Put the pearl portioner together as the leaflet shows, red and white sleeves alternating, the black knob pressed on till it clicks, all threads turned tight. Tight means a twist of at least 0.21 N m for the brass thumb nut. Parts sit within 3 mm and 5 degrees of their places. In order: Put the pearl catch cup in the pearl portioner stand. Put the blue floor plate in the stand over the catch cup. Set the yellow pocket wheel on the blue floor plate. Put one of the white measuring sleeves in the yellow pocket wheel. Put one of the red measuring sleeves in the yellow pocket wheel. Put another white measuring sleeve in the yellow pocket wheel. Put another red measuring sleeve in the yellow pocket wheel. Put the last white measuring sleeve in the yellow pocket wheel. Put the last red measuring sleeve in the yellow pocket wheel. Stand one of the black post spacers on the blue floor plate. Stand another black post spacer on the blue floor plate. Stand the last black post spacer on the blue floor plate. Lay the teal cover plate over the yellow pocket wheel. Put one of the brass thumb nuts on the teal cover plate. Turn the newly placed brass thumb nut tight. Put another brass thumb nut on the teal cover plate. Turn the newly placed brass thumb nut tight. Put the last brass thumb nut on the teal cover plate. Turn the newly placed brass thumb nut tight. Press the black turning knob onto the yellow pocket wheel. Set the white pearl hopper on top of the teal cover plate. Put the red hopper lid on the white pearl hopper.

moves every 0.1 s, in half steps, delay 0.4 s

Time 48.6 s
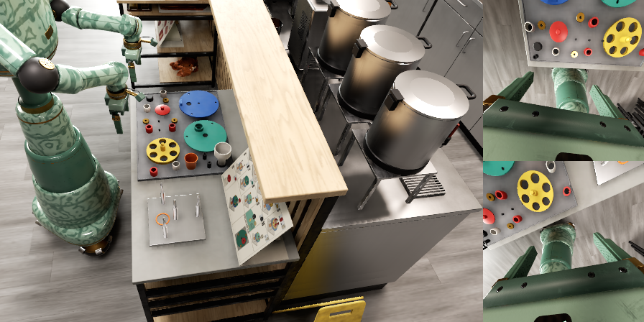C550 R414751496500600500503500400110e385659440 L413754573500600500501500400110e341695586

hold
B501498500
B503491499
B507482498
B510473497
B513464497
B516457496
B519450496
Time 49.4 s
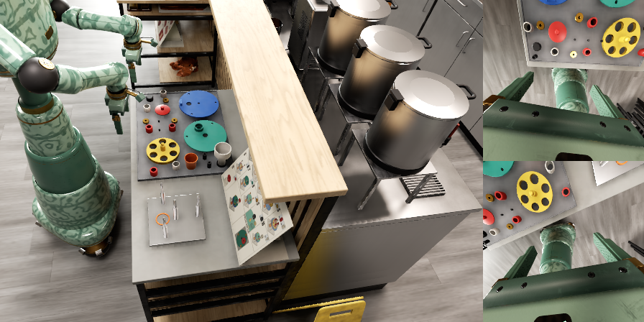C550 R415751494500600500502500400110e386659439 L413754571500600499501499400110e342695584

B520445495
B522439494
B523436494
B524434494
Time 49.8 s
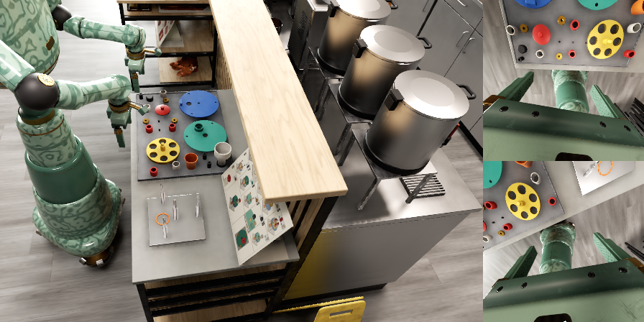C550 R421751477500600500501500400110e390659424 L420754554500600499500499400110e348695570

R499500498 B524433494
B524434494
B524436494
B523439494
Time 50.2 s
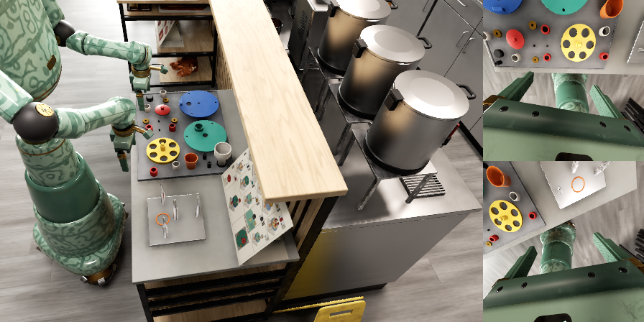C550 R429751449500600500500500400110e398659398 L430754526500600500499500400110e358695545

B521443494
B519449495
L497498503 B516455496
B513463497
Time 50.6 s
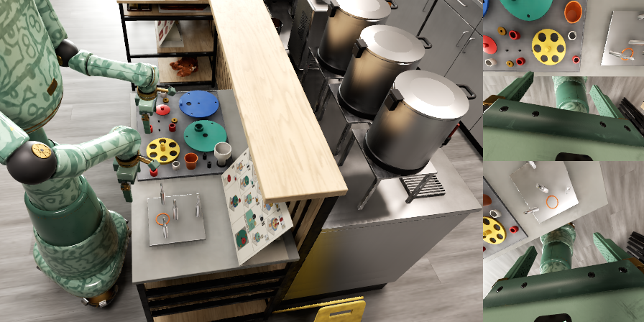C550 R438751420500600501498501400110e406659369 L441754497500600500497500400110e369695517

B511471497
B508480498
B504490499
hold
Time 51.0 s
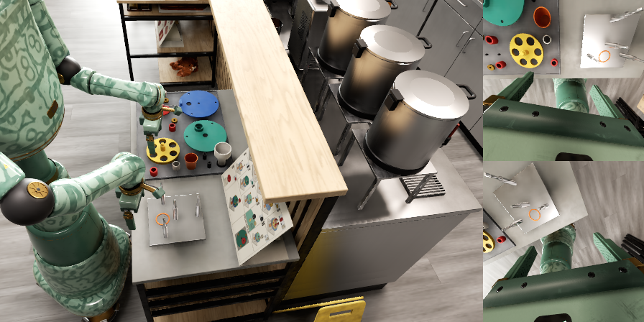C550 R445751397499600501497501400110e412659346 L448754474500600500496500400110e377695494

hold
hold
hold
hold
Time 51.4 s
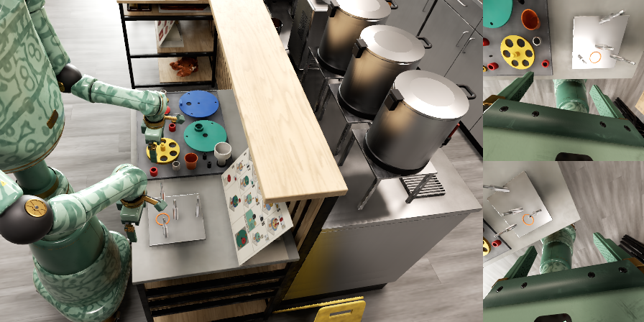C550 R447751389499600501496501400110e414659337 L451754466500600500495500400110e380695484

hold
R498508501e508500503 L498510501e500510500
R499524503e515508504 L499526503e500526500
R499542503e518520507 L499542503e500540500
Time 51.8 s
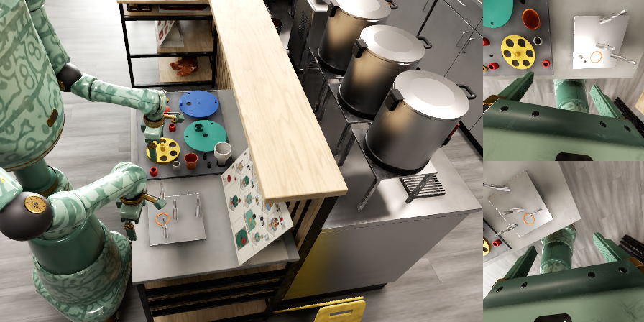C550 R447751390500600500496500400110e414659337 L451754467500600500495500400110e380695485

R500552500e515528509 L502550499e501544502
R501550497e512530508 L499550498e502544504
R499544498e511530506 L500544500e501542502
R498540501e511528506 L498540501e500542500
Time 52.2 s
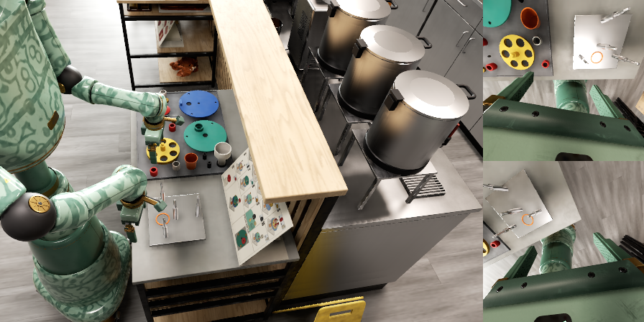C550 R447755390500600500496500400110e416659337 L450757467500600500495500400110e380698485

R499532503e512522503 L500532500e498542496
R500516500e513508501 L499518498e498532495
hold
hold
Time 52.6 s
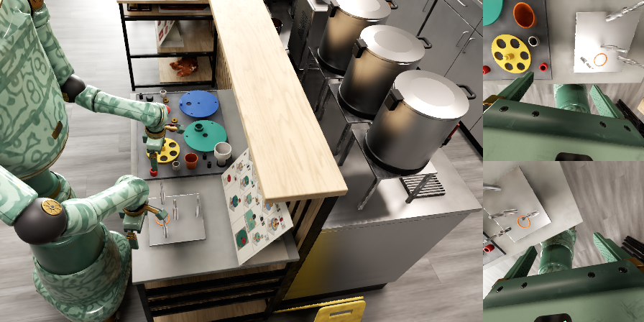C550 R447765390500600500496500400110e419666339 L451768467500600500495500400110e380707485

hold
L499500503
hold
hold
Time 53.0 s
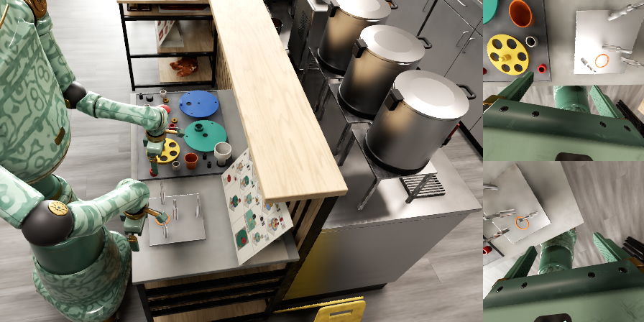C550 R447769390500600501496501400110e421668339 L451771467500600499495499400110e380713484

Re503504497 Le498512496
Re504506494 Le497520493
hold
hold
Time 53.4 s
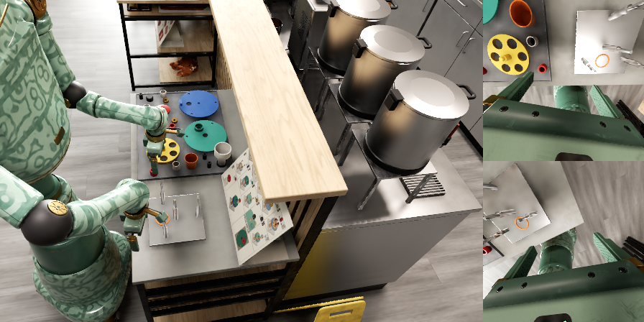C550 R447768390500600501496500400110e421668339 L451771467500600500495500400110e380713485

hold
hold
hold
Le505506515
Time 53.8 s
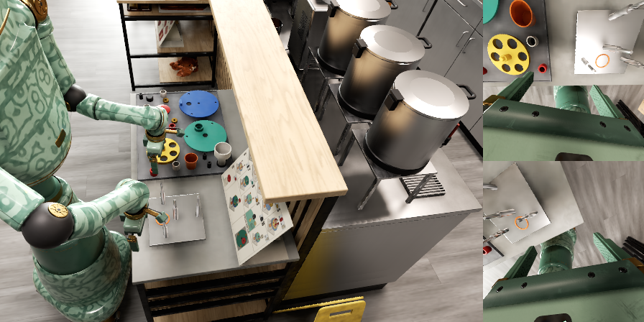C550 R447768390500600500496500400110e421669339 L451771467500600500495500400110e380716484

Le515506548
Le523500573
L501498502e531490580
L500500500e538482582
Le543476577
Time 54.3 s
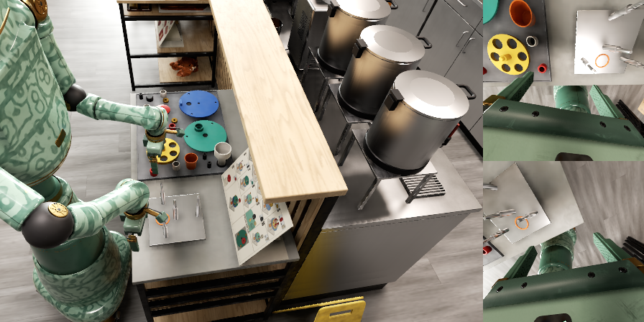C550 R447769390500600501496500400110e421669339 L451771467500600500495500400110e380716485

Le545470574
Le549464568
Le551458563
Le555454555
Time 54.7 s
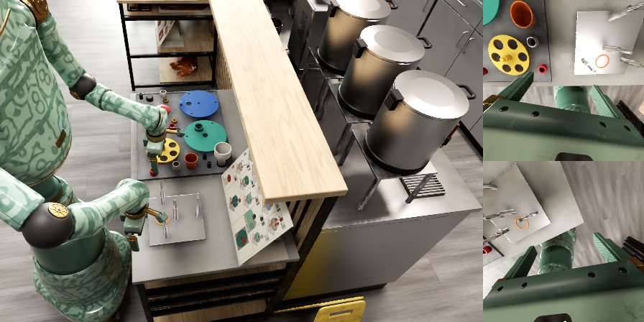C550 R447768390500600500496500400110e421669338 L451771467500600500495500400110e386714500

Le555450546
R500500500 L499498498e554448538
Le554446529
Le553444522
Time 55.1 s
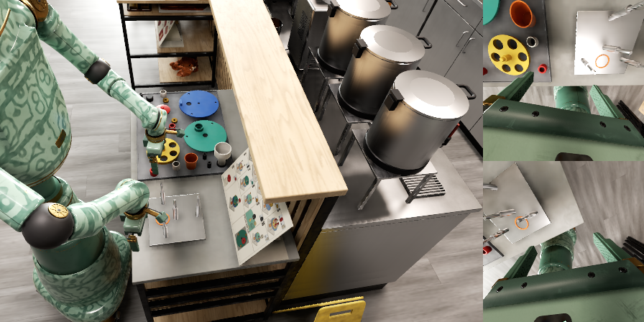C550 R447769390500600500496500400110e421669338 L451771467500600500495500400110e396707514

Le553442516
L499500503e539454509
Le519478505
hold
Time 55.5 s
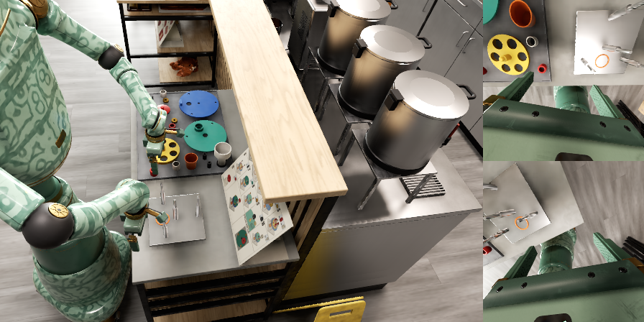C550 R447769390500600500496500400110e421669338 L451771467500600500495500400110e407697522

hold
hold
hold
hold
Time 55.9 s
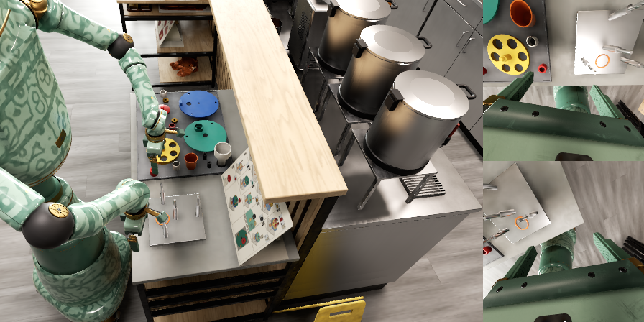C550 R447769390500600500496500400110e421669339 L451771467500600500495500400110e415688524

L499498498
R498498501e501502497 Le502504504
Re503502497
Re501506493 Le501508508
Re501506493 Le503508507
Re501508493 L500498500e503512507
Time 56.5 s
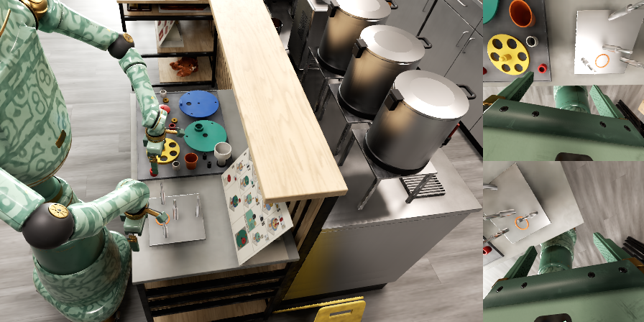C550 R447769390500600500496500400110e422669338 L451771467500600500495500400110e415688524

Re503506492 Le504512509
R500498500e502508490 Le504514509
Re502510490 Le505516511
Re504510489 Le507516510
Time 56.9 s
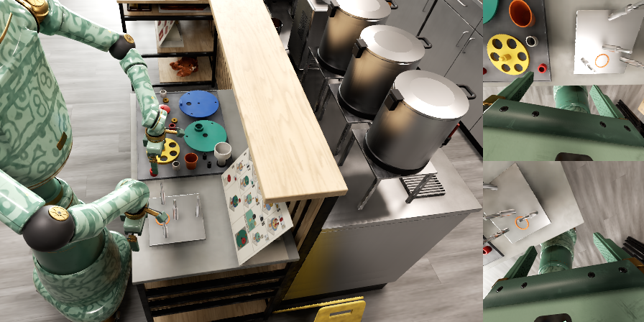C550 R447769390500600500496500400110e422670337 L451771467500600500495500400110e416690525

Re504512489 Le507518512
Re503512488 Le507520512
Re503514488 Le507520512
Re503514488 Le509520511
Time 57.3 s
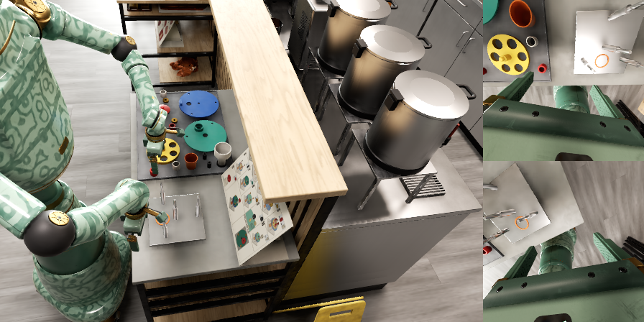C550 R447768390500600500496500400110e422672335 L451771467500600500495500400110e417693527

R498498501e503516488 Le509522511
Re503516488 L500498500e509522511
Re504516489 Le509522511
Re504516489 Le511522510
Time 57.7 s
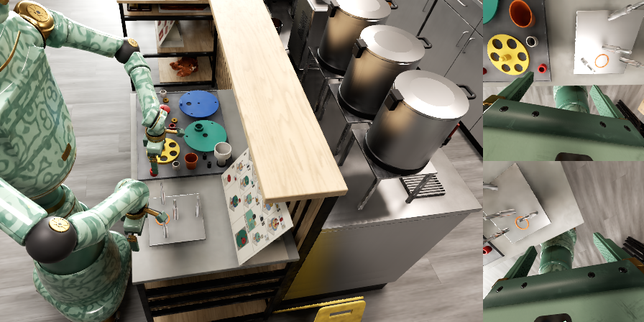C550 R447768390500600501496501400110e423675333 L451771467500600500495500400110e418697530

Re503518488 Le513522510
Re501518488 Le513522510
Re502518490 Le512522508
Re502518490 Le512520508
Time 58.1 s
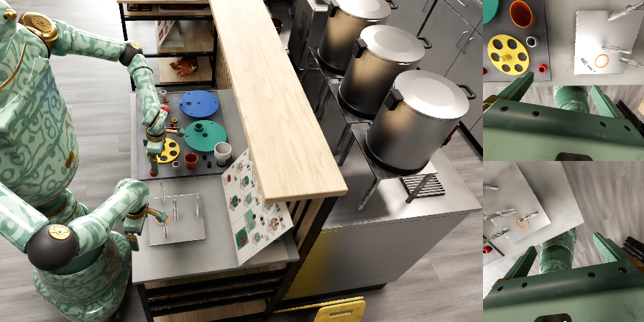C550 R447768390500600501496501400110e424678331 L451771467500600500495500400110e420702532

Re502518490 Le512520508
Re502518490 Le512520508
Re503518492 Le514520507
Re503518492 Le514520507
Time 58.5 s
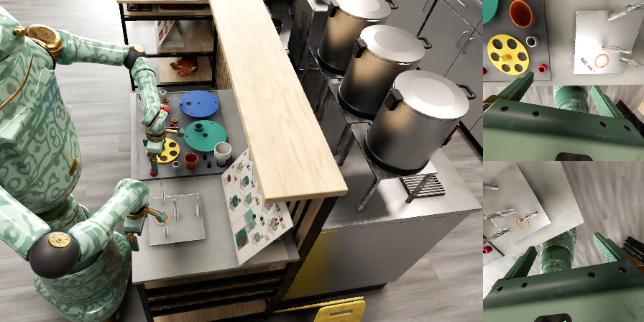C550 R447768390500600500496500400110e424682328 L451771467500600500495500400110e423706534

Re502520490 Le513520505
Re503518492 Le513516505
R498500501e503518492 Le513516505
Re503518492 Le515516504
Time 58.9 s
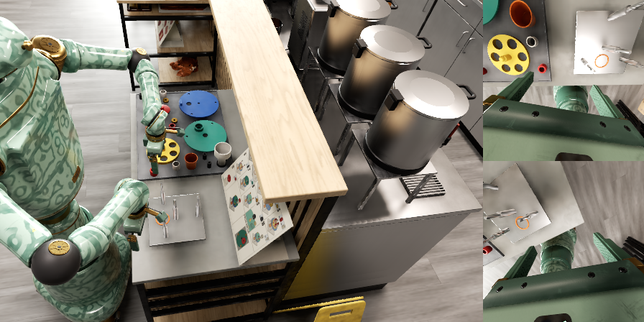C550 R447768390500600500496500400110e425686326 L451771467500600500495500400110e426710535

Re503520492 Le515518504
Re503520492 Le515518504
Re503522492 Le515516504
R498500501e504522494 Le514514503
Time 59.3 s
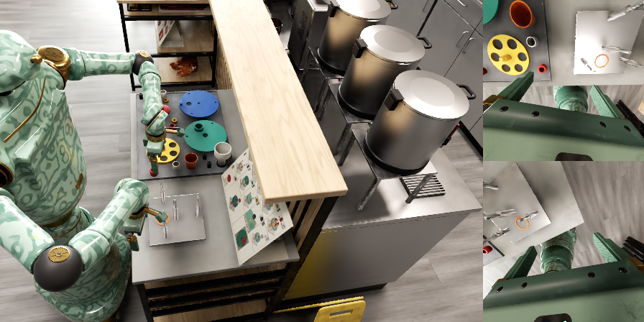C550 R447768390500600500496500400110e425690325 L451771467500600500495500400110e428714536

Re504518494 L499500498e514514503
Re502518495 Le514514503
Re504520494 Le514514503
Re502518495 L500500500e512512503
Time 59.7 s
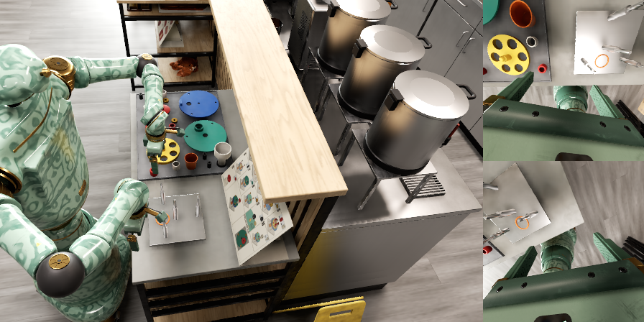C550 R447768390500600500496500400110e426694323 L451771467500600500495500400110e431718537

Re503516497 Le510510502
R498500501e503512497 Le508508503
Re503512497 Le507508501
Re501510497 Le507506501
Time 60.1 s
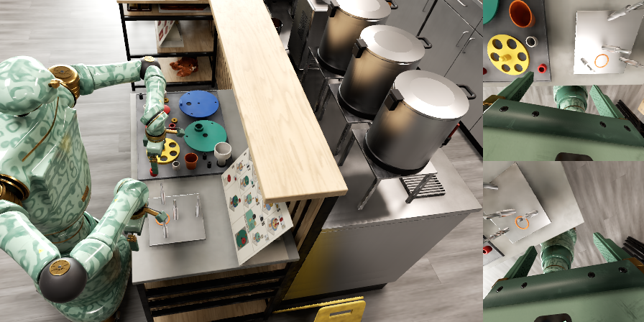C550 R447768390500600500496500400110e427698322 L451771467500600500495500400110e434721538

Re501508497 L500502500e505504502
R500502500 Le504506500
hold
hold
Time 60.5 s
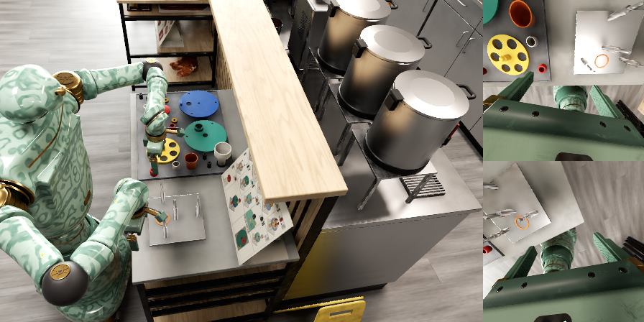C550 R447768390500600500496500400110e427701321 L451771467500600500495500400110e436723538

hold
hold
R505500487500504500500 L507510512500498500461
R511500469500508500500 L519522524500494500500
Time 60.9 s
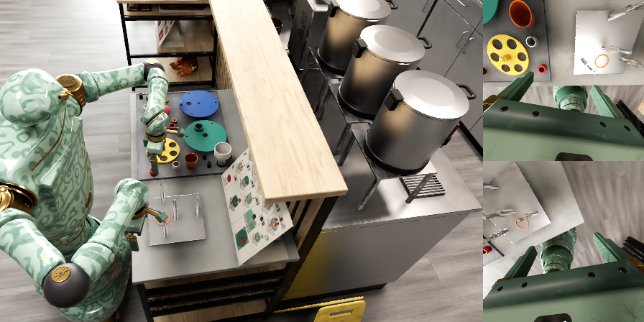C550 R447769390500600500496500400110e427702321 L451771467500600500495500400110e437723538

R521500447500512500500 L533536540500490500500
R528500429500516500500 L544546555500488500500
R535500415500520500500 L553556566500486500500
R538500407500520500500 L557560571500486500500
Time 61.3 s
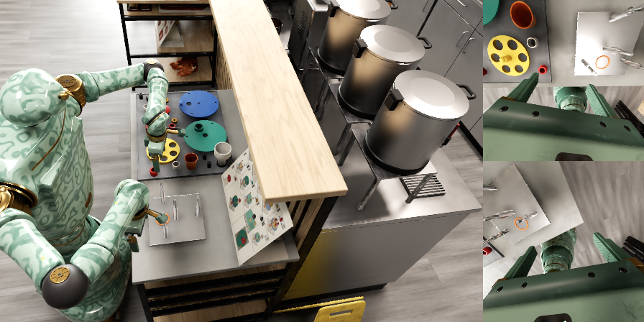C550 R448768388500600500494500400110e427702321 L452772469500600500496500400077e437724539

R540500402500522500500 L558564573499486498500
R539500404499522498500 L558562573501484497500
R534500413497520499500 L554556568502486499500
R530500424497518499500 L550550559502488499500
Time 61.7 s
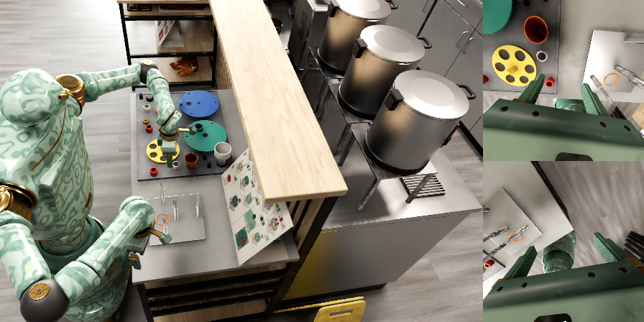C550 R453769376500600501484501401110e419703312 L460781479499600500504500400071e431730545

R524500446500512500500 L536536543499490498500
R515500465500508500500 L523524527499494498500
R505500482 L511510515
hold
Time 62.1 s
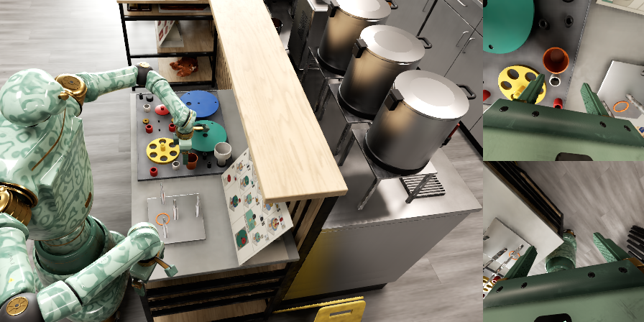C550 R462769354500600501468501405110e410705305 L473795495499600500515500401071e425736549

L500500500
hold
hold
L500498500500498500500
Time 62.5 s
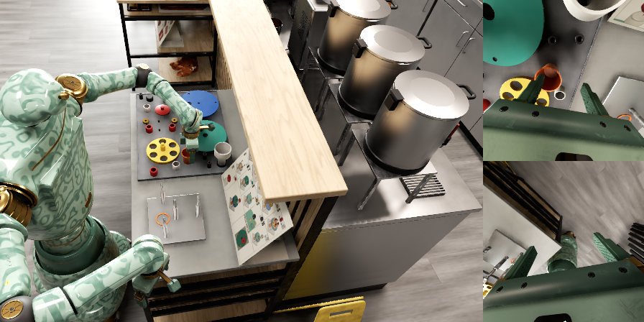C550 R465769347500600501463501407110e407706304 L478800501500600500519500402071e424738549

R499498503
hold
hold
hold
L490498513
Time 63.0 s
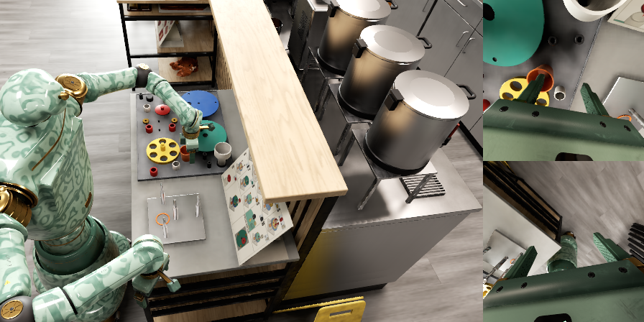C550 R465769347500600501463500407110e407706304 L478800500500600500520500402071e424738549

L481496530
L472494545
L470498550
L478516536
L488534518
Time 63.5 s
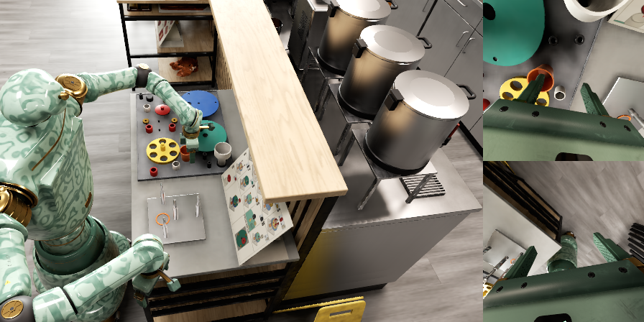C550 R465769348500600501463501407110e407706304 L477799501500600500520500402071e423738549

L496540506
L498536501
L498522501
hold
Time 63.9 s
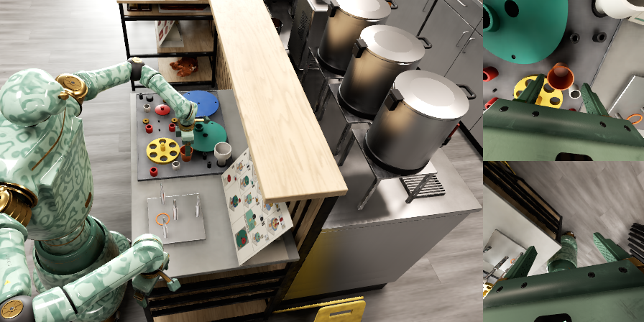C550 R465769348500600501463501407110e407706304 L472800510500600499520499402071e416736555

L500498500
L499498498500500500482
hold
hold
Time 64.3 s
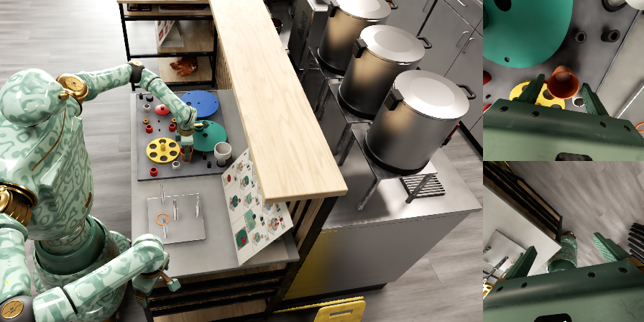C550 R465769348500600501463500407110e407706304 L472807511500600500520500402071e415739555

hold
hold
hold
L500484500
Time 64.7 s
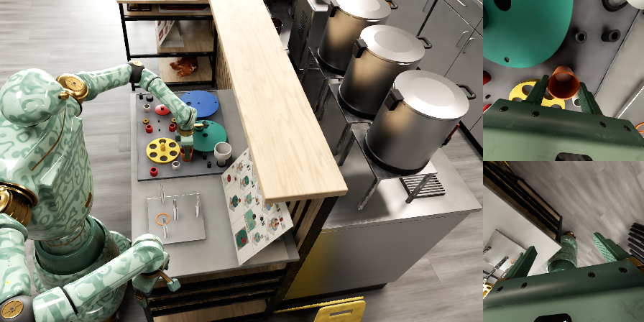C550 R465769348500600501463501407110e407706304 L472807511500600500520500402055e415739555

L499466498
L497454488
L492452473
L490444452
L488436433
L485432421
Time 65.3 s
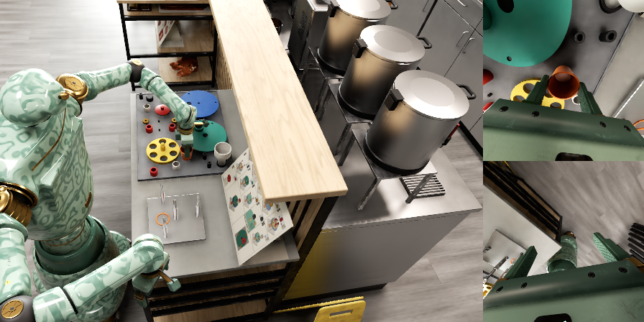C550 R465769348500600501463500407110e407706304 L472804511500600499520499402055e415737555

L484428418
L483426416
L483426416500500500500
L484428418
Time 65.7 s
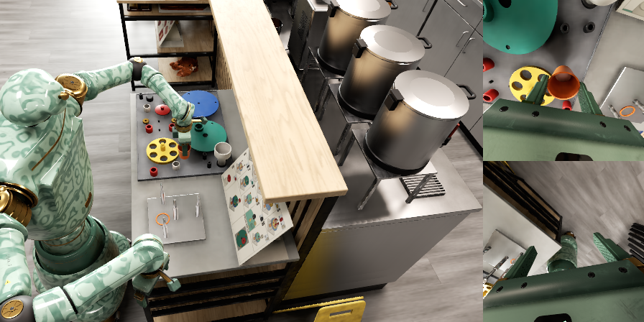C550 R465769348500600501463500407110e407706304 L470793501500600500520500402055e419734554

L484428418
L483428416
L483430411e549454437
L481442406
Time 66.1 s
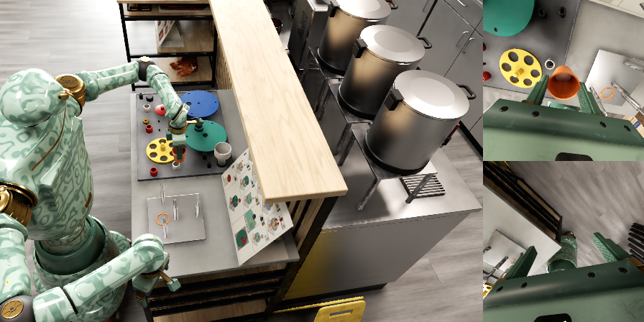C550 R465769348500600501463500407110e407706304 L467777484500600500520500402055e430727546

L481458401
L480474395
L478494394e534488409
L480516404e528510414
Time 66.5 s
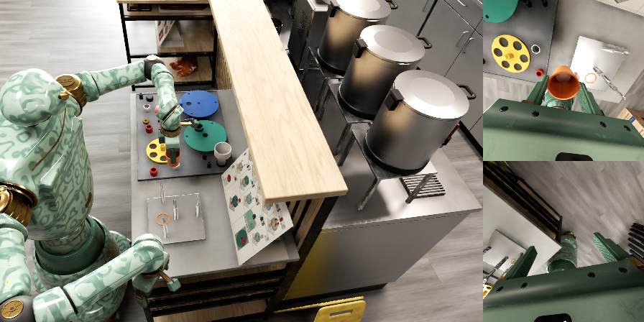C550 R465769348500600500463500407110e407706304 L463762466500600500520500402055e440717534

L484536418e521526423
L489550439
L493558464
L495566483
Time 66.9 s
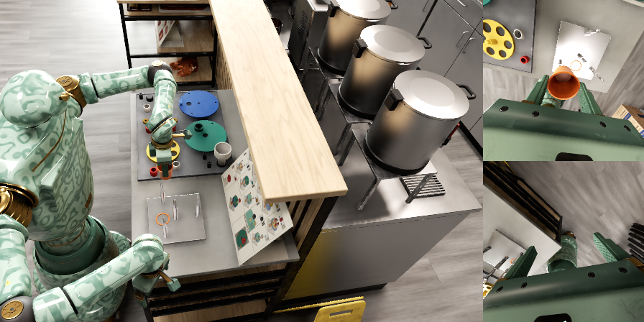C550 R465769348500600501463500407110e407706304 L459757445500600501520501402055e449710516

L497570493
L499570498e496560502
L500568500e495560502
L500568500e492556501
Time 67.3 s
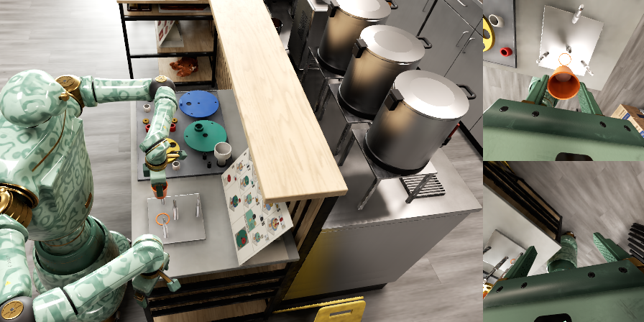C550 R465769347500600501463500407110e407706304 L457766431500600501520501402055e452716503

L498566501e490552502
L498566501
L498564501
L498554501
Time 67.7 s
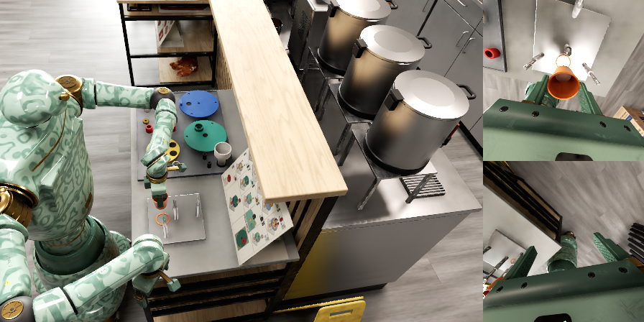C550 R465769348500600501463501407110e407706304 L457781430500600500520500402055e452728502

L498538501
L500518500
L500504500
hold
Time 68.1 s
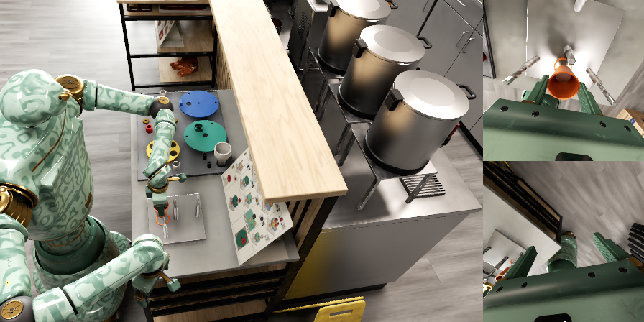C550 R465769348500600501463501407110e407706304 L457795430500600500520500402055e449738502

hold
hold
hold
L498498501
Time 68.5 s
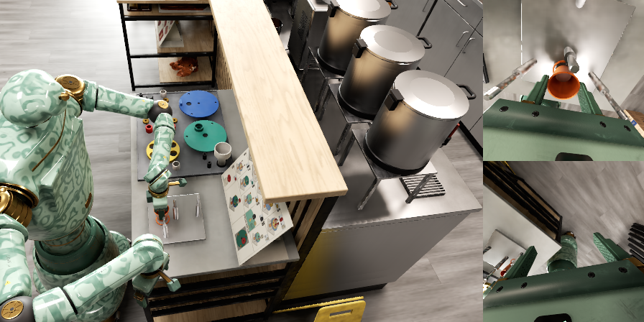C550 R465769348500600501463501407110e407706304 L457800430500600500520500402055e448742502

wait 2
L501510502
L501520502
L499522503
L498516501
L498514501
L500512500
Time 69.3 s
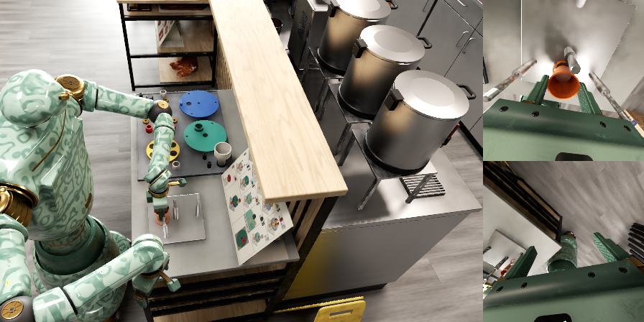C550 R465769348500600501463501407110e407706304 L457801430500600500520500402055e448742502

hold
hold
L498500501
hold
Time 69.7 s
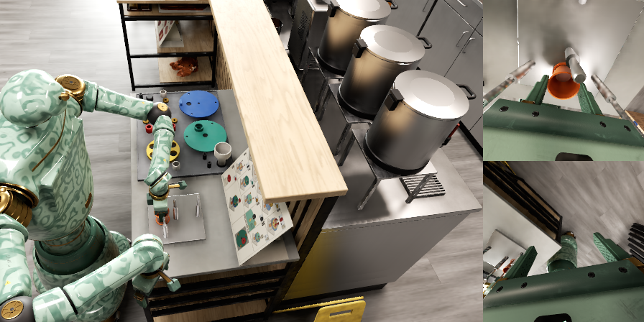C550 R465769348500600501463501407110e407706304 L456805430500600500520500402055e447745502

hold
hold
L498500501500500500509
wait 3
L500490500
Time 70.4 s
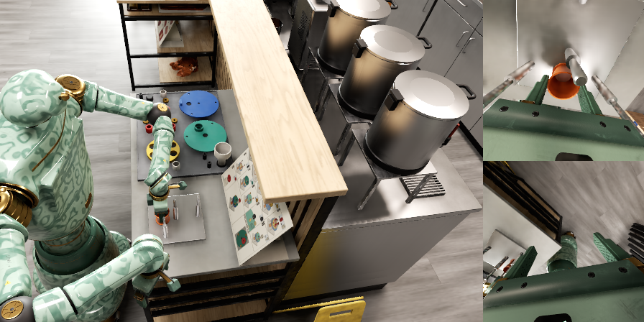C550 R465769348500600501463501407110e407706304 L457806431500600500520500402055e447745502

L500474500
L500452500
L500428500e514458503
L499410503500502500500
L499396507
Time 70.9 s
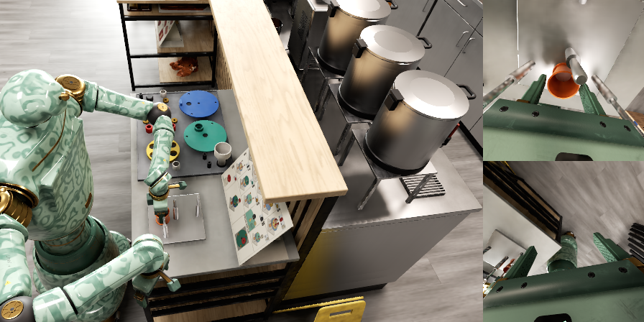C550 R465769348500600501463500407110e407706304 L457804431500600500520500402064e447745502

L499404529500508500500
L499430564500518500500
L499462592501526502497e479486586
L499494607501528502500e466514598
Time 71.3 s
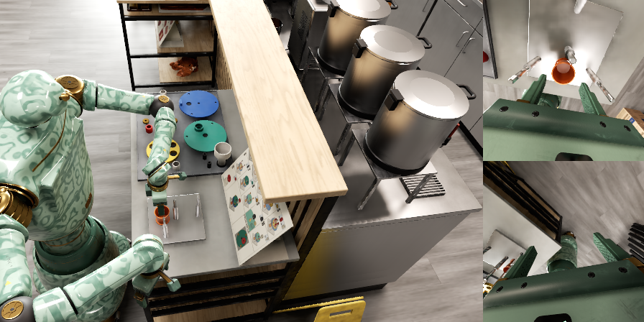C550 R465769348500600501463500407110e407706304 L457789431500600500519500402064e450737503

L501514611503530501497e456528600
L501522613502532499500
L500522614502532499497
L498522615503530501500
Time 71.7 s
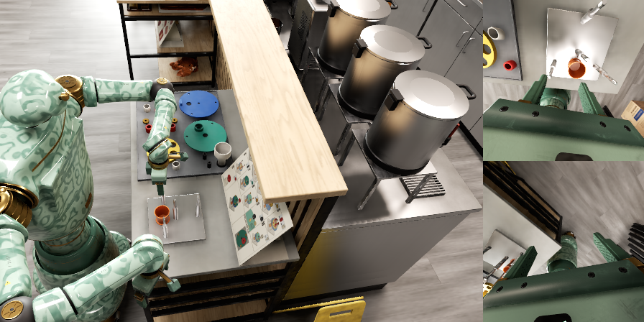C550 R465769348500600501463501407110e407706304 L456776445500600499506499400061e449726515

L499520612501530502497
L501520611501530502500
L501520613502530499497
L499520612502532499500
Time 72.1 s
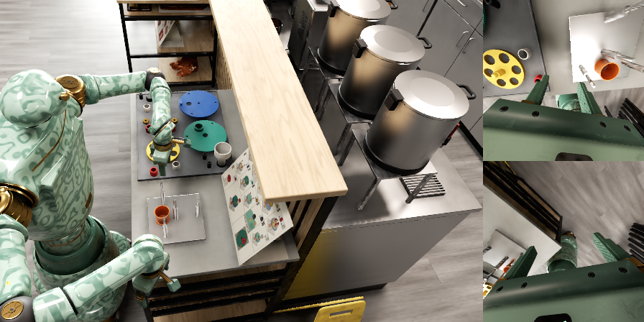C550 R465769348500600501463501407110e407706304 L457780468501600499483499401056e438732536

L499520612502532499497
L499520612502530499500
L501520611502530499497
L500518609500532500500
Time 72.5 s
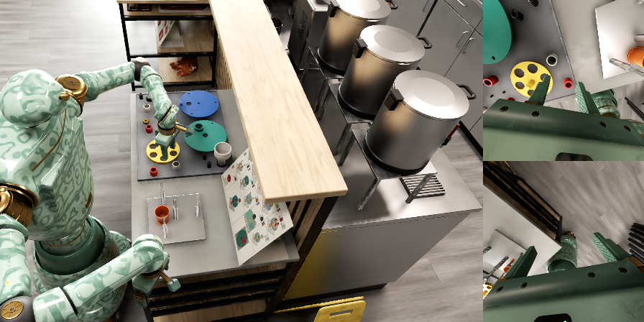C550 R465769348500600501463501407110e407706304 L457784488500600499465499406050e422733552

L500518609500532500497
L501520611502532499500
L501520611502532499497
L501518611500532500500
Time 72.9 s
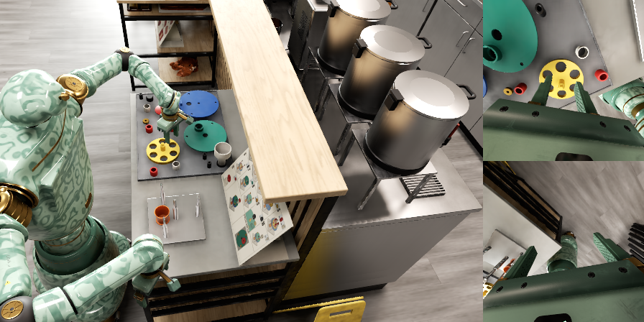C550 R465769348500600501463501407110e407706304 L457789515500600499443500418044e405730563

L500518609500530500497
L500518609502530499500
L500518609502532499497
L500518609502532499500
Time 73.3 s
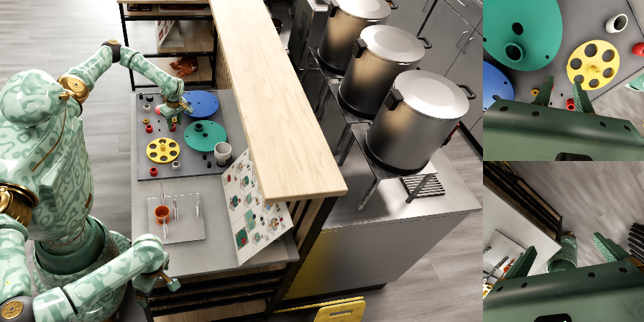C550 R465769348500600501463501407110e407706304 L457793538500600499425500433038e393725567

L500518609502532499497
L500520609500532500500
L500518605500530500500
L500516596502526499500
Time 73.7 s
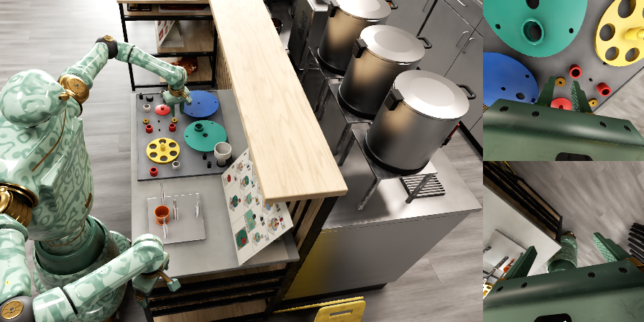C550 R465769348500600501463501407110e407706304 L457797561500600499413500451032e388722569

L500514574502522499500
L500510550502516499500
L501506528502510499500
hold
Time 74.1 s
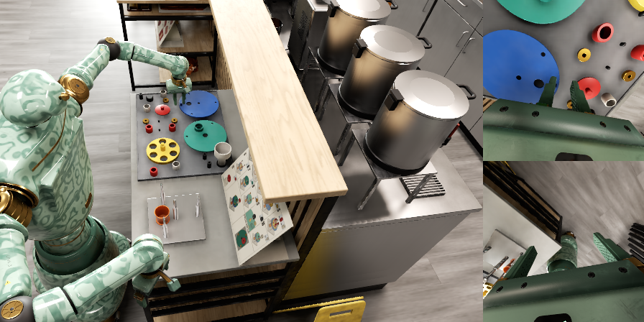C550 R465769348500600501463501407110e407706304 L457801584500600499404500471029e389724568

L501500502
L500498500500500500500
hold
hold
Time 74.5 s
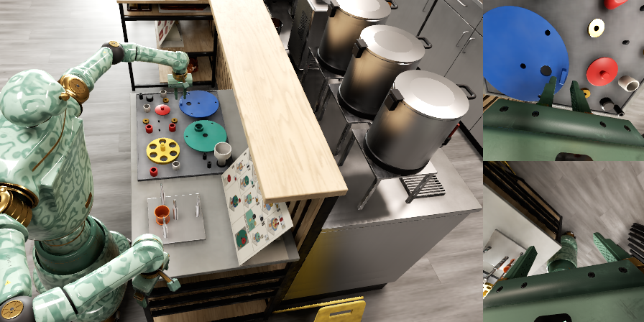C550 R465769348500600501463501407110e407706304 L457803594500600500402500481029e392727567

L501510497
L502520495
L502530495500498500500
L501534497
L499532498
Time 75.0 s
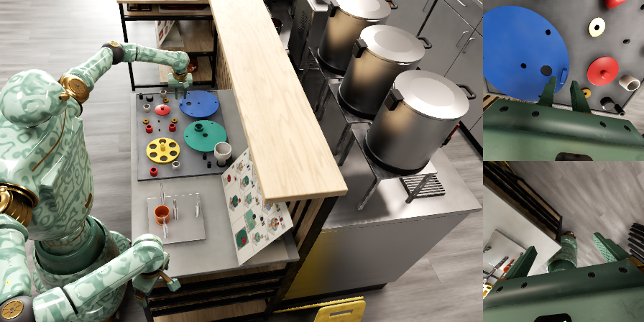C550 R465769348500600501463500407110e407706304 L457803594500600500402500481029e392727567

L498522501
L498510501
hold
L500500500
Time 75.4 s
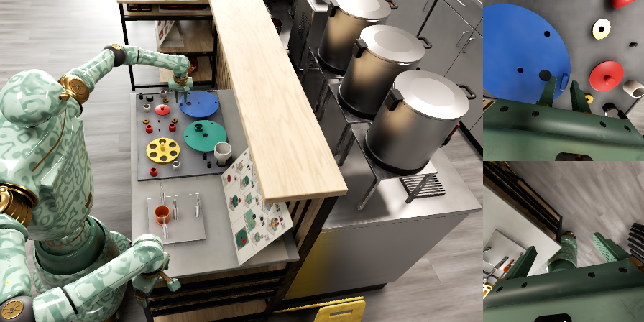C550 R465769348500600501463500407110e407706304 L457809593500600500402500480029e394730566

L500500500500500500472
hold
hold
hold
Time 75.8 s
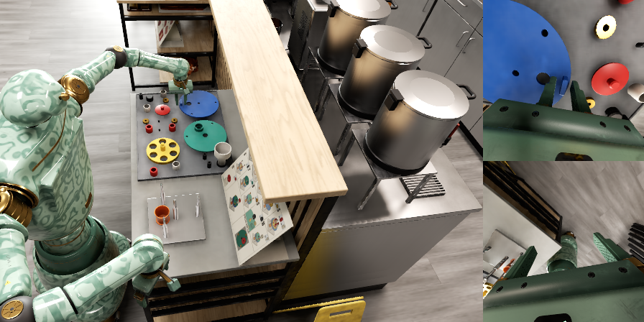C550 R465769348500600501463500407110e407706304 L457812593500600500402500480029e395731566

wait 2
L500482500
L499468498
L500458489
L499456478
L498460455
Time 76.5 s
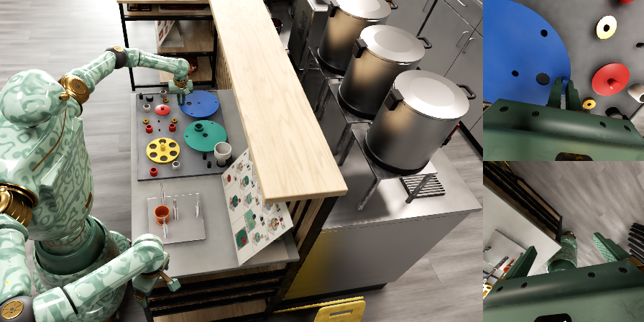C550 R465769348500600501463500407110e407706304 L457812593500600500402500480010e395731566

L494468431
L492470407
L493466394
L493466389
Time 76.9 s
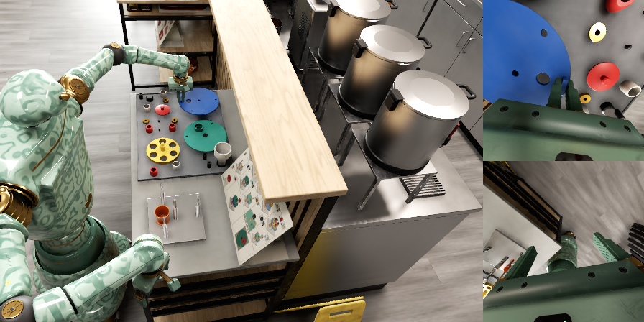C550 R465769348500600501463500407110e407706304 L457805591500600500402500480010e393728567

L492466388
L492466388
L494464387
L494466387
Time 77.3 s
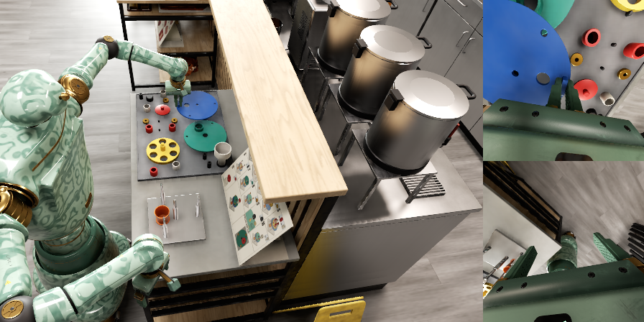C550 R465769348500600501463500407110e407706304 L456799573500600500402500480010e387722569

L494466387
L494466387
L492464388e545524487
L494464387e556526482
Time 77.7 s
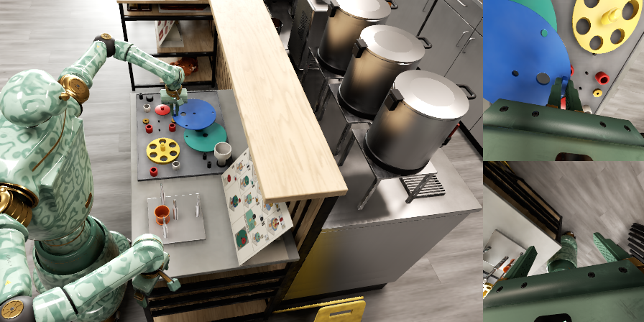C550 R465769348500600500463500407110e407706304 L454792550500600500402500480010e386721569

L494466387e563524479
L493468385
L494468387
L494470387
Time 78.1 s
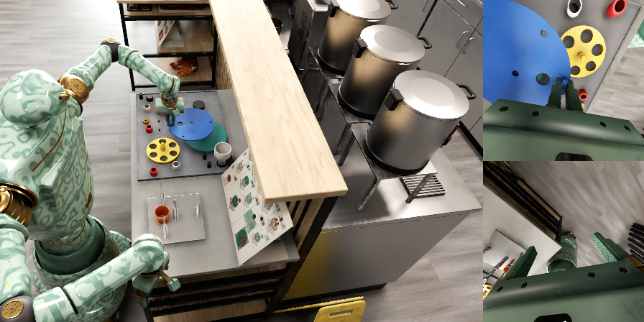C550 R465769348500600500463500407110e407706304 L453786530500600500402500480010e393725567

L492476388
L492480386499500498500
L493484383
L492490386
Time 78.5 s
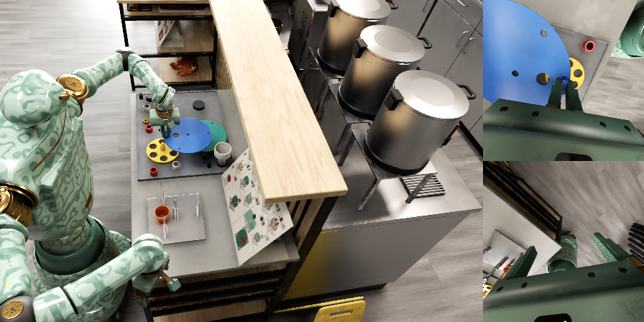C550 R465769348500600500463500407110e407706304 L452778504499600500402499480010e409730561

L492494386
L491496384e570504402
L493500383
L493502383
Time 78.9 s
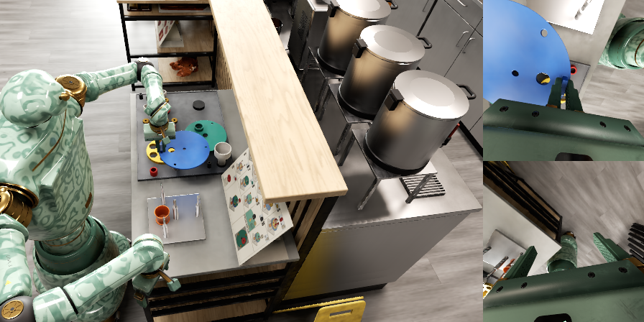C550 R465769348500600500463500407110e407706304 L450774480499600500402499480010e428731547

L494502387
L494502396e530504399
L494502411e519508413
R498498501 L495500434
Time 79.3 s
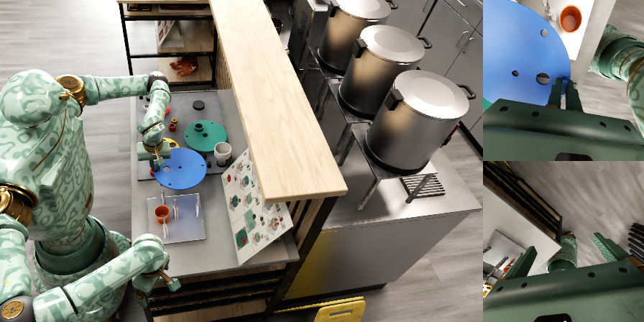C550 R465769348500600500463500407110e407706304 L449774456499600501402499480010e443731527

L498500460
L499498483
L500498496
hold
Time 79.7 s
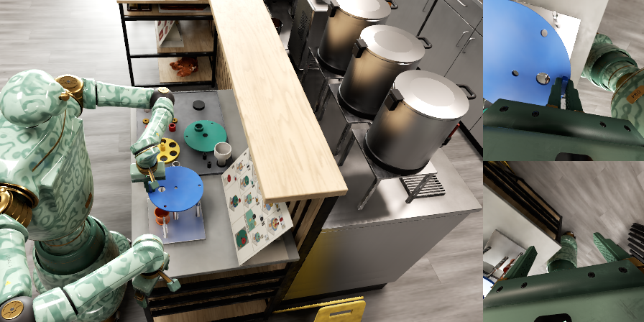C550 R465769348500600501463500407110e407706304 L448775436499600501402499480010e451731505

hold
L500508500
L500518500
L498520501
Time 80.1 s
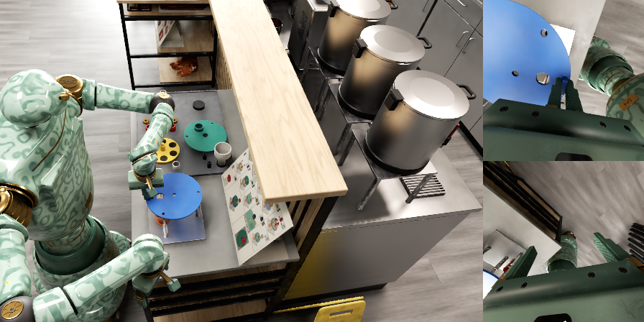C550 R465769348500600501463500407110e407706304 L447775428499600500402499480010e451731500

L498516501
L500514500
L500512500
L500512500
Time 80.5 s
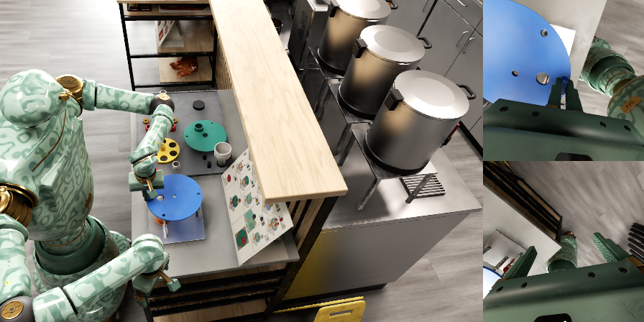C550 R465769348500600501463501407110e407706304 L447778428499600500402499480010e451733500

L498512501
L498512501
L500512500
hold
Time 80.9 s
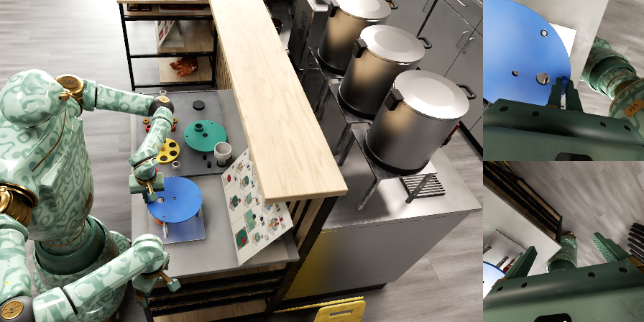C550 R465769348500600501463501407110e407706304 L447781428499600500402499480010e450736500

L498500501
hold
hold
L500510500
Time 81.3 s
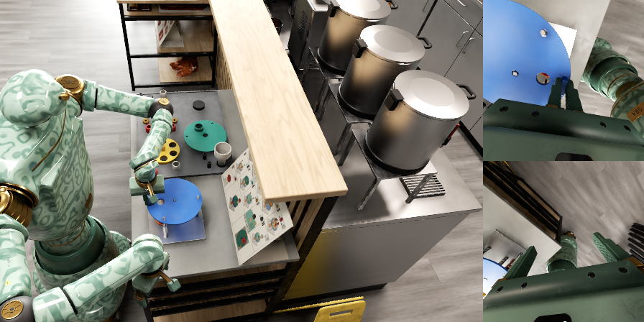C550 R465769348500600501463501407110e407706304 L447784428499600500402499480010e450738500

L500524500e492528501
L500532500
L498534501
L498530501
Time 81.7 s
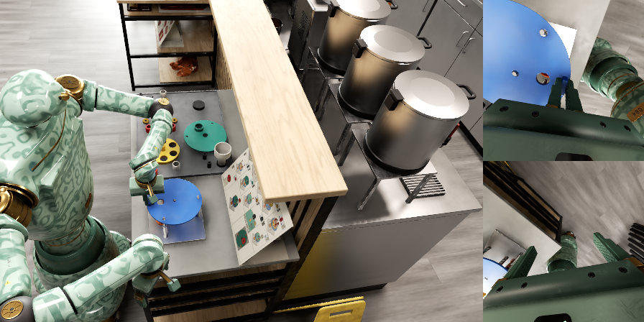C550 R465769348500600501463501407110e407706304 L447785428499600500402499480010e450738500

L498524501
hold
L500502500
hold
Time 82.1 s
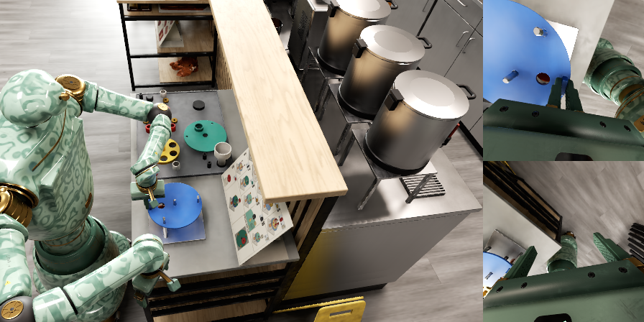C550 R465769348500600501463501407110e407706304 L447792428499600500402499480010e448744500

hold
L498500501500500500510
L498500501500500500509
hold
hold
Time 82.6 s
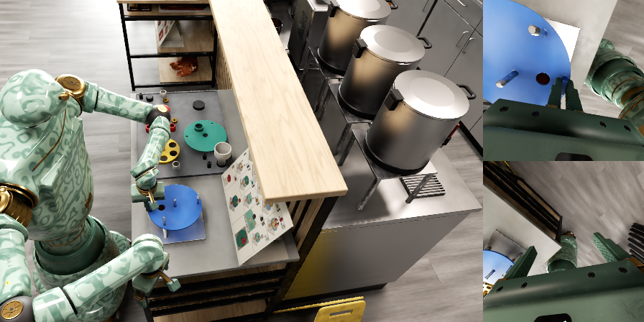C550 R465769348500600501463501407110e407706304 L447794428500600500402500480010e447747500

L500496500
L500482500
L499466503
L496458506500498500500
L493460514500496500519
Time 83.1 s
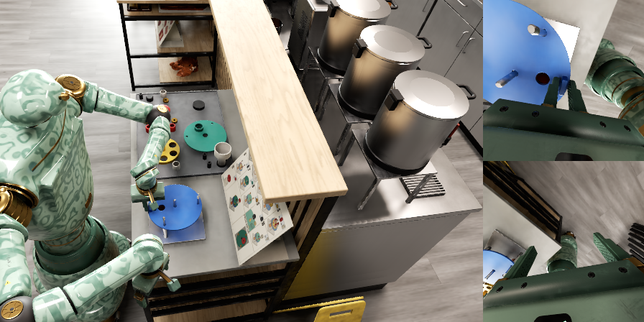C550 R465769348500600501463501407110e407706304 L447794428500600500402500480019e447747501

L485478535500490500500e499484533
L475496557500486500500e492498556
L465506579500480500500e482502578
L458508595500474500500e473498593
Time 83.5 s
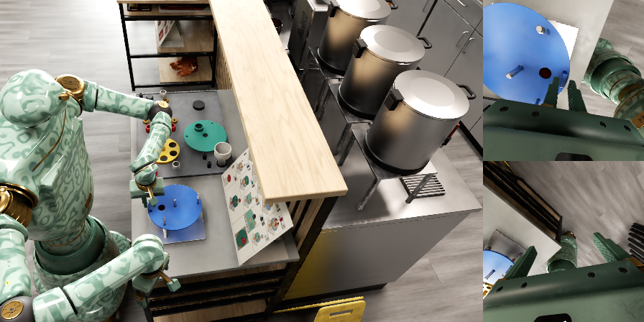C550 R465769348500600501463501407110e407706304 L447787429500600500402500479019e449742501

L459510605501470502500e461498605
L465512609501470502500e450498609
L481514611501470502500e435498611
L497516613501470502500e422496611
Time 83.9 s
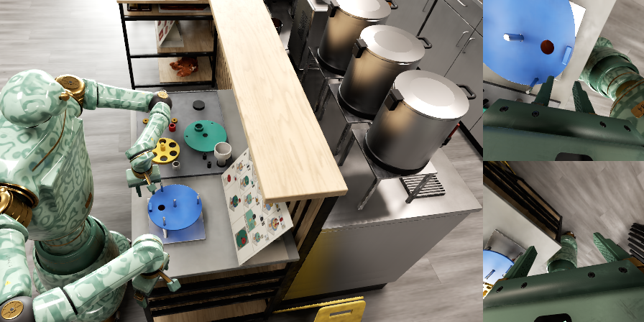C550 R465769348500600501463501407110e407706304 L441787442501600500405501468038e447740512

L510516613501470502500e411492606
L515516614502472499500
L514518612502474499500
L512518613502476499500
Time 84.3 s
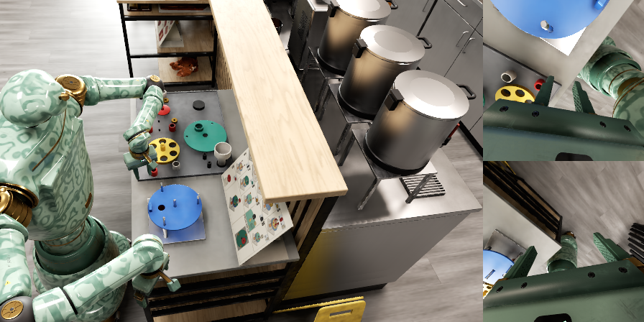C550 R465769348500600501463501407110e407706304 L436789462500600499413500450038e436740534

L514520612500476500500
L518520610500474500500
L522518600503476501500
L524514585502480499500
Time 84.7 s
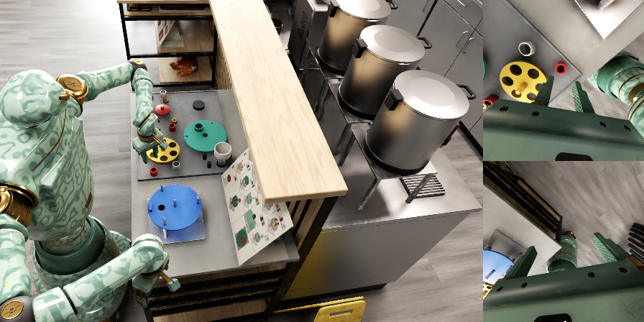C550 R465769348500600501463501407110e407706304 L439793488500600499427500432038e417737555

L519510564500486500500
L512508543500490500500
L507504521
L502500505
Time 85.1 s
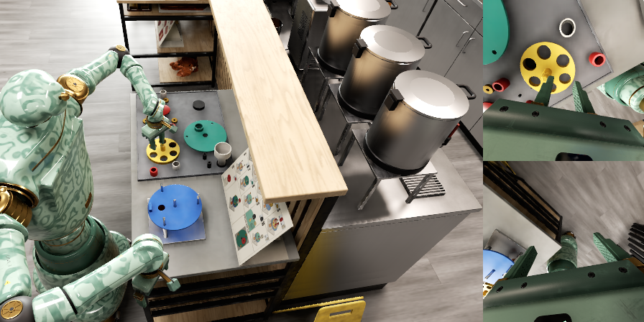C550 R465769348500600501463501407110e407706304 L443797510500600500440500420038e399729565

hold
hold
hold
hold
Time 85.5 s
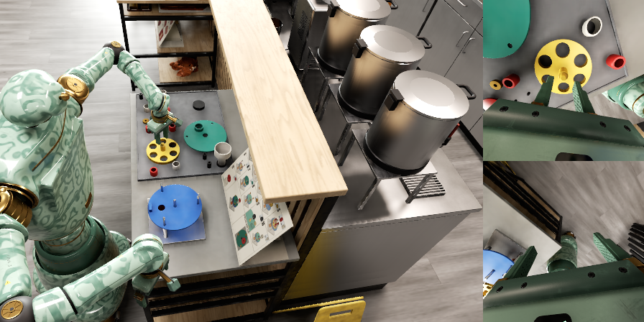C550 R465769348500600501463501407110e407706304 L445799518500600499444499417038e394727567

L499500498
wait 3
L500510500
L500522500
L500534500
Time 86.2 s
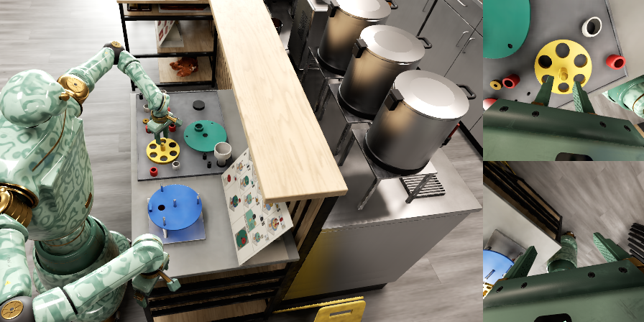C550 R465769348500600501463500407110e407706304 L445799518500600500444500417038e394727567

L499540498
L500542500
L500540500
L500532500
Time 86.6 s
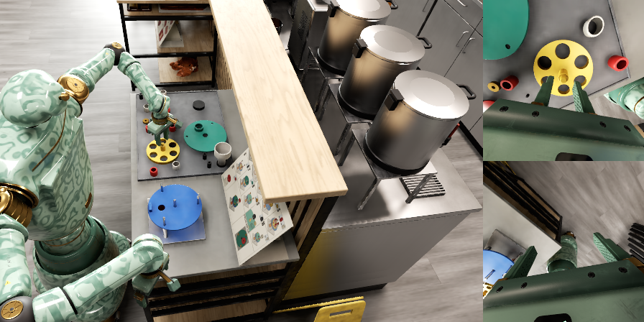C550 R465769348500600501463500407110e407706304 L445802518500600500444500417038e395728567

L498524501
L498512501
hold
hold
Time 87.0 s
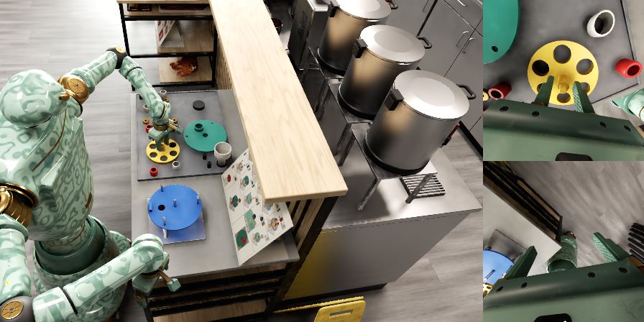C550 R465769348500600501463500407110e407706304 L445810518500600500444499417038e396731566

L499498498500500500463
hold
L500500500
hold
hold
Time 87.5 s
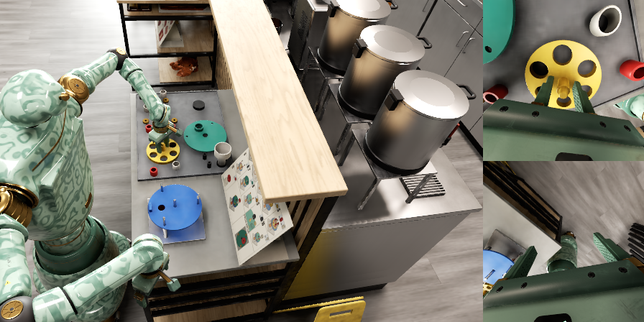C550 R465769348500600501463501407110e407706304 L445813518500600500444500417038e397732565

hold
L500484500
L500468500
L499444498
L501428493500498500500
L508424473500494500500
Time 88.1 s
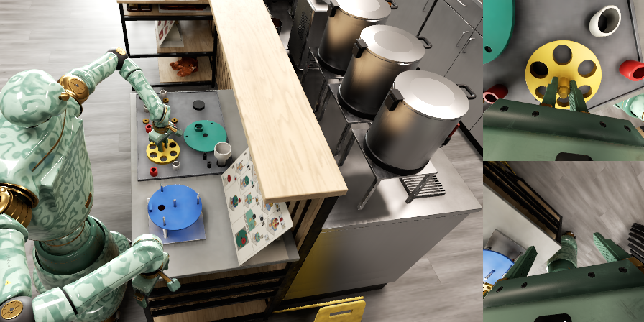C550 R465769348500600501463501407110e407706304 L445813518500600500444500417022e397732565

L515432450500490500500
L521440428500488500500
L523446413500486500500
L525448406500484500500
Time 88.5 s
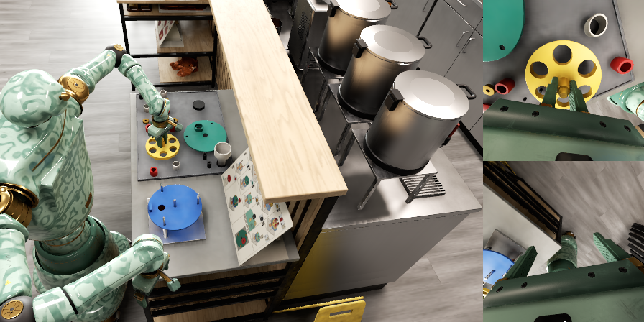C550 R465769348500600501463500407110e407706304 L445803517500600499445500417022e395729566

L525450406500484500500e591500449
L525450406500484500500
L525448408499484498500
L523448409499484498500
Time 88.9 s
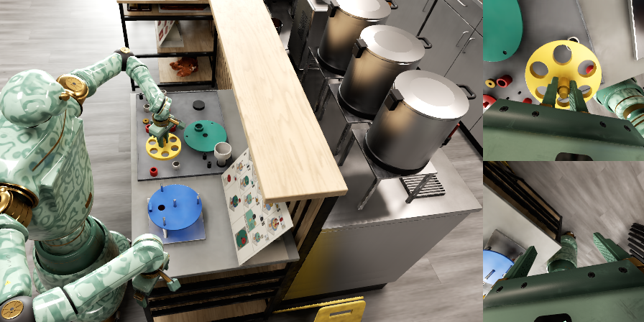C550 R465769348500600500463500407110e407706304 L449790503500600500452500412022e406731562

L525450408498482501500
L526456406498482501500
L525464402499482498500
L526474399499482498500
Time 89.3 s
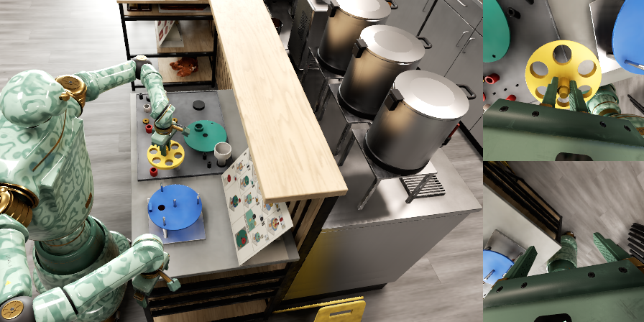C550 R465769348500600500463500407110e407706304 L455780484500600500463500407022e425730550

L527486397499482498500e549490407
L528496398497482499500
L525502402497484499500
L522508416499486498500
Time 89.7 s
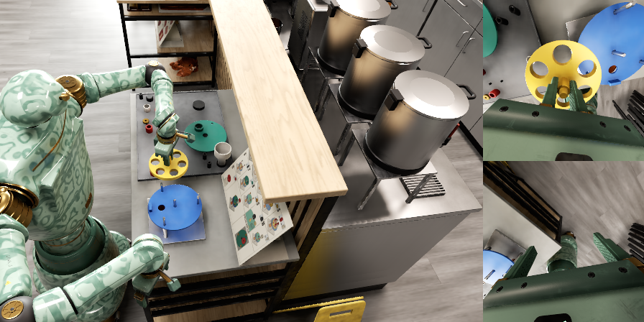C550 R465769348500600500463500407110e407706304 L460771464500600500475500403022e441723533

L518512431499488498500
L512518458498492501500
L505522482
L501516497
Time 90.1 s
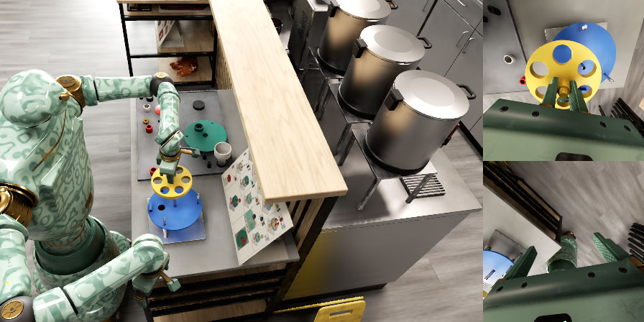C550 R465769348500600500463500407110e407706304 L466769443500600500488500401022e450721513

L500506500499500498500
hold
L498498501
hold
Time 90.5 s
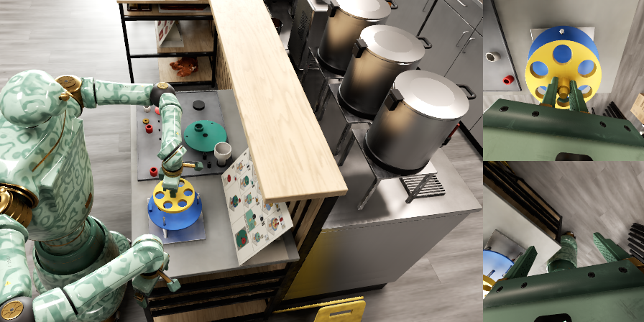C550 R465769347500600501463500407110e407706304 L469773433499600500494500400022e452722503

hold
L499496503
hold
L499498503
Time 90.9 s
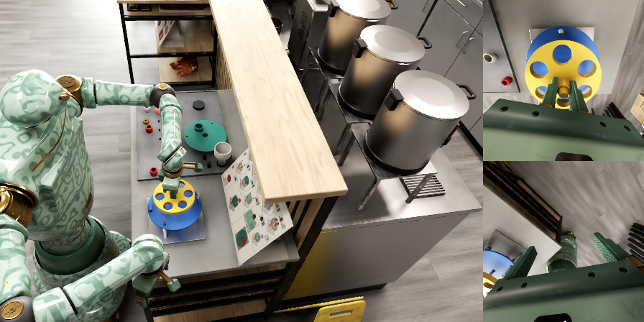C550 R465769348500600501463501407110e407706304 L469774433500600500494500400022e452723503

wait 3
L498508501
L498516501
L500520500e497522499
L500516500
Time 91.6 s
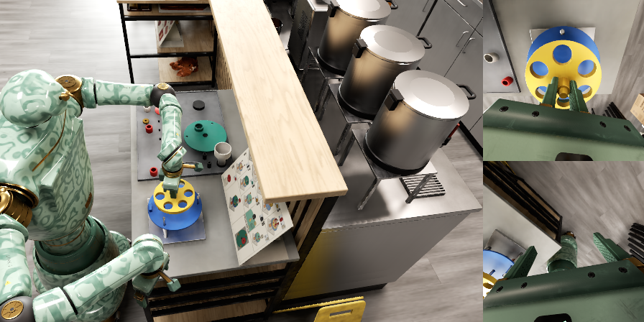C550 R465769348500600501463500407110e407706304 L469774433500600500494500400022e452723504

L498514501
L498512501
L498518501
L498526501
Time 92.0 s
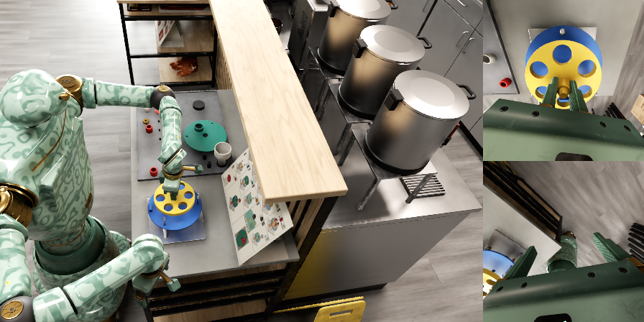C550 R465769348500600501463501407110e407706304 L469778433500600500494500400022e452726504

L498530501
L498532501
L498528501
L498522501
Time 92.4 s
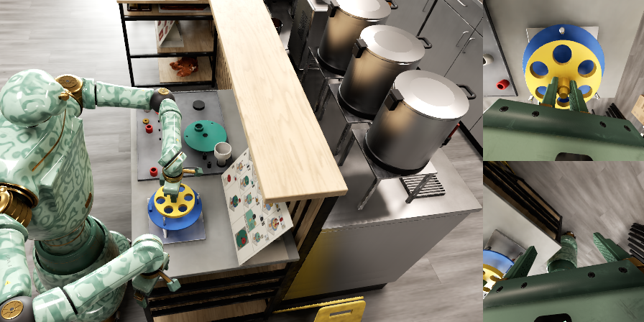C550 R465769348500600501463501407110e407706304 L469782433500600500494500400022e451729504

L498512501
hold
hold
L498500501500500500510
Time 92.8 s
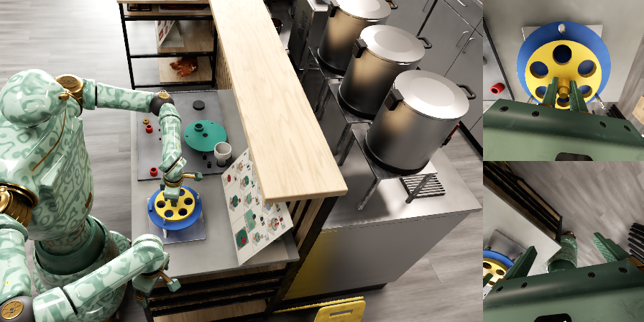C550 R465769348500600501463501407110e407706304 L469788433500600500494500400022e450733504

hold
hold
hold
L500496500
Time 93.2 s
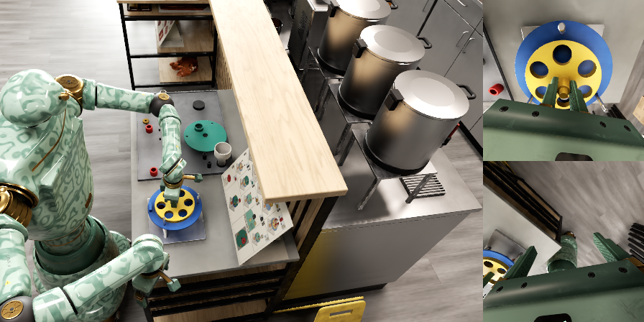C550 R465769348500600501463501407110e407706304 L469789433500600500494500400022e450734503

L500482500
L500464500
L500446500
L498438501e506460504
L497440508e504462509
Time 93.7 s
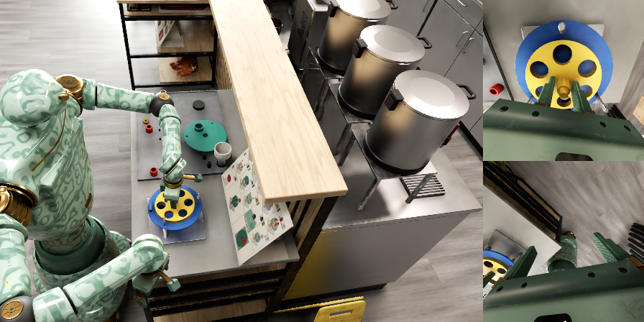C550 R465769348500600501463500407110e407706304 L469789433500600500494500400032e450734503

L497452519500498500513e501470517
L496482541500494500500e494492535
L493516560500492500500e485512557
L490542581500490500500e476526576
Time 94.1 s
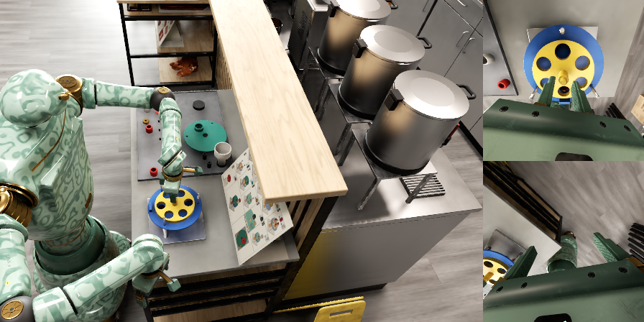C550 R465769348500600501463500407110e407706304 L469778433500600500494500400032e451727504

L489550594501490502500e467536584
L489552601501490502500e458536588
L489552601500488500500
L487554600502488499500
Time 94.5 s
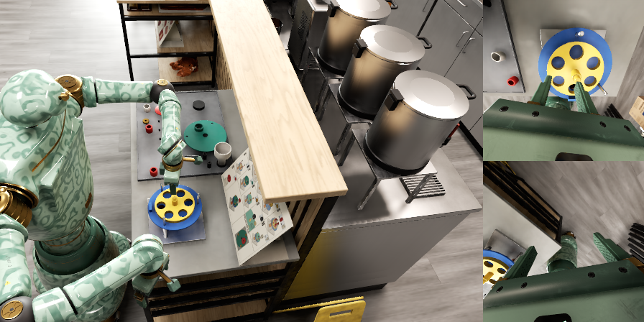C550 R465769348500600501463501407110e407706304 L468777443501600499498499400045e450725511

L488554601502488499500
L488552601500488500500
L489552601500488500500
L491548594500490500500
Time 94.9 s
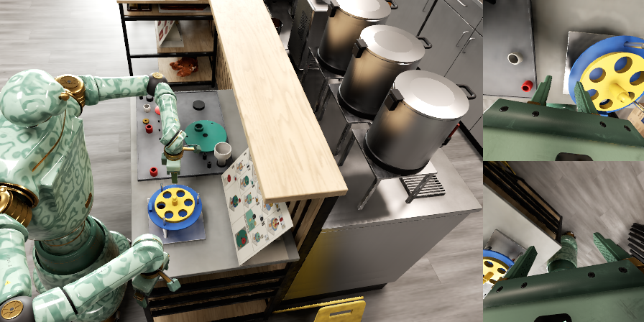C550 R465769348500600501463501407110e407706304 L466788464500600499507499400045e441732530

L490542581501490502500
L492530560
L495520539502496499500
L497510519
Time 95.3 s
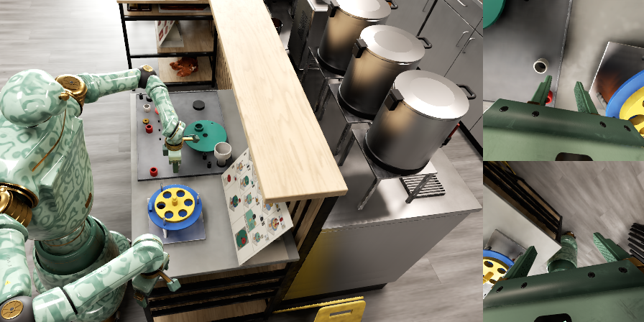C550 R465769348500600501463501407110e407706304 L463799485500600499515499401045e428737546

hold
hold
hold
hold
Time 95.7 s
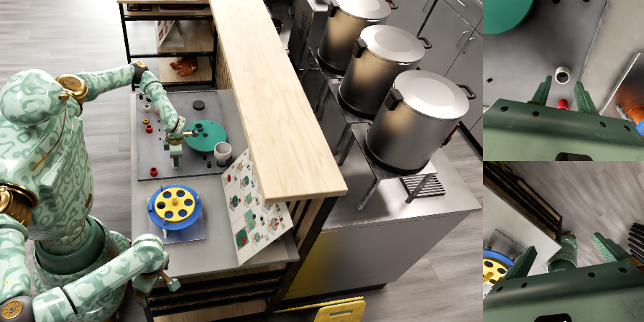C550 R465769348500600501463501407110e407706304 L462805496500600500519500402045e419738553

hold
hold
L501498497
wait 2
L498500501
L498502501
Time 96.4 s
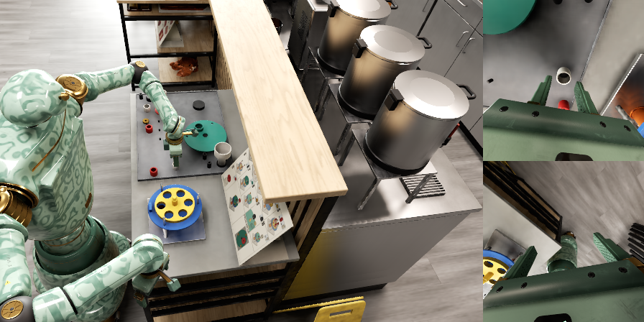C550 R465769348500600501463500407110e407706304 L462805496500600500519500402045e419738553

L498508501
L500518500
L500528500
L498532501
L499528503
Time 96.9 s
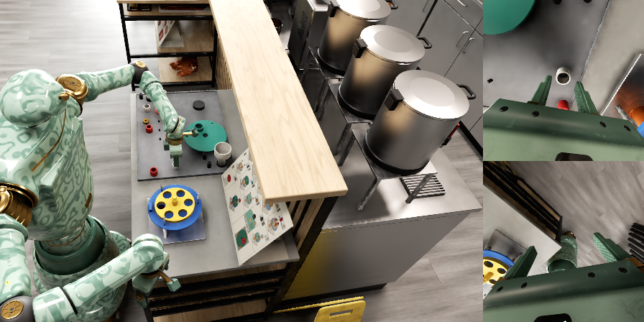C550 R465769348500600501463500407110e407706304 L462806496500600500519500402045e419738553

L498520501
L500510500
hold
hold
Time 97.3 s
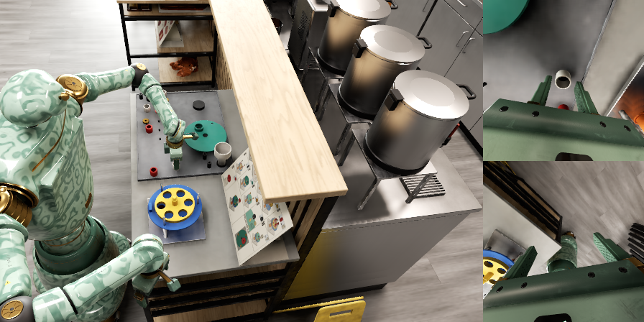C550 R465769348500600501463500407110e407706304 L462811496500600500519500402045e419740552

L498498501500498500481
hold
hold
hold
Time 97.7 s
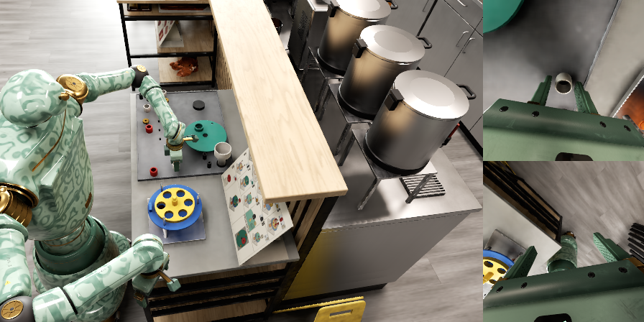C550 R465769348500600501463501407110e407706304 L462814496500600500519500402045e419742552

hold
L500500500500500500494
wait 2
L499484498
L499466498
L499446494
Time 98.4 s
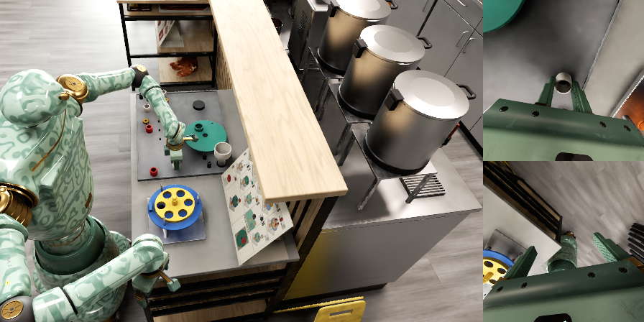C550 R465769348500600501463500407110e407706304 L462814496500600500520500402031e419741552

L496436482
L495434459
L494440437
L494440422
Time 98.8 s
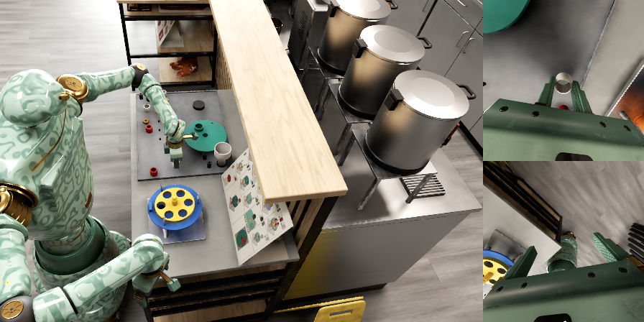C550 R465769348500600501463500407110e407706304 L462809496500600500520500402031e419740552

L493436414
L492434412
L492432412
L491434410
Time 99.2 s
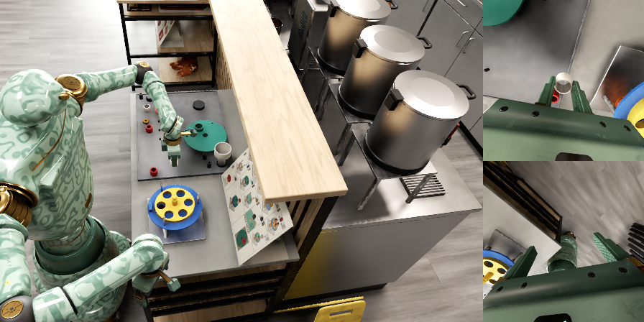C550 R465769348500600501463500407110e407706304 L461796486500600500520500402031e424736550

L491438410
L491450404e548470420
L490466397
L489484396
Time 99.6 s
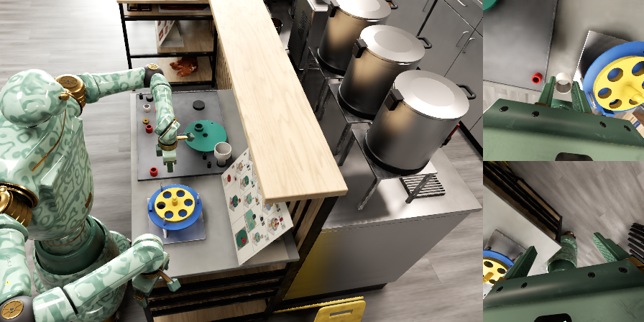C550 R465769348500600500463500407110e407706304 L460782468500600501520501402031e436729538

L489502400
L492522416497500499500
L493536440
L497540469e503538472
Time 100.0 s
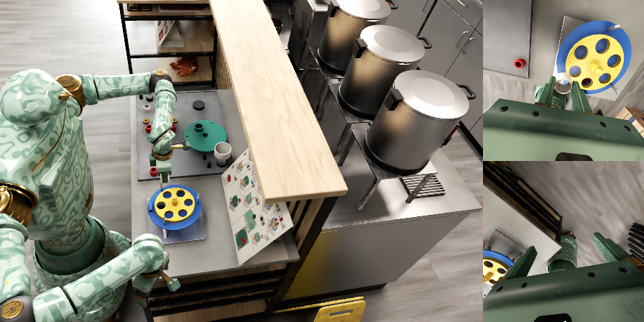C550 R465769348500600500463500407110e407706304 L458773447500600501520501402031e447722521

L499534487
L499520498
hold
hold
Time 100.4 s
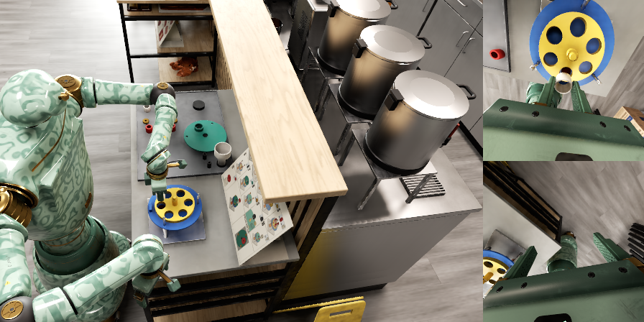C550 R465769347500600501463500407110e407706304 L457778431500600501520501402031e452723504

hold
L500510500
L500522500
L498524501
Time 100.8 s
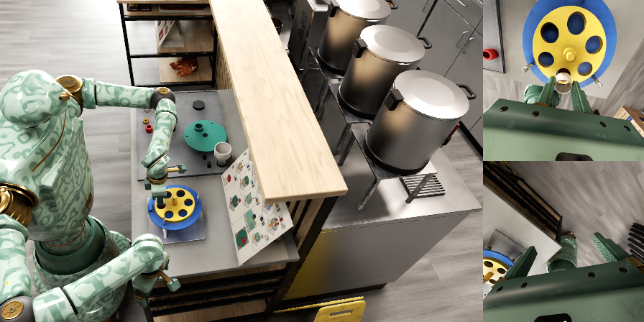C550 R465769348500600501463501407110e407706304 L457782431500600500520500402031e452727503

L498520501
L498516501
L500516500
L500518500
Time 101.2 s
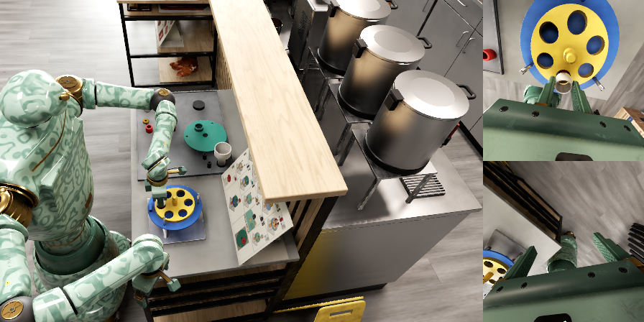C550 R465769348500600501463501407110e407706304 L457785431500600500520500402031e451729503

L498520501
L498512501
hold
hold
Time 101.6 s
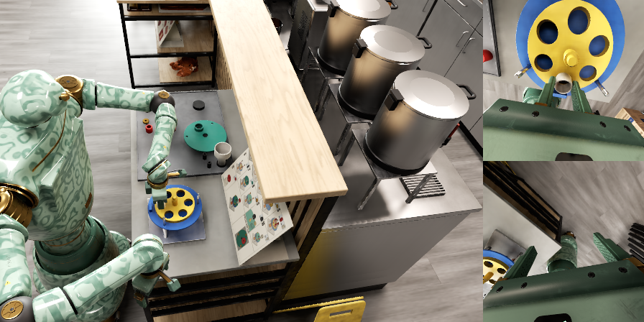C550 R465769348500600501463501407110e407706304 L457788431500600500520500402031e451731503

L500500500500500500510
hold
hold
hold
L498490501
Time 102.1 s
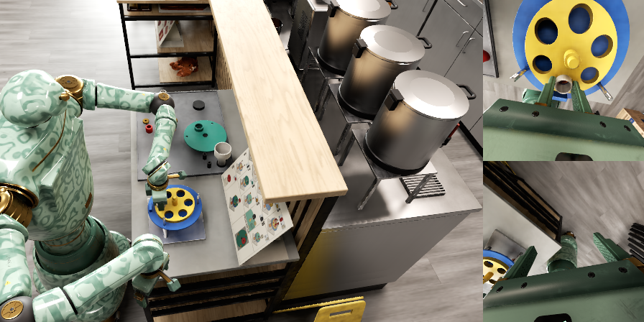C550 R465769348500600501463501407110e407706304 L457790431500600500520500402031e451733503

L498474501
L497464503
L492462508e501480508
L479476518500500500504
L462494534
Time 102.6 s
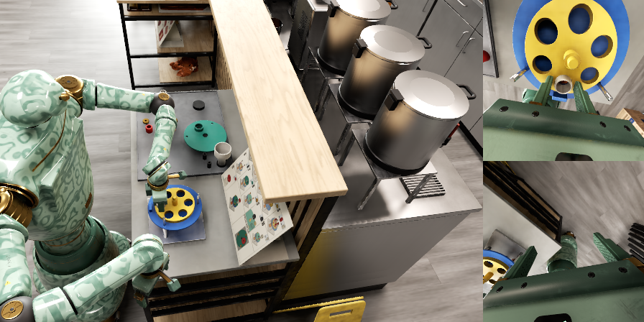C550 R465769348500600501463500407110e407706304 L457790431500600500520500402041e451733503

L446510552
L432518565
L428524575
L435528585e465522581
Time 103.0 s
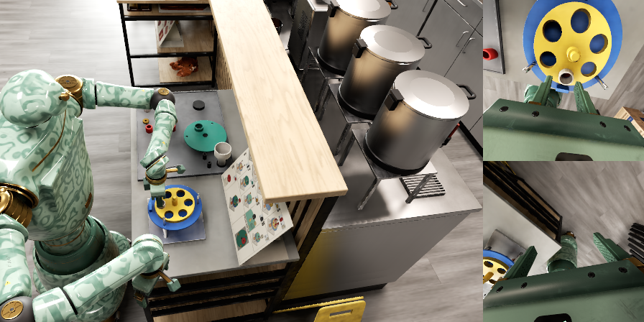C550 R465769347500600501463501407110e407706304 L455783432500600500520500402045e451729505

L451534593e454530590
L473540597
L493546599
L507548600
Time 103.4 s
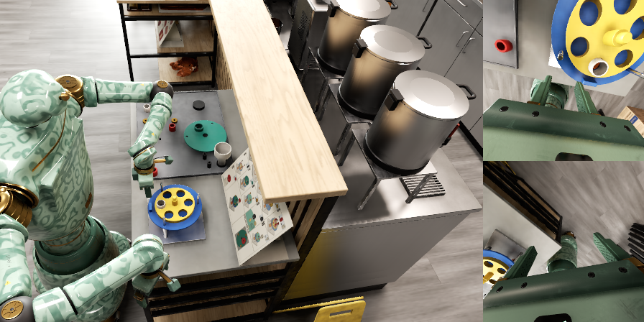C550 R465769348500600501463501407110e407706304 L442787445501600499520499402045e448730518

L514546597
L516542587
L516534567
L512524547
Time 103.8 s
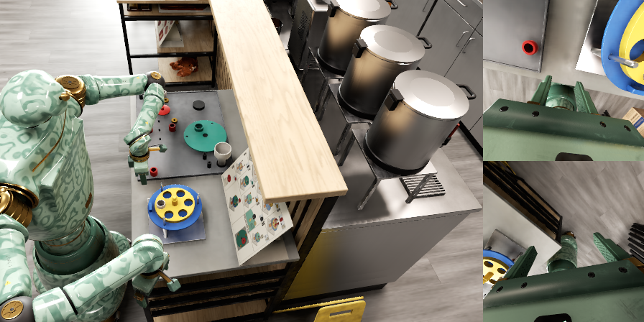C550 R465769348500600501463501407110e407706304 L436795465500600499520499402045e436736538

L508512527
L502504510
hold
hold
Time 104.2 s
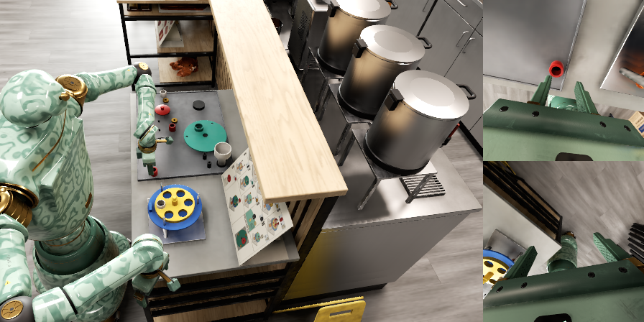C550 R465769348500600501463501407110e407706304 L439804483500600499520499402045e420737552

L499516498
L500532500
L498538501
L498532501
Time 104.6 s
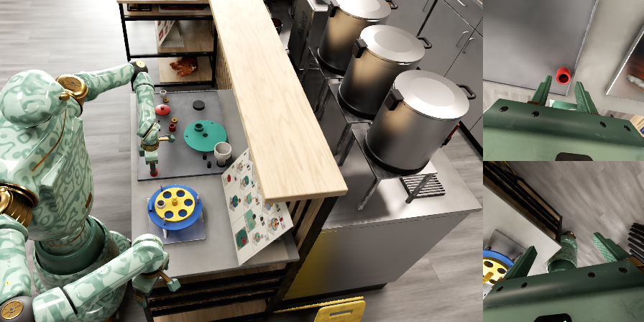C550 R465769348500600501463501407110e407706304 L440806486500600500520500402045e418737554

L499520498
hold
hold
L498498501500500500481
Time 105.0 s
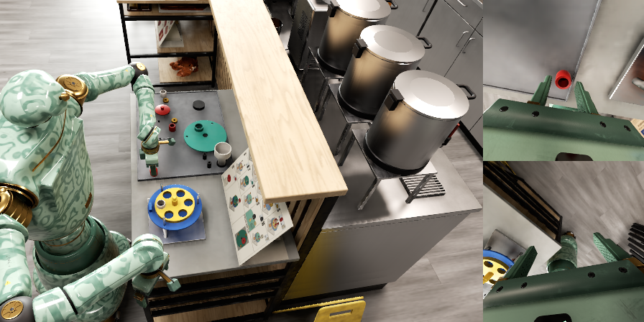C550 R465769348500600501463500407110e407706304 L440811486500600500520500402045e417740553

hold
hold
hold
hold
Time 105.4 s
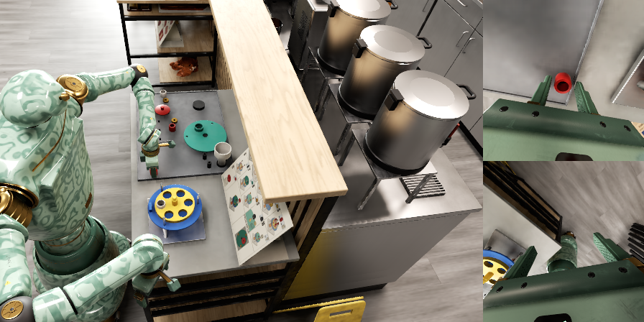C550 R465769348500600501463501407110e407706304 L440814486500600500520500402045e418741553

L500500500500500500494
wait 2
L500482500
L499466498500502500500
L503448488500506500500
L508436474500512500500
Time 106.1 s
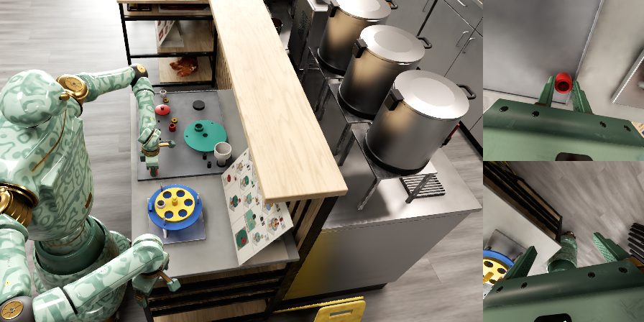C550 R465769348500600501463500407110e407706304 L440814486500600500520500402031e417741553

L517422460500518500500
L521414447500524500500
L522410440500528500500
L524410435500530500500
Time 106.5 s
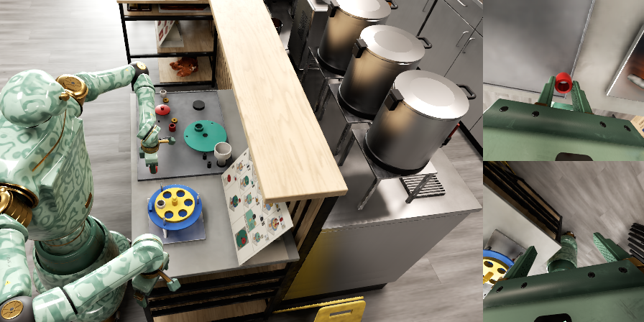C550 R465769348500600501463500407110e407706304 L440806484500600500517500401031e419739553

L526418430500532500500
L528430424501536502500
L530446419500538500500
L531462417500538500500e547490418
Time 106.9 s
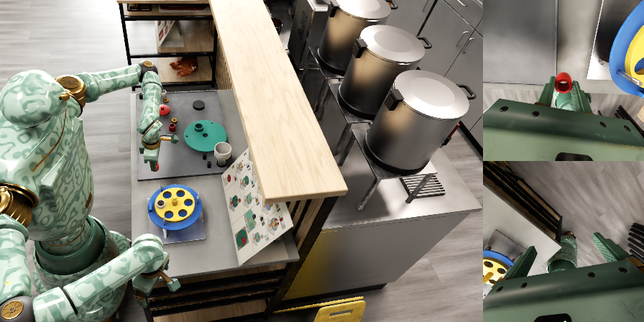C550 R465769348500600500463500407110e407706304 L445788473500600500499500400031e429731546

L531480417500538500500
L531494417497538499500
L531502417497538499500
L532504418499538498500
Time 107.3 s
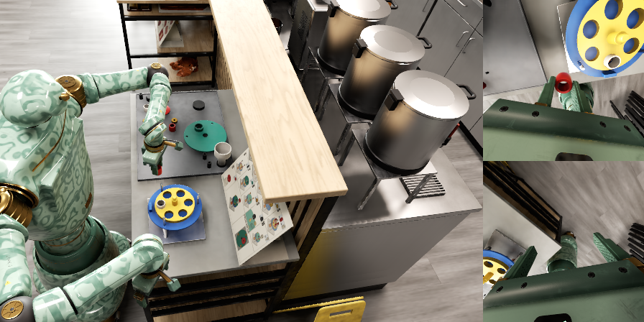C550 R465769348500600500463500407110e407706304 L451774457500600500473500404031e442722531

L532504418499538498500
L531508421499538498500e510528419
L525520432499532498500
L521534447499524498500
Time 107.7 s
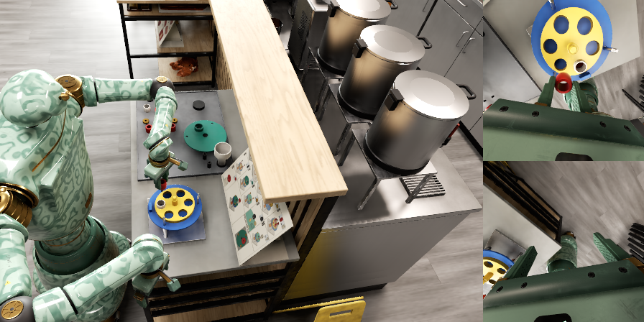C550 R465769348500600500463500407110e407706304 L458773440499600500448500415031e450724514

L513538470497514499500
L504536489
L500522500
hold
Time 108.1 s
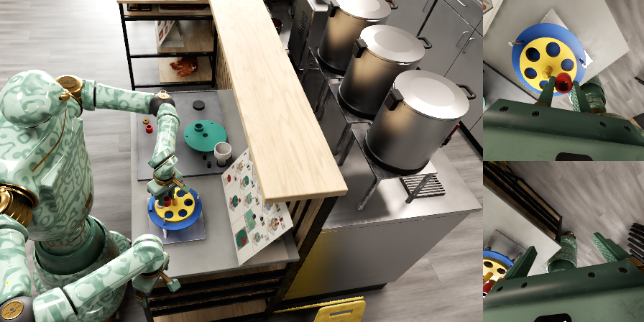C550 R465769347500600501463500407110e407706304 L464776424499600501428500431031e452728496

hold
hold
L501512502
L501522502
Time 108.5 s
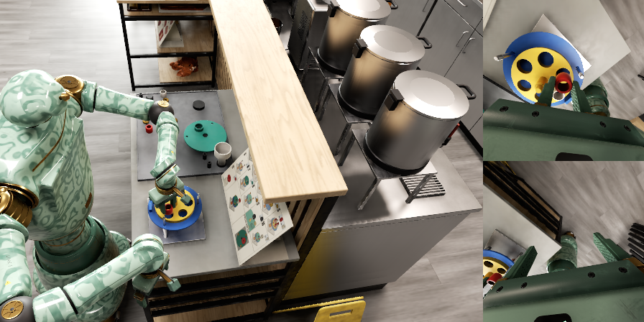C550 R465769348500600501463500407110e407706304 L465781421500600500425499434031e451734492

L500524500
L500518500
L500516500
L498516501
L498518501
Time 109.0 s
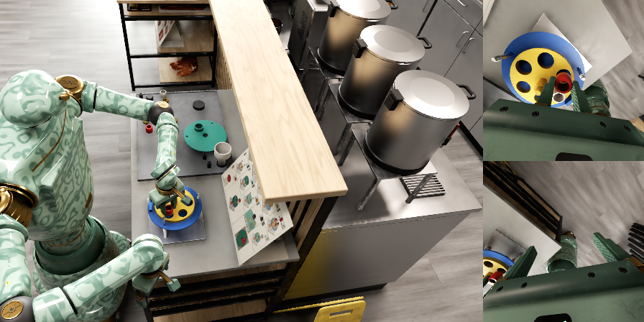C550 R465769348500600501463501407110e407706304 L465784421500600500425499434031e451736493

L498520501
hold
L500504500
hold
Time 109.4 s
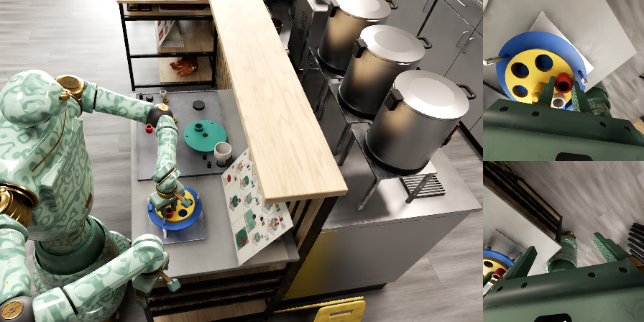C550 R465769348500600501463501407110e407706304 L465788421500600500425499434031e450738492

hold
L498500501500500500510
hold
L500500500
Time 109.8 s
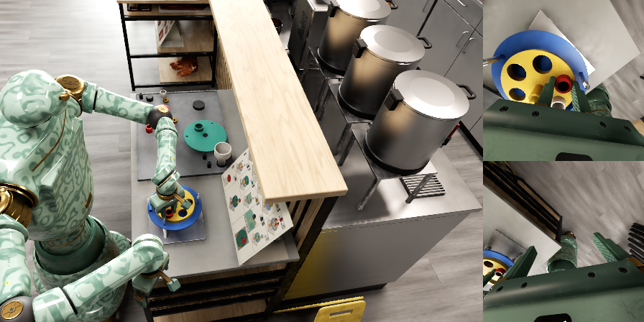C550 R465769348500600501463501407110e407706304 L465790421500600500425500434031e450740492

hold
L500496500
L498482501
L498464501e504482500
L498442501
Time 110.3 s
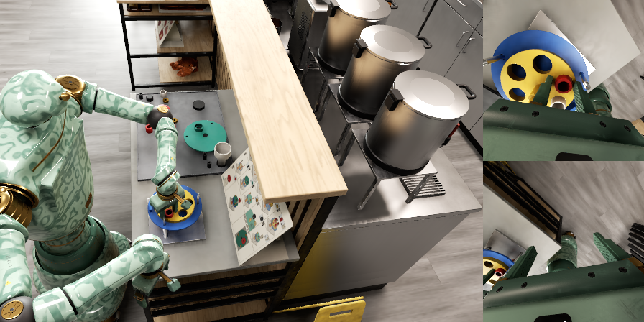C550 R465769348500600501463500407110e407706304 L465790422500600500425500434041e450740492

L498428505
L490436528502496499500
L484454553500490500504
L476474580500486500500
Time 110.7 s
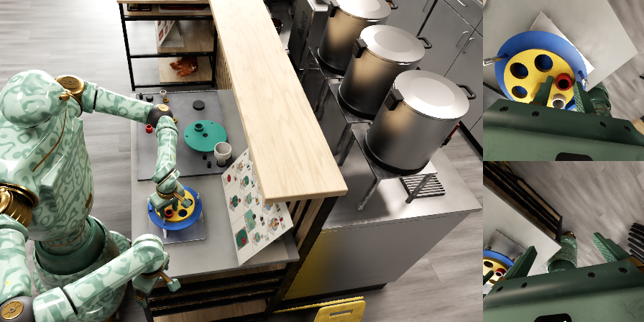C550 R465769348500600501463501407110e407706304 L465787422500600500425499434041e450738493

L471486598500482500500e486488598
L468494606501480502500e476494604
L468496608501480502500e468494606
L467498610501480502500e459492605
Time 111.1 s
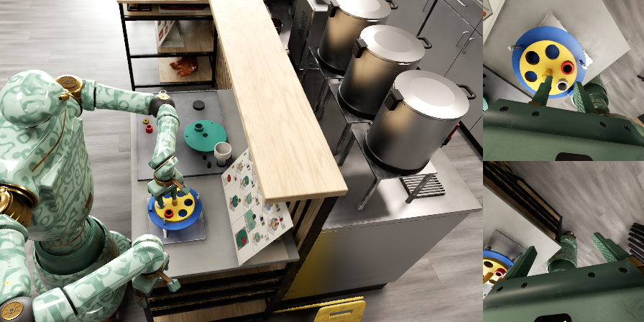C550 R465769347500600501463501407110e407706304 L463775427500600500427500431045e452728498

L466500611501480502500e449492603
L465502609501480502500e439494601
L467506608503478501500e430498598
L469510609503478501500
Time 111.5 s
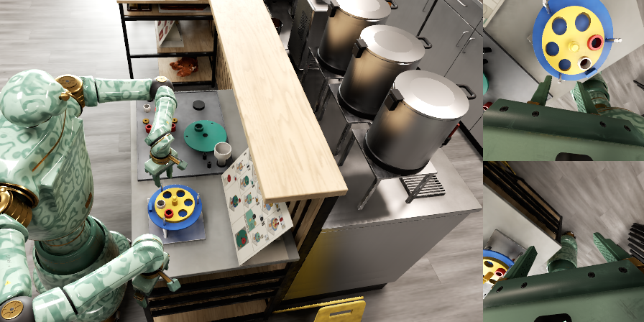C550 R465769348500600501463501407110e407706304 L458772445501600499436500423045e447726520

L469514609501480502500
L469520609501480502500
L472524611503480501500
L473528608502480499500
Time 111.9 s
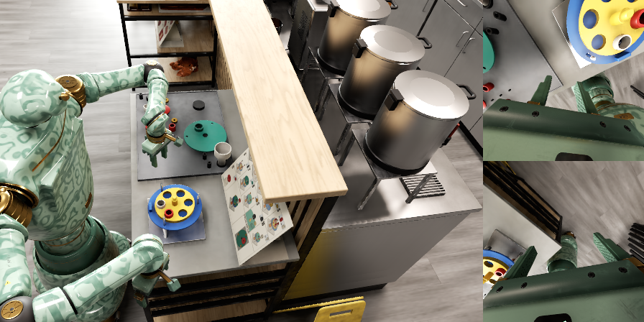C550 R465769348500600501463501407110e407706304 L450773470500600499449500414045e435725541

L474530605500480500500
L471532604501482502500
L468532601503482501500
L463532601502480499500
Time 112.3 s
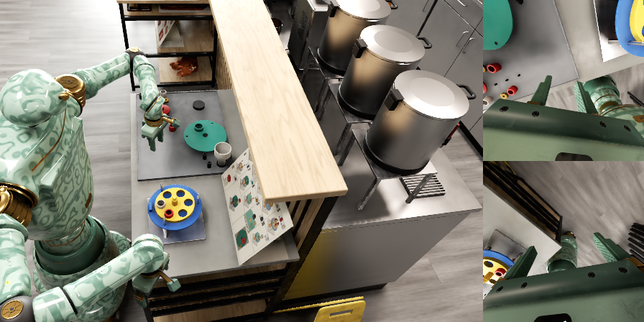C550 R465769348500600501463501407110e407706304 L444777493500600499463500407045e414725559

L462532602500480500500
L463532601500482500500
L463532601500482500500
L466532602502480499500e434474494
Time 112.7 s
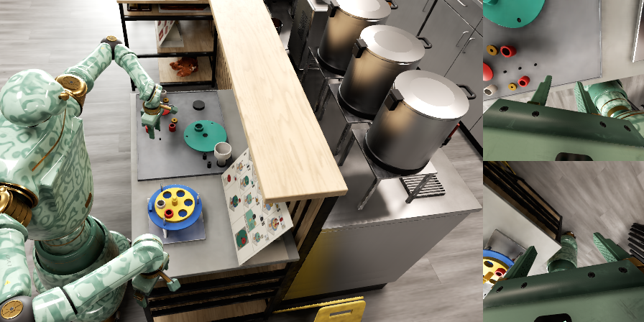C550 R465769348500600501463501407110e407706304 L439782512500600499474499403045e390721568

L466532602502480499500e444486492
L468532601500480500500
L469534603500480500500
L469532603500480500500
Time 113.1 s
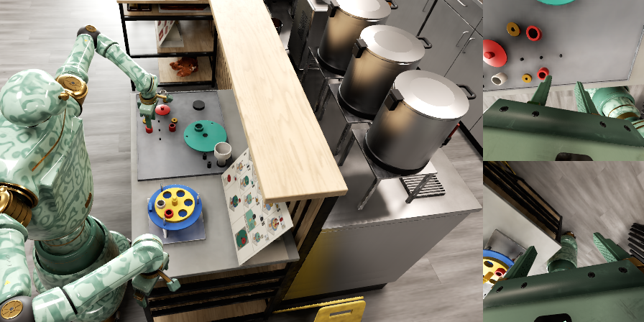C550 R465769348500600501463501407110e407706304 L432790533500600499488499401045e370712570

L470532601503482501500
L471528593503484501500e488506499
L474526581500486500500
L483518560500488500500
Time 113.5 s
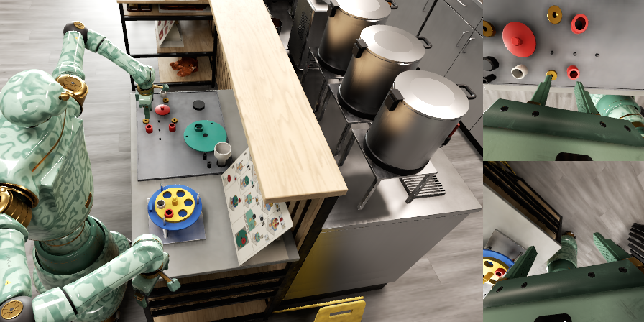C550 R465769348500600501463501407110e407706304 L424798558500600499504499400045e360709568

L490512537502492499500
L495506518
hold
hold
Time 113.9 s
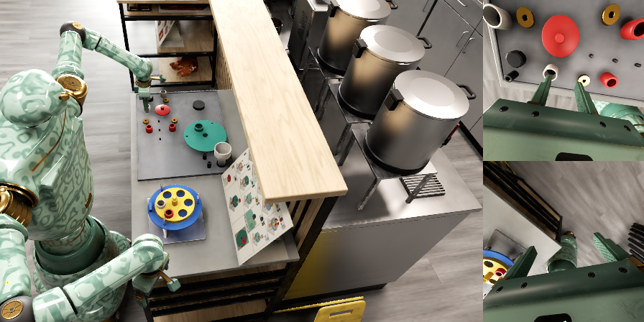C550 R465769348500600501463501407110e407706304 L418804577500600499516499401045e358710568

hold
L504514498
L506530499
L504538500
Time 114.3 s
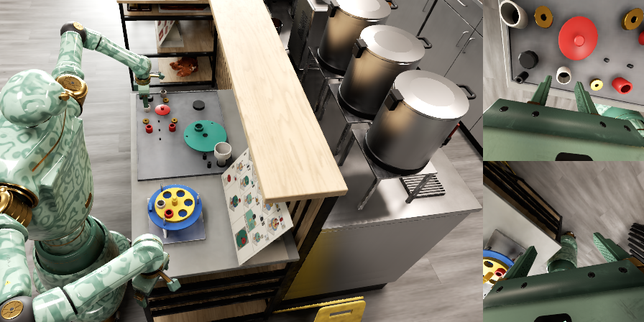C550 R465769348500600501463501407110e407706304 L416806583500600500519500402045e358710568

L502534499
L498520501
hold
L497500499
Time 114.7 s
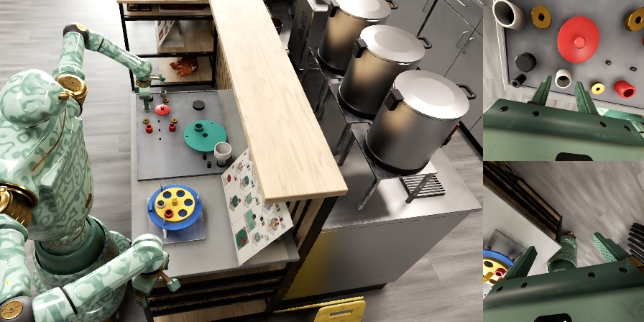C550 R465769348500600501463500407110e407706304 L417810582500600500520500402045e360711568

L499500498500500500481
hold
hold
hold
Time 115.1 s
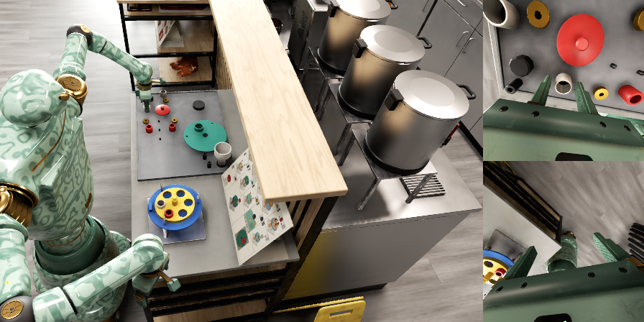C550 R465769348500600501463501407110e407706304 L417814583500600500519500402045e363712569

hold
L500498500500500500493
L500498500500500500504
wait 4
L498484501
L499468498
L504464485
L511470469
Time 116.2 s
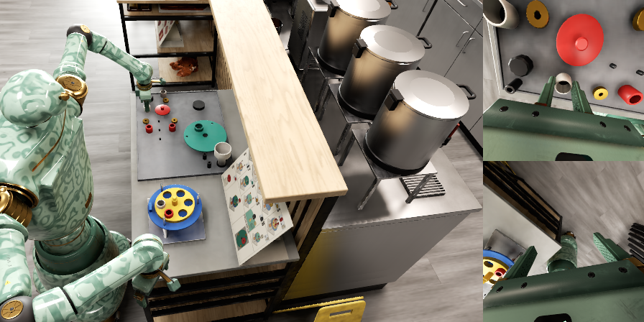C550 R465769348500600501463500407110e407706304 L417814582500600500520500402031e363712569

L522474445
L530476424e503502501
L535476406e514506503
L538474398e524508505
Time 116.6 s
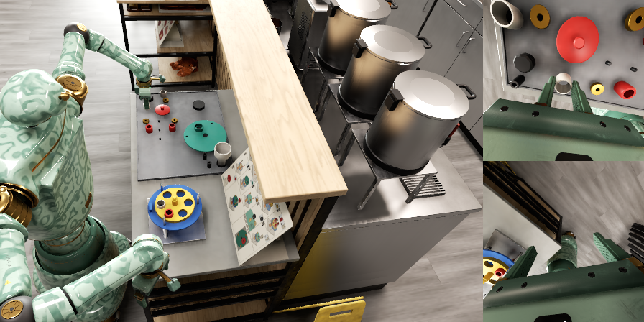C550 R465769348500600501463500407110e407706304 L418809581500600500520500402031e361711568

L539474394e537510506
L540474393e546516506
L539476394e553524505
L539474395
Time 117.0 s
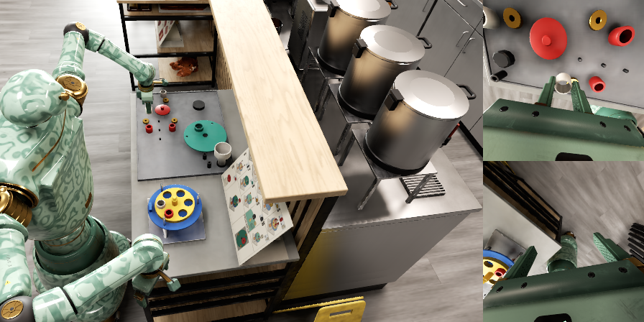C550 R465769348500600501463500407110e407706304 L423803567500600500520500402031e361710568

L539474395
L539474395
L539474395
L539474395
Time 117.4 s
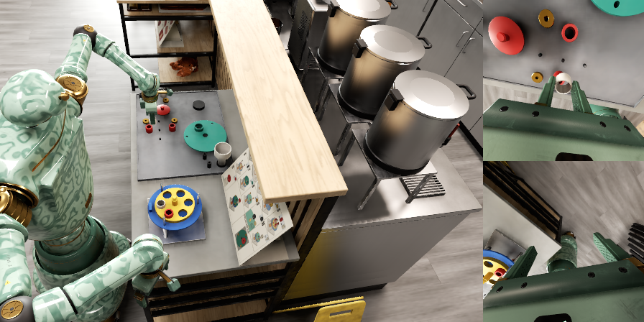C550 R465769348500600501463500407110e407706304 L432798545500600500519500402031e370713570

L539476395
L539474395e606528462
L539474394e608518453
L539474394
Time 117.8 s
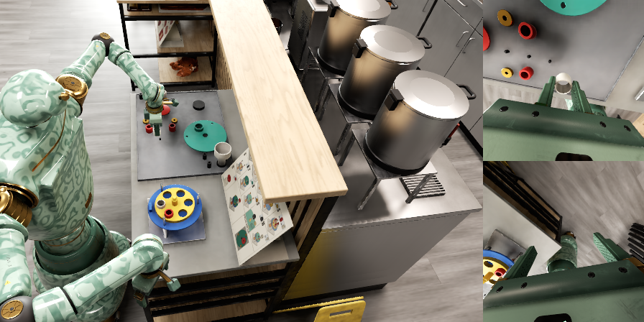C550 R465769348500600500463500407110e407706304 L439793525500600500519500402031e387721569

L538474396
L538474396
L537474394
L539474394499498498500
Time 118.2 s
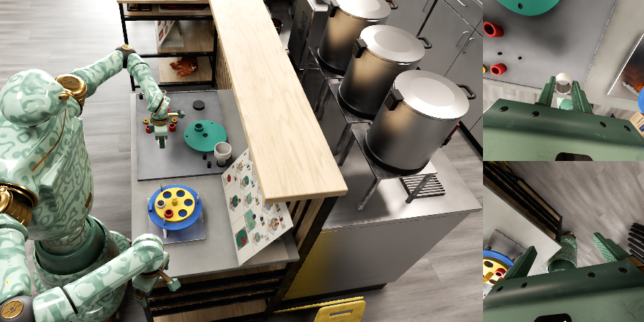C550 R465769348500600500463500407110e407706304 L449787500500600500519500402031e409727561

L539472395
L539474395
L539474395
L538474396e547488403
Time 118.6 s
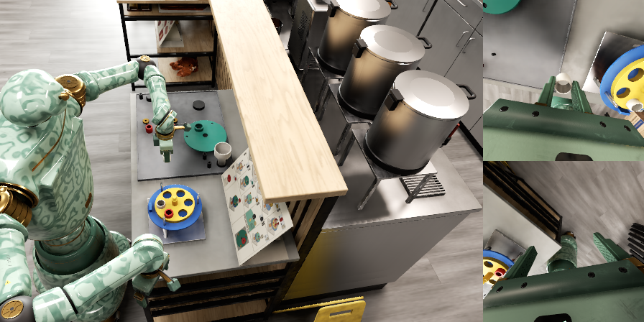C550 R465769348500600500463500407110e407706304 L457782479500600500519501402031e430728546

L538474396e539490400
L539474395e531488397
L538480398
L535492406497500499500
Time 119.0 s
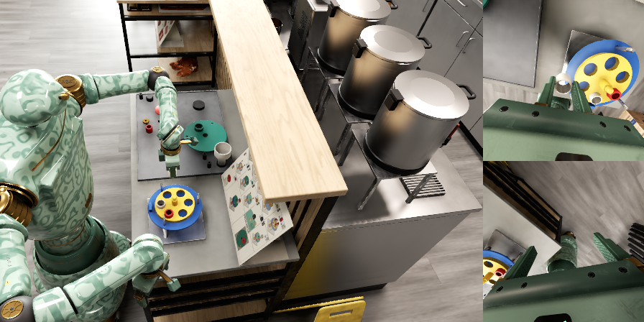C550 R465769348500600500463500407110e407706304 L465777456500600501520501402031e445724526

L527520432
L516544458
L509548481
L504540494
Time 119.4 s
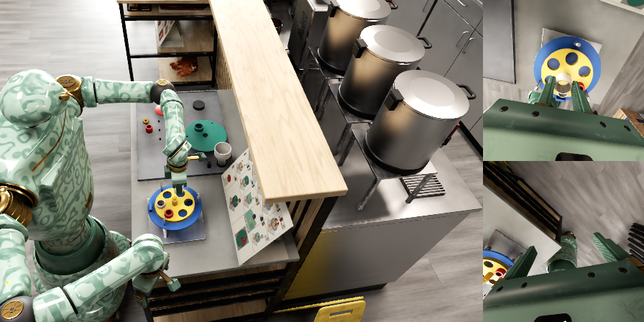C550 R465769348500600500463500407110e407706304 L473772435500600501520501402031e452721503

L501522502
hold
hold
hold
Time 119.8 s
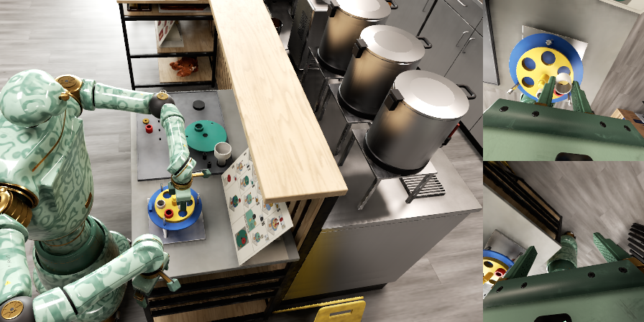C550 R465769348500600501463500407110e407706304 L477778424500600500520500402031e453725492

L498512501
L498524501
L498526501
L500520500
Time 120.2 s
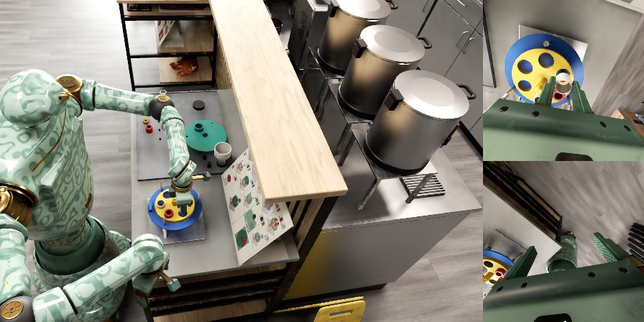C550 R465769348500600501463501407110e407706304 L478781424500600500520500402031e452727492

L500516500
L498516501
L498520501
L498520501
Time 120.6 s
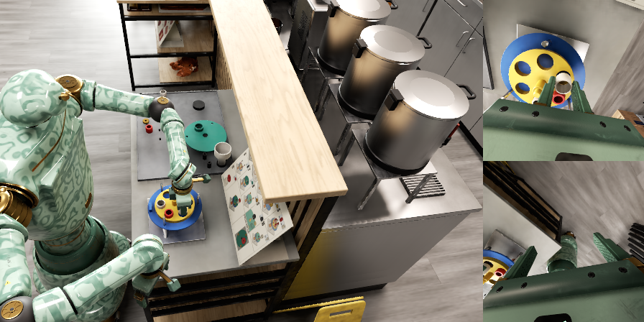C550 R465769348500600501463501407110e407706304 L478784424500600500520500402031e452729492

L500512500
hold
hold
L498500501500500500510
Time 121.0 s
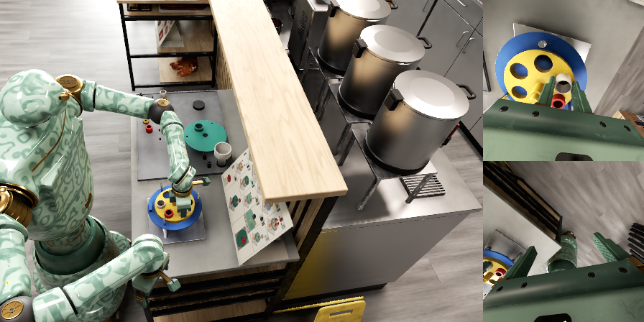C550 R465769348500600501463501407110e407706304 L477789424500600500520500402031e452732492

hold
hold
hold
L500496500
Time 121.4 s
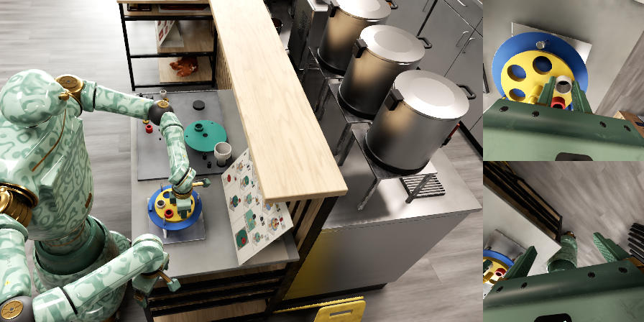C550 R465769348500600501463501407110e407706304 L478790424500600500520500402031e451733492

L500482500e501496502
L500464500e503484501
L499442503e506466504
L496426506e506452508
L486434528
L476452554500500500504
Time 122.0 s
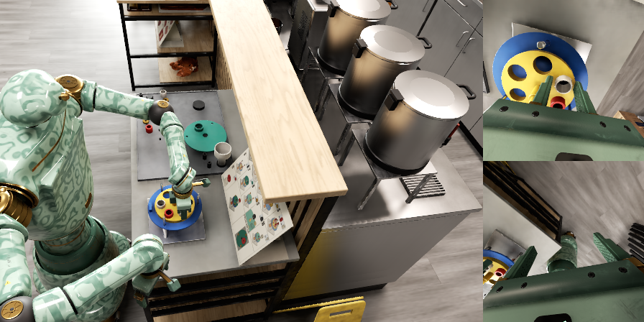C550 R465769348500600501463500407110e407706304 L478789424500600500520500402041e452733492

L465476581
L461488596
L456494604
L454496605e466502607
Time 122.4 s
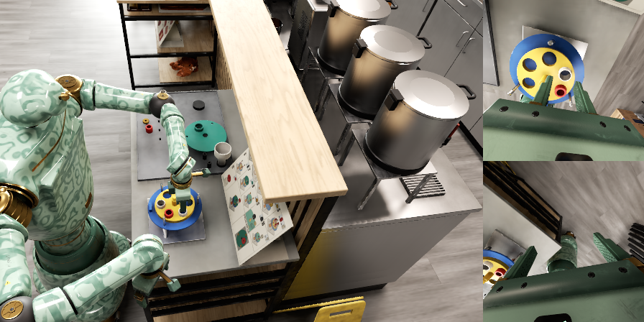C550 R465769347500600501463501407110e407706304 L476776426500600500520500402041e453724495

L453502608e458508604
L455508607e448508601
L455514607e440508596
L454520605e432512593
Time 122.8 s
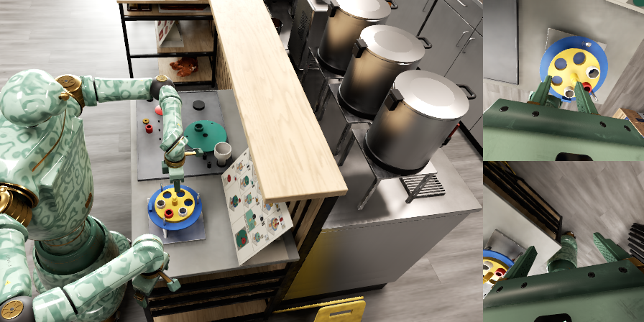C550 R465769348500600501463501407110e407706304 L469772445501600499520499402045e449721515

L454528605
L455532602
L457536602
L456540600
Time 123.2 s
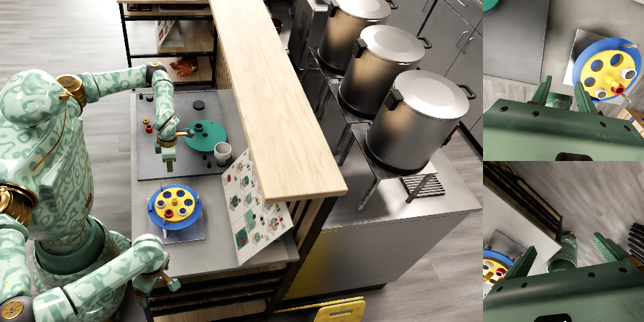C550 R465769348500600501463501407110e407706304 L460774467501600499520499402045e438723537

L459542601
L461542600
L458542599
L456540600
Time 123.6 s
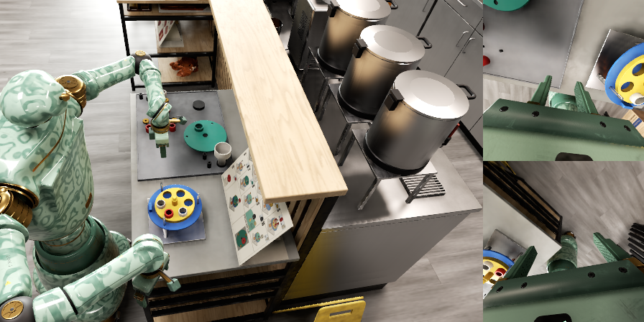C550 R465769348500600501463501407110e407706303 L451780488501600499520499402045e420726555

L457540597
L457540597
L456540598
L457538597
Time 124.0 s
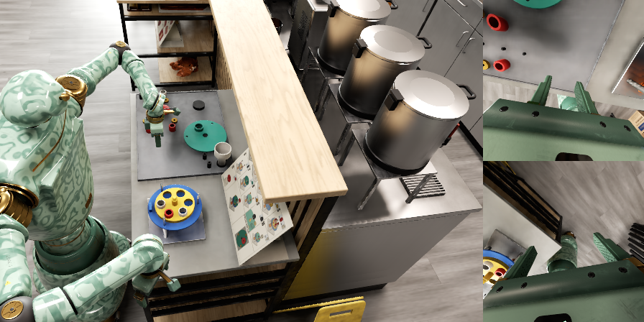C550 R465769348500600501463501407110e407706303 L442789509500600499520499402045e398724566

L460536589
L465534579503502501500
L475524559
L484514538
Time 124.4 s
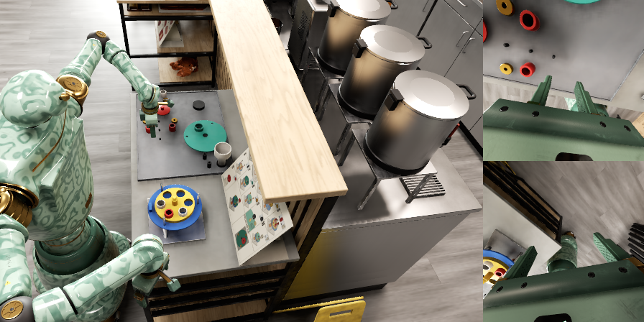C550 R465769348500600501463501407110e407706303 L433798529500600499521499402045e378717570

L491506519500500500500
L496502506
hold
hold
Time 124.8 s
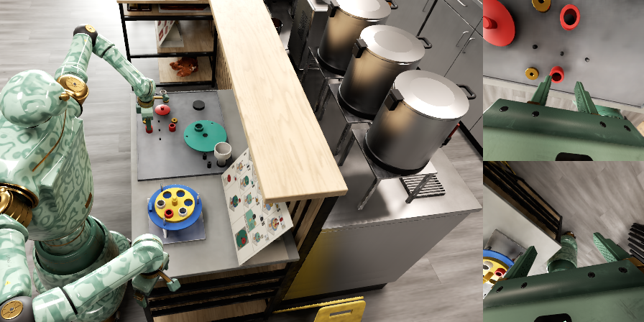C550 R465769348500600501463501407110e407706303 L426805546500600500520500402045e369712569

hold
L502516499
L502532499
L502538499
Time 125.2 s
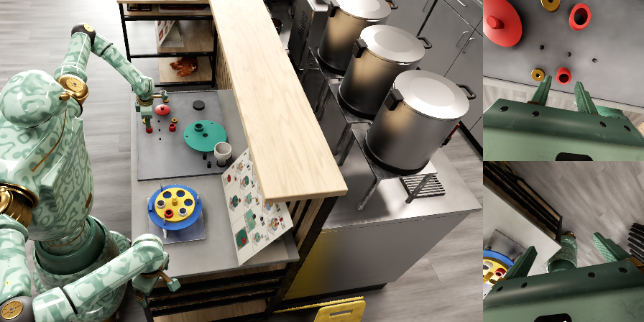C550 R465769348500600501463500407110e407706304 L425806548500600500520500402045e368711569

L500532500
L498520501
L498506501
hold
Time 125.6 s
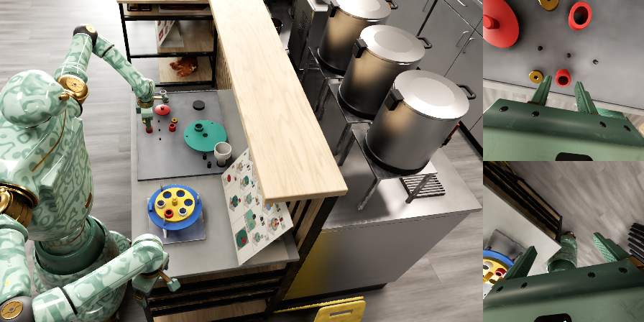C550 R465769348500600501463501407110e407706304 L425809548500600500520500402045e370713569

L500498500500500500481
hold
L500500500
hold
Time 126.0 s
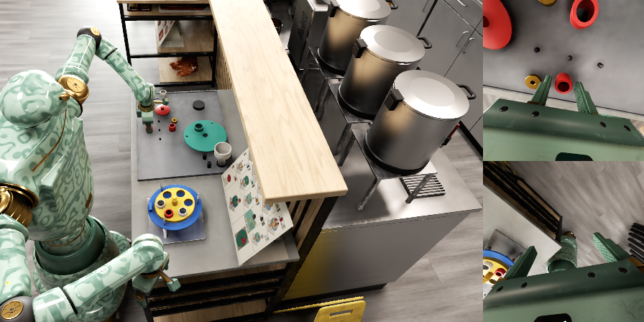C550 R465769348500600501463500407110e407706304 L425814548500600500520500402045e372714570

L499500498500500500494
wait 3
L500484500
L501468497
L506462489
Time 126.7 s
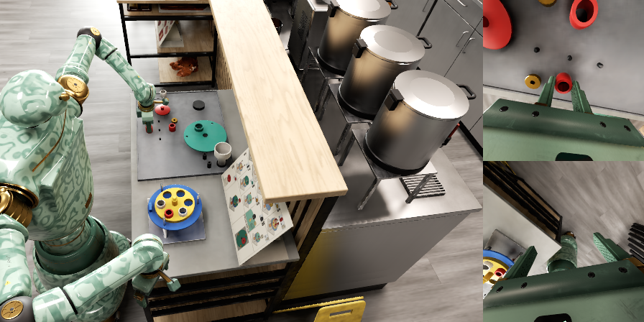C550 R465769348500600501463500407110e407706304 L425814548500600500520500402031e372714570

L511466475
L523468453
L533468431
L542466416
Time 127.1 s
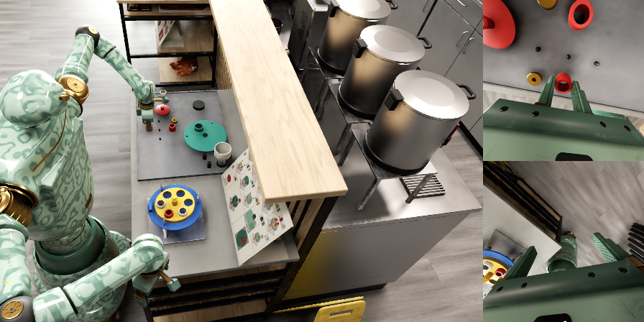C550 R465769348500600501463500407110e407706304 L426810548500600500520500402031e371713570

L546464410
L547464407
L546464406
L546462406e592530480
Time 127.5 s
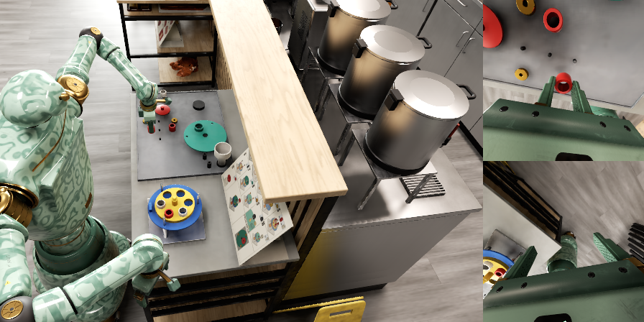C550 R465769348500600501463500407110e407706304 L431803537500600500520500402031e374715570

L546462406e598524470
L548462405499500498500
L545464404
L546464406
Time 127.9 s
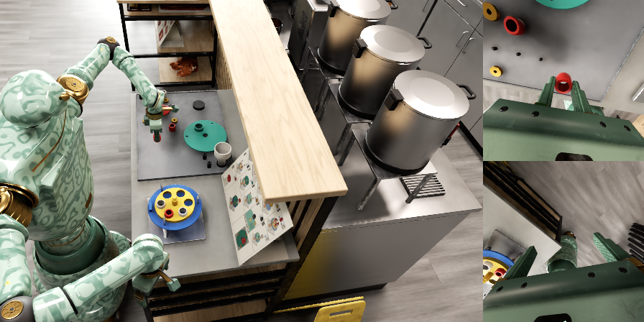C550 R465769348500600500463500407110e407706304 L440796520500600500520500402031e389723568

L546464406
L545468404
L547474403
L549480402
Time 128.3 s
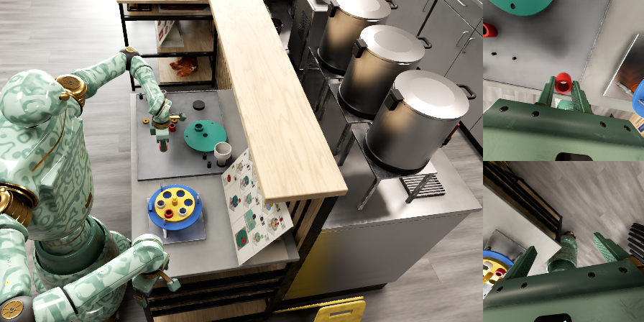C550 R465769348500600500463500407110e407706304 L451787497500600500520500402031e410728561

L547486403
L548492400
L548496400
L548500400
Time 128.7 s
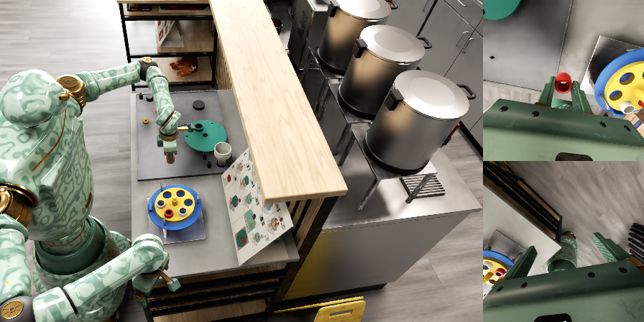C550 R465769348500600500463500407110e407706304 L461781477500600500520500402031e430727546

L547504403
L545506413
L537506425e518512422
L527504447e510512443
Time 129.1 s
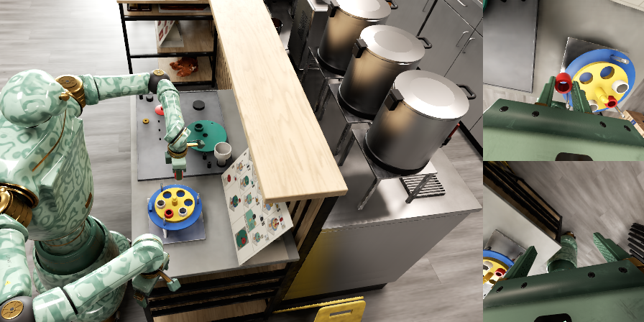C550 R465769348500600500463500407110e407706304 L471780456499600501520501402031e444726526

L517504469
L510500487
L501500497
hold
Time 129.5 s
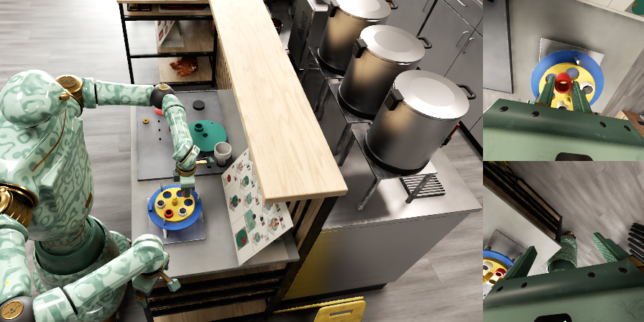C550 R465769347500600501463500407110e407706304 L480781439499600500520501402031e451727507

hold
hold
hold
L500512500
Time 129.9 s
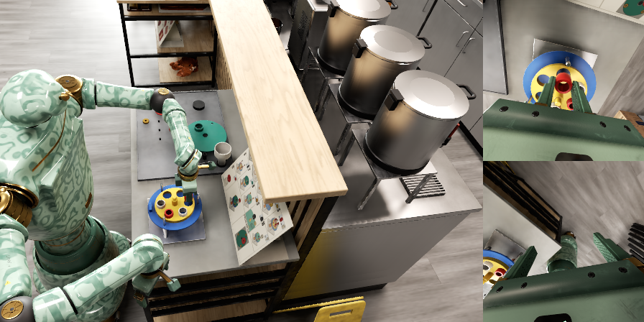C550 R465769348500600501463500407110e407706304 L481781436500600500520500402031e452727502

L500522500
L500524500
L500520500
L498518501
L498518501
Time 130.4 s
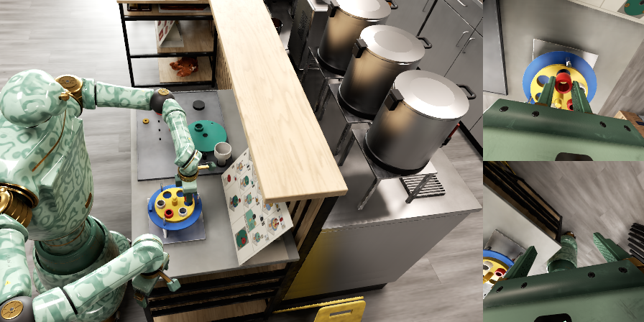C550 R465769348500600501463501407110e407706304 L481783436500600500520500402031e452728502

L498518501
L500520500
L500514500
hold
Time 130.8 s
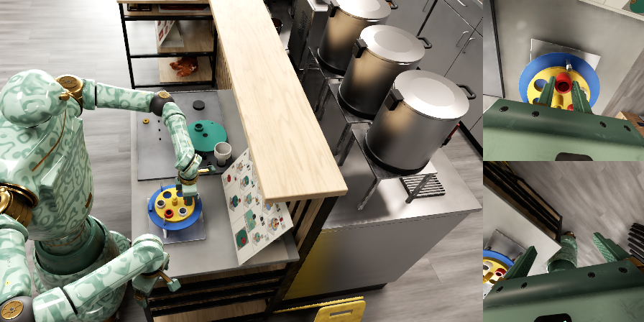C550 R465769348500600501463501407110e407706304 L481787436500600500519500402031e451731502

hold
L498500501500498500510
hold
L498500501500500500500
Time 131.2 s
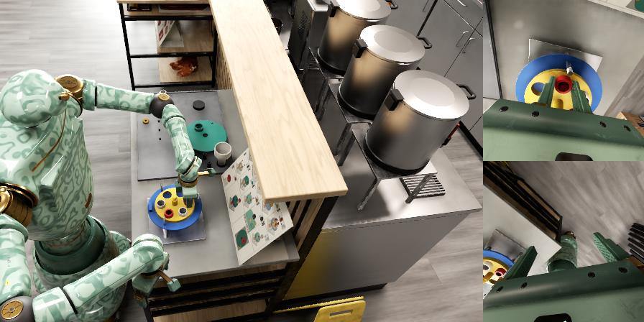C550 R465769348500600501463501407110e407706304 L481790436500600500520500402031e451733502

hold
hold
hold
hold
hold
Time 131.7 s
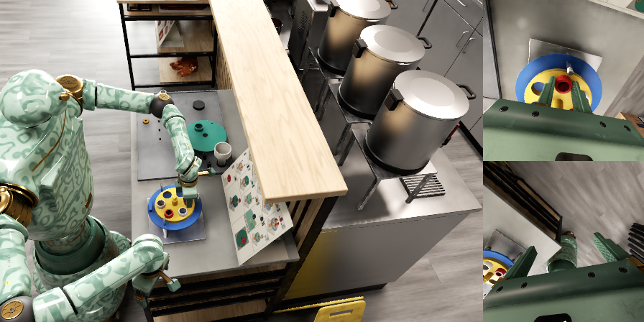C550 R465769348500600501463500407110e407706304 L481790436500600500520500402031e451733502

L500490500
L500476500
L497464503
L496464511
L492474527500502500504
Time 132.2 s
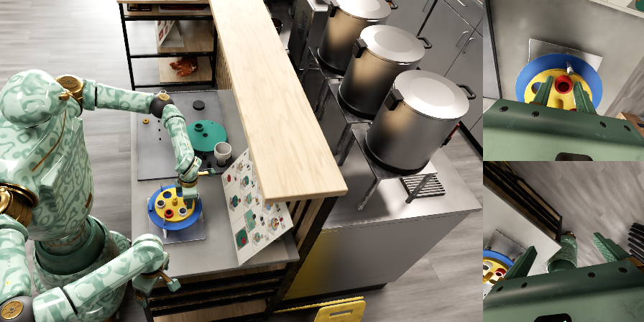C550 R465769348500600501463501407110e407706304 L481790436500600500520500402041e451733502

L487492549500506500500
L479504572500508500500
L475512592500510500500e471516589
L471514602501510502500e463518595
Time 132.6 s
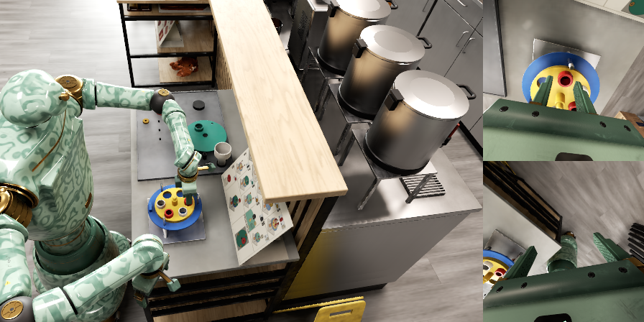C550 R465769348500600501463501407110e407706304 L481784437500600500520500402042e451729503

L470514605501510502500
L470514607501510502500
L470514607500510500500
L470514607500510500500
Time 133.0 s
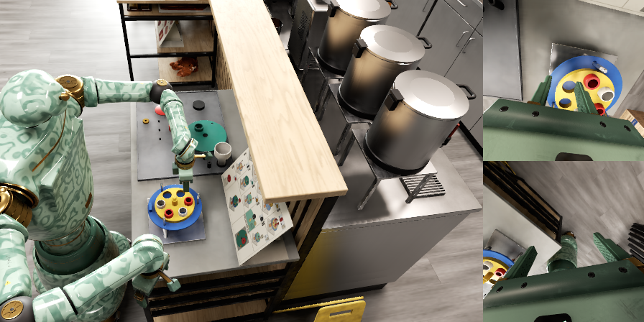C550 R465769348500600501463501407110e407706304 L477785453501600499514499401045e448730517

L470514607501512502500
L470514607501512502500
L470512605503510501500
L468512606502510499500
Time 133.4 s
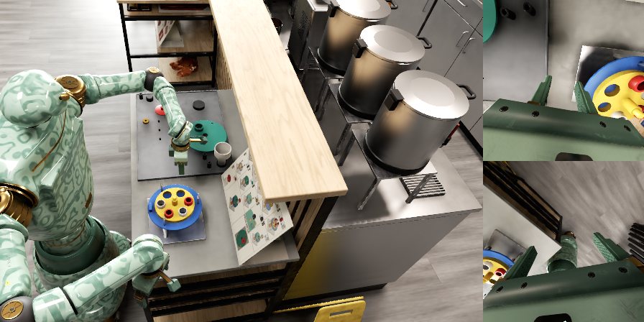C550 R465769348500600501463501407110e407706304 L470788475501600499507499400045e437732537

L470514607500510500500
L470514607501510502500
L472512606501510502500
L470512605500510500500
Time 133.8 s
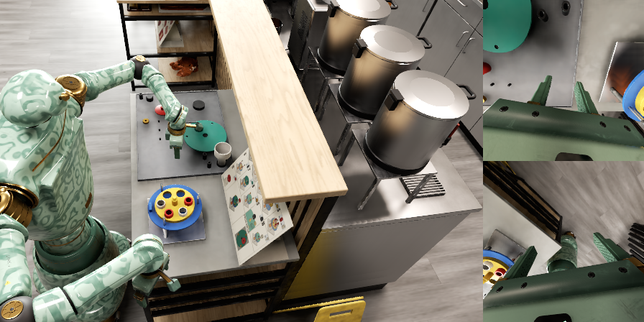C550 R465769348500600501463501407110e407706304 L464791498500600500498500400045e421732553

L470514605502510499500
L470514607502512499500
L470514607501512502500
L470512605501510502500
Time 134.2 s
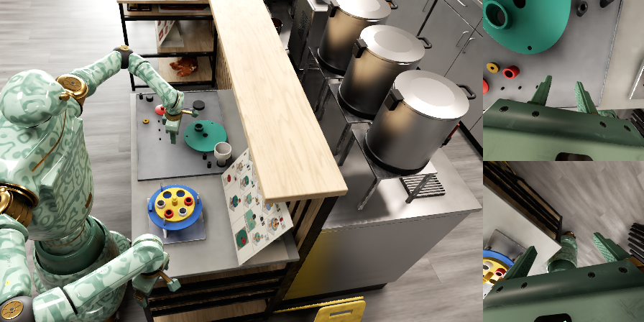C550 R465769348500600501463501407110e407706304 L458794520500600499491499400045e404728564

L470512605500510500500
L470512605500512500500
L470512607502512499500
L472514606502510499500
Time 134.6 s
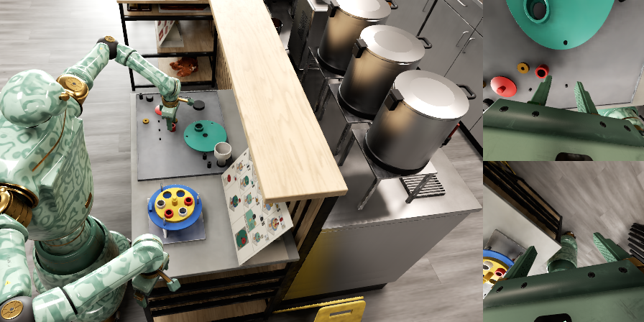C550 R465769348500600501463501407110e407706304 L452797542500600499483499401045e389722568

L471514604500510500500
L471514604500510500500
L470512607502512499500
L470512605502512499500
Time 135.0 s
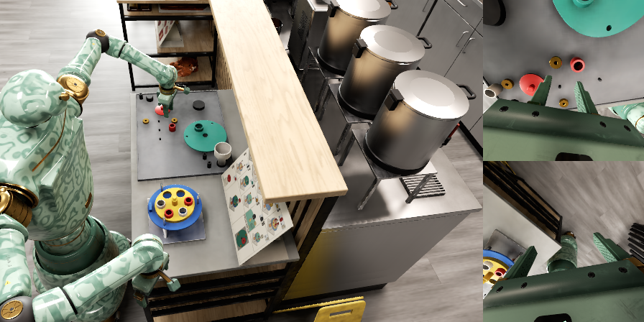C550 R465769348500600501463501407110e407706304 L446800564500600499476500403045e380717570

L470512605502512499500
L472512600500510500500
L476512589500508500500
L481510572502508499500
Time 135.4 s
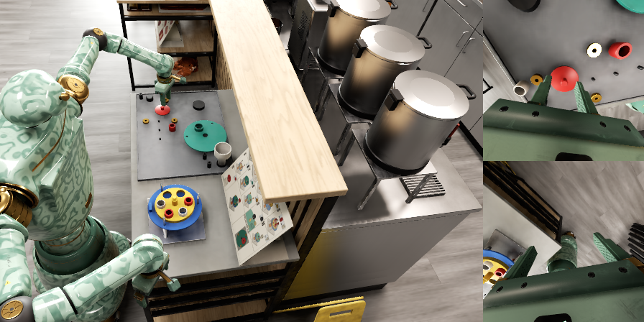C550 R465769348500600501463501407110e407706304 L440803587500600499468499405045e377715570

L487506549503506501500
L492502527
L496500511
hold
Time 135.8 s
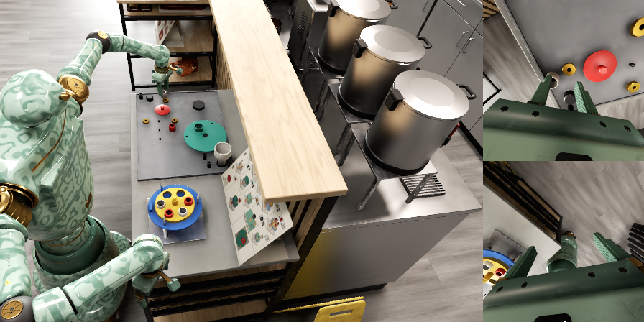C550 R465769348500600501463501407110e407706304 L434805607500600499462499407045e380718570

L500500500
hold
hold
L501516497
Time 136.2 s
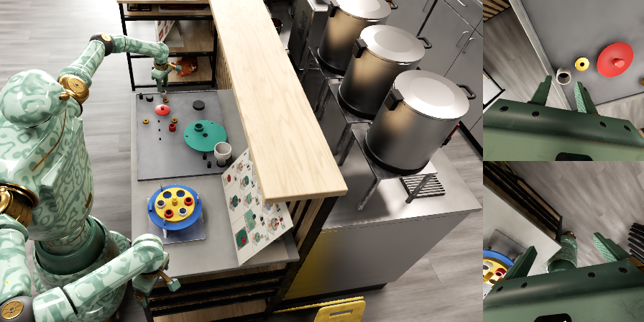C550 R465769348500600501463501407110e407706304 L433806612500600500460500408045e382720569

L501532497
L502538499
L500532500
L500518500
hold
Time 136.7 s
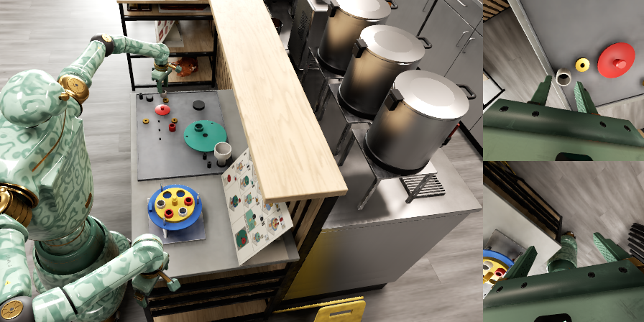C550 R465769348500600501463501407110e407706304 L433807612500600500460500408045e383721569

hold
L497500499500500500481
hold
hold
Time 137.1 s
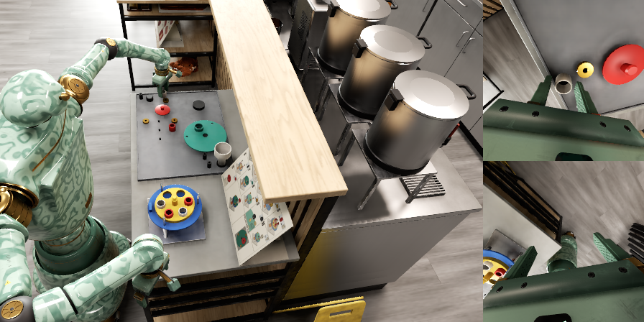C550 R465769348500600501463500407110e407706304 L433814612500600500460500408045e386724569

hold
L500500500500500500494
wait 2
L500484500
L502468499
L501452493
L503448481500502500500
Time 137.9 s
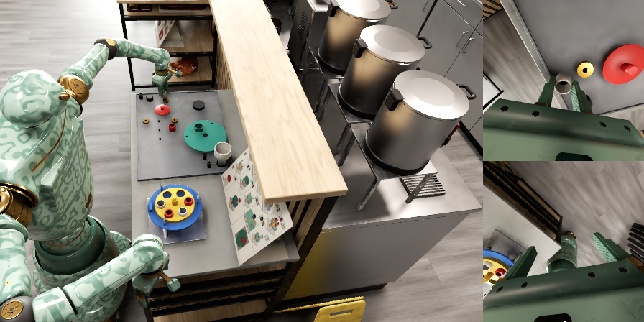C550 R465769348500600501463501407110e407706304 L433814612500600500460500408031e386724569

L508460457499504498500
L514476433499506498500
L521484412498506501500
L524486400498508501500e481492502
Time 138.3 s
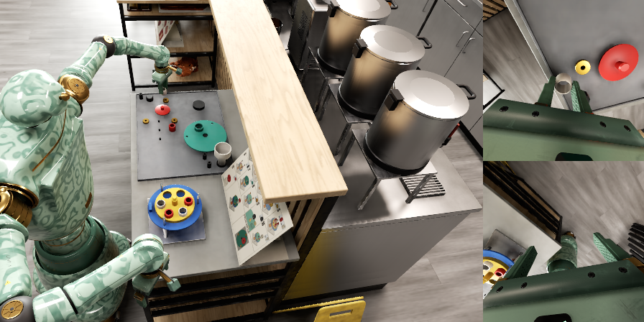C550 R465769348500600501463500407110e407706304 L433808611500600500460500408031e383721569

L525486393498508501500
L525486393500508500500
L525486393498508501500
L524486391498508501500
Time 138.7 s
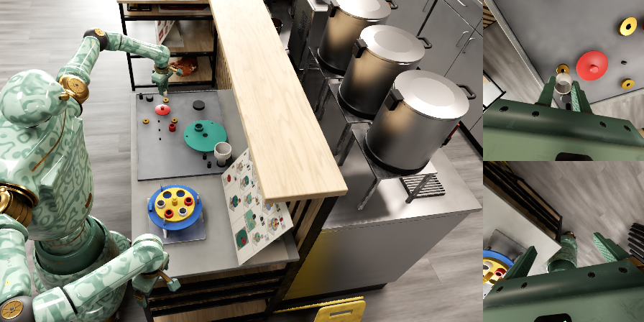C550 R465769348500600501463500407110e407706304 L436802598500600500457500410031e377715570

L525486393498508501500
L525484393500508500500
L525486393497508499500
L523486394497508499500
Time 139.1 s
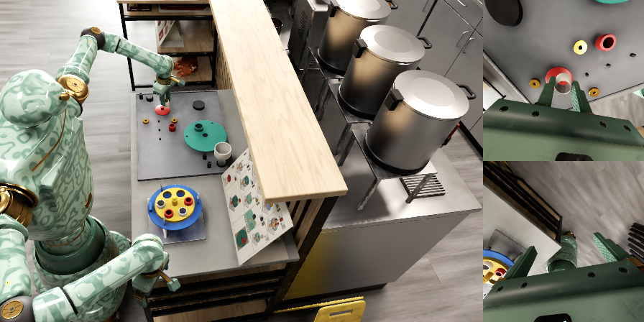C550 R465769348500600501463500407110e407706304 L442799576500600501452500412031e375714570

L523486394498508501500
L525484393500508500500
L526486395500508500500
L526486395500508500500e572532480
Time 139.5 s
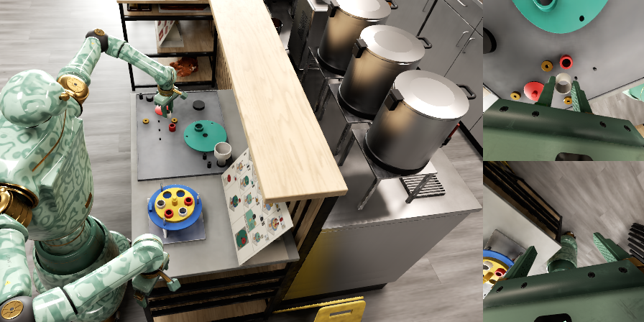C550 R465769348500600501463500407110e407706304 L446796556500600501447500415031e380717570

L525484393500508500500e577528475
L523484394500508500500
L523486394498508501500
L525486393498508501500
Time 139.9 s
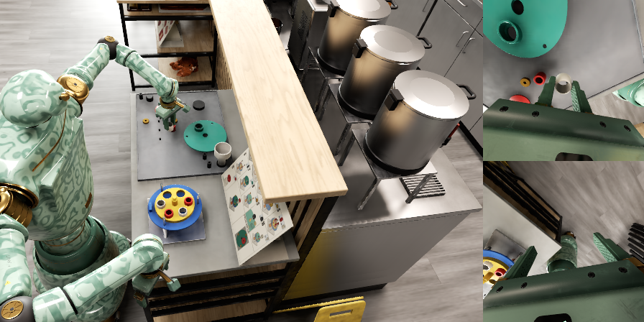C550 R465769348500600501463500407110e407706304 L452793531500600500442500419031e391724568

L525484393499508498500
L523484394499508498500
L525484393498508501500
L525486393498508501500
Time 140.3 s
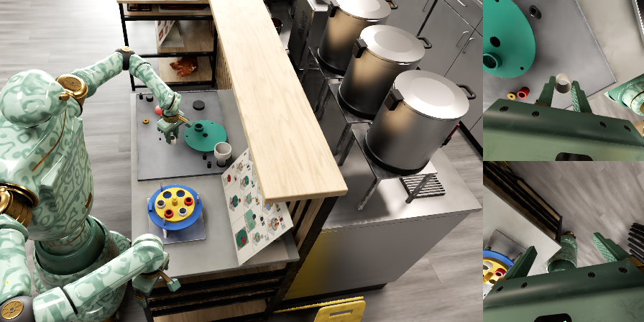C550 R465769348500600500463500407110e407706304 L458790509500600500437500422031e408730561

L525486393500508500500
L525484393499508498500
L524484396499508498500
L522484396499508498500
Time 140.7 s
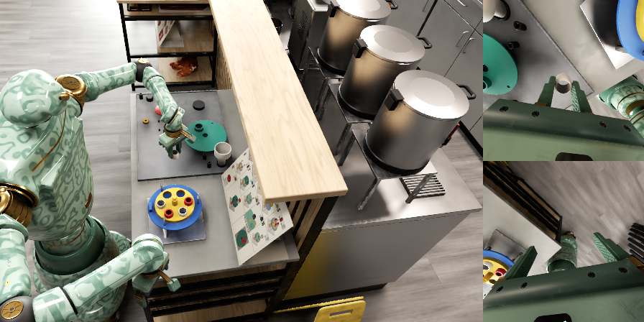C550 R465769348500600500463500407110e407706304 L463787487500600500433500426031e426733549

L522486405499508498500
L519488418497506499500
L512492442498504501500
L507494466
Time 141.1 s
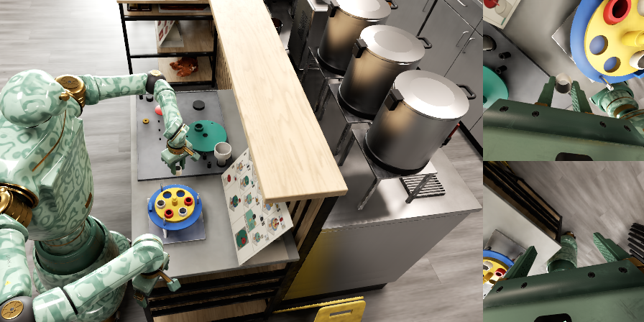C550 R465769348500600500463500407110e407706304 L468784467500600500429500430031e441732531

L504496485499502498500
hold
L498500501
hold
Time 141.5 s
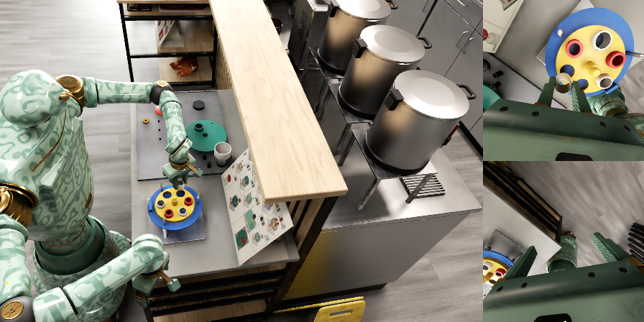C550 R465769347500600501463500407110e407706304 L472781447500600500425500433031e448731515

hold
hold
L500510500
L500522500
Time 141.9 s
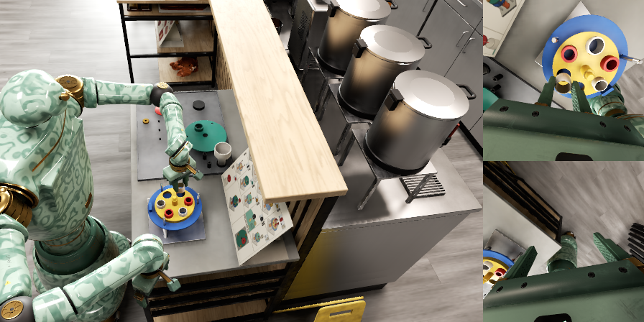C550 R465769348500600501463500407110e407706304 L473781445500600500425500434031e449730513

L499526498e497526497
L499520498
L498516501
L498516501
L498520501
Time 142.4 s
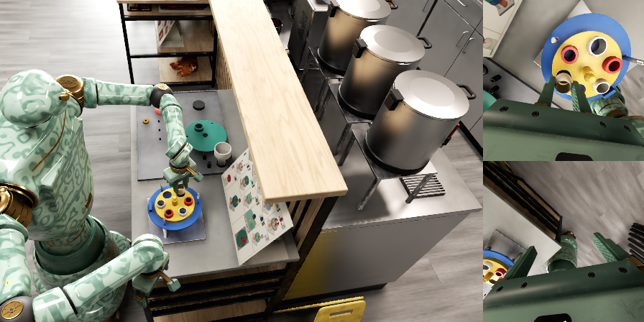C550 R465769348500600501463501407110e407706304 L473783445500600500425500434031e449732513

L500520500
L500512500
hold
hold
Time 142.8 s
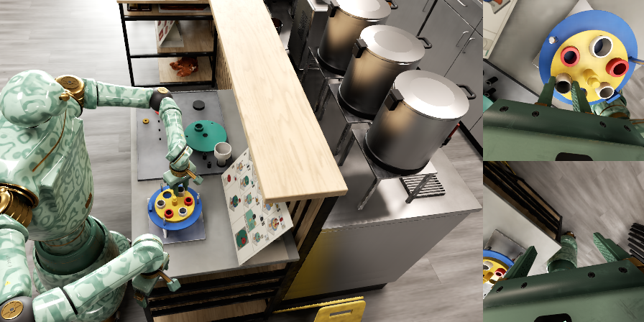C550 R465769348500600501463501407110e407706304 L473788445500600500425500434031e448736513

L497500499500500500510
hold
hold
L500500500
L500490500
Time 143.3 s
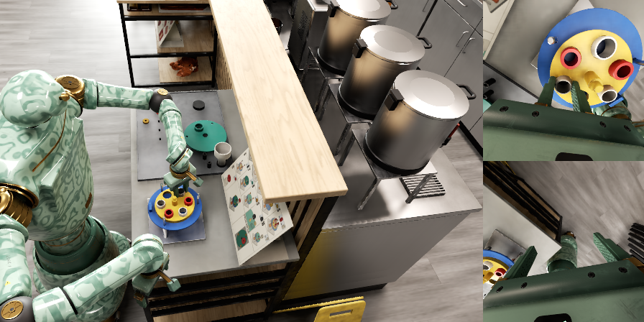C550 R465769348500600501463501407110e407706304 L473790445500600500425500434031e448738513

L500476500
L498464505
L497464512
L494474527500498500504
L490494546
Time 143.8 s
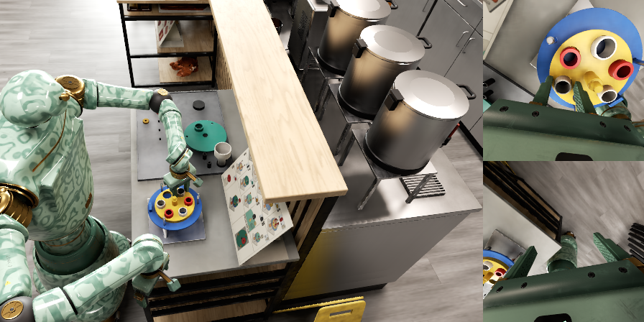C550 R465769348500600501463500407110e407706304 L473790445500600500425500434041e448737513

L487510569
L482518589
L479522601501498502500e450518585
L478522605501496502500
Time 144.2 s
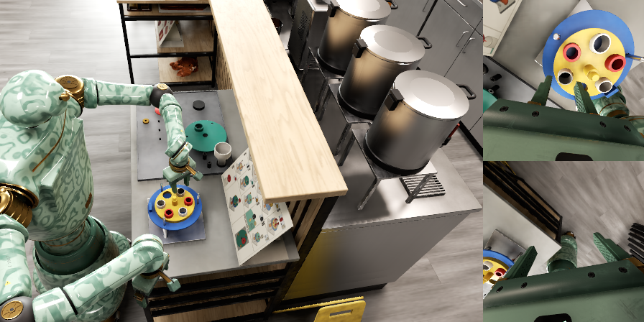C550 R465769347500600501463501407110e407706304 L473783447500600500425500434045e448733516

L478522605
L478522605500498500500
L477522606500498500500
L477522606
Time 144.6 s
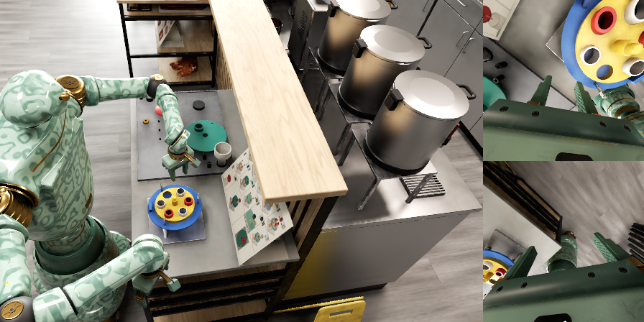C550 R465769348500600501463501407110e407706304 L469787464500600500426500433045e440735531

L478522604503498501500
L478522605502496499500
L478520604
L478520605500498500500
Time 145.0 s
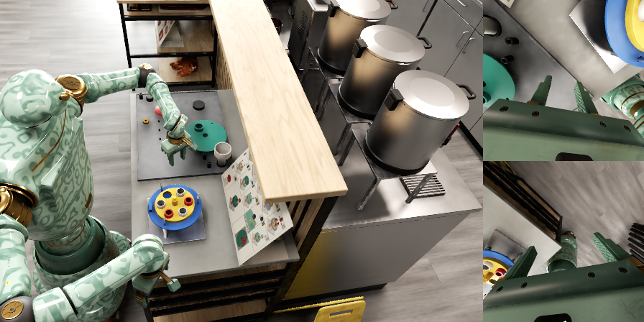C550 R465769348500600501463501407110e407706304 L465791487500600499427500431045e425736548

L480522605501498502500
L480522605
L478520605500496500500
L477520606
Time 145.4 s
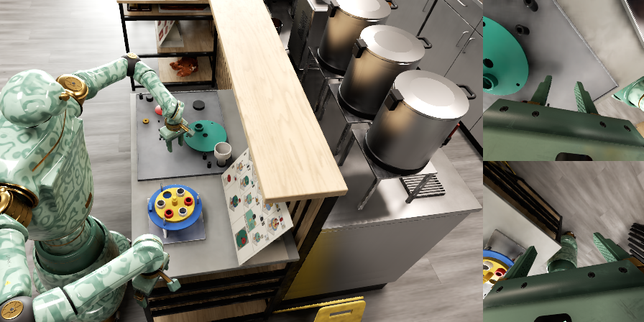C550 R465769348500600501463501407110e407706304 L460796509501600500428500430045e409733560

L478520599
L482518589502498499500
L486514572
L489508551
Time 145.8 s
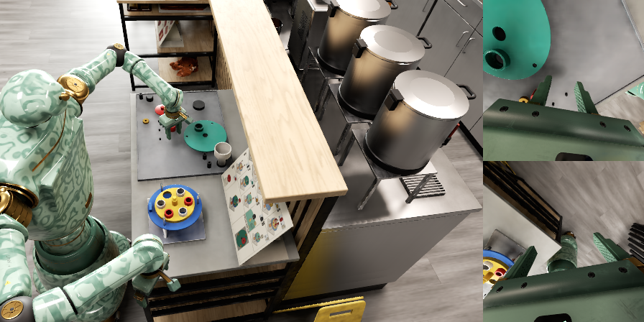C550 R465769348500600501463501407110e407706304 L456801531500600499430499429045e395727566

L492504527
L498502510
hold
L500500500
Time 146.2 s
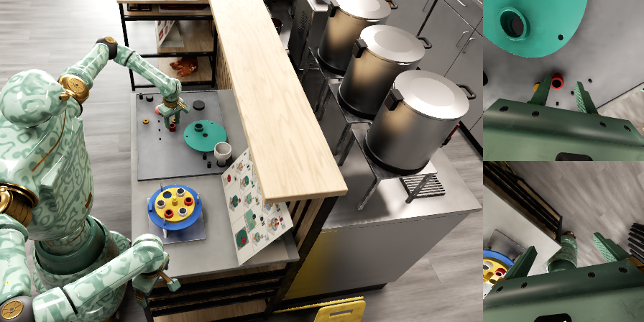C550 R465769348500600501463501407110e407706304 L452805549500600500431500428045e387723569

hold
L500508500
L499524498
L499536498
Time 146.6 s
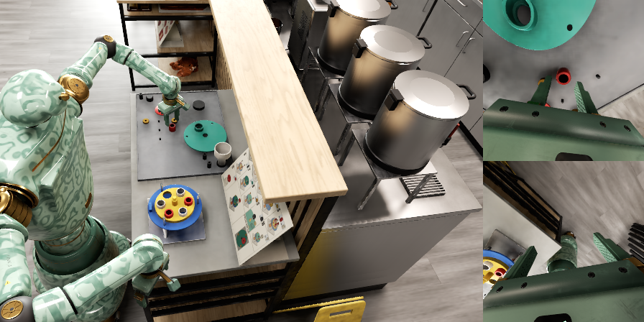C550 R465769348500600501463500407110e407706304 L451806553500600500431500428045e386722569

L500536500
L498526501
hold
hold
L500500500
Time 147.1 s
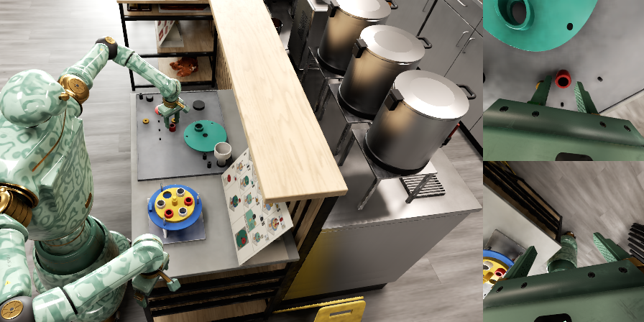C550 R465769348500600501463501407110e407706304 L451809553500600500431500428045e388724569

L500500500500500500481
hold
hold
hold
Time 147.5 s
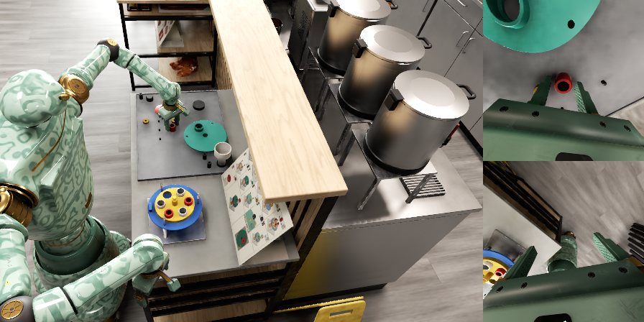C550 R465769348500600501463500407110e407706304 L451814553500600500431500428045e388725568

L500498500500500500494
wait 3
L500484500
L499470498
L499464487500496500500
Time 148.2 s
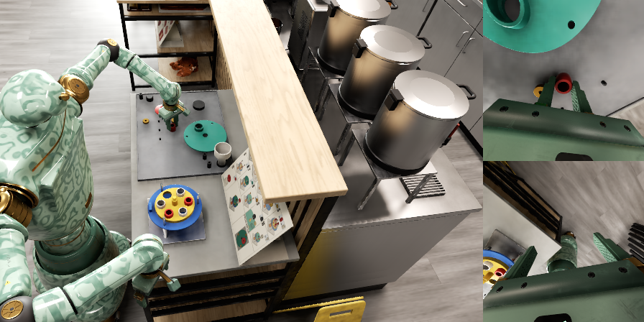C550 R465769348500600501463500407110e407706304 L451814553500600500431500428031e389725568

L501466473500492500500
L504466450500486500500
L506470428500482500500
L507468412500478500500
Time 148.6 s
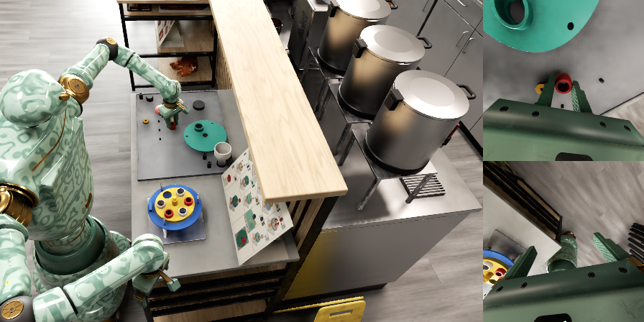C550 R465769348500600501463500407110e407706304 L451810553500600500431500428031e388724569

L510466402498476501500
L508464398498476501500
L507464396498474501500
L507464396500474500500e560520478
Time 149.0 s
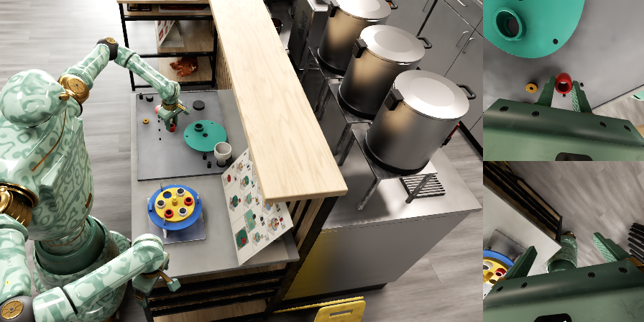C550 R465769348500600501463500407110e407706304 L452803541500600500439501421031e389724568

L507464396500474500500
L508464398500474500500
L508464398498474501500
L510464398498474501500
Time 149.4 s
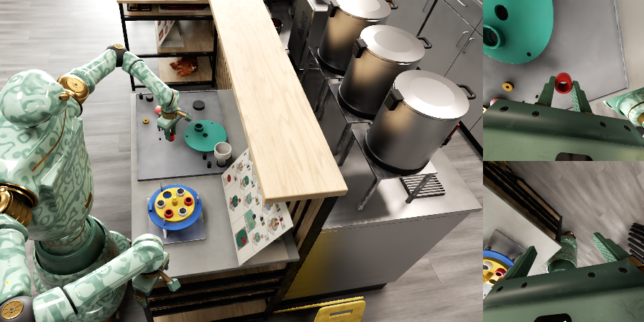C550 R465769348500600501463500407110e407706304 L454796520500600500455500411031e397729566

L507464396500474500500
L507464396500474500500
L508464398498474501500
L508464398498474501500
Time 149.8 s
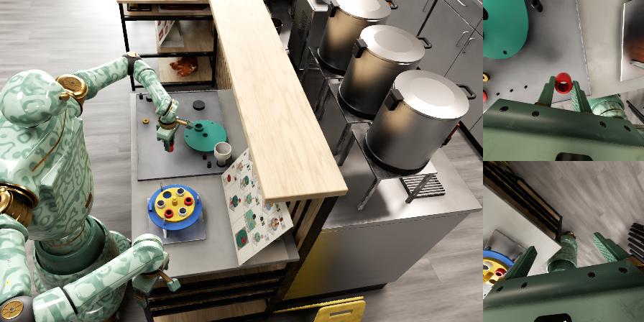C550 R465769348500600500463500407110e407706304 L456788498500600500472500404031e412732559

L508464398499474498500
L508462398499474498500
L507464401498474501500
L508474403498476501500e546476415
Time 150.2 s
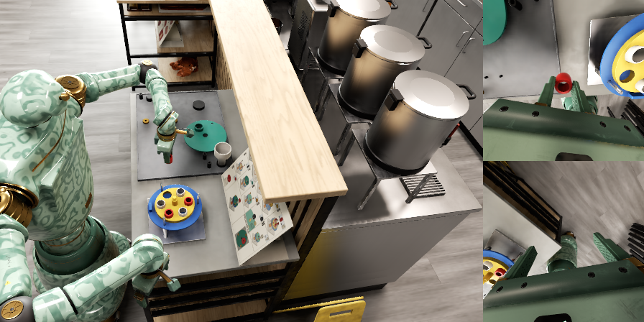C550 R465769348500600500463500407110e407706304 L458781476500600500490500400031e430731546

L507488412497478499500e536490417
L503514433497484499500
L501538458497490499500
L501544482499494498500
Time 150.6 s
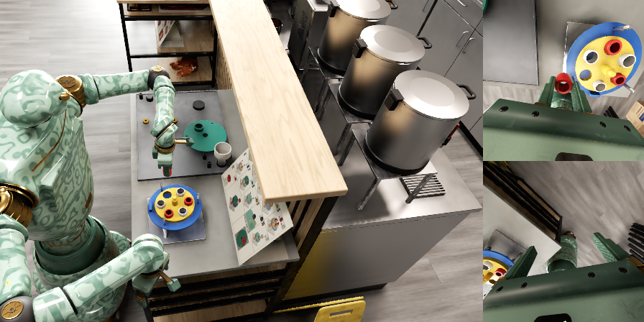C550 R465769348500600500463500407110e407706304 L460773455500600500509501400031e444724528

L500536496
L500520500500500500500
hold
hold
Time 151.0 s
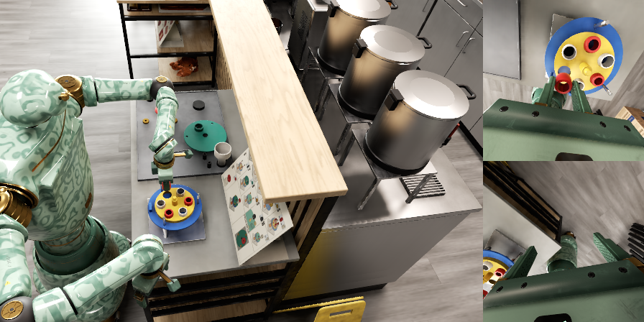C550 R465769347500600501463500407110e407706304 L461777443500600500519500402031e449724515

hold
L498512501
L496522502
L496524502
L498520501
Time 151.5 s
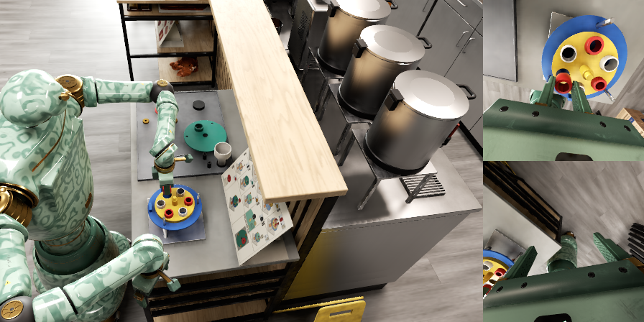C550 R465769348500600501463501407110e407706304 L461781442500600500520500402031e449728514

L500518500
L500516500
L500518500
L498520501
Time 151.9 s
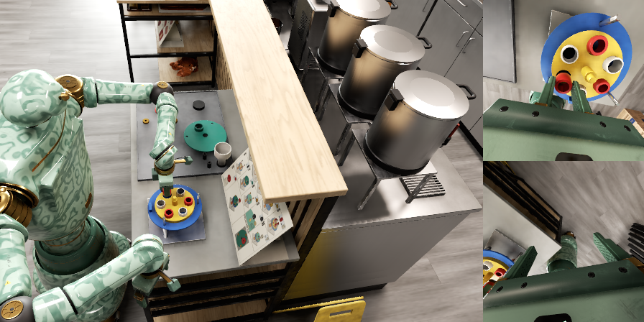C550 R465769348500600501463501407110e407706304 L461785443500600500520500402031e449730514

L498514501e496518500
hold
hold
hold
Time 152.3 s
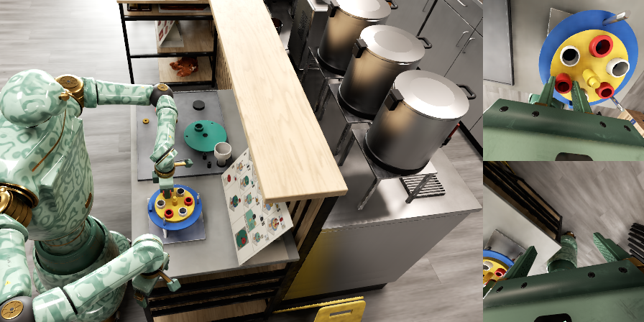C550 R465769348500600501463501407110e407706304 L461789443500600500520500402031e448733514

L500500500500500500510
hold
hold
hold
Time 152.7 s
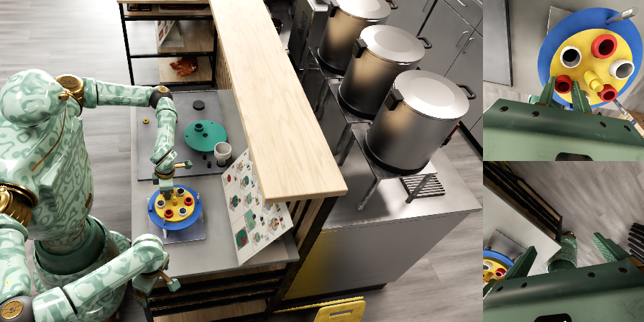C550 R465769348500600501463501407110e407706304 L461790443500600500520500402031e448735514

L498490501
L498474501
L499456503
L498444505
L492450521500500500494
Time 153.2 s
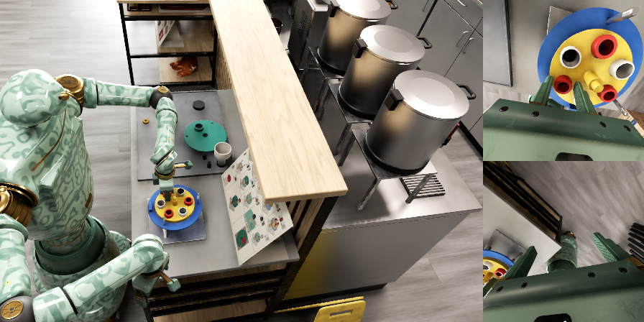C550 R465769348500600501463500407110e407706304 L461790443500600500520500402041e448735514

L484468544
L475484572500500500496
L468492591e460500587
L466494602e447504598
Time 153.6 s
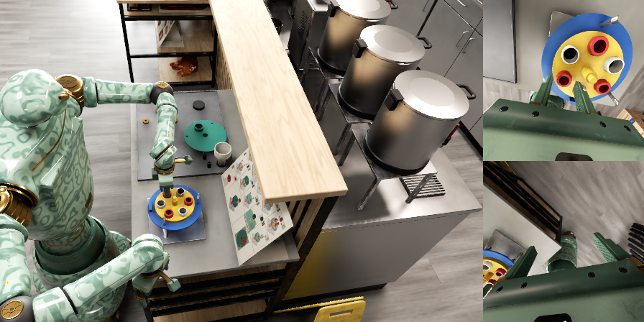C550 R465769348500600501463501407110e407706304 L461783443500600500520500402041e448729515

L463496606
L463496606
L464498607
L467500608
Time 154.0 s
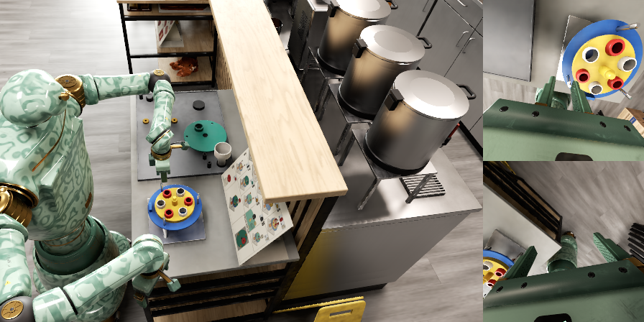C550 R465769348500600501463501407110e407706304 L456778456501600500520499402031e443726528

L469502609
L471506609
L471512609
L468516608
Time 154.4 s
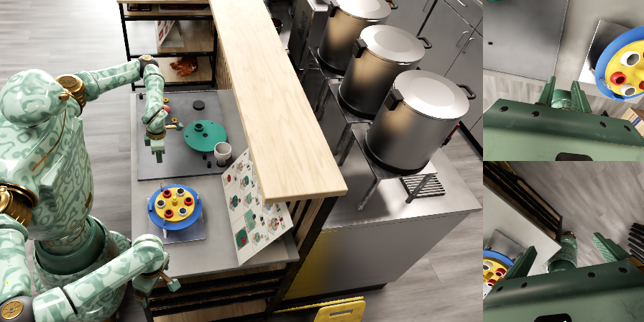C550 R465769348500600501463501407110e407706304 L449777478501600499520499402031e428725548

L466518607
L463520606
L460522603
L459526601
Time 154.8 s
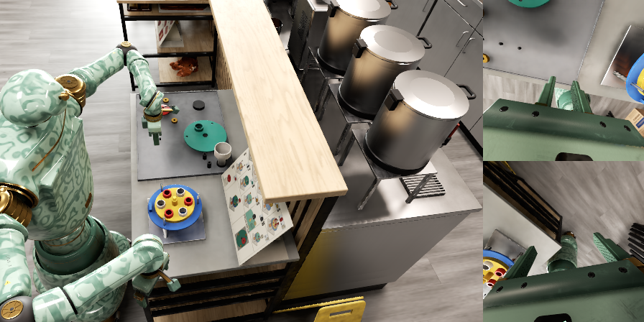C550 R465769348500600501463501407110e407706304 L443778501501600499520499402031e405723564

L458528599
L458528599501500502500e414478494
L461526600
L462526604
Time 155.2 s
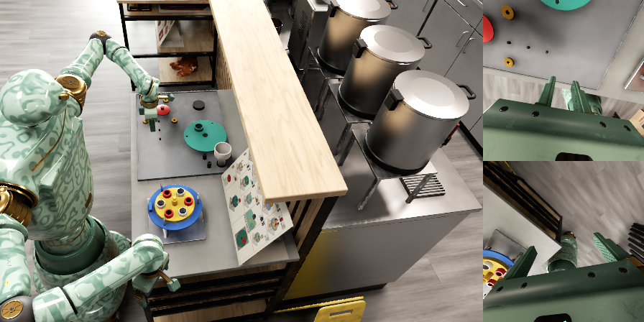C550 R465769348500600501463501407110e407706304 L435783523501600499520499402031e380717570

L464528603
L463528601e458498490
L463528601e468504492
L464526603e475504493
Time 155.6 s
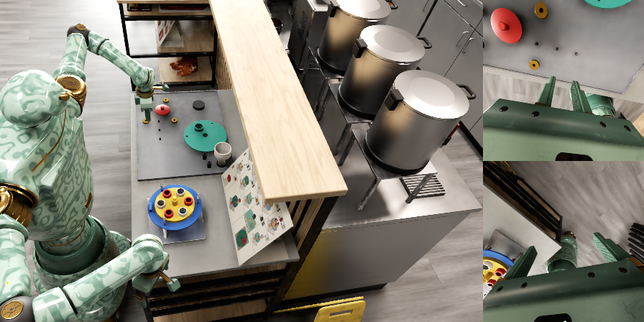C550 R465769348500600501463501407110e407706304 L427789544500600499520499402031e362712569

L466526602e488506497
L468528601e493510499
L466528602e498514501
L466526596e505514502
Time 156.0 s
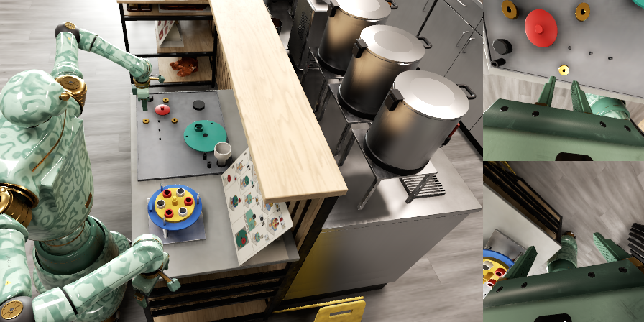C550 R465769348500600501463501407110e407706304 L419795565500600499520499402031e353710566

L470522587e511516504
L478518569
L485512550
L490508528
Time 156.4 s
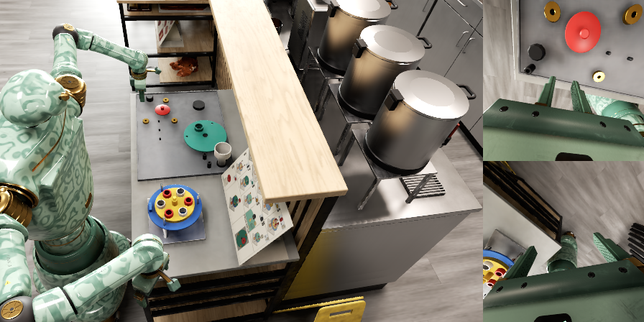C550 R465769348500600501463501407110e407706304 L412801587500600499520499402031e351712566

L498502510
hold
hold
hold
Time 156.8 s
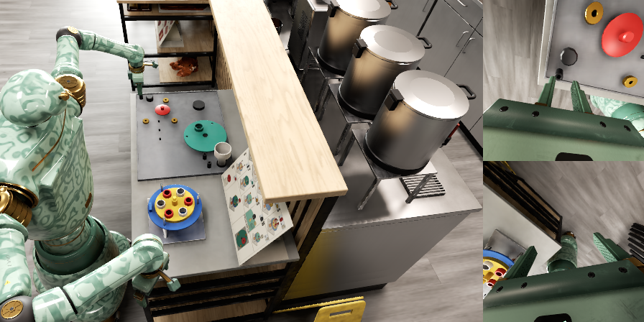C550 R465769348500600501463501407110e407706304 L406805602500600499520499402031e353715567

L500516500
L502532499
L503538501
L502534499
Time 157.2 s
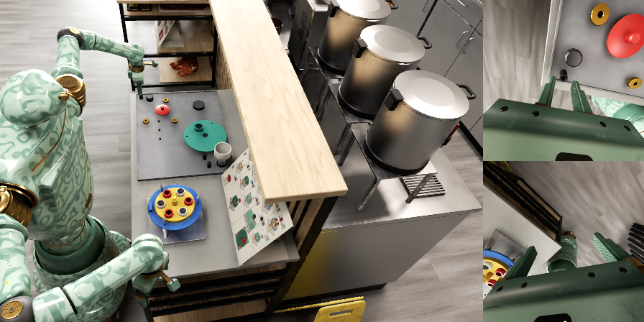C550 R465769348500600501463500407110e407706304 L406805603500600500520500402031e354716567

L500520500
hold
hold
L500500500500500500480
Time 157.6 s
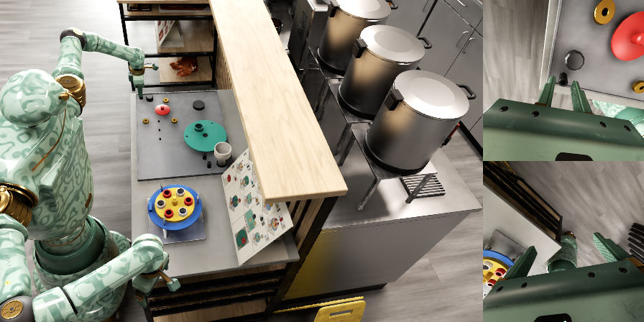C550 R465769348500600501463500407110e407706304 L406811603500600500520500402031e357717568

hold
hold
L497498499
hold
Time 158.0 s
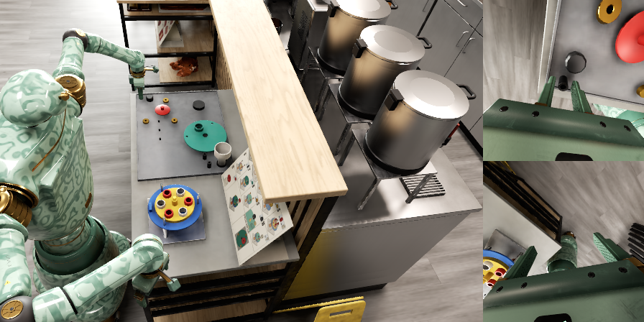C550 R465769348500600501463501407110e407706304 L406813604500600500520500402031e358717568

L498498501500500500493
L500500500
hold
hold
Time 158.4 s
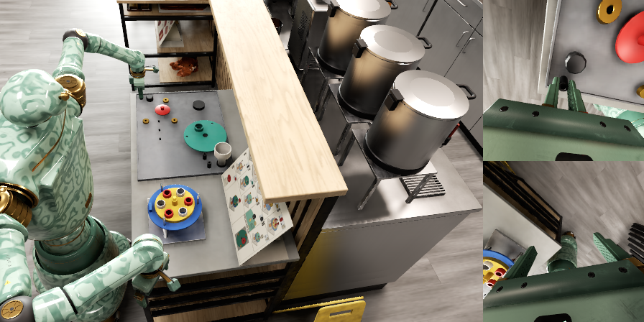C550 R465769348500600501463500407110e407706304 L406814604500600500520500402017e358717568

L500484500
L501468497
L503464488500502500500
L508470473500504500500
L516474447500508500500e478494494
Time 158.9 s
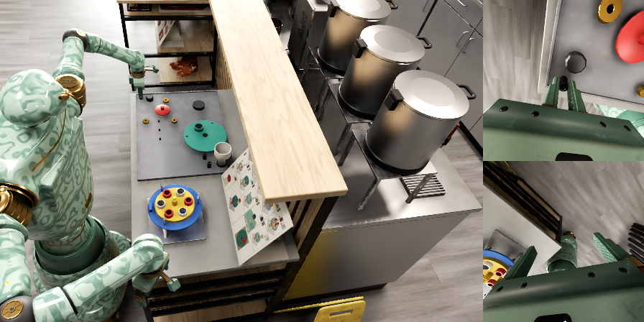C550 R465769348500600501463500407110e407706304 L406814604500600500520500402017e358717568

L523478427500510500500
L528480409500514500500
L530478399498514501500
L533476396498516501500e497492499
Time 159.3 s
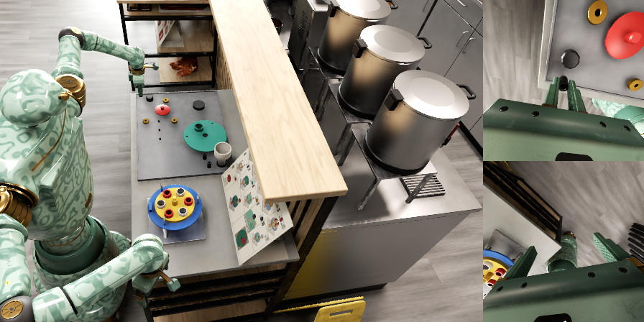C550 R465769348500600501463500407110e407706304 L407807601500600500518500402017e355715567

L532476394497516499500
L532478394499516498500
L532478394498514501500
L532478394498514501500e534506509
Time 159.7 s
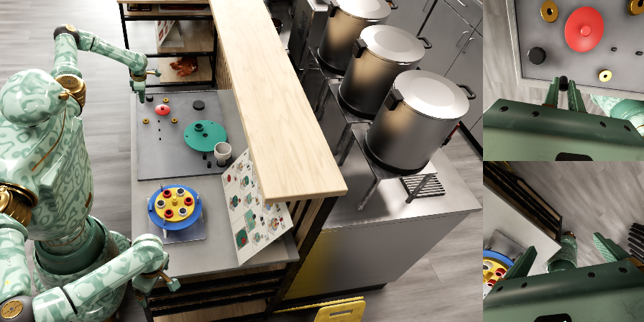C550 R465769348500600501463500407110e407706304 L412803586500600501511501401017e352712566

L533478396498516501500e542514510
L533476396500516500500
L536476397498516501500
L538478396498516501500
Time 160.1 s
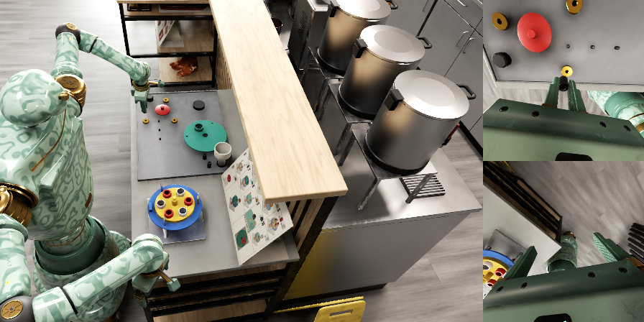C550 R465769348500600501463500407110e407706304 L420798561500600501499501400017e355711567

L540478397497516499500
L541476399499514498500
L541476399500514500500
L538478398500514500500
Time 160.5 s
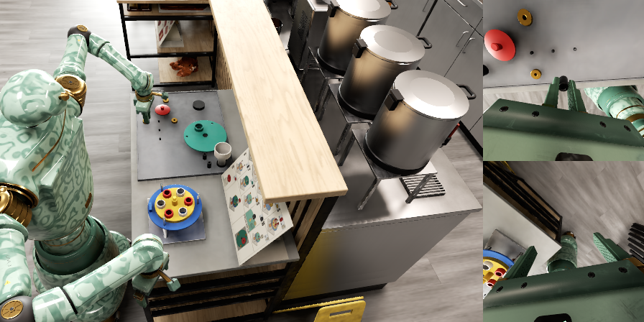C550 R465769348500600501463500407110e407706304 L427793539500600500487500401017e366714569

L535478395498516501500
L530478395497516499500e612514462
L526476395499514498500e614508450
L522476395500514500500e612504438
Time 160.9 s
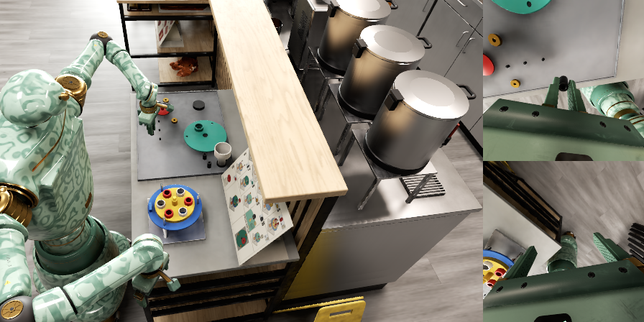C550 R465769348500600500463500407110e407706304 L435788518500600500476500403017e386720569

L523476392498516501500
L525476393498516501500
L526476395499516498500
L529476396499516498500
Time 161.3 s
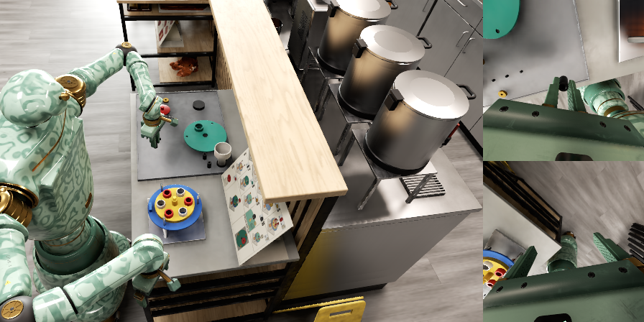C550 R465769348500600500463500407110e407706304 L442784496500600500466500406017e410724561

L529478398498516501500
L529480407498514501500
L524482420497512499500
L517486444499508498500
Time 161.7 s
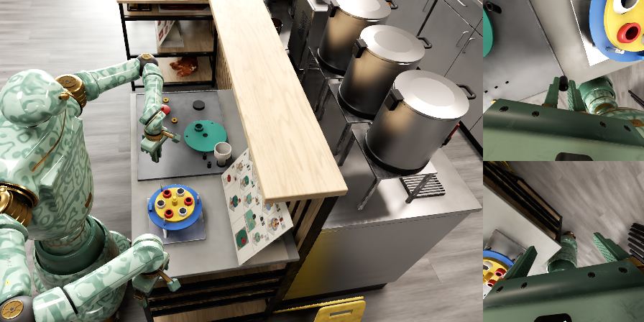C550 R465769348500600500463500407110e407706304 L447779476499600500457500410017e432723544

L509492466
L504496485497502499500
hold
hold
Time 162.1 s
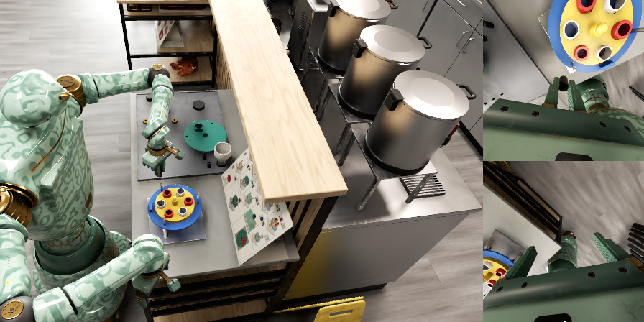C550 R465769347500600501463500407110e407706304 L454774454500600500446500416017e445720526

hold
L500508500
L500518500
L498520501e500520496
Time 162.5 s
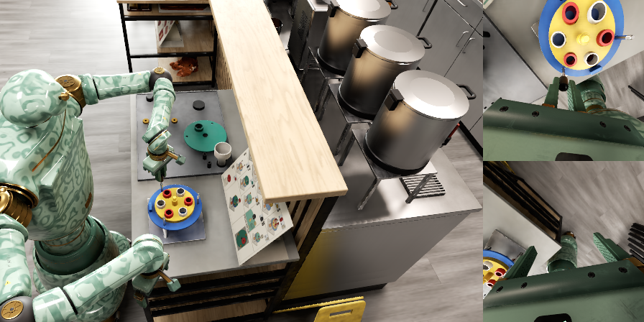C550 R465769348500600501463500407110e407706304 L455773449500600499445500417017e447720522

L498514501e499518498
L499510498
L500510500
L498512501
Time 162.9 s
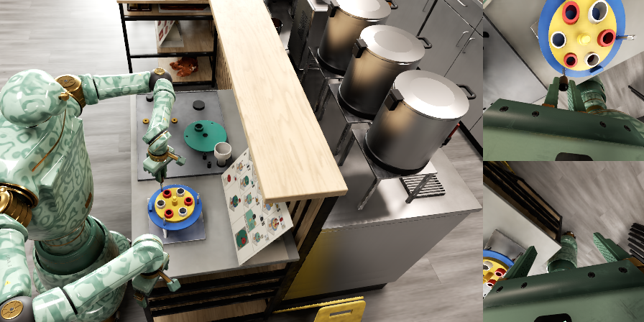C550 R465769348500600501463501407110e407706304 L455775449500600499445500417017e447721522

L498512501
L498512501
L500510500
L500510500
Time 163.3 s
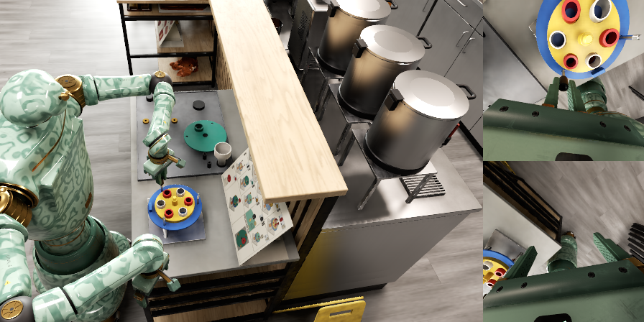C550 R465769348500600501463501407110e407706304 L455778449500600499445499417017e447724521

L500510500
hold
hold
hold
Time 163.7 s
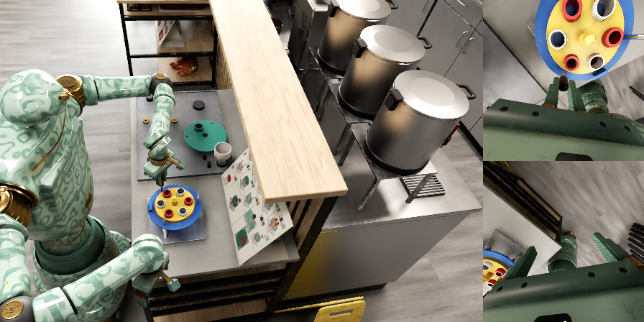C550 R465769348500600501463501407110e407706304 L455781449500600499445500417017e446726522

L498502501
L497498499
hold
L497500499
L498504501
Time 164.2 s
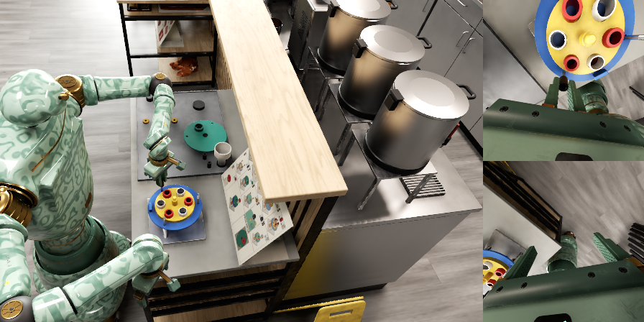C550 R465769348500600501463501407110e407706304 L455781449500600499445499417017e446726522

L498506501
hold
L500502500
L500500500
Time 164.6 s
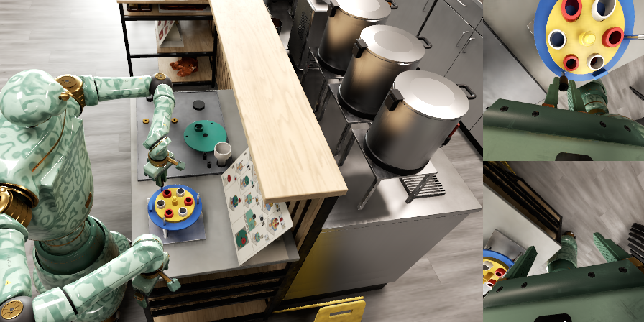C550 R465769348500600501463501407110e407706304 L455781449500600499445500417017e447726521

hold
L498500501
L498510501
L498522501
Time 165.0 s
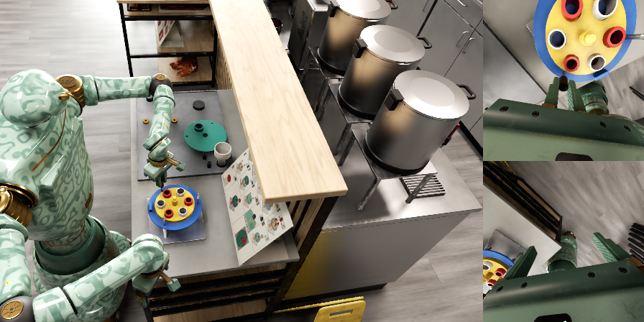C550 R465769348500600501463501407110e407706304 L455782449500600499445499417017e446727522

L500530500
L500530500
L498526501
L498520501
L498512501
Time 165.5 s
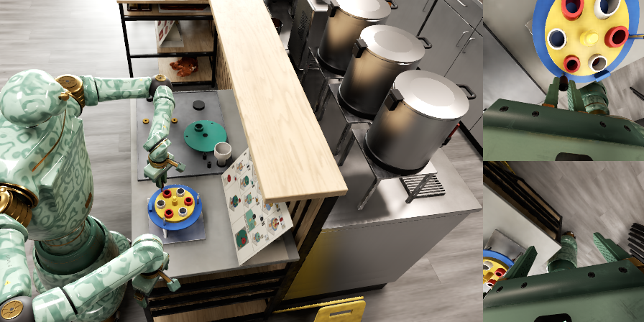C550 R465769348500600501463501407110e407706304 L455784449500600499445499417017e446728522

L500504500
hold
hold
L500502500500500500510
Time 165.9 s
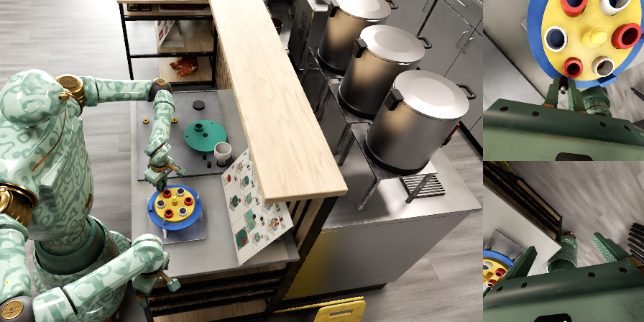C550 R465769348500600501463501407110e407706304 L455790449500600499445499417017e446732521

hold
hold
L498498501
L498488501
L498474501
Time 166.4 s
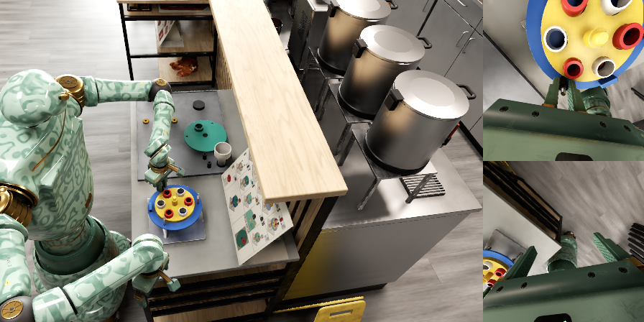C550 R465769348500600501463501407110e407706304 L455790449500600499445499417017e446732521

L500458500
L500446500e505468498
L502446505
L506458515499502498500
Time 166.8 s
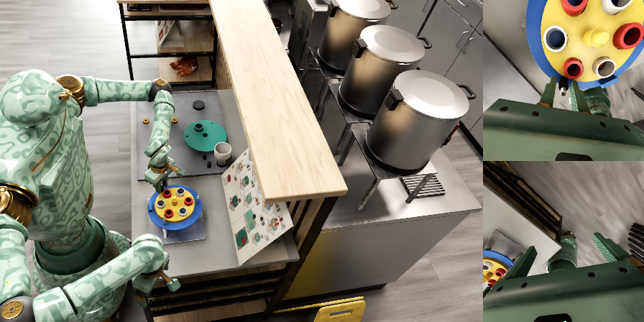C550 R465769348500600501463500407110e407706304 L455790449500600499445499417027e446732521

L519472533498506496503
L530484554498510496500
L542492571496512495500
L550498585495512493500
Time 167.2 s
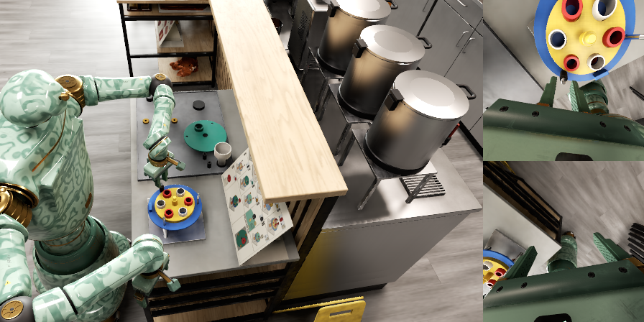C550 R465769348500600501463501407110e407706304 L455780449500600499445499417027e446726522

L553510592494514492500
L553522592494514492500
L552536589494514492500
L549548583494514492500
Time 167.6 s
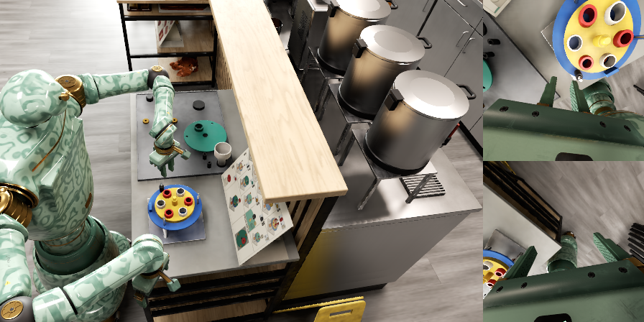C550 R465769348500600501463501407110e407706304 L461776459503600497440499420027e442724531

L548556579494512492500
L545558578494512492500
L545556578495512493500
L548558579495514493500
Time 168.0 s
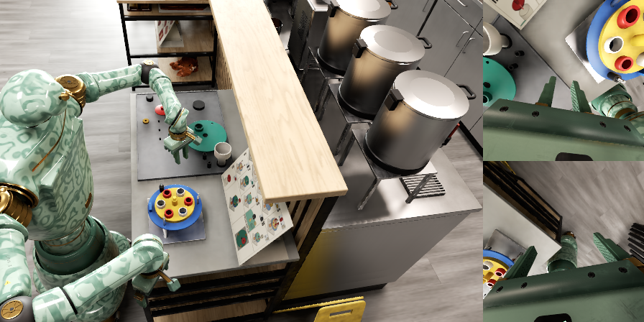C550 R465769348500600501463501407110e407706304 L471779476507599492433499426030e431730545

L545554574493512494500
L540550566493510494500
L531538552495508493500
L522528536498506495500
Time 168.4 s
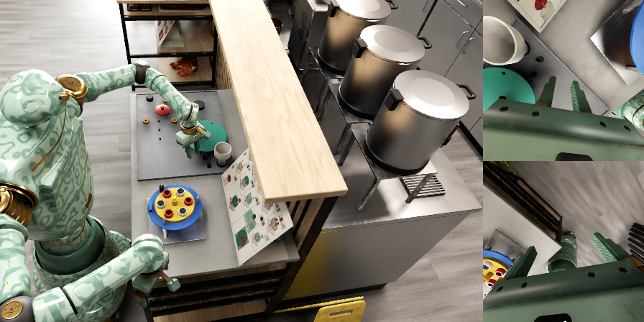C550 R465769348500600501463501407110e407706304 L481791493511599487426500432030e422736551

L513516520498504496500
hold
L500500500500500500500
hold
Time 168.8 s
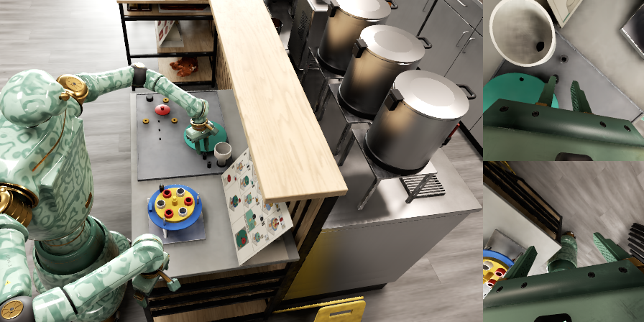C550 R465769348500600501463501407110e407706304 L491802510514597481421499439030e419740552

hold
L499508498
L499518498
L499528498
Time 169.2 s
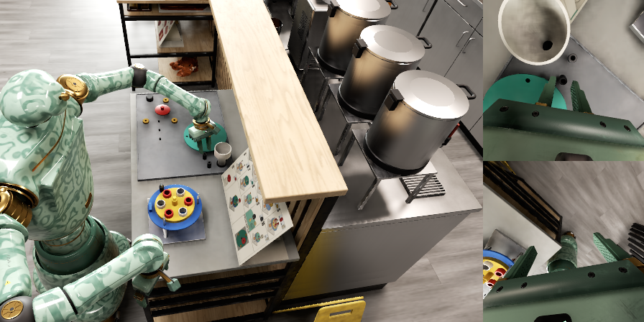C550 R465769348500600501463501407110e407706304 L492805512514597480420500441030e419741552

L499532498
L499530498
L499522498
hold
L500502500
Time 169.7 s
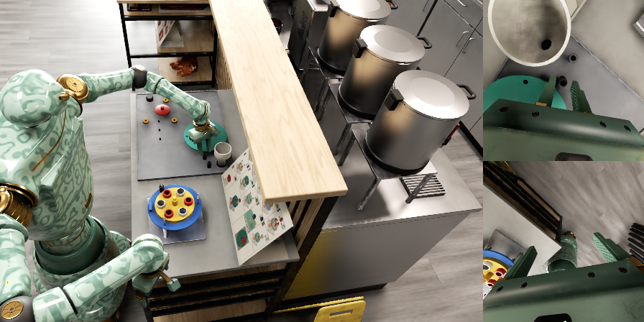C550 R465769348500600501463500407110e407706304 L492808512514597480419500441030e419742551

hold
L498498501500500500481
L498498501
hold
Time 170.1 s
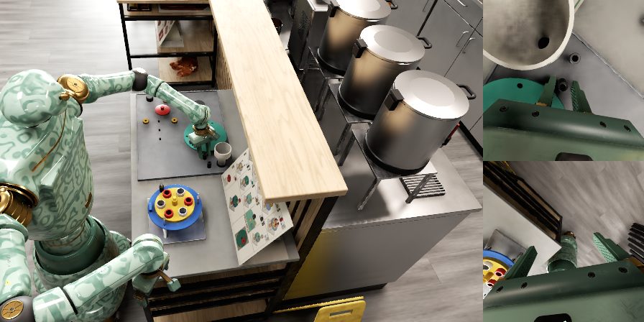C550 R465769348500600501463500407110e407706304 L492813512514597480420500441030e419745550

hold
hold
L500500500500500500494
hold
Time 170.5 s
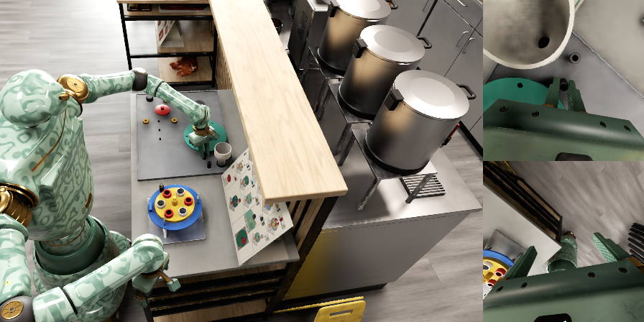C550 R465769348500600501463500407110e407706304 L492813512514597480420500441016e419745550

hold
L500484500
L499468498
L499460487500494500500
L498460470500488500500
L500460450500478500500
L500460430500470500500
L499458418500464500500
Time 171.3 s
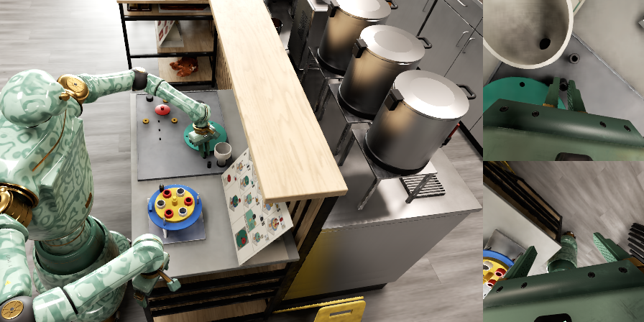C550 R465769348500600501463500407110e407706304 L492810512514597480420500441016e419743551

L496456412500462500500
L496454412500462500500
L498454411500462500500
L498454411498460501500
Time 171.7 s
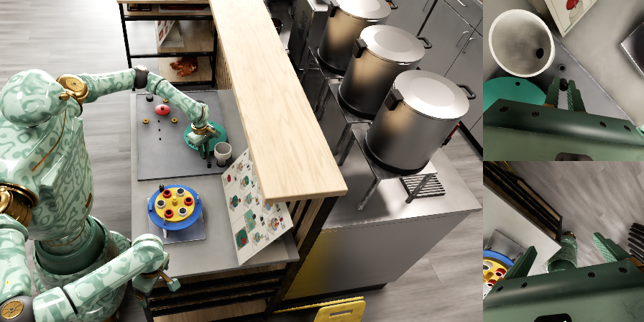C550 R465769348500600501463500407110e407706304 L492802502517597483429500429016e422741550

L497454409498460501500
L496456412500462500500
L496454412500462500500
L496454412498460501500
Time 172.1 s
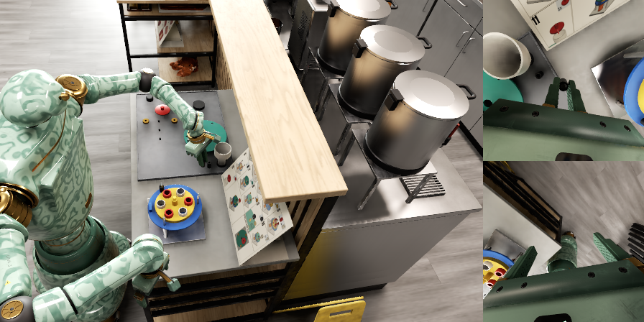C550 R465769348500600501463500407110e407706304 L492793484521597489451500413016e430739543

L496454412498460501500
L497454414500462500500
L496456417500464500500
L496462425499466498500
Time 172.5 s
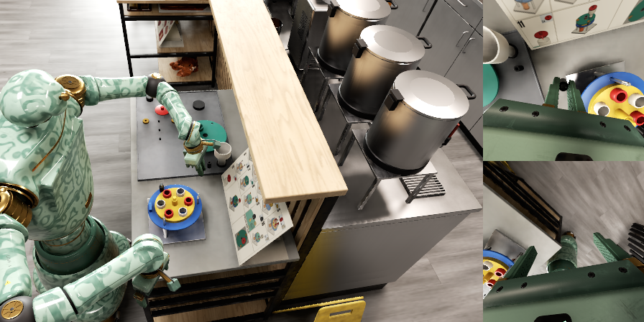C550 R465769348500600500463500407110e407706304 L492783465524597495477500403016e441734530

L496474441499472498500
L497494462498482501500
L497512479498492501500
L499514494
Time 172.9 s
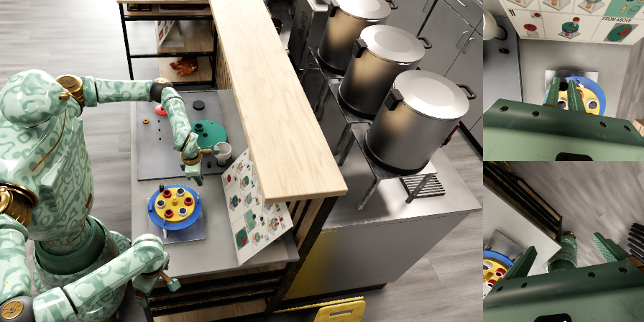C550 R465769348500600500463500407110e407706304 L491774447524597501505500400016e450725513

L499506498
hold
hold
L498508501500498500500
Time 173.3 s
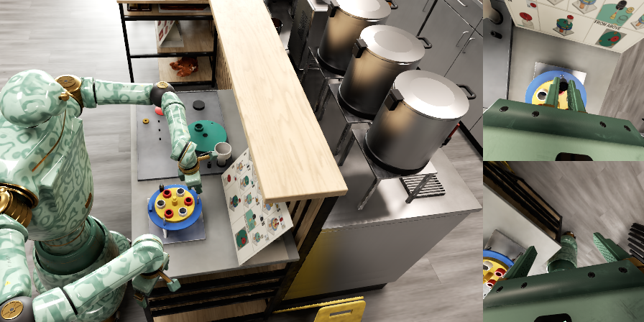C550 R465769348500600501463500407110e407706304 L491772438523597504519500402016e452722503

L499518503
L499520503
L500514500
L500510500
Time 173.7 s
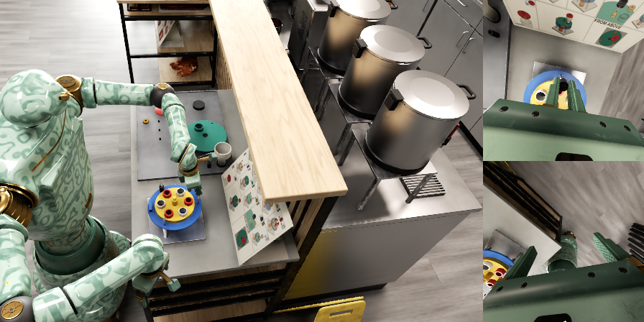C550 R465769348500600501463501407110e407706304 L491773437524597504519499402016e452722503

L498510501
L498510501
L500512500
L500512500
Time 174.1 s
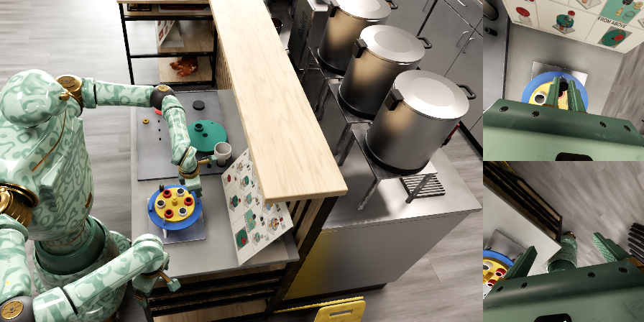C550 R465769348500600501463500407110e407706304 L491777437523597504520499402016e452724503

L498510501
L498510501
L498510501
hold
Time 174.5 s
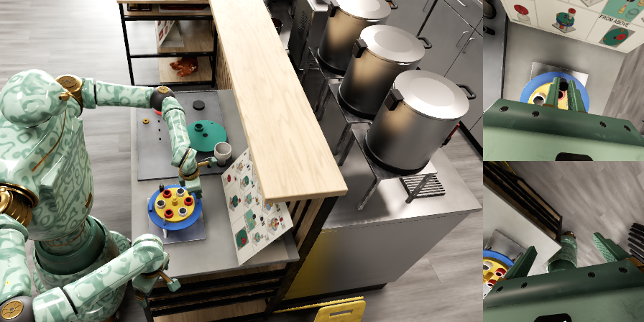C550 R465769348500600501463501407110e407706304 L491779438523597504520499402016e452726503

hold
hold
L500510500
L500522500
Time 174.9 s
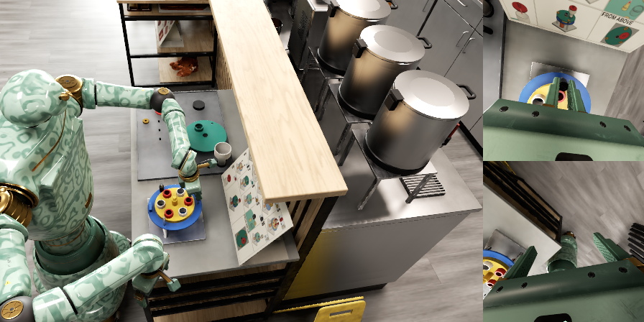C550 R465769348500600501463501407110e407706304 L491782438523597504520499402016e452727503

L499530498
L500530500
L498526501
L498520501
L498510501e497514499
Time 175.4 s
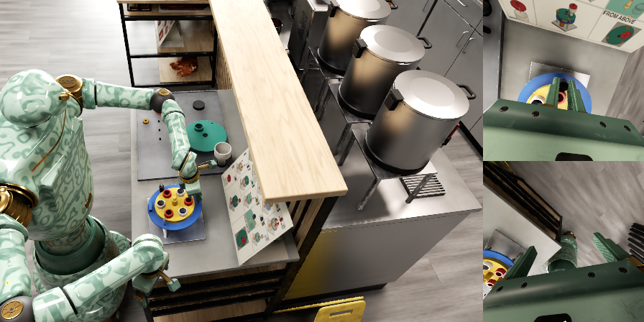C550 R465769348500600501463501407110e407706304 L491784438523597504520499402016e451729503

hold
L498502501
hold
L500502500500500500510
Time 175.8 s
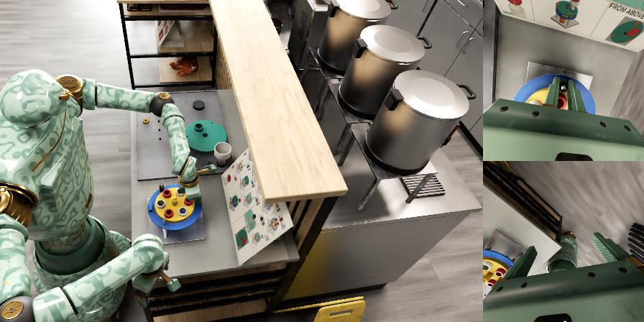C550 R465769348500600501463500407110e407706304 L491790437523597504520499402016e451732502

hold
hold
hold
L498494501
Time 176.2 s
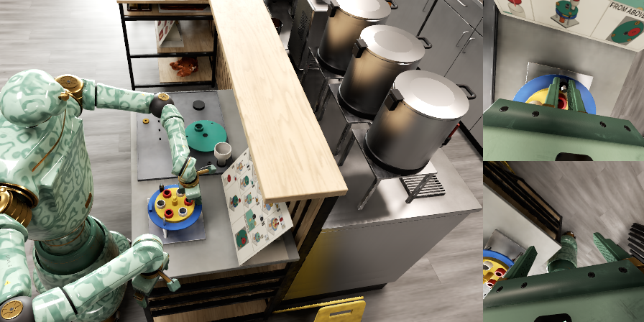C550 R465769348500600501463501407110e407706304 L491790437524597504520499402016e451734502

L498482501
L500466500
L500452500
L499444503
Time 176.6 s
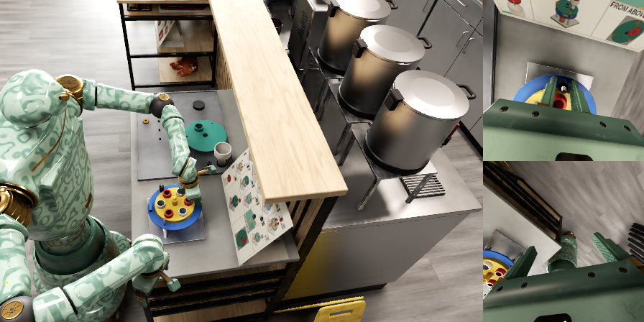C550 R465769348500600501463500407110e407706304 L491790437524597504520500402026e451734502

L500452509501502502500
L501468522501504502504
L503488542500506504500
L506502563499510507500
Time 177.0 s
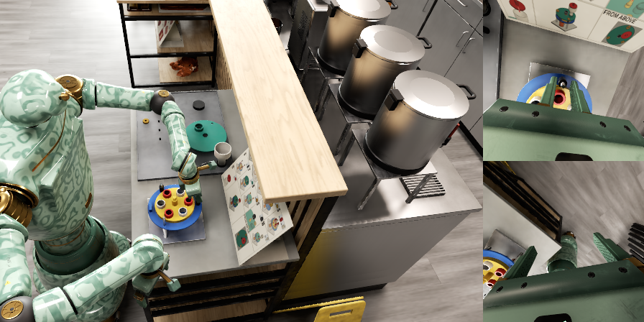C550 R465769348500600501463501407110e407706304 L491783438524597504520499402026e451730503

L508510584498514510500
L512514597499516512500
L512514606499516513500
L512514606501516513500
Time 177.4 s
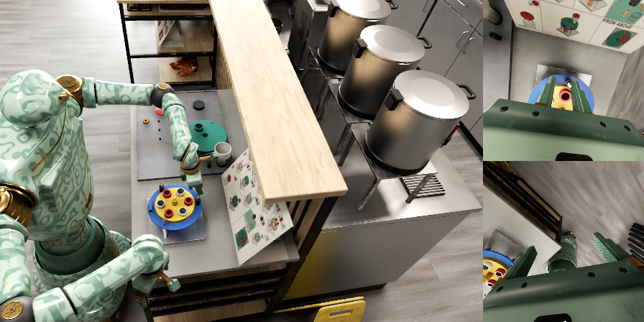C550 R465769347500600501463501407110e407706304 L492777444522598504517500401030e451726507

L512514606500516511500
L512516606500516511500
L512518606501516513500
L510526603503516512500
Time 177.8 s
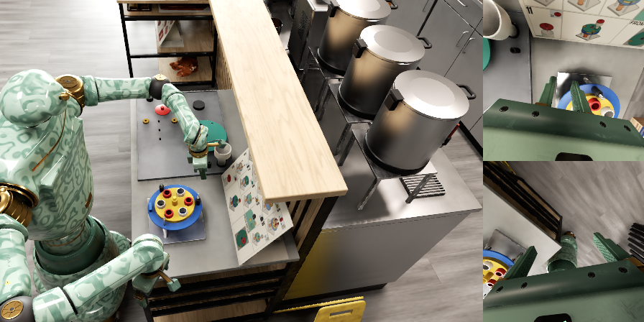C550 R465769348500600501463501407110e407706304 L494780461515599500506499400030e446728522

L509546590502514510500
L506566574501512508500
L505576550502508504500
L503574527501504502500
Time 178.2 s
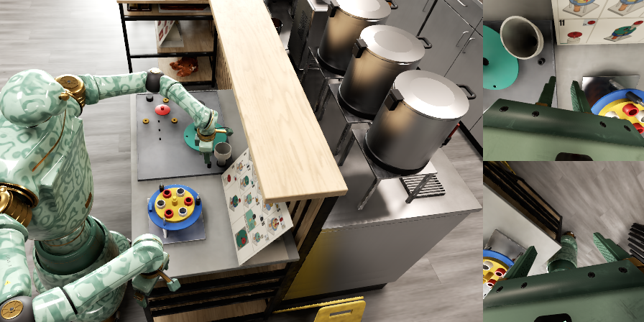C550 R465769348500600501463501407110e407706304 L496784486505600499493499400030e439731534

L502560510
L501540502
L500518500
hold
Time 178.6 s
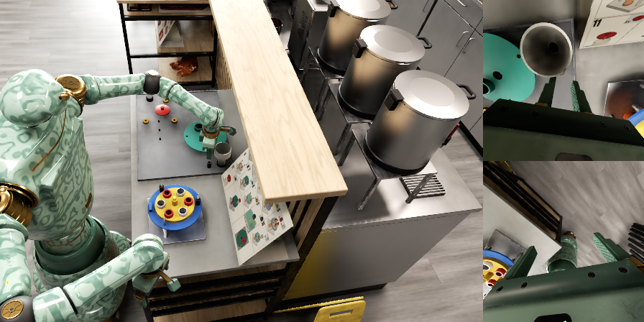C550 R465769348500600501463501407110e407706304 L498798500500600499486499401030e436736537

hold
L497508499
L497518499
L497528499
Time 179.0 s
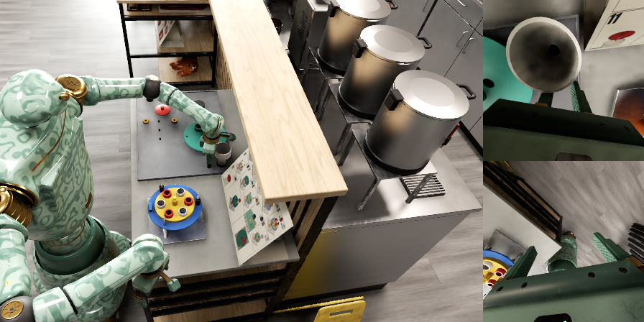C550 R465769348500600501463500407110e407706304 L498805501500600500485500401030e435741536

L497532499
L497528499
L500520500
hold
L498504501
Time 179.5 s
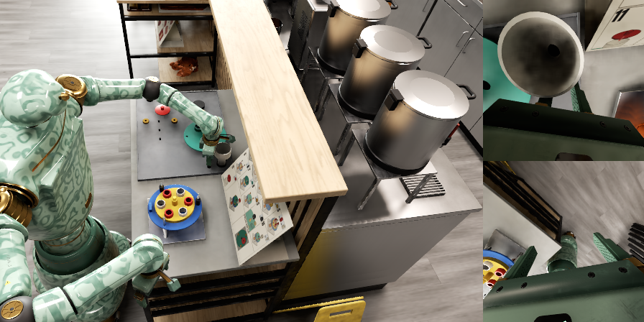C550 R465769348500600501463500407110e407706304 L498809501500600500486500401030e435742535

hold
hold
hold
L498504501501502502480
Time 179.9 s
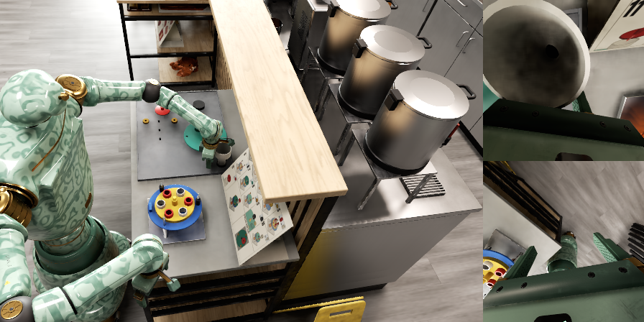C550 R465769348500600501463501407110e407706304 L498813501500600500486500401030e435744534

hold
L498504501498500501500
hold
L498504501499500503493
hold
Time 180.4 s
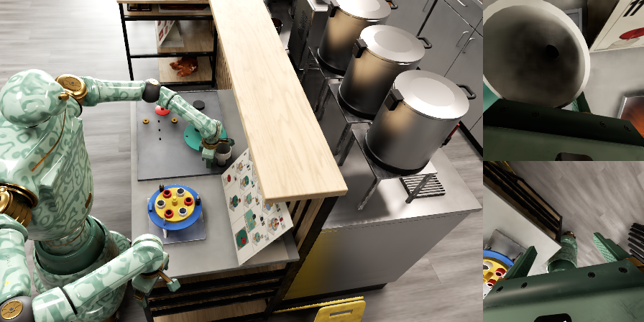C550 R465769348500600501463501407110e407706304 L498813501501600500485500401017e435744534

hold
L498490501
L497474499
L495460489500506500500
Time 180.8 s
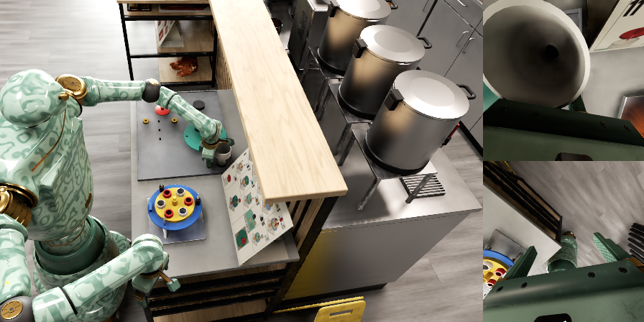C550 R465769348500600501463501407110e407706304 L498813501501600500485500401017e435744534

L489456474500512500500
L482454453500520500500
L475454437500528500500
L470450426500534500500
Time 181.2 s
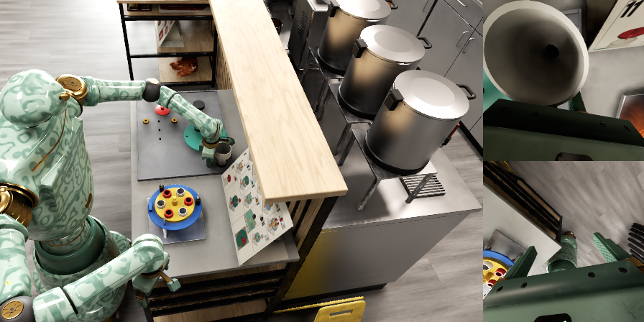C550 R465769348500600501463500407110e407706304 L498811501500600500485500401017e435743535

L465448419500536500500
L466446417500538500500
L467446419499538503500
L467446419499538503500
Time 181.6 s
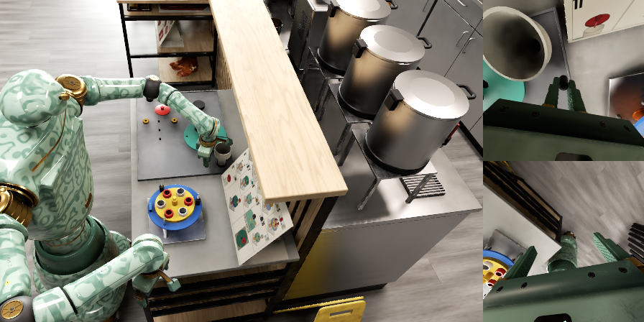C550 R465769348500600501463500407110e407706304 L494801492501600500471500404017e436740535

L466446417500538500500
L467446419500536500500e526480456
L467448419500536500500
L467454419500538500500
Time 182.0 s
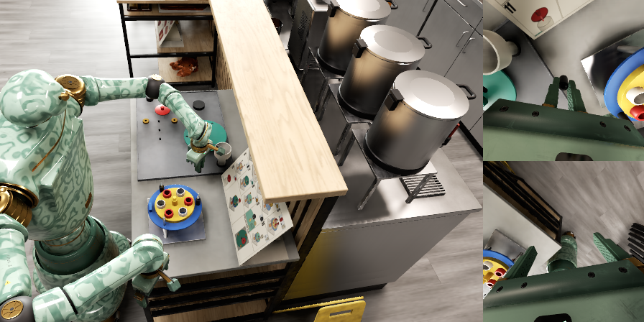C550 R465769348500600501463500407110e407706304 L488792477501600500450500414017e440736530

L466458417500538500500
L467466419498536501500
L467476419498536501500
L467484419500538500500
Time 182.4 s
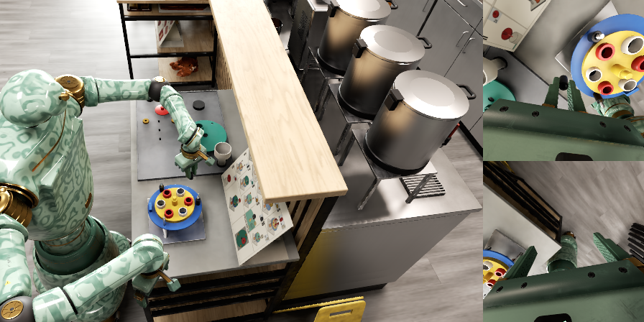C550 R465769348500600501463500407110e407706304 L481779458500600500426500433017e446731521

L466492417500538500500e511504430
L467498419500538500500e507514425
L465502419498536501500
L469504429500532500500
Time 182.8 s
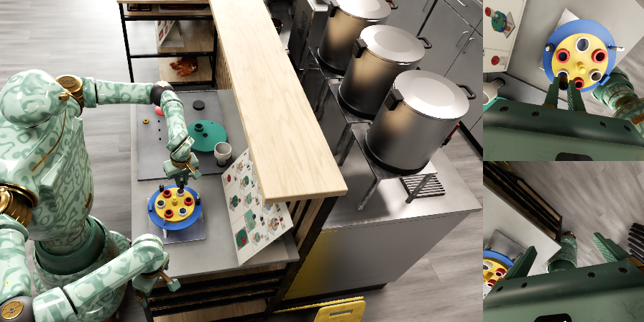C550 R465769348500600501463500407110e407706304 L474772440500600500411500455017e451727509

L473504438499528498500
L481502456499520498500
L488502473498512501500
L494500487498506501500
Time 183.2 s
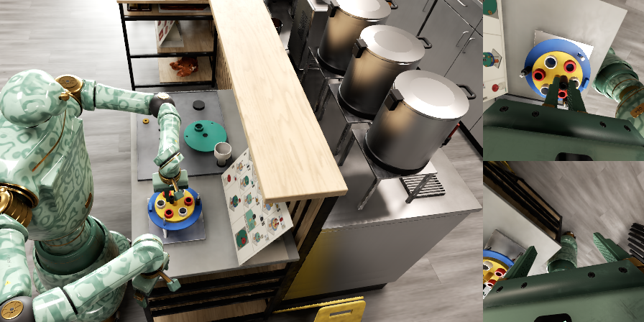C550 R465769348500600501463500407110e407706304 L467771423500600500402500481017e452728493

hold
hold
hold
L498510501
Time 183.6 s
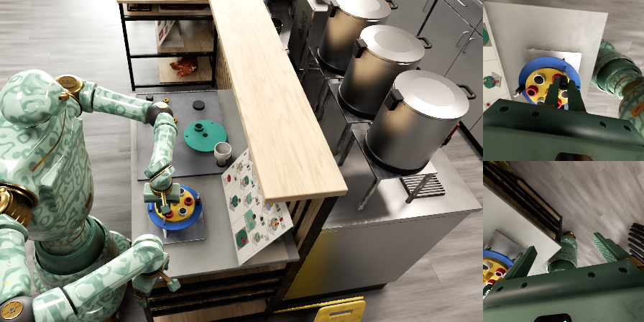C550 R465769347500600501463500407110e407706304 L463772413500600500400500497017e452729484

L497520499
L497520499
L498514501
L498512501
L498512501
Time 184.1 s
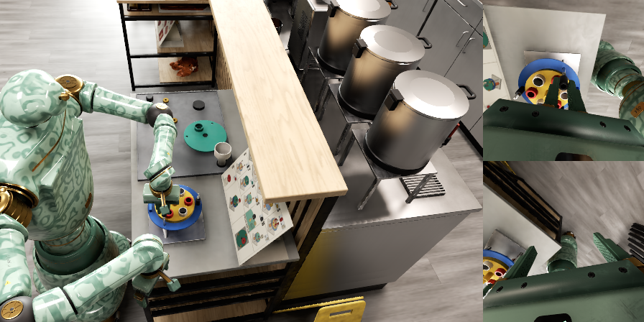C550 R465769348500600501463501407110e407706304 L462773413500600500400500497017e452730484

L498512501
L500512500
L500510500
L498510501
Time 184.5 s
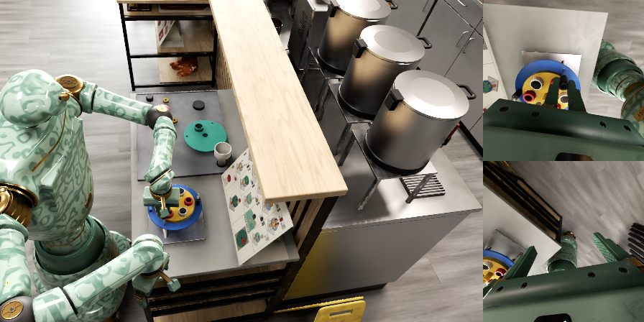C550 R465769348500600501463501407110e407706304 L462777412500600500400500497017e451732484

L498510501e497516499
L498510501
L500506500
hold
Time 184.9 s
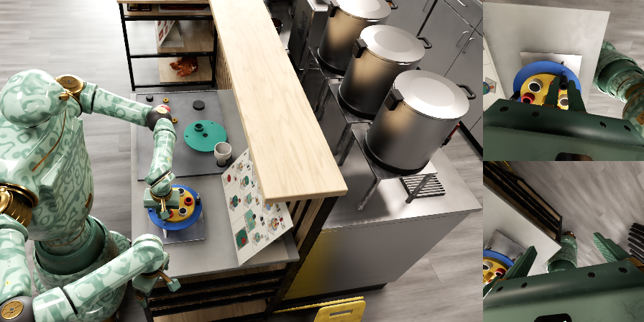C550 R465769348500600501463501407110e407706304 L462779412500600500400500497017e451734484

hold
L498510501
L498522501
L500530500
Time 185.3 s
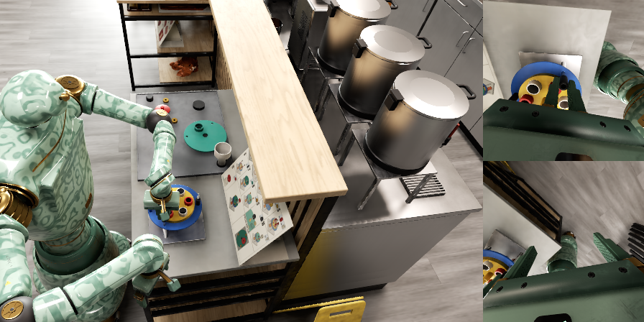C550 R465769348500600501463500407110e407706304 L462781412500600500400500497017e450737484

L500532500
L498528501
L498520501
L500510500
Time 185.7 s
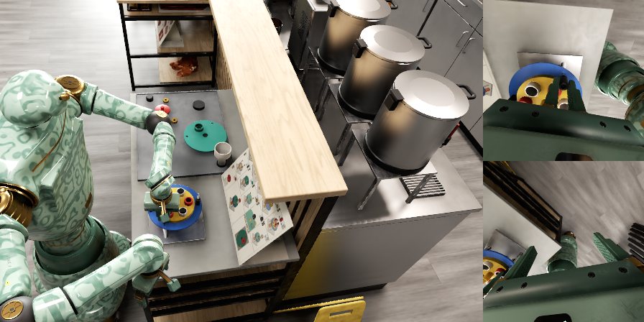C550 R465769348500600501463501407110e407706304 L462784412500600500400500497017e450738484

hold
hold
hold
L498502501500500500510
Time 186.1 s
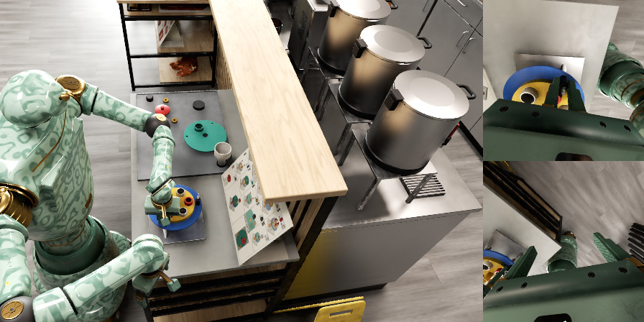C550 R465769348500600501463501407110e407706304 L462790412500600500400500497017e449742484

hold
hold
hold
L500488500
L500474500
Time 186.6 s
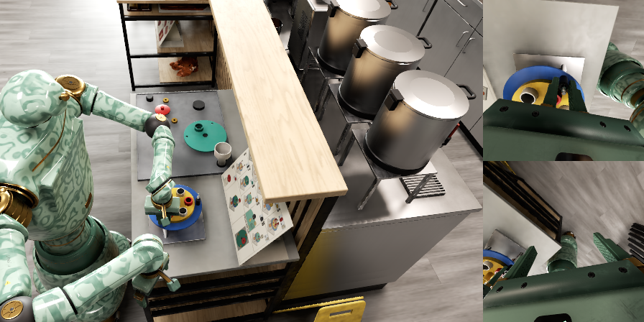C550 R465769348500600501463501407110e407706304 L462790412500600500400500497027e449742484

L500458500
L500444500
L500446509500498500500
L501464523500492500500
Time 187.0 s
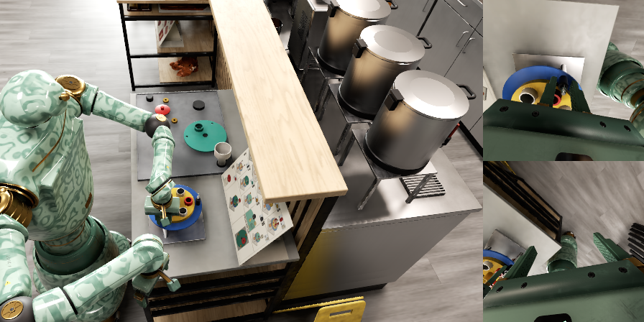C550 R465769348500600501463501407110e407706304 L462789412500600500400500497027e449742484

L506480548500484500531e504488544
L512490573500476500500e502494569
L512494593501470502500e498492586
L515494605501464502500e494488596
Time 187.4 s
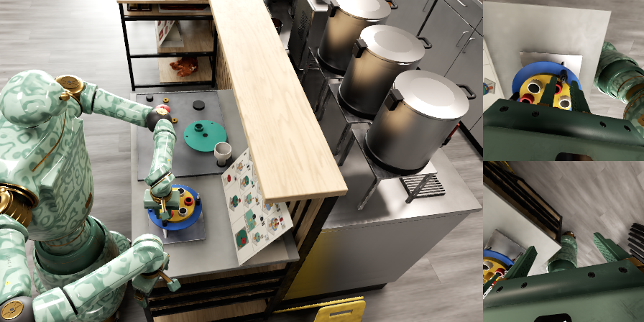C550 R465769347500600501463501407110e407706304 L462779413500600499400500497027e451734484

L516494611500462500500e486488602
L515498614500462500500e478490604
L515502614503462501500e471492598
L516506611503462501500e464496592
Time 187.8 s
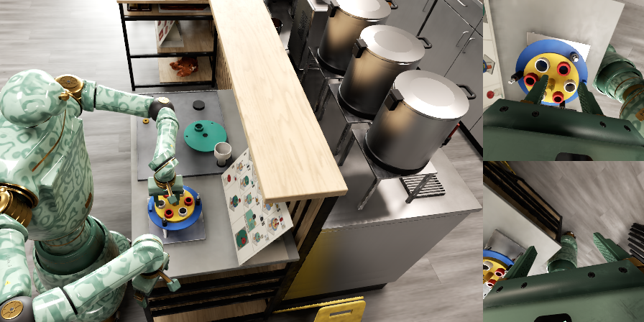C550 R465769348500600501463501407110e407706304 L464777427500600499402500481058e451732498

L516510611501462502500e458500588
L516514611500462500500e454502584
L516520611500462500500e448506580
L515524609501464502500e447506569
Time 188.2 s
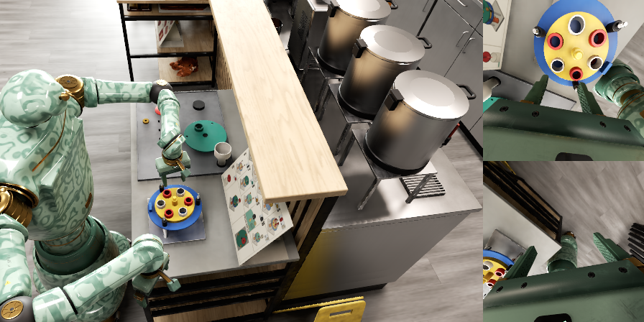C550 R465769348500600501463501407110e407706304 L468776450500600499411500455058e447730519

L515528609503464501500e447506563
L514530607502464499500e446508556
L516532607502464499500
L514532607500464500500
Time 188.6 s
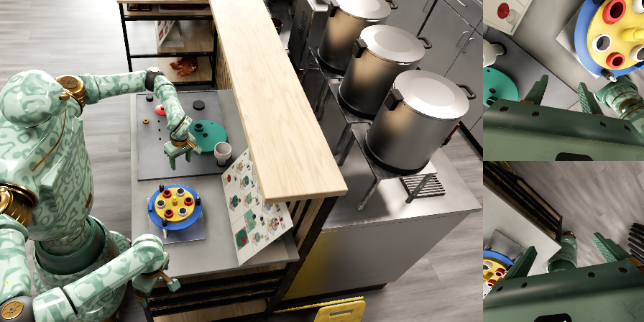C550 R465769348500600501463501407110e407706304 L471779473500600499426500432058e437731537

L513532605500464500500
L516532607502464499500
L516532607502464499500
L515530605500464500500
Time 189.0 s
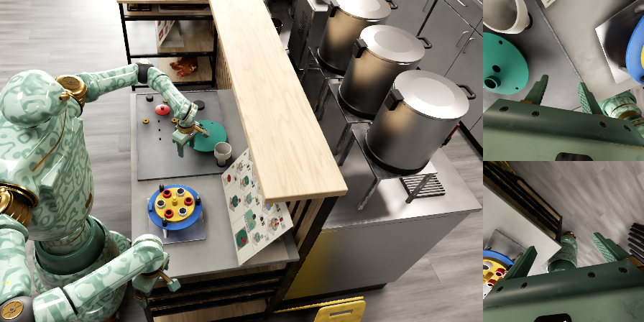C550 R465769348500600501463501407110e407706304 L474786496500600500447500415058e425732550

L516532607500464500500
L516532607502464499500
L514530601502466499500
L512526593501468497500
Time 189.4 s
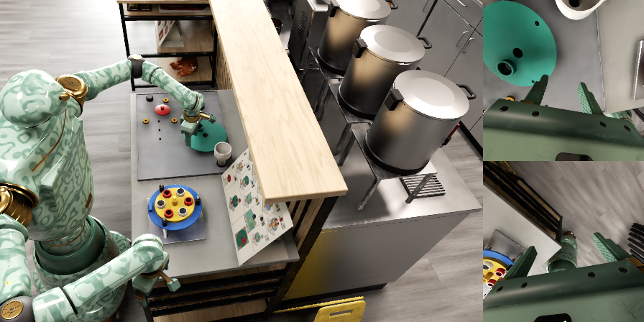C550 R465769348500600501463501407110e407706304 L478793518500600500471500404058e416733556

L511522574499474498500
L507514551500482500500
L505508526502490499500
L502504510502496499500
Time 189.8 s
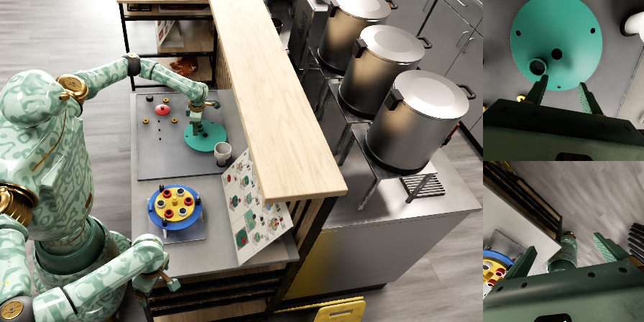C550 R465769348500600501463501407110e407706304 L481799540499600500496500400058e412733559

hold
L499498498
hold
L497504499
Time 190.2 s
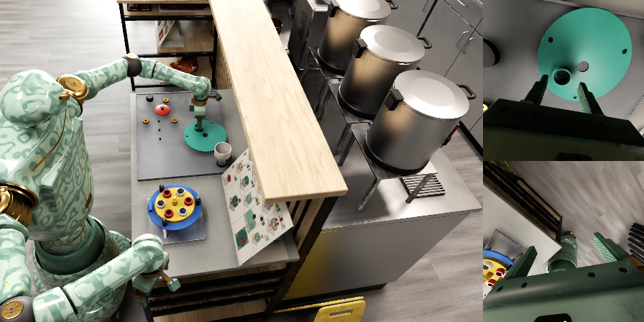C550 R465769348500600501463500407110e407706304 L483803552500600499511499401058e411734559

L497514499
L498526501
L500534500
L500534500
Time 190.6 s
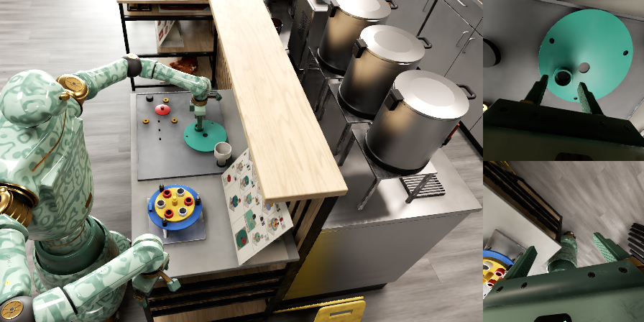C550 R465769348500600501463500407110e407706304 L483803553500600500511500401058e412734559

L497528499
L498516501
hold
L500500500
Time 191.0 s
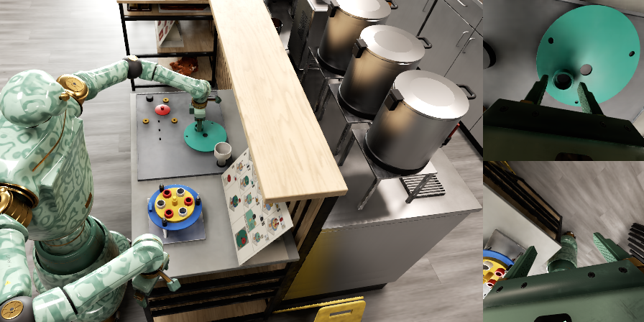C550 R465769348500600501463500407110e407706304 L483808553500600500511500401058e412736558

L499500498500500500460
L499500498500500500460
L500498500500500500460
L500498500500500500490
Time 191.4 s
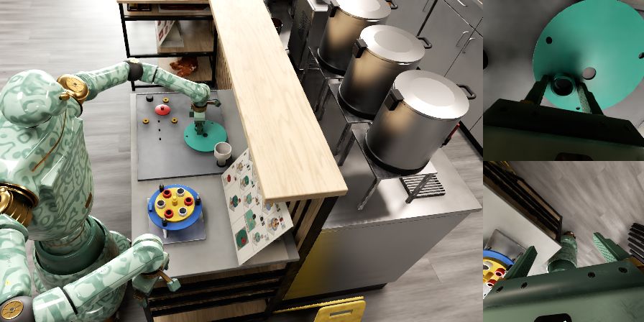C550 R465769348500600501463500407110e407706304 L482812553500600500511500401058e412738557

L500498500500500500490
L498498501500500500490
hold
hold
hold
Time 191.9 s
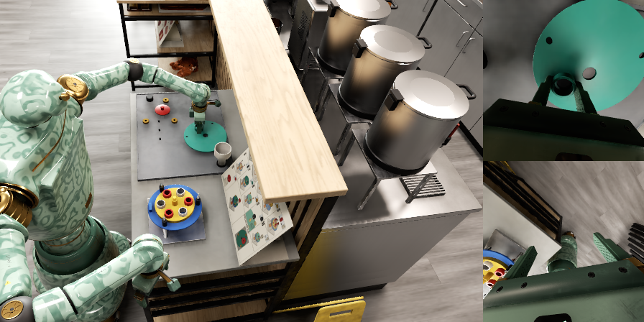C550 R465769348500600501463500407110e407706304 L482812552500600500511500401042e413738557

hold
L500484500
L500466500
L500444500
L499424498
L499404498
L499392494499504498500
L499400478500516500500
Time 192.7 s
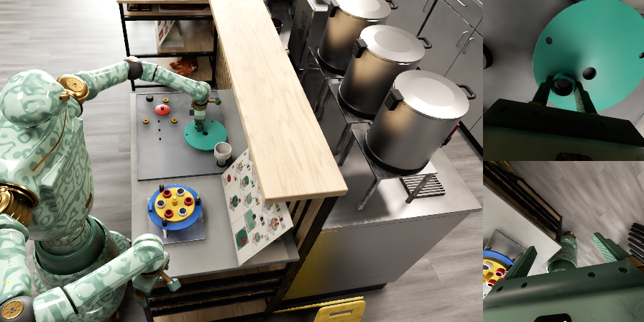C550 R465769348500600501463500407110e407706304 L482808553500600500511500401042e412737558

L498418461500526500500
L499448448498534501500
L497474444498538501500
L497488443498540501500
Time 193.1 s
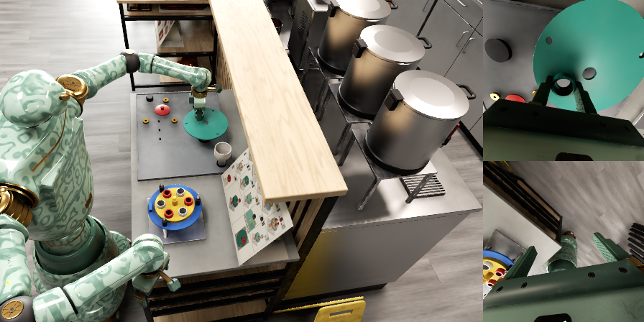C550 R465769348500600501463500407110e407706304 L482788552500600500509500400042e410730560

L497490443499538498500
L497490443499538498500
L497490443498540501500
L497492444498540501500
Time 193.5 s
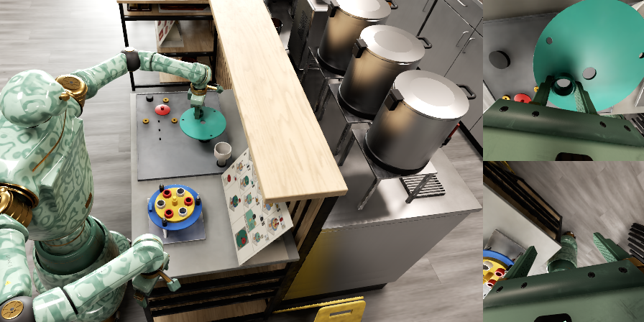C550 R465769348500600501463500407110e407706304 L482779541500600500483500401042e412728560

L497490444498538501500
L497490444500538500500
L497490444499538498500
L497490443497538499500
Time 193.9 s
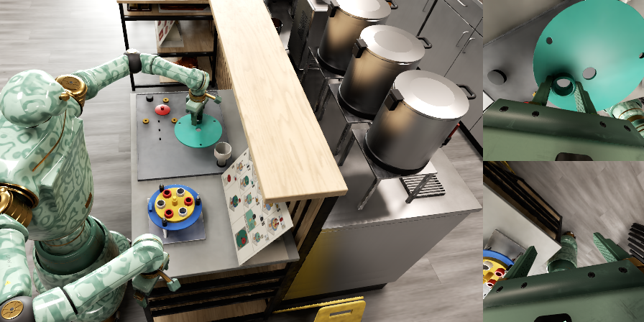C550 R465769348500600501463500407110e407706304 L481778531500600500459500409042e415728558

L495490443498538501500
L497490443498538501500
L497492444500538500500
L497490444498538501500
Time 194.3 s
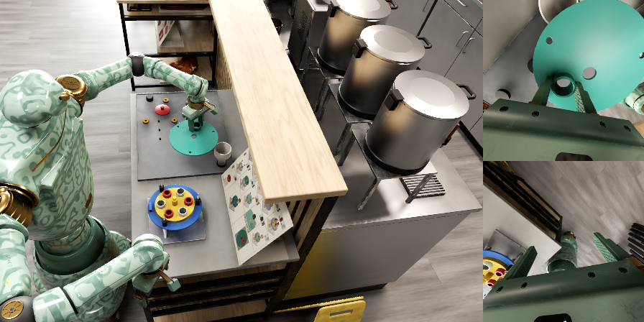C550 R465769348500600501463500407110e407706304 L481776518500600500433501426042e419729555

L496490445498538501500
L497490444497538499500
L497490444499538498500
L497490444500538500500
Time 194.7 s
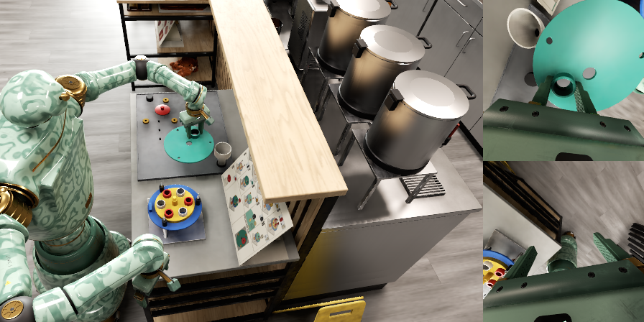C550 R465769348500600501463500407110e407706304 L481775506500600500415500448042e424730551

L495490443498540501500
L495490443498538501500
L497490444498538501500
L497492444500538500500
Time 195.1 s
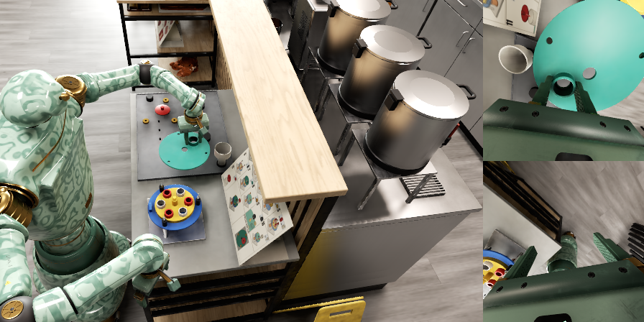C550 R465769348500600501463500407110e407706304 L480773494500600500403500474042e429731546

L497492444500538500500
L496492445498538501500
L496492445498538501500
L495494443500538500500
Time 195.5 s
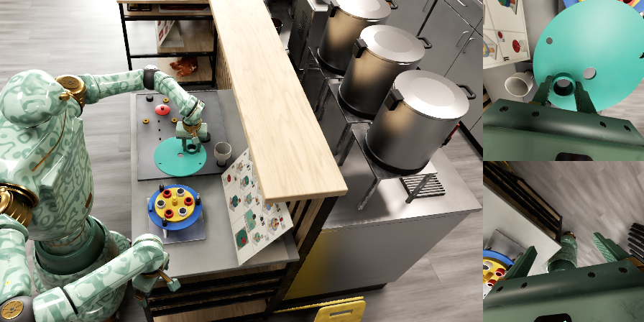C550 R465769348500600501463500407110e407706304 L480772482500600500400500503042e435732539

L497496443500538500500
L497496444498540501500
L496498445498540501500
L495500443500538500500
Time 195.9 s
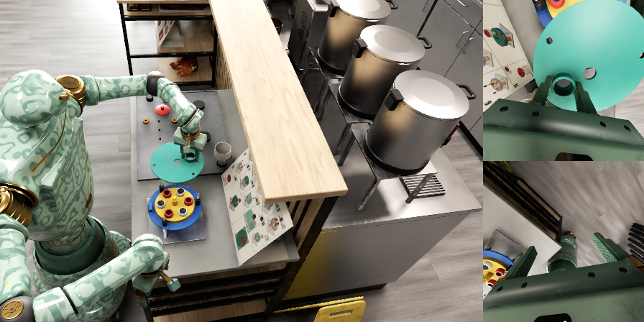C550 R465769348500600501463500407110e407706304 L480771471500600500405500530042e441733531

L496500445500538500500
L497500444500538500500
L496500445498538501500
L495500443498538501500e509518446
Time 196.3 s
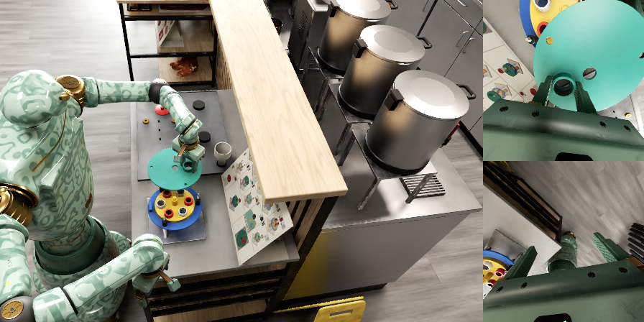C550 R465769348500600501463500407110e407706304 L479771459500600500417500556042e445734522

L495500443499538498500
L496500445499538498500
L497500444500538500500
L497500444500540500500e508494448
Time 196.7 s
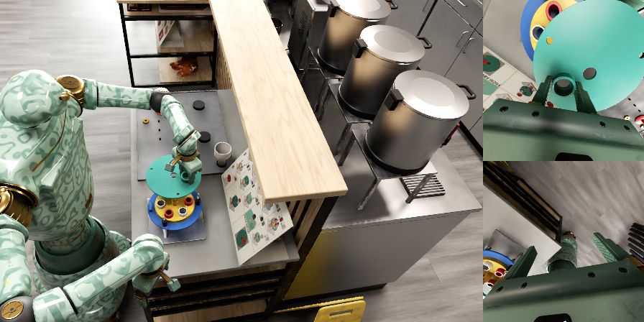C550 R465769348500600501463500407110e407706304 L479771447500600500437500577042e448736512

L496500445500538500500
L496500451500534500500
L496500456500530500500
L497500469500522500500
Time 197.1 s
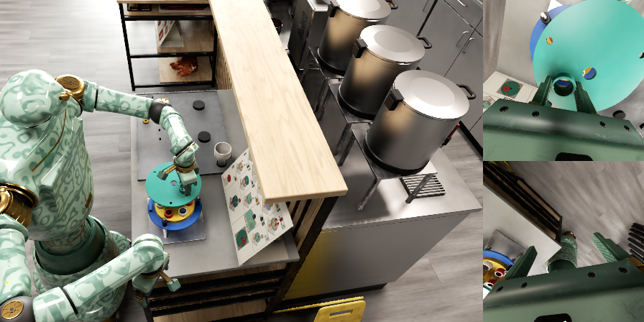C550 R465769348500600501463500407110e407706304 L478772435500600499461500592042e450739500

L498498481500514500500
L499498492
hold
hold
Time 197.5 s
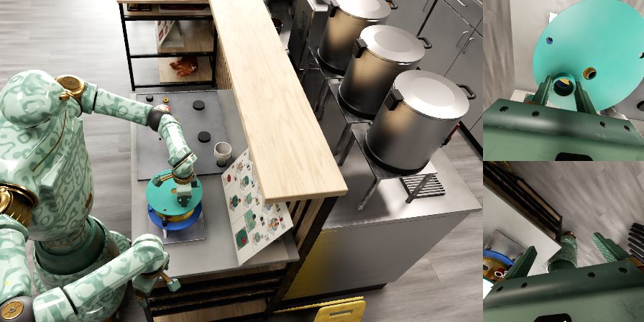C550 R465769348500600501463500407110e407706304 L478772425500600500484500599042e450739490

L496508502
L496518502
L496522502501502502500
L496520502
L498516501
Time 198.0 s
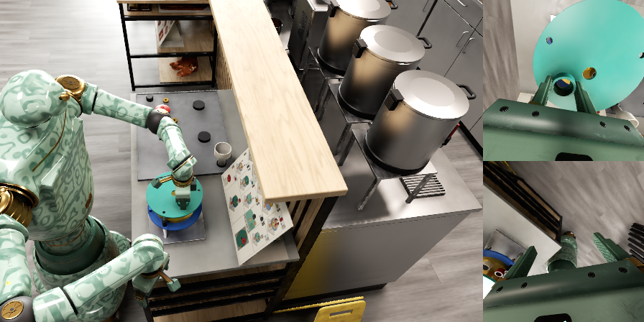C550 R465769348500600501463500407110e407706304 L478773423500600499488501599042e450739487

L498514501
L500512500502500499500
L498512501
L497512499
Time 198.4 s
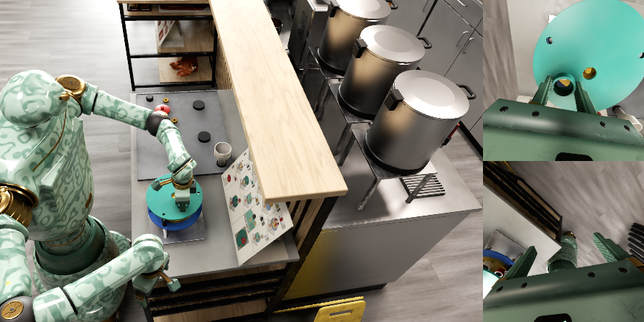C550 R465769348500600501463500407110e407706304 L477777424500600500489500599042e449743487

L498512501
L498512501
L498512501
L498512501e491518495
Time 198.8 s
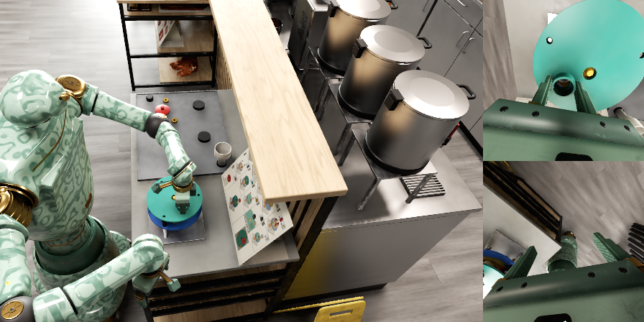C550 R465769348500600501463501407110e407706304 L477780424500600500489500599042e448745487

L498510501e491516495
L500506500e495508498
hold
hold
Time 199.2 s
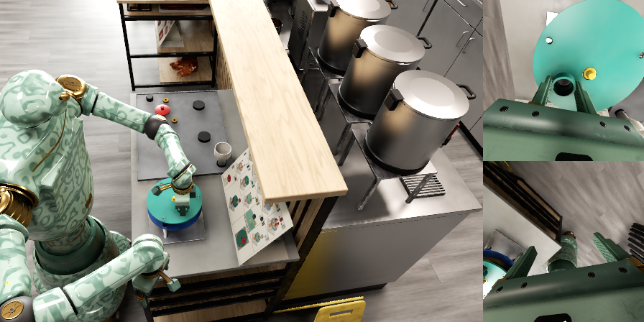C550 R465769348500600501463500407110e407706304 L477784424500600500489500599042e447747487

L498500501500500500510
hold
hold
hold
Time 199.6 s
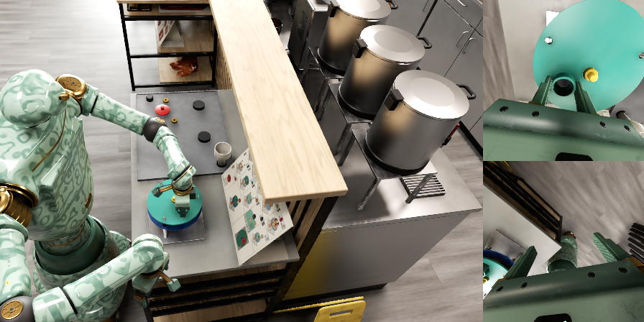C550 R465769348500600501463501407110e407706304 L477785424500600500489500599042e446750486

L498498501
L498484501
L498466501
L498456505500498500500
L497456514500494500490
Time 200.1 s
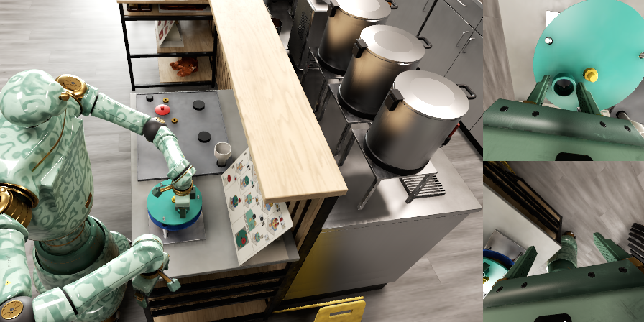C550 R465769348500600501463501407110e407706304 L477785424500600500489500599052e446750486

L494472535500486500500
L489486559500478500500
L486494583500470500500
L484494599500464500500
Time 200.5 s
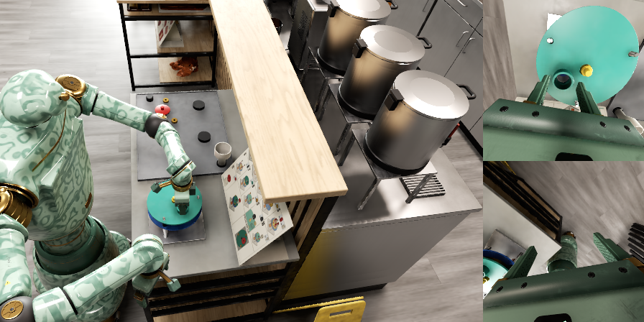C550 R465769348500600501463501407110e407706304 L477778424500600500488500599050e448745487

L480494605499462503500e482492604
L479496607501462502500e473492603
L481500606501462502500e467490600
L481502606501460502500e458490599
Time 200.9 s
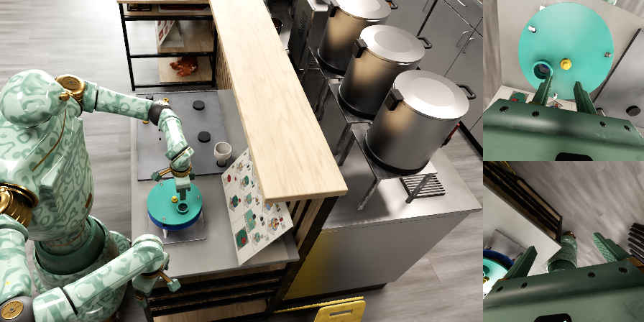C550 R465769348500600501463501407110e407706304 L475775438501600500471501596042e449741500

L481508606501460502500e451496593
L481514606501460502500e443498588
L480520609501460502500e435500585
L479524607502460499500e430500579
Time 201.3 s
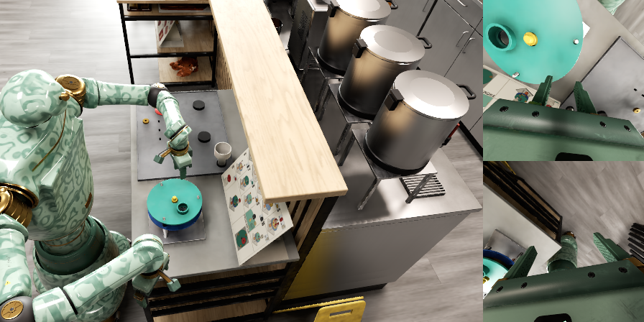C550 R465769348500600501463501407110e407706304 L471775460501600499446501584042e444739522

L481530606502462499500e425502574
L481534606501462502500e422500567
L481538606501462502500
L480538605500460500500
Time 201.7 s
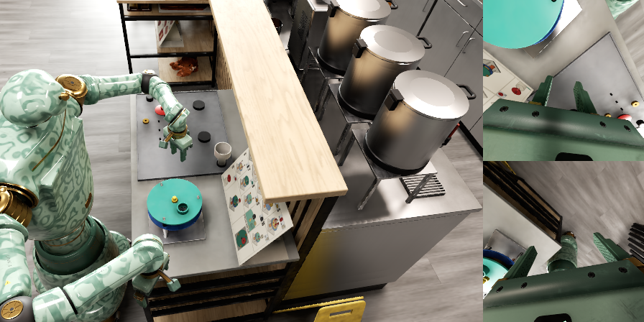C550 R465769348500600501463501407110e407706304 L467778479500600499426501567042e432739541

L481538606500460500500
L481538606502462499500
L480538605502462499500
L480540605500462500500
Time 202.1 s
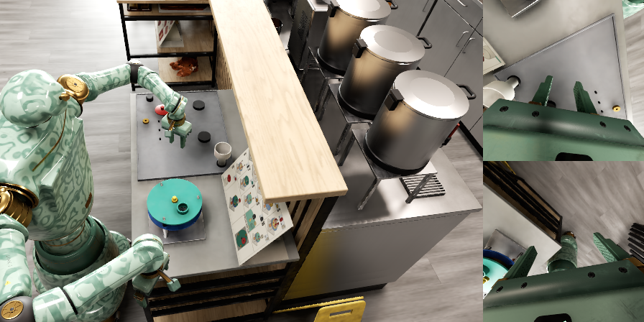C550 R465769348500600501463501407110e407706304 L463786504500600499409500541042e415739555

L482538604500462500500
L481540606501460502500
L480540605500460500500
L481538602502462499500
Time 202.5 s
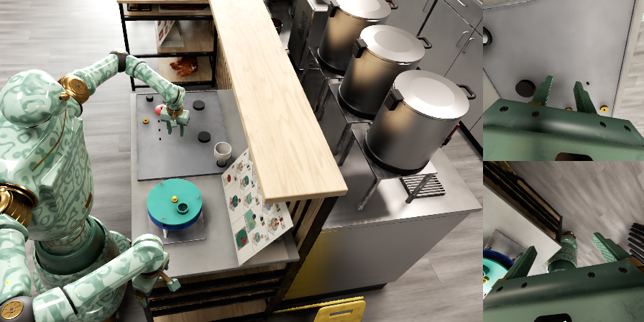C550 R465769348500600501463501407110e407706304 L459794526500600500401500514042e399733564

L482534598502466499500
L485530585500470500500
L488522562500476500500
L492514541502484499500
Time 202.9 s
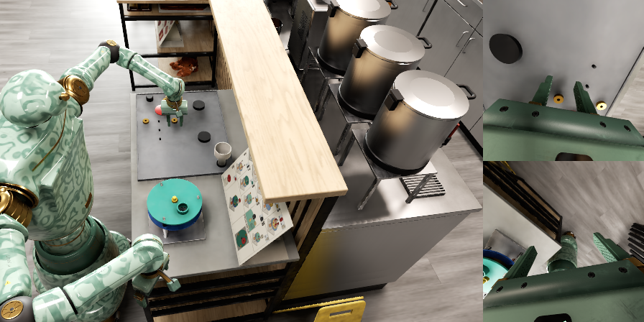C550 R465769348500600501463501407110e407706304 L455803549500600499401500485042e390726568

L495506519
hold
hold
hold
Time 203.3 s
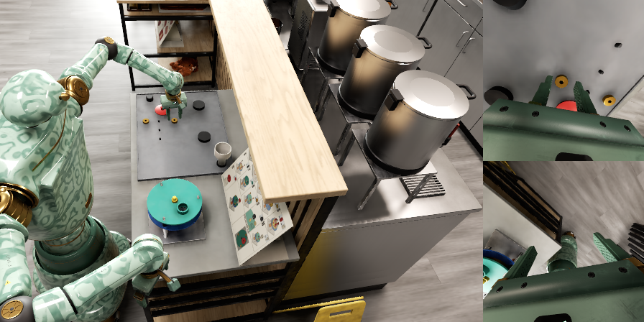C550 R465769348500600501463501407110e407706304 L452809564500600499406500465042e387724569

L500516500
L500532500
L500538500
L500532500
L500520500
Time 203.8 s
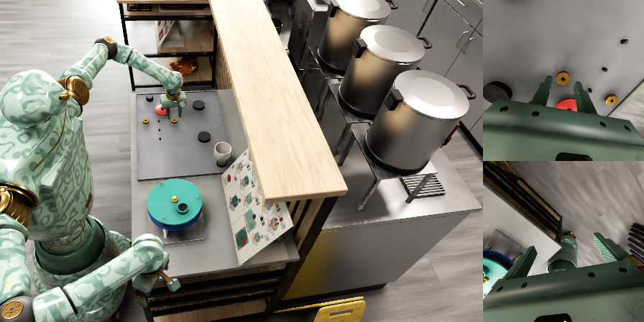C550 R465769348500600501463500407110e407706304 L452810566500600500407500464042e386723569

hold
L499500498
L499498498500500500460
L499498498500500500460
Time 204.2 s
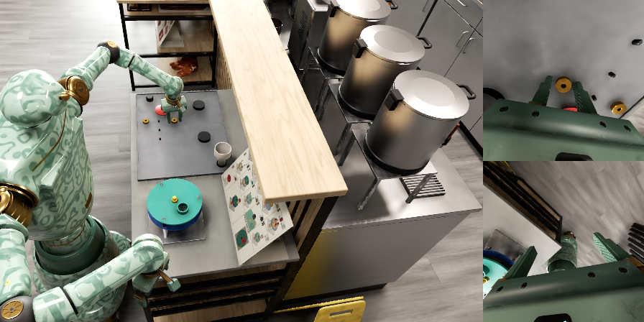C550 R465769348500600501463500407110e407706304 L452817566500600500407500464042e388727568

L500498500500500500472
hold
hold
hold
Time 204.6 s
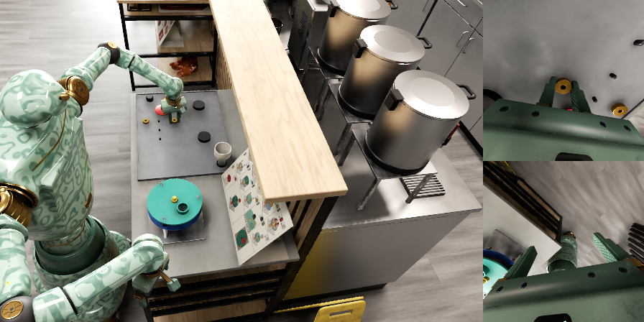C550 R465769348500600501463500407110e407706304 L452817566500600500407500464027e388728568

L498484501
L499468498500498500500
L500462485500494500500
L500464470500488500500
L501470447500480500500
L501472428500472500500
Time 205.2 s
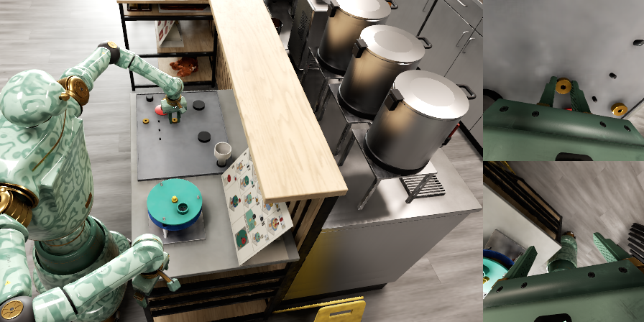C550 R465769348500600501463500407110e407706304 L452816566500600500407500464027e388727568

L501470412498466501500
L501468403498462501500
L502468399500462500500
L502468399500462500500
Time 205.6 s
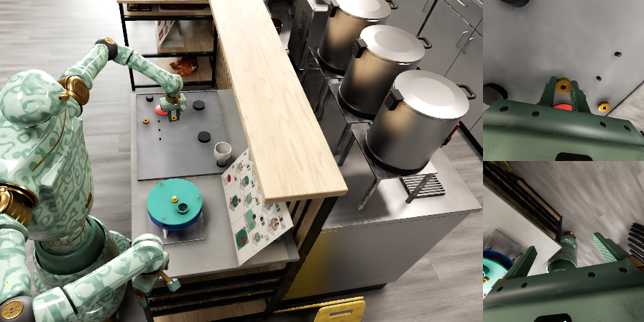C550 R465769348500600501463500407110e407706304 L452809560500600500410500456027e387724569

L502468401498462501500
L502470399498460501500
L502470399500460500500
L502468401500460500500e557530475
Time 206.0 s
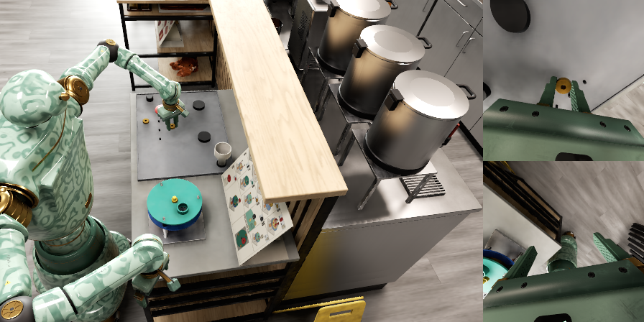C550 R465769348500600501463500407110e407706304 L453804543500600500422500437027e389726568

L502468401498460501500
L502468401498460501500
L501470402498460501500
L500468400500460500500
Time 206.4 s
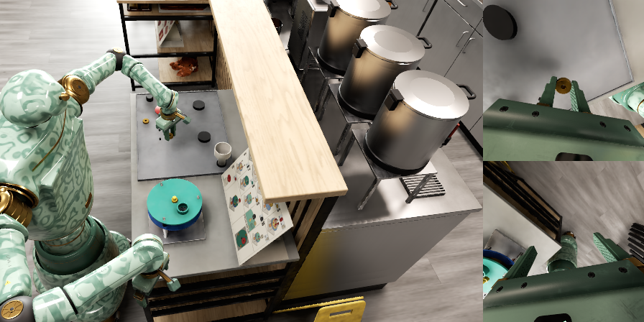C550 R465769348500600500463500407110e407706304 L453796519500600500446500416027e397734565

L502468399500462500500
L502468399500462500500
L501468402498460501500
L500466400497460499500
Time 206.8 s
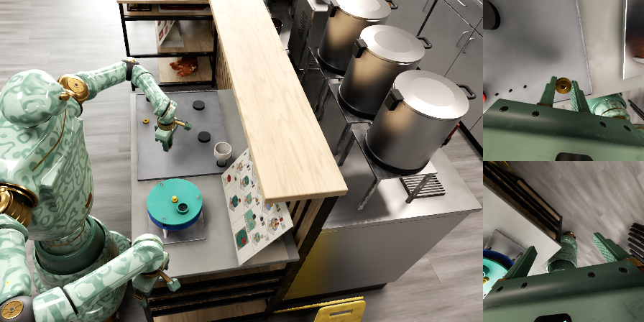C550 R465769348500600500463500407110e407706304 L454790499500600500471500404027e412739557

L502466399497460499500e570478421
L502468401498462501500e563476420
L500472410498464501500e553472422
L499474424500470500500e541472434
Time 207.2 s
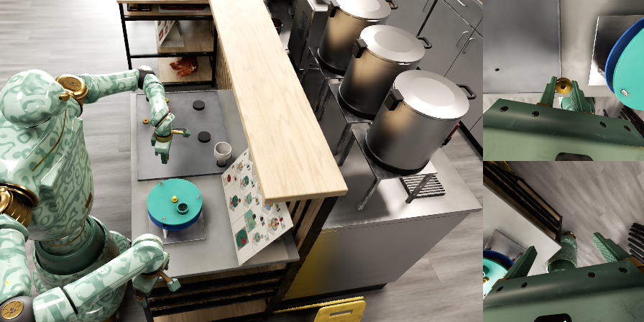C550 R465769348500600500463500407110e407706304 L454783478500600501499501400027e429738544

L501482447499478498500
L501488467497486499500
L500494485
hold
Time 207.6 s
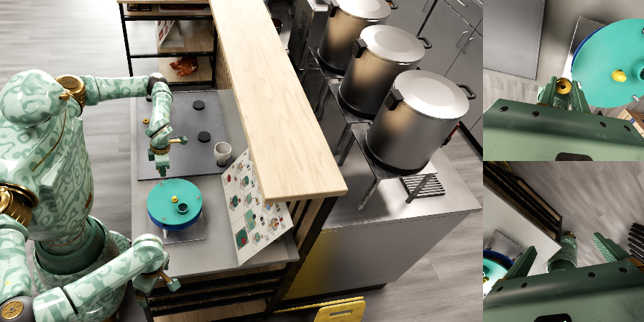C550 R465769348500600500463500407110e407706304 L455777457500600500526500403027e443732528

L498498501500500500500
hold
L498502501
L498512501
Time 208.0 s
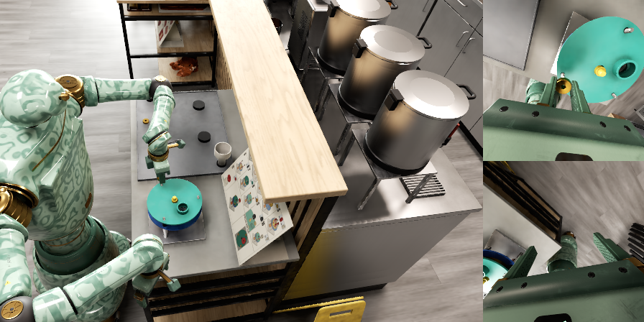C550 R465769348500600501463500407110e407706304 L455774449500600500537500407027e446729521

L499524503
L499526503
L498522501
L500516500
L500512500
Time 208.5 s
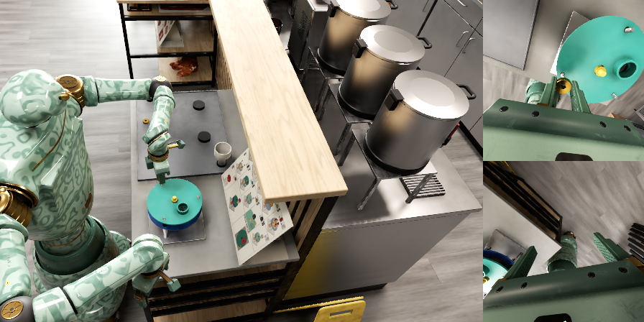C550 R465769348500600501463501407110e407706304 L455775449500600500537500407027e446730521

L498510501
L498510501
L498512501
L500514500500508500500
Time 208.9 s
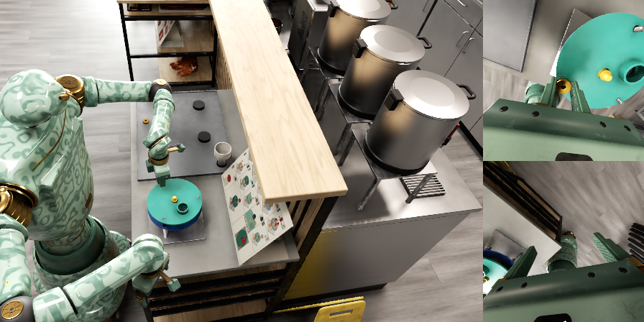C550 R465769348500600501463501407110e407706304 L455780449500600500537500407027e446733521

L500508500500546500500e494526496
L500502500500586500500e493534494
L500502500500608500500
L498502501500614500500e490536493
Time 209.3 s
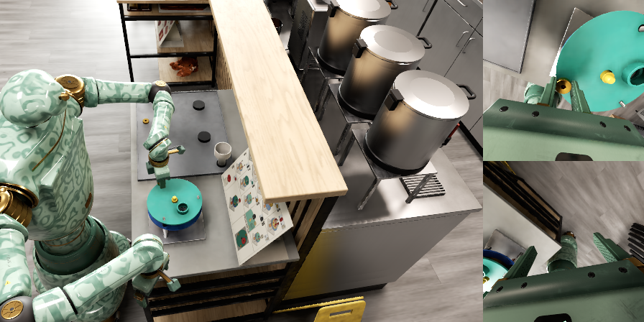C550 R465769348500600501463501407110e407706304 L455783449500600500537500407027e445735521

L498502501500616500500
L499502503500616500500
L499502503500614500500e489538490
L501502502500616500500
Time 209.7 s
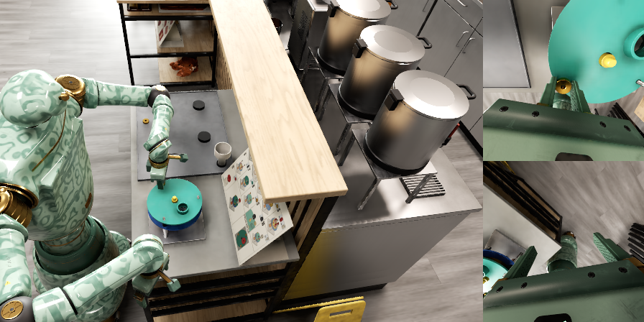C550 R465769347500600501463501407110e407706304 L455784449500600500487500401027e444740520

L501502502500614500500e493522494
L502502504500614500500e497506499
L502502504500614500500e499502503
L502502504499616498500e497504503
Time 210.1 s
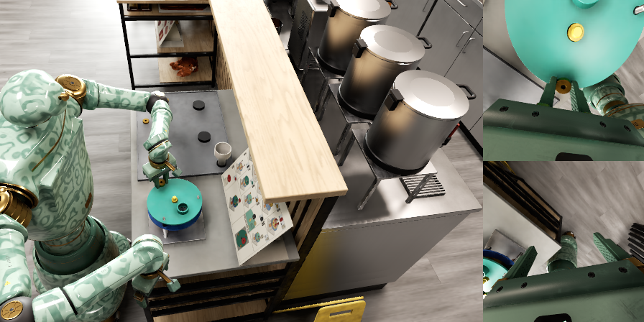C550 R465769347500600501463501407110e407706304 L455784449500600500418500443027e442747518

L502502504499616498500e498504501
L503502503500614500500e498502501
L503502503499614498500e498502501
L503502503499614498500e498504501
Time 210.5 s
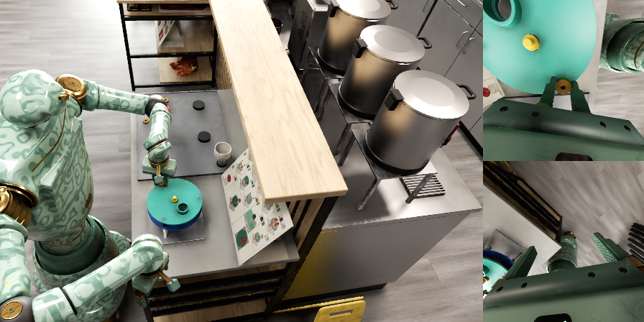C550 R465769347500600501463501407110e407706304 L455784449500600500402500521027e441750517

L503502503499616498500e498504501
L503502503499616498500e498504501
L505502502499614498500e498502501
L504502500499616498500e497504499
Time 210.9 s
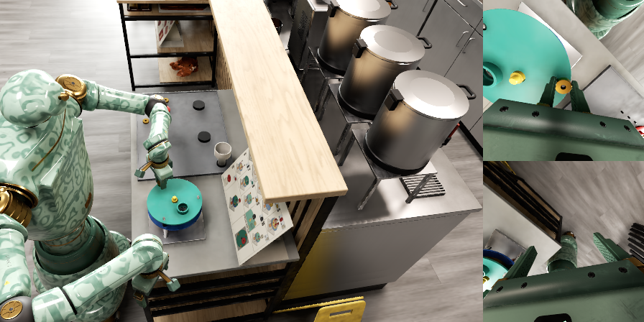C550 R465769348500600501463501407110e407706304 L454784449500600500449500586027e441750517

L504502500499616498500e496506500
L504502500499614498500e497504499
L504502500499614498500e498504501
L504502498499616498500e497506499
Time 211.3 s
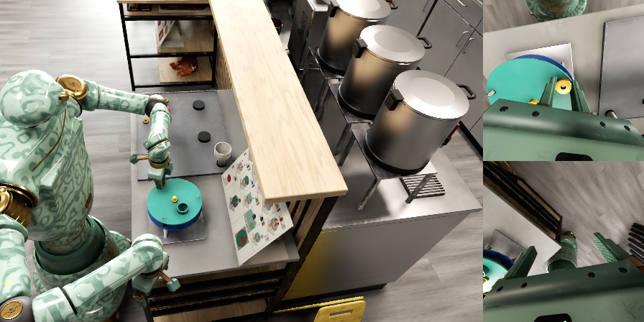C550 R465769348500600501463501407110e407706304 L454784449499600500528500596027e441750517

L504502498499616498500e497508499
L502502499500616500500
L502500499500614500500
L502500499498606501500
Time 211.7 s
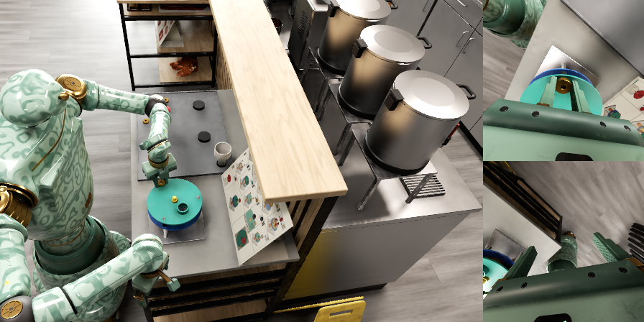C550 R465769348500600501463501407110e407706304 L455784449500600500589500545027e441750517

L502500499498568501500
L502500499500528500500
hold
hold
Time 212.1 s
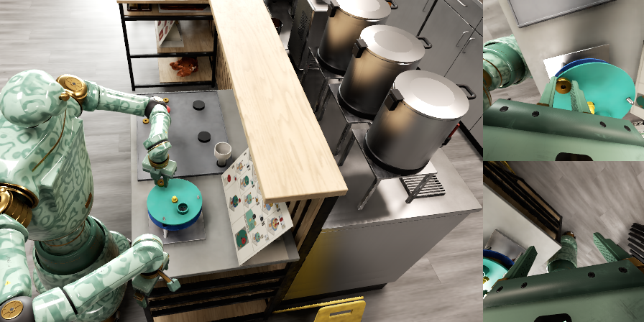C550 R465769348500600501463501407110e407706304 L455784449500600500593500464027e441752516

L500502500500454500512e501496502
L500502500499408498500
L500500500500384500500
L499498498500384500500
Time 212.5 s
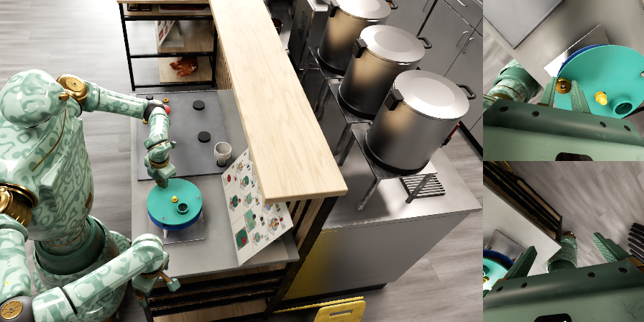C550 R465769348500600501463501407110e407706304 L455784449500600500578500438027e440755515

L500498500500384500500e509468511
L500498500499384498500
L498498501498386501500
L498498501498384501500
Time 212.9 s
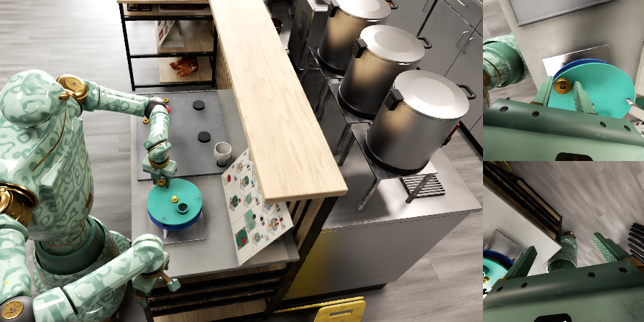C550 R465769348500600501463500407110e407706304 L455784449500600500599500486039e441751517

L500500500500384500500e508470508
L500498500500386500500
L500498500500384500500
L498498501500384500500
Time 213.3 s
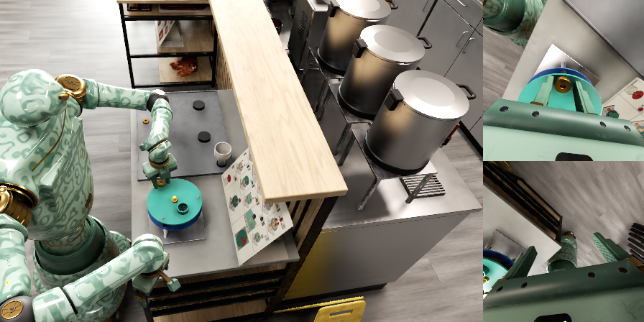C550 R465769348500600501463500407110e407706304 L455784449500600500583500556039e443744519

L498500501500384500500e506472504
L498500501500386500500
L500498500500384500500
L500498500500384500500
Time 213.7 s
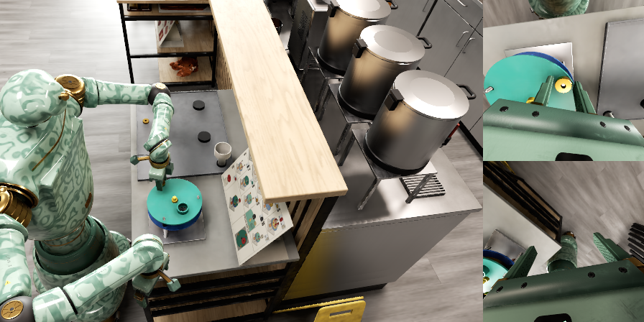C550 R465769348500600501463500407110e407706304 L455784449500600500504500600039e445736521

L497498499500386500500e504474500
L497498499498384501500
L499498498498384501500
L500500500500384500500
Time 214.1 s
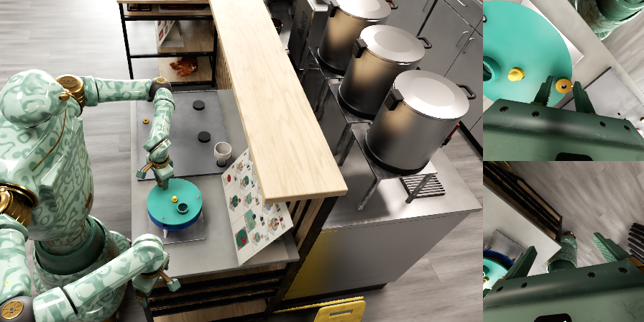C550 R465769348500600501463500407110e407706304 L455784449500600500428500570039e446730521

L498500501501386502500
L498498501500386500500
L500498500500384500500
L500498500500384500500e501476497
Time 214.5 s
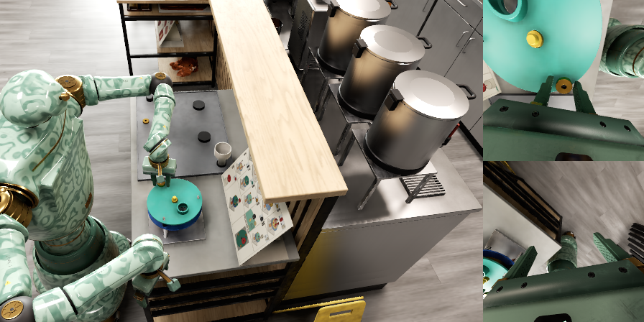C550 R465769348500600501463500407110e407706304 L455784449500600500400500493039e447724521

L500498500498384501500
L498500501498384501500
L498500501500384500500
L498498501500386500500
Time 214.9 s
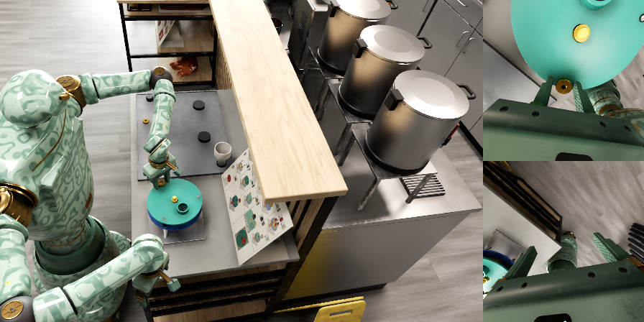C550 R465769348500600501463500407110e407706304 L455784449500600500438500422039e448717520

L500498500500386500500
L500498500500400500480
L498500501500476500500
L499498498498562501500
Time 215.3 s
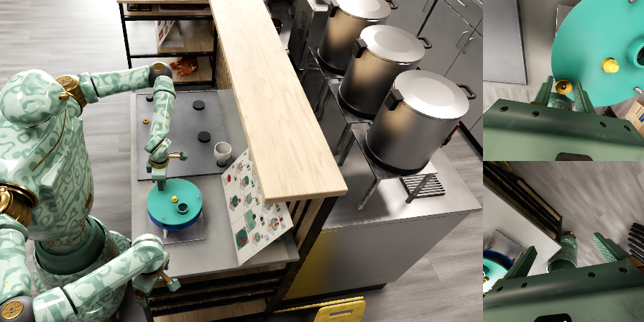C550 R465769348500600501463500407110e407706304 L455784449500600500507500400039e448711519

L499498498500606500500e501536508
L499498498500616500500
L497498499500618500500
L498498501500616500500
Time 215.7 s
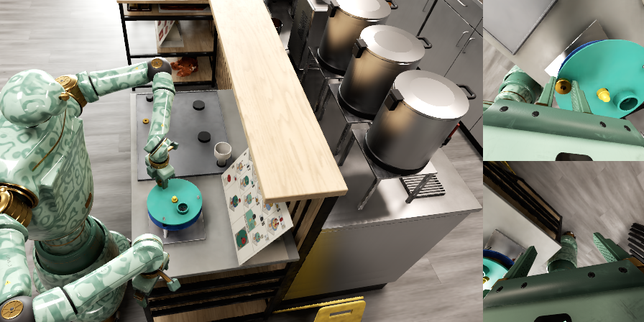C550 R465769348500600501463500407110e407706304 L455784449500600500568500427029e447706518

L498498501500614500500
L498498501500616500500
L499498503500618500500
L499498503500616500500e497536508
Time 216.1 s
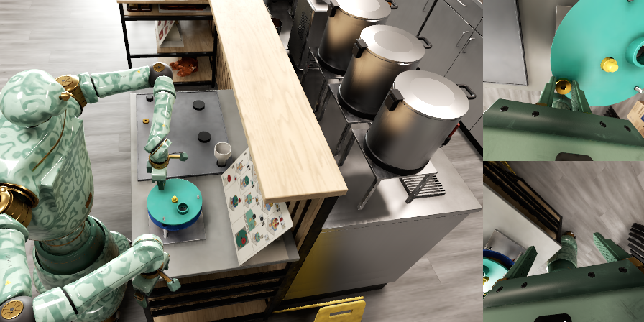C550 R465769348500600501463501407110e407706304 L455784449500600500495500400029e448713519

L499498503500614500500
L499498503500616500500
L502498504500616500500
L502498504500616500500
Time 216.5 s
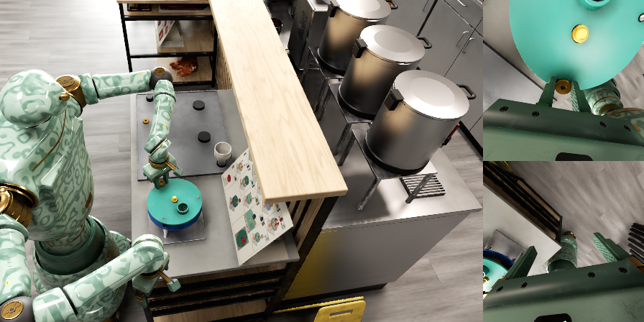C550 R465769347500600501463501407110e407706304 L455784449500600500422500437029e447719520

L502498504500616500500
L502498504500614500500e494534501
L503498503499616498500
L503498503499616498500
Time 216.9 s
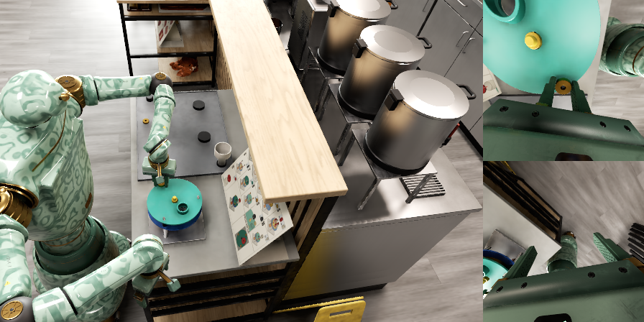C550 R465769347500600501463501407110e407706304 L455784449500600500401500515029e447725521

L503498503499616498500
L505498502499616498500e494534496
L505498502499614498500
L504498500499616498500
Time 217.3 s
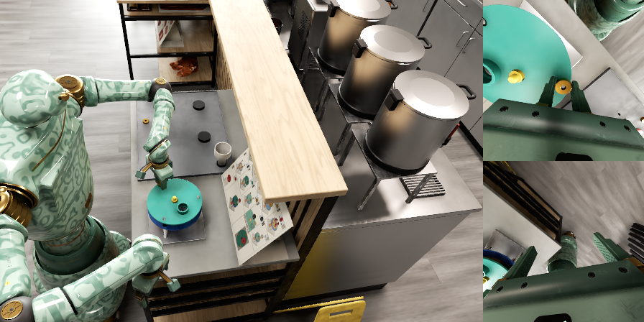C550 R465769347500600501463501407110e407706304 L454784449499600500445500584029e446732521

L504498500499616498500e490534493
L504498500499614498500
L504498500499614498500
L504498498497616499500e489538490
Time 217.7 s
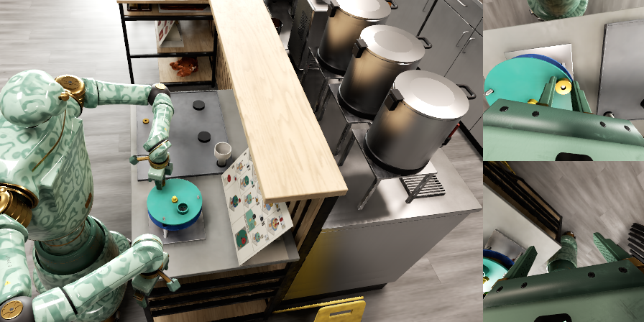C550 R465769348500600501463501407110e407706304 L454784449499600500525500597029e444739520

L504496498497618499500
L504496498497616499500
L502496499500614500500e486536484
L501496497500608500500
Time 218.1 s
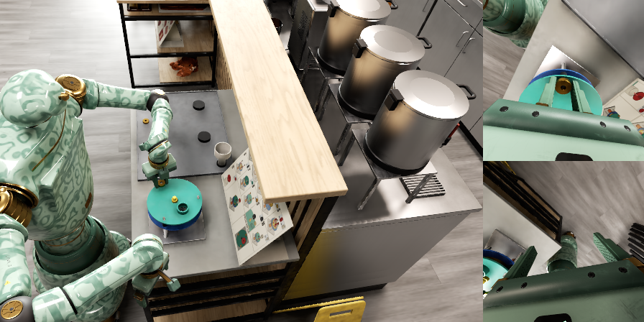C550 R465769348500600501463501407110e407706304 L455784450500600501589500546029e443745519

L501496497499570498500
L501496497497528499500
hold
hold
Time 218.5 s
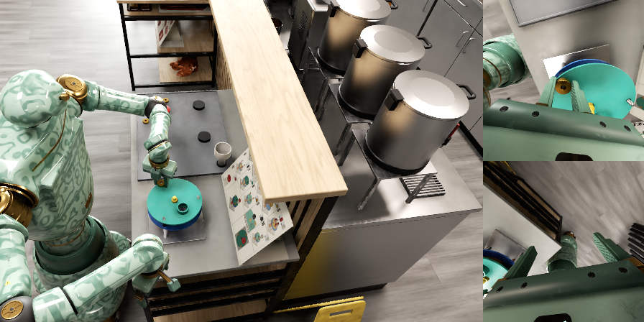C550 R465769348500600501463501407110e407706304 L455784450500600500594500465029e440753517

L500496500500452500510
L500496500500406500500
L499498498500384500500e513466514
L497500499499384498500
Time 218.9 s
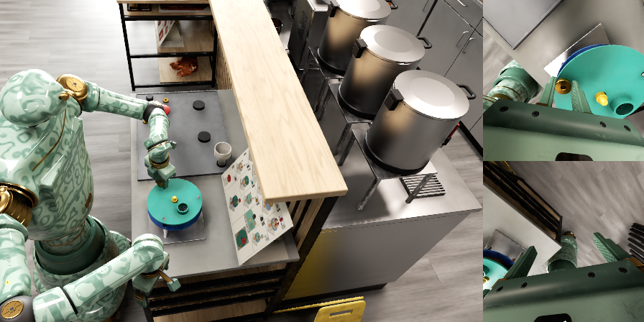C550 R465769348500600501463500407110e407706304 L455784449500600500578500437029e439756515

L498498501499384498500
L500498500498384501500e509468511
L500498500498386501500
L498500501500384500500
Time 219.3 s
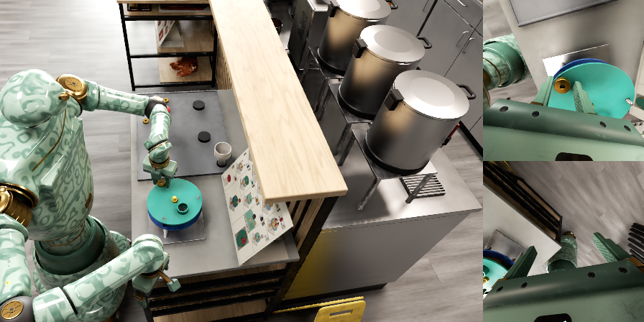C550 R465769348500600501463501407110e407706304 L455784449500600500599500485039e441750517

L498498501500384500500e510468507
L500498500500386500500
L500498500500384500500
L500498500500384500500
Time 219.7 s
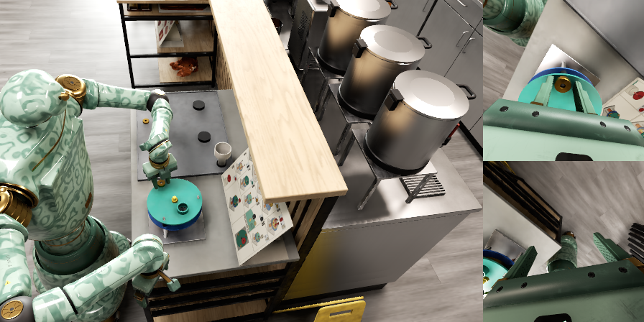C550 R465769348500600501463500407110e407706304 L455784449500600500577500564039e443744519

L498498501500384500500e503472503
L498498501500384500500
L498500501500386500500
L500500500500386500500
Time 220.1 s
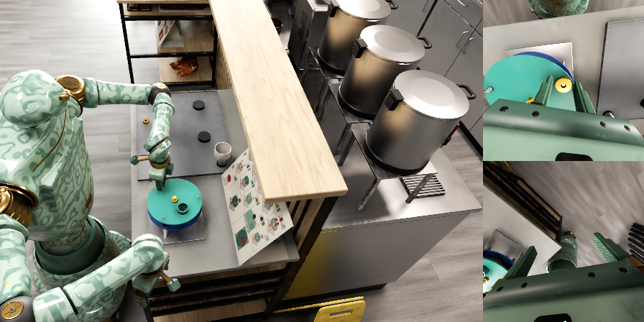C550 R465769348500600501463500407110e407706304 L455784449500600500514500599039e445736521

L500498500498384501500
L497498499498384501500
L498498501500386500500e504474498
L500498500500386500500
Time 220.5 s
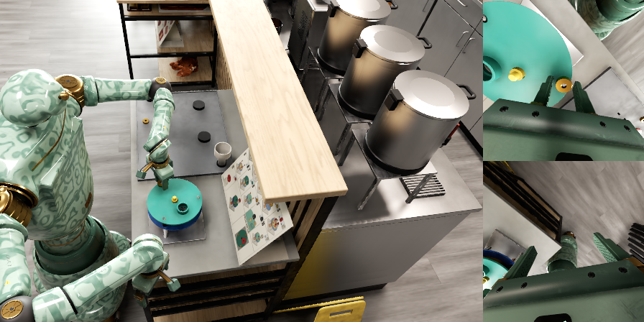C550 R465769348500600501463501407110e407706304 L455784449500600500436500577039e446730521

L500500500500384500500
L498498501500384500500
L498498501500386500500
L498498501498386501500
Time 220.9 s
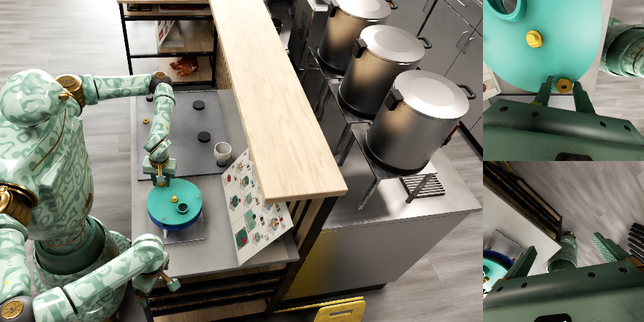C550 R465769348500600501463500407110e407706304 L455784449500600500400500494039e447723521

L500500500498384501500
L500498500501384502500e501476493
L497498499501384502500
L497498499500386500500
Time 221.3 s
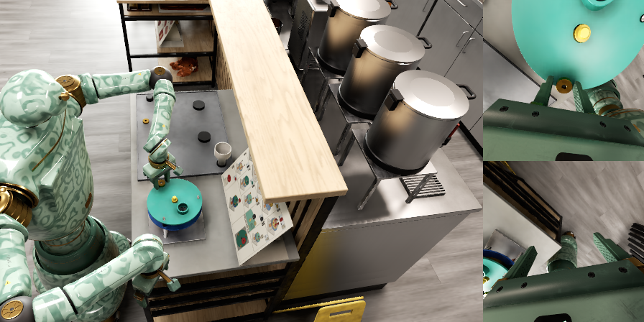C550 R465769348500600501463500407110e407706304 L455784449501600500430501428039e447717520

L498500501500384500500
L500500500500400500480
L500498500500478500500
L500498500500562500500
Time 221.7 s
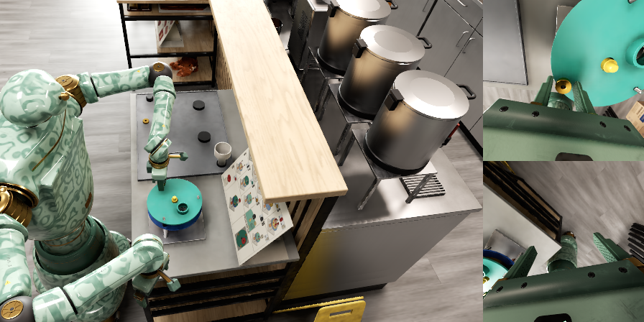C550 R465769348500600501463500407110e407706304 L455784449500600500517500401039e448711519

L500498500499606498500
L500498500499616498500
L500498500500618500500e500538511
L500498500500616500500
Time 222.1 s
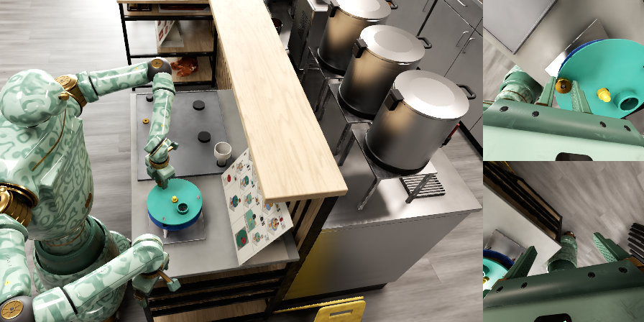C550 R465769348500600501463500407110e407706304 L455784449500600500571500430029e448706517

L500498500500616500500
L500498500500616500500
L501498502500616500500
L501498502500616500500
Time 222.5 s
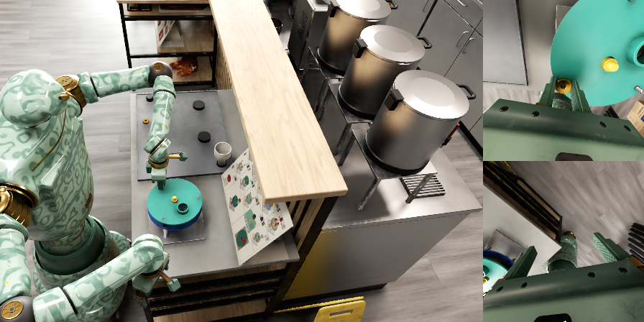C550 R465769348500600501463501407110e407706304 L455784449500600500495500400029e448712519

L501498502500616500500
L501498502500616500500e495534504
L501498502500616500500
L501498502500616500500
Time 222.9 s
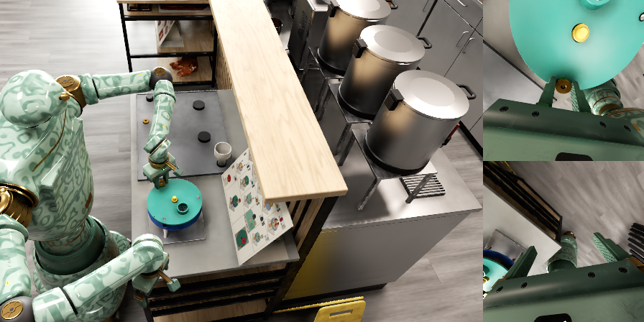C550 R465769348500600501463501407110e407706304 L455784449500600500422500437029e447719520

L501496502500616500500
L501496502500616500500e495534502
L503496501500616500500
L503496501500616500500
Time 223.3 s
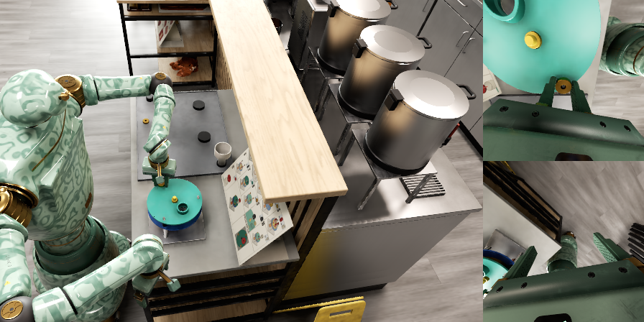C550 R465769347500600501463501407110e407706304 L455784449500600500401500515029e447725521

L503496501499616498500
L503496501499616498500
L503496501499614498500e492534497
L503496501499614498500
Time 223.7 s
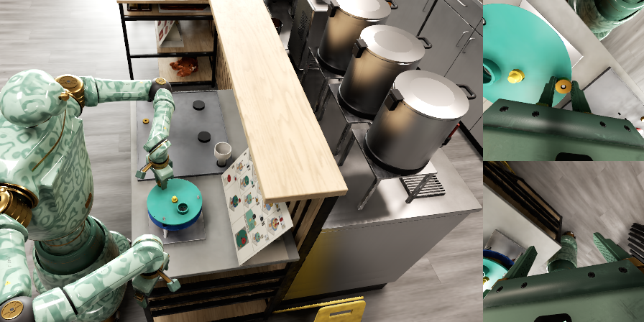C550 R465769347500600501463501407110e407706304 L455784449500600500445500584029e446732521

L503496501499616498500
L503496501497616499500
L503496501497616499500e490538491
L503496501500616500500
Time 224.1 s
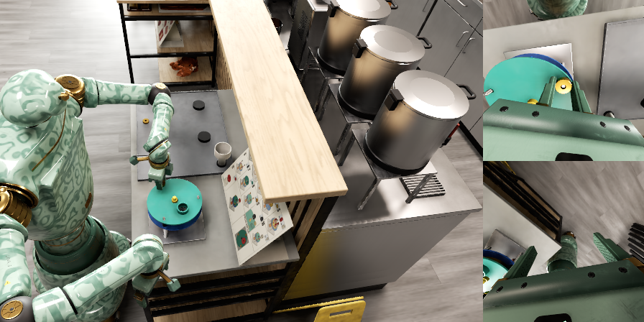C550 R465769348500600501463501407110e407706304 L455784449500600500525500597029e444738520

L502496499500614500500
L502496499499616498500e488536488
L502496499497616499500
L502496499498608501500
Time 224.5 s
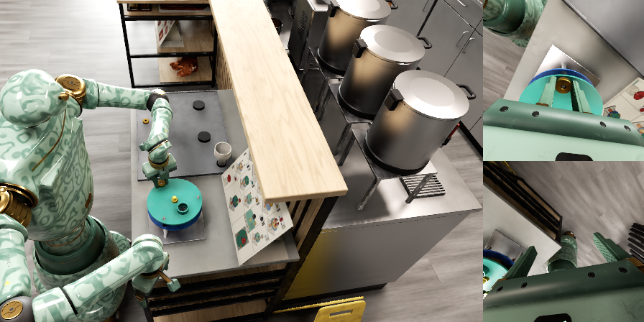C550 R465769347500600501463501407110e407706304 L455784449500600500589500545029e443745519

L502496499500570500500
hold
L500496500499504498500
hold
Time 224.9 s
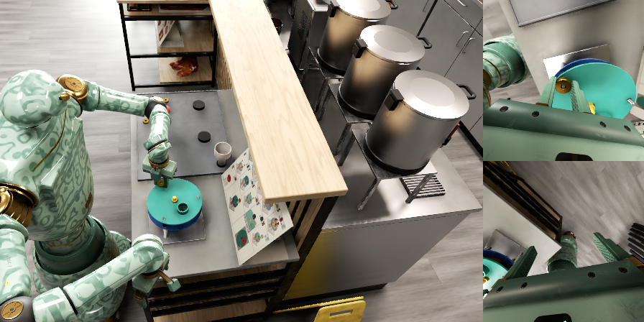C550 R465769348500600501463501407110e407706304 L455784449500600500594500465029e440753517

hold
L500496500500454500510e503490503
L500496500500406500500
L502496499499384498500
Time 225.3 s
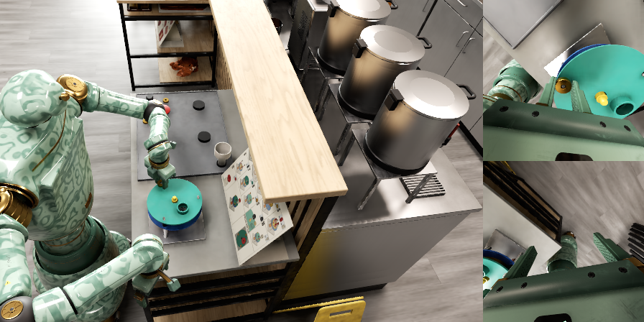C550 R465769348500600501463501407110e407706304 L455784449500600500578500438029e440755516

L500498500500382500500
L498500501500384500500e511468510
L498500501500386500500
L497500499500386500500
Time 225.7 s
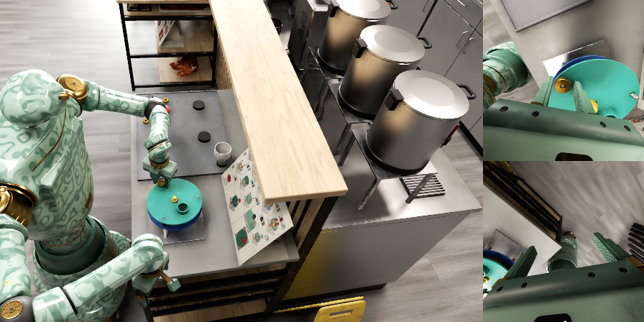C550 R465769348500600501463501407110e407706304 L455784449500600500597500475039e440752516

L500498500500384500500
L498498501500384500500e508470508
L498498501500386500500
L498498501500386500500
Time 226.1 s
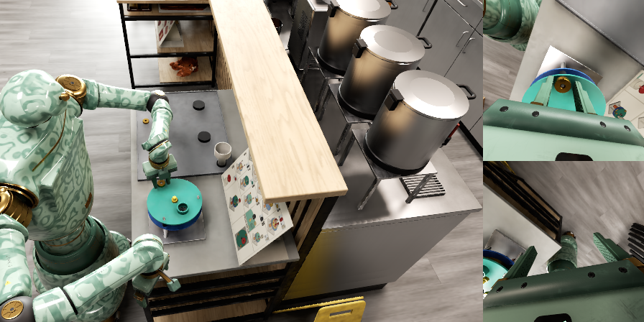C550 R465769348500600501463500407110e407706304 L455784449500600500583500556039e443745519

L500498500500384500500
L500498500500384500500e504472505
L500498500500384500500
L498498501500384500500
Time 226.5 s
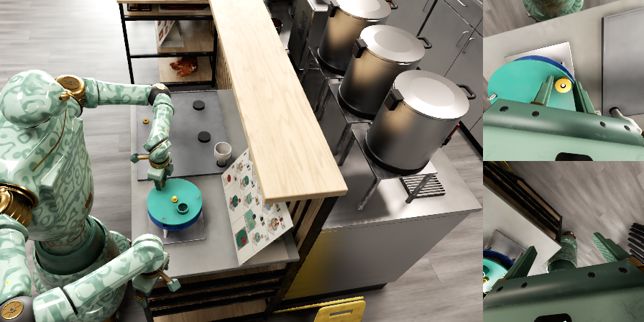C550 R465769348500600501463500407110e407706304 L455784449500600500515500599039e445738521

L498500501500384500500
L497498499498384501500
L499498498500386500500
L500498500500384500500e504474498
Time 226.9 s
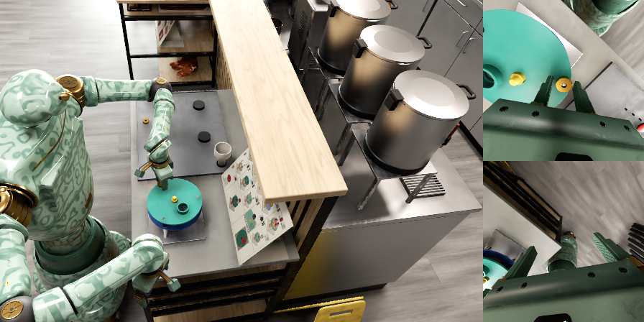C550 R465769348500600501463501407110e407706304 L455784449500600500436500577039e446731521

L500498500500386500500
L498498501500386500500
L498498501500384500500
L498500501500384500500
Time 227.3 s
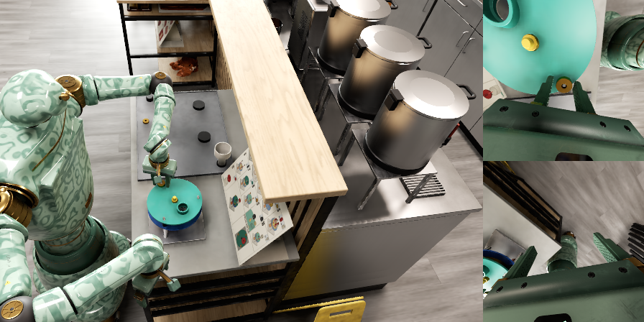C550 R465769348500600501463500407110e407706304 L455784449500600500400500504039e447724521

L500500500500386500500e501476493
L500498500500384500500
L498498501498384501500
L497498499498384501500
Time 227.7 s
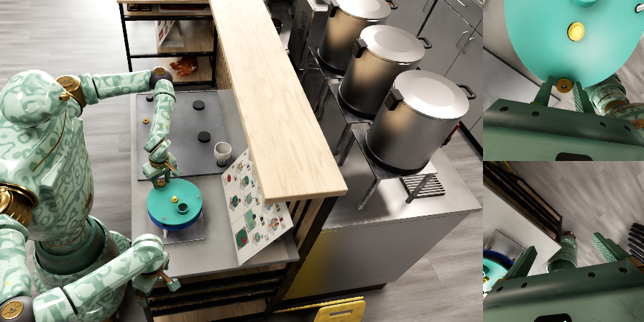C550 R465769348500600501463500407110e407706304 L455784449500600500423500436039e447718521

L500498500500386500500
L500498500500384500500
L498500501500400500480
L498500501500478500500
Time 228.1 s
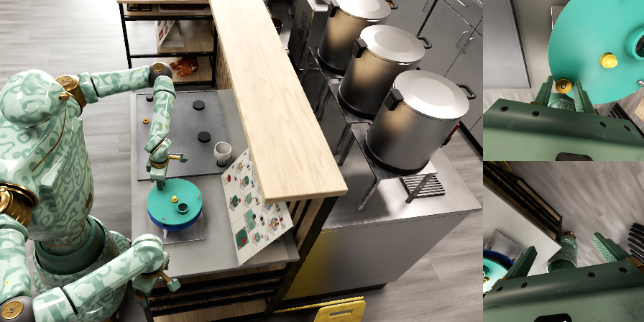C550 R465769348500600501463501407110e407706304 L455784449500600500497500400039e448712520

L499500498500562500500e501524508
L499500498500606500500
L500498500500616500500
L500498500500618500500
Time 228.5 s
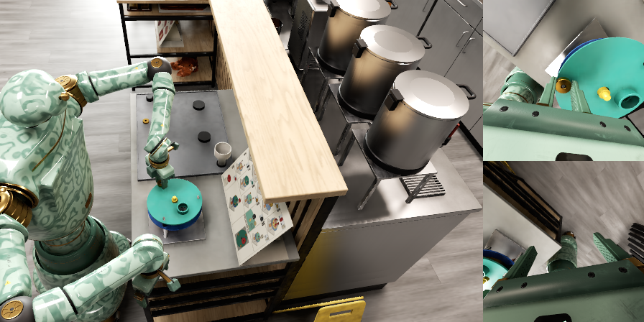C550 R465769348500600501463500407110e407706304 L455784449500600500571500430027e447705518

L498498501500616500500
L498498501500616500500
L498498501500616500500
L498498501500616500500e498538510
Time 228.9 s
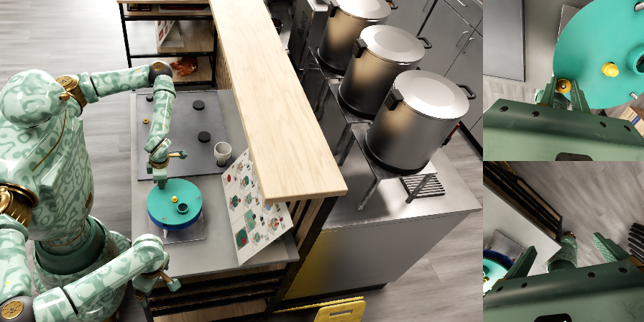C550 R465769348500600501463500407110e407706304 L455784449500600500516500401027e448710519

L499498503500616500500
L501498502500616500500
L501498502500616500500
L501498502500616500500
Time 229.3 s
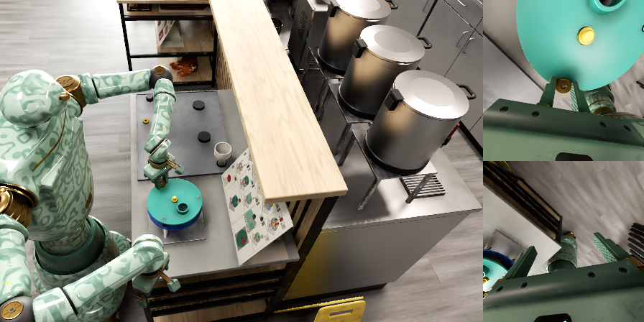C550 R465769347500600501463501407110e407706304 L455784449500600500429500429027e448716520

L502498504500616500500
L502498504500614500500
L502498504500614500500e495534502
L503498503500616500500
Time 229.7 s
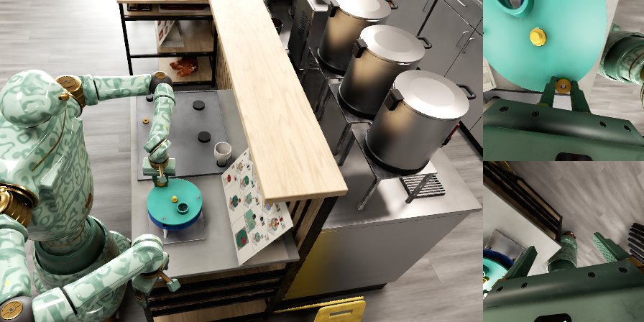C550 R465769347500600501463501407110e407706304 L455784449500600500400500505027e447723521

L503498503499616498500
L503498503499614498500
L503498503499616498500
L504498500499616498500e491536495
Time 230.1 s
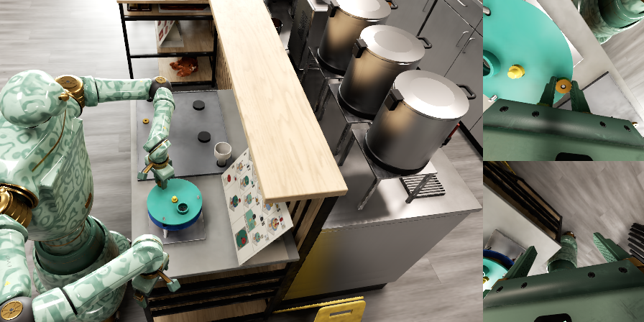C550 R465769347500600501463501407110e407706304 L455784449500600500429500571027e446730521

L504498500499616498500
L504498500499614498500
L504498500497614499500
L504498500497616499500e490538491
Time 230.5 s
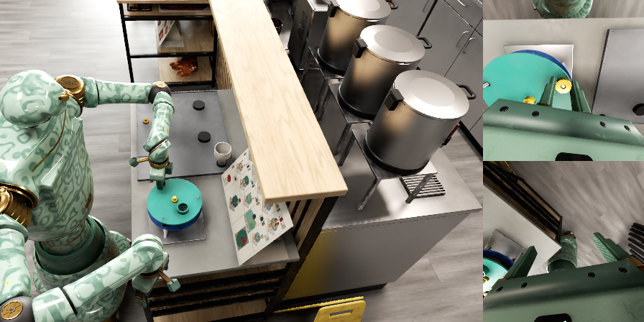C550 R465769347500600501463501407110e407706304 L454784449499600500516500599027e445736521

L502498499500616500500
L502498499500616500500
L502498499498616501500e485538487
L502498499498616501500
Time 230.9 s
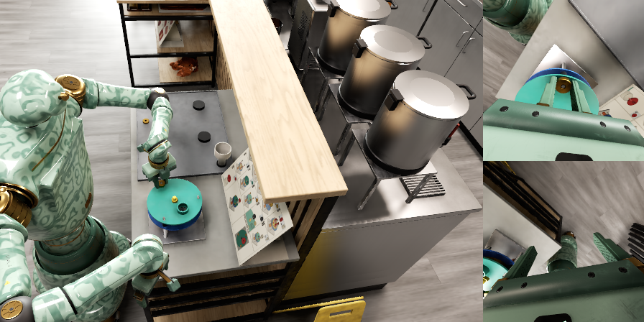C550 R465769348500600501463501407110e407706304 L455784449500600500578500563027e443743520

L502498499498608501500
L502496499499568498500
L502496499499526498500
hold
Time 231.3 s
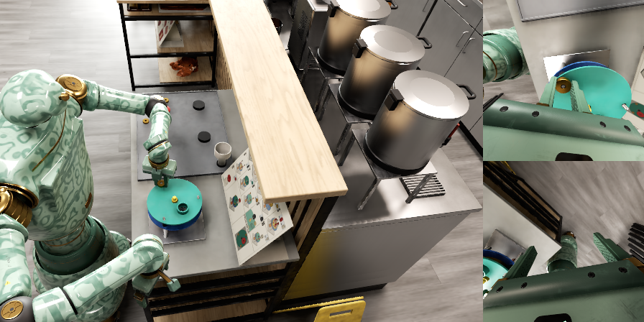C550 R465769347500600501463501407110e407706304 L455784449500600500597500474027e441750517

hold
L500496500500456500512e504492505
L500496500500412500500
L499498498499392498500
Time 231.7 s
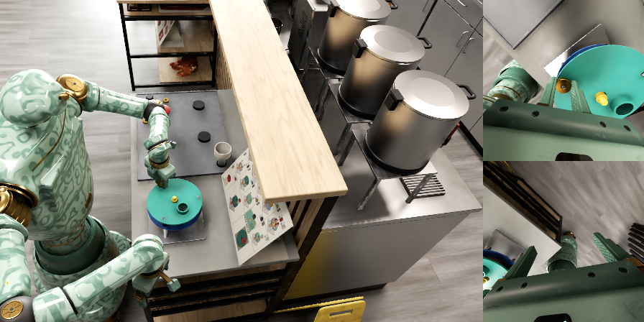C550 R465769348500600501463501407110e407706304 L455784449500600500578500438027e440754516

L499500498499392498500
L498500501500392500500e509472511
L498498501498392501500
L498498501498392501500
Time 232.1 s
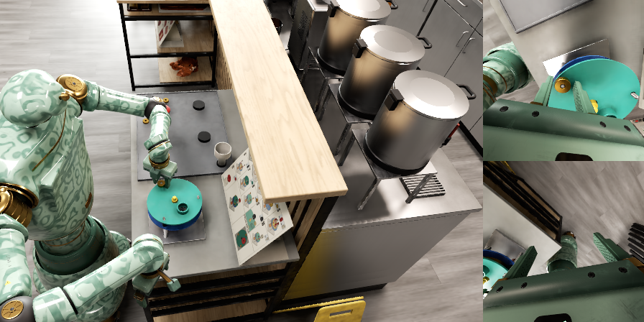C550 R465769348500600501463500407110e407706304 L455784449500600500596500473039e441752517

L500498500500392500500
L500498500500392500500
L500498500500392500500e506474504
L498498501500394500500
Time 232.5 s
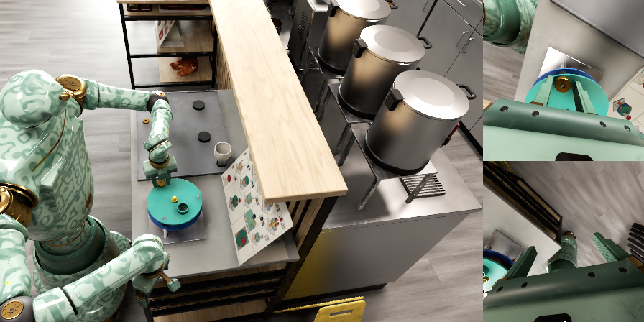C550 R465769348500600501463500407110e407706304 L455784449500600500587500549039e443746519

L498500501500392500500
L498500501500392500500
L499498498500392500500
L500498500500392500500e504474500
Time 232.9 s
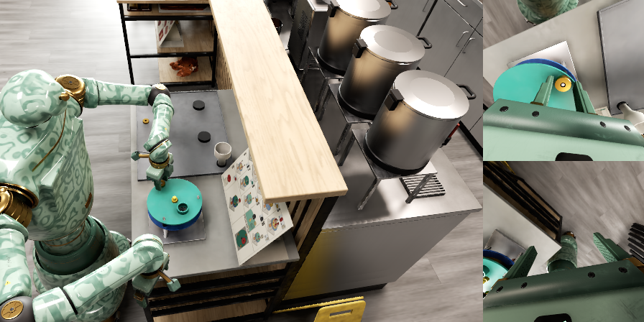C550 R465769348500600501463501407110e407706304 L455784449500600500528500596039e444739521

L500498500500392500500
L498498501500392500500
L498498501500392500500
L498498501498392501500
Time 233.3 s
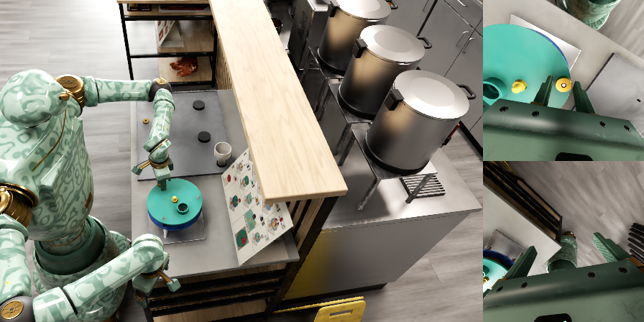C550 R465769348500600501463500407110e407706304 L455784449500600500460500592039e446732521

L500498500498390501500
L500498500500392500500e503476497
L499500498500392500500
L497500499500392500500
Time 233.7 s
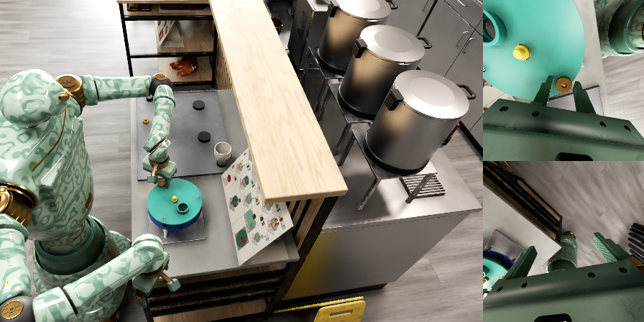C550 R465769348500600501463500407110e407706304 L455784449500600500407500537039e447726521

L498498501500392500500
L498498501501392502500
L500498500498406501479
L500498500498478501500
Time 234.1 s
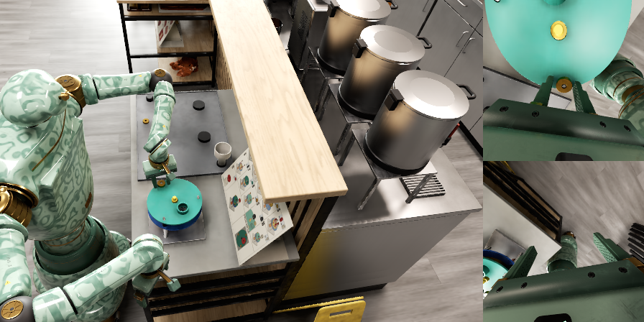C550 R465769348500600501463500407110e407706304 L455784449500600500412500452039e447720521

L501500502500556500500
L501500502500598500500e499532507
L501500502500606500500
L501498502499608498500
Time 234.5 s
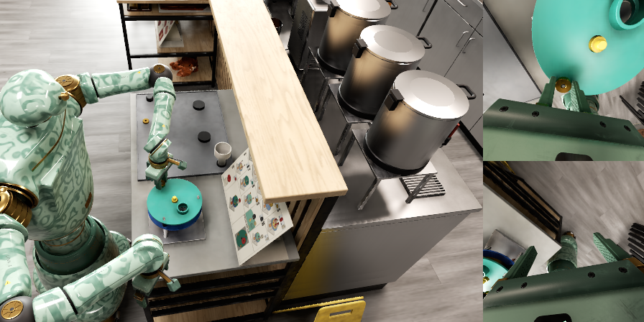C550 R465769347500600501463501407110e407706304 L455784449500600500462500407029e448714520

L501498502499606498500
L501498502500606500500
L501498502500608500500
L501498502499608498500e496534500
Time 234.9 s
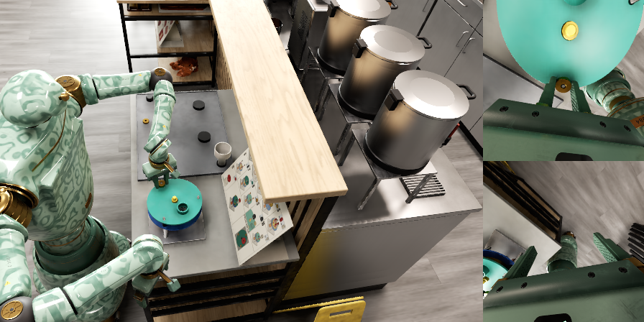C550 R465769347500600501463501407110e407706304 L455784449500600500413500451028e447719521

L501500502499606498500
L501500502499606498500
L503500501499600498500
L503500501499564498500
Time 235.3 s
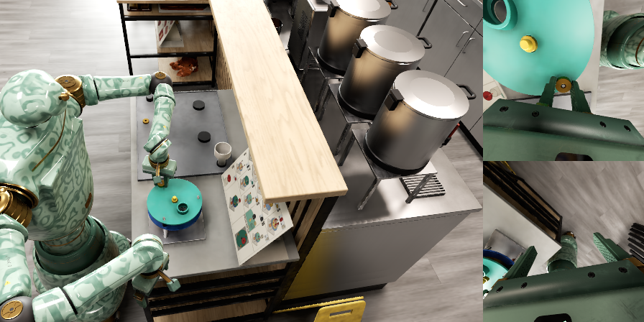C550 R465769348500600501463501407110e407706304 L455784449499600500403500525028e447724521

L503500501499528498500
hold
hold
L501500502502504499511
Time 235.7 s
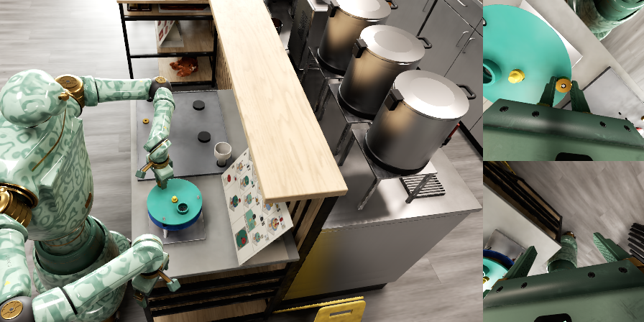C550 R465769348500600501463501407110e407706304 L455784449499600500442500582027e446730521

hold
hold
hold
L499496498
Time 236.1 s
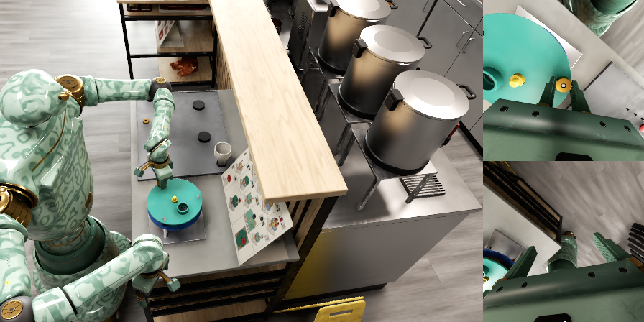C550 R465769348500600501463501407110e407706304 L455784449500600499446500584027e446731521

L500482500
L499468503
L496462511500496500500
L490468522500490500504
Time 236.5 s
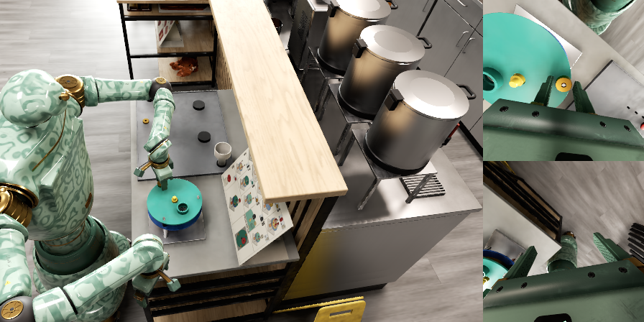C550 R465769348500600501463500407110e407706304 L455784449500600500448500585038e446731521

L484480544500482500500
L479490566500474500500e468494566
L472494582500468500500
L470494592500464500500
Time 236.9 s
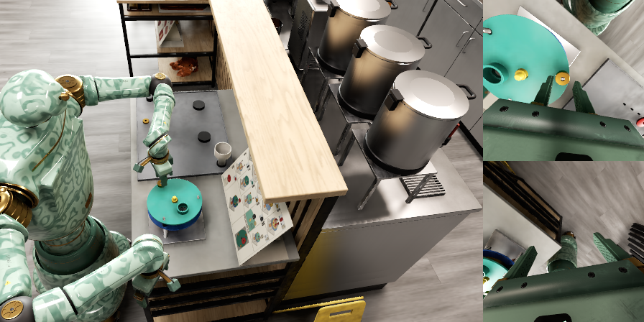C550 R465769348500600501463501407110e407706304 L455778451500600500446500584038e446727522

L470496596500462500500
L471500598501460502500
L474506596501460502500
L478514599501460502500
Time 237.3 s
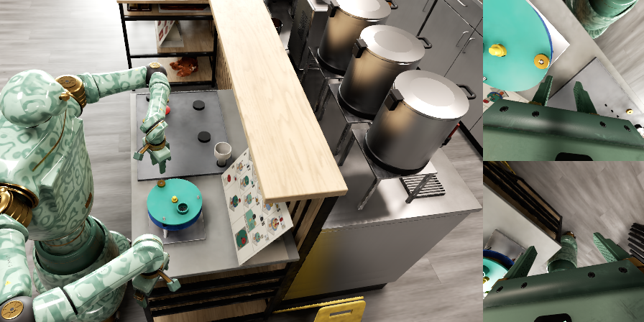C550 R465769348500600501463501407110e407706304 L450776465500600500431500572042e440724534

L479522601501462502500
L479526601500462500500
L476532600502462499500
L472538600503462501500
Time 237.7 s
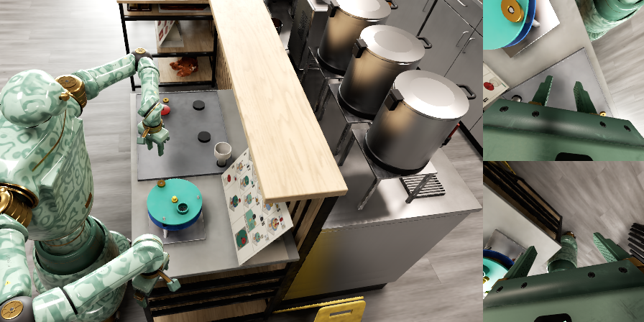C550 R465769348500600501463501407110e407706304 L445776485500600499413501550042e424722552

L464542598503460501500
L461544596500460500500
L458544595500462500500
L458544593502462499500
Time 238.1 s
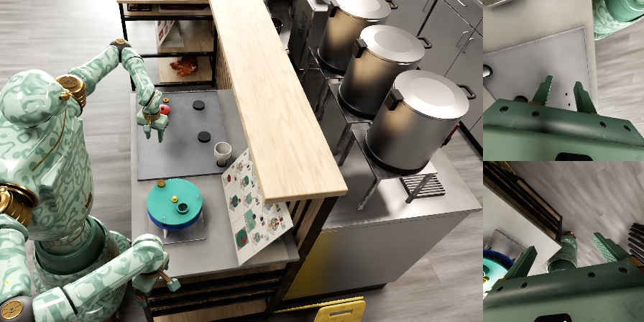C550 R465769348500600501463501407110e407706304 L440783506500600499403500524042e402722565

L461544591502462499500
L462546593500462500500
L465546594500462500500e443488494
L467544595500462500500
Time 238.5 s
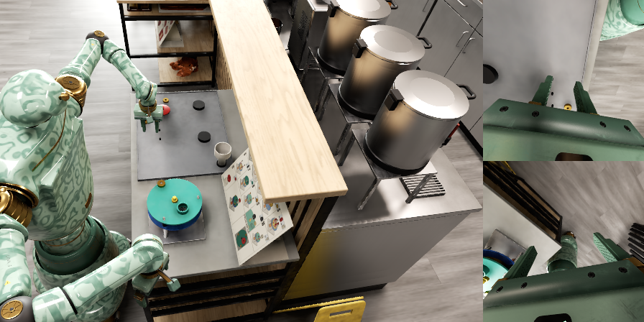C550 R465769348500600501463501407110e407706304 L432792526500600499400500495042e379718570

L472540586502464499500
L475536577503468501500
L481526556501478502500
L488516538500486500500
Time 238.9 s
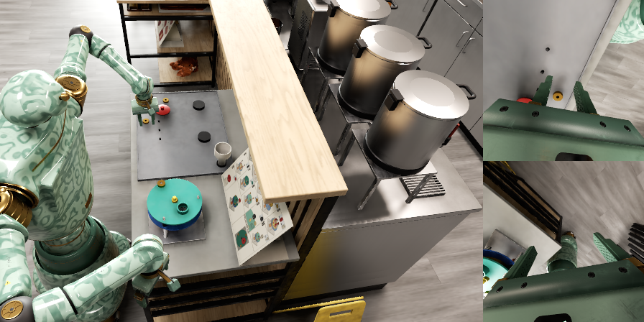C550 R465769348500600501463501407110e407706304 L424802546500600499405500468042e365714569

L495506518
L498502505
hold
hold
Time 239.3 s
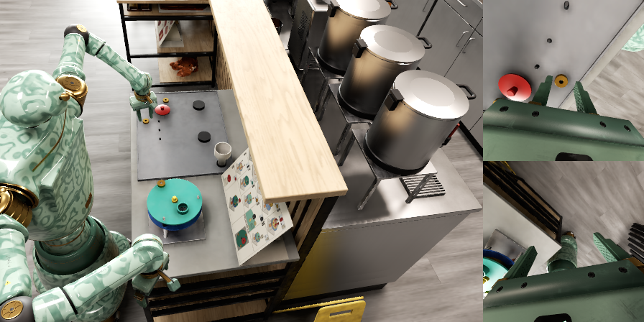C550 R465769348500600501463501407110e407706303 L419809560500600499414499450042e361712568

L500514500
L500528500500498500500
L500534500
L500532500
L498518501
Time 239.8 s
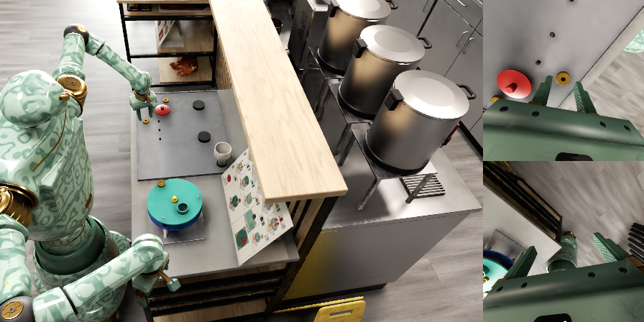C550 R465769348500600501463500407110e407706304 L419810561500600500414500448042e360712568

L498506501
hold
hold
L500498500500500500460
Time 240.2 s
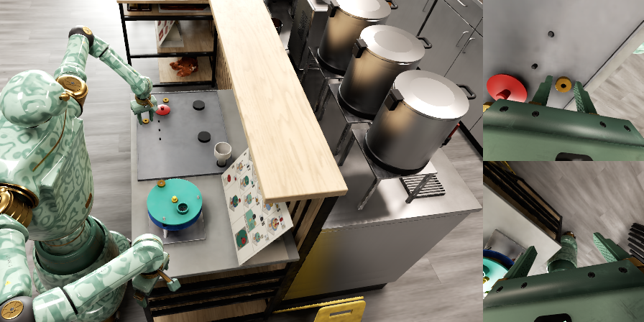C550 R465769348500600501463500407110e407706304 L419817561500600499415500448042e364714569

L500498500500500500460
L499498498500500500466
hold
L500500500
hold
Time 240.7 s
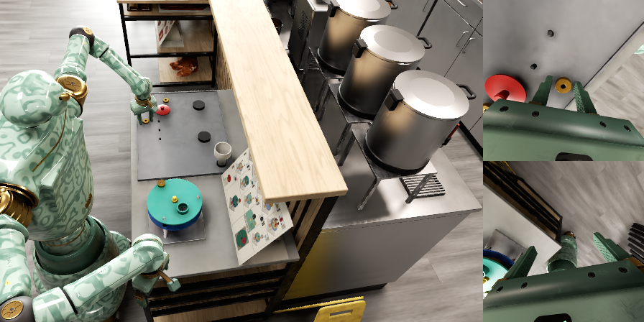C550 R465769348500600501463500407110e407706304 L419817562500600500415500447034e365714569

hold
L500484500e484502498
L501468497
L505464487500496500500
L513468475500490500500
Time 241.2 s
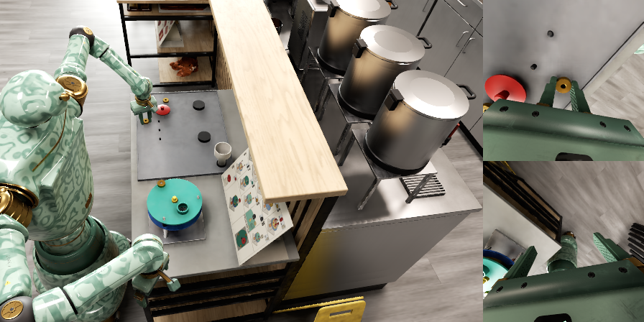C550 R465769348500600501463500407110e407706304 L419817561500600500415500447027e365714569

L526472456500480500500
L537476436500472500500
L545476419500466500500
L548474411500464500500
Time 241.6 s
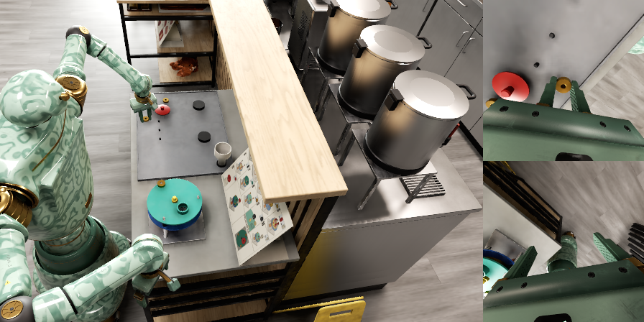C550 R465769348500600501463500407110e407706304 L420812560500600500415500447027e362714569

L550474410500462500500
L552474410500462500500
L552472410497462499500
L552472410497460499500
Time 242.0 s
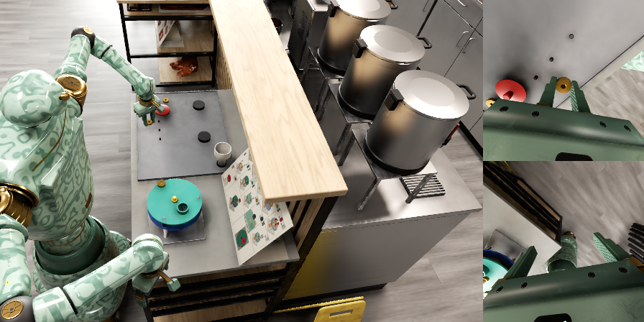C550 R465769348500600501463500407110e407706304 L427807548500600500427500432027e368715569

L550474410500460500500
L550474410500462500500e597520473
L550472410500462500500e598512466
L552472410499462498500e598506459
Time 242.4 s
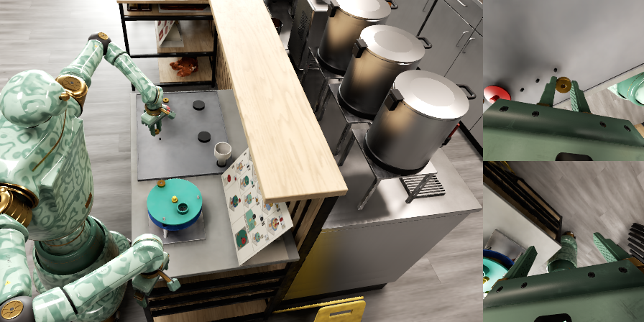C550 R465769348500600500463500407110e407706304 L438801529500600500448500415027e383720569

L551472408499460498500
L549472409500460500500
L550472410498462501500
L550474410497462499500
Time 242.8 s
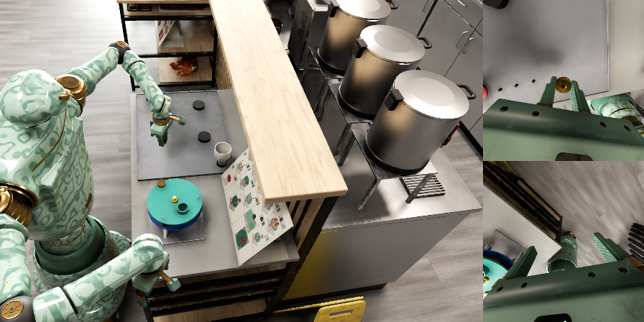C550 R465769348500600500463500407110e407706304 L447796513500600500470500405027e403725564

L550472410499462498500
L550472410499462498500
L552472410499462498500
L550472410500462500500
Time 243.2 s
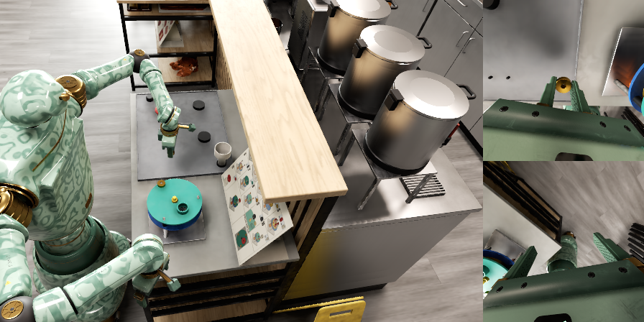C550 R465769348500600500463500407110e407706304 L460790491499600500501500400027e423725553

L550472410500460500500
L550472410499462498500
L550472410499462498500
L549474413497462499500
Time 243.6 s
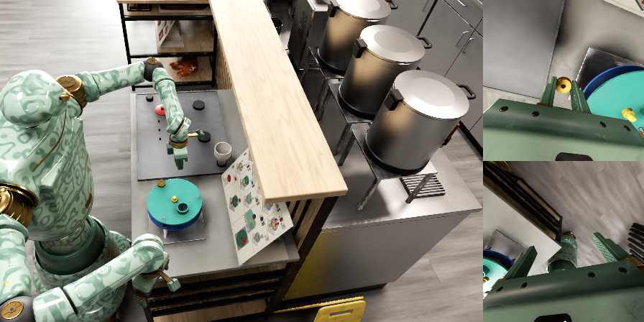C550 R465769348500600500463500407110e407706304 L470784472500600500528500404027e438721537

L546476421497466499500
L538480433499472498500
L527484453499478498500
L518490470499486498500
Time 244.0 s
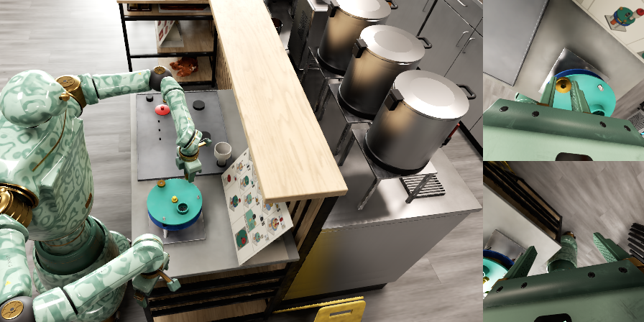C550 R465769348500600500463500407110e407706304 L481779453499600501554501416027e449716517

L508496488
hold
hold
hold
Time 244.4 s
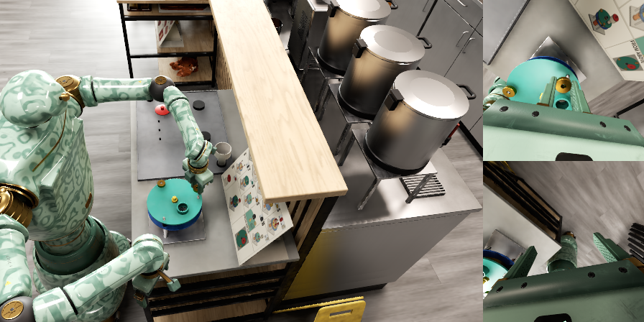C550 R465769347500600501463500407110e407706304 L489774439499600500571501429027e452713501

hold
L501498502
hold
hold
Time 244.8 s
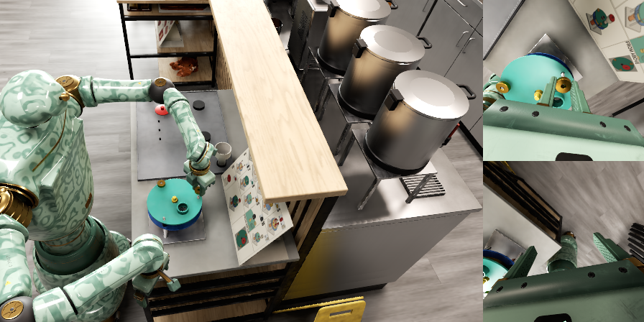C550 R465769348500600501463500407110e407706304 L490774437500600500572500431027e452713499

L498500501
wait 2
L498512501
L498524501
L498526501
L498520501
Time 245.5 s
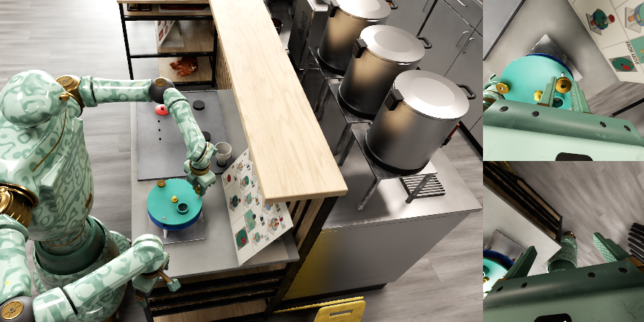C550 R465769348500600501463501407110e407706304 L491774437500600500572500431027e452713499

L498516501
L498512501
L500508500
L498508501
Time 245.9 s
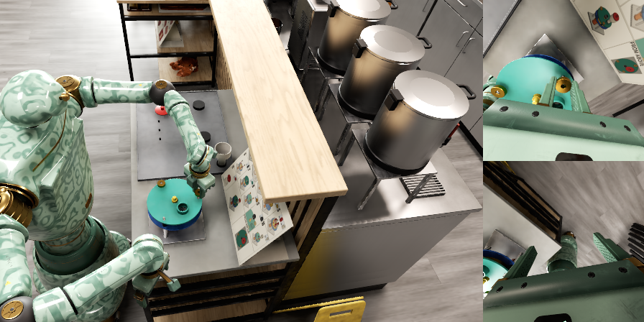C550 R465769348500600501463500407110e407706304 L490779438500600500572500431027e453715499

L500514500
L500518500500506500500
L500510500500544500500
L501504502501584497500
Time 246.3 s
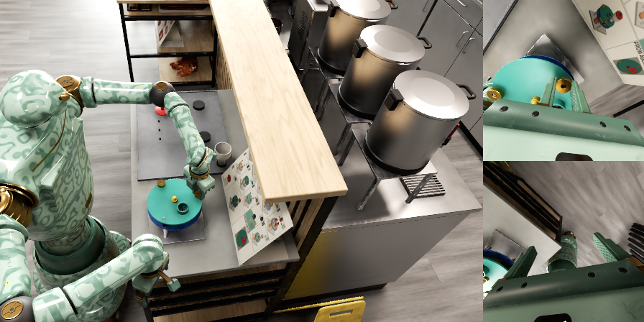C550 R465769348500600501463501407110e407706304 L490781437500600500572500431027e453717499

L501504502499606498500
L501504502500612500500
L499504503500612500500
L499504503500612500500
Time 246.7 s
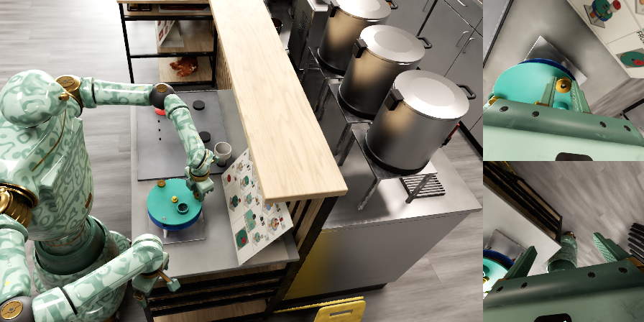C550 R465769348500600501463501407110e407706304 L490783437500600500557500418027e453719499

L499504503500610500500
L499504503500612500500
L499504503500610500500
L500504504500612500500
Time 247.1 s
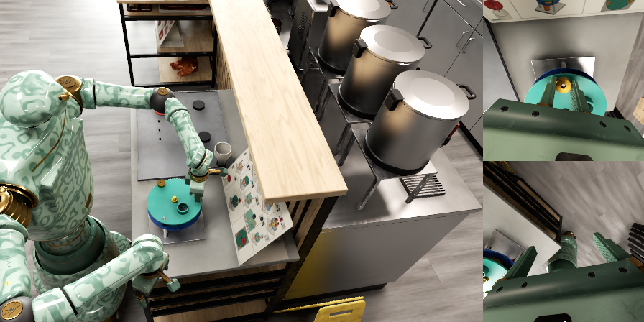C550 R465769347500600501463501407110e407706304 L490783437500600500481500402027e452724499

L500504504500612500500
L502504504500610500500
L502504504500610500500
L502504504499612498500
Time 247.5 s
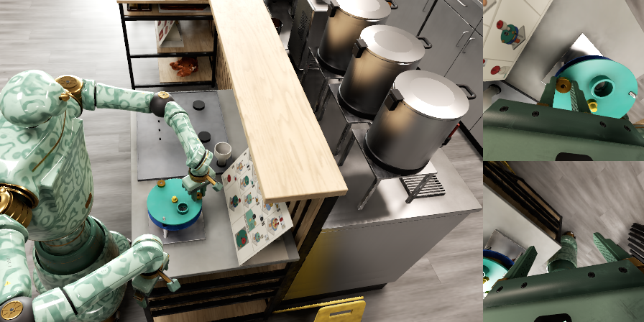C550 R465769347500600501463501407110e407706304 L490783437500600500417500445027e452729499

L502504504499612498500
L502504504500612500500e492530492
L502504504501610497500
L502504504499610498500
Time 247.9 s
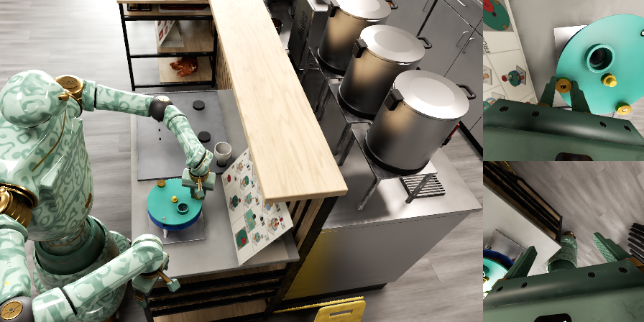C550 R465769347500600501463501407110e407706304 L490783437500600500402500520027e451734498

L502504504500612500500
L502504504500612500500
L502504504499612498500
L503502503499610498500
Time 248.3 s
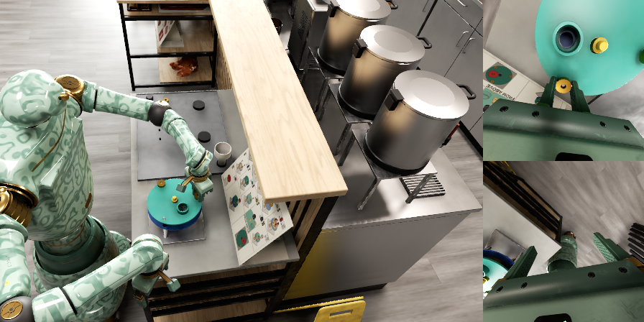C550 R465769347500600501463501407110e407706304 L490783437500600500446500584027e450739497

L503502503500610500500e490526487
L503502503500612500500
L503502503500612500500
L503502503500612500500
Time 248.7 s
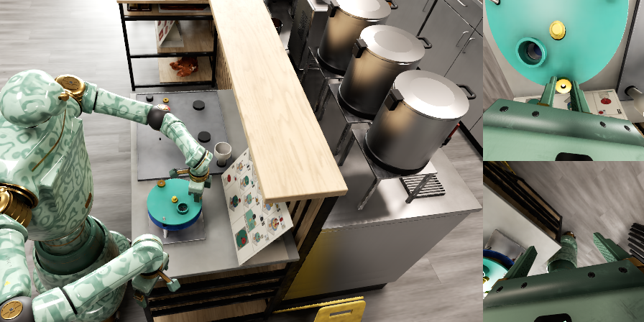C550 R465769347500600501463501407110e407706304 L490783437500600500524500597027e449743496

L503502503500612500500
L501502502500602500500
L501502502500566500500
L501502502500528500500
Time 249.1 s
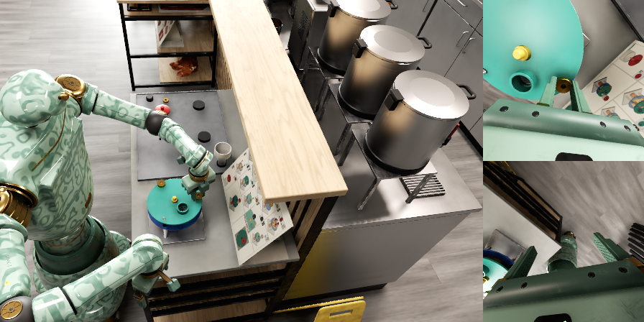C550 R465769348500600501463501407110e407706304 L490783437500600500586500551027e447747493

hold
hold
L501502502500454500512e501500502
L501502502500406500500
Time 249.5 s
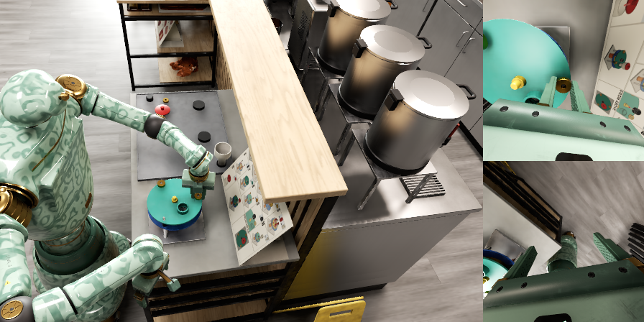C550 R465769348500600501463501407110e407706304 L490783437500600500600500495027e446750491

L501500502500386500500
L500498500499384498500
L497498499499384498500
L500498500500384500500
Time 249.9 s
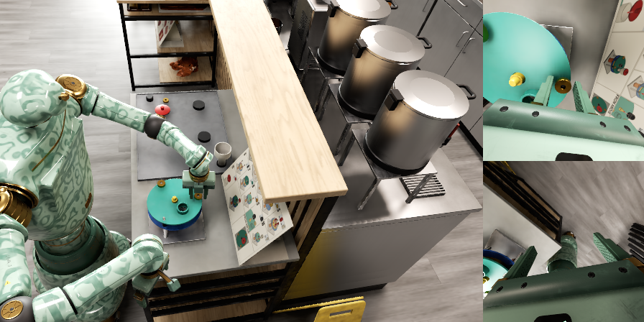C550 R465769348500600501463500407110e407706304 L490784437500600500599500515039e446750491

L500498500498384501500e506482508
L498498501500386500500
L498498501500386500500
L500498500500384500500
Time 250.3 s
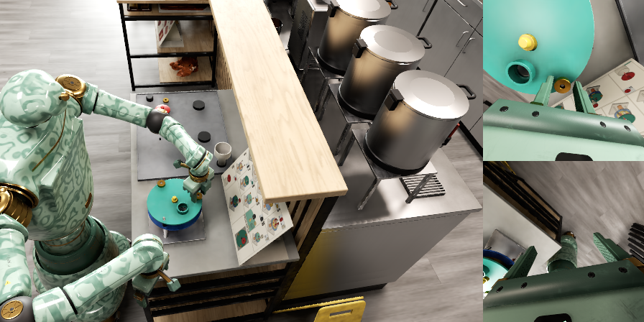C550 R465769348500600501463501407110e407706304 L490784438500600500555500584039e448746494

L500500500500384500500
L498500501500386500500
L498498501500384500500
L498498501500384500500
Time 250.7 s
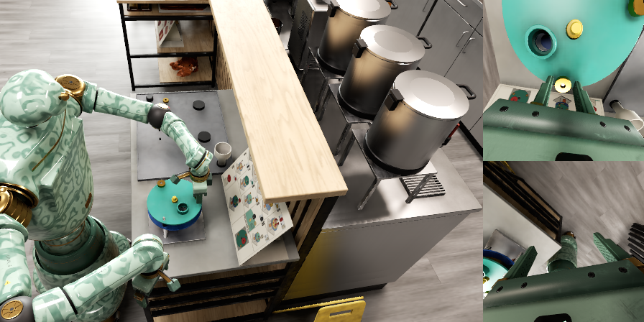C550 R465769348500600501463501407110e407706304 L490784438500600500474500597039e449741496

L500498500498386501500e504484505
L500500500498386501500
L498500501500384500500
L498498501500384500500
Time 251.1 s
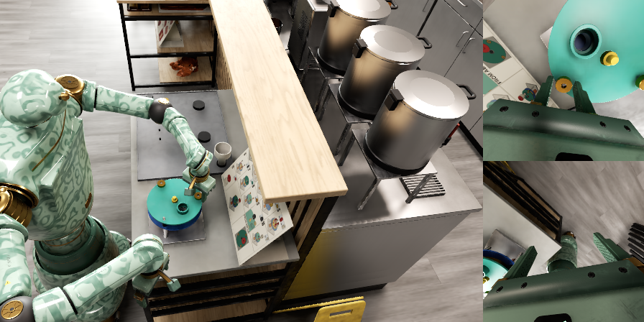C550 R465769348500600501463500407110e407706304 L490784438500600500411500545039e450736498

L497498499500384500500
L498498501500384500500
L500498500500384500500
L500498500498384501500
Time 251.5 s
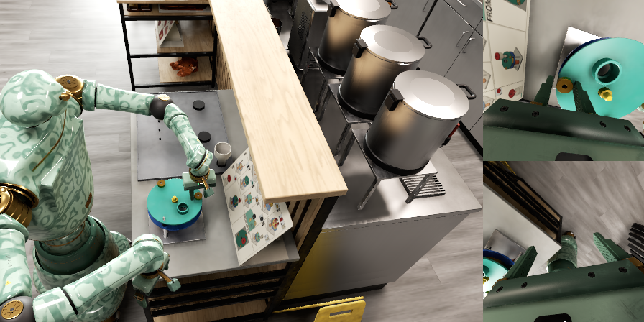C550 R465769348500600501463500407110e407706304 L490784438500600500406500465039e451732499

L500498500498384501500
L498500501500384500500
L498498501500384500500
L497498499500384500500
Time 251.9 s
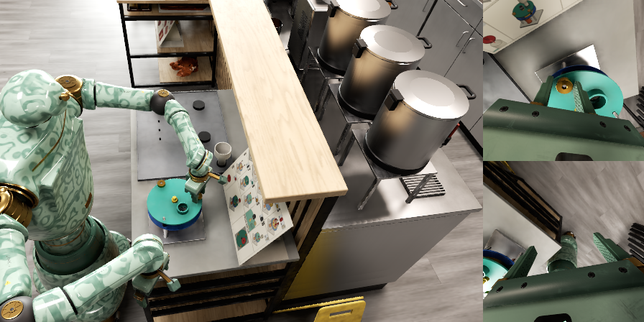C550 R465769348500600501463500407110e407706304 L490784437500600500464500407039e452727499

L498498501500384500500
L500498500500390500500
L500498500500408500500
L498500501500430500500
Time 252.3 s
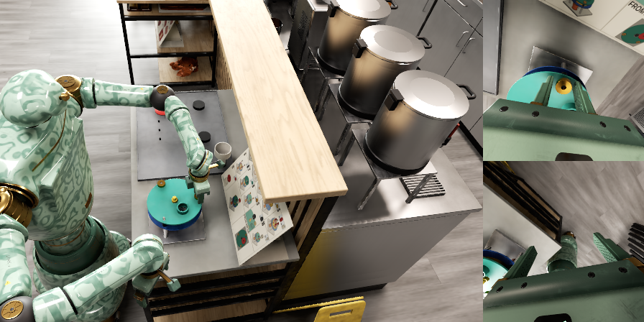C550 R465769348500600501463500407110e407706304 L490784438500600500545500411039e453721499

L497500499500442500500
L497500497498454501480e496444482
L500498500500508500500e496448482
L502494504499570498500e499486498
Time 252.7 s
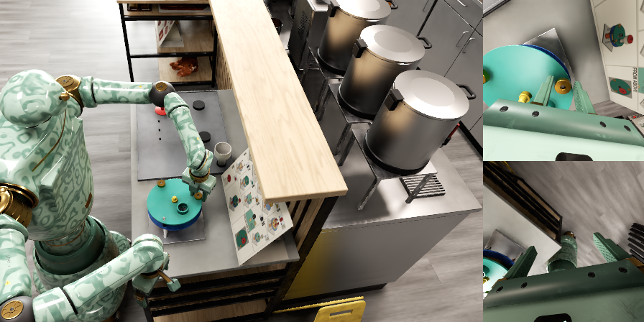C550 R465769348500600501463500407110e407706304 L490784438500600500593500463039e453716498

L501496502500606500500
L501496502500616500500
L501496502499618498500
L501496502499618498500
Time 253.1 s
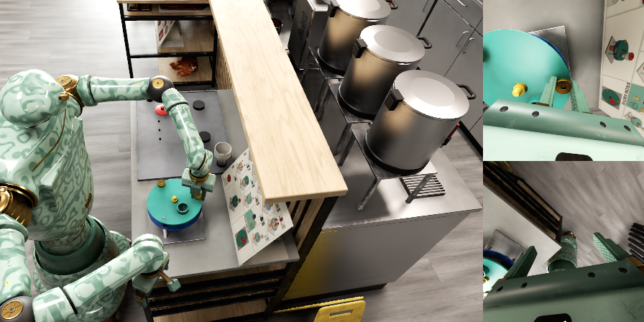C550 R465769347500600501463501407110e407706304 L490784437500600500597500474027e452708496

L501496502500616500500
L501496502500616500500
L501496502499616498500
L501496502500616500500
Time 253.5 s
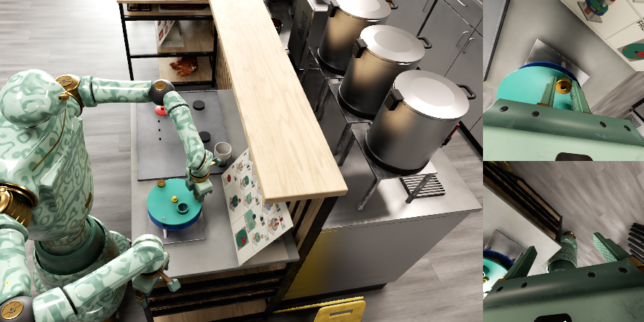C550 R465769347500600501463501407110e407706304 L490784437500600500546500411027e453713498

L501496502500616500500
L501494502500616500500
L502494504500616500500
L502494504500616500500
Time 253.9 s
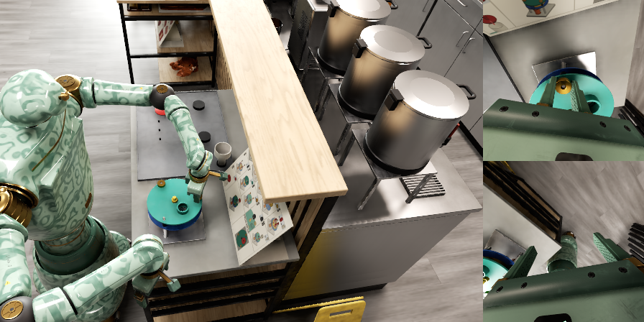C550 R465769347500600501463501407110e407706304 L490784437500600500465500406027e453720499

L502494504500616500500
L502494504500616500500
L502494504500616500500
L502494504500616500500
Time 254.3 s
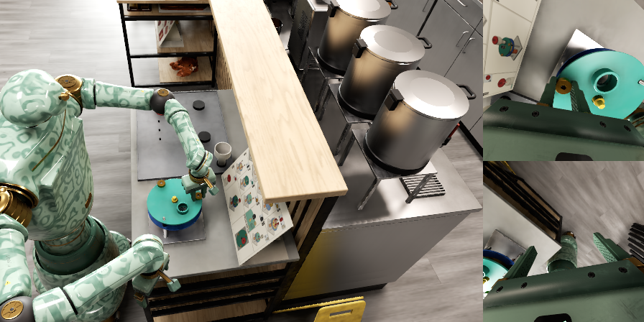C550 R465769347500600501463501407110e407706304 L490784437500600500407500464027e452725499

L502494504500616500500
L502494504500616500500
L502494504500614500500
L502494504500616500500
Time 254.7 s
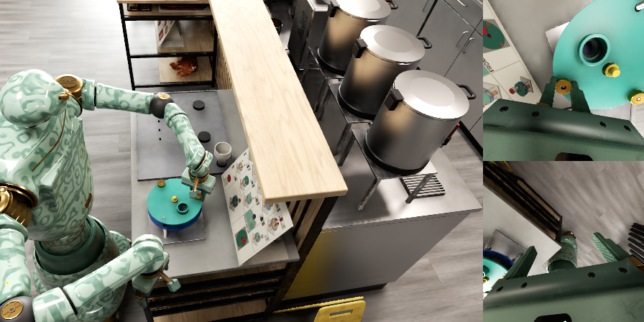C550 R465769347500600501463501407110e407706304 L490784437500600500411500545027e451730499

L502494504500616500500
L502494504500616500500
L502494504500616500500
L502494504500616500500
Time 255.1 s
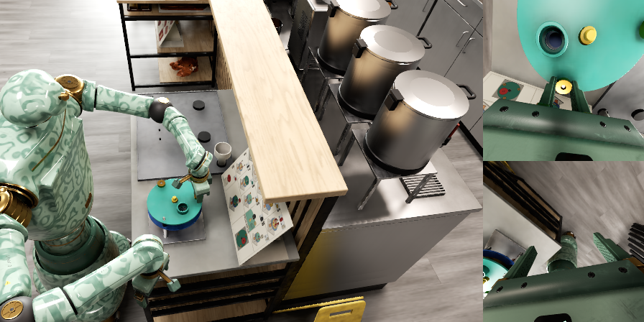C550 R465769347500600501463501407110e407706304 L490784437500600500473500596027e451735498

L502494504500616500500
L502494504500616500500
L501494502500616500500
L501494502500610500500
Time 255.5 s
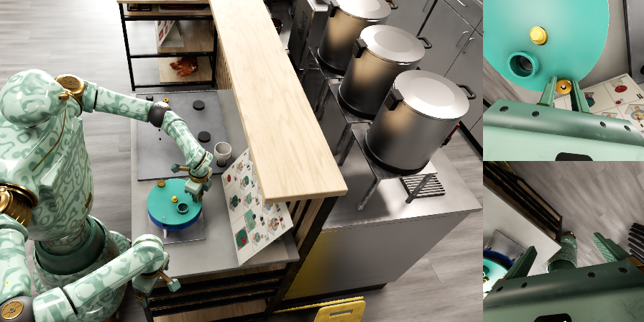C550 R465769347500600501463501407110e407706304 L490784437500600500554500584027e450740497

L501494502500572500500
L501494502500532500500
hold
hold
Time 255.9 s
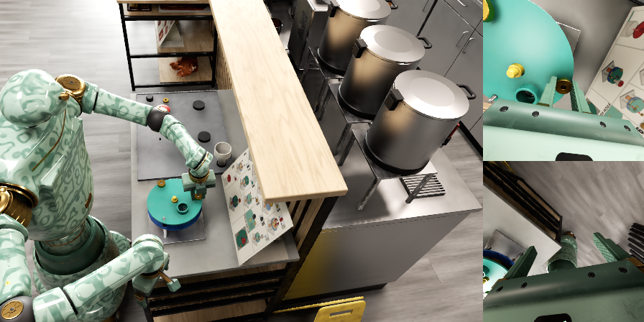C550 R465769347500600501463501407110e407706304 L490784437500600500599500517027e448744495

L501494502500452500512
L501494502500406500500
L501494502500384500500
L498498501500384500500
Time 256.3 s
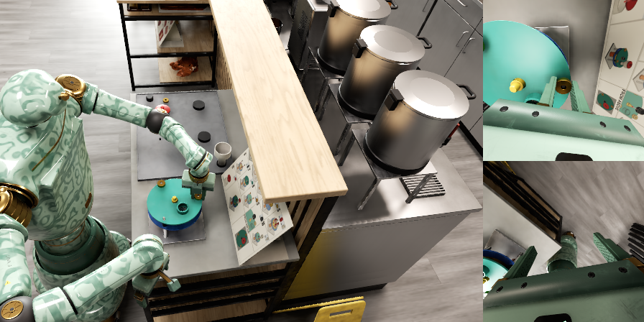C550 R465769348500600501463501407110e407706304 L490784437500600500600500493027e448746494

L498498501500384500500
L497498499500384500500
L500500500500384500500
L500498500500384500500
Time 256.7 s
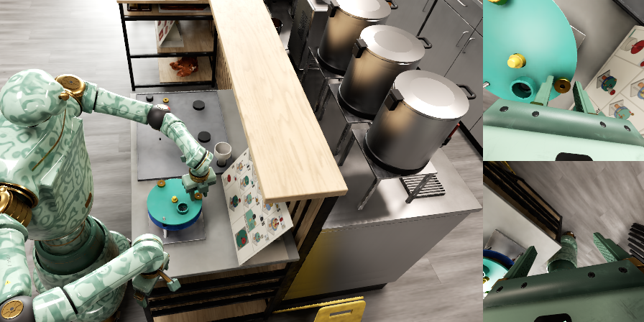C550 R465769348500600501463500407110e407706304 L490784438500600500584500554039e449742496

L498498501500384500500e503486507
L498498501499384498500
L498500501500386500500
L500498500500384500500
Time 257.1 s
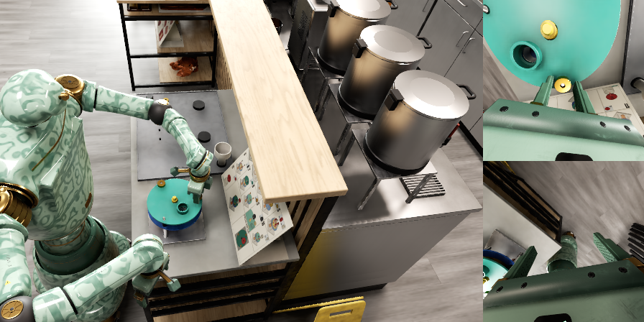C550 R465769348500600501463500407110e407706304 L490784438500600500526500596039e450737497

L500498500500384500500
L498498501500384500500
L498498501500384500500
L498500501500384500500
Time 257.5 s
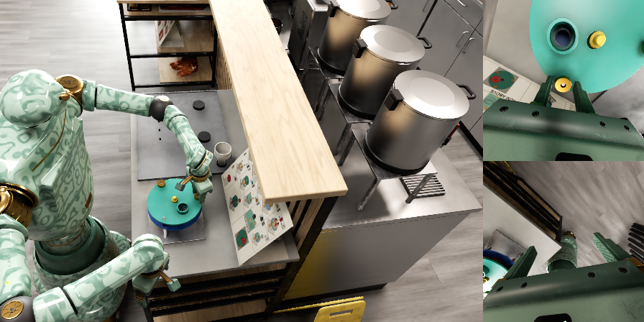C550 R465769348500600501463500407110e407706304 L490784438500600500438500578039e451734499

L500498500500384500500
L498498501500386500500
L498498501500384500500
L498498501498384501500
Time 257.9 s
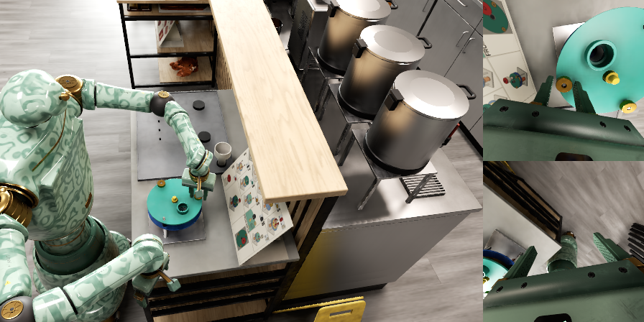C550 R465769348500600501463500407110e407706304 L490784438500600500400500505039e452728499

L500498500498384501500
L500498500500384500500
L497500499500386500500
L497500499500386500500
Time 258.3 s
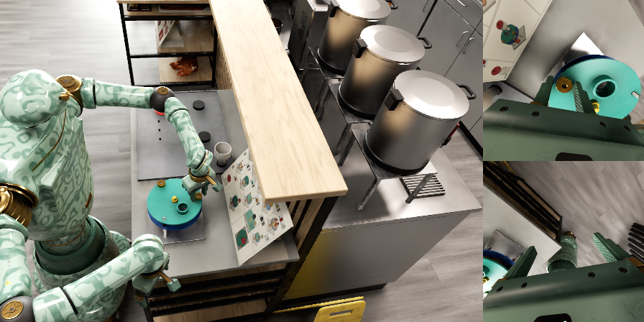C550 R465769348500600501463500407110e407706304 L490784438500600500429500430039e452723499

L498498501500384500500
L500498500500384500500
L499498498500384500500
L500498500500386500500
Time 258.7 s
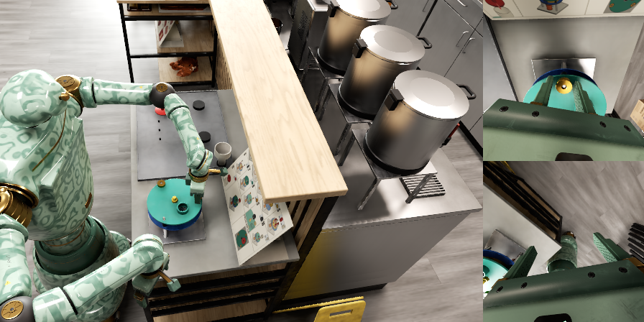C550 R465769348500600501463500407110e407706304 L490784438500600500494500400039e453718499

L498498501500386500500
L498498501500400500479
L498498501500476500500
L498498501500562500500
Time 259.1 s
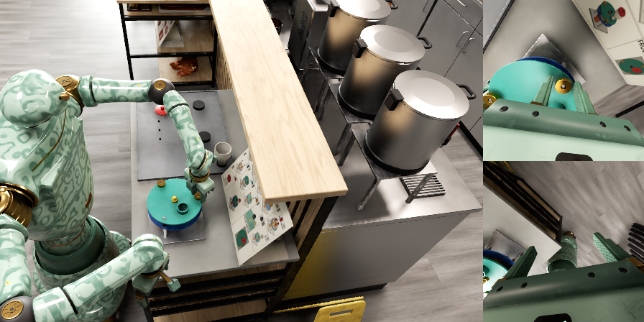C550 R465769348500600501463500407110e407706304 L490784437500600500577500437039e453712497

L500498500500606500500e501520508
L500498500498616501500
L500498500498616501500
L498498501499616498500
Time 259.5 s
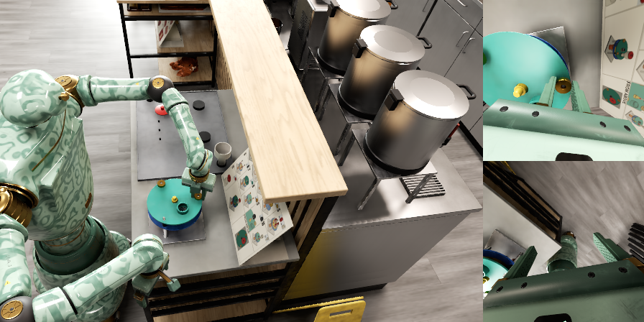C550 R465769348500600501463501407110e407706304 L490784438500600500596500472029e452708496

L498498501499616498500
L498498501500616500500
L499498503500616500500
L499498503500614500500
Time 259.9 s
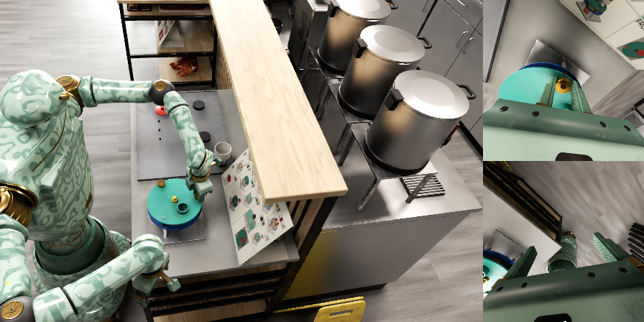C550 R465769347500600501463501407110e407706304 L490784437500600500544500410029e453714498

L499498503500616500500
L499498503500616500500
L500498504500614500500
L500498504500614500500
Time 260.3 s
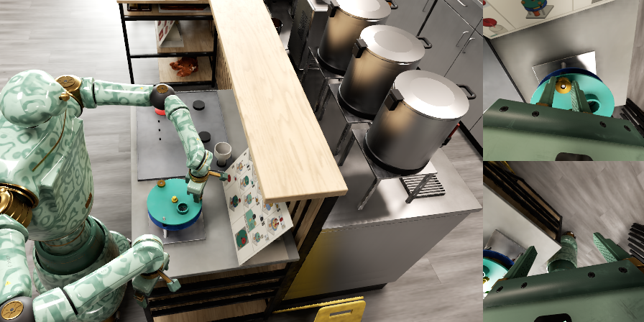C550 R465769347500600501463501407110e407706304 L490784437500600500463500407029e453720499

L500498504500616500500
L500498504500616500500
L501498506502616499500
L502498505502616499500
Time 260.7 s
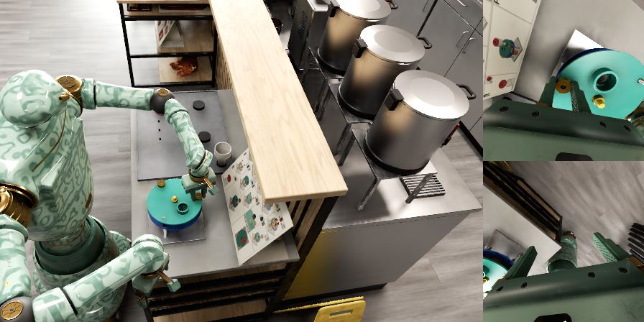C550 R465769347500600501463501407110e407706304 L490784437500600500410500456029e452725499

L502498505502616499500
L502498505501616497500
L502498505501614497500
L504498505501616497500
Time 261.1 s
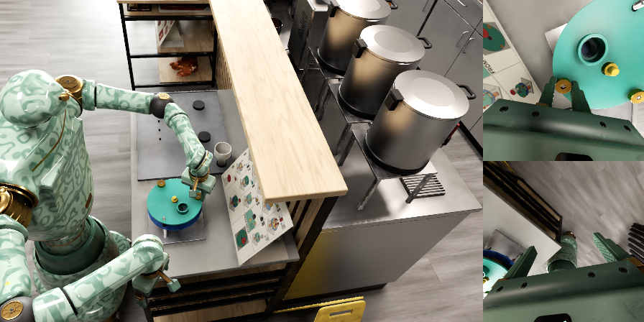C550 R465769347500600501463501407110e407706304 L490784437500600499412500547029e452731499

L503498503499616498500
L503498503499616498500
L503496503499614498500
L503496503499616498500
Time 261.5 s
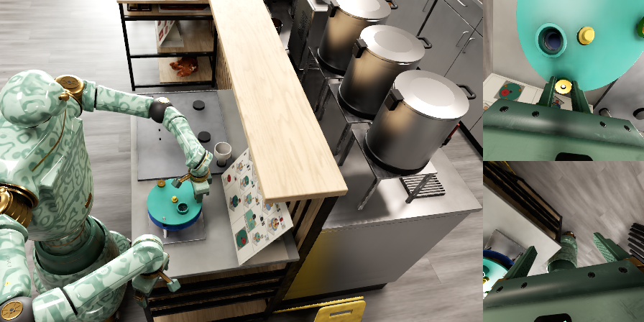C550 R465769347500600501463501407110e407706304 L490784437500600500476500597029e451735498

L503496503499616498500
L503496503499614498500
L503496501499616498500
L503496501499608498500
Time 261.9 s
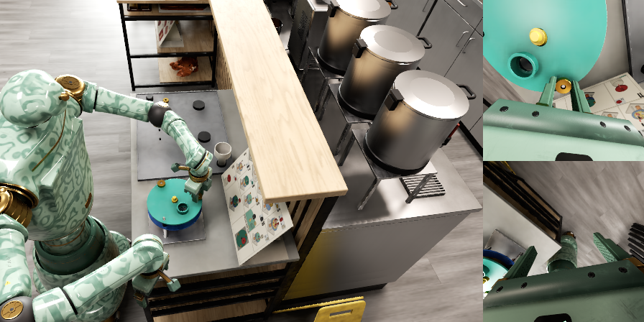C550 R465769348500600501463501407110e407706304 L490784437499600500556501583029e450740497

L503496501499570498500
hold
L501496502502504499500
hold
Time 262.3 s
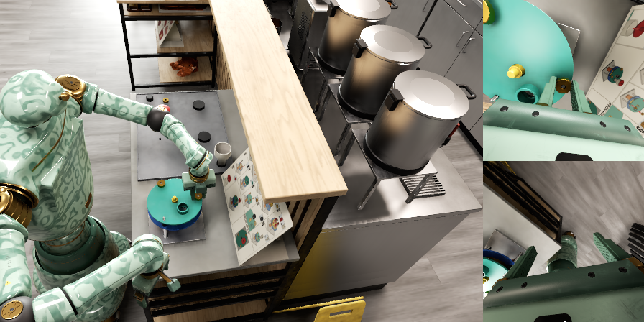C550 R465769348500600501463501407110e407706304 L490784437500600500599501515029e448744495

hold
L503496501499454498511
L503496501500406500500
L500498500500384500500
L497500499500384500500
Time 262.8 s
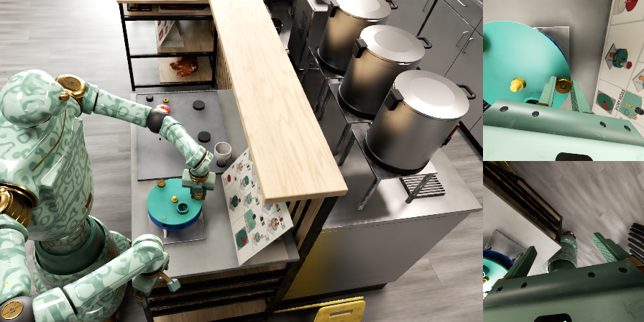C550 R465769347500600501463501407110e407706304 L490784437500600500600500494029e448745494

L497498499500386500500
L497498499500384500500e504484505
L498500501500384500500
L498500501500384500500
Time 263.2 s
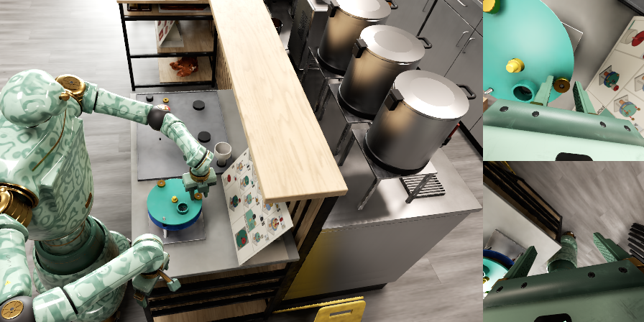C550 R465769348500600501463500407110e407706304 L491784438500600500589500545040e449742496

L500498500500386500500
L499498498500384500500
L497498499500386500500
L498498501500384500500
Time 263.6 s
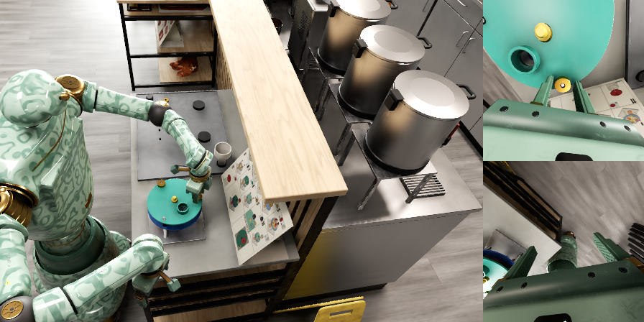C550 R465769348500600501463501407110e407706304 L490784438500600500526500597040e450738497

L498498501498384501500
L500498500498384501500
L500498500500384500500
L498500501500384500500
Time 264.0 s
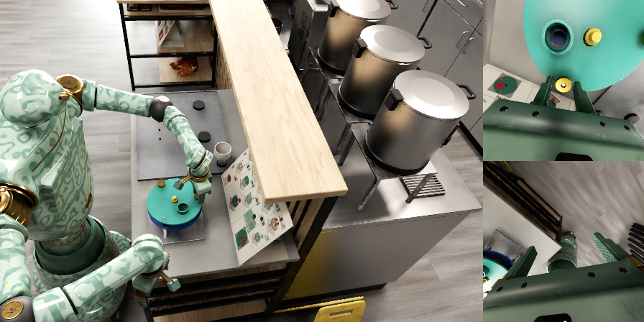C550 R465769348500600501463500407110e407706304 L490784437500600500446500584040e451733499

L498498501500384500500
L498498501500384500500
L500498500500384500500
L498500501498386501500
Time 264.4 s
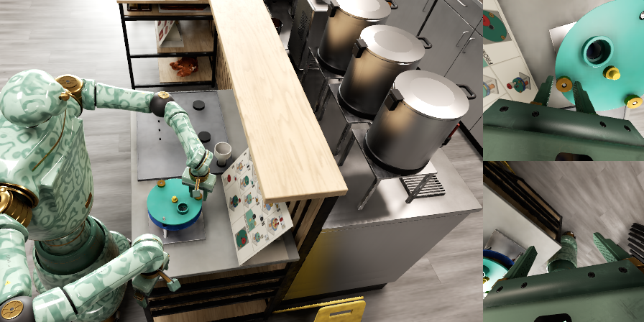C550 R465769348500600501463500407110e407706304 L490784437500600500404500527040e452728499

L498500501498384501500
L498498501500384500500
L500498500501384502500
L500498500500386500500
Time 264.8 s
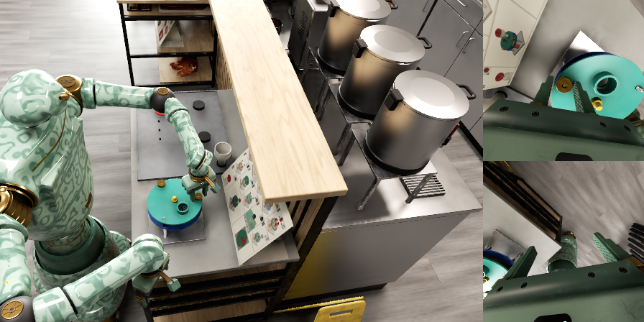C550 R465769348500600501463500407110e407706304 L490784438501600500416501446040e452723499

L498498501500384500500
L497498499500384500500
L497498499498384501500
L500498500500384500500
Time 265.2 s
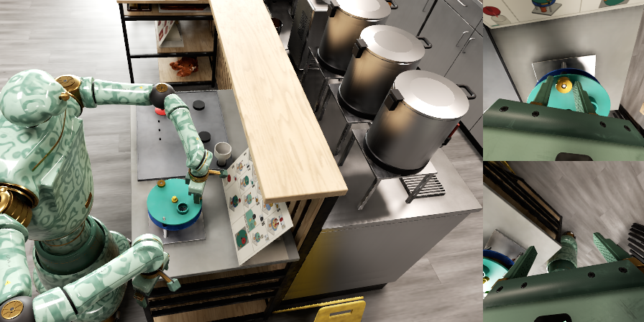C550 R465769348500600501463500407110e407706304 L490784438500600500494500400040e453718499

L498498501500386500500
L498498501500402500479
L500498500500478500500
L500500500500562500500
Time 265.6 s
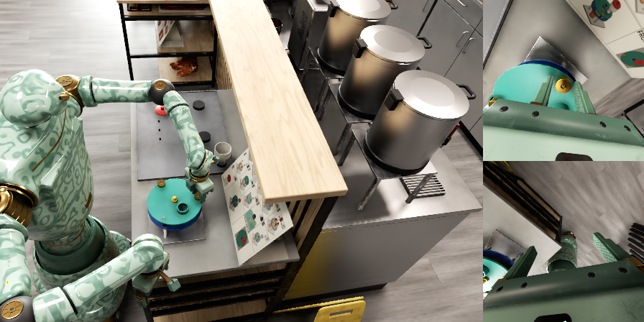C550 R465769348500600501463500407110e407706304 L490784437500600500563500422040e453712497

L500500500500606500500
L500500500500616500500e501524508
L500500500500618500500
L498500501500616500500
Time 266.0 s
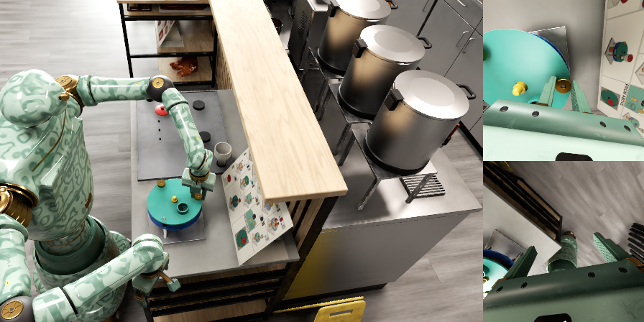C550 R465769348500600501463501407110e407706304 L490784438500600500598500479029e452708496

L498498501498616501500
L498498501498616501500
L499498503500616500500
L499498503500616500500
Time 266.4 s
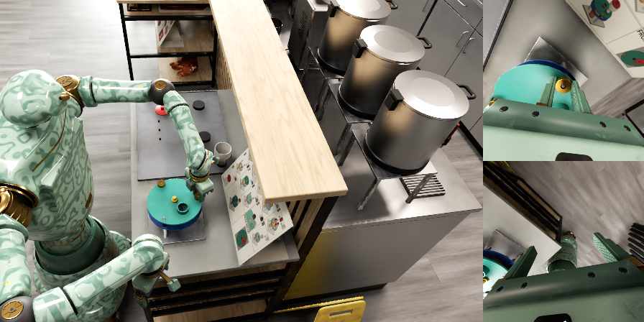C550 R465769348500600501463501407110e407706304 L490784437500600500554500416029e453714497

L499498503500616500500
L499498503500616500500
L500498504500616500500
L500498504498616501500
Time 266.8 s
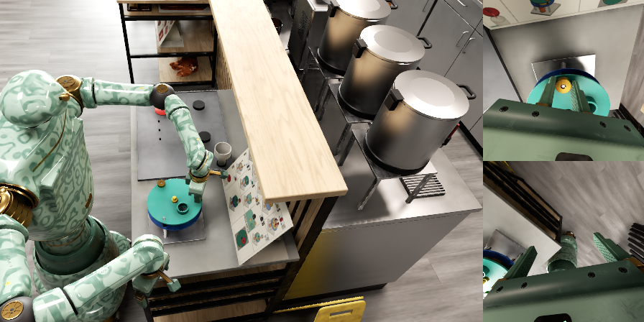C550 R465769347500600501463501407110e407706303 L490784437500600500473500404029e453720499

L500498504498614501500
L500498504500614500500
L501498506500616500500
L502498505500616500500
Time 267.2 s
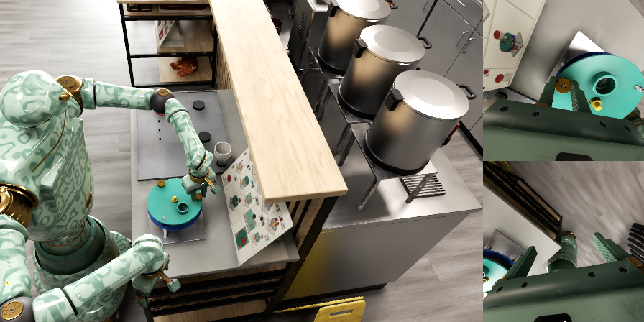C550 R465769347500600501463501407110e407706304 L490784437500600500410500456029e452725499

L502498505501616497500
L502498505501614497500
L502498505501614497500
L504498505499614498500
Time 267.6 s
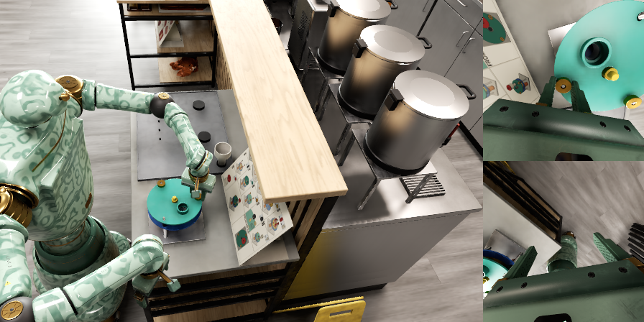C550 R465769347500600501463501407110e407706304 L490784437500600499407500537029e452731499

L503498503499616498500
L503498503499616498500
L503498503499614498500
L503498503499614498500
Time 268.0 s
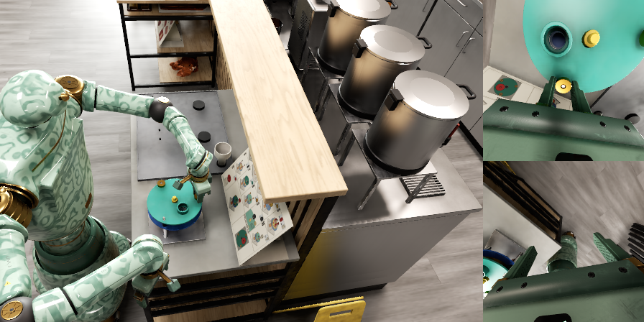C550 R465769347500600501463501407110e407706304 L490784437499600500466500594029e451736498

L503498503499616498500
L503498501497616499500
L503498501497616499500
L503498501499608498500
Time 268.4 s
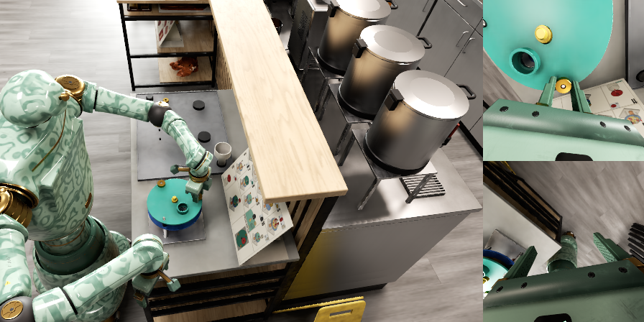C550 R465769348500600501463501407110e407706304 L490784437499600500547500588029e450740497

L503496501500570500500
hold
hold
hold
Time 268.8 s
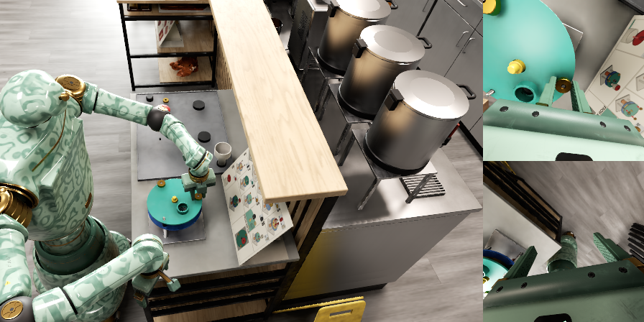C550 R465769348500600501463501407110e407706304 L490784437500600500597500524029e448744495

L501496502500454500510
L501496502500410500500
L500498500500388500500
L500500500500388500500
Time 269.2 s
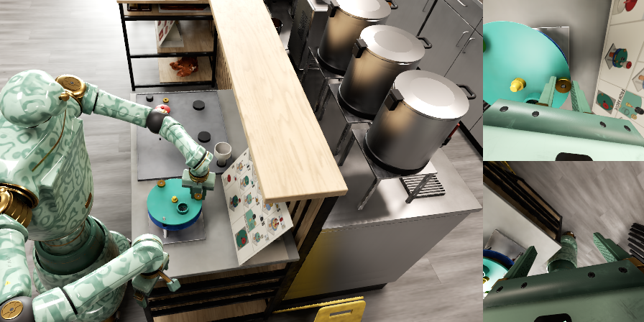C550 R465769348500600501463501407110e407706304 L490784437500600500600500493029e448746494

L499498498500388500500
L497498499500388500500
L498498501500388500500e502484505
L499498503500388500500
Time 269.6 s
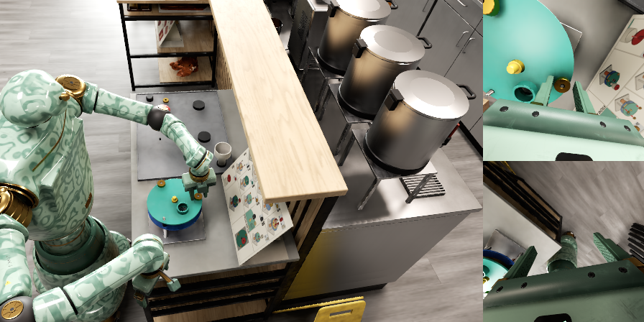C550 R465769348500600501463500407110e407706304 L490784438500600500590500543039e449743496

L498500501500388500500
L500500500500388500500
L500498500500388500500
L498498501500388500500
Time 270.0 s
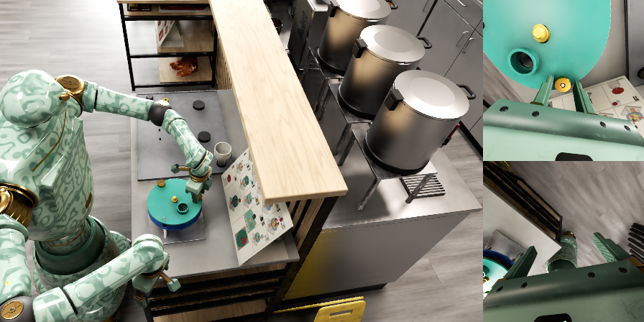C550 R465769348500600501463501407110e407706304 L490784437500600500531500595039e450738497

L497498499500390500500
L500498500500390500500
L500498500500388500500
L498498501500388500500
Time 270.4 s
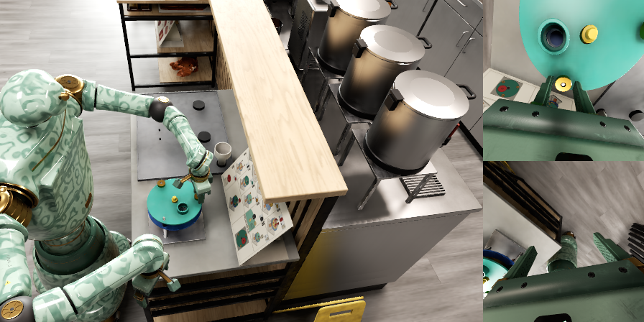C550 R465769348500600501463500407110e407706304 L490784438500600500451500587039e451734498

L498498501500388500500
L498498501500388500500
L500498500500388500500
L500500500498388501500
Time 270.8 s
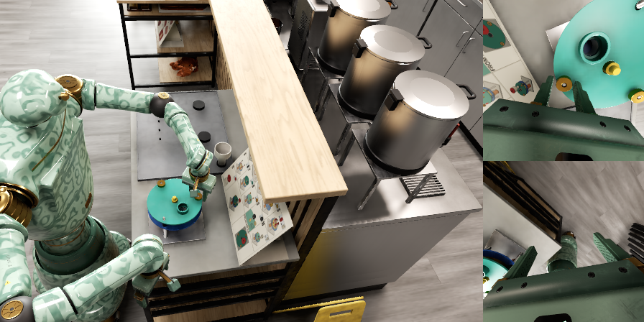C550 R465769348500600501463500407110e407706304 L490784437500600500403500526039e452729499

L500498500498388501500
L498498501500388500500
L497498499500390500500
L497498499500390500500
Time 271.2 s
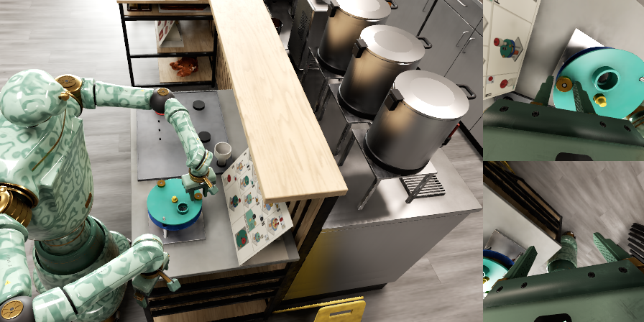C550 R465769348500600501463500407110e407706304 L490784438500600500415500448039e452724499

L498500501500388500500
L498498501500404500480
L500498500500480500500
L500498500500562500500
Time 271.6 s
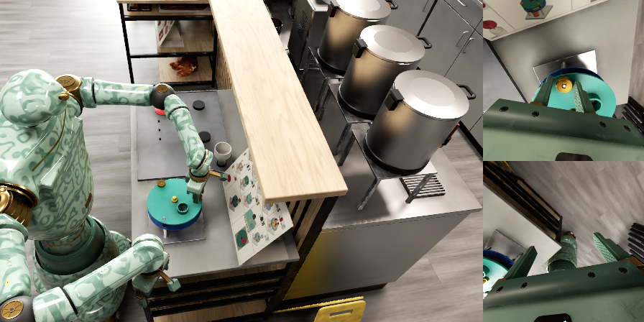C550 R465769348500600501463500407110e407706304 L490784438500600500470500405039e453719499

L499498503500606500500
L499498503500614500500
L499498503500614500500
L499498503500614500500
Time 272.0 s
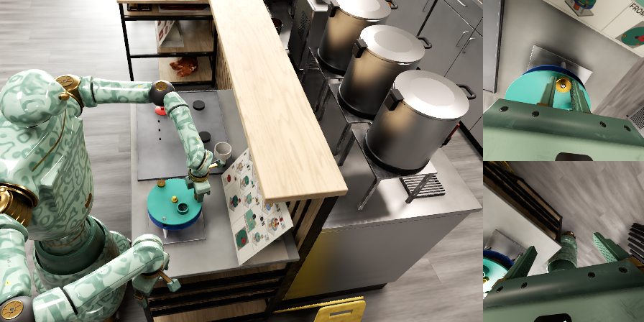C550 R465769347500600501463500407110e407706304 L490784437500600500538500408027e453715498

L499498503500616500500
L499498503500614500500
L500498504500614500500
L500498504500616500500
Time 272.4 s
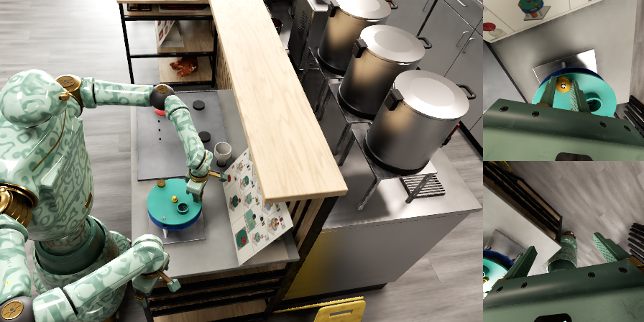C550 R465769347500600501463501407110e407706304 L490784437500600500458500409027e452721499

L502498504500618500500
L501498502500612500500
L500498500500572500500
L500500500499530498500
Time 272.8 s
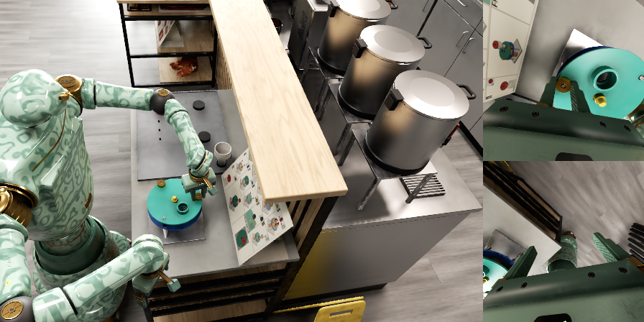C550 R465769347500600501463501407110e407706304 L490784437500600499405500468027e452726499

hold
hold
L500500500502530499500
L500500500502556499500
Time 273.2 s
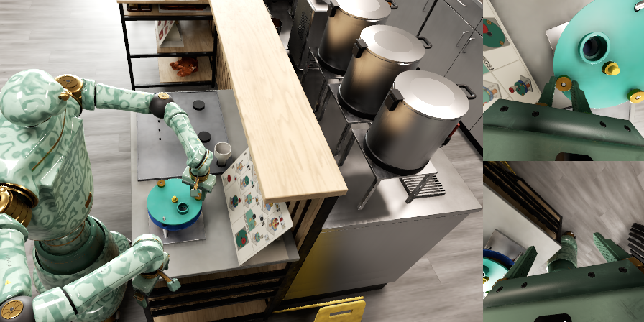C550 R465769348500600501463501407110e407706304 L490784438499600500407499538029e451731499

L500500500500544500500
L500500500500522500500
hold
hold
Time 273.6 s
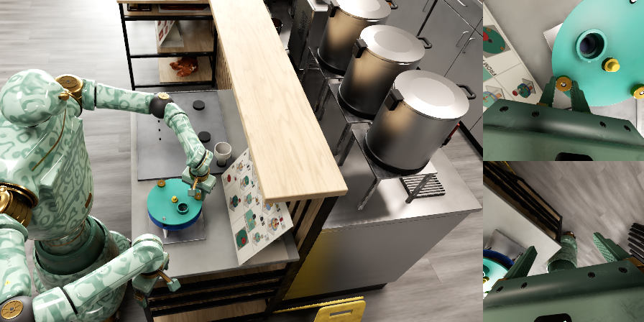C550 R465769348500600501463501407110e407706304 L490784438500600500412500547028e451731499

L497500499500504500511
hold
hold
L500498500
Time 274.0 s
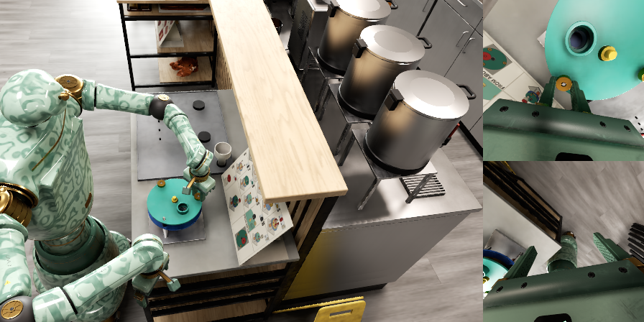C550 R465769348500600501463500407110e407706304 L490784438500600500422500562028e451732499

L500496500
L500482500
L499468503
L496466511
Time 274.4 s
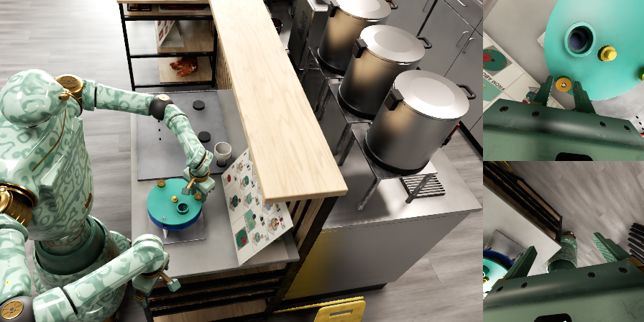C550 R465769348500600501463501407110e407706304 L490784438500600500423500564039e451732499

L491476524500498500503
L484492544
L479506566500496500500
L472516586500496500500
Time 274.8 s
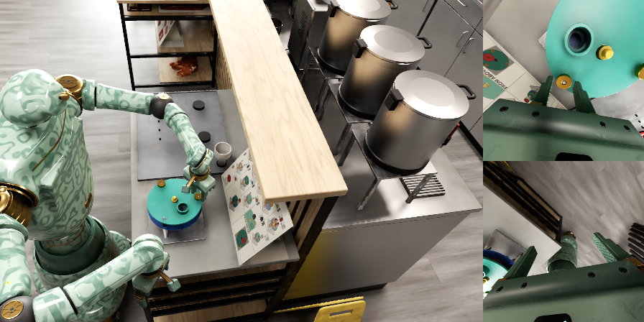C550 R465769348500600501463501407110e407706304 L490781438500600500423500564039e452730499

L468520597500496500500
L464520603501494502500
L465520605501494502500
L466520607501494502500
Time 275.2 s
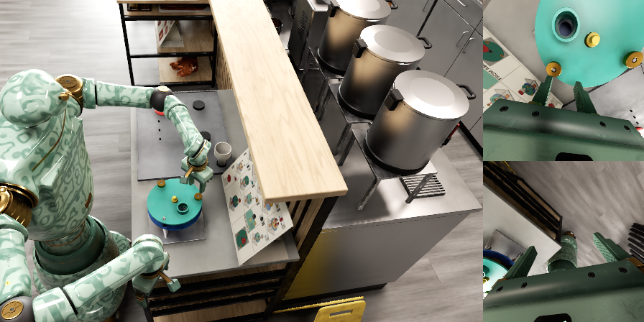C550 R465769347500600501463501407110e407706304 L488778446500600500422500563042e450729509

L467520604500496500500
L465520605500496500500
L465520605501494502500
L465520605501494502500
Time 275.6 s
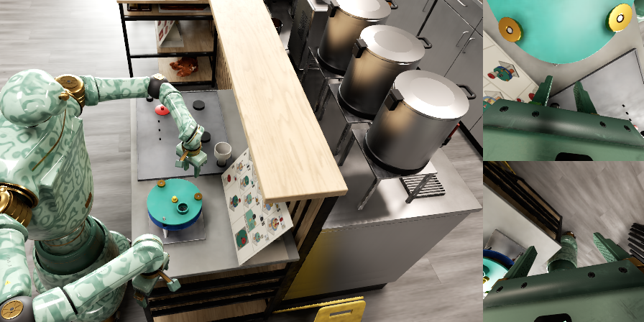C550 R465769348500600501463501407110e407706304 L481783467500600500420500560042e442732529

L465520605501496502500
L467520604500496500500
L467520604500494500500
L465520605
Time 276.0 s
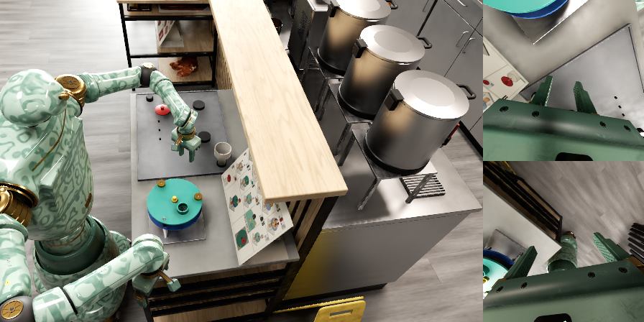C550 R465769348500600501463501407110e407706304 L474787489501600500418501557042e429733546

L466520602501496502500
L467520604501494502500
L466518602500494500500
L465518605502494499500
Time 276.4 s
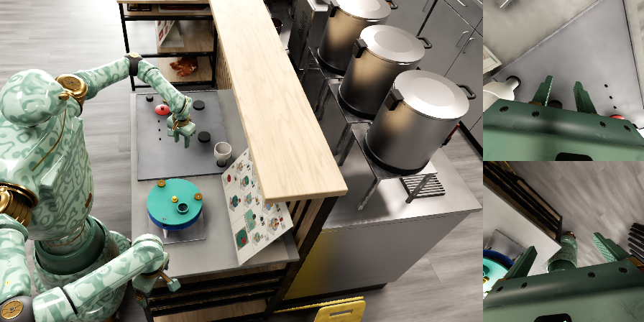C550 R465769348500600501463501407110e407706304 L467792511500600499416501554042e412731559

L465520605502494499500
L465520605
L466520602500496500500
L466518602500494500500
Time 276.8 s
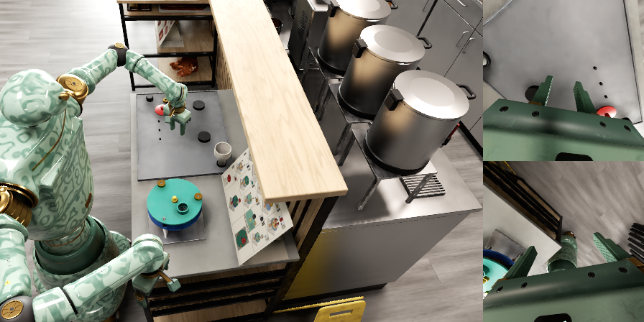C550 R465769348500600501463501407110e407706304 L460796532500600499414500551042e397726566

L467520604500494500500
L467520604500494500500
L466520602
L466518602502496499500
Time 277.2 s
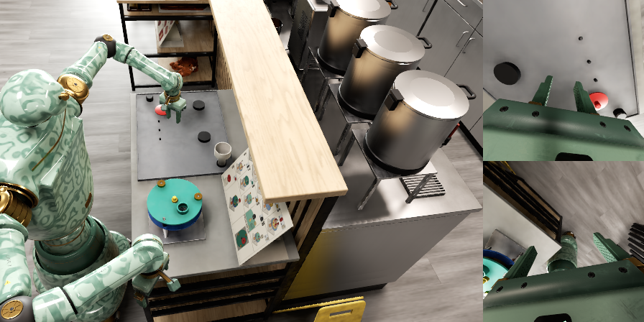C550 R465769348500600501463501407110e407706304 L453800552500600500412500548042e386721569

L468518601502494499500
L469518594
L472516582500496500500
L480512559
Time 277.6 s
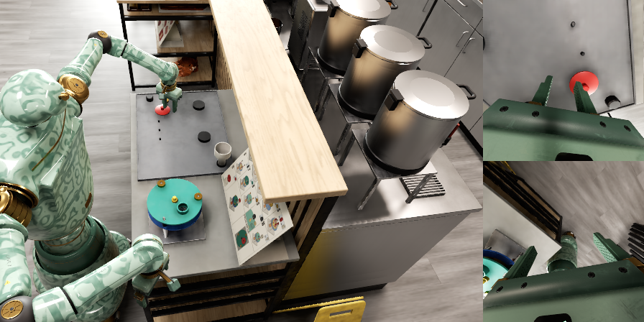C550 R465769348500600501463501407110e407706304 L445805576500600499410501544042e381717570

L488506538503498501500
L495502518
L498500505
hold
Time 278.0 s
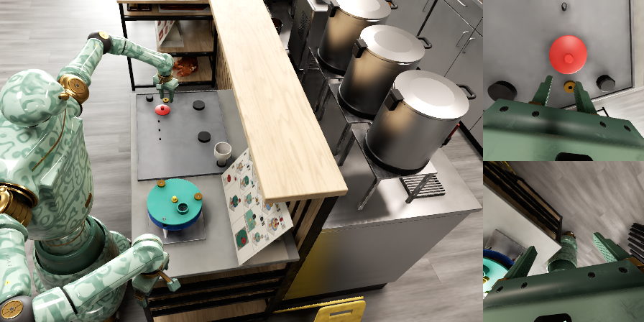C550 R465769348500600501463501407110e407706304 L439809596500600499409501541042e381718570

hold
hold
hold
L499498498
hold
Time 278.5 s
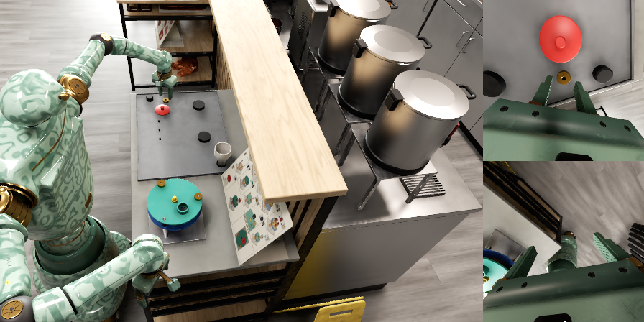C550 R465769348500600501463501407110e407706304 L437810601500600500408500540042e382720569

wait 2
L498516501
L498530501
L497538499
L497532499
L500520500
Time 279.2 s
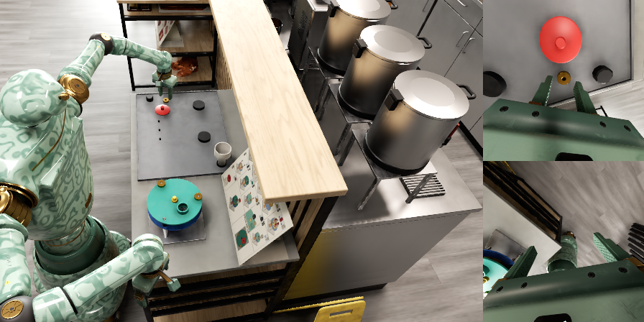C550 R465769348500600501463500407110e407706304 L437810601500600500408500540042e382719569

L500506500
hold
L498498501500500500460
L500498500500500500460
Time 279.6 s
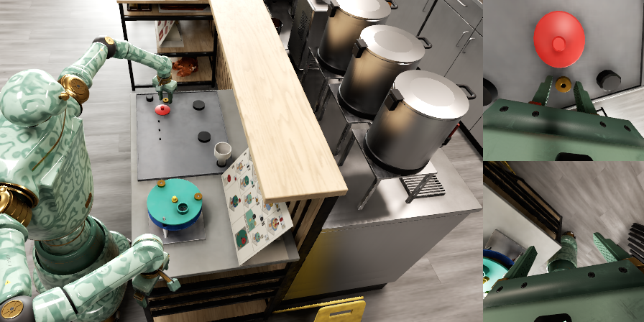C550 R465769348500600501463500407110e407706304 L437817601500600500408500540042e385723569

L500498500500500500471
hold
hold
hold
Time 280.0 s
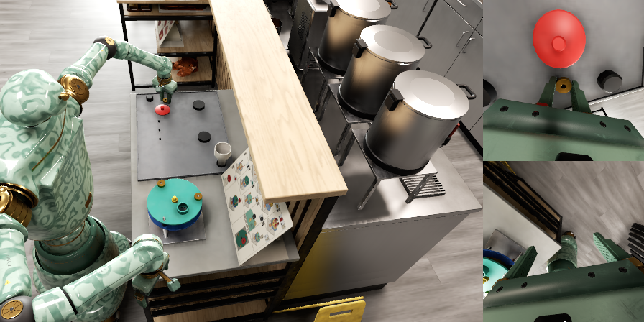C550 R465769348500600501463500407110e407706304 L437817601500600500408500540029e385723569

L500484500
L499468498
L500462485499494498500
L503466468499488498500
L508468444500480500500
L510470424498472501500
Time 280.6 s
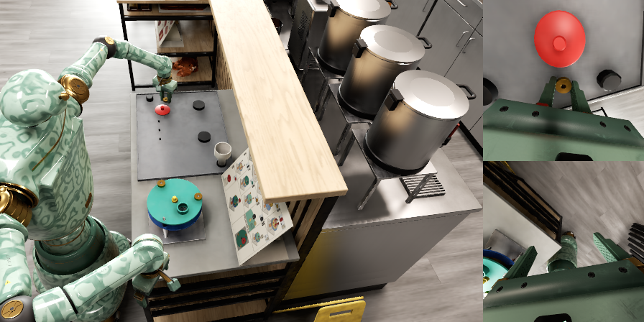C550 R465769348500600501463500407110e407706304 L437815601500600500408500540028e385723569

L511468406498466501500e475484502
L512466399500462500500
L513466396500460500500
L513468394498460501500
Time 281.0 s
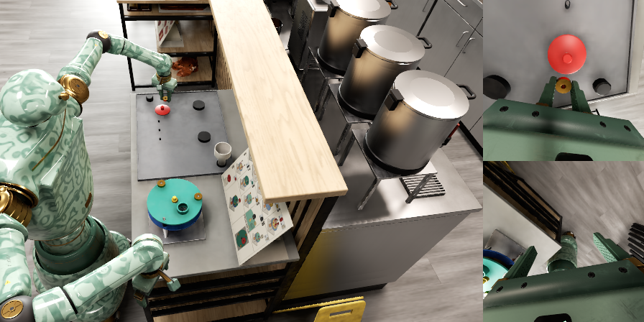C550 R465769348500600501463500407110e407706304 L439808592500600500405500530028e380717570

L513466394498462501500
L513466394498462501500
L513466394498460501500
L513466396498460501500
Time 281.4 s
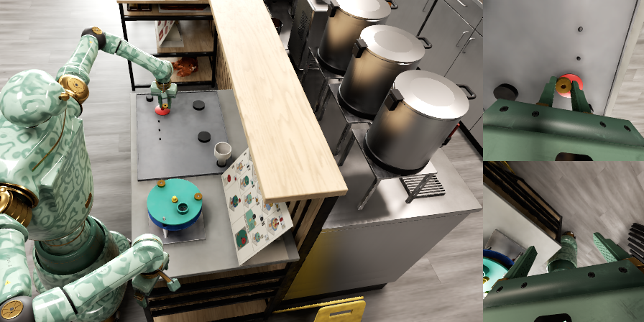C550 R465769348500600501463500407110e407706304 L441801571500600501400500503028e376714570

L514466393498460501500
L515468395500462500500
L513468396500462500500
L513466396500460500500
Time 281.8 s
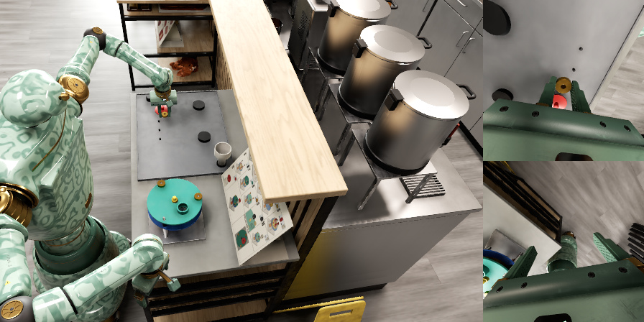C550 R465769348500600501463500407110e407706304 L444794549500600500403500475028e378714570

L513466396498460501500
L515466395497460499500e580534474
L513466396498460501500e588526466
L513466394500460500500e593520459
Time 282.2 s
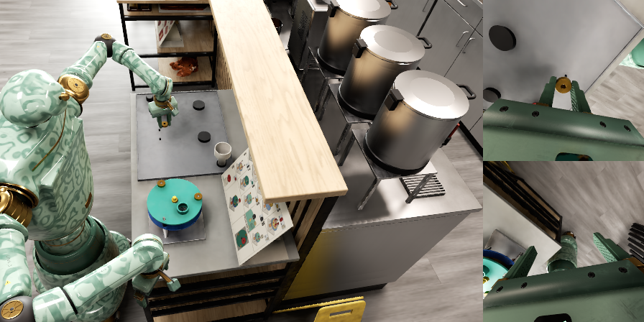C550 R465769348500600500463500407110e407706304 L447787528500600501414500449028e387720569

L513470396500460500500
L513472396500460500500
L513474396498460501500
L513478394497460499500
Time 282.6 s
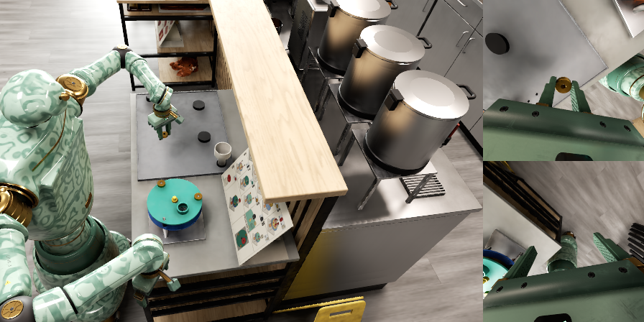C550 R465769348500600500463500407110e407706304 L450780506500600500432500427028e403728564

L511484395497460499500
L511488395499460498500
L513492396500460500500
L513494396498460501500e559490406
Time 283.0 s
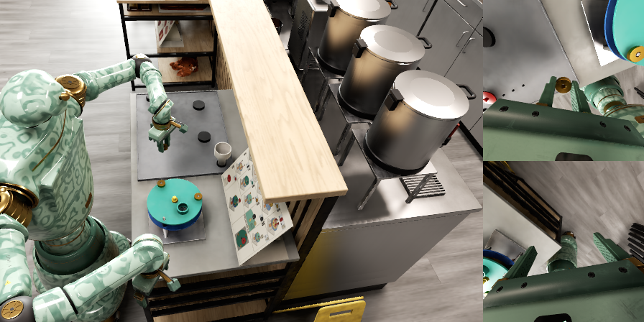C550 R465769348500600500463500407110e407706304 L453775487500600500452500412028e423729552

L513498396497460499500
L512502397497460499500
L513504396497460499500
L513504394497460499500e529492402
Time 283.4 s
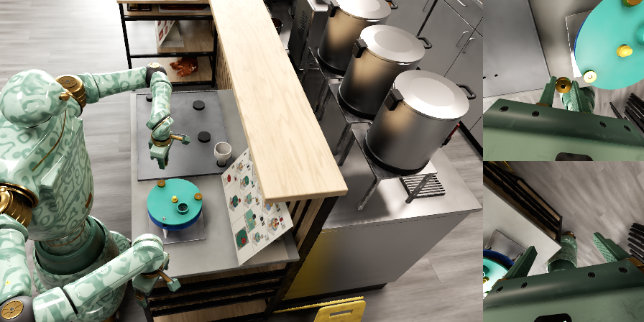C550 R465769348500600500463500407110e407706304 L456773465500600501478501402028e440725534

L513504394497460499500e522496401
L512502399497462499500e514494402
L512502407497466499500e506494410
L510502419497470499500
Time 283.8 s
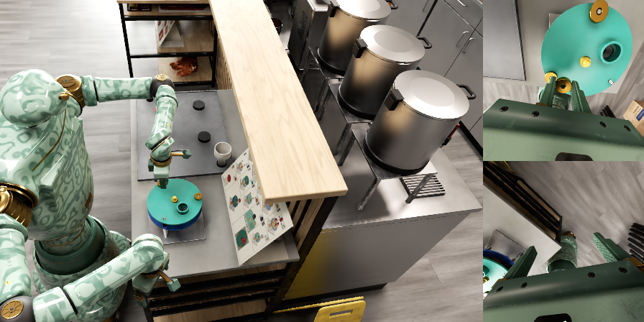C550 R465769348500600500463500407110e407706304 L459773440500600501511501401028e449722514

L510502443497478499500
L506500465497484499500
L502500484
hold
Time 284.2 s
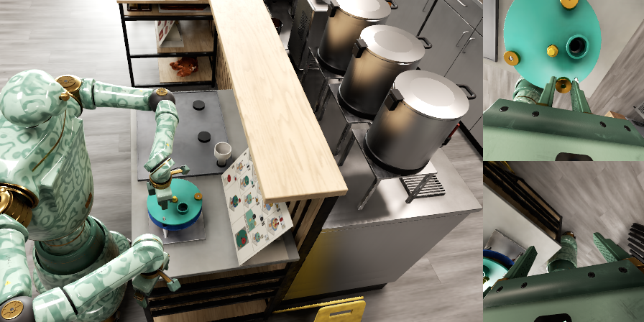C550 R465769348500600501463500407110e407706304 L461774419500600501536501407028e453720493

hold
hold
hold
L501512502
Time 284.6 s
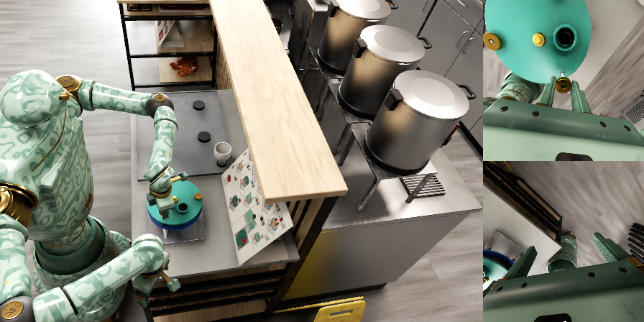C550 R465769348500600501463500407110e407706304 L462774413500600500544500410028e453719485

L501524502
L498528501
L498524501
L498518501
L498512501
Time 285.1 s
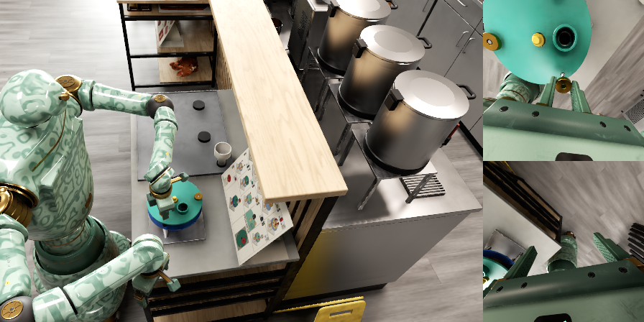C550 R465769348500600501463501407110e407706304 L462776413500600500544500410028e453720485

L498508501
L500508500
L500512500
L500514500500508500500
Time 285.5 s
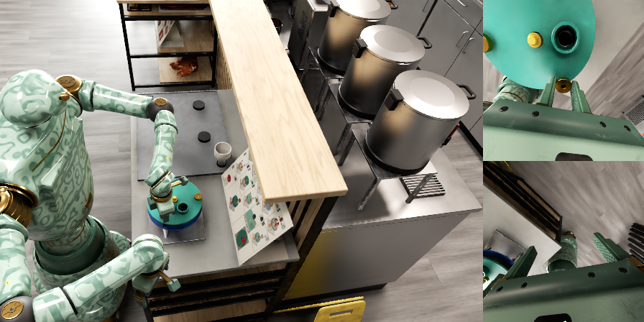C550 R465769348500600501463501407110e407706304 L462780413500600500544500410028e452723485

L500510500500546500500e497526499
L500504500500586500500e496534500
L500504500500608500500
L500504500500614500500
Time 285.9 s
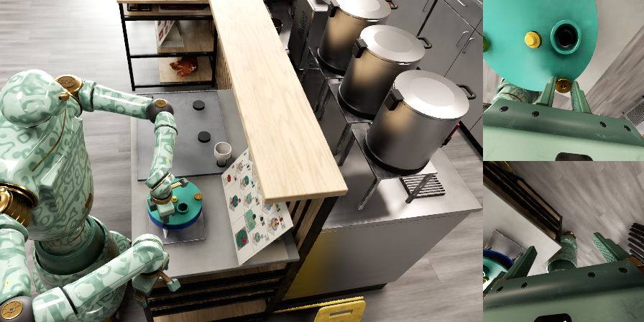C550 R465769348500600501463501407110e407706304 L462782413500600500544500410028e452725485

L501504502500614500500e492538497
L501504502500616500500
L501504502500616500500
L501504502500614500500e491536495
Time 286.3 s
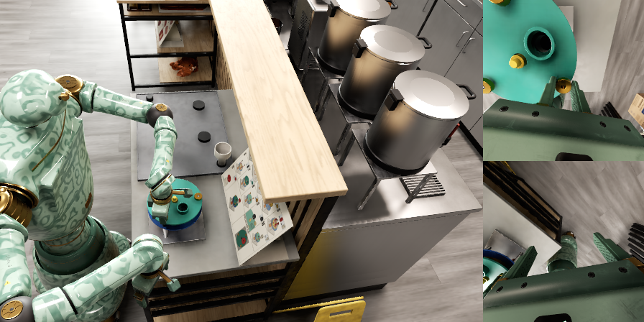C550 R465769348500600501463501407110e407706304 L462783413500600500485500401028e452730485

L501504502499614498500
L501502502499614498500e488536492
L501502502501614497500
L502502504501616497500e485536491
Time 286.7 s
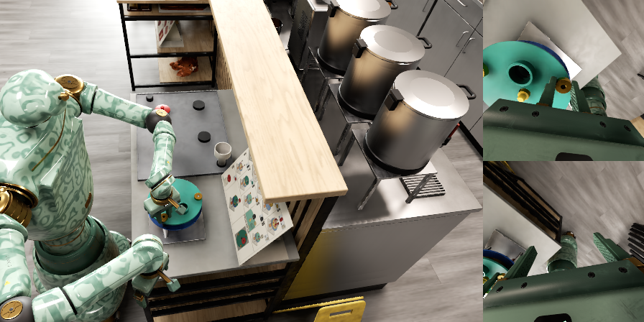C550 R465769347500600501463501407110e407706304 L462783412500600500417499444028e450737484

L503502503499616498500
L503502503499614498500
L503502503499614498500e491516495
L503502503499614498500e498504501
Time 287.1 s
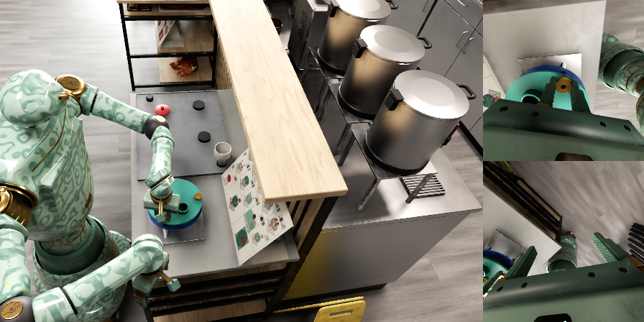C550 R465769347500600501463501407110e407706304 L462783412500600500403500523027e448743482

L503502503499614498500
L503502503499616498500e498506501
L503502503499616498500e502500504
L503502501499614498500
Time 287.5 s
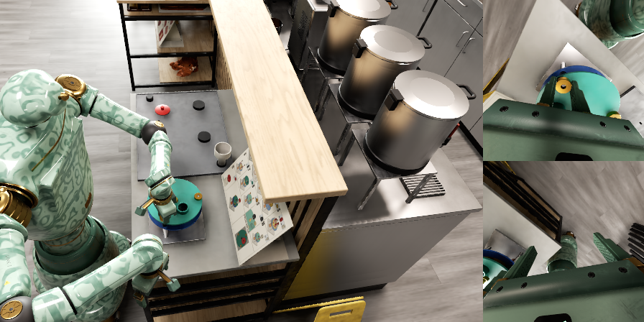C550 R465769348500600501463501407110e407706304 L462783413499600500451500587027e446748481

L503502501499614498500e498506501
L503502501497614499500e502498504
L503502501500614500500
L503502501500614500500e498506501
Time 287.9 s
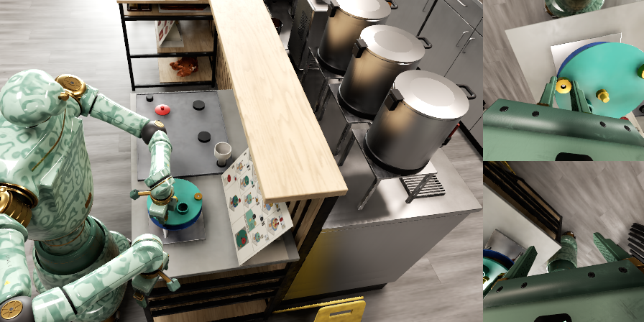C550 R465769348500600501463501407110e407706304 L462784413500600500530500595027e446748481

L503502501500614500500e502500504
L503502501500614500500
L503502501500614500500
L503502501500608500500
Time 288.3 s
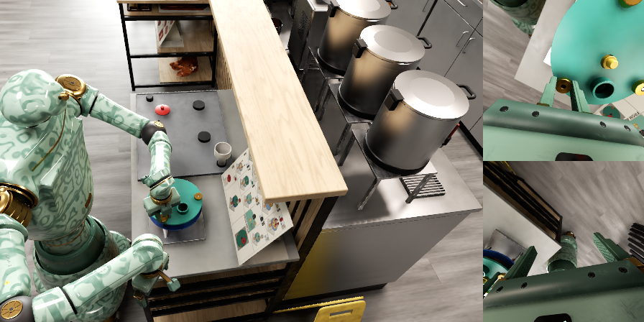C550 R465769348500600501463501407110e407706304 L462784413500600500590500543027e446749480

L503502501500570500500
hold
L502500499500506500500
hold
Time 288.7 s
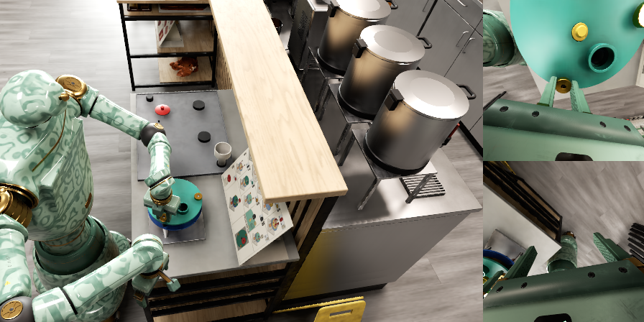C550 R465769348500600501463501407110e407706304 L462784413500600500596500473027e445751480

hold
L503502501500452500512
L503502501500406500500
L500500500498386501500e513472514
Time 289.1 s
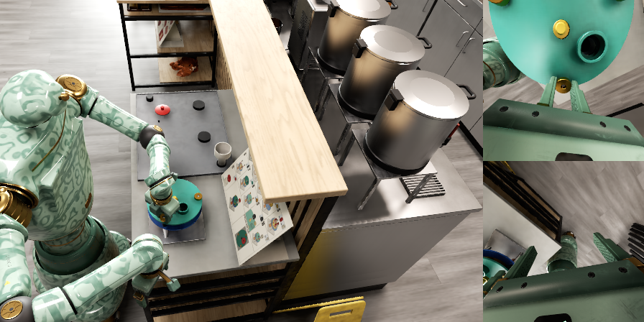C550 R465769348500600501463501407110e407706304 L462784413500600500583500444027e444752479

L498498501498386501500
L498498501500384500500
L498498501500384500500e513470510
L500498500500384500500
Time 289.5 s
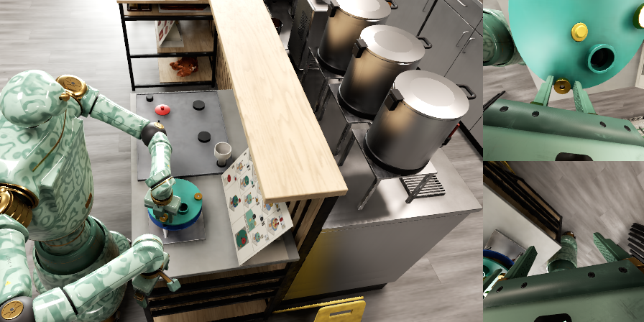C550 R465769348500600501463500407110e407706304 L463784413500600500599500484039e445750480

L498498501500384500500
L498498501500384500500
L498498501500386500500
L500500500500384500500e508474503
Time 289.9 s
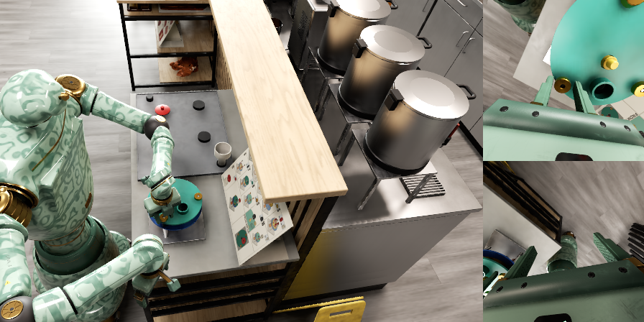C550 R465769348500600501463501407110e407706304 L462784413500600500584500554039e448744483

L500500500500386500500
L500498500498384501500
L498496501500384500500
L498498501500384500500
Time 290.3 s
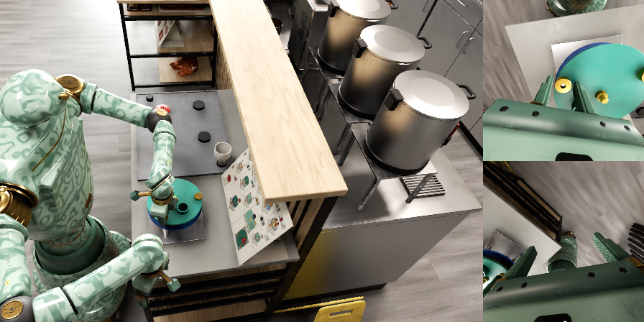C550 R465769348500600501463501407110e407706304 L462784413500600500506500600039e450736484

L497500499500384500500
L500500500498386501500
L498498501500386500500
L498498501500384500500e501472497
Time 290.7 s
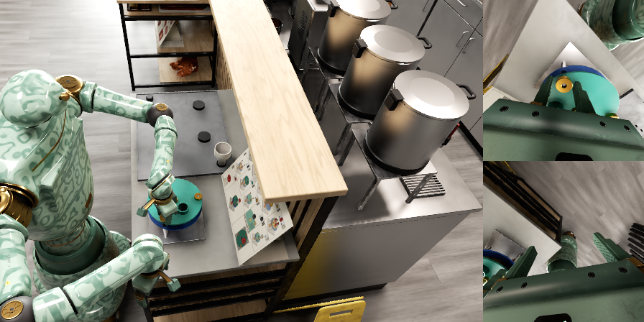C550 R465769348500600501463500407110e407706304 L462784413500600500430500571039e452730485

L497498499498384501500
L500500500498384501500
L501498502501386502500
L500498500501384502500
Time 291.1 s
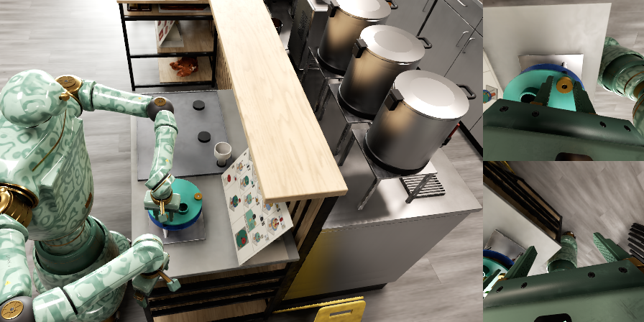C550 R465769348500600501463500407110e407706304 L462784413501600500400501496039e453722485

L497498499500384500500
L498498501500386500500
L498498501500386500500
L500500500500384500500
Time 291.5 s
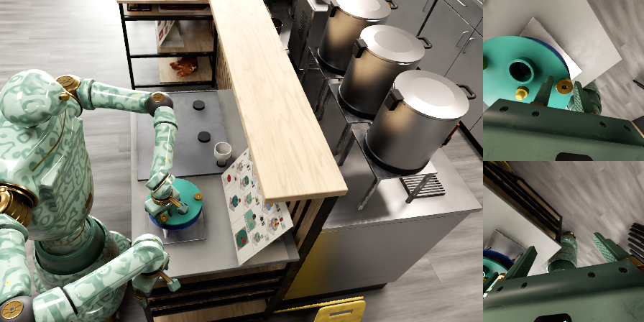C550 R465769348500600501463500407110e407706304 L463784413500600500429500430039e453716484

L498500501500384500500
L498498501500386500500
L498498501500400500480
L500498500500478500500
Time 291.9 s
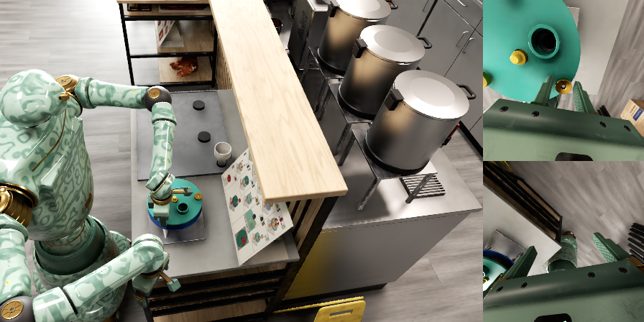C550 R465769348500600501463500407110e407706304 L462784413500600500515500401039e452708481

L500498500498562501500
L500498500498608501500
L500498500499616498500
L500498500499616498500
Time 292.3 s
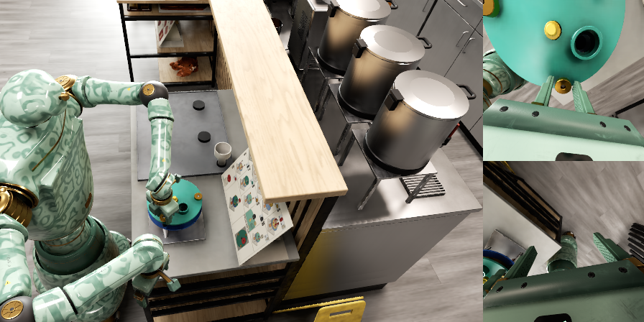C550 R465769348500600501463500407110e407706304 L462784413500600500577500437028e450700478

L498498501500616500500
L498498501500616500500
L498498501500616500500
L499498503500616500500
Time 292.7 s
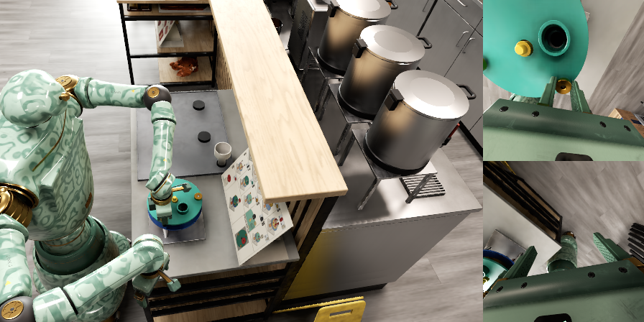C550 R465769347500600501463501407110e407706304 L463784413500600500514500401027e451706481

L499498503500616500500
L499498503500616500500
L499498503500614500500
L502498504500614500500
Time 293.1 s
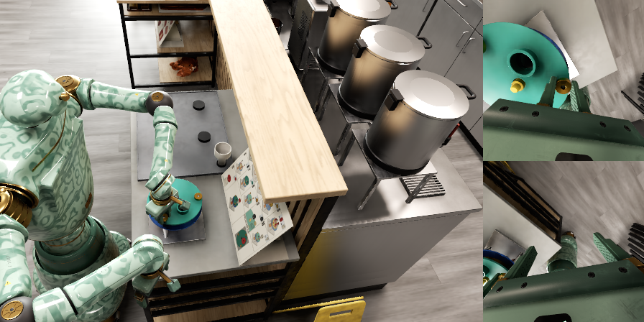C550 R465769347500600501463501407110e407706304 L462784412500600500436500423027e452714483

L502498504500616500500
L502498504500616500500
L502498504500616500500
L503498503500616500500
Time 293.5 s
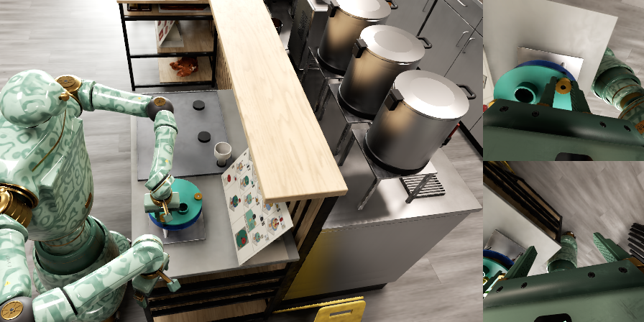C550 R465769347500600501463501407110e407706304 L462784412500600500400500496027e453722484

L503498503500616500500e494538501
L503498503499616498500
L505498502499616498500
L505498502499616498500
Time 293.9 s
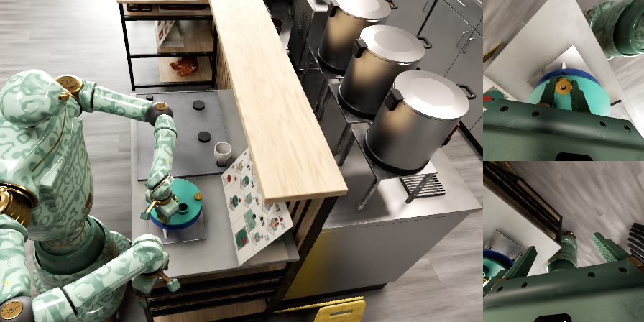C550 R465769347500600501463501407110e407706304 L462784412500600500430500572027e452728484

L505498502499614498500
L504498500499614498500e489534494
L504498500499616498500
L504498500499616498500
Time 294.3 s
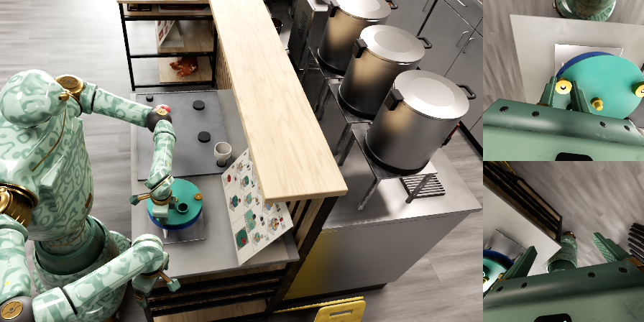C550 R465769348500600501463501407110e407706304 L462784413500600500497500600027e451736484

L504498500500616500500e487534490
L504498498500616500500
L504498498497616499500
L502496499498616501500
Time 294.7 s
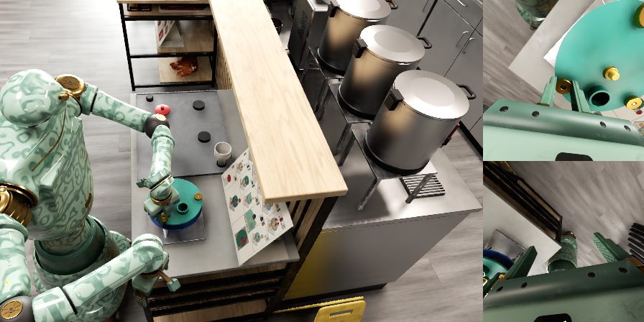C550 R465769348500600501463501407110e407706304 L462784413500600500579500562027e448742483

L502496499500608500500e483530486
L502496499499570498500
hold
L502496499500504500500
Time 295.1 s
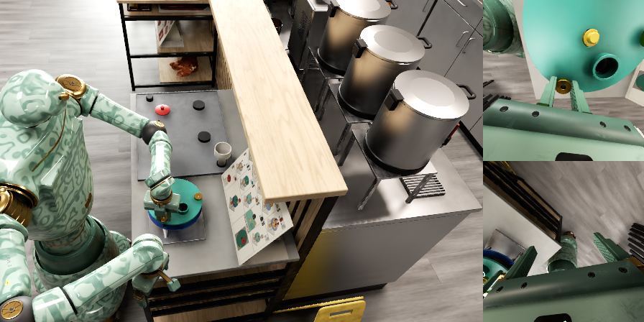C550 R465769348500600501463501407110e407706304 L462784413500600500599500483027e446749481

hold
hold
L500496500500452500512
L500496500500406500500
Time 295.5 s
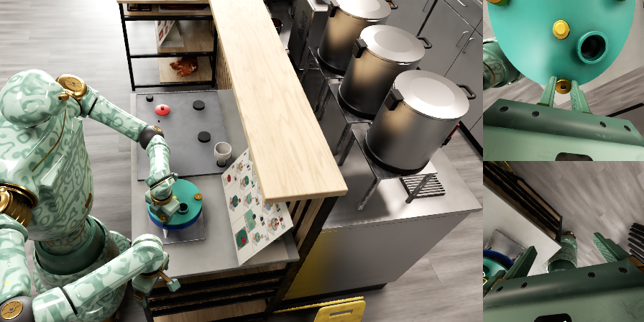C550 R465769348500600501463501407110e407706304 L462784413500600500583500445027e443753479

L500496500500386500500
L499498498500384500500e514472511
L499500498500384500500
L497500499500384500500
L498498501499384498500
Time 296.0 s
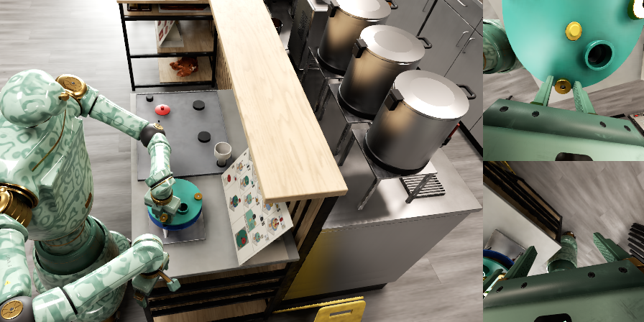C550 R465769348500600501463501407110e407706304 L462784413500600500596500473039e445750480

L498498501500386500500
L498498501498384501500e508474508
L500498500500386500500
L498498501500386500500
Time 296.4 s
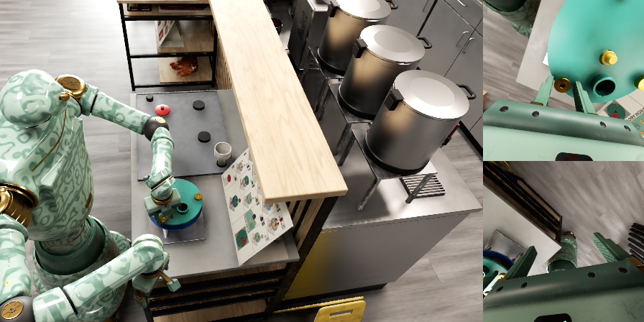C550 R465769348500600501463500407110e407706304 L463784413500600500584500555039e448743482

L498498501500384500500
L500498500500384500500
L500498500500384500500
L500498500500386500500e505474502
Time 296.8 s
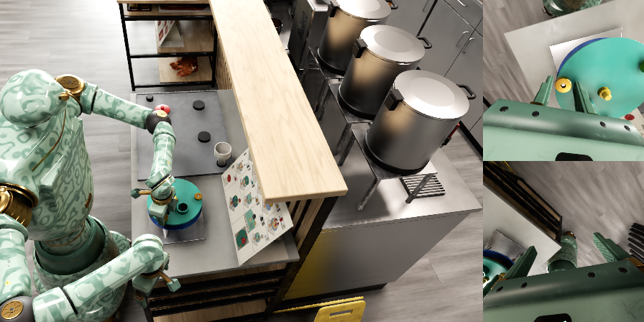C550 R465769348500600501463501407110e407706304 L462784413500600500516500599039e450737484

L498500501498384501500
L498500501498384501500
L500498500500386500500
L498498501501386502500
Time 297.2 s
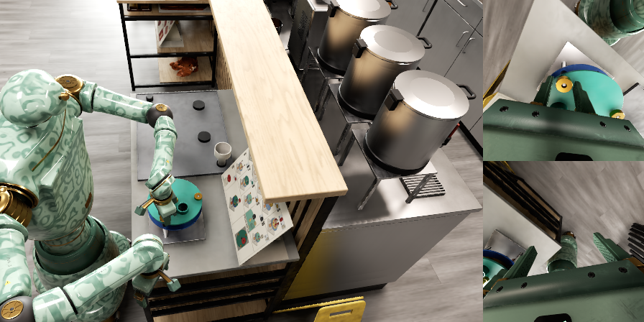C550 R465769348500600501463500407110e407706304 L463784413500600500437500578039e452729484

L498498501501386502500
L498498501500384500500
L500498500500384500500
L498498501500386500500
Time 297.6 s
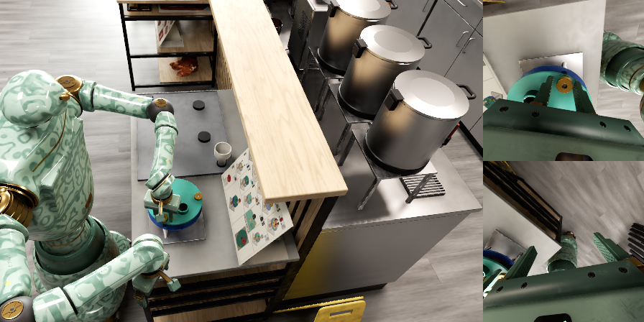C550 R465769348500600501463500407110e407706304 L463784413500600500400500505039e453723485

L498500501500386500500
L498500501500384500500
L500498500500384500500
L500498500500384500500
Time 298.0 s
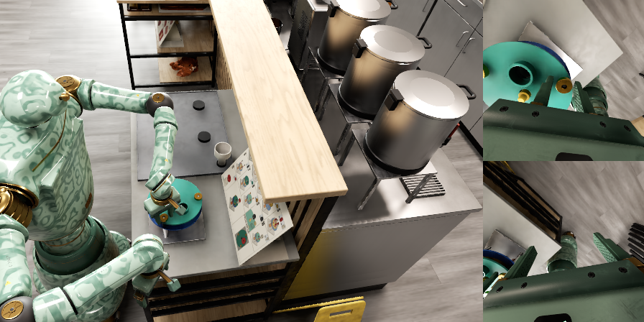C550 R465769348500600501463500407110e407706304 L462784413500600500429500429039e453715483

L498498501500386500500
L498498501498384501500
L498498501498400501479
L500498500500478500500
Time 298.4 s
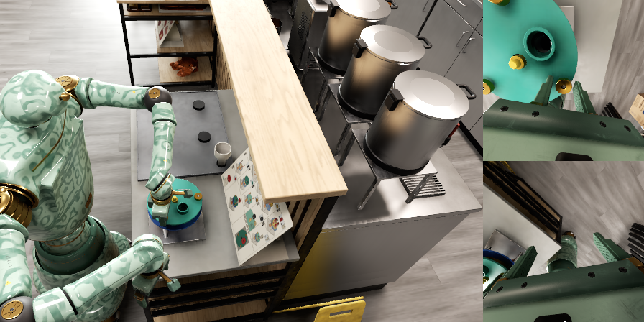C550 R465769348500600501463500407110e407706304 L462784413500600500505500400039e452708481

L499498498500562500500
L499498498500608500500
L500498500500616500500
L498498501500616500500
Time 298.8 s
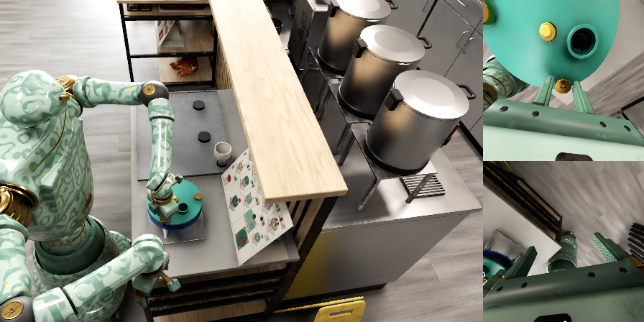C550 R465769348500600501463500407110e407706304 L462784413500600500575500434029e450700478

L498498501500616500500
L498498501500618500500
L498498501500616500500
L499498503500614500500
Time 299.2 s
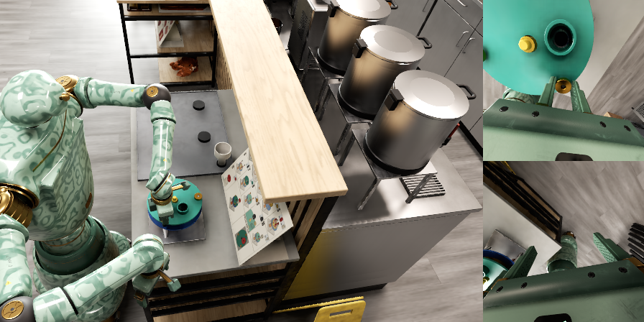C550 R465769348500600501463500407110e407706304 L463784413500600500525500403029e451706481

L499498503500616500500
L499498503500616500500
L499498503500616500500
L502498504500616500500
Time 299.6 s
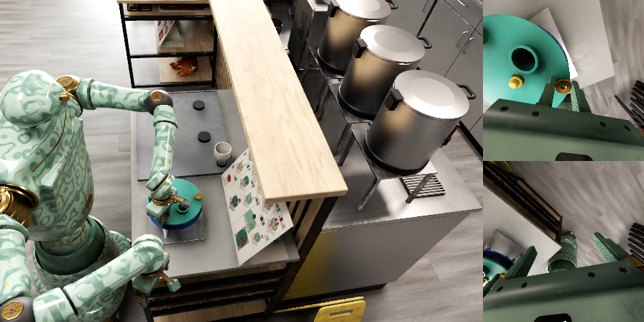C550 R465769347500600501463501407110e407706303 L462784412500600500444500417029e452714483

L502498504500614500500
L502498504500614500500
L502498504500616500500
L503498503500618500500e494540501
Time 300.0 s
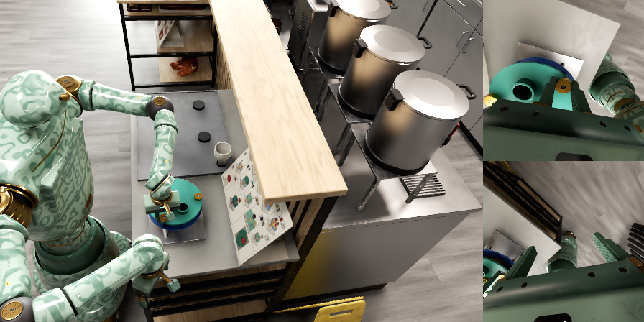C550 R465769347500600501463501407110e407706303 L462784412500600500401500486029e453721484

L503498503500616500500
L503498503499614498500
L505498502499614498500
L505498502499616498500
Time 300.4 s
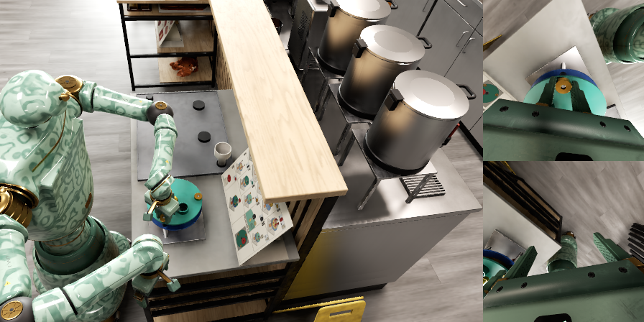C550 R465769347500600501463501407110e407706304 L462784412500600500423500564029e452728485

L505498502499616498500
L504498500499616498500e489536494
L504498500499616498500
L504498500497616499500
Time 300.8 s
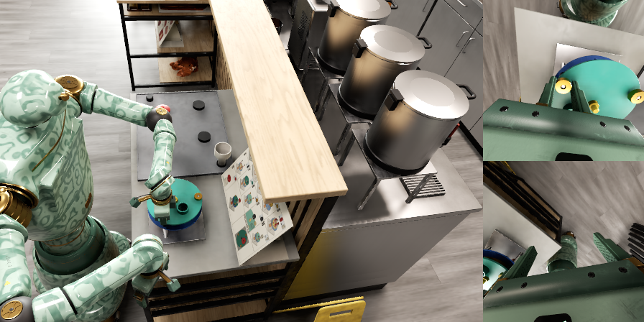C550 R465769348500600501463501407110e407706304 L462784413499600500496500600029e451736484

L504498500497614499500
L504498498497616499500e484534489
L504498498499616498500
L502496499500616500500e483534486
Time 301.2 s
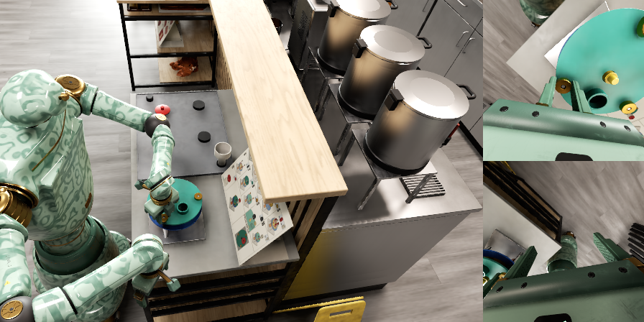C550 R465769348500600501463501407110e407706304 L462784413500600501564500576029e449742483

L502496499500606500500
L502496499499568498500
L502496499497528499500
hold
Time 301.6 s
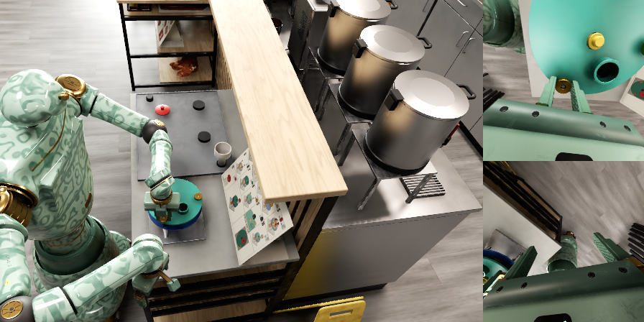C550 R465769348500600501463501407110e407706304 L462784413500600500600500493029e446749481

hold
L502496499500452500510
L502496499500406500500
L499498498500384500500e516470512
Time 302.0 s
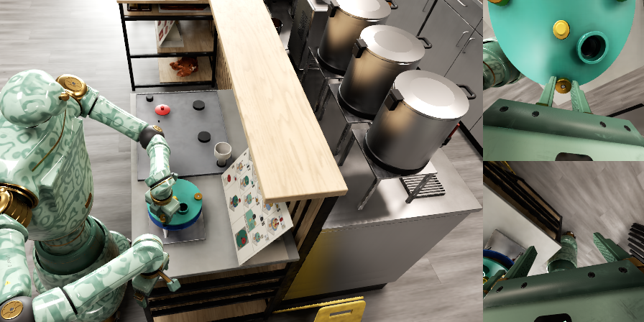C550 R465769348500600501463501407110e407706304 L462784413500600500583500444029e444753479

L497500499499384498500
L498500501500386500500
L498498501500386500500
L498498501500384500500e510470509
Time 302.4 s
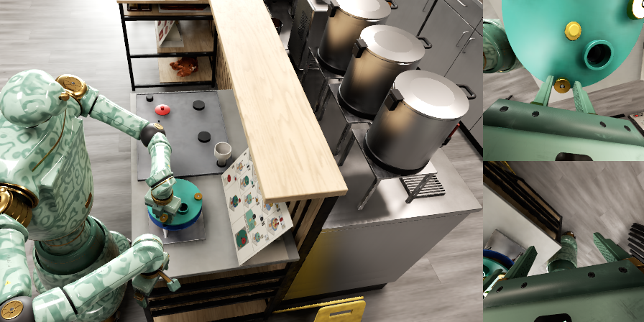C550 R465769348500600501463501407110e407706304 L463784413499600500596501474039e445750480

L498498501500384500500
L498498501500384500500
L500498500500384500500
L500498500500384500500
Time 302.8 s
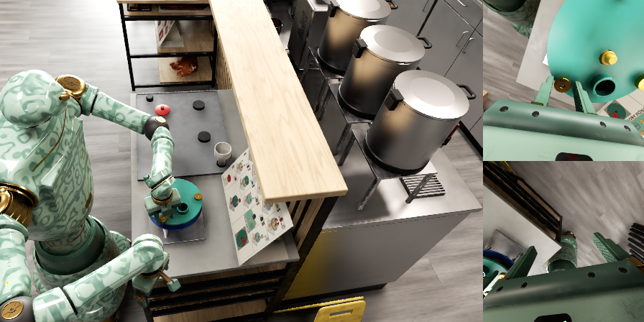C550 R465769348500600501463500407110e407706304 L463784413500600500584500554039e448743483

L498498501498384501500e506474504
L498498501500386500500
L500498500500384500500
L500500500500386500500
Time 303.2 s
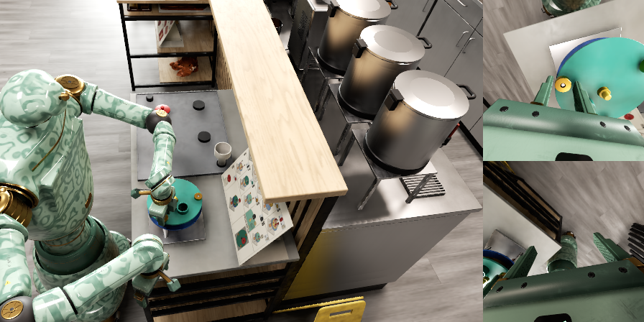C550 R465769348500600501463500407110e407706304 L462784413500600500516500599039e450736484

L498500501500386500500
L498498501500384500500
L498498501498384501500
L500498500498386501500
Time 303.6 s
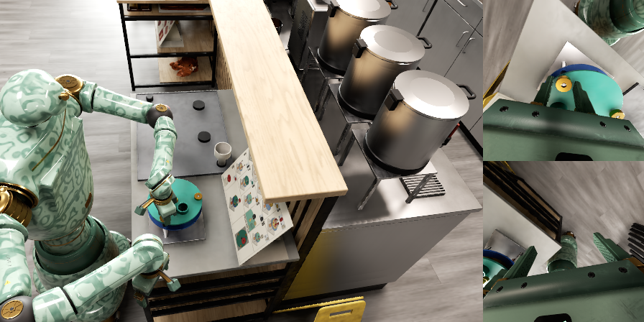C550 R465769348500600501463500407110e407706304 L463784413500600500437500578039e452730485

L498498501500386500500
L498498501501384502500e500472496
L498498501500384500500
L500500500500384500500
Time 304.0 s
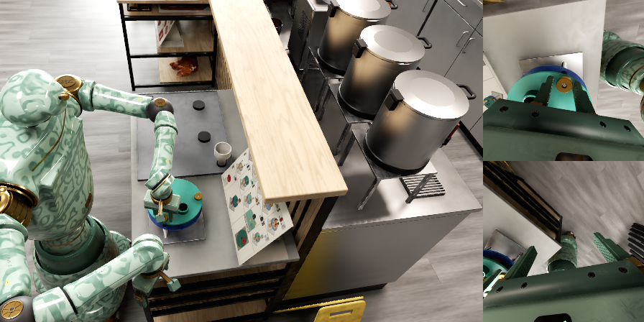C550 R465769348500600501463501407110e407706304 L462784413500600500400500505039e452723485

L499498498500384500500
L497498499498384501500
L498498501498384501500
L499500503500386500500
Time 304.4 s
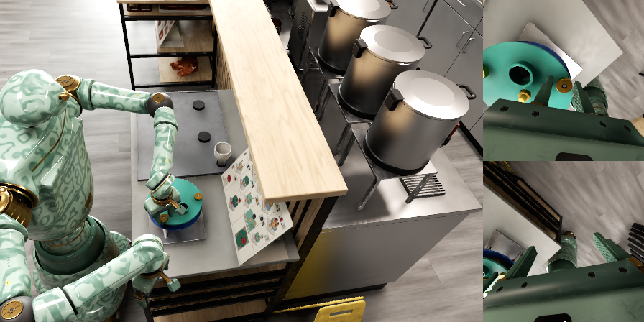C550 R465769348500600501463500407110e407706304 L462784413500600500429500430039e453716484

L498500501501386502500
L500498500500386500500
L500498500500398500480
L498498501500478500500
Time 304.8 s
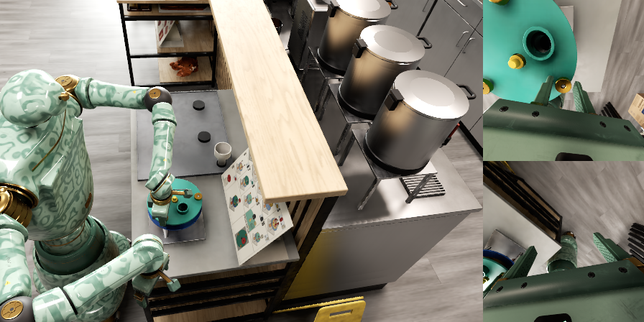C550 R465769348500600501463501407110e407706304 L462784413500600500505499400039e452708482

L500498500500562500500
L500498500500608500500
L500498500500618500500
L500498500498618501500
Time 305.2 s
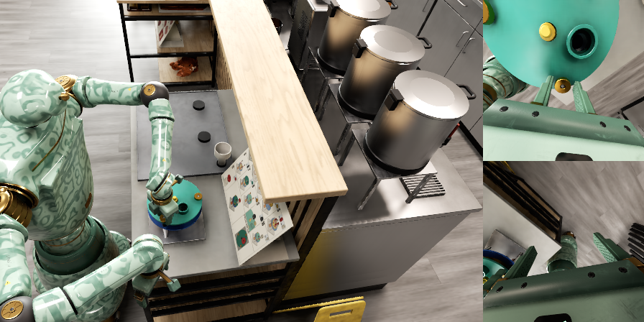C550 R465769348500600501463500407110e407706304 L462784413500600500575500434029e450701478

L500498500498616501500
L500498500500614500500
L500498500499616498500
L501498502499616498500
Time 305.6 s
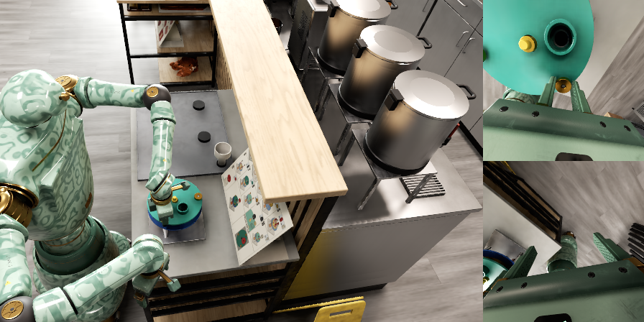C550 R465769348500600501463501407110e407706304 L462784413500600500524500403029e451706481

L501498502500616500500
L501498502500616500500
L501498502500614500500
L501498502500614500500
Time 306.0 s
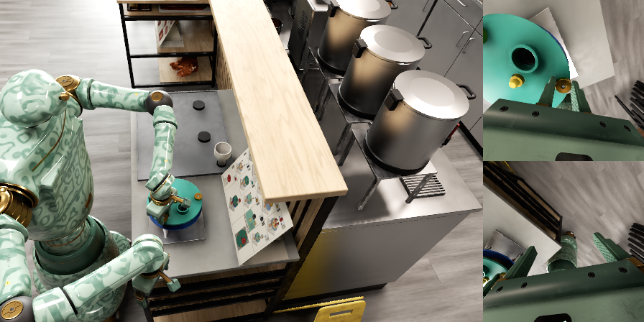C550 R465769347500600501463501407110e407706304 L462784413500600500444500417029e452714483

L502498504500614500500
L502498504500616500500
L502498504500616500500
L503498503500616500500
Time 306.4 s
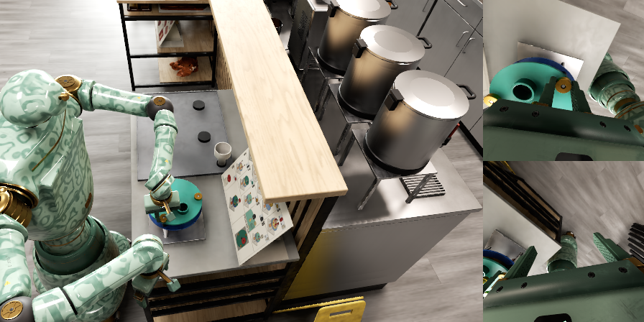C550 R465769347500600501463501407110e407706304 L462784412500600500401500486029e452722484

L503498503500616500500e493538499
L503498503499616498500
L503498503499614498500
L503498503499616498500
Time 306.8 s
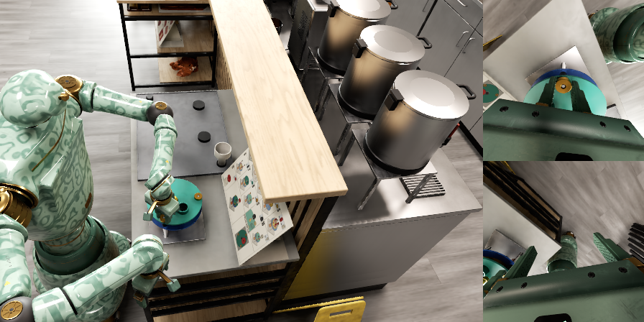C550 R465769347500600501463501407110e407706304 L462784412500600500417500556029e452728485

L504498500499616498500
L504498500499616498500e490534493
L504498500499616498500
L504498500499616498500
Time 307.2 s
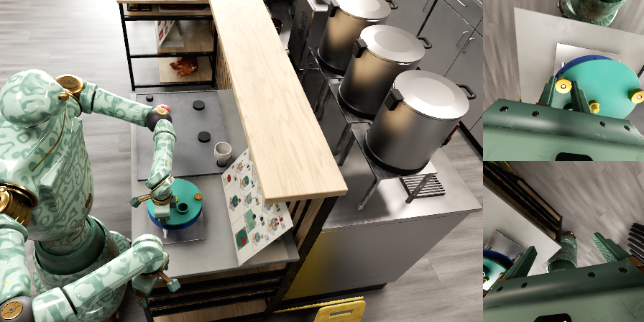C550 R465769347500600501463501407110e407706304 L462784413499600500496500600029e450736484

L504496500497616499500
L503496501497614499500e484536489
L503496501497616499500
L502496499500616500500
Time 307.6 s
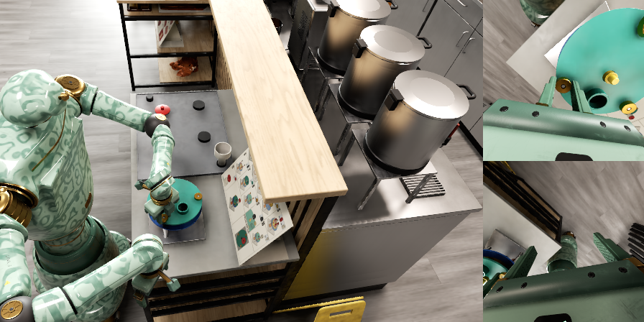C550 R465769348500600501463501407110e407706304 L462784413500600500572500570029e449742483

L502496499500608500500
L502496499499570498500
L502496499499528498500
hold
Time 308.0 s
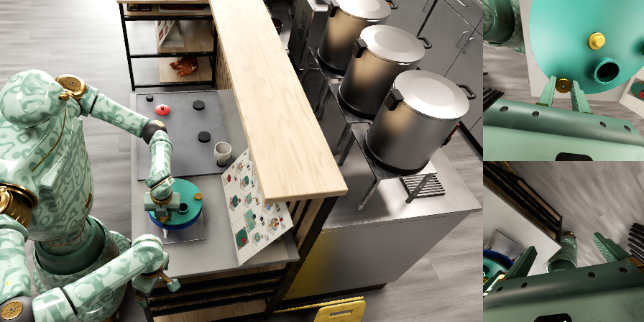C550 R465769347500600501463501407110e407706304 L462784413500600500600500493029e446749481

hold
L502496499499454498510e506492504
L502496499500408500500
L498498501500386500500
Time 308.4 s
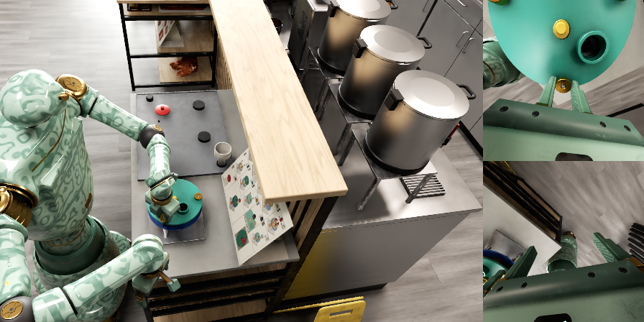C550 R465769347500600501463501407110e407706304 L462784413500600500583500445029e444752479

L498498501500386500500e513472514
L498498501499386498500
L497500499500384500500
L497500499500386500500
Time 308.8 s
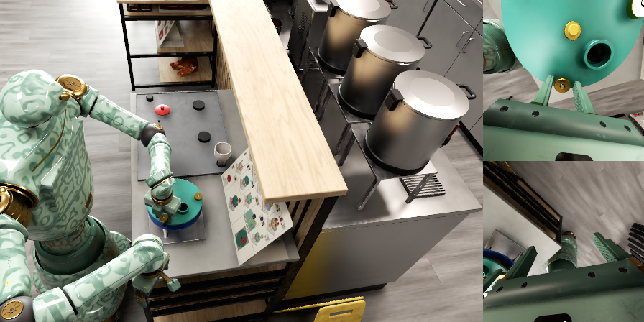C550 R465769348500600501463500407110e407706304 L463784413500600500596500473039e445750480

L500498500498386501500
L500498500498386501500e508474508
L498498501500386500500
L498498501500386500500
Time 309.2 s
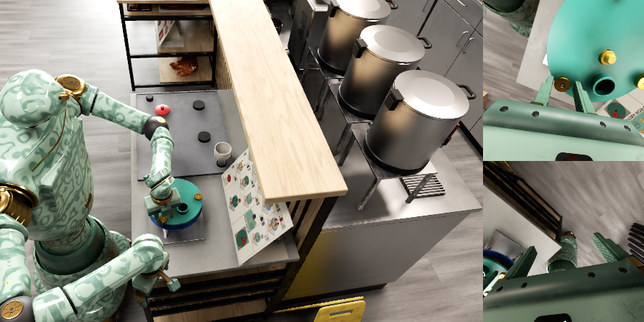C550 R465769348500600501463501407110e407706304 L462784413500600500585500553039e448743482

L498498501500386500500
L500498500500388500500
L500498500500386500500e506472499
L498498501500386500500
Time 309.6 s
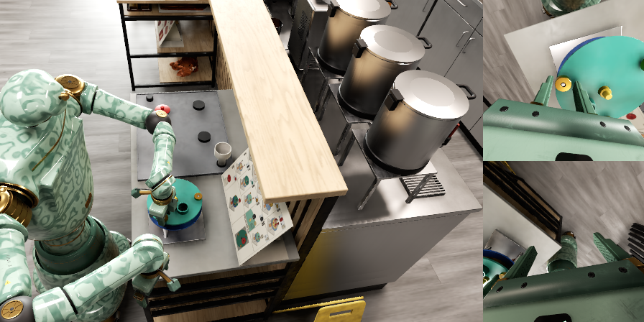C550 R465769348500600501463500407110e407706304 L462784413500600500518500598039e450737484

L498500501501386502500
L500498500500386500500
L500498500500386500500
L498498501498388501500
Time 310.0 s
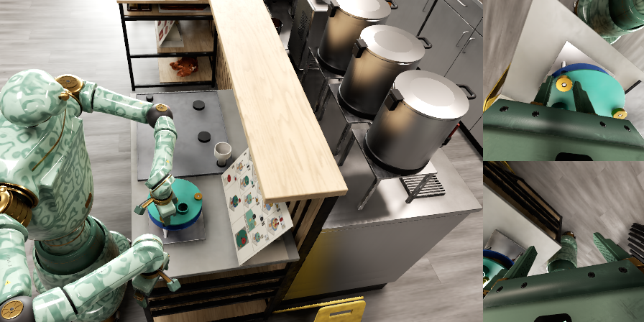C550 R465769348500600501463500407110e407706304 L463784413501600500440500580039e452730485

L498500501498386501500
L498500501500386500500
L498498501500386500500
L498498501500386500500
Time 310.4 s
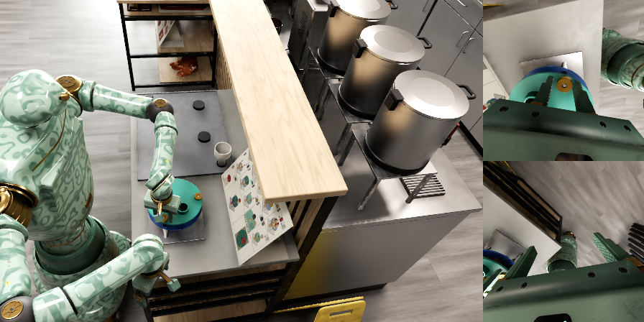C550 R465769348500600501463501407110e407706304 L463784413500600500401500510039e452723484

L498498501501388502500
L500498500500388500500
L500498500500386500500
L498498501498384501500
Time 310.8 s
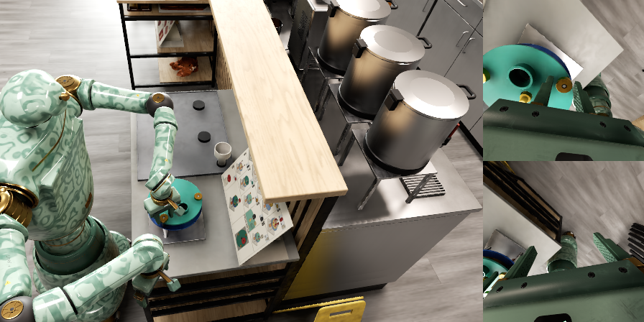C550 R465769348500600501463500407110e407706304 L462784413500600500426500433039e453716484

L498498501498400501480e496476495
L498500501500476500500
L498500501500556500500
L498500501500598500500
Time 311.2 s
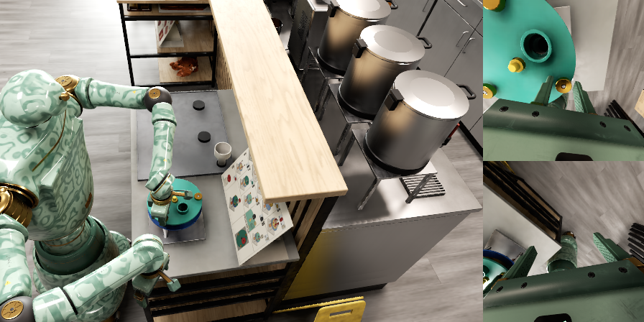C550 R465769348500600501463500407110e407706304 L463784413500600500498500400039e452708481

L498500501500608500500
L498500501500608500500
L498500501500608500500
L499500503500606500500
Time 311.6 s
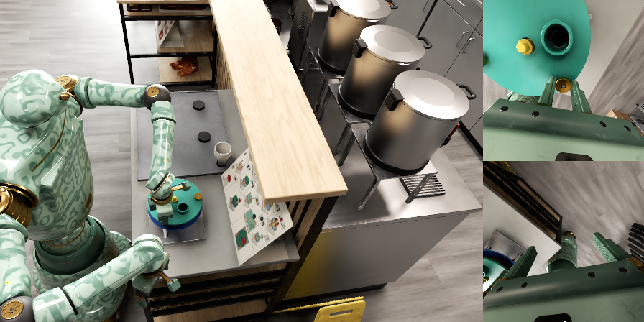C550 R465769348500600501463501407110e407706304 L462784413500600500521499402029e452707481

L499500503500606500500
L499500503500608500500
L501500502499608498500
L501500502499606498500
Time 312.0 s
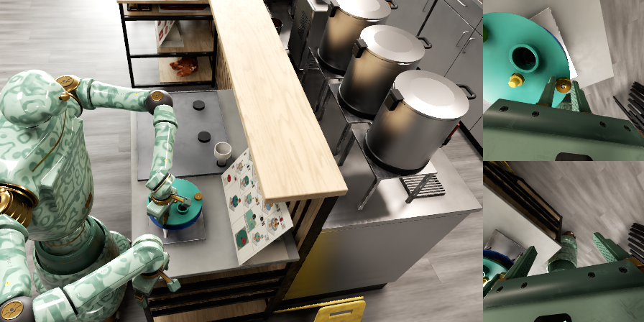C550 R465769347500600501463501407110e407706304 L462784413500600500446500416029e452714483

L501500502500600500500
L501500502500566500500
hold
L503500501499508498500
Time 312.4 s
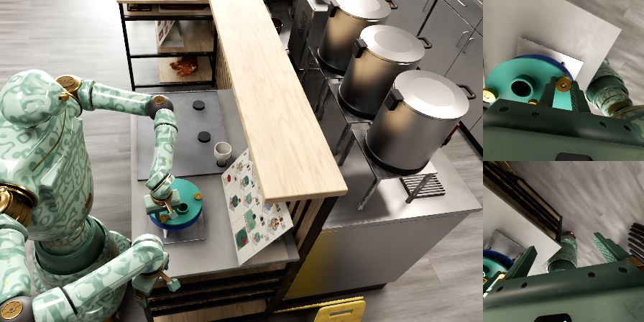C550 R465769348500600501463501407110e407706304 L462784413500600500403500476028e453721484

hold
hold
L502500499502502499510
hold
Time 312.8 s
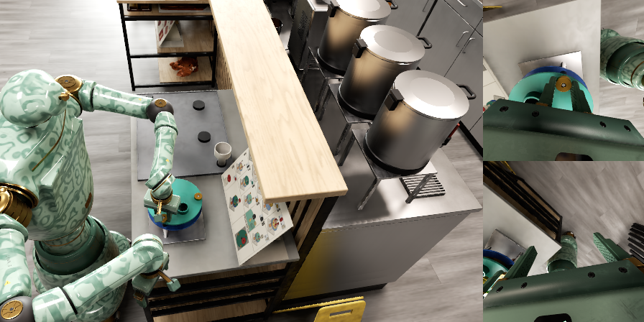C550 R465769348500600501463501407110e407706304 L462784413499600499402500522029e452725485

hold
L498498501
L498496501
L498482501
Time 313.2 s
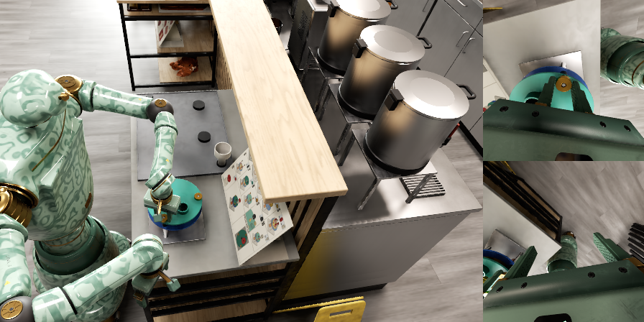C550 R465769348500600501463501407110e407706304 L462784413500600500403500523039e452725485

L499468503
L496464511500496500500
L493470525500494500510
L488482547500488500500
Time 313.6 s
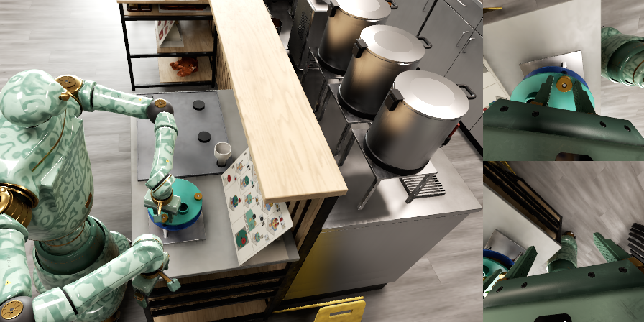C550 R465769348500600501463500407110e407706304 L463784413500600500403500524039e452724484

L484492568500482500500
L478496590500478500500
L476494604500476500500e488492603
L473496608501474502500
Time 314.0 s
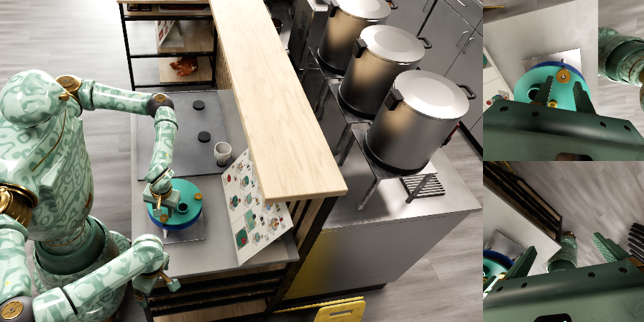C550 R465769347500600501463501407110e407706304 L462777415500600500402500522049e453720487

L473498608501472502500
L472496611501472502500
L472496611501472502500
L475498612501472502500
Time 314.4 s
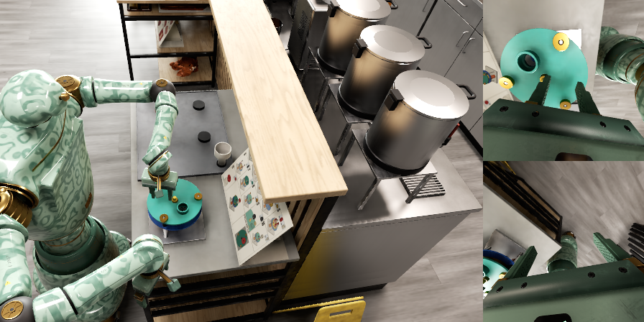C550 R465769348500600501463501407110e407706304 L458776433501600500400501507049e452717505

L475502612501472502500
L474504610503472501500
L476508611503472501500
L478512610503472501500
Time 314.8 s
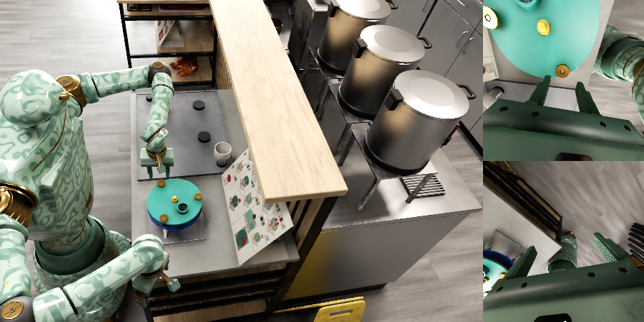C550 R465769348500600501463501407110e407706304 L452775455501600499401500487049e444715527

L478516610501474502500
L480520609500474500500
L478524610502474499500
L476526609503474501500
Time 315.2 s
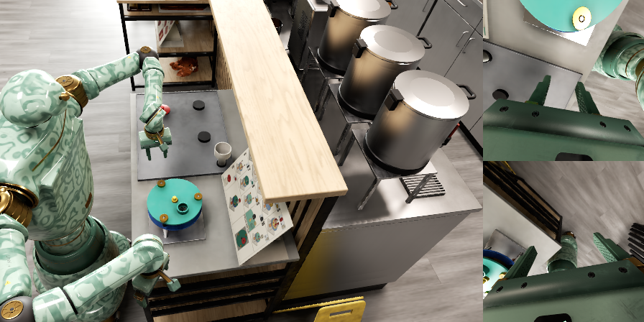C550 R465769348500600501463501407110e407706304 L447776478500600499405500467049e429715548

L472526606503474501500
L471528604502474499500
L471528604502472499500
L470528605501472502500
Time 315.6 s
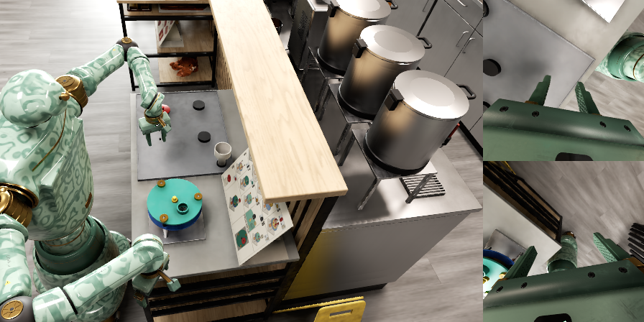C550 R465769348500600501463501407110e407706304 L444780498500600499412500452049e406718563

L469526603501474502500
L471526604502474499500
L474528605502474499500e429498496
L476528604500474500500e445502494
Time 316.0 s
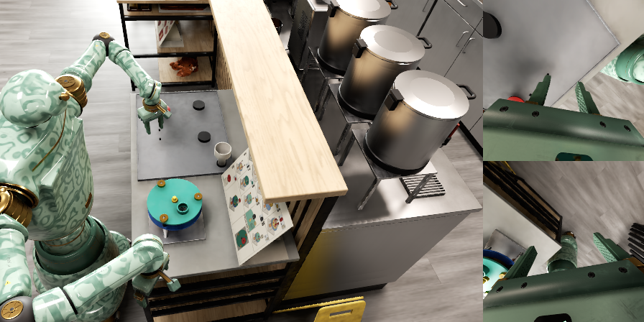C550 R465769348500600501463501407110e407706304 L437786522501600499425500434049e383719569

L476526604500474500500e451504493
L474526605502474499500e466504493
L474526605503474501500e472502495
L476526604502474499500e483502496
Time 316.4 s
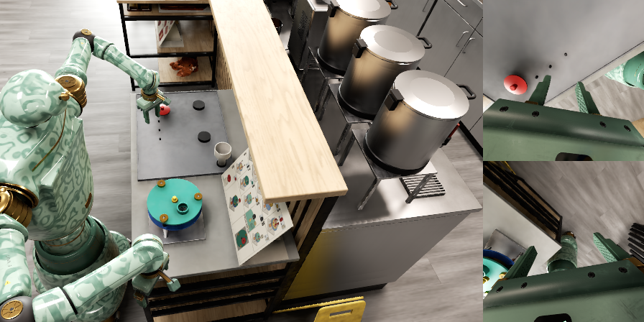C550 R465769348500600501463501407110e407706304 L431792544500600499439500421049e366718569

L476528604502474499500e490504498
L474528605500474500500e500506500
L477526602500474500500e510508502
L478524595502476499500e517506504
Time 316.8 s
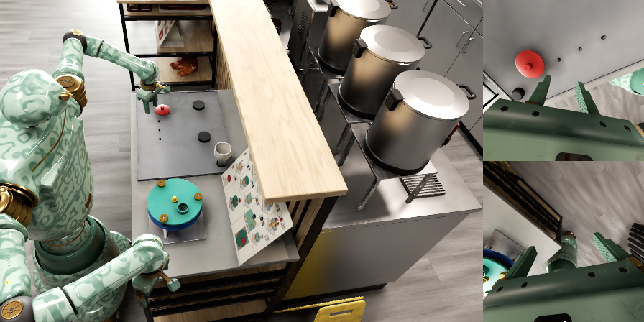C550 R465769348500600501463501407110e407706304 L426798566500600499455499411049e357719568

L481522582503478501500e521504504
L487514560503484501500e519508505
L493508540502490499500e514504503
L497504519
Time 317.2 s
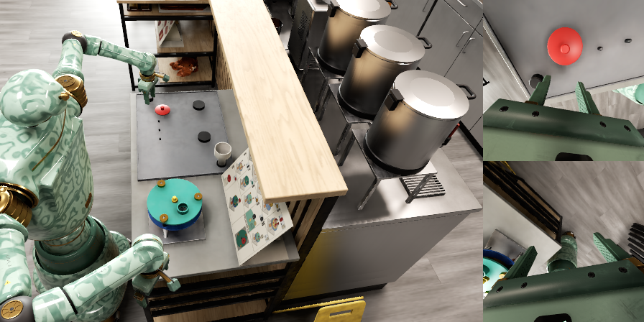C550 R465769348500600501463501407110e407706304 L421804588500600499472499404049e357720568

hold
hold
hold
L496508502
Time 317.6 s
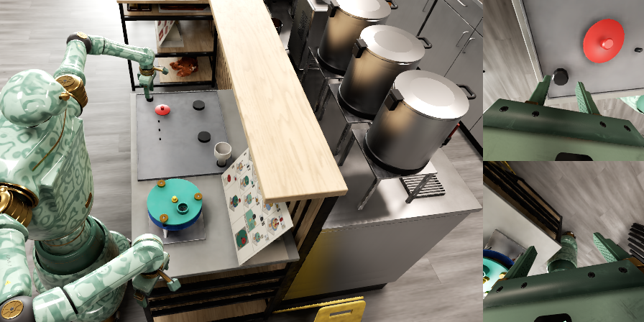C550 R465769348500600501463501407110e407706304 L418807602500600500484500401049e361721569

L496520502
L497530499
L499534498
L498530501
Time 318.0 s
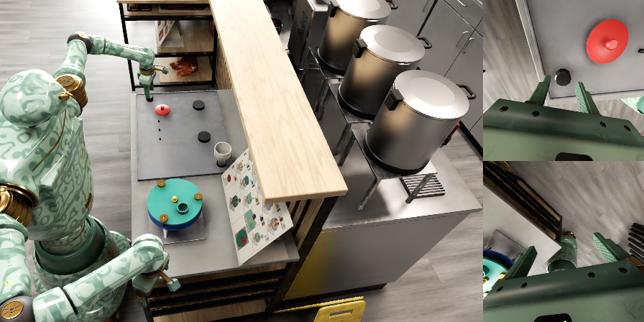C550 R465769348500600501463500407110e407706304 L418808603500600500484500401049e361721569

L498522501
L500510500
L500502500
hold
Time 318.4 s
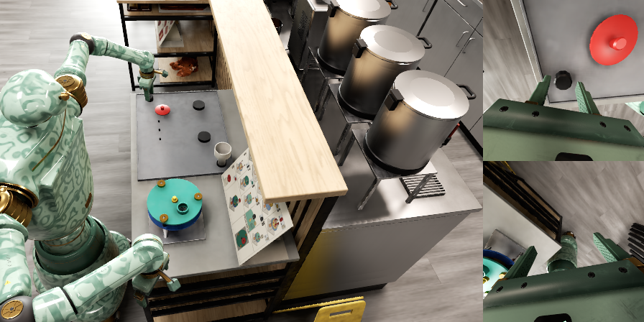C550 R465769348500600501463500407110e407706304 L417813603500600500485500401049e364722569

L500500500500500500460
L500500500500500500460
L500498500500500500460
L497498499500500500490
L497500499500500500490
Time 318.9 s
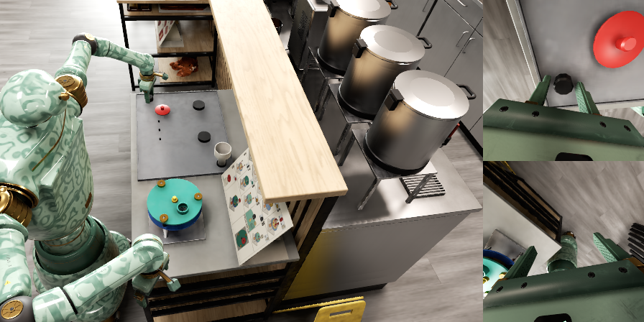C550 R465769348500600501463500407110e407706304 L417816603500600500485500401049e366722569

L500500500500500500490
hold
hold
hold
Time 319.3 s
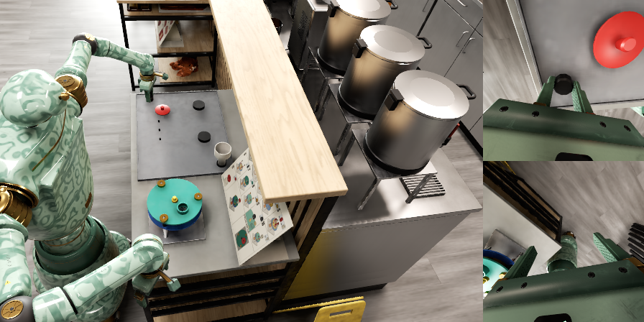C550 R465769348500600501463500407110e407706304 L417816603500600500485500401033e366722569

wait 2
L500482500
L499468498
L503464486
L508470468
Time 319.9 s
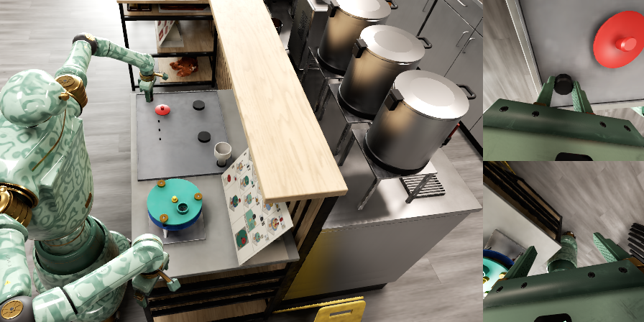C550 R465769348500600501463500407110e407706304 L417816603500600500485500401033e366722569

L517476444e479496496
L524478424e479498496
L529476407e490494498
L531476397e500492500
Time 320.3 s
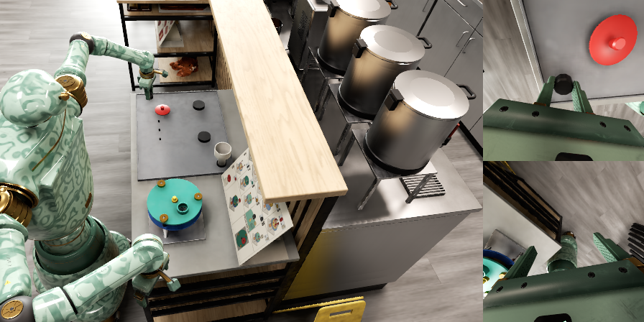C550 R465769348500600501463500407110e407706304 L417812602500600500485500401033e363721569

L530478393e507494501
L532476392e514496503
L532476392e526500504
L532476392
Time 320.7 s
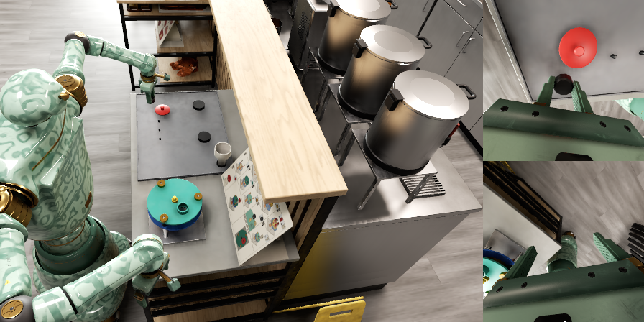C550 R465769348500600501463500407110e407706304 L422806587500600501485501401033e359720568

L533476392
L532476392
L534476393
L532476394
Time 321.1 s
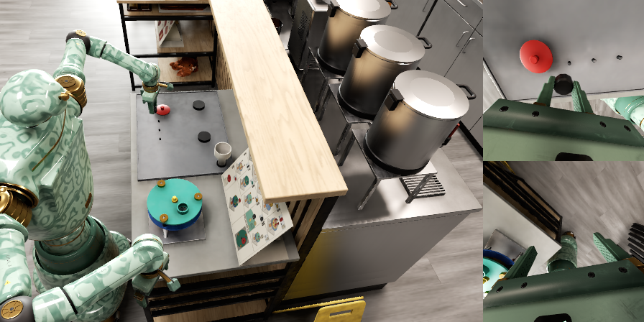C550 R465769348500600501463500407110e407706304 L429802565500600501485501401033e361719569

L532476392
L533476392
L534476393
L532476394e600500478
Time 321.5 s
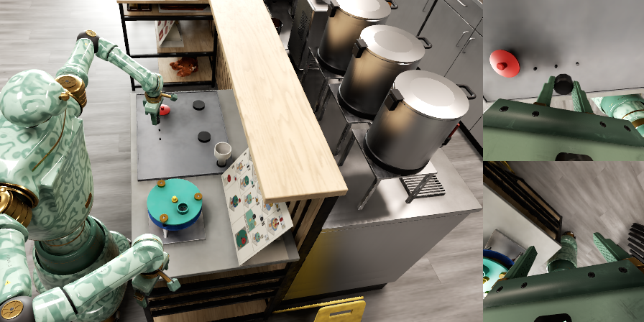C550 R465769348500600501463500407110e407706304 L436796542500600500485500401033e373719570

L532474392
L532474394
L532476392
L532476392
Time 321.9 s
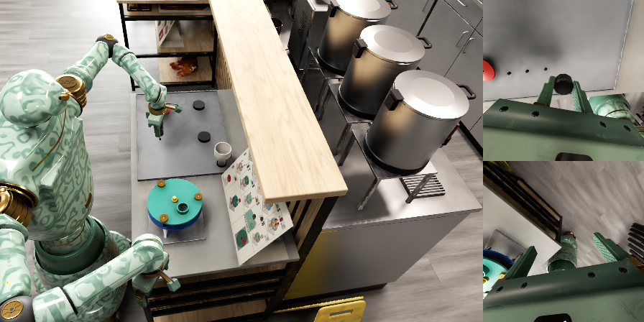C550 R465769348500600500463500407110e407706304 L443792520500600500484500401033e391721568

L532474392
L532474392
L530476393
L532476394
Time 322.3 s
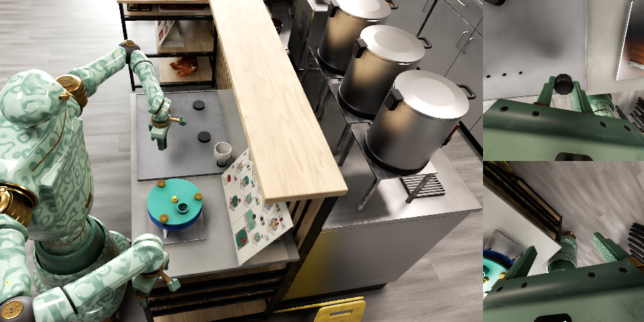C550 R465769348500600500463500407110e407706304 L450786497500600501485500401033e414720559

L532474394
L532474394
L532474394
L530476395
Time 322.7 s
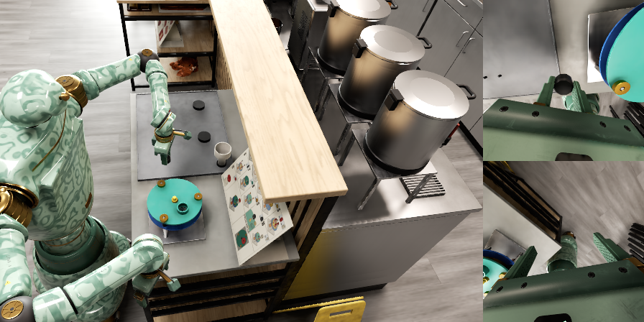C550 R465769348500600500463500407110e407706304 L456782478499600501485501401033e434716543

L528478405
L526480419
L519486444
L513490464
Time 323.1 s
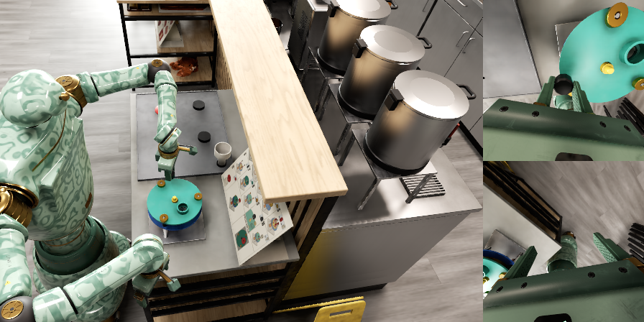C550 R465769348500600500463500407110e407706304 L463776453499600501485501401033e446712522

hold
L503498497
hold
hold
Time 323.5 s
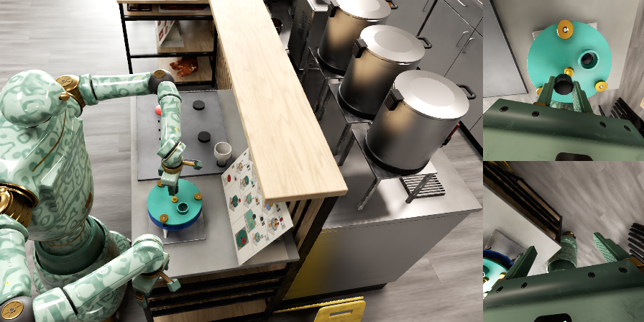C550 R465769347500600501463500407110e407706304 L468772435499600501484501401033e451709505

hold
hold
hold
L499500503
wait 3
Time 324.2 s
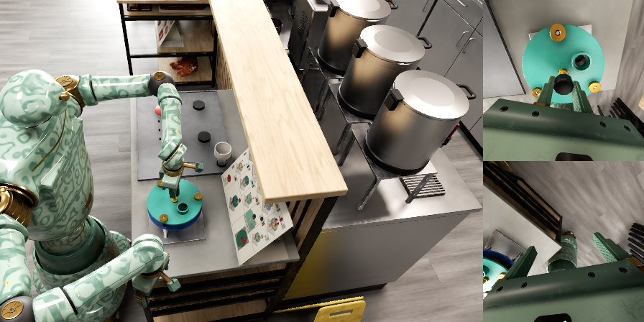C550 R465769348500600501463501407110e407706304 L469772433500600500484500401033e452709503

L498510501
L497522499
L497528499
L498524501
L498520501
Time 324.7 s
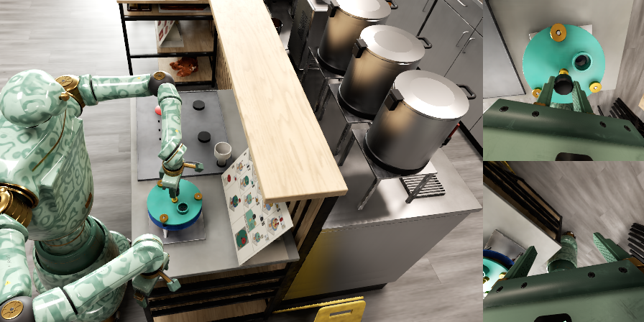C550 R465769348500600501463501407110e407706304 L469772433500600500484500401033e452709503

L498518501
L500516500
L500516500
L500516500
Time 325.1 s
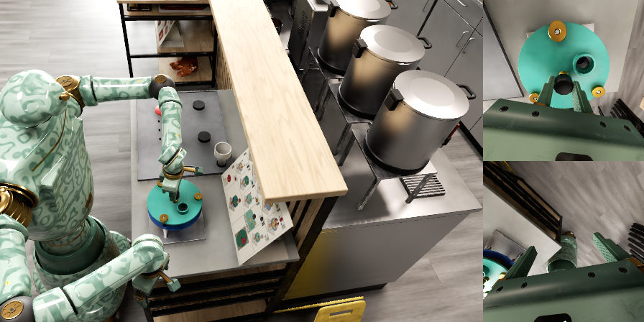C550 R465769348500600501463501407110e407706304 L469778433500600500485500401033e452713503

L498516501
L498518501
L498526501
L498530501
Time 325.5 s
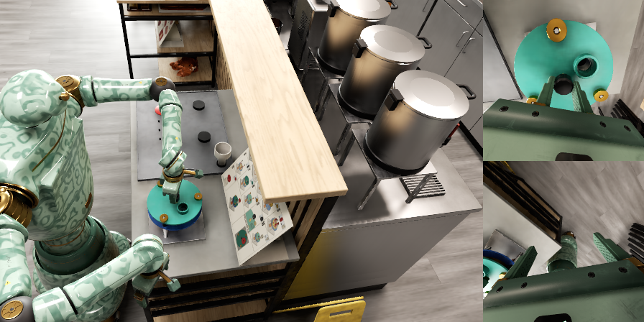C550 R465769348500600501463501407110e407706304 L469781433500600500484500401033e452715503

L499536503
hold
L499536503
hold
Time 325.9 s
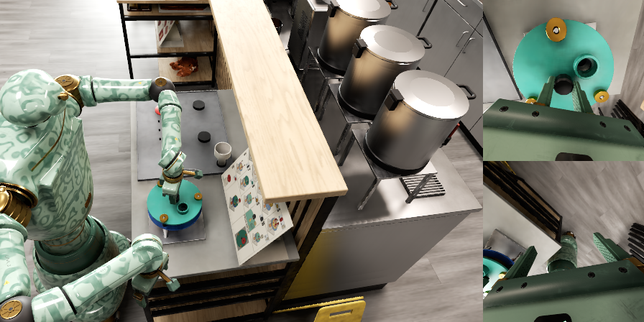C550 R464768348500600501463501407110e407706304 L469782433500600500484500401033e452716503

hold
L498522501
L498514501
L498504501
L498496501
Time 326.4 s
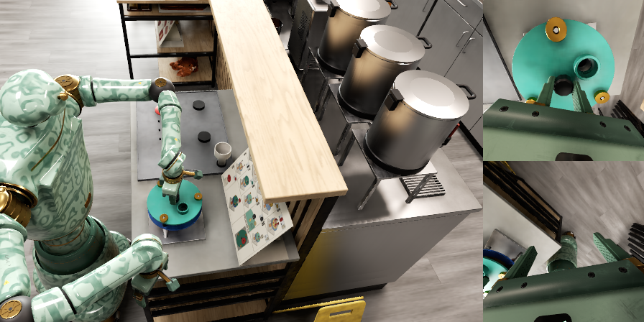C550 R464769348500600501463501407110e407706304 L469782433501600500485500401033e452716503

L498486501
L498476501
L498472501
L498478501
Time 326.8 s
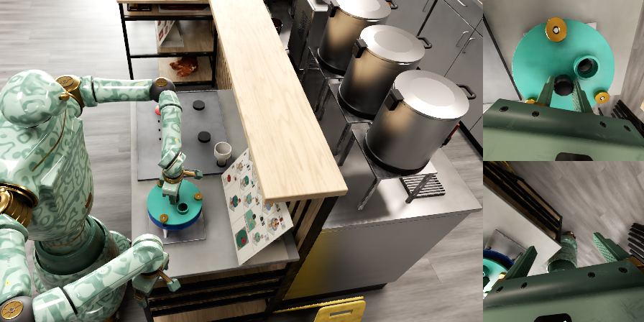C550 R465769348500600501463500407110e407706304 L469782433501600500485500401033e452716503

L501484502
hold
hold
L500496500
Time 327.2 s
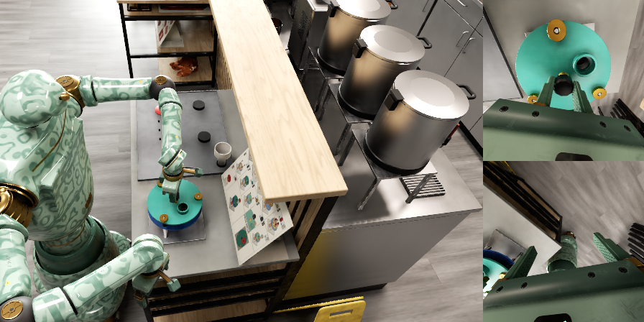C550 R465769347500600501463501407110e407706304 L469778433500600500484500401033e452714503

L500502500
L498510501
L499516503
L499516503
L498514501
hold
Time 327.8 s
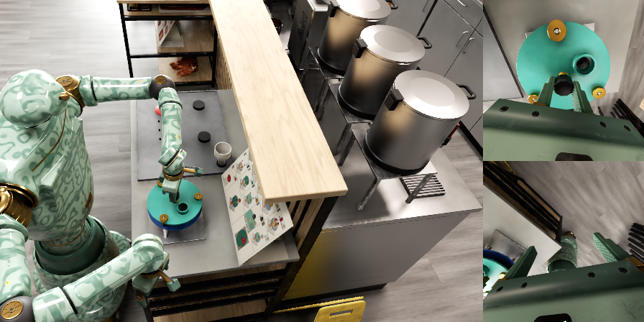C550 R465769348500600501463501407110e407706304 L469778433500600500485500401033e452713503

hold
hold
L501500502500500500511
hold
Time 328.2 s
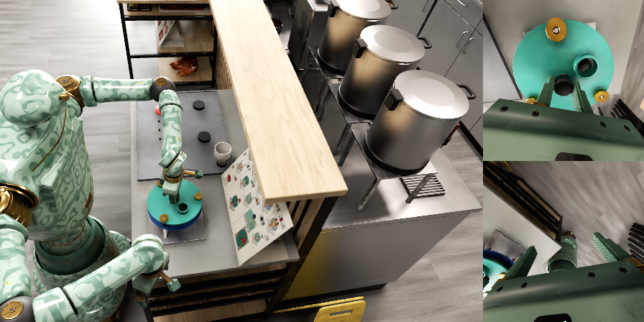C550 R465769347500600501463501407110e407706304 L469782433500600500484500401033e452715503

L498500501
hold
L497492499
L500476500
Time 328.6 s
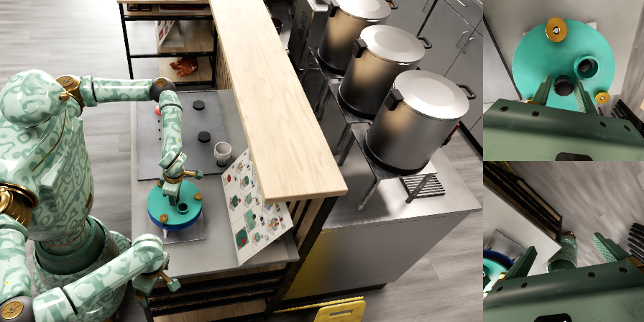C550 R465769348500600501463501407110e407706304 L469782433500600500485500401044e452716503

L501460502
L502452504500498500500
L507456516500496500540
L520468535500496500540
L531478556500492500526
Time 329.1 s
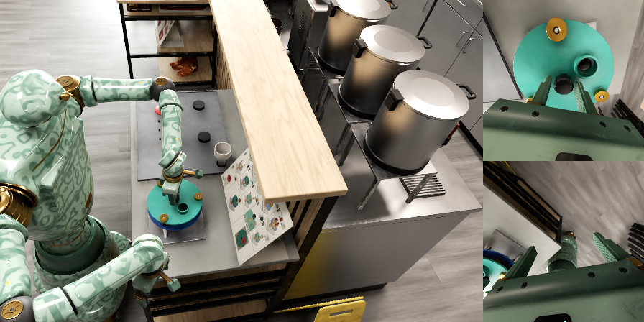C550 R465769348500600501463500407110e407706304 L469780433500600500484500401044e452714503

L544478575500490500500
L548474586500488500500
L550474589500488500500
L553474590500488500500e481500552
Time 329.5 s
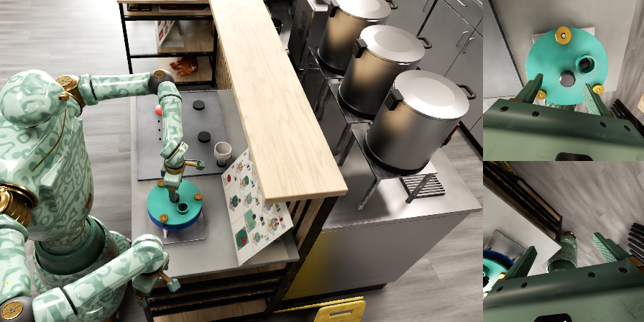C550 R465769347500600501463501407110e407706304 L471772437500600500486500401084e451709506

L553472592502488499500e482502545
L553472592502488499500e484500538
L553472590502486499500e482494534
L553474590500486500500e485492526
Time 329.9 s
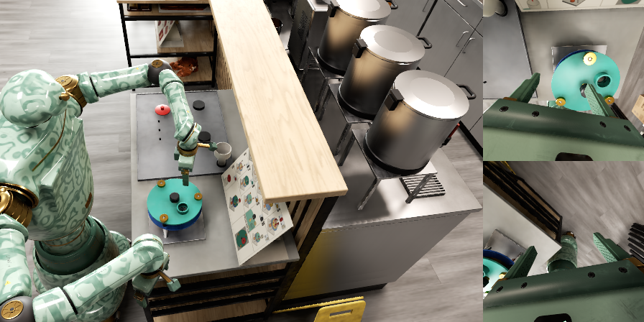C550 R465769348500600501463501407110e407706304 L481767454500600499495499400088e447707518

L551474591500488500500e489494520
L551472591502488499500
L553472590502488499500
L550474585502488499500
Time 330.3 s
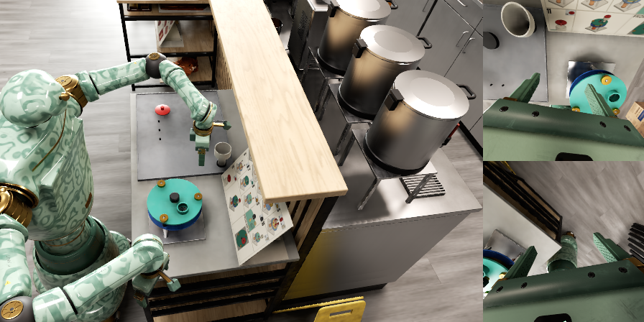C550 R465769348500600501463501407110e407706304 L492761473500600500504500400088e444707527

L545476578502488499500
L535480561502492499500
L525486542501494497500
L514492522
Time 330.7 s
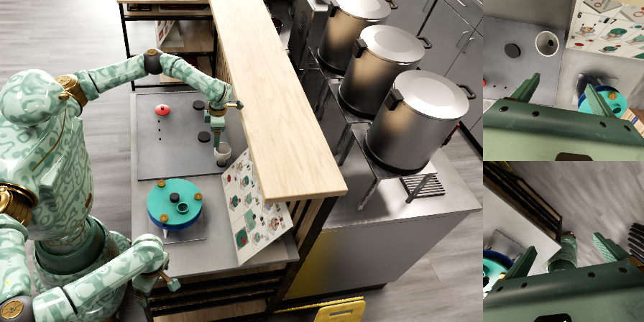C550 R465769348500600501463500407110e407706304 L502756490500600499512500401088e442706530

hold
L501498502500500500500
hold
hold
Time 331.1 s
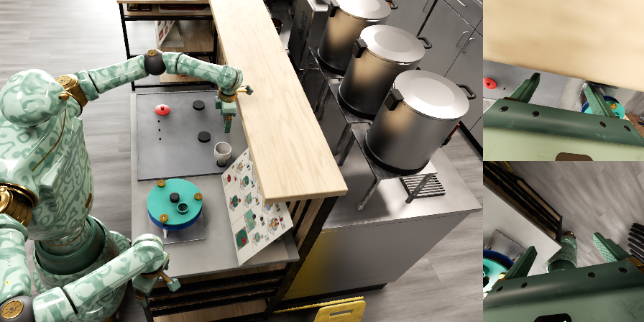C550 R465769348500600501463500407110e407706304 L511752506500600500519500402088e443705528

hold
hold
hold
L499498498
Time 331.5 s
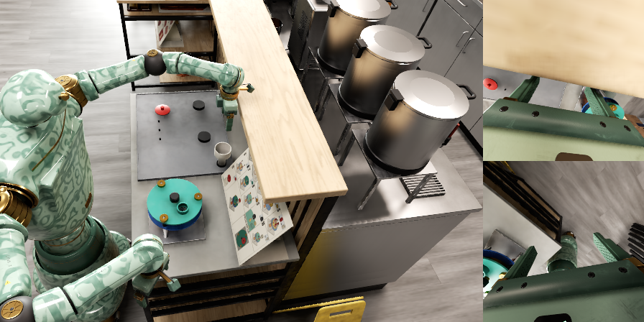C550 R465769348500600501463500407110e407706304 L512751507500600500520500402088e443705528

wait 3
L497514499
L497532499
L498550501
L500560500
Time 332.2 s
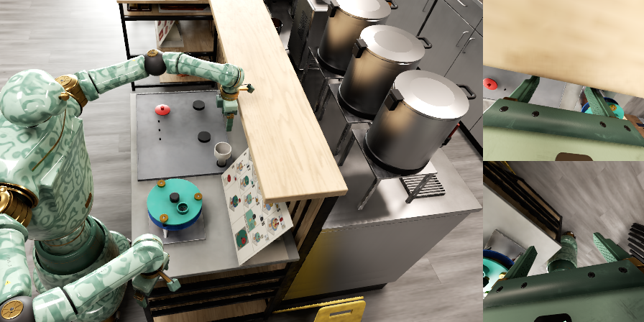C550 R465769348500600501463500407110e407706304 L512751507500600500520500402088e443705528

L500562500
L498564501
L498566501
L498564501
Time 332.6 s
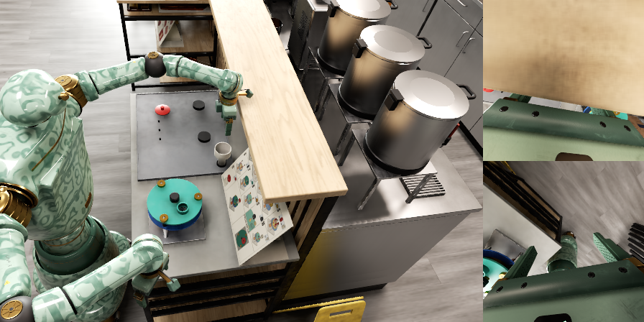C550 R465769348500600501463501407110e407706304 L512759506500600500520500402088e443708529

L497564499
L497564499
L497562499
L498562501
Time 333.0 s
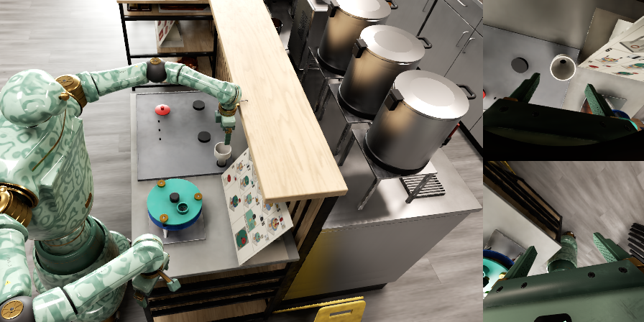C550 R465769348500600501463501407110e407706304 L512773506500600500520500402088e443715530

L498556501
L498556501
L502542499
L500500500
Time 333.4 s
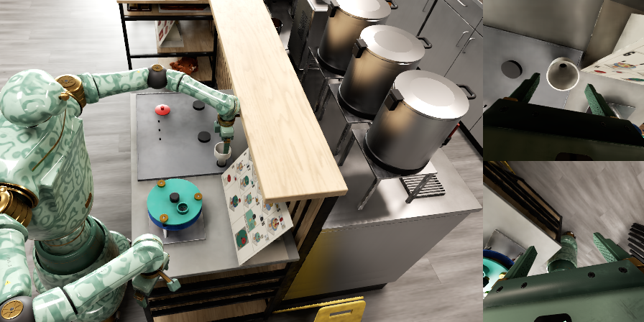C550 R465769348500600501463501407110e407706304 L511786506500600500520500402088e443722530

hold
hold
L500498500
hold
hold
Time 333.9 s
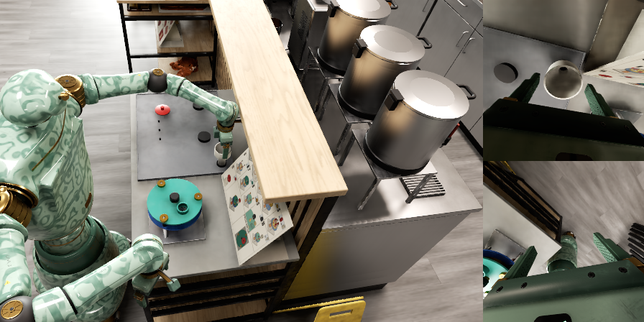C550 R465769348500600501463501407110e407706304 L511793506500600500520500402088e443726529

L500498500500500496500
L500498500501500493500
L501498502503500488500
L501500502504500483500
L501508502504500483500
L500516500503500486500
L500520500503500492500
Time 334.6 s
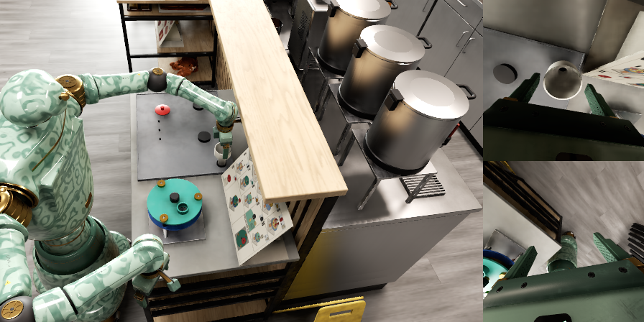C550 R465769348500600501463501407110e407706304 L511793506502600500520499402088e442726530

L498522501
L498514501
hold
L499500498
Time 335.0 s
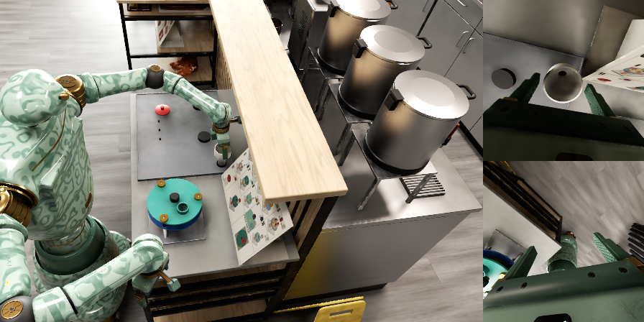C550 R465769348500600501463501407110e407706304 L512794507514599503520500402088e439727535

L499500498499500498480
hold
hold
hold
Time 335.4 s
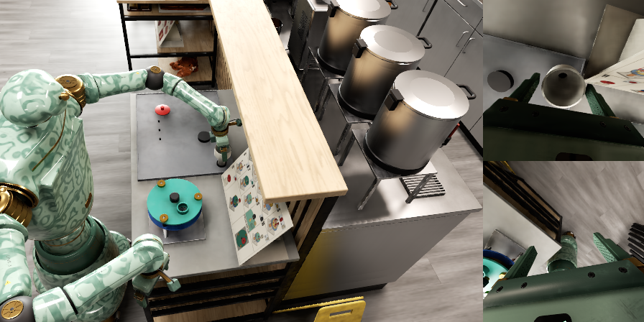C550 R465769348500600501463500407110e407706304 L512797507515599504520501402088e439728535

L498498501500500500496
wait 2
L500484500
L500470500
L497458497
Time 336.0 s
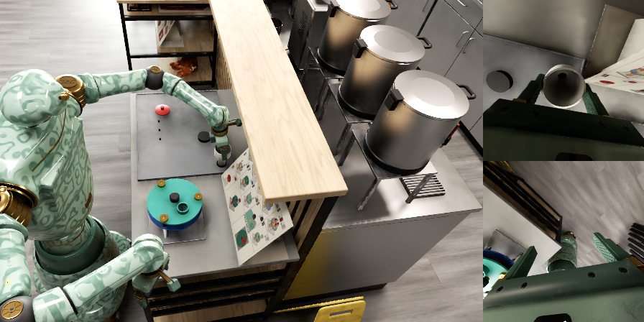C550 R465769348500600501463500407110e407706304 L512798506516599503520500402072e439728535

L493454490
L488454473
L482456453
L473452433
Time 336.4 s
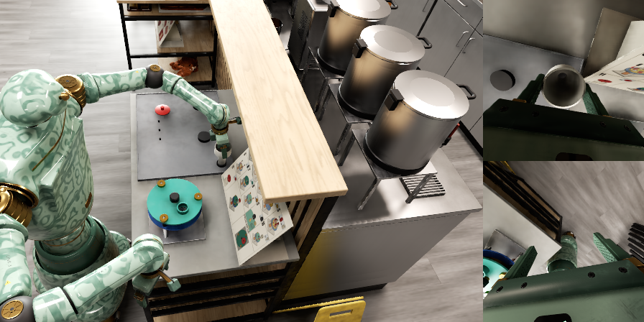C550 R465769348500600501463500407110e407706304 L512794507516599503520500402072e439727536

L466446423
L464442418
L462442414
L464442413
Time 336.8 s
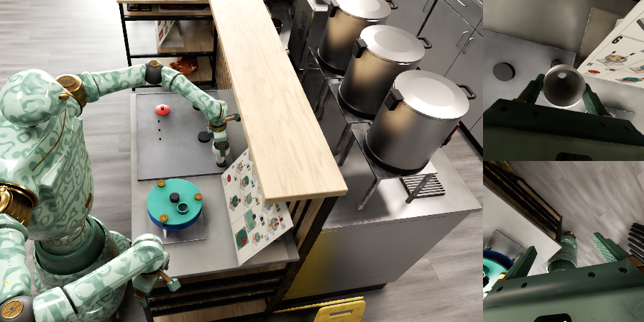C550 R465769348500600501463500407110e407706304 L509784499516599503520500402072e439723536

L465442415e518452462
L463442416
L463442416
L462448414
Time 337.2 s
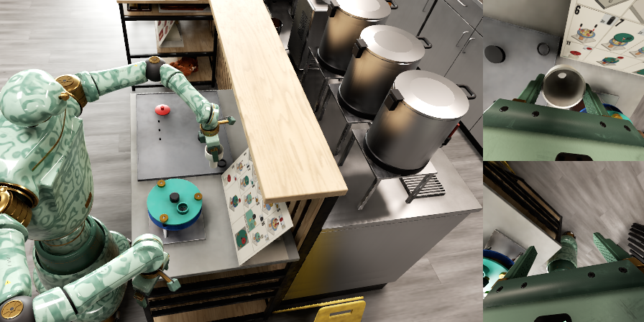C550 R465769348500600501463500407110e407706304 L501773482516599504520500402072e441716533

L463454409
L461464406
L459476402
L459490402
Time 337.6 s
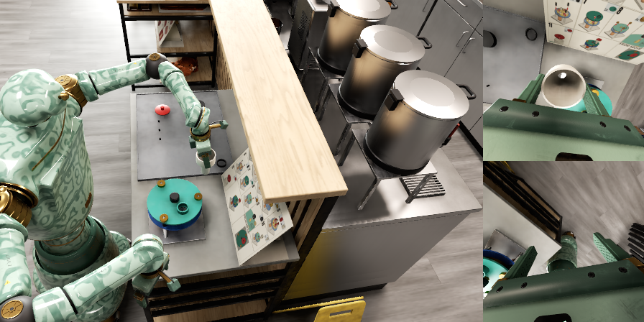C550 R465769348500600501463500407110e407706304 L494761464516599504520500402072e445706524

L458498403
L462504412
L468504427
L478504449
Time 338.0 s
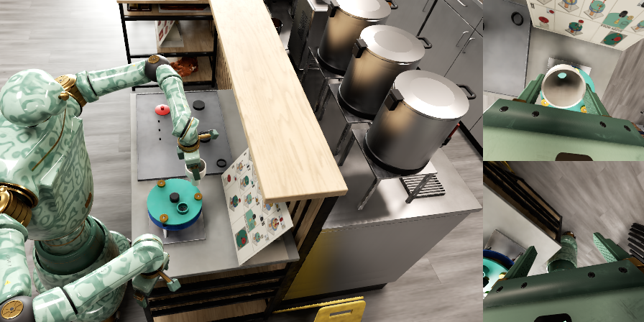C550 R465769348500600501463500407110e407706304 L486754444516599504520501402072e448698511

L486502469
L492500486
hold
hold
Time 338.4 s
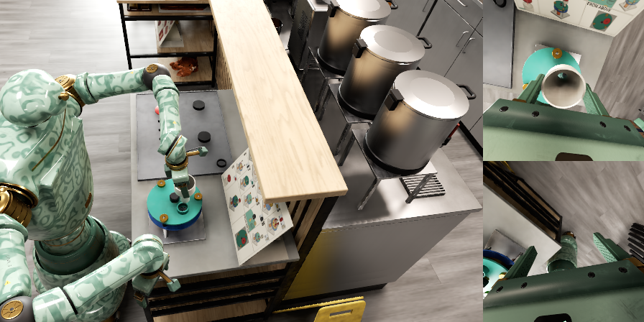C550 R465769347500600501463500407110e407706304 L479755427516599504520501402072e450696495

hold
hold
L500510500
L499522498
L499524498
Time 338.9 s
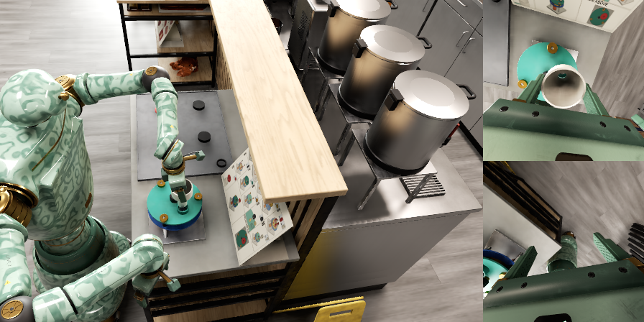C550 R465769348500600501463500407110e407706304 L478756424516599503520500402072e450696492

L499518498
L498516501
L498518501
L498520501
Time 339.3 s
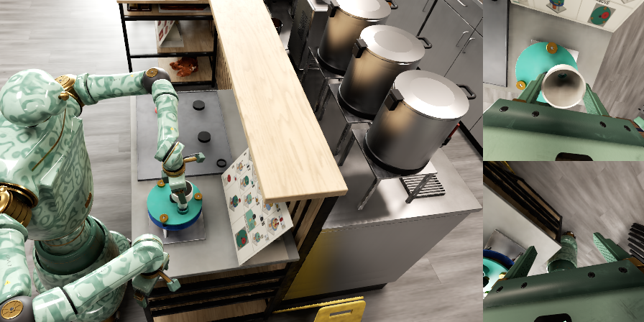C550 R465769348500600501463501407110e407706304 L478759424516599504520500402072e450697492

L500522500
L500514500
L498504501
hold
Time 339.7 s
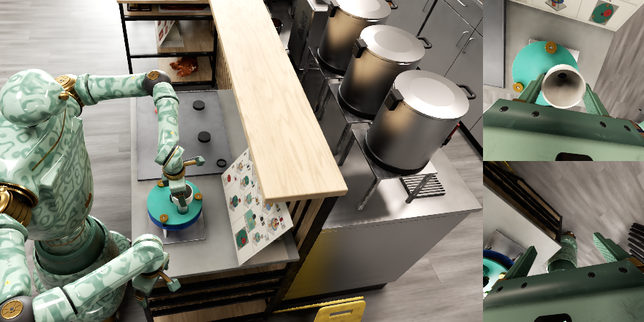C550 R465769348500600501463501407110e407706304 L478762424516599503520500402072e451700492

hold
L500500500500500500510
hold
hold
L498498501
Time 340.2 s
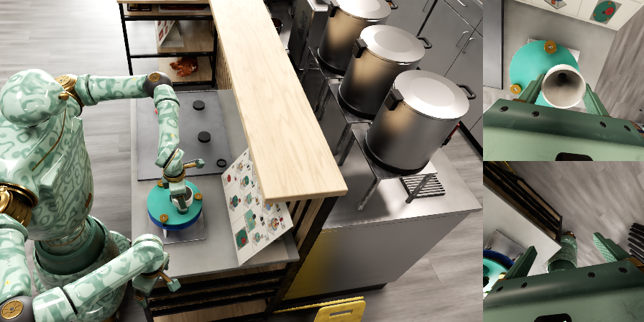C550 R465769348500600501463501407110e407706304 L478765424516599503520500402072e451701492

L498496501
L498482501
L500464500
L500446500
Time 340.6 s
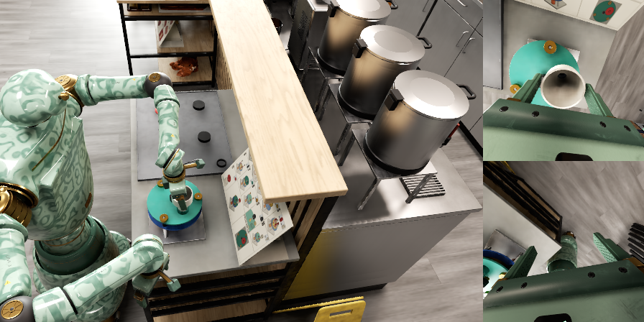C550 R465769348500600501463501407110e407706304 L478765424516599503520500402082e451702491

L497440503e493470503
L493450518e494478520
L491474539499500503497e494486537
L484500564e495496563
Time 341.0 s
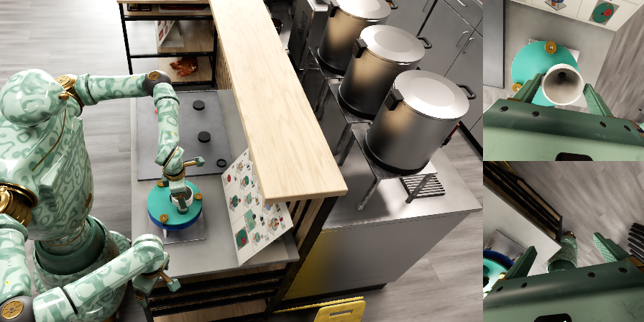C550 R465769348500600501463500407110e407706304 L478762424516599503520500402082e451699492

L478522584499500503497e492508582
L474532596500500504500e488520597
L473536603502500504497
L470536607502500504500
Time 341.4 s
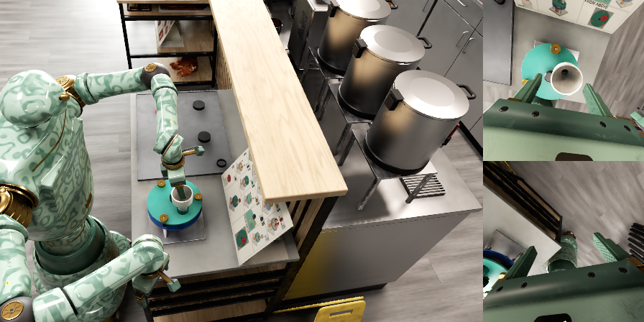C550 R465769347500600501463501407110e407706304 L477752427515599503520500402079e449694496

L468536608500500504497
L470536607
L471538609502500504497
L471538609502500504500
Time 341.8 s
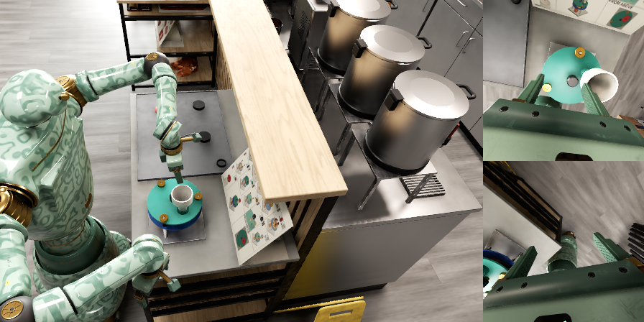C550 R465769348500600501463501407110e407706304 L473757444514599502520499402073e446697515

L472536606500500504497
L470536607
L471538609502500504497
L471536609502500504500
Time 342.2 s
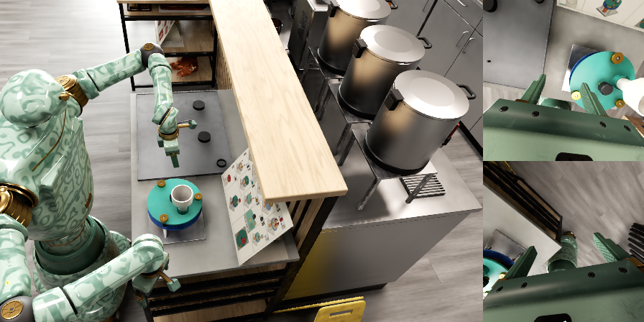C550 R465769348500600501463501407110e407706304 L466765469512599502519500402067e437703536

L472536606500500504497
L471536604
L472536606502500504497
L472534606
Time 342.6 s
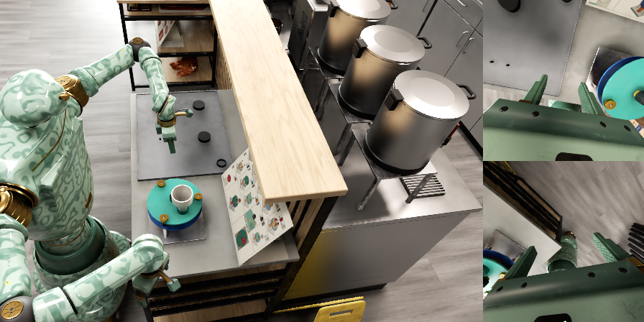C550 R465769348500600501463501407110e407706304 L460773491509600501519500402061e421711554

L471534604502500504497
L472536606
L472536606500498504497
L472536606
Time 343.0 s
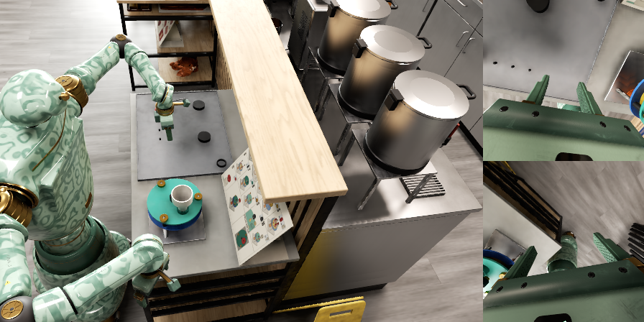C550 R465769348500600501463501407110e407706304 L455780511507600501519499402055e401717565

L472534606501500502497
L472534606501500502500
L470536607502500504497
L472536606
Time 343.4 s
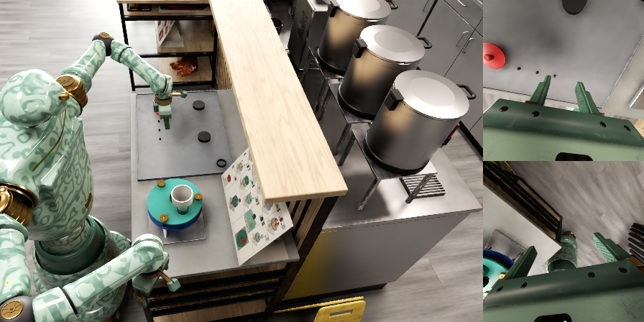C550 R465769348500600501463501407110e407706304 L448789536504600501520500402049e383720569

L471534604499500503497
L474532596499500503500
L477528587501500502497
L484520564
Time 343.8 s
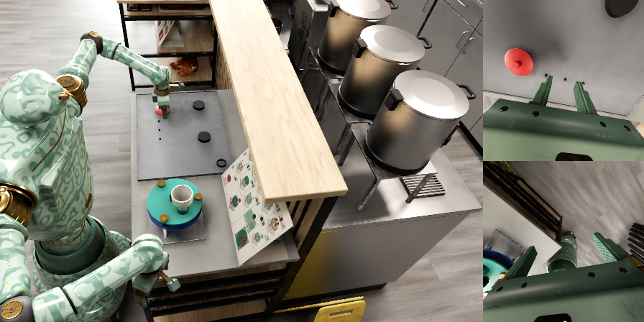C550 R465769348500600501463501407110e407706304 L443795555503600500520500402043e373720570

L489512540501502502497
L495506518
hold
hold
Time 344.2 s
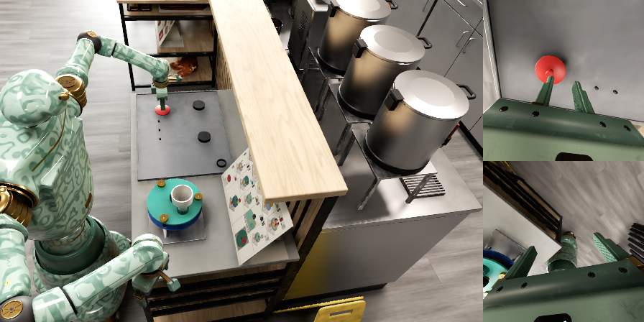C550 R465769348500600501463501407110e407706304 L438803576500600499520499402037e371719570

L500498500
L500500500
L500510500
L500520500502500499500
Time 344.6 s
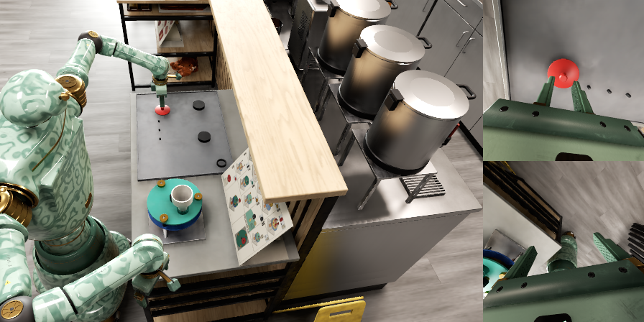C550 R465769348500600501463500407110e407706304 L436805584500600500519500402034e372719570

L500530500
L500536500
L500532500
L500522500
L498510501
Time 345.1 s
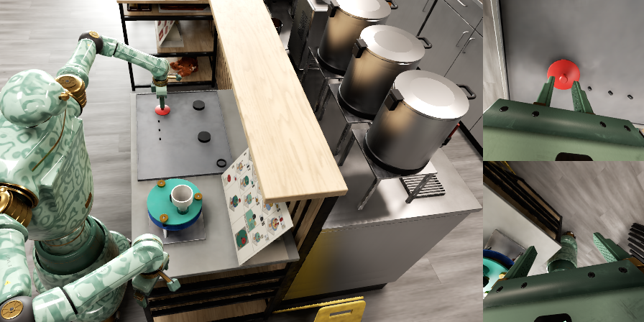C550 R465769348500600501463500407110e407706304 L436807584500600500519500402034e373720570

hold
hold
L499500498500498500478
hold
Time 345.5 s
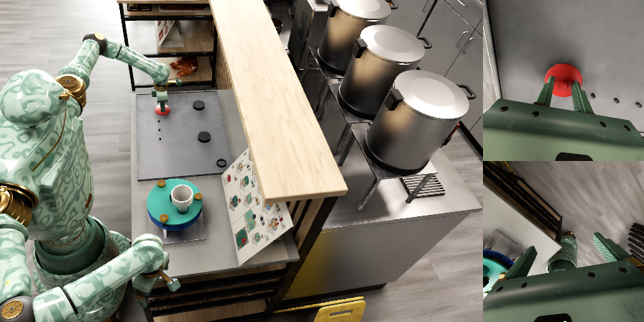C550 R465769348500600501463500407110e407706304 L436813584500600500519500402034e376720570

L500498500500500500500
L500498500
hold
L500500500500500500494
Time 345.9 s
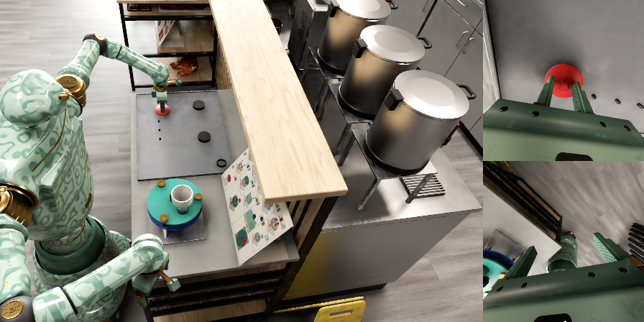C550 R465769348500600501463500407110e407706304 L436814584500600501519501402025e376720570

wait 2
L500482500
L499468498
L503462486
L506464469
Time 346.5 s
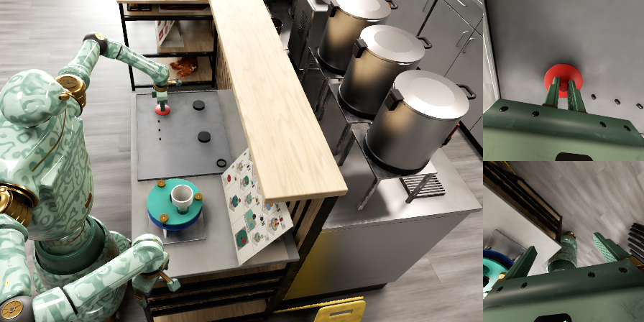C550 R465769348500600501463500407110e407706304 L436814584500600501520501402016e376720570

L514466446
L520466426
L523464409
L526462399
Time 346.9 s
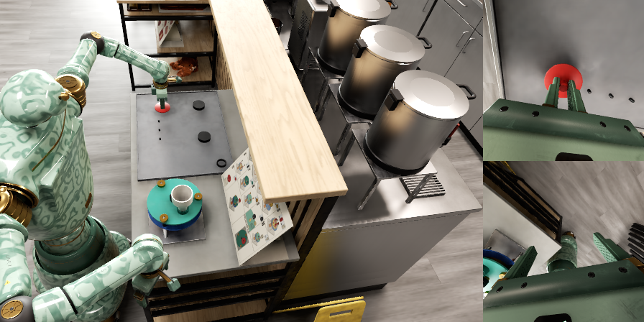C550 R465769348500600501463500407110e407706304 L436808582500600501519501402016e374720570

L527462397
L526462399
L527460397
L527460397
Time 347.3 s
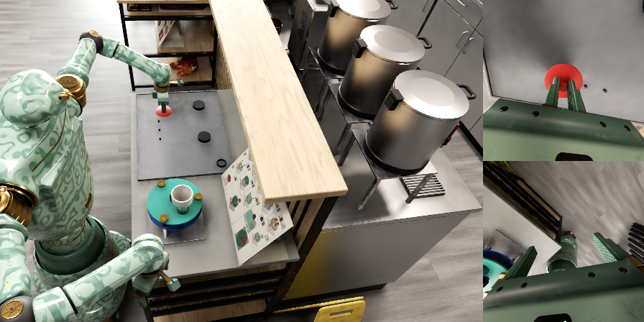C550 R465769348500600501463500407110e407706304 L441801566500600501520501402016e373719570

L528462398
L526462399
L526462399e574500485
L525460397e582494477
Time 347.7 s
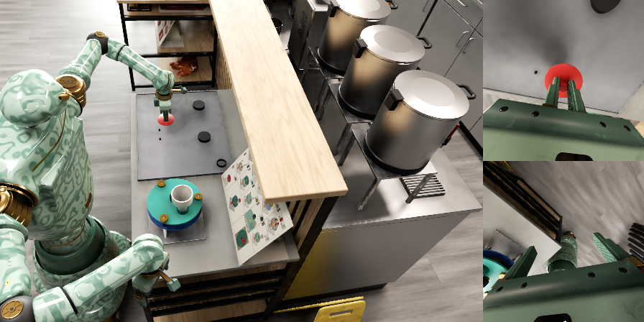C550 R465769348500600500463500407110e407706304 L446793544500600501519501402016e380719570

L527460397e583488475
L527462397e588484466
L526462399e588484457
L525460397e589480448
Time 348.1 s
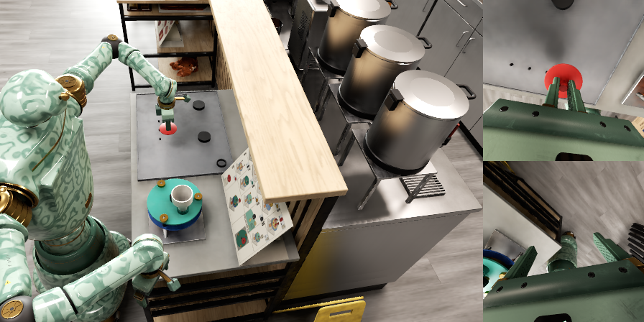C550 R465769348500600500463500407110e407706304 L452785523500600501519501402016e394720567

L525460397
L527460397
L528462398
L526462399
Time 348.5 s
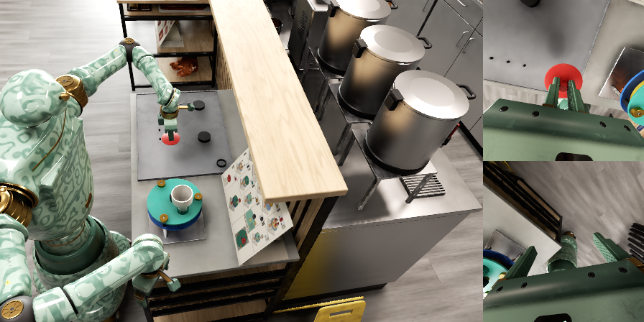C550 R465769348500600500463500407110e407706304 L458777501500600501519501402016e412717560

L525460397
L526460399
L527460397
L526460399
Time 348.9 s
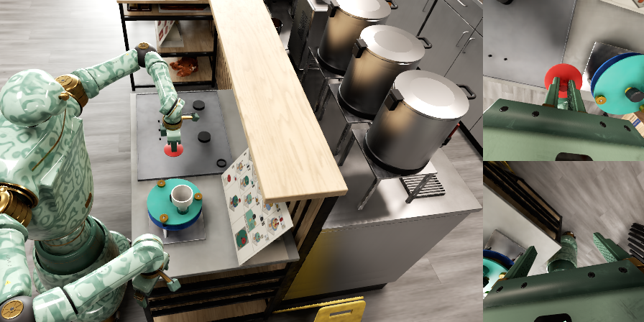C550 R465769348500600500463500407110e407706304 L464769480499600501519501402016e430711546

L526460399
L526460399
L526462399
L526462404
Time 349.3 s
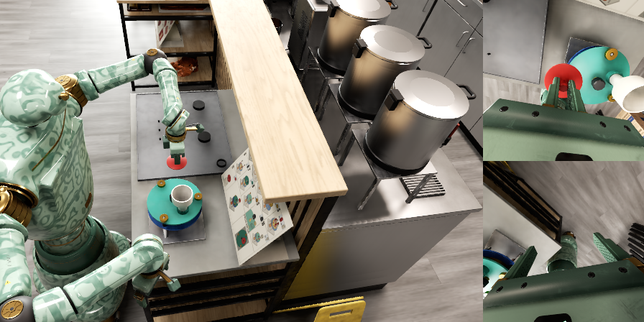C550 R465769348500600500463500407110e407706304 L469761461499600501520501402016e443704528

L521466414
L518476431e503496431
L512498458e503508457
L508516479e504518483
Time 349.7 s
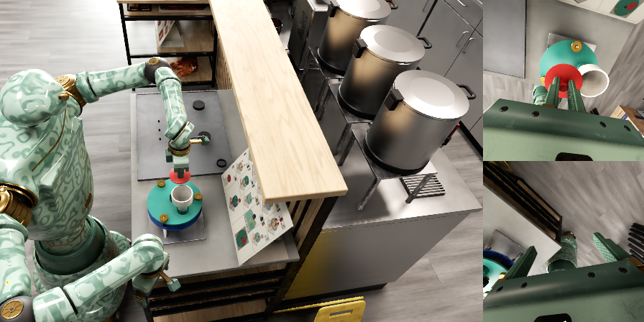C550 R465769348500600500463500407110e407706304 L474753440499600501520501402016e449698507

L504514494499500498500
hold
hold
hold
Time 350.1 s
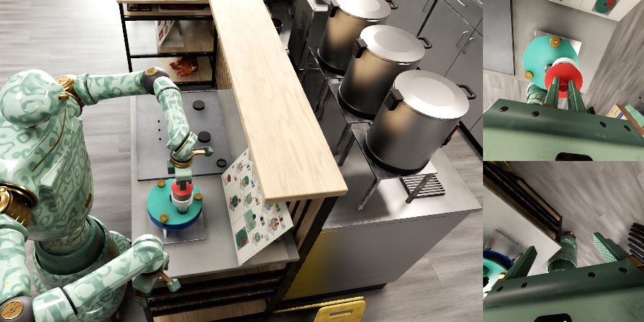C550 R465769347500600501463500407110e407706304 L478750424499600501520501402016e450697491

L496508502
L493518503
L492518501
L496514502
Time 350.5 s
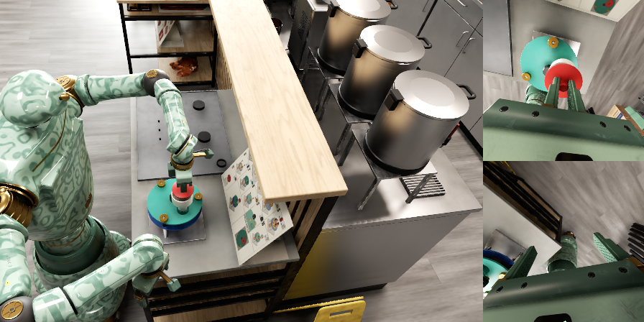C550 R465769348500600501463501407110e407706304 L478751424500600501519501402016e450698490

L498512501
L498512501
L498510501
L500510500
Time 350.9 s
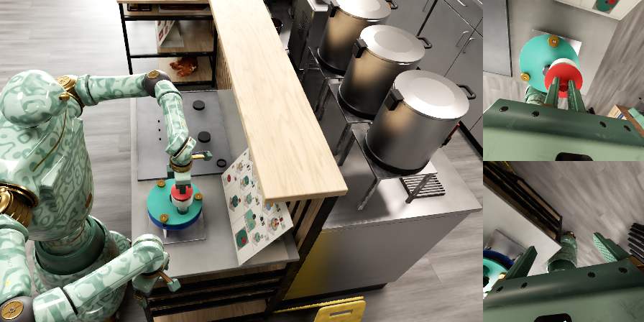C550 R465769348500600501463501407110e407706304 L477754424500600501519501402016e451699491

hold
hold
L498500501
hold
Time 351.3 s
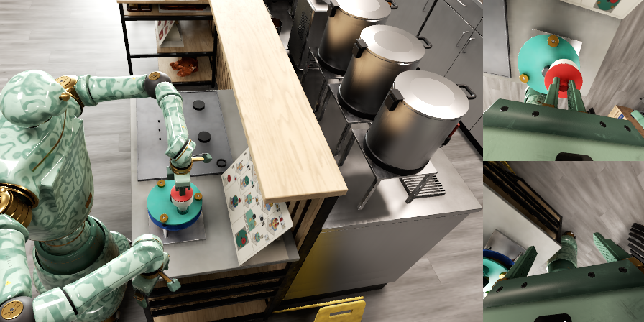C550 R465769348500600501463501407110e407706304 L477757424500600501519501402016e451701491

L498500501500500500510
hold
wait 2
L500496500
L500484500
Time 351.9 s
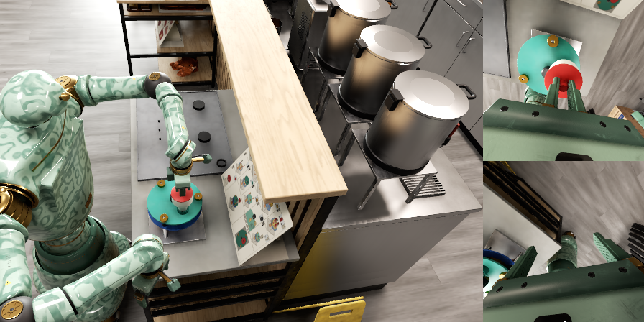C550 R465769348500600501463501407110e407706304 L477757424500600501519501402018e451702491

L498468501
L498452501
L495442502
L482444508
L463456514500500500540
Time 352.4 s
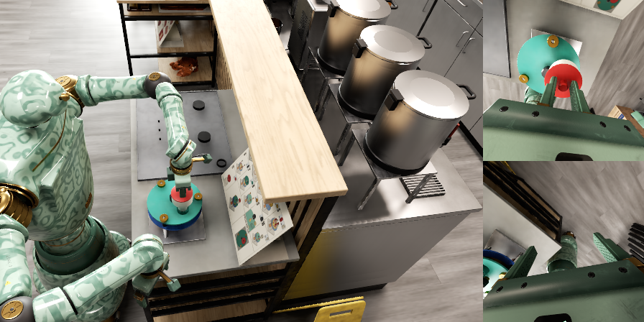C550 R465769348500600501463500407110e407706304 L477757424500600501519501402026e451701491

L439470525500500500540
L422480532500500500540
L411486537501500502518
L408486538e483476551
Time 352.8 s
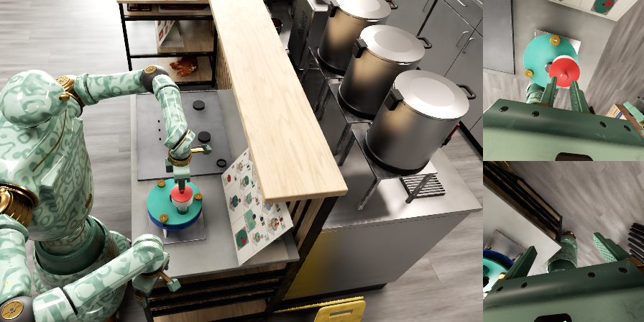C550 R465769347500600501463501407110e407706304 L476746425500600500520500402026e449694492

L415486535
L426488530
L446494521
L464496513
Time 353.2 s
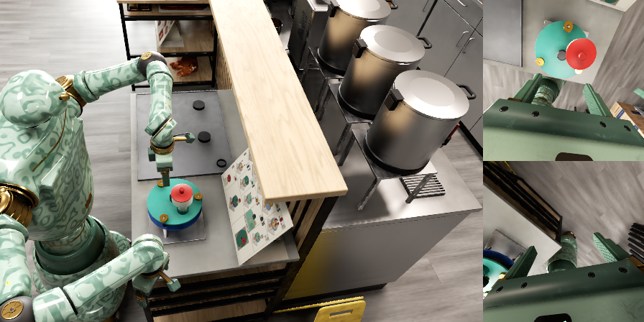C550 R465769348500600501463501407110e407706304 L464741429501600500519500402080e446687501

L482498508
L493498503
L498498501500500500500
hold
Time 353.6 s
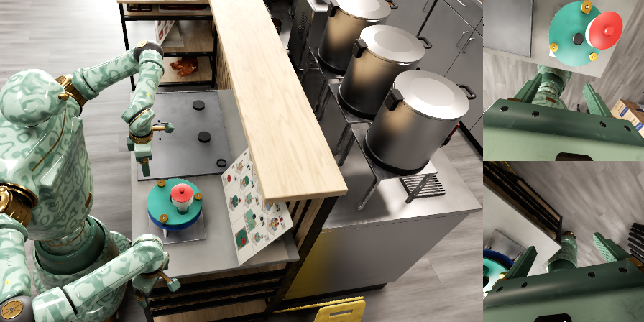C550 R465769348500600501463501407110e407706304 L446739437501600501519500402080e442683509

hold
hold
hold
hold
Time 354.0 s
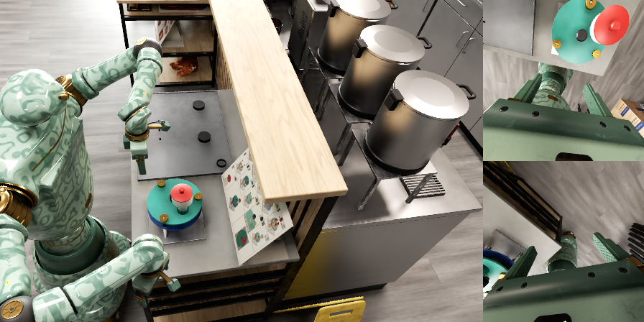C550 R465769348500600501463500407110e407706304 L444738438500600501520501402080e442682510

hold
hold
hold
hold
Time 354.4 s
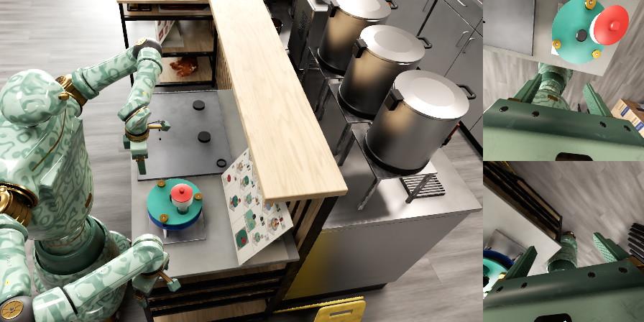C550 R465769348500600501463501407110e407706304 L444738438500600501519501402080e442682510

hold
hold
hold
hold
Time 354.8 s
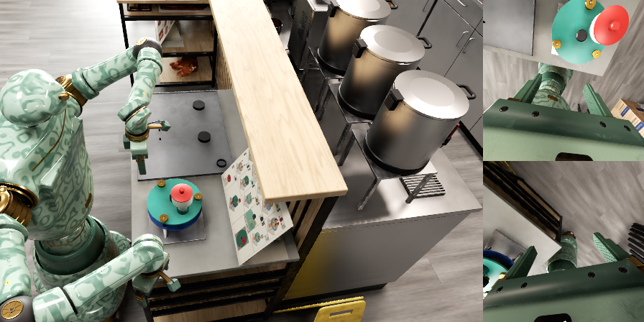C550 R465769348500600501463501407110e407706304 L444738438500600501519501402080e442682510

done
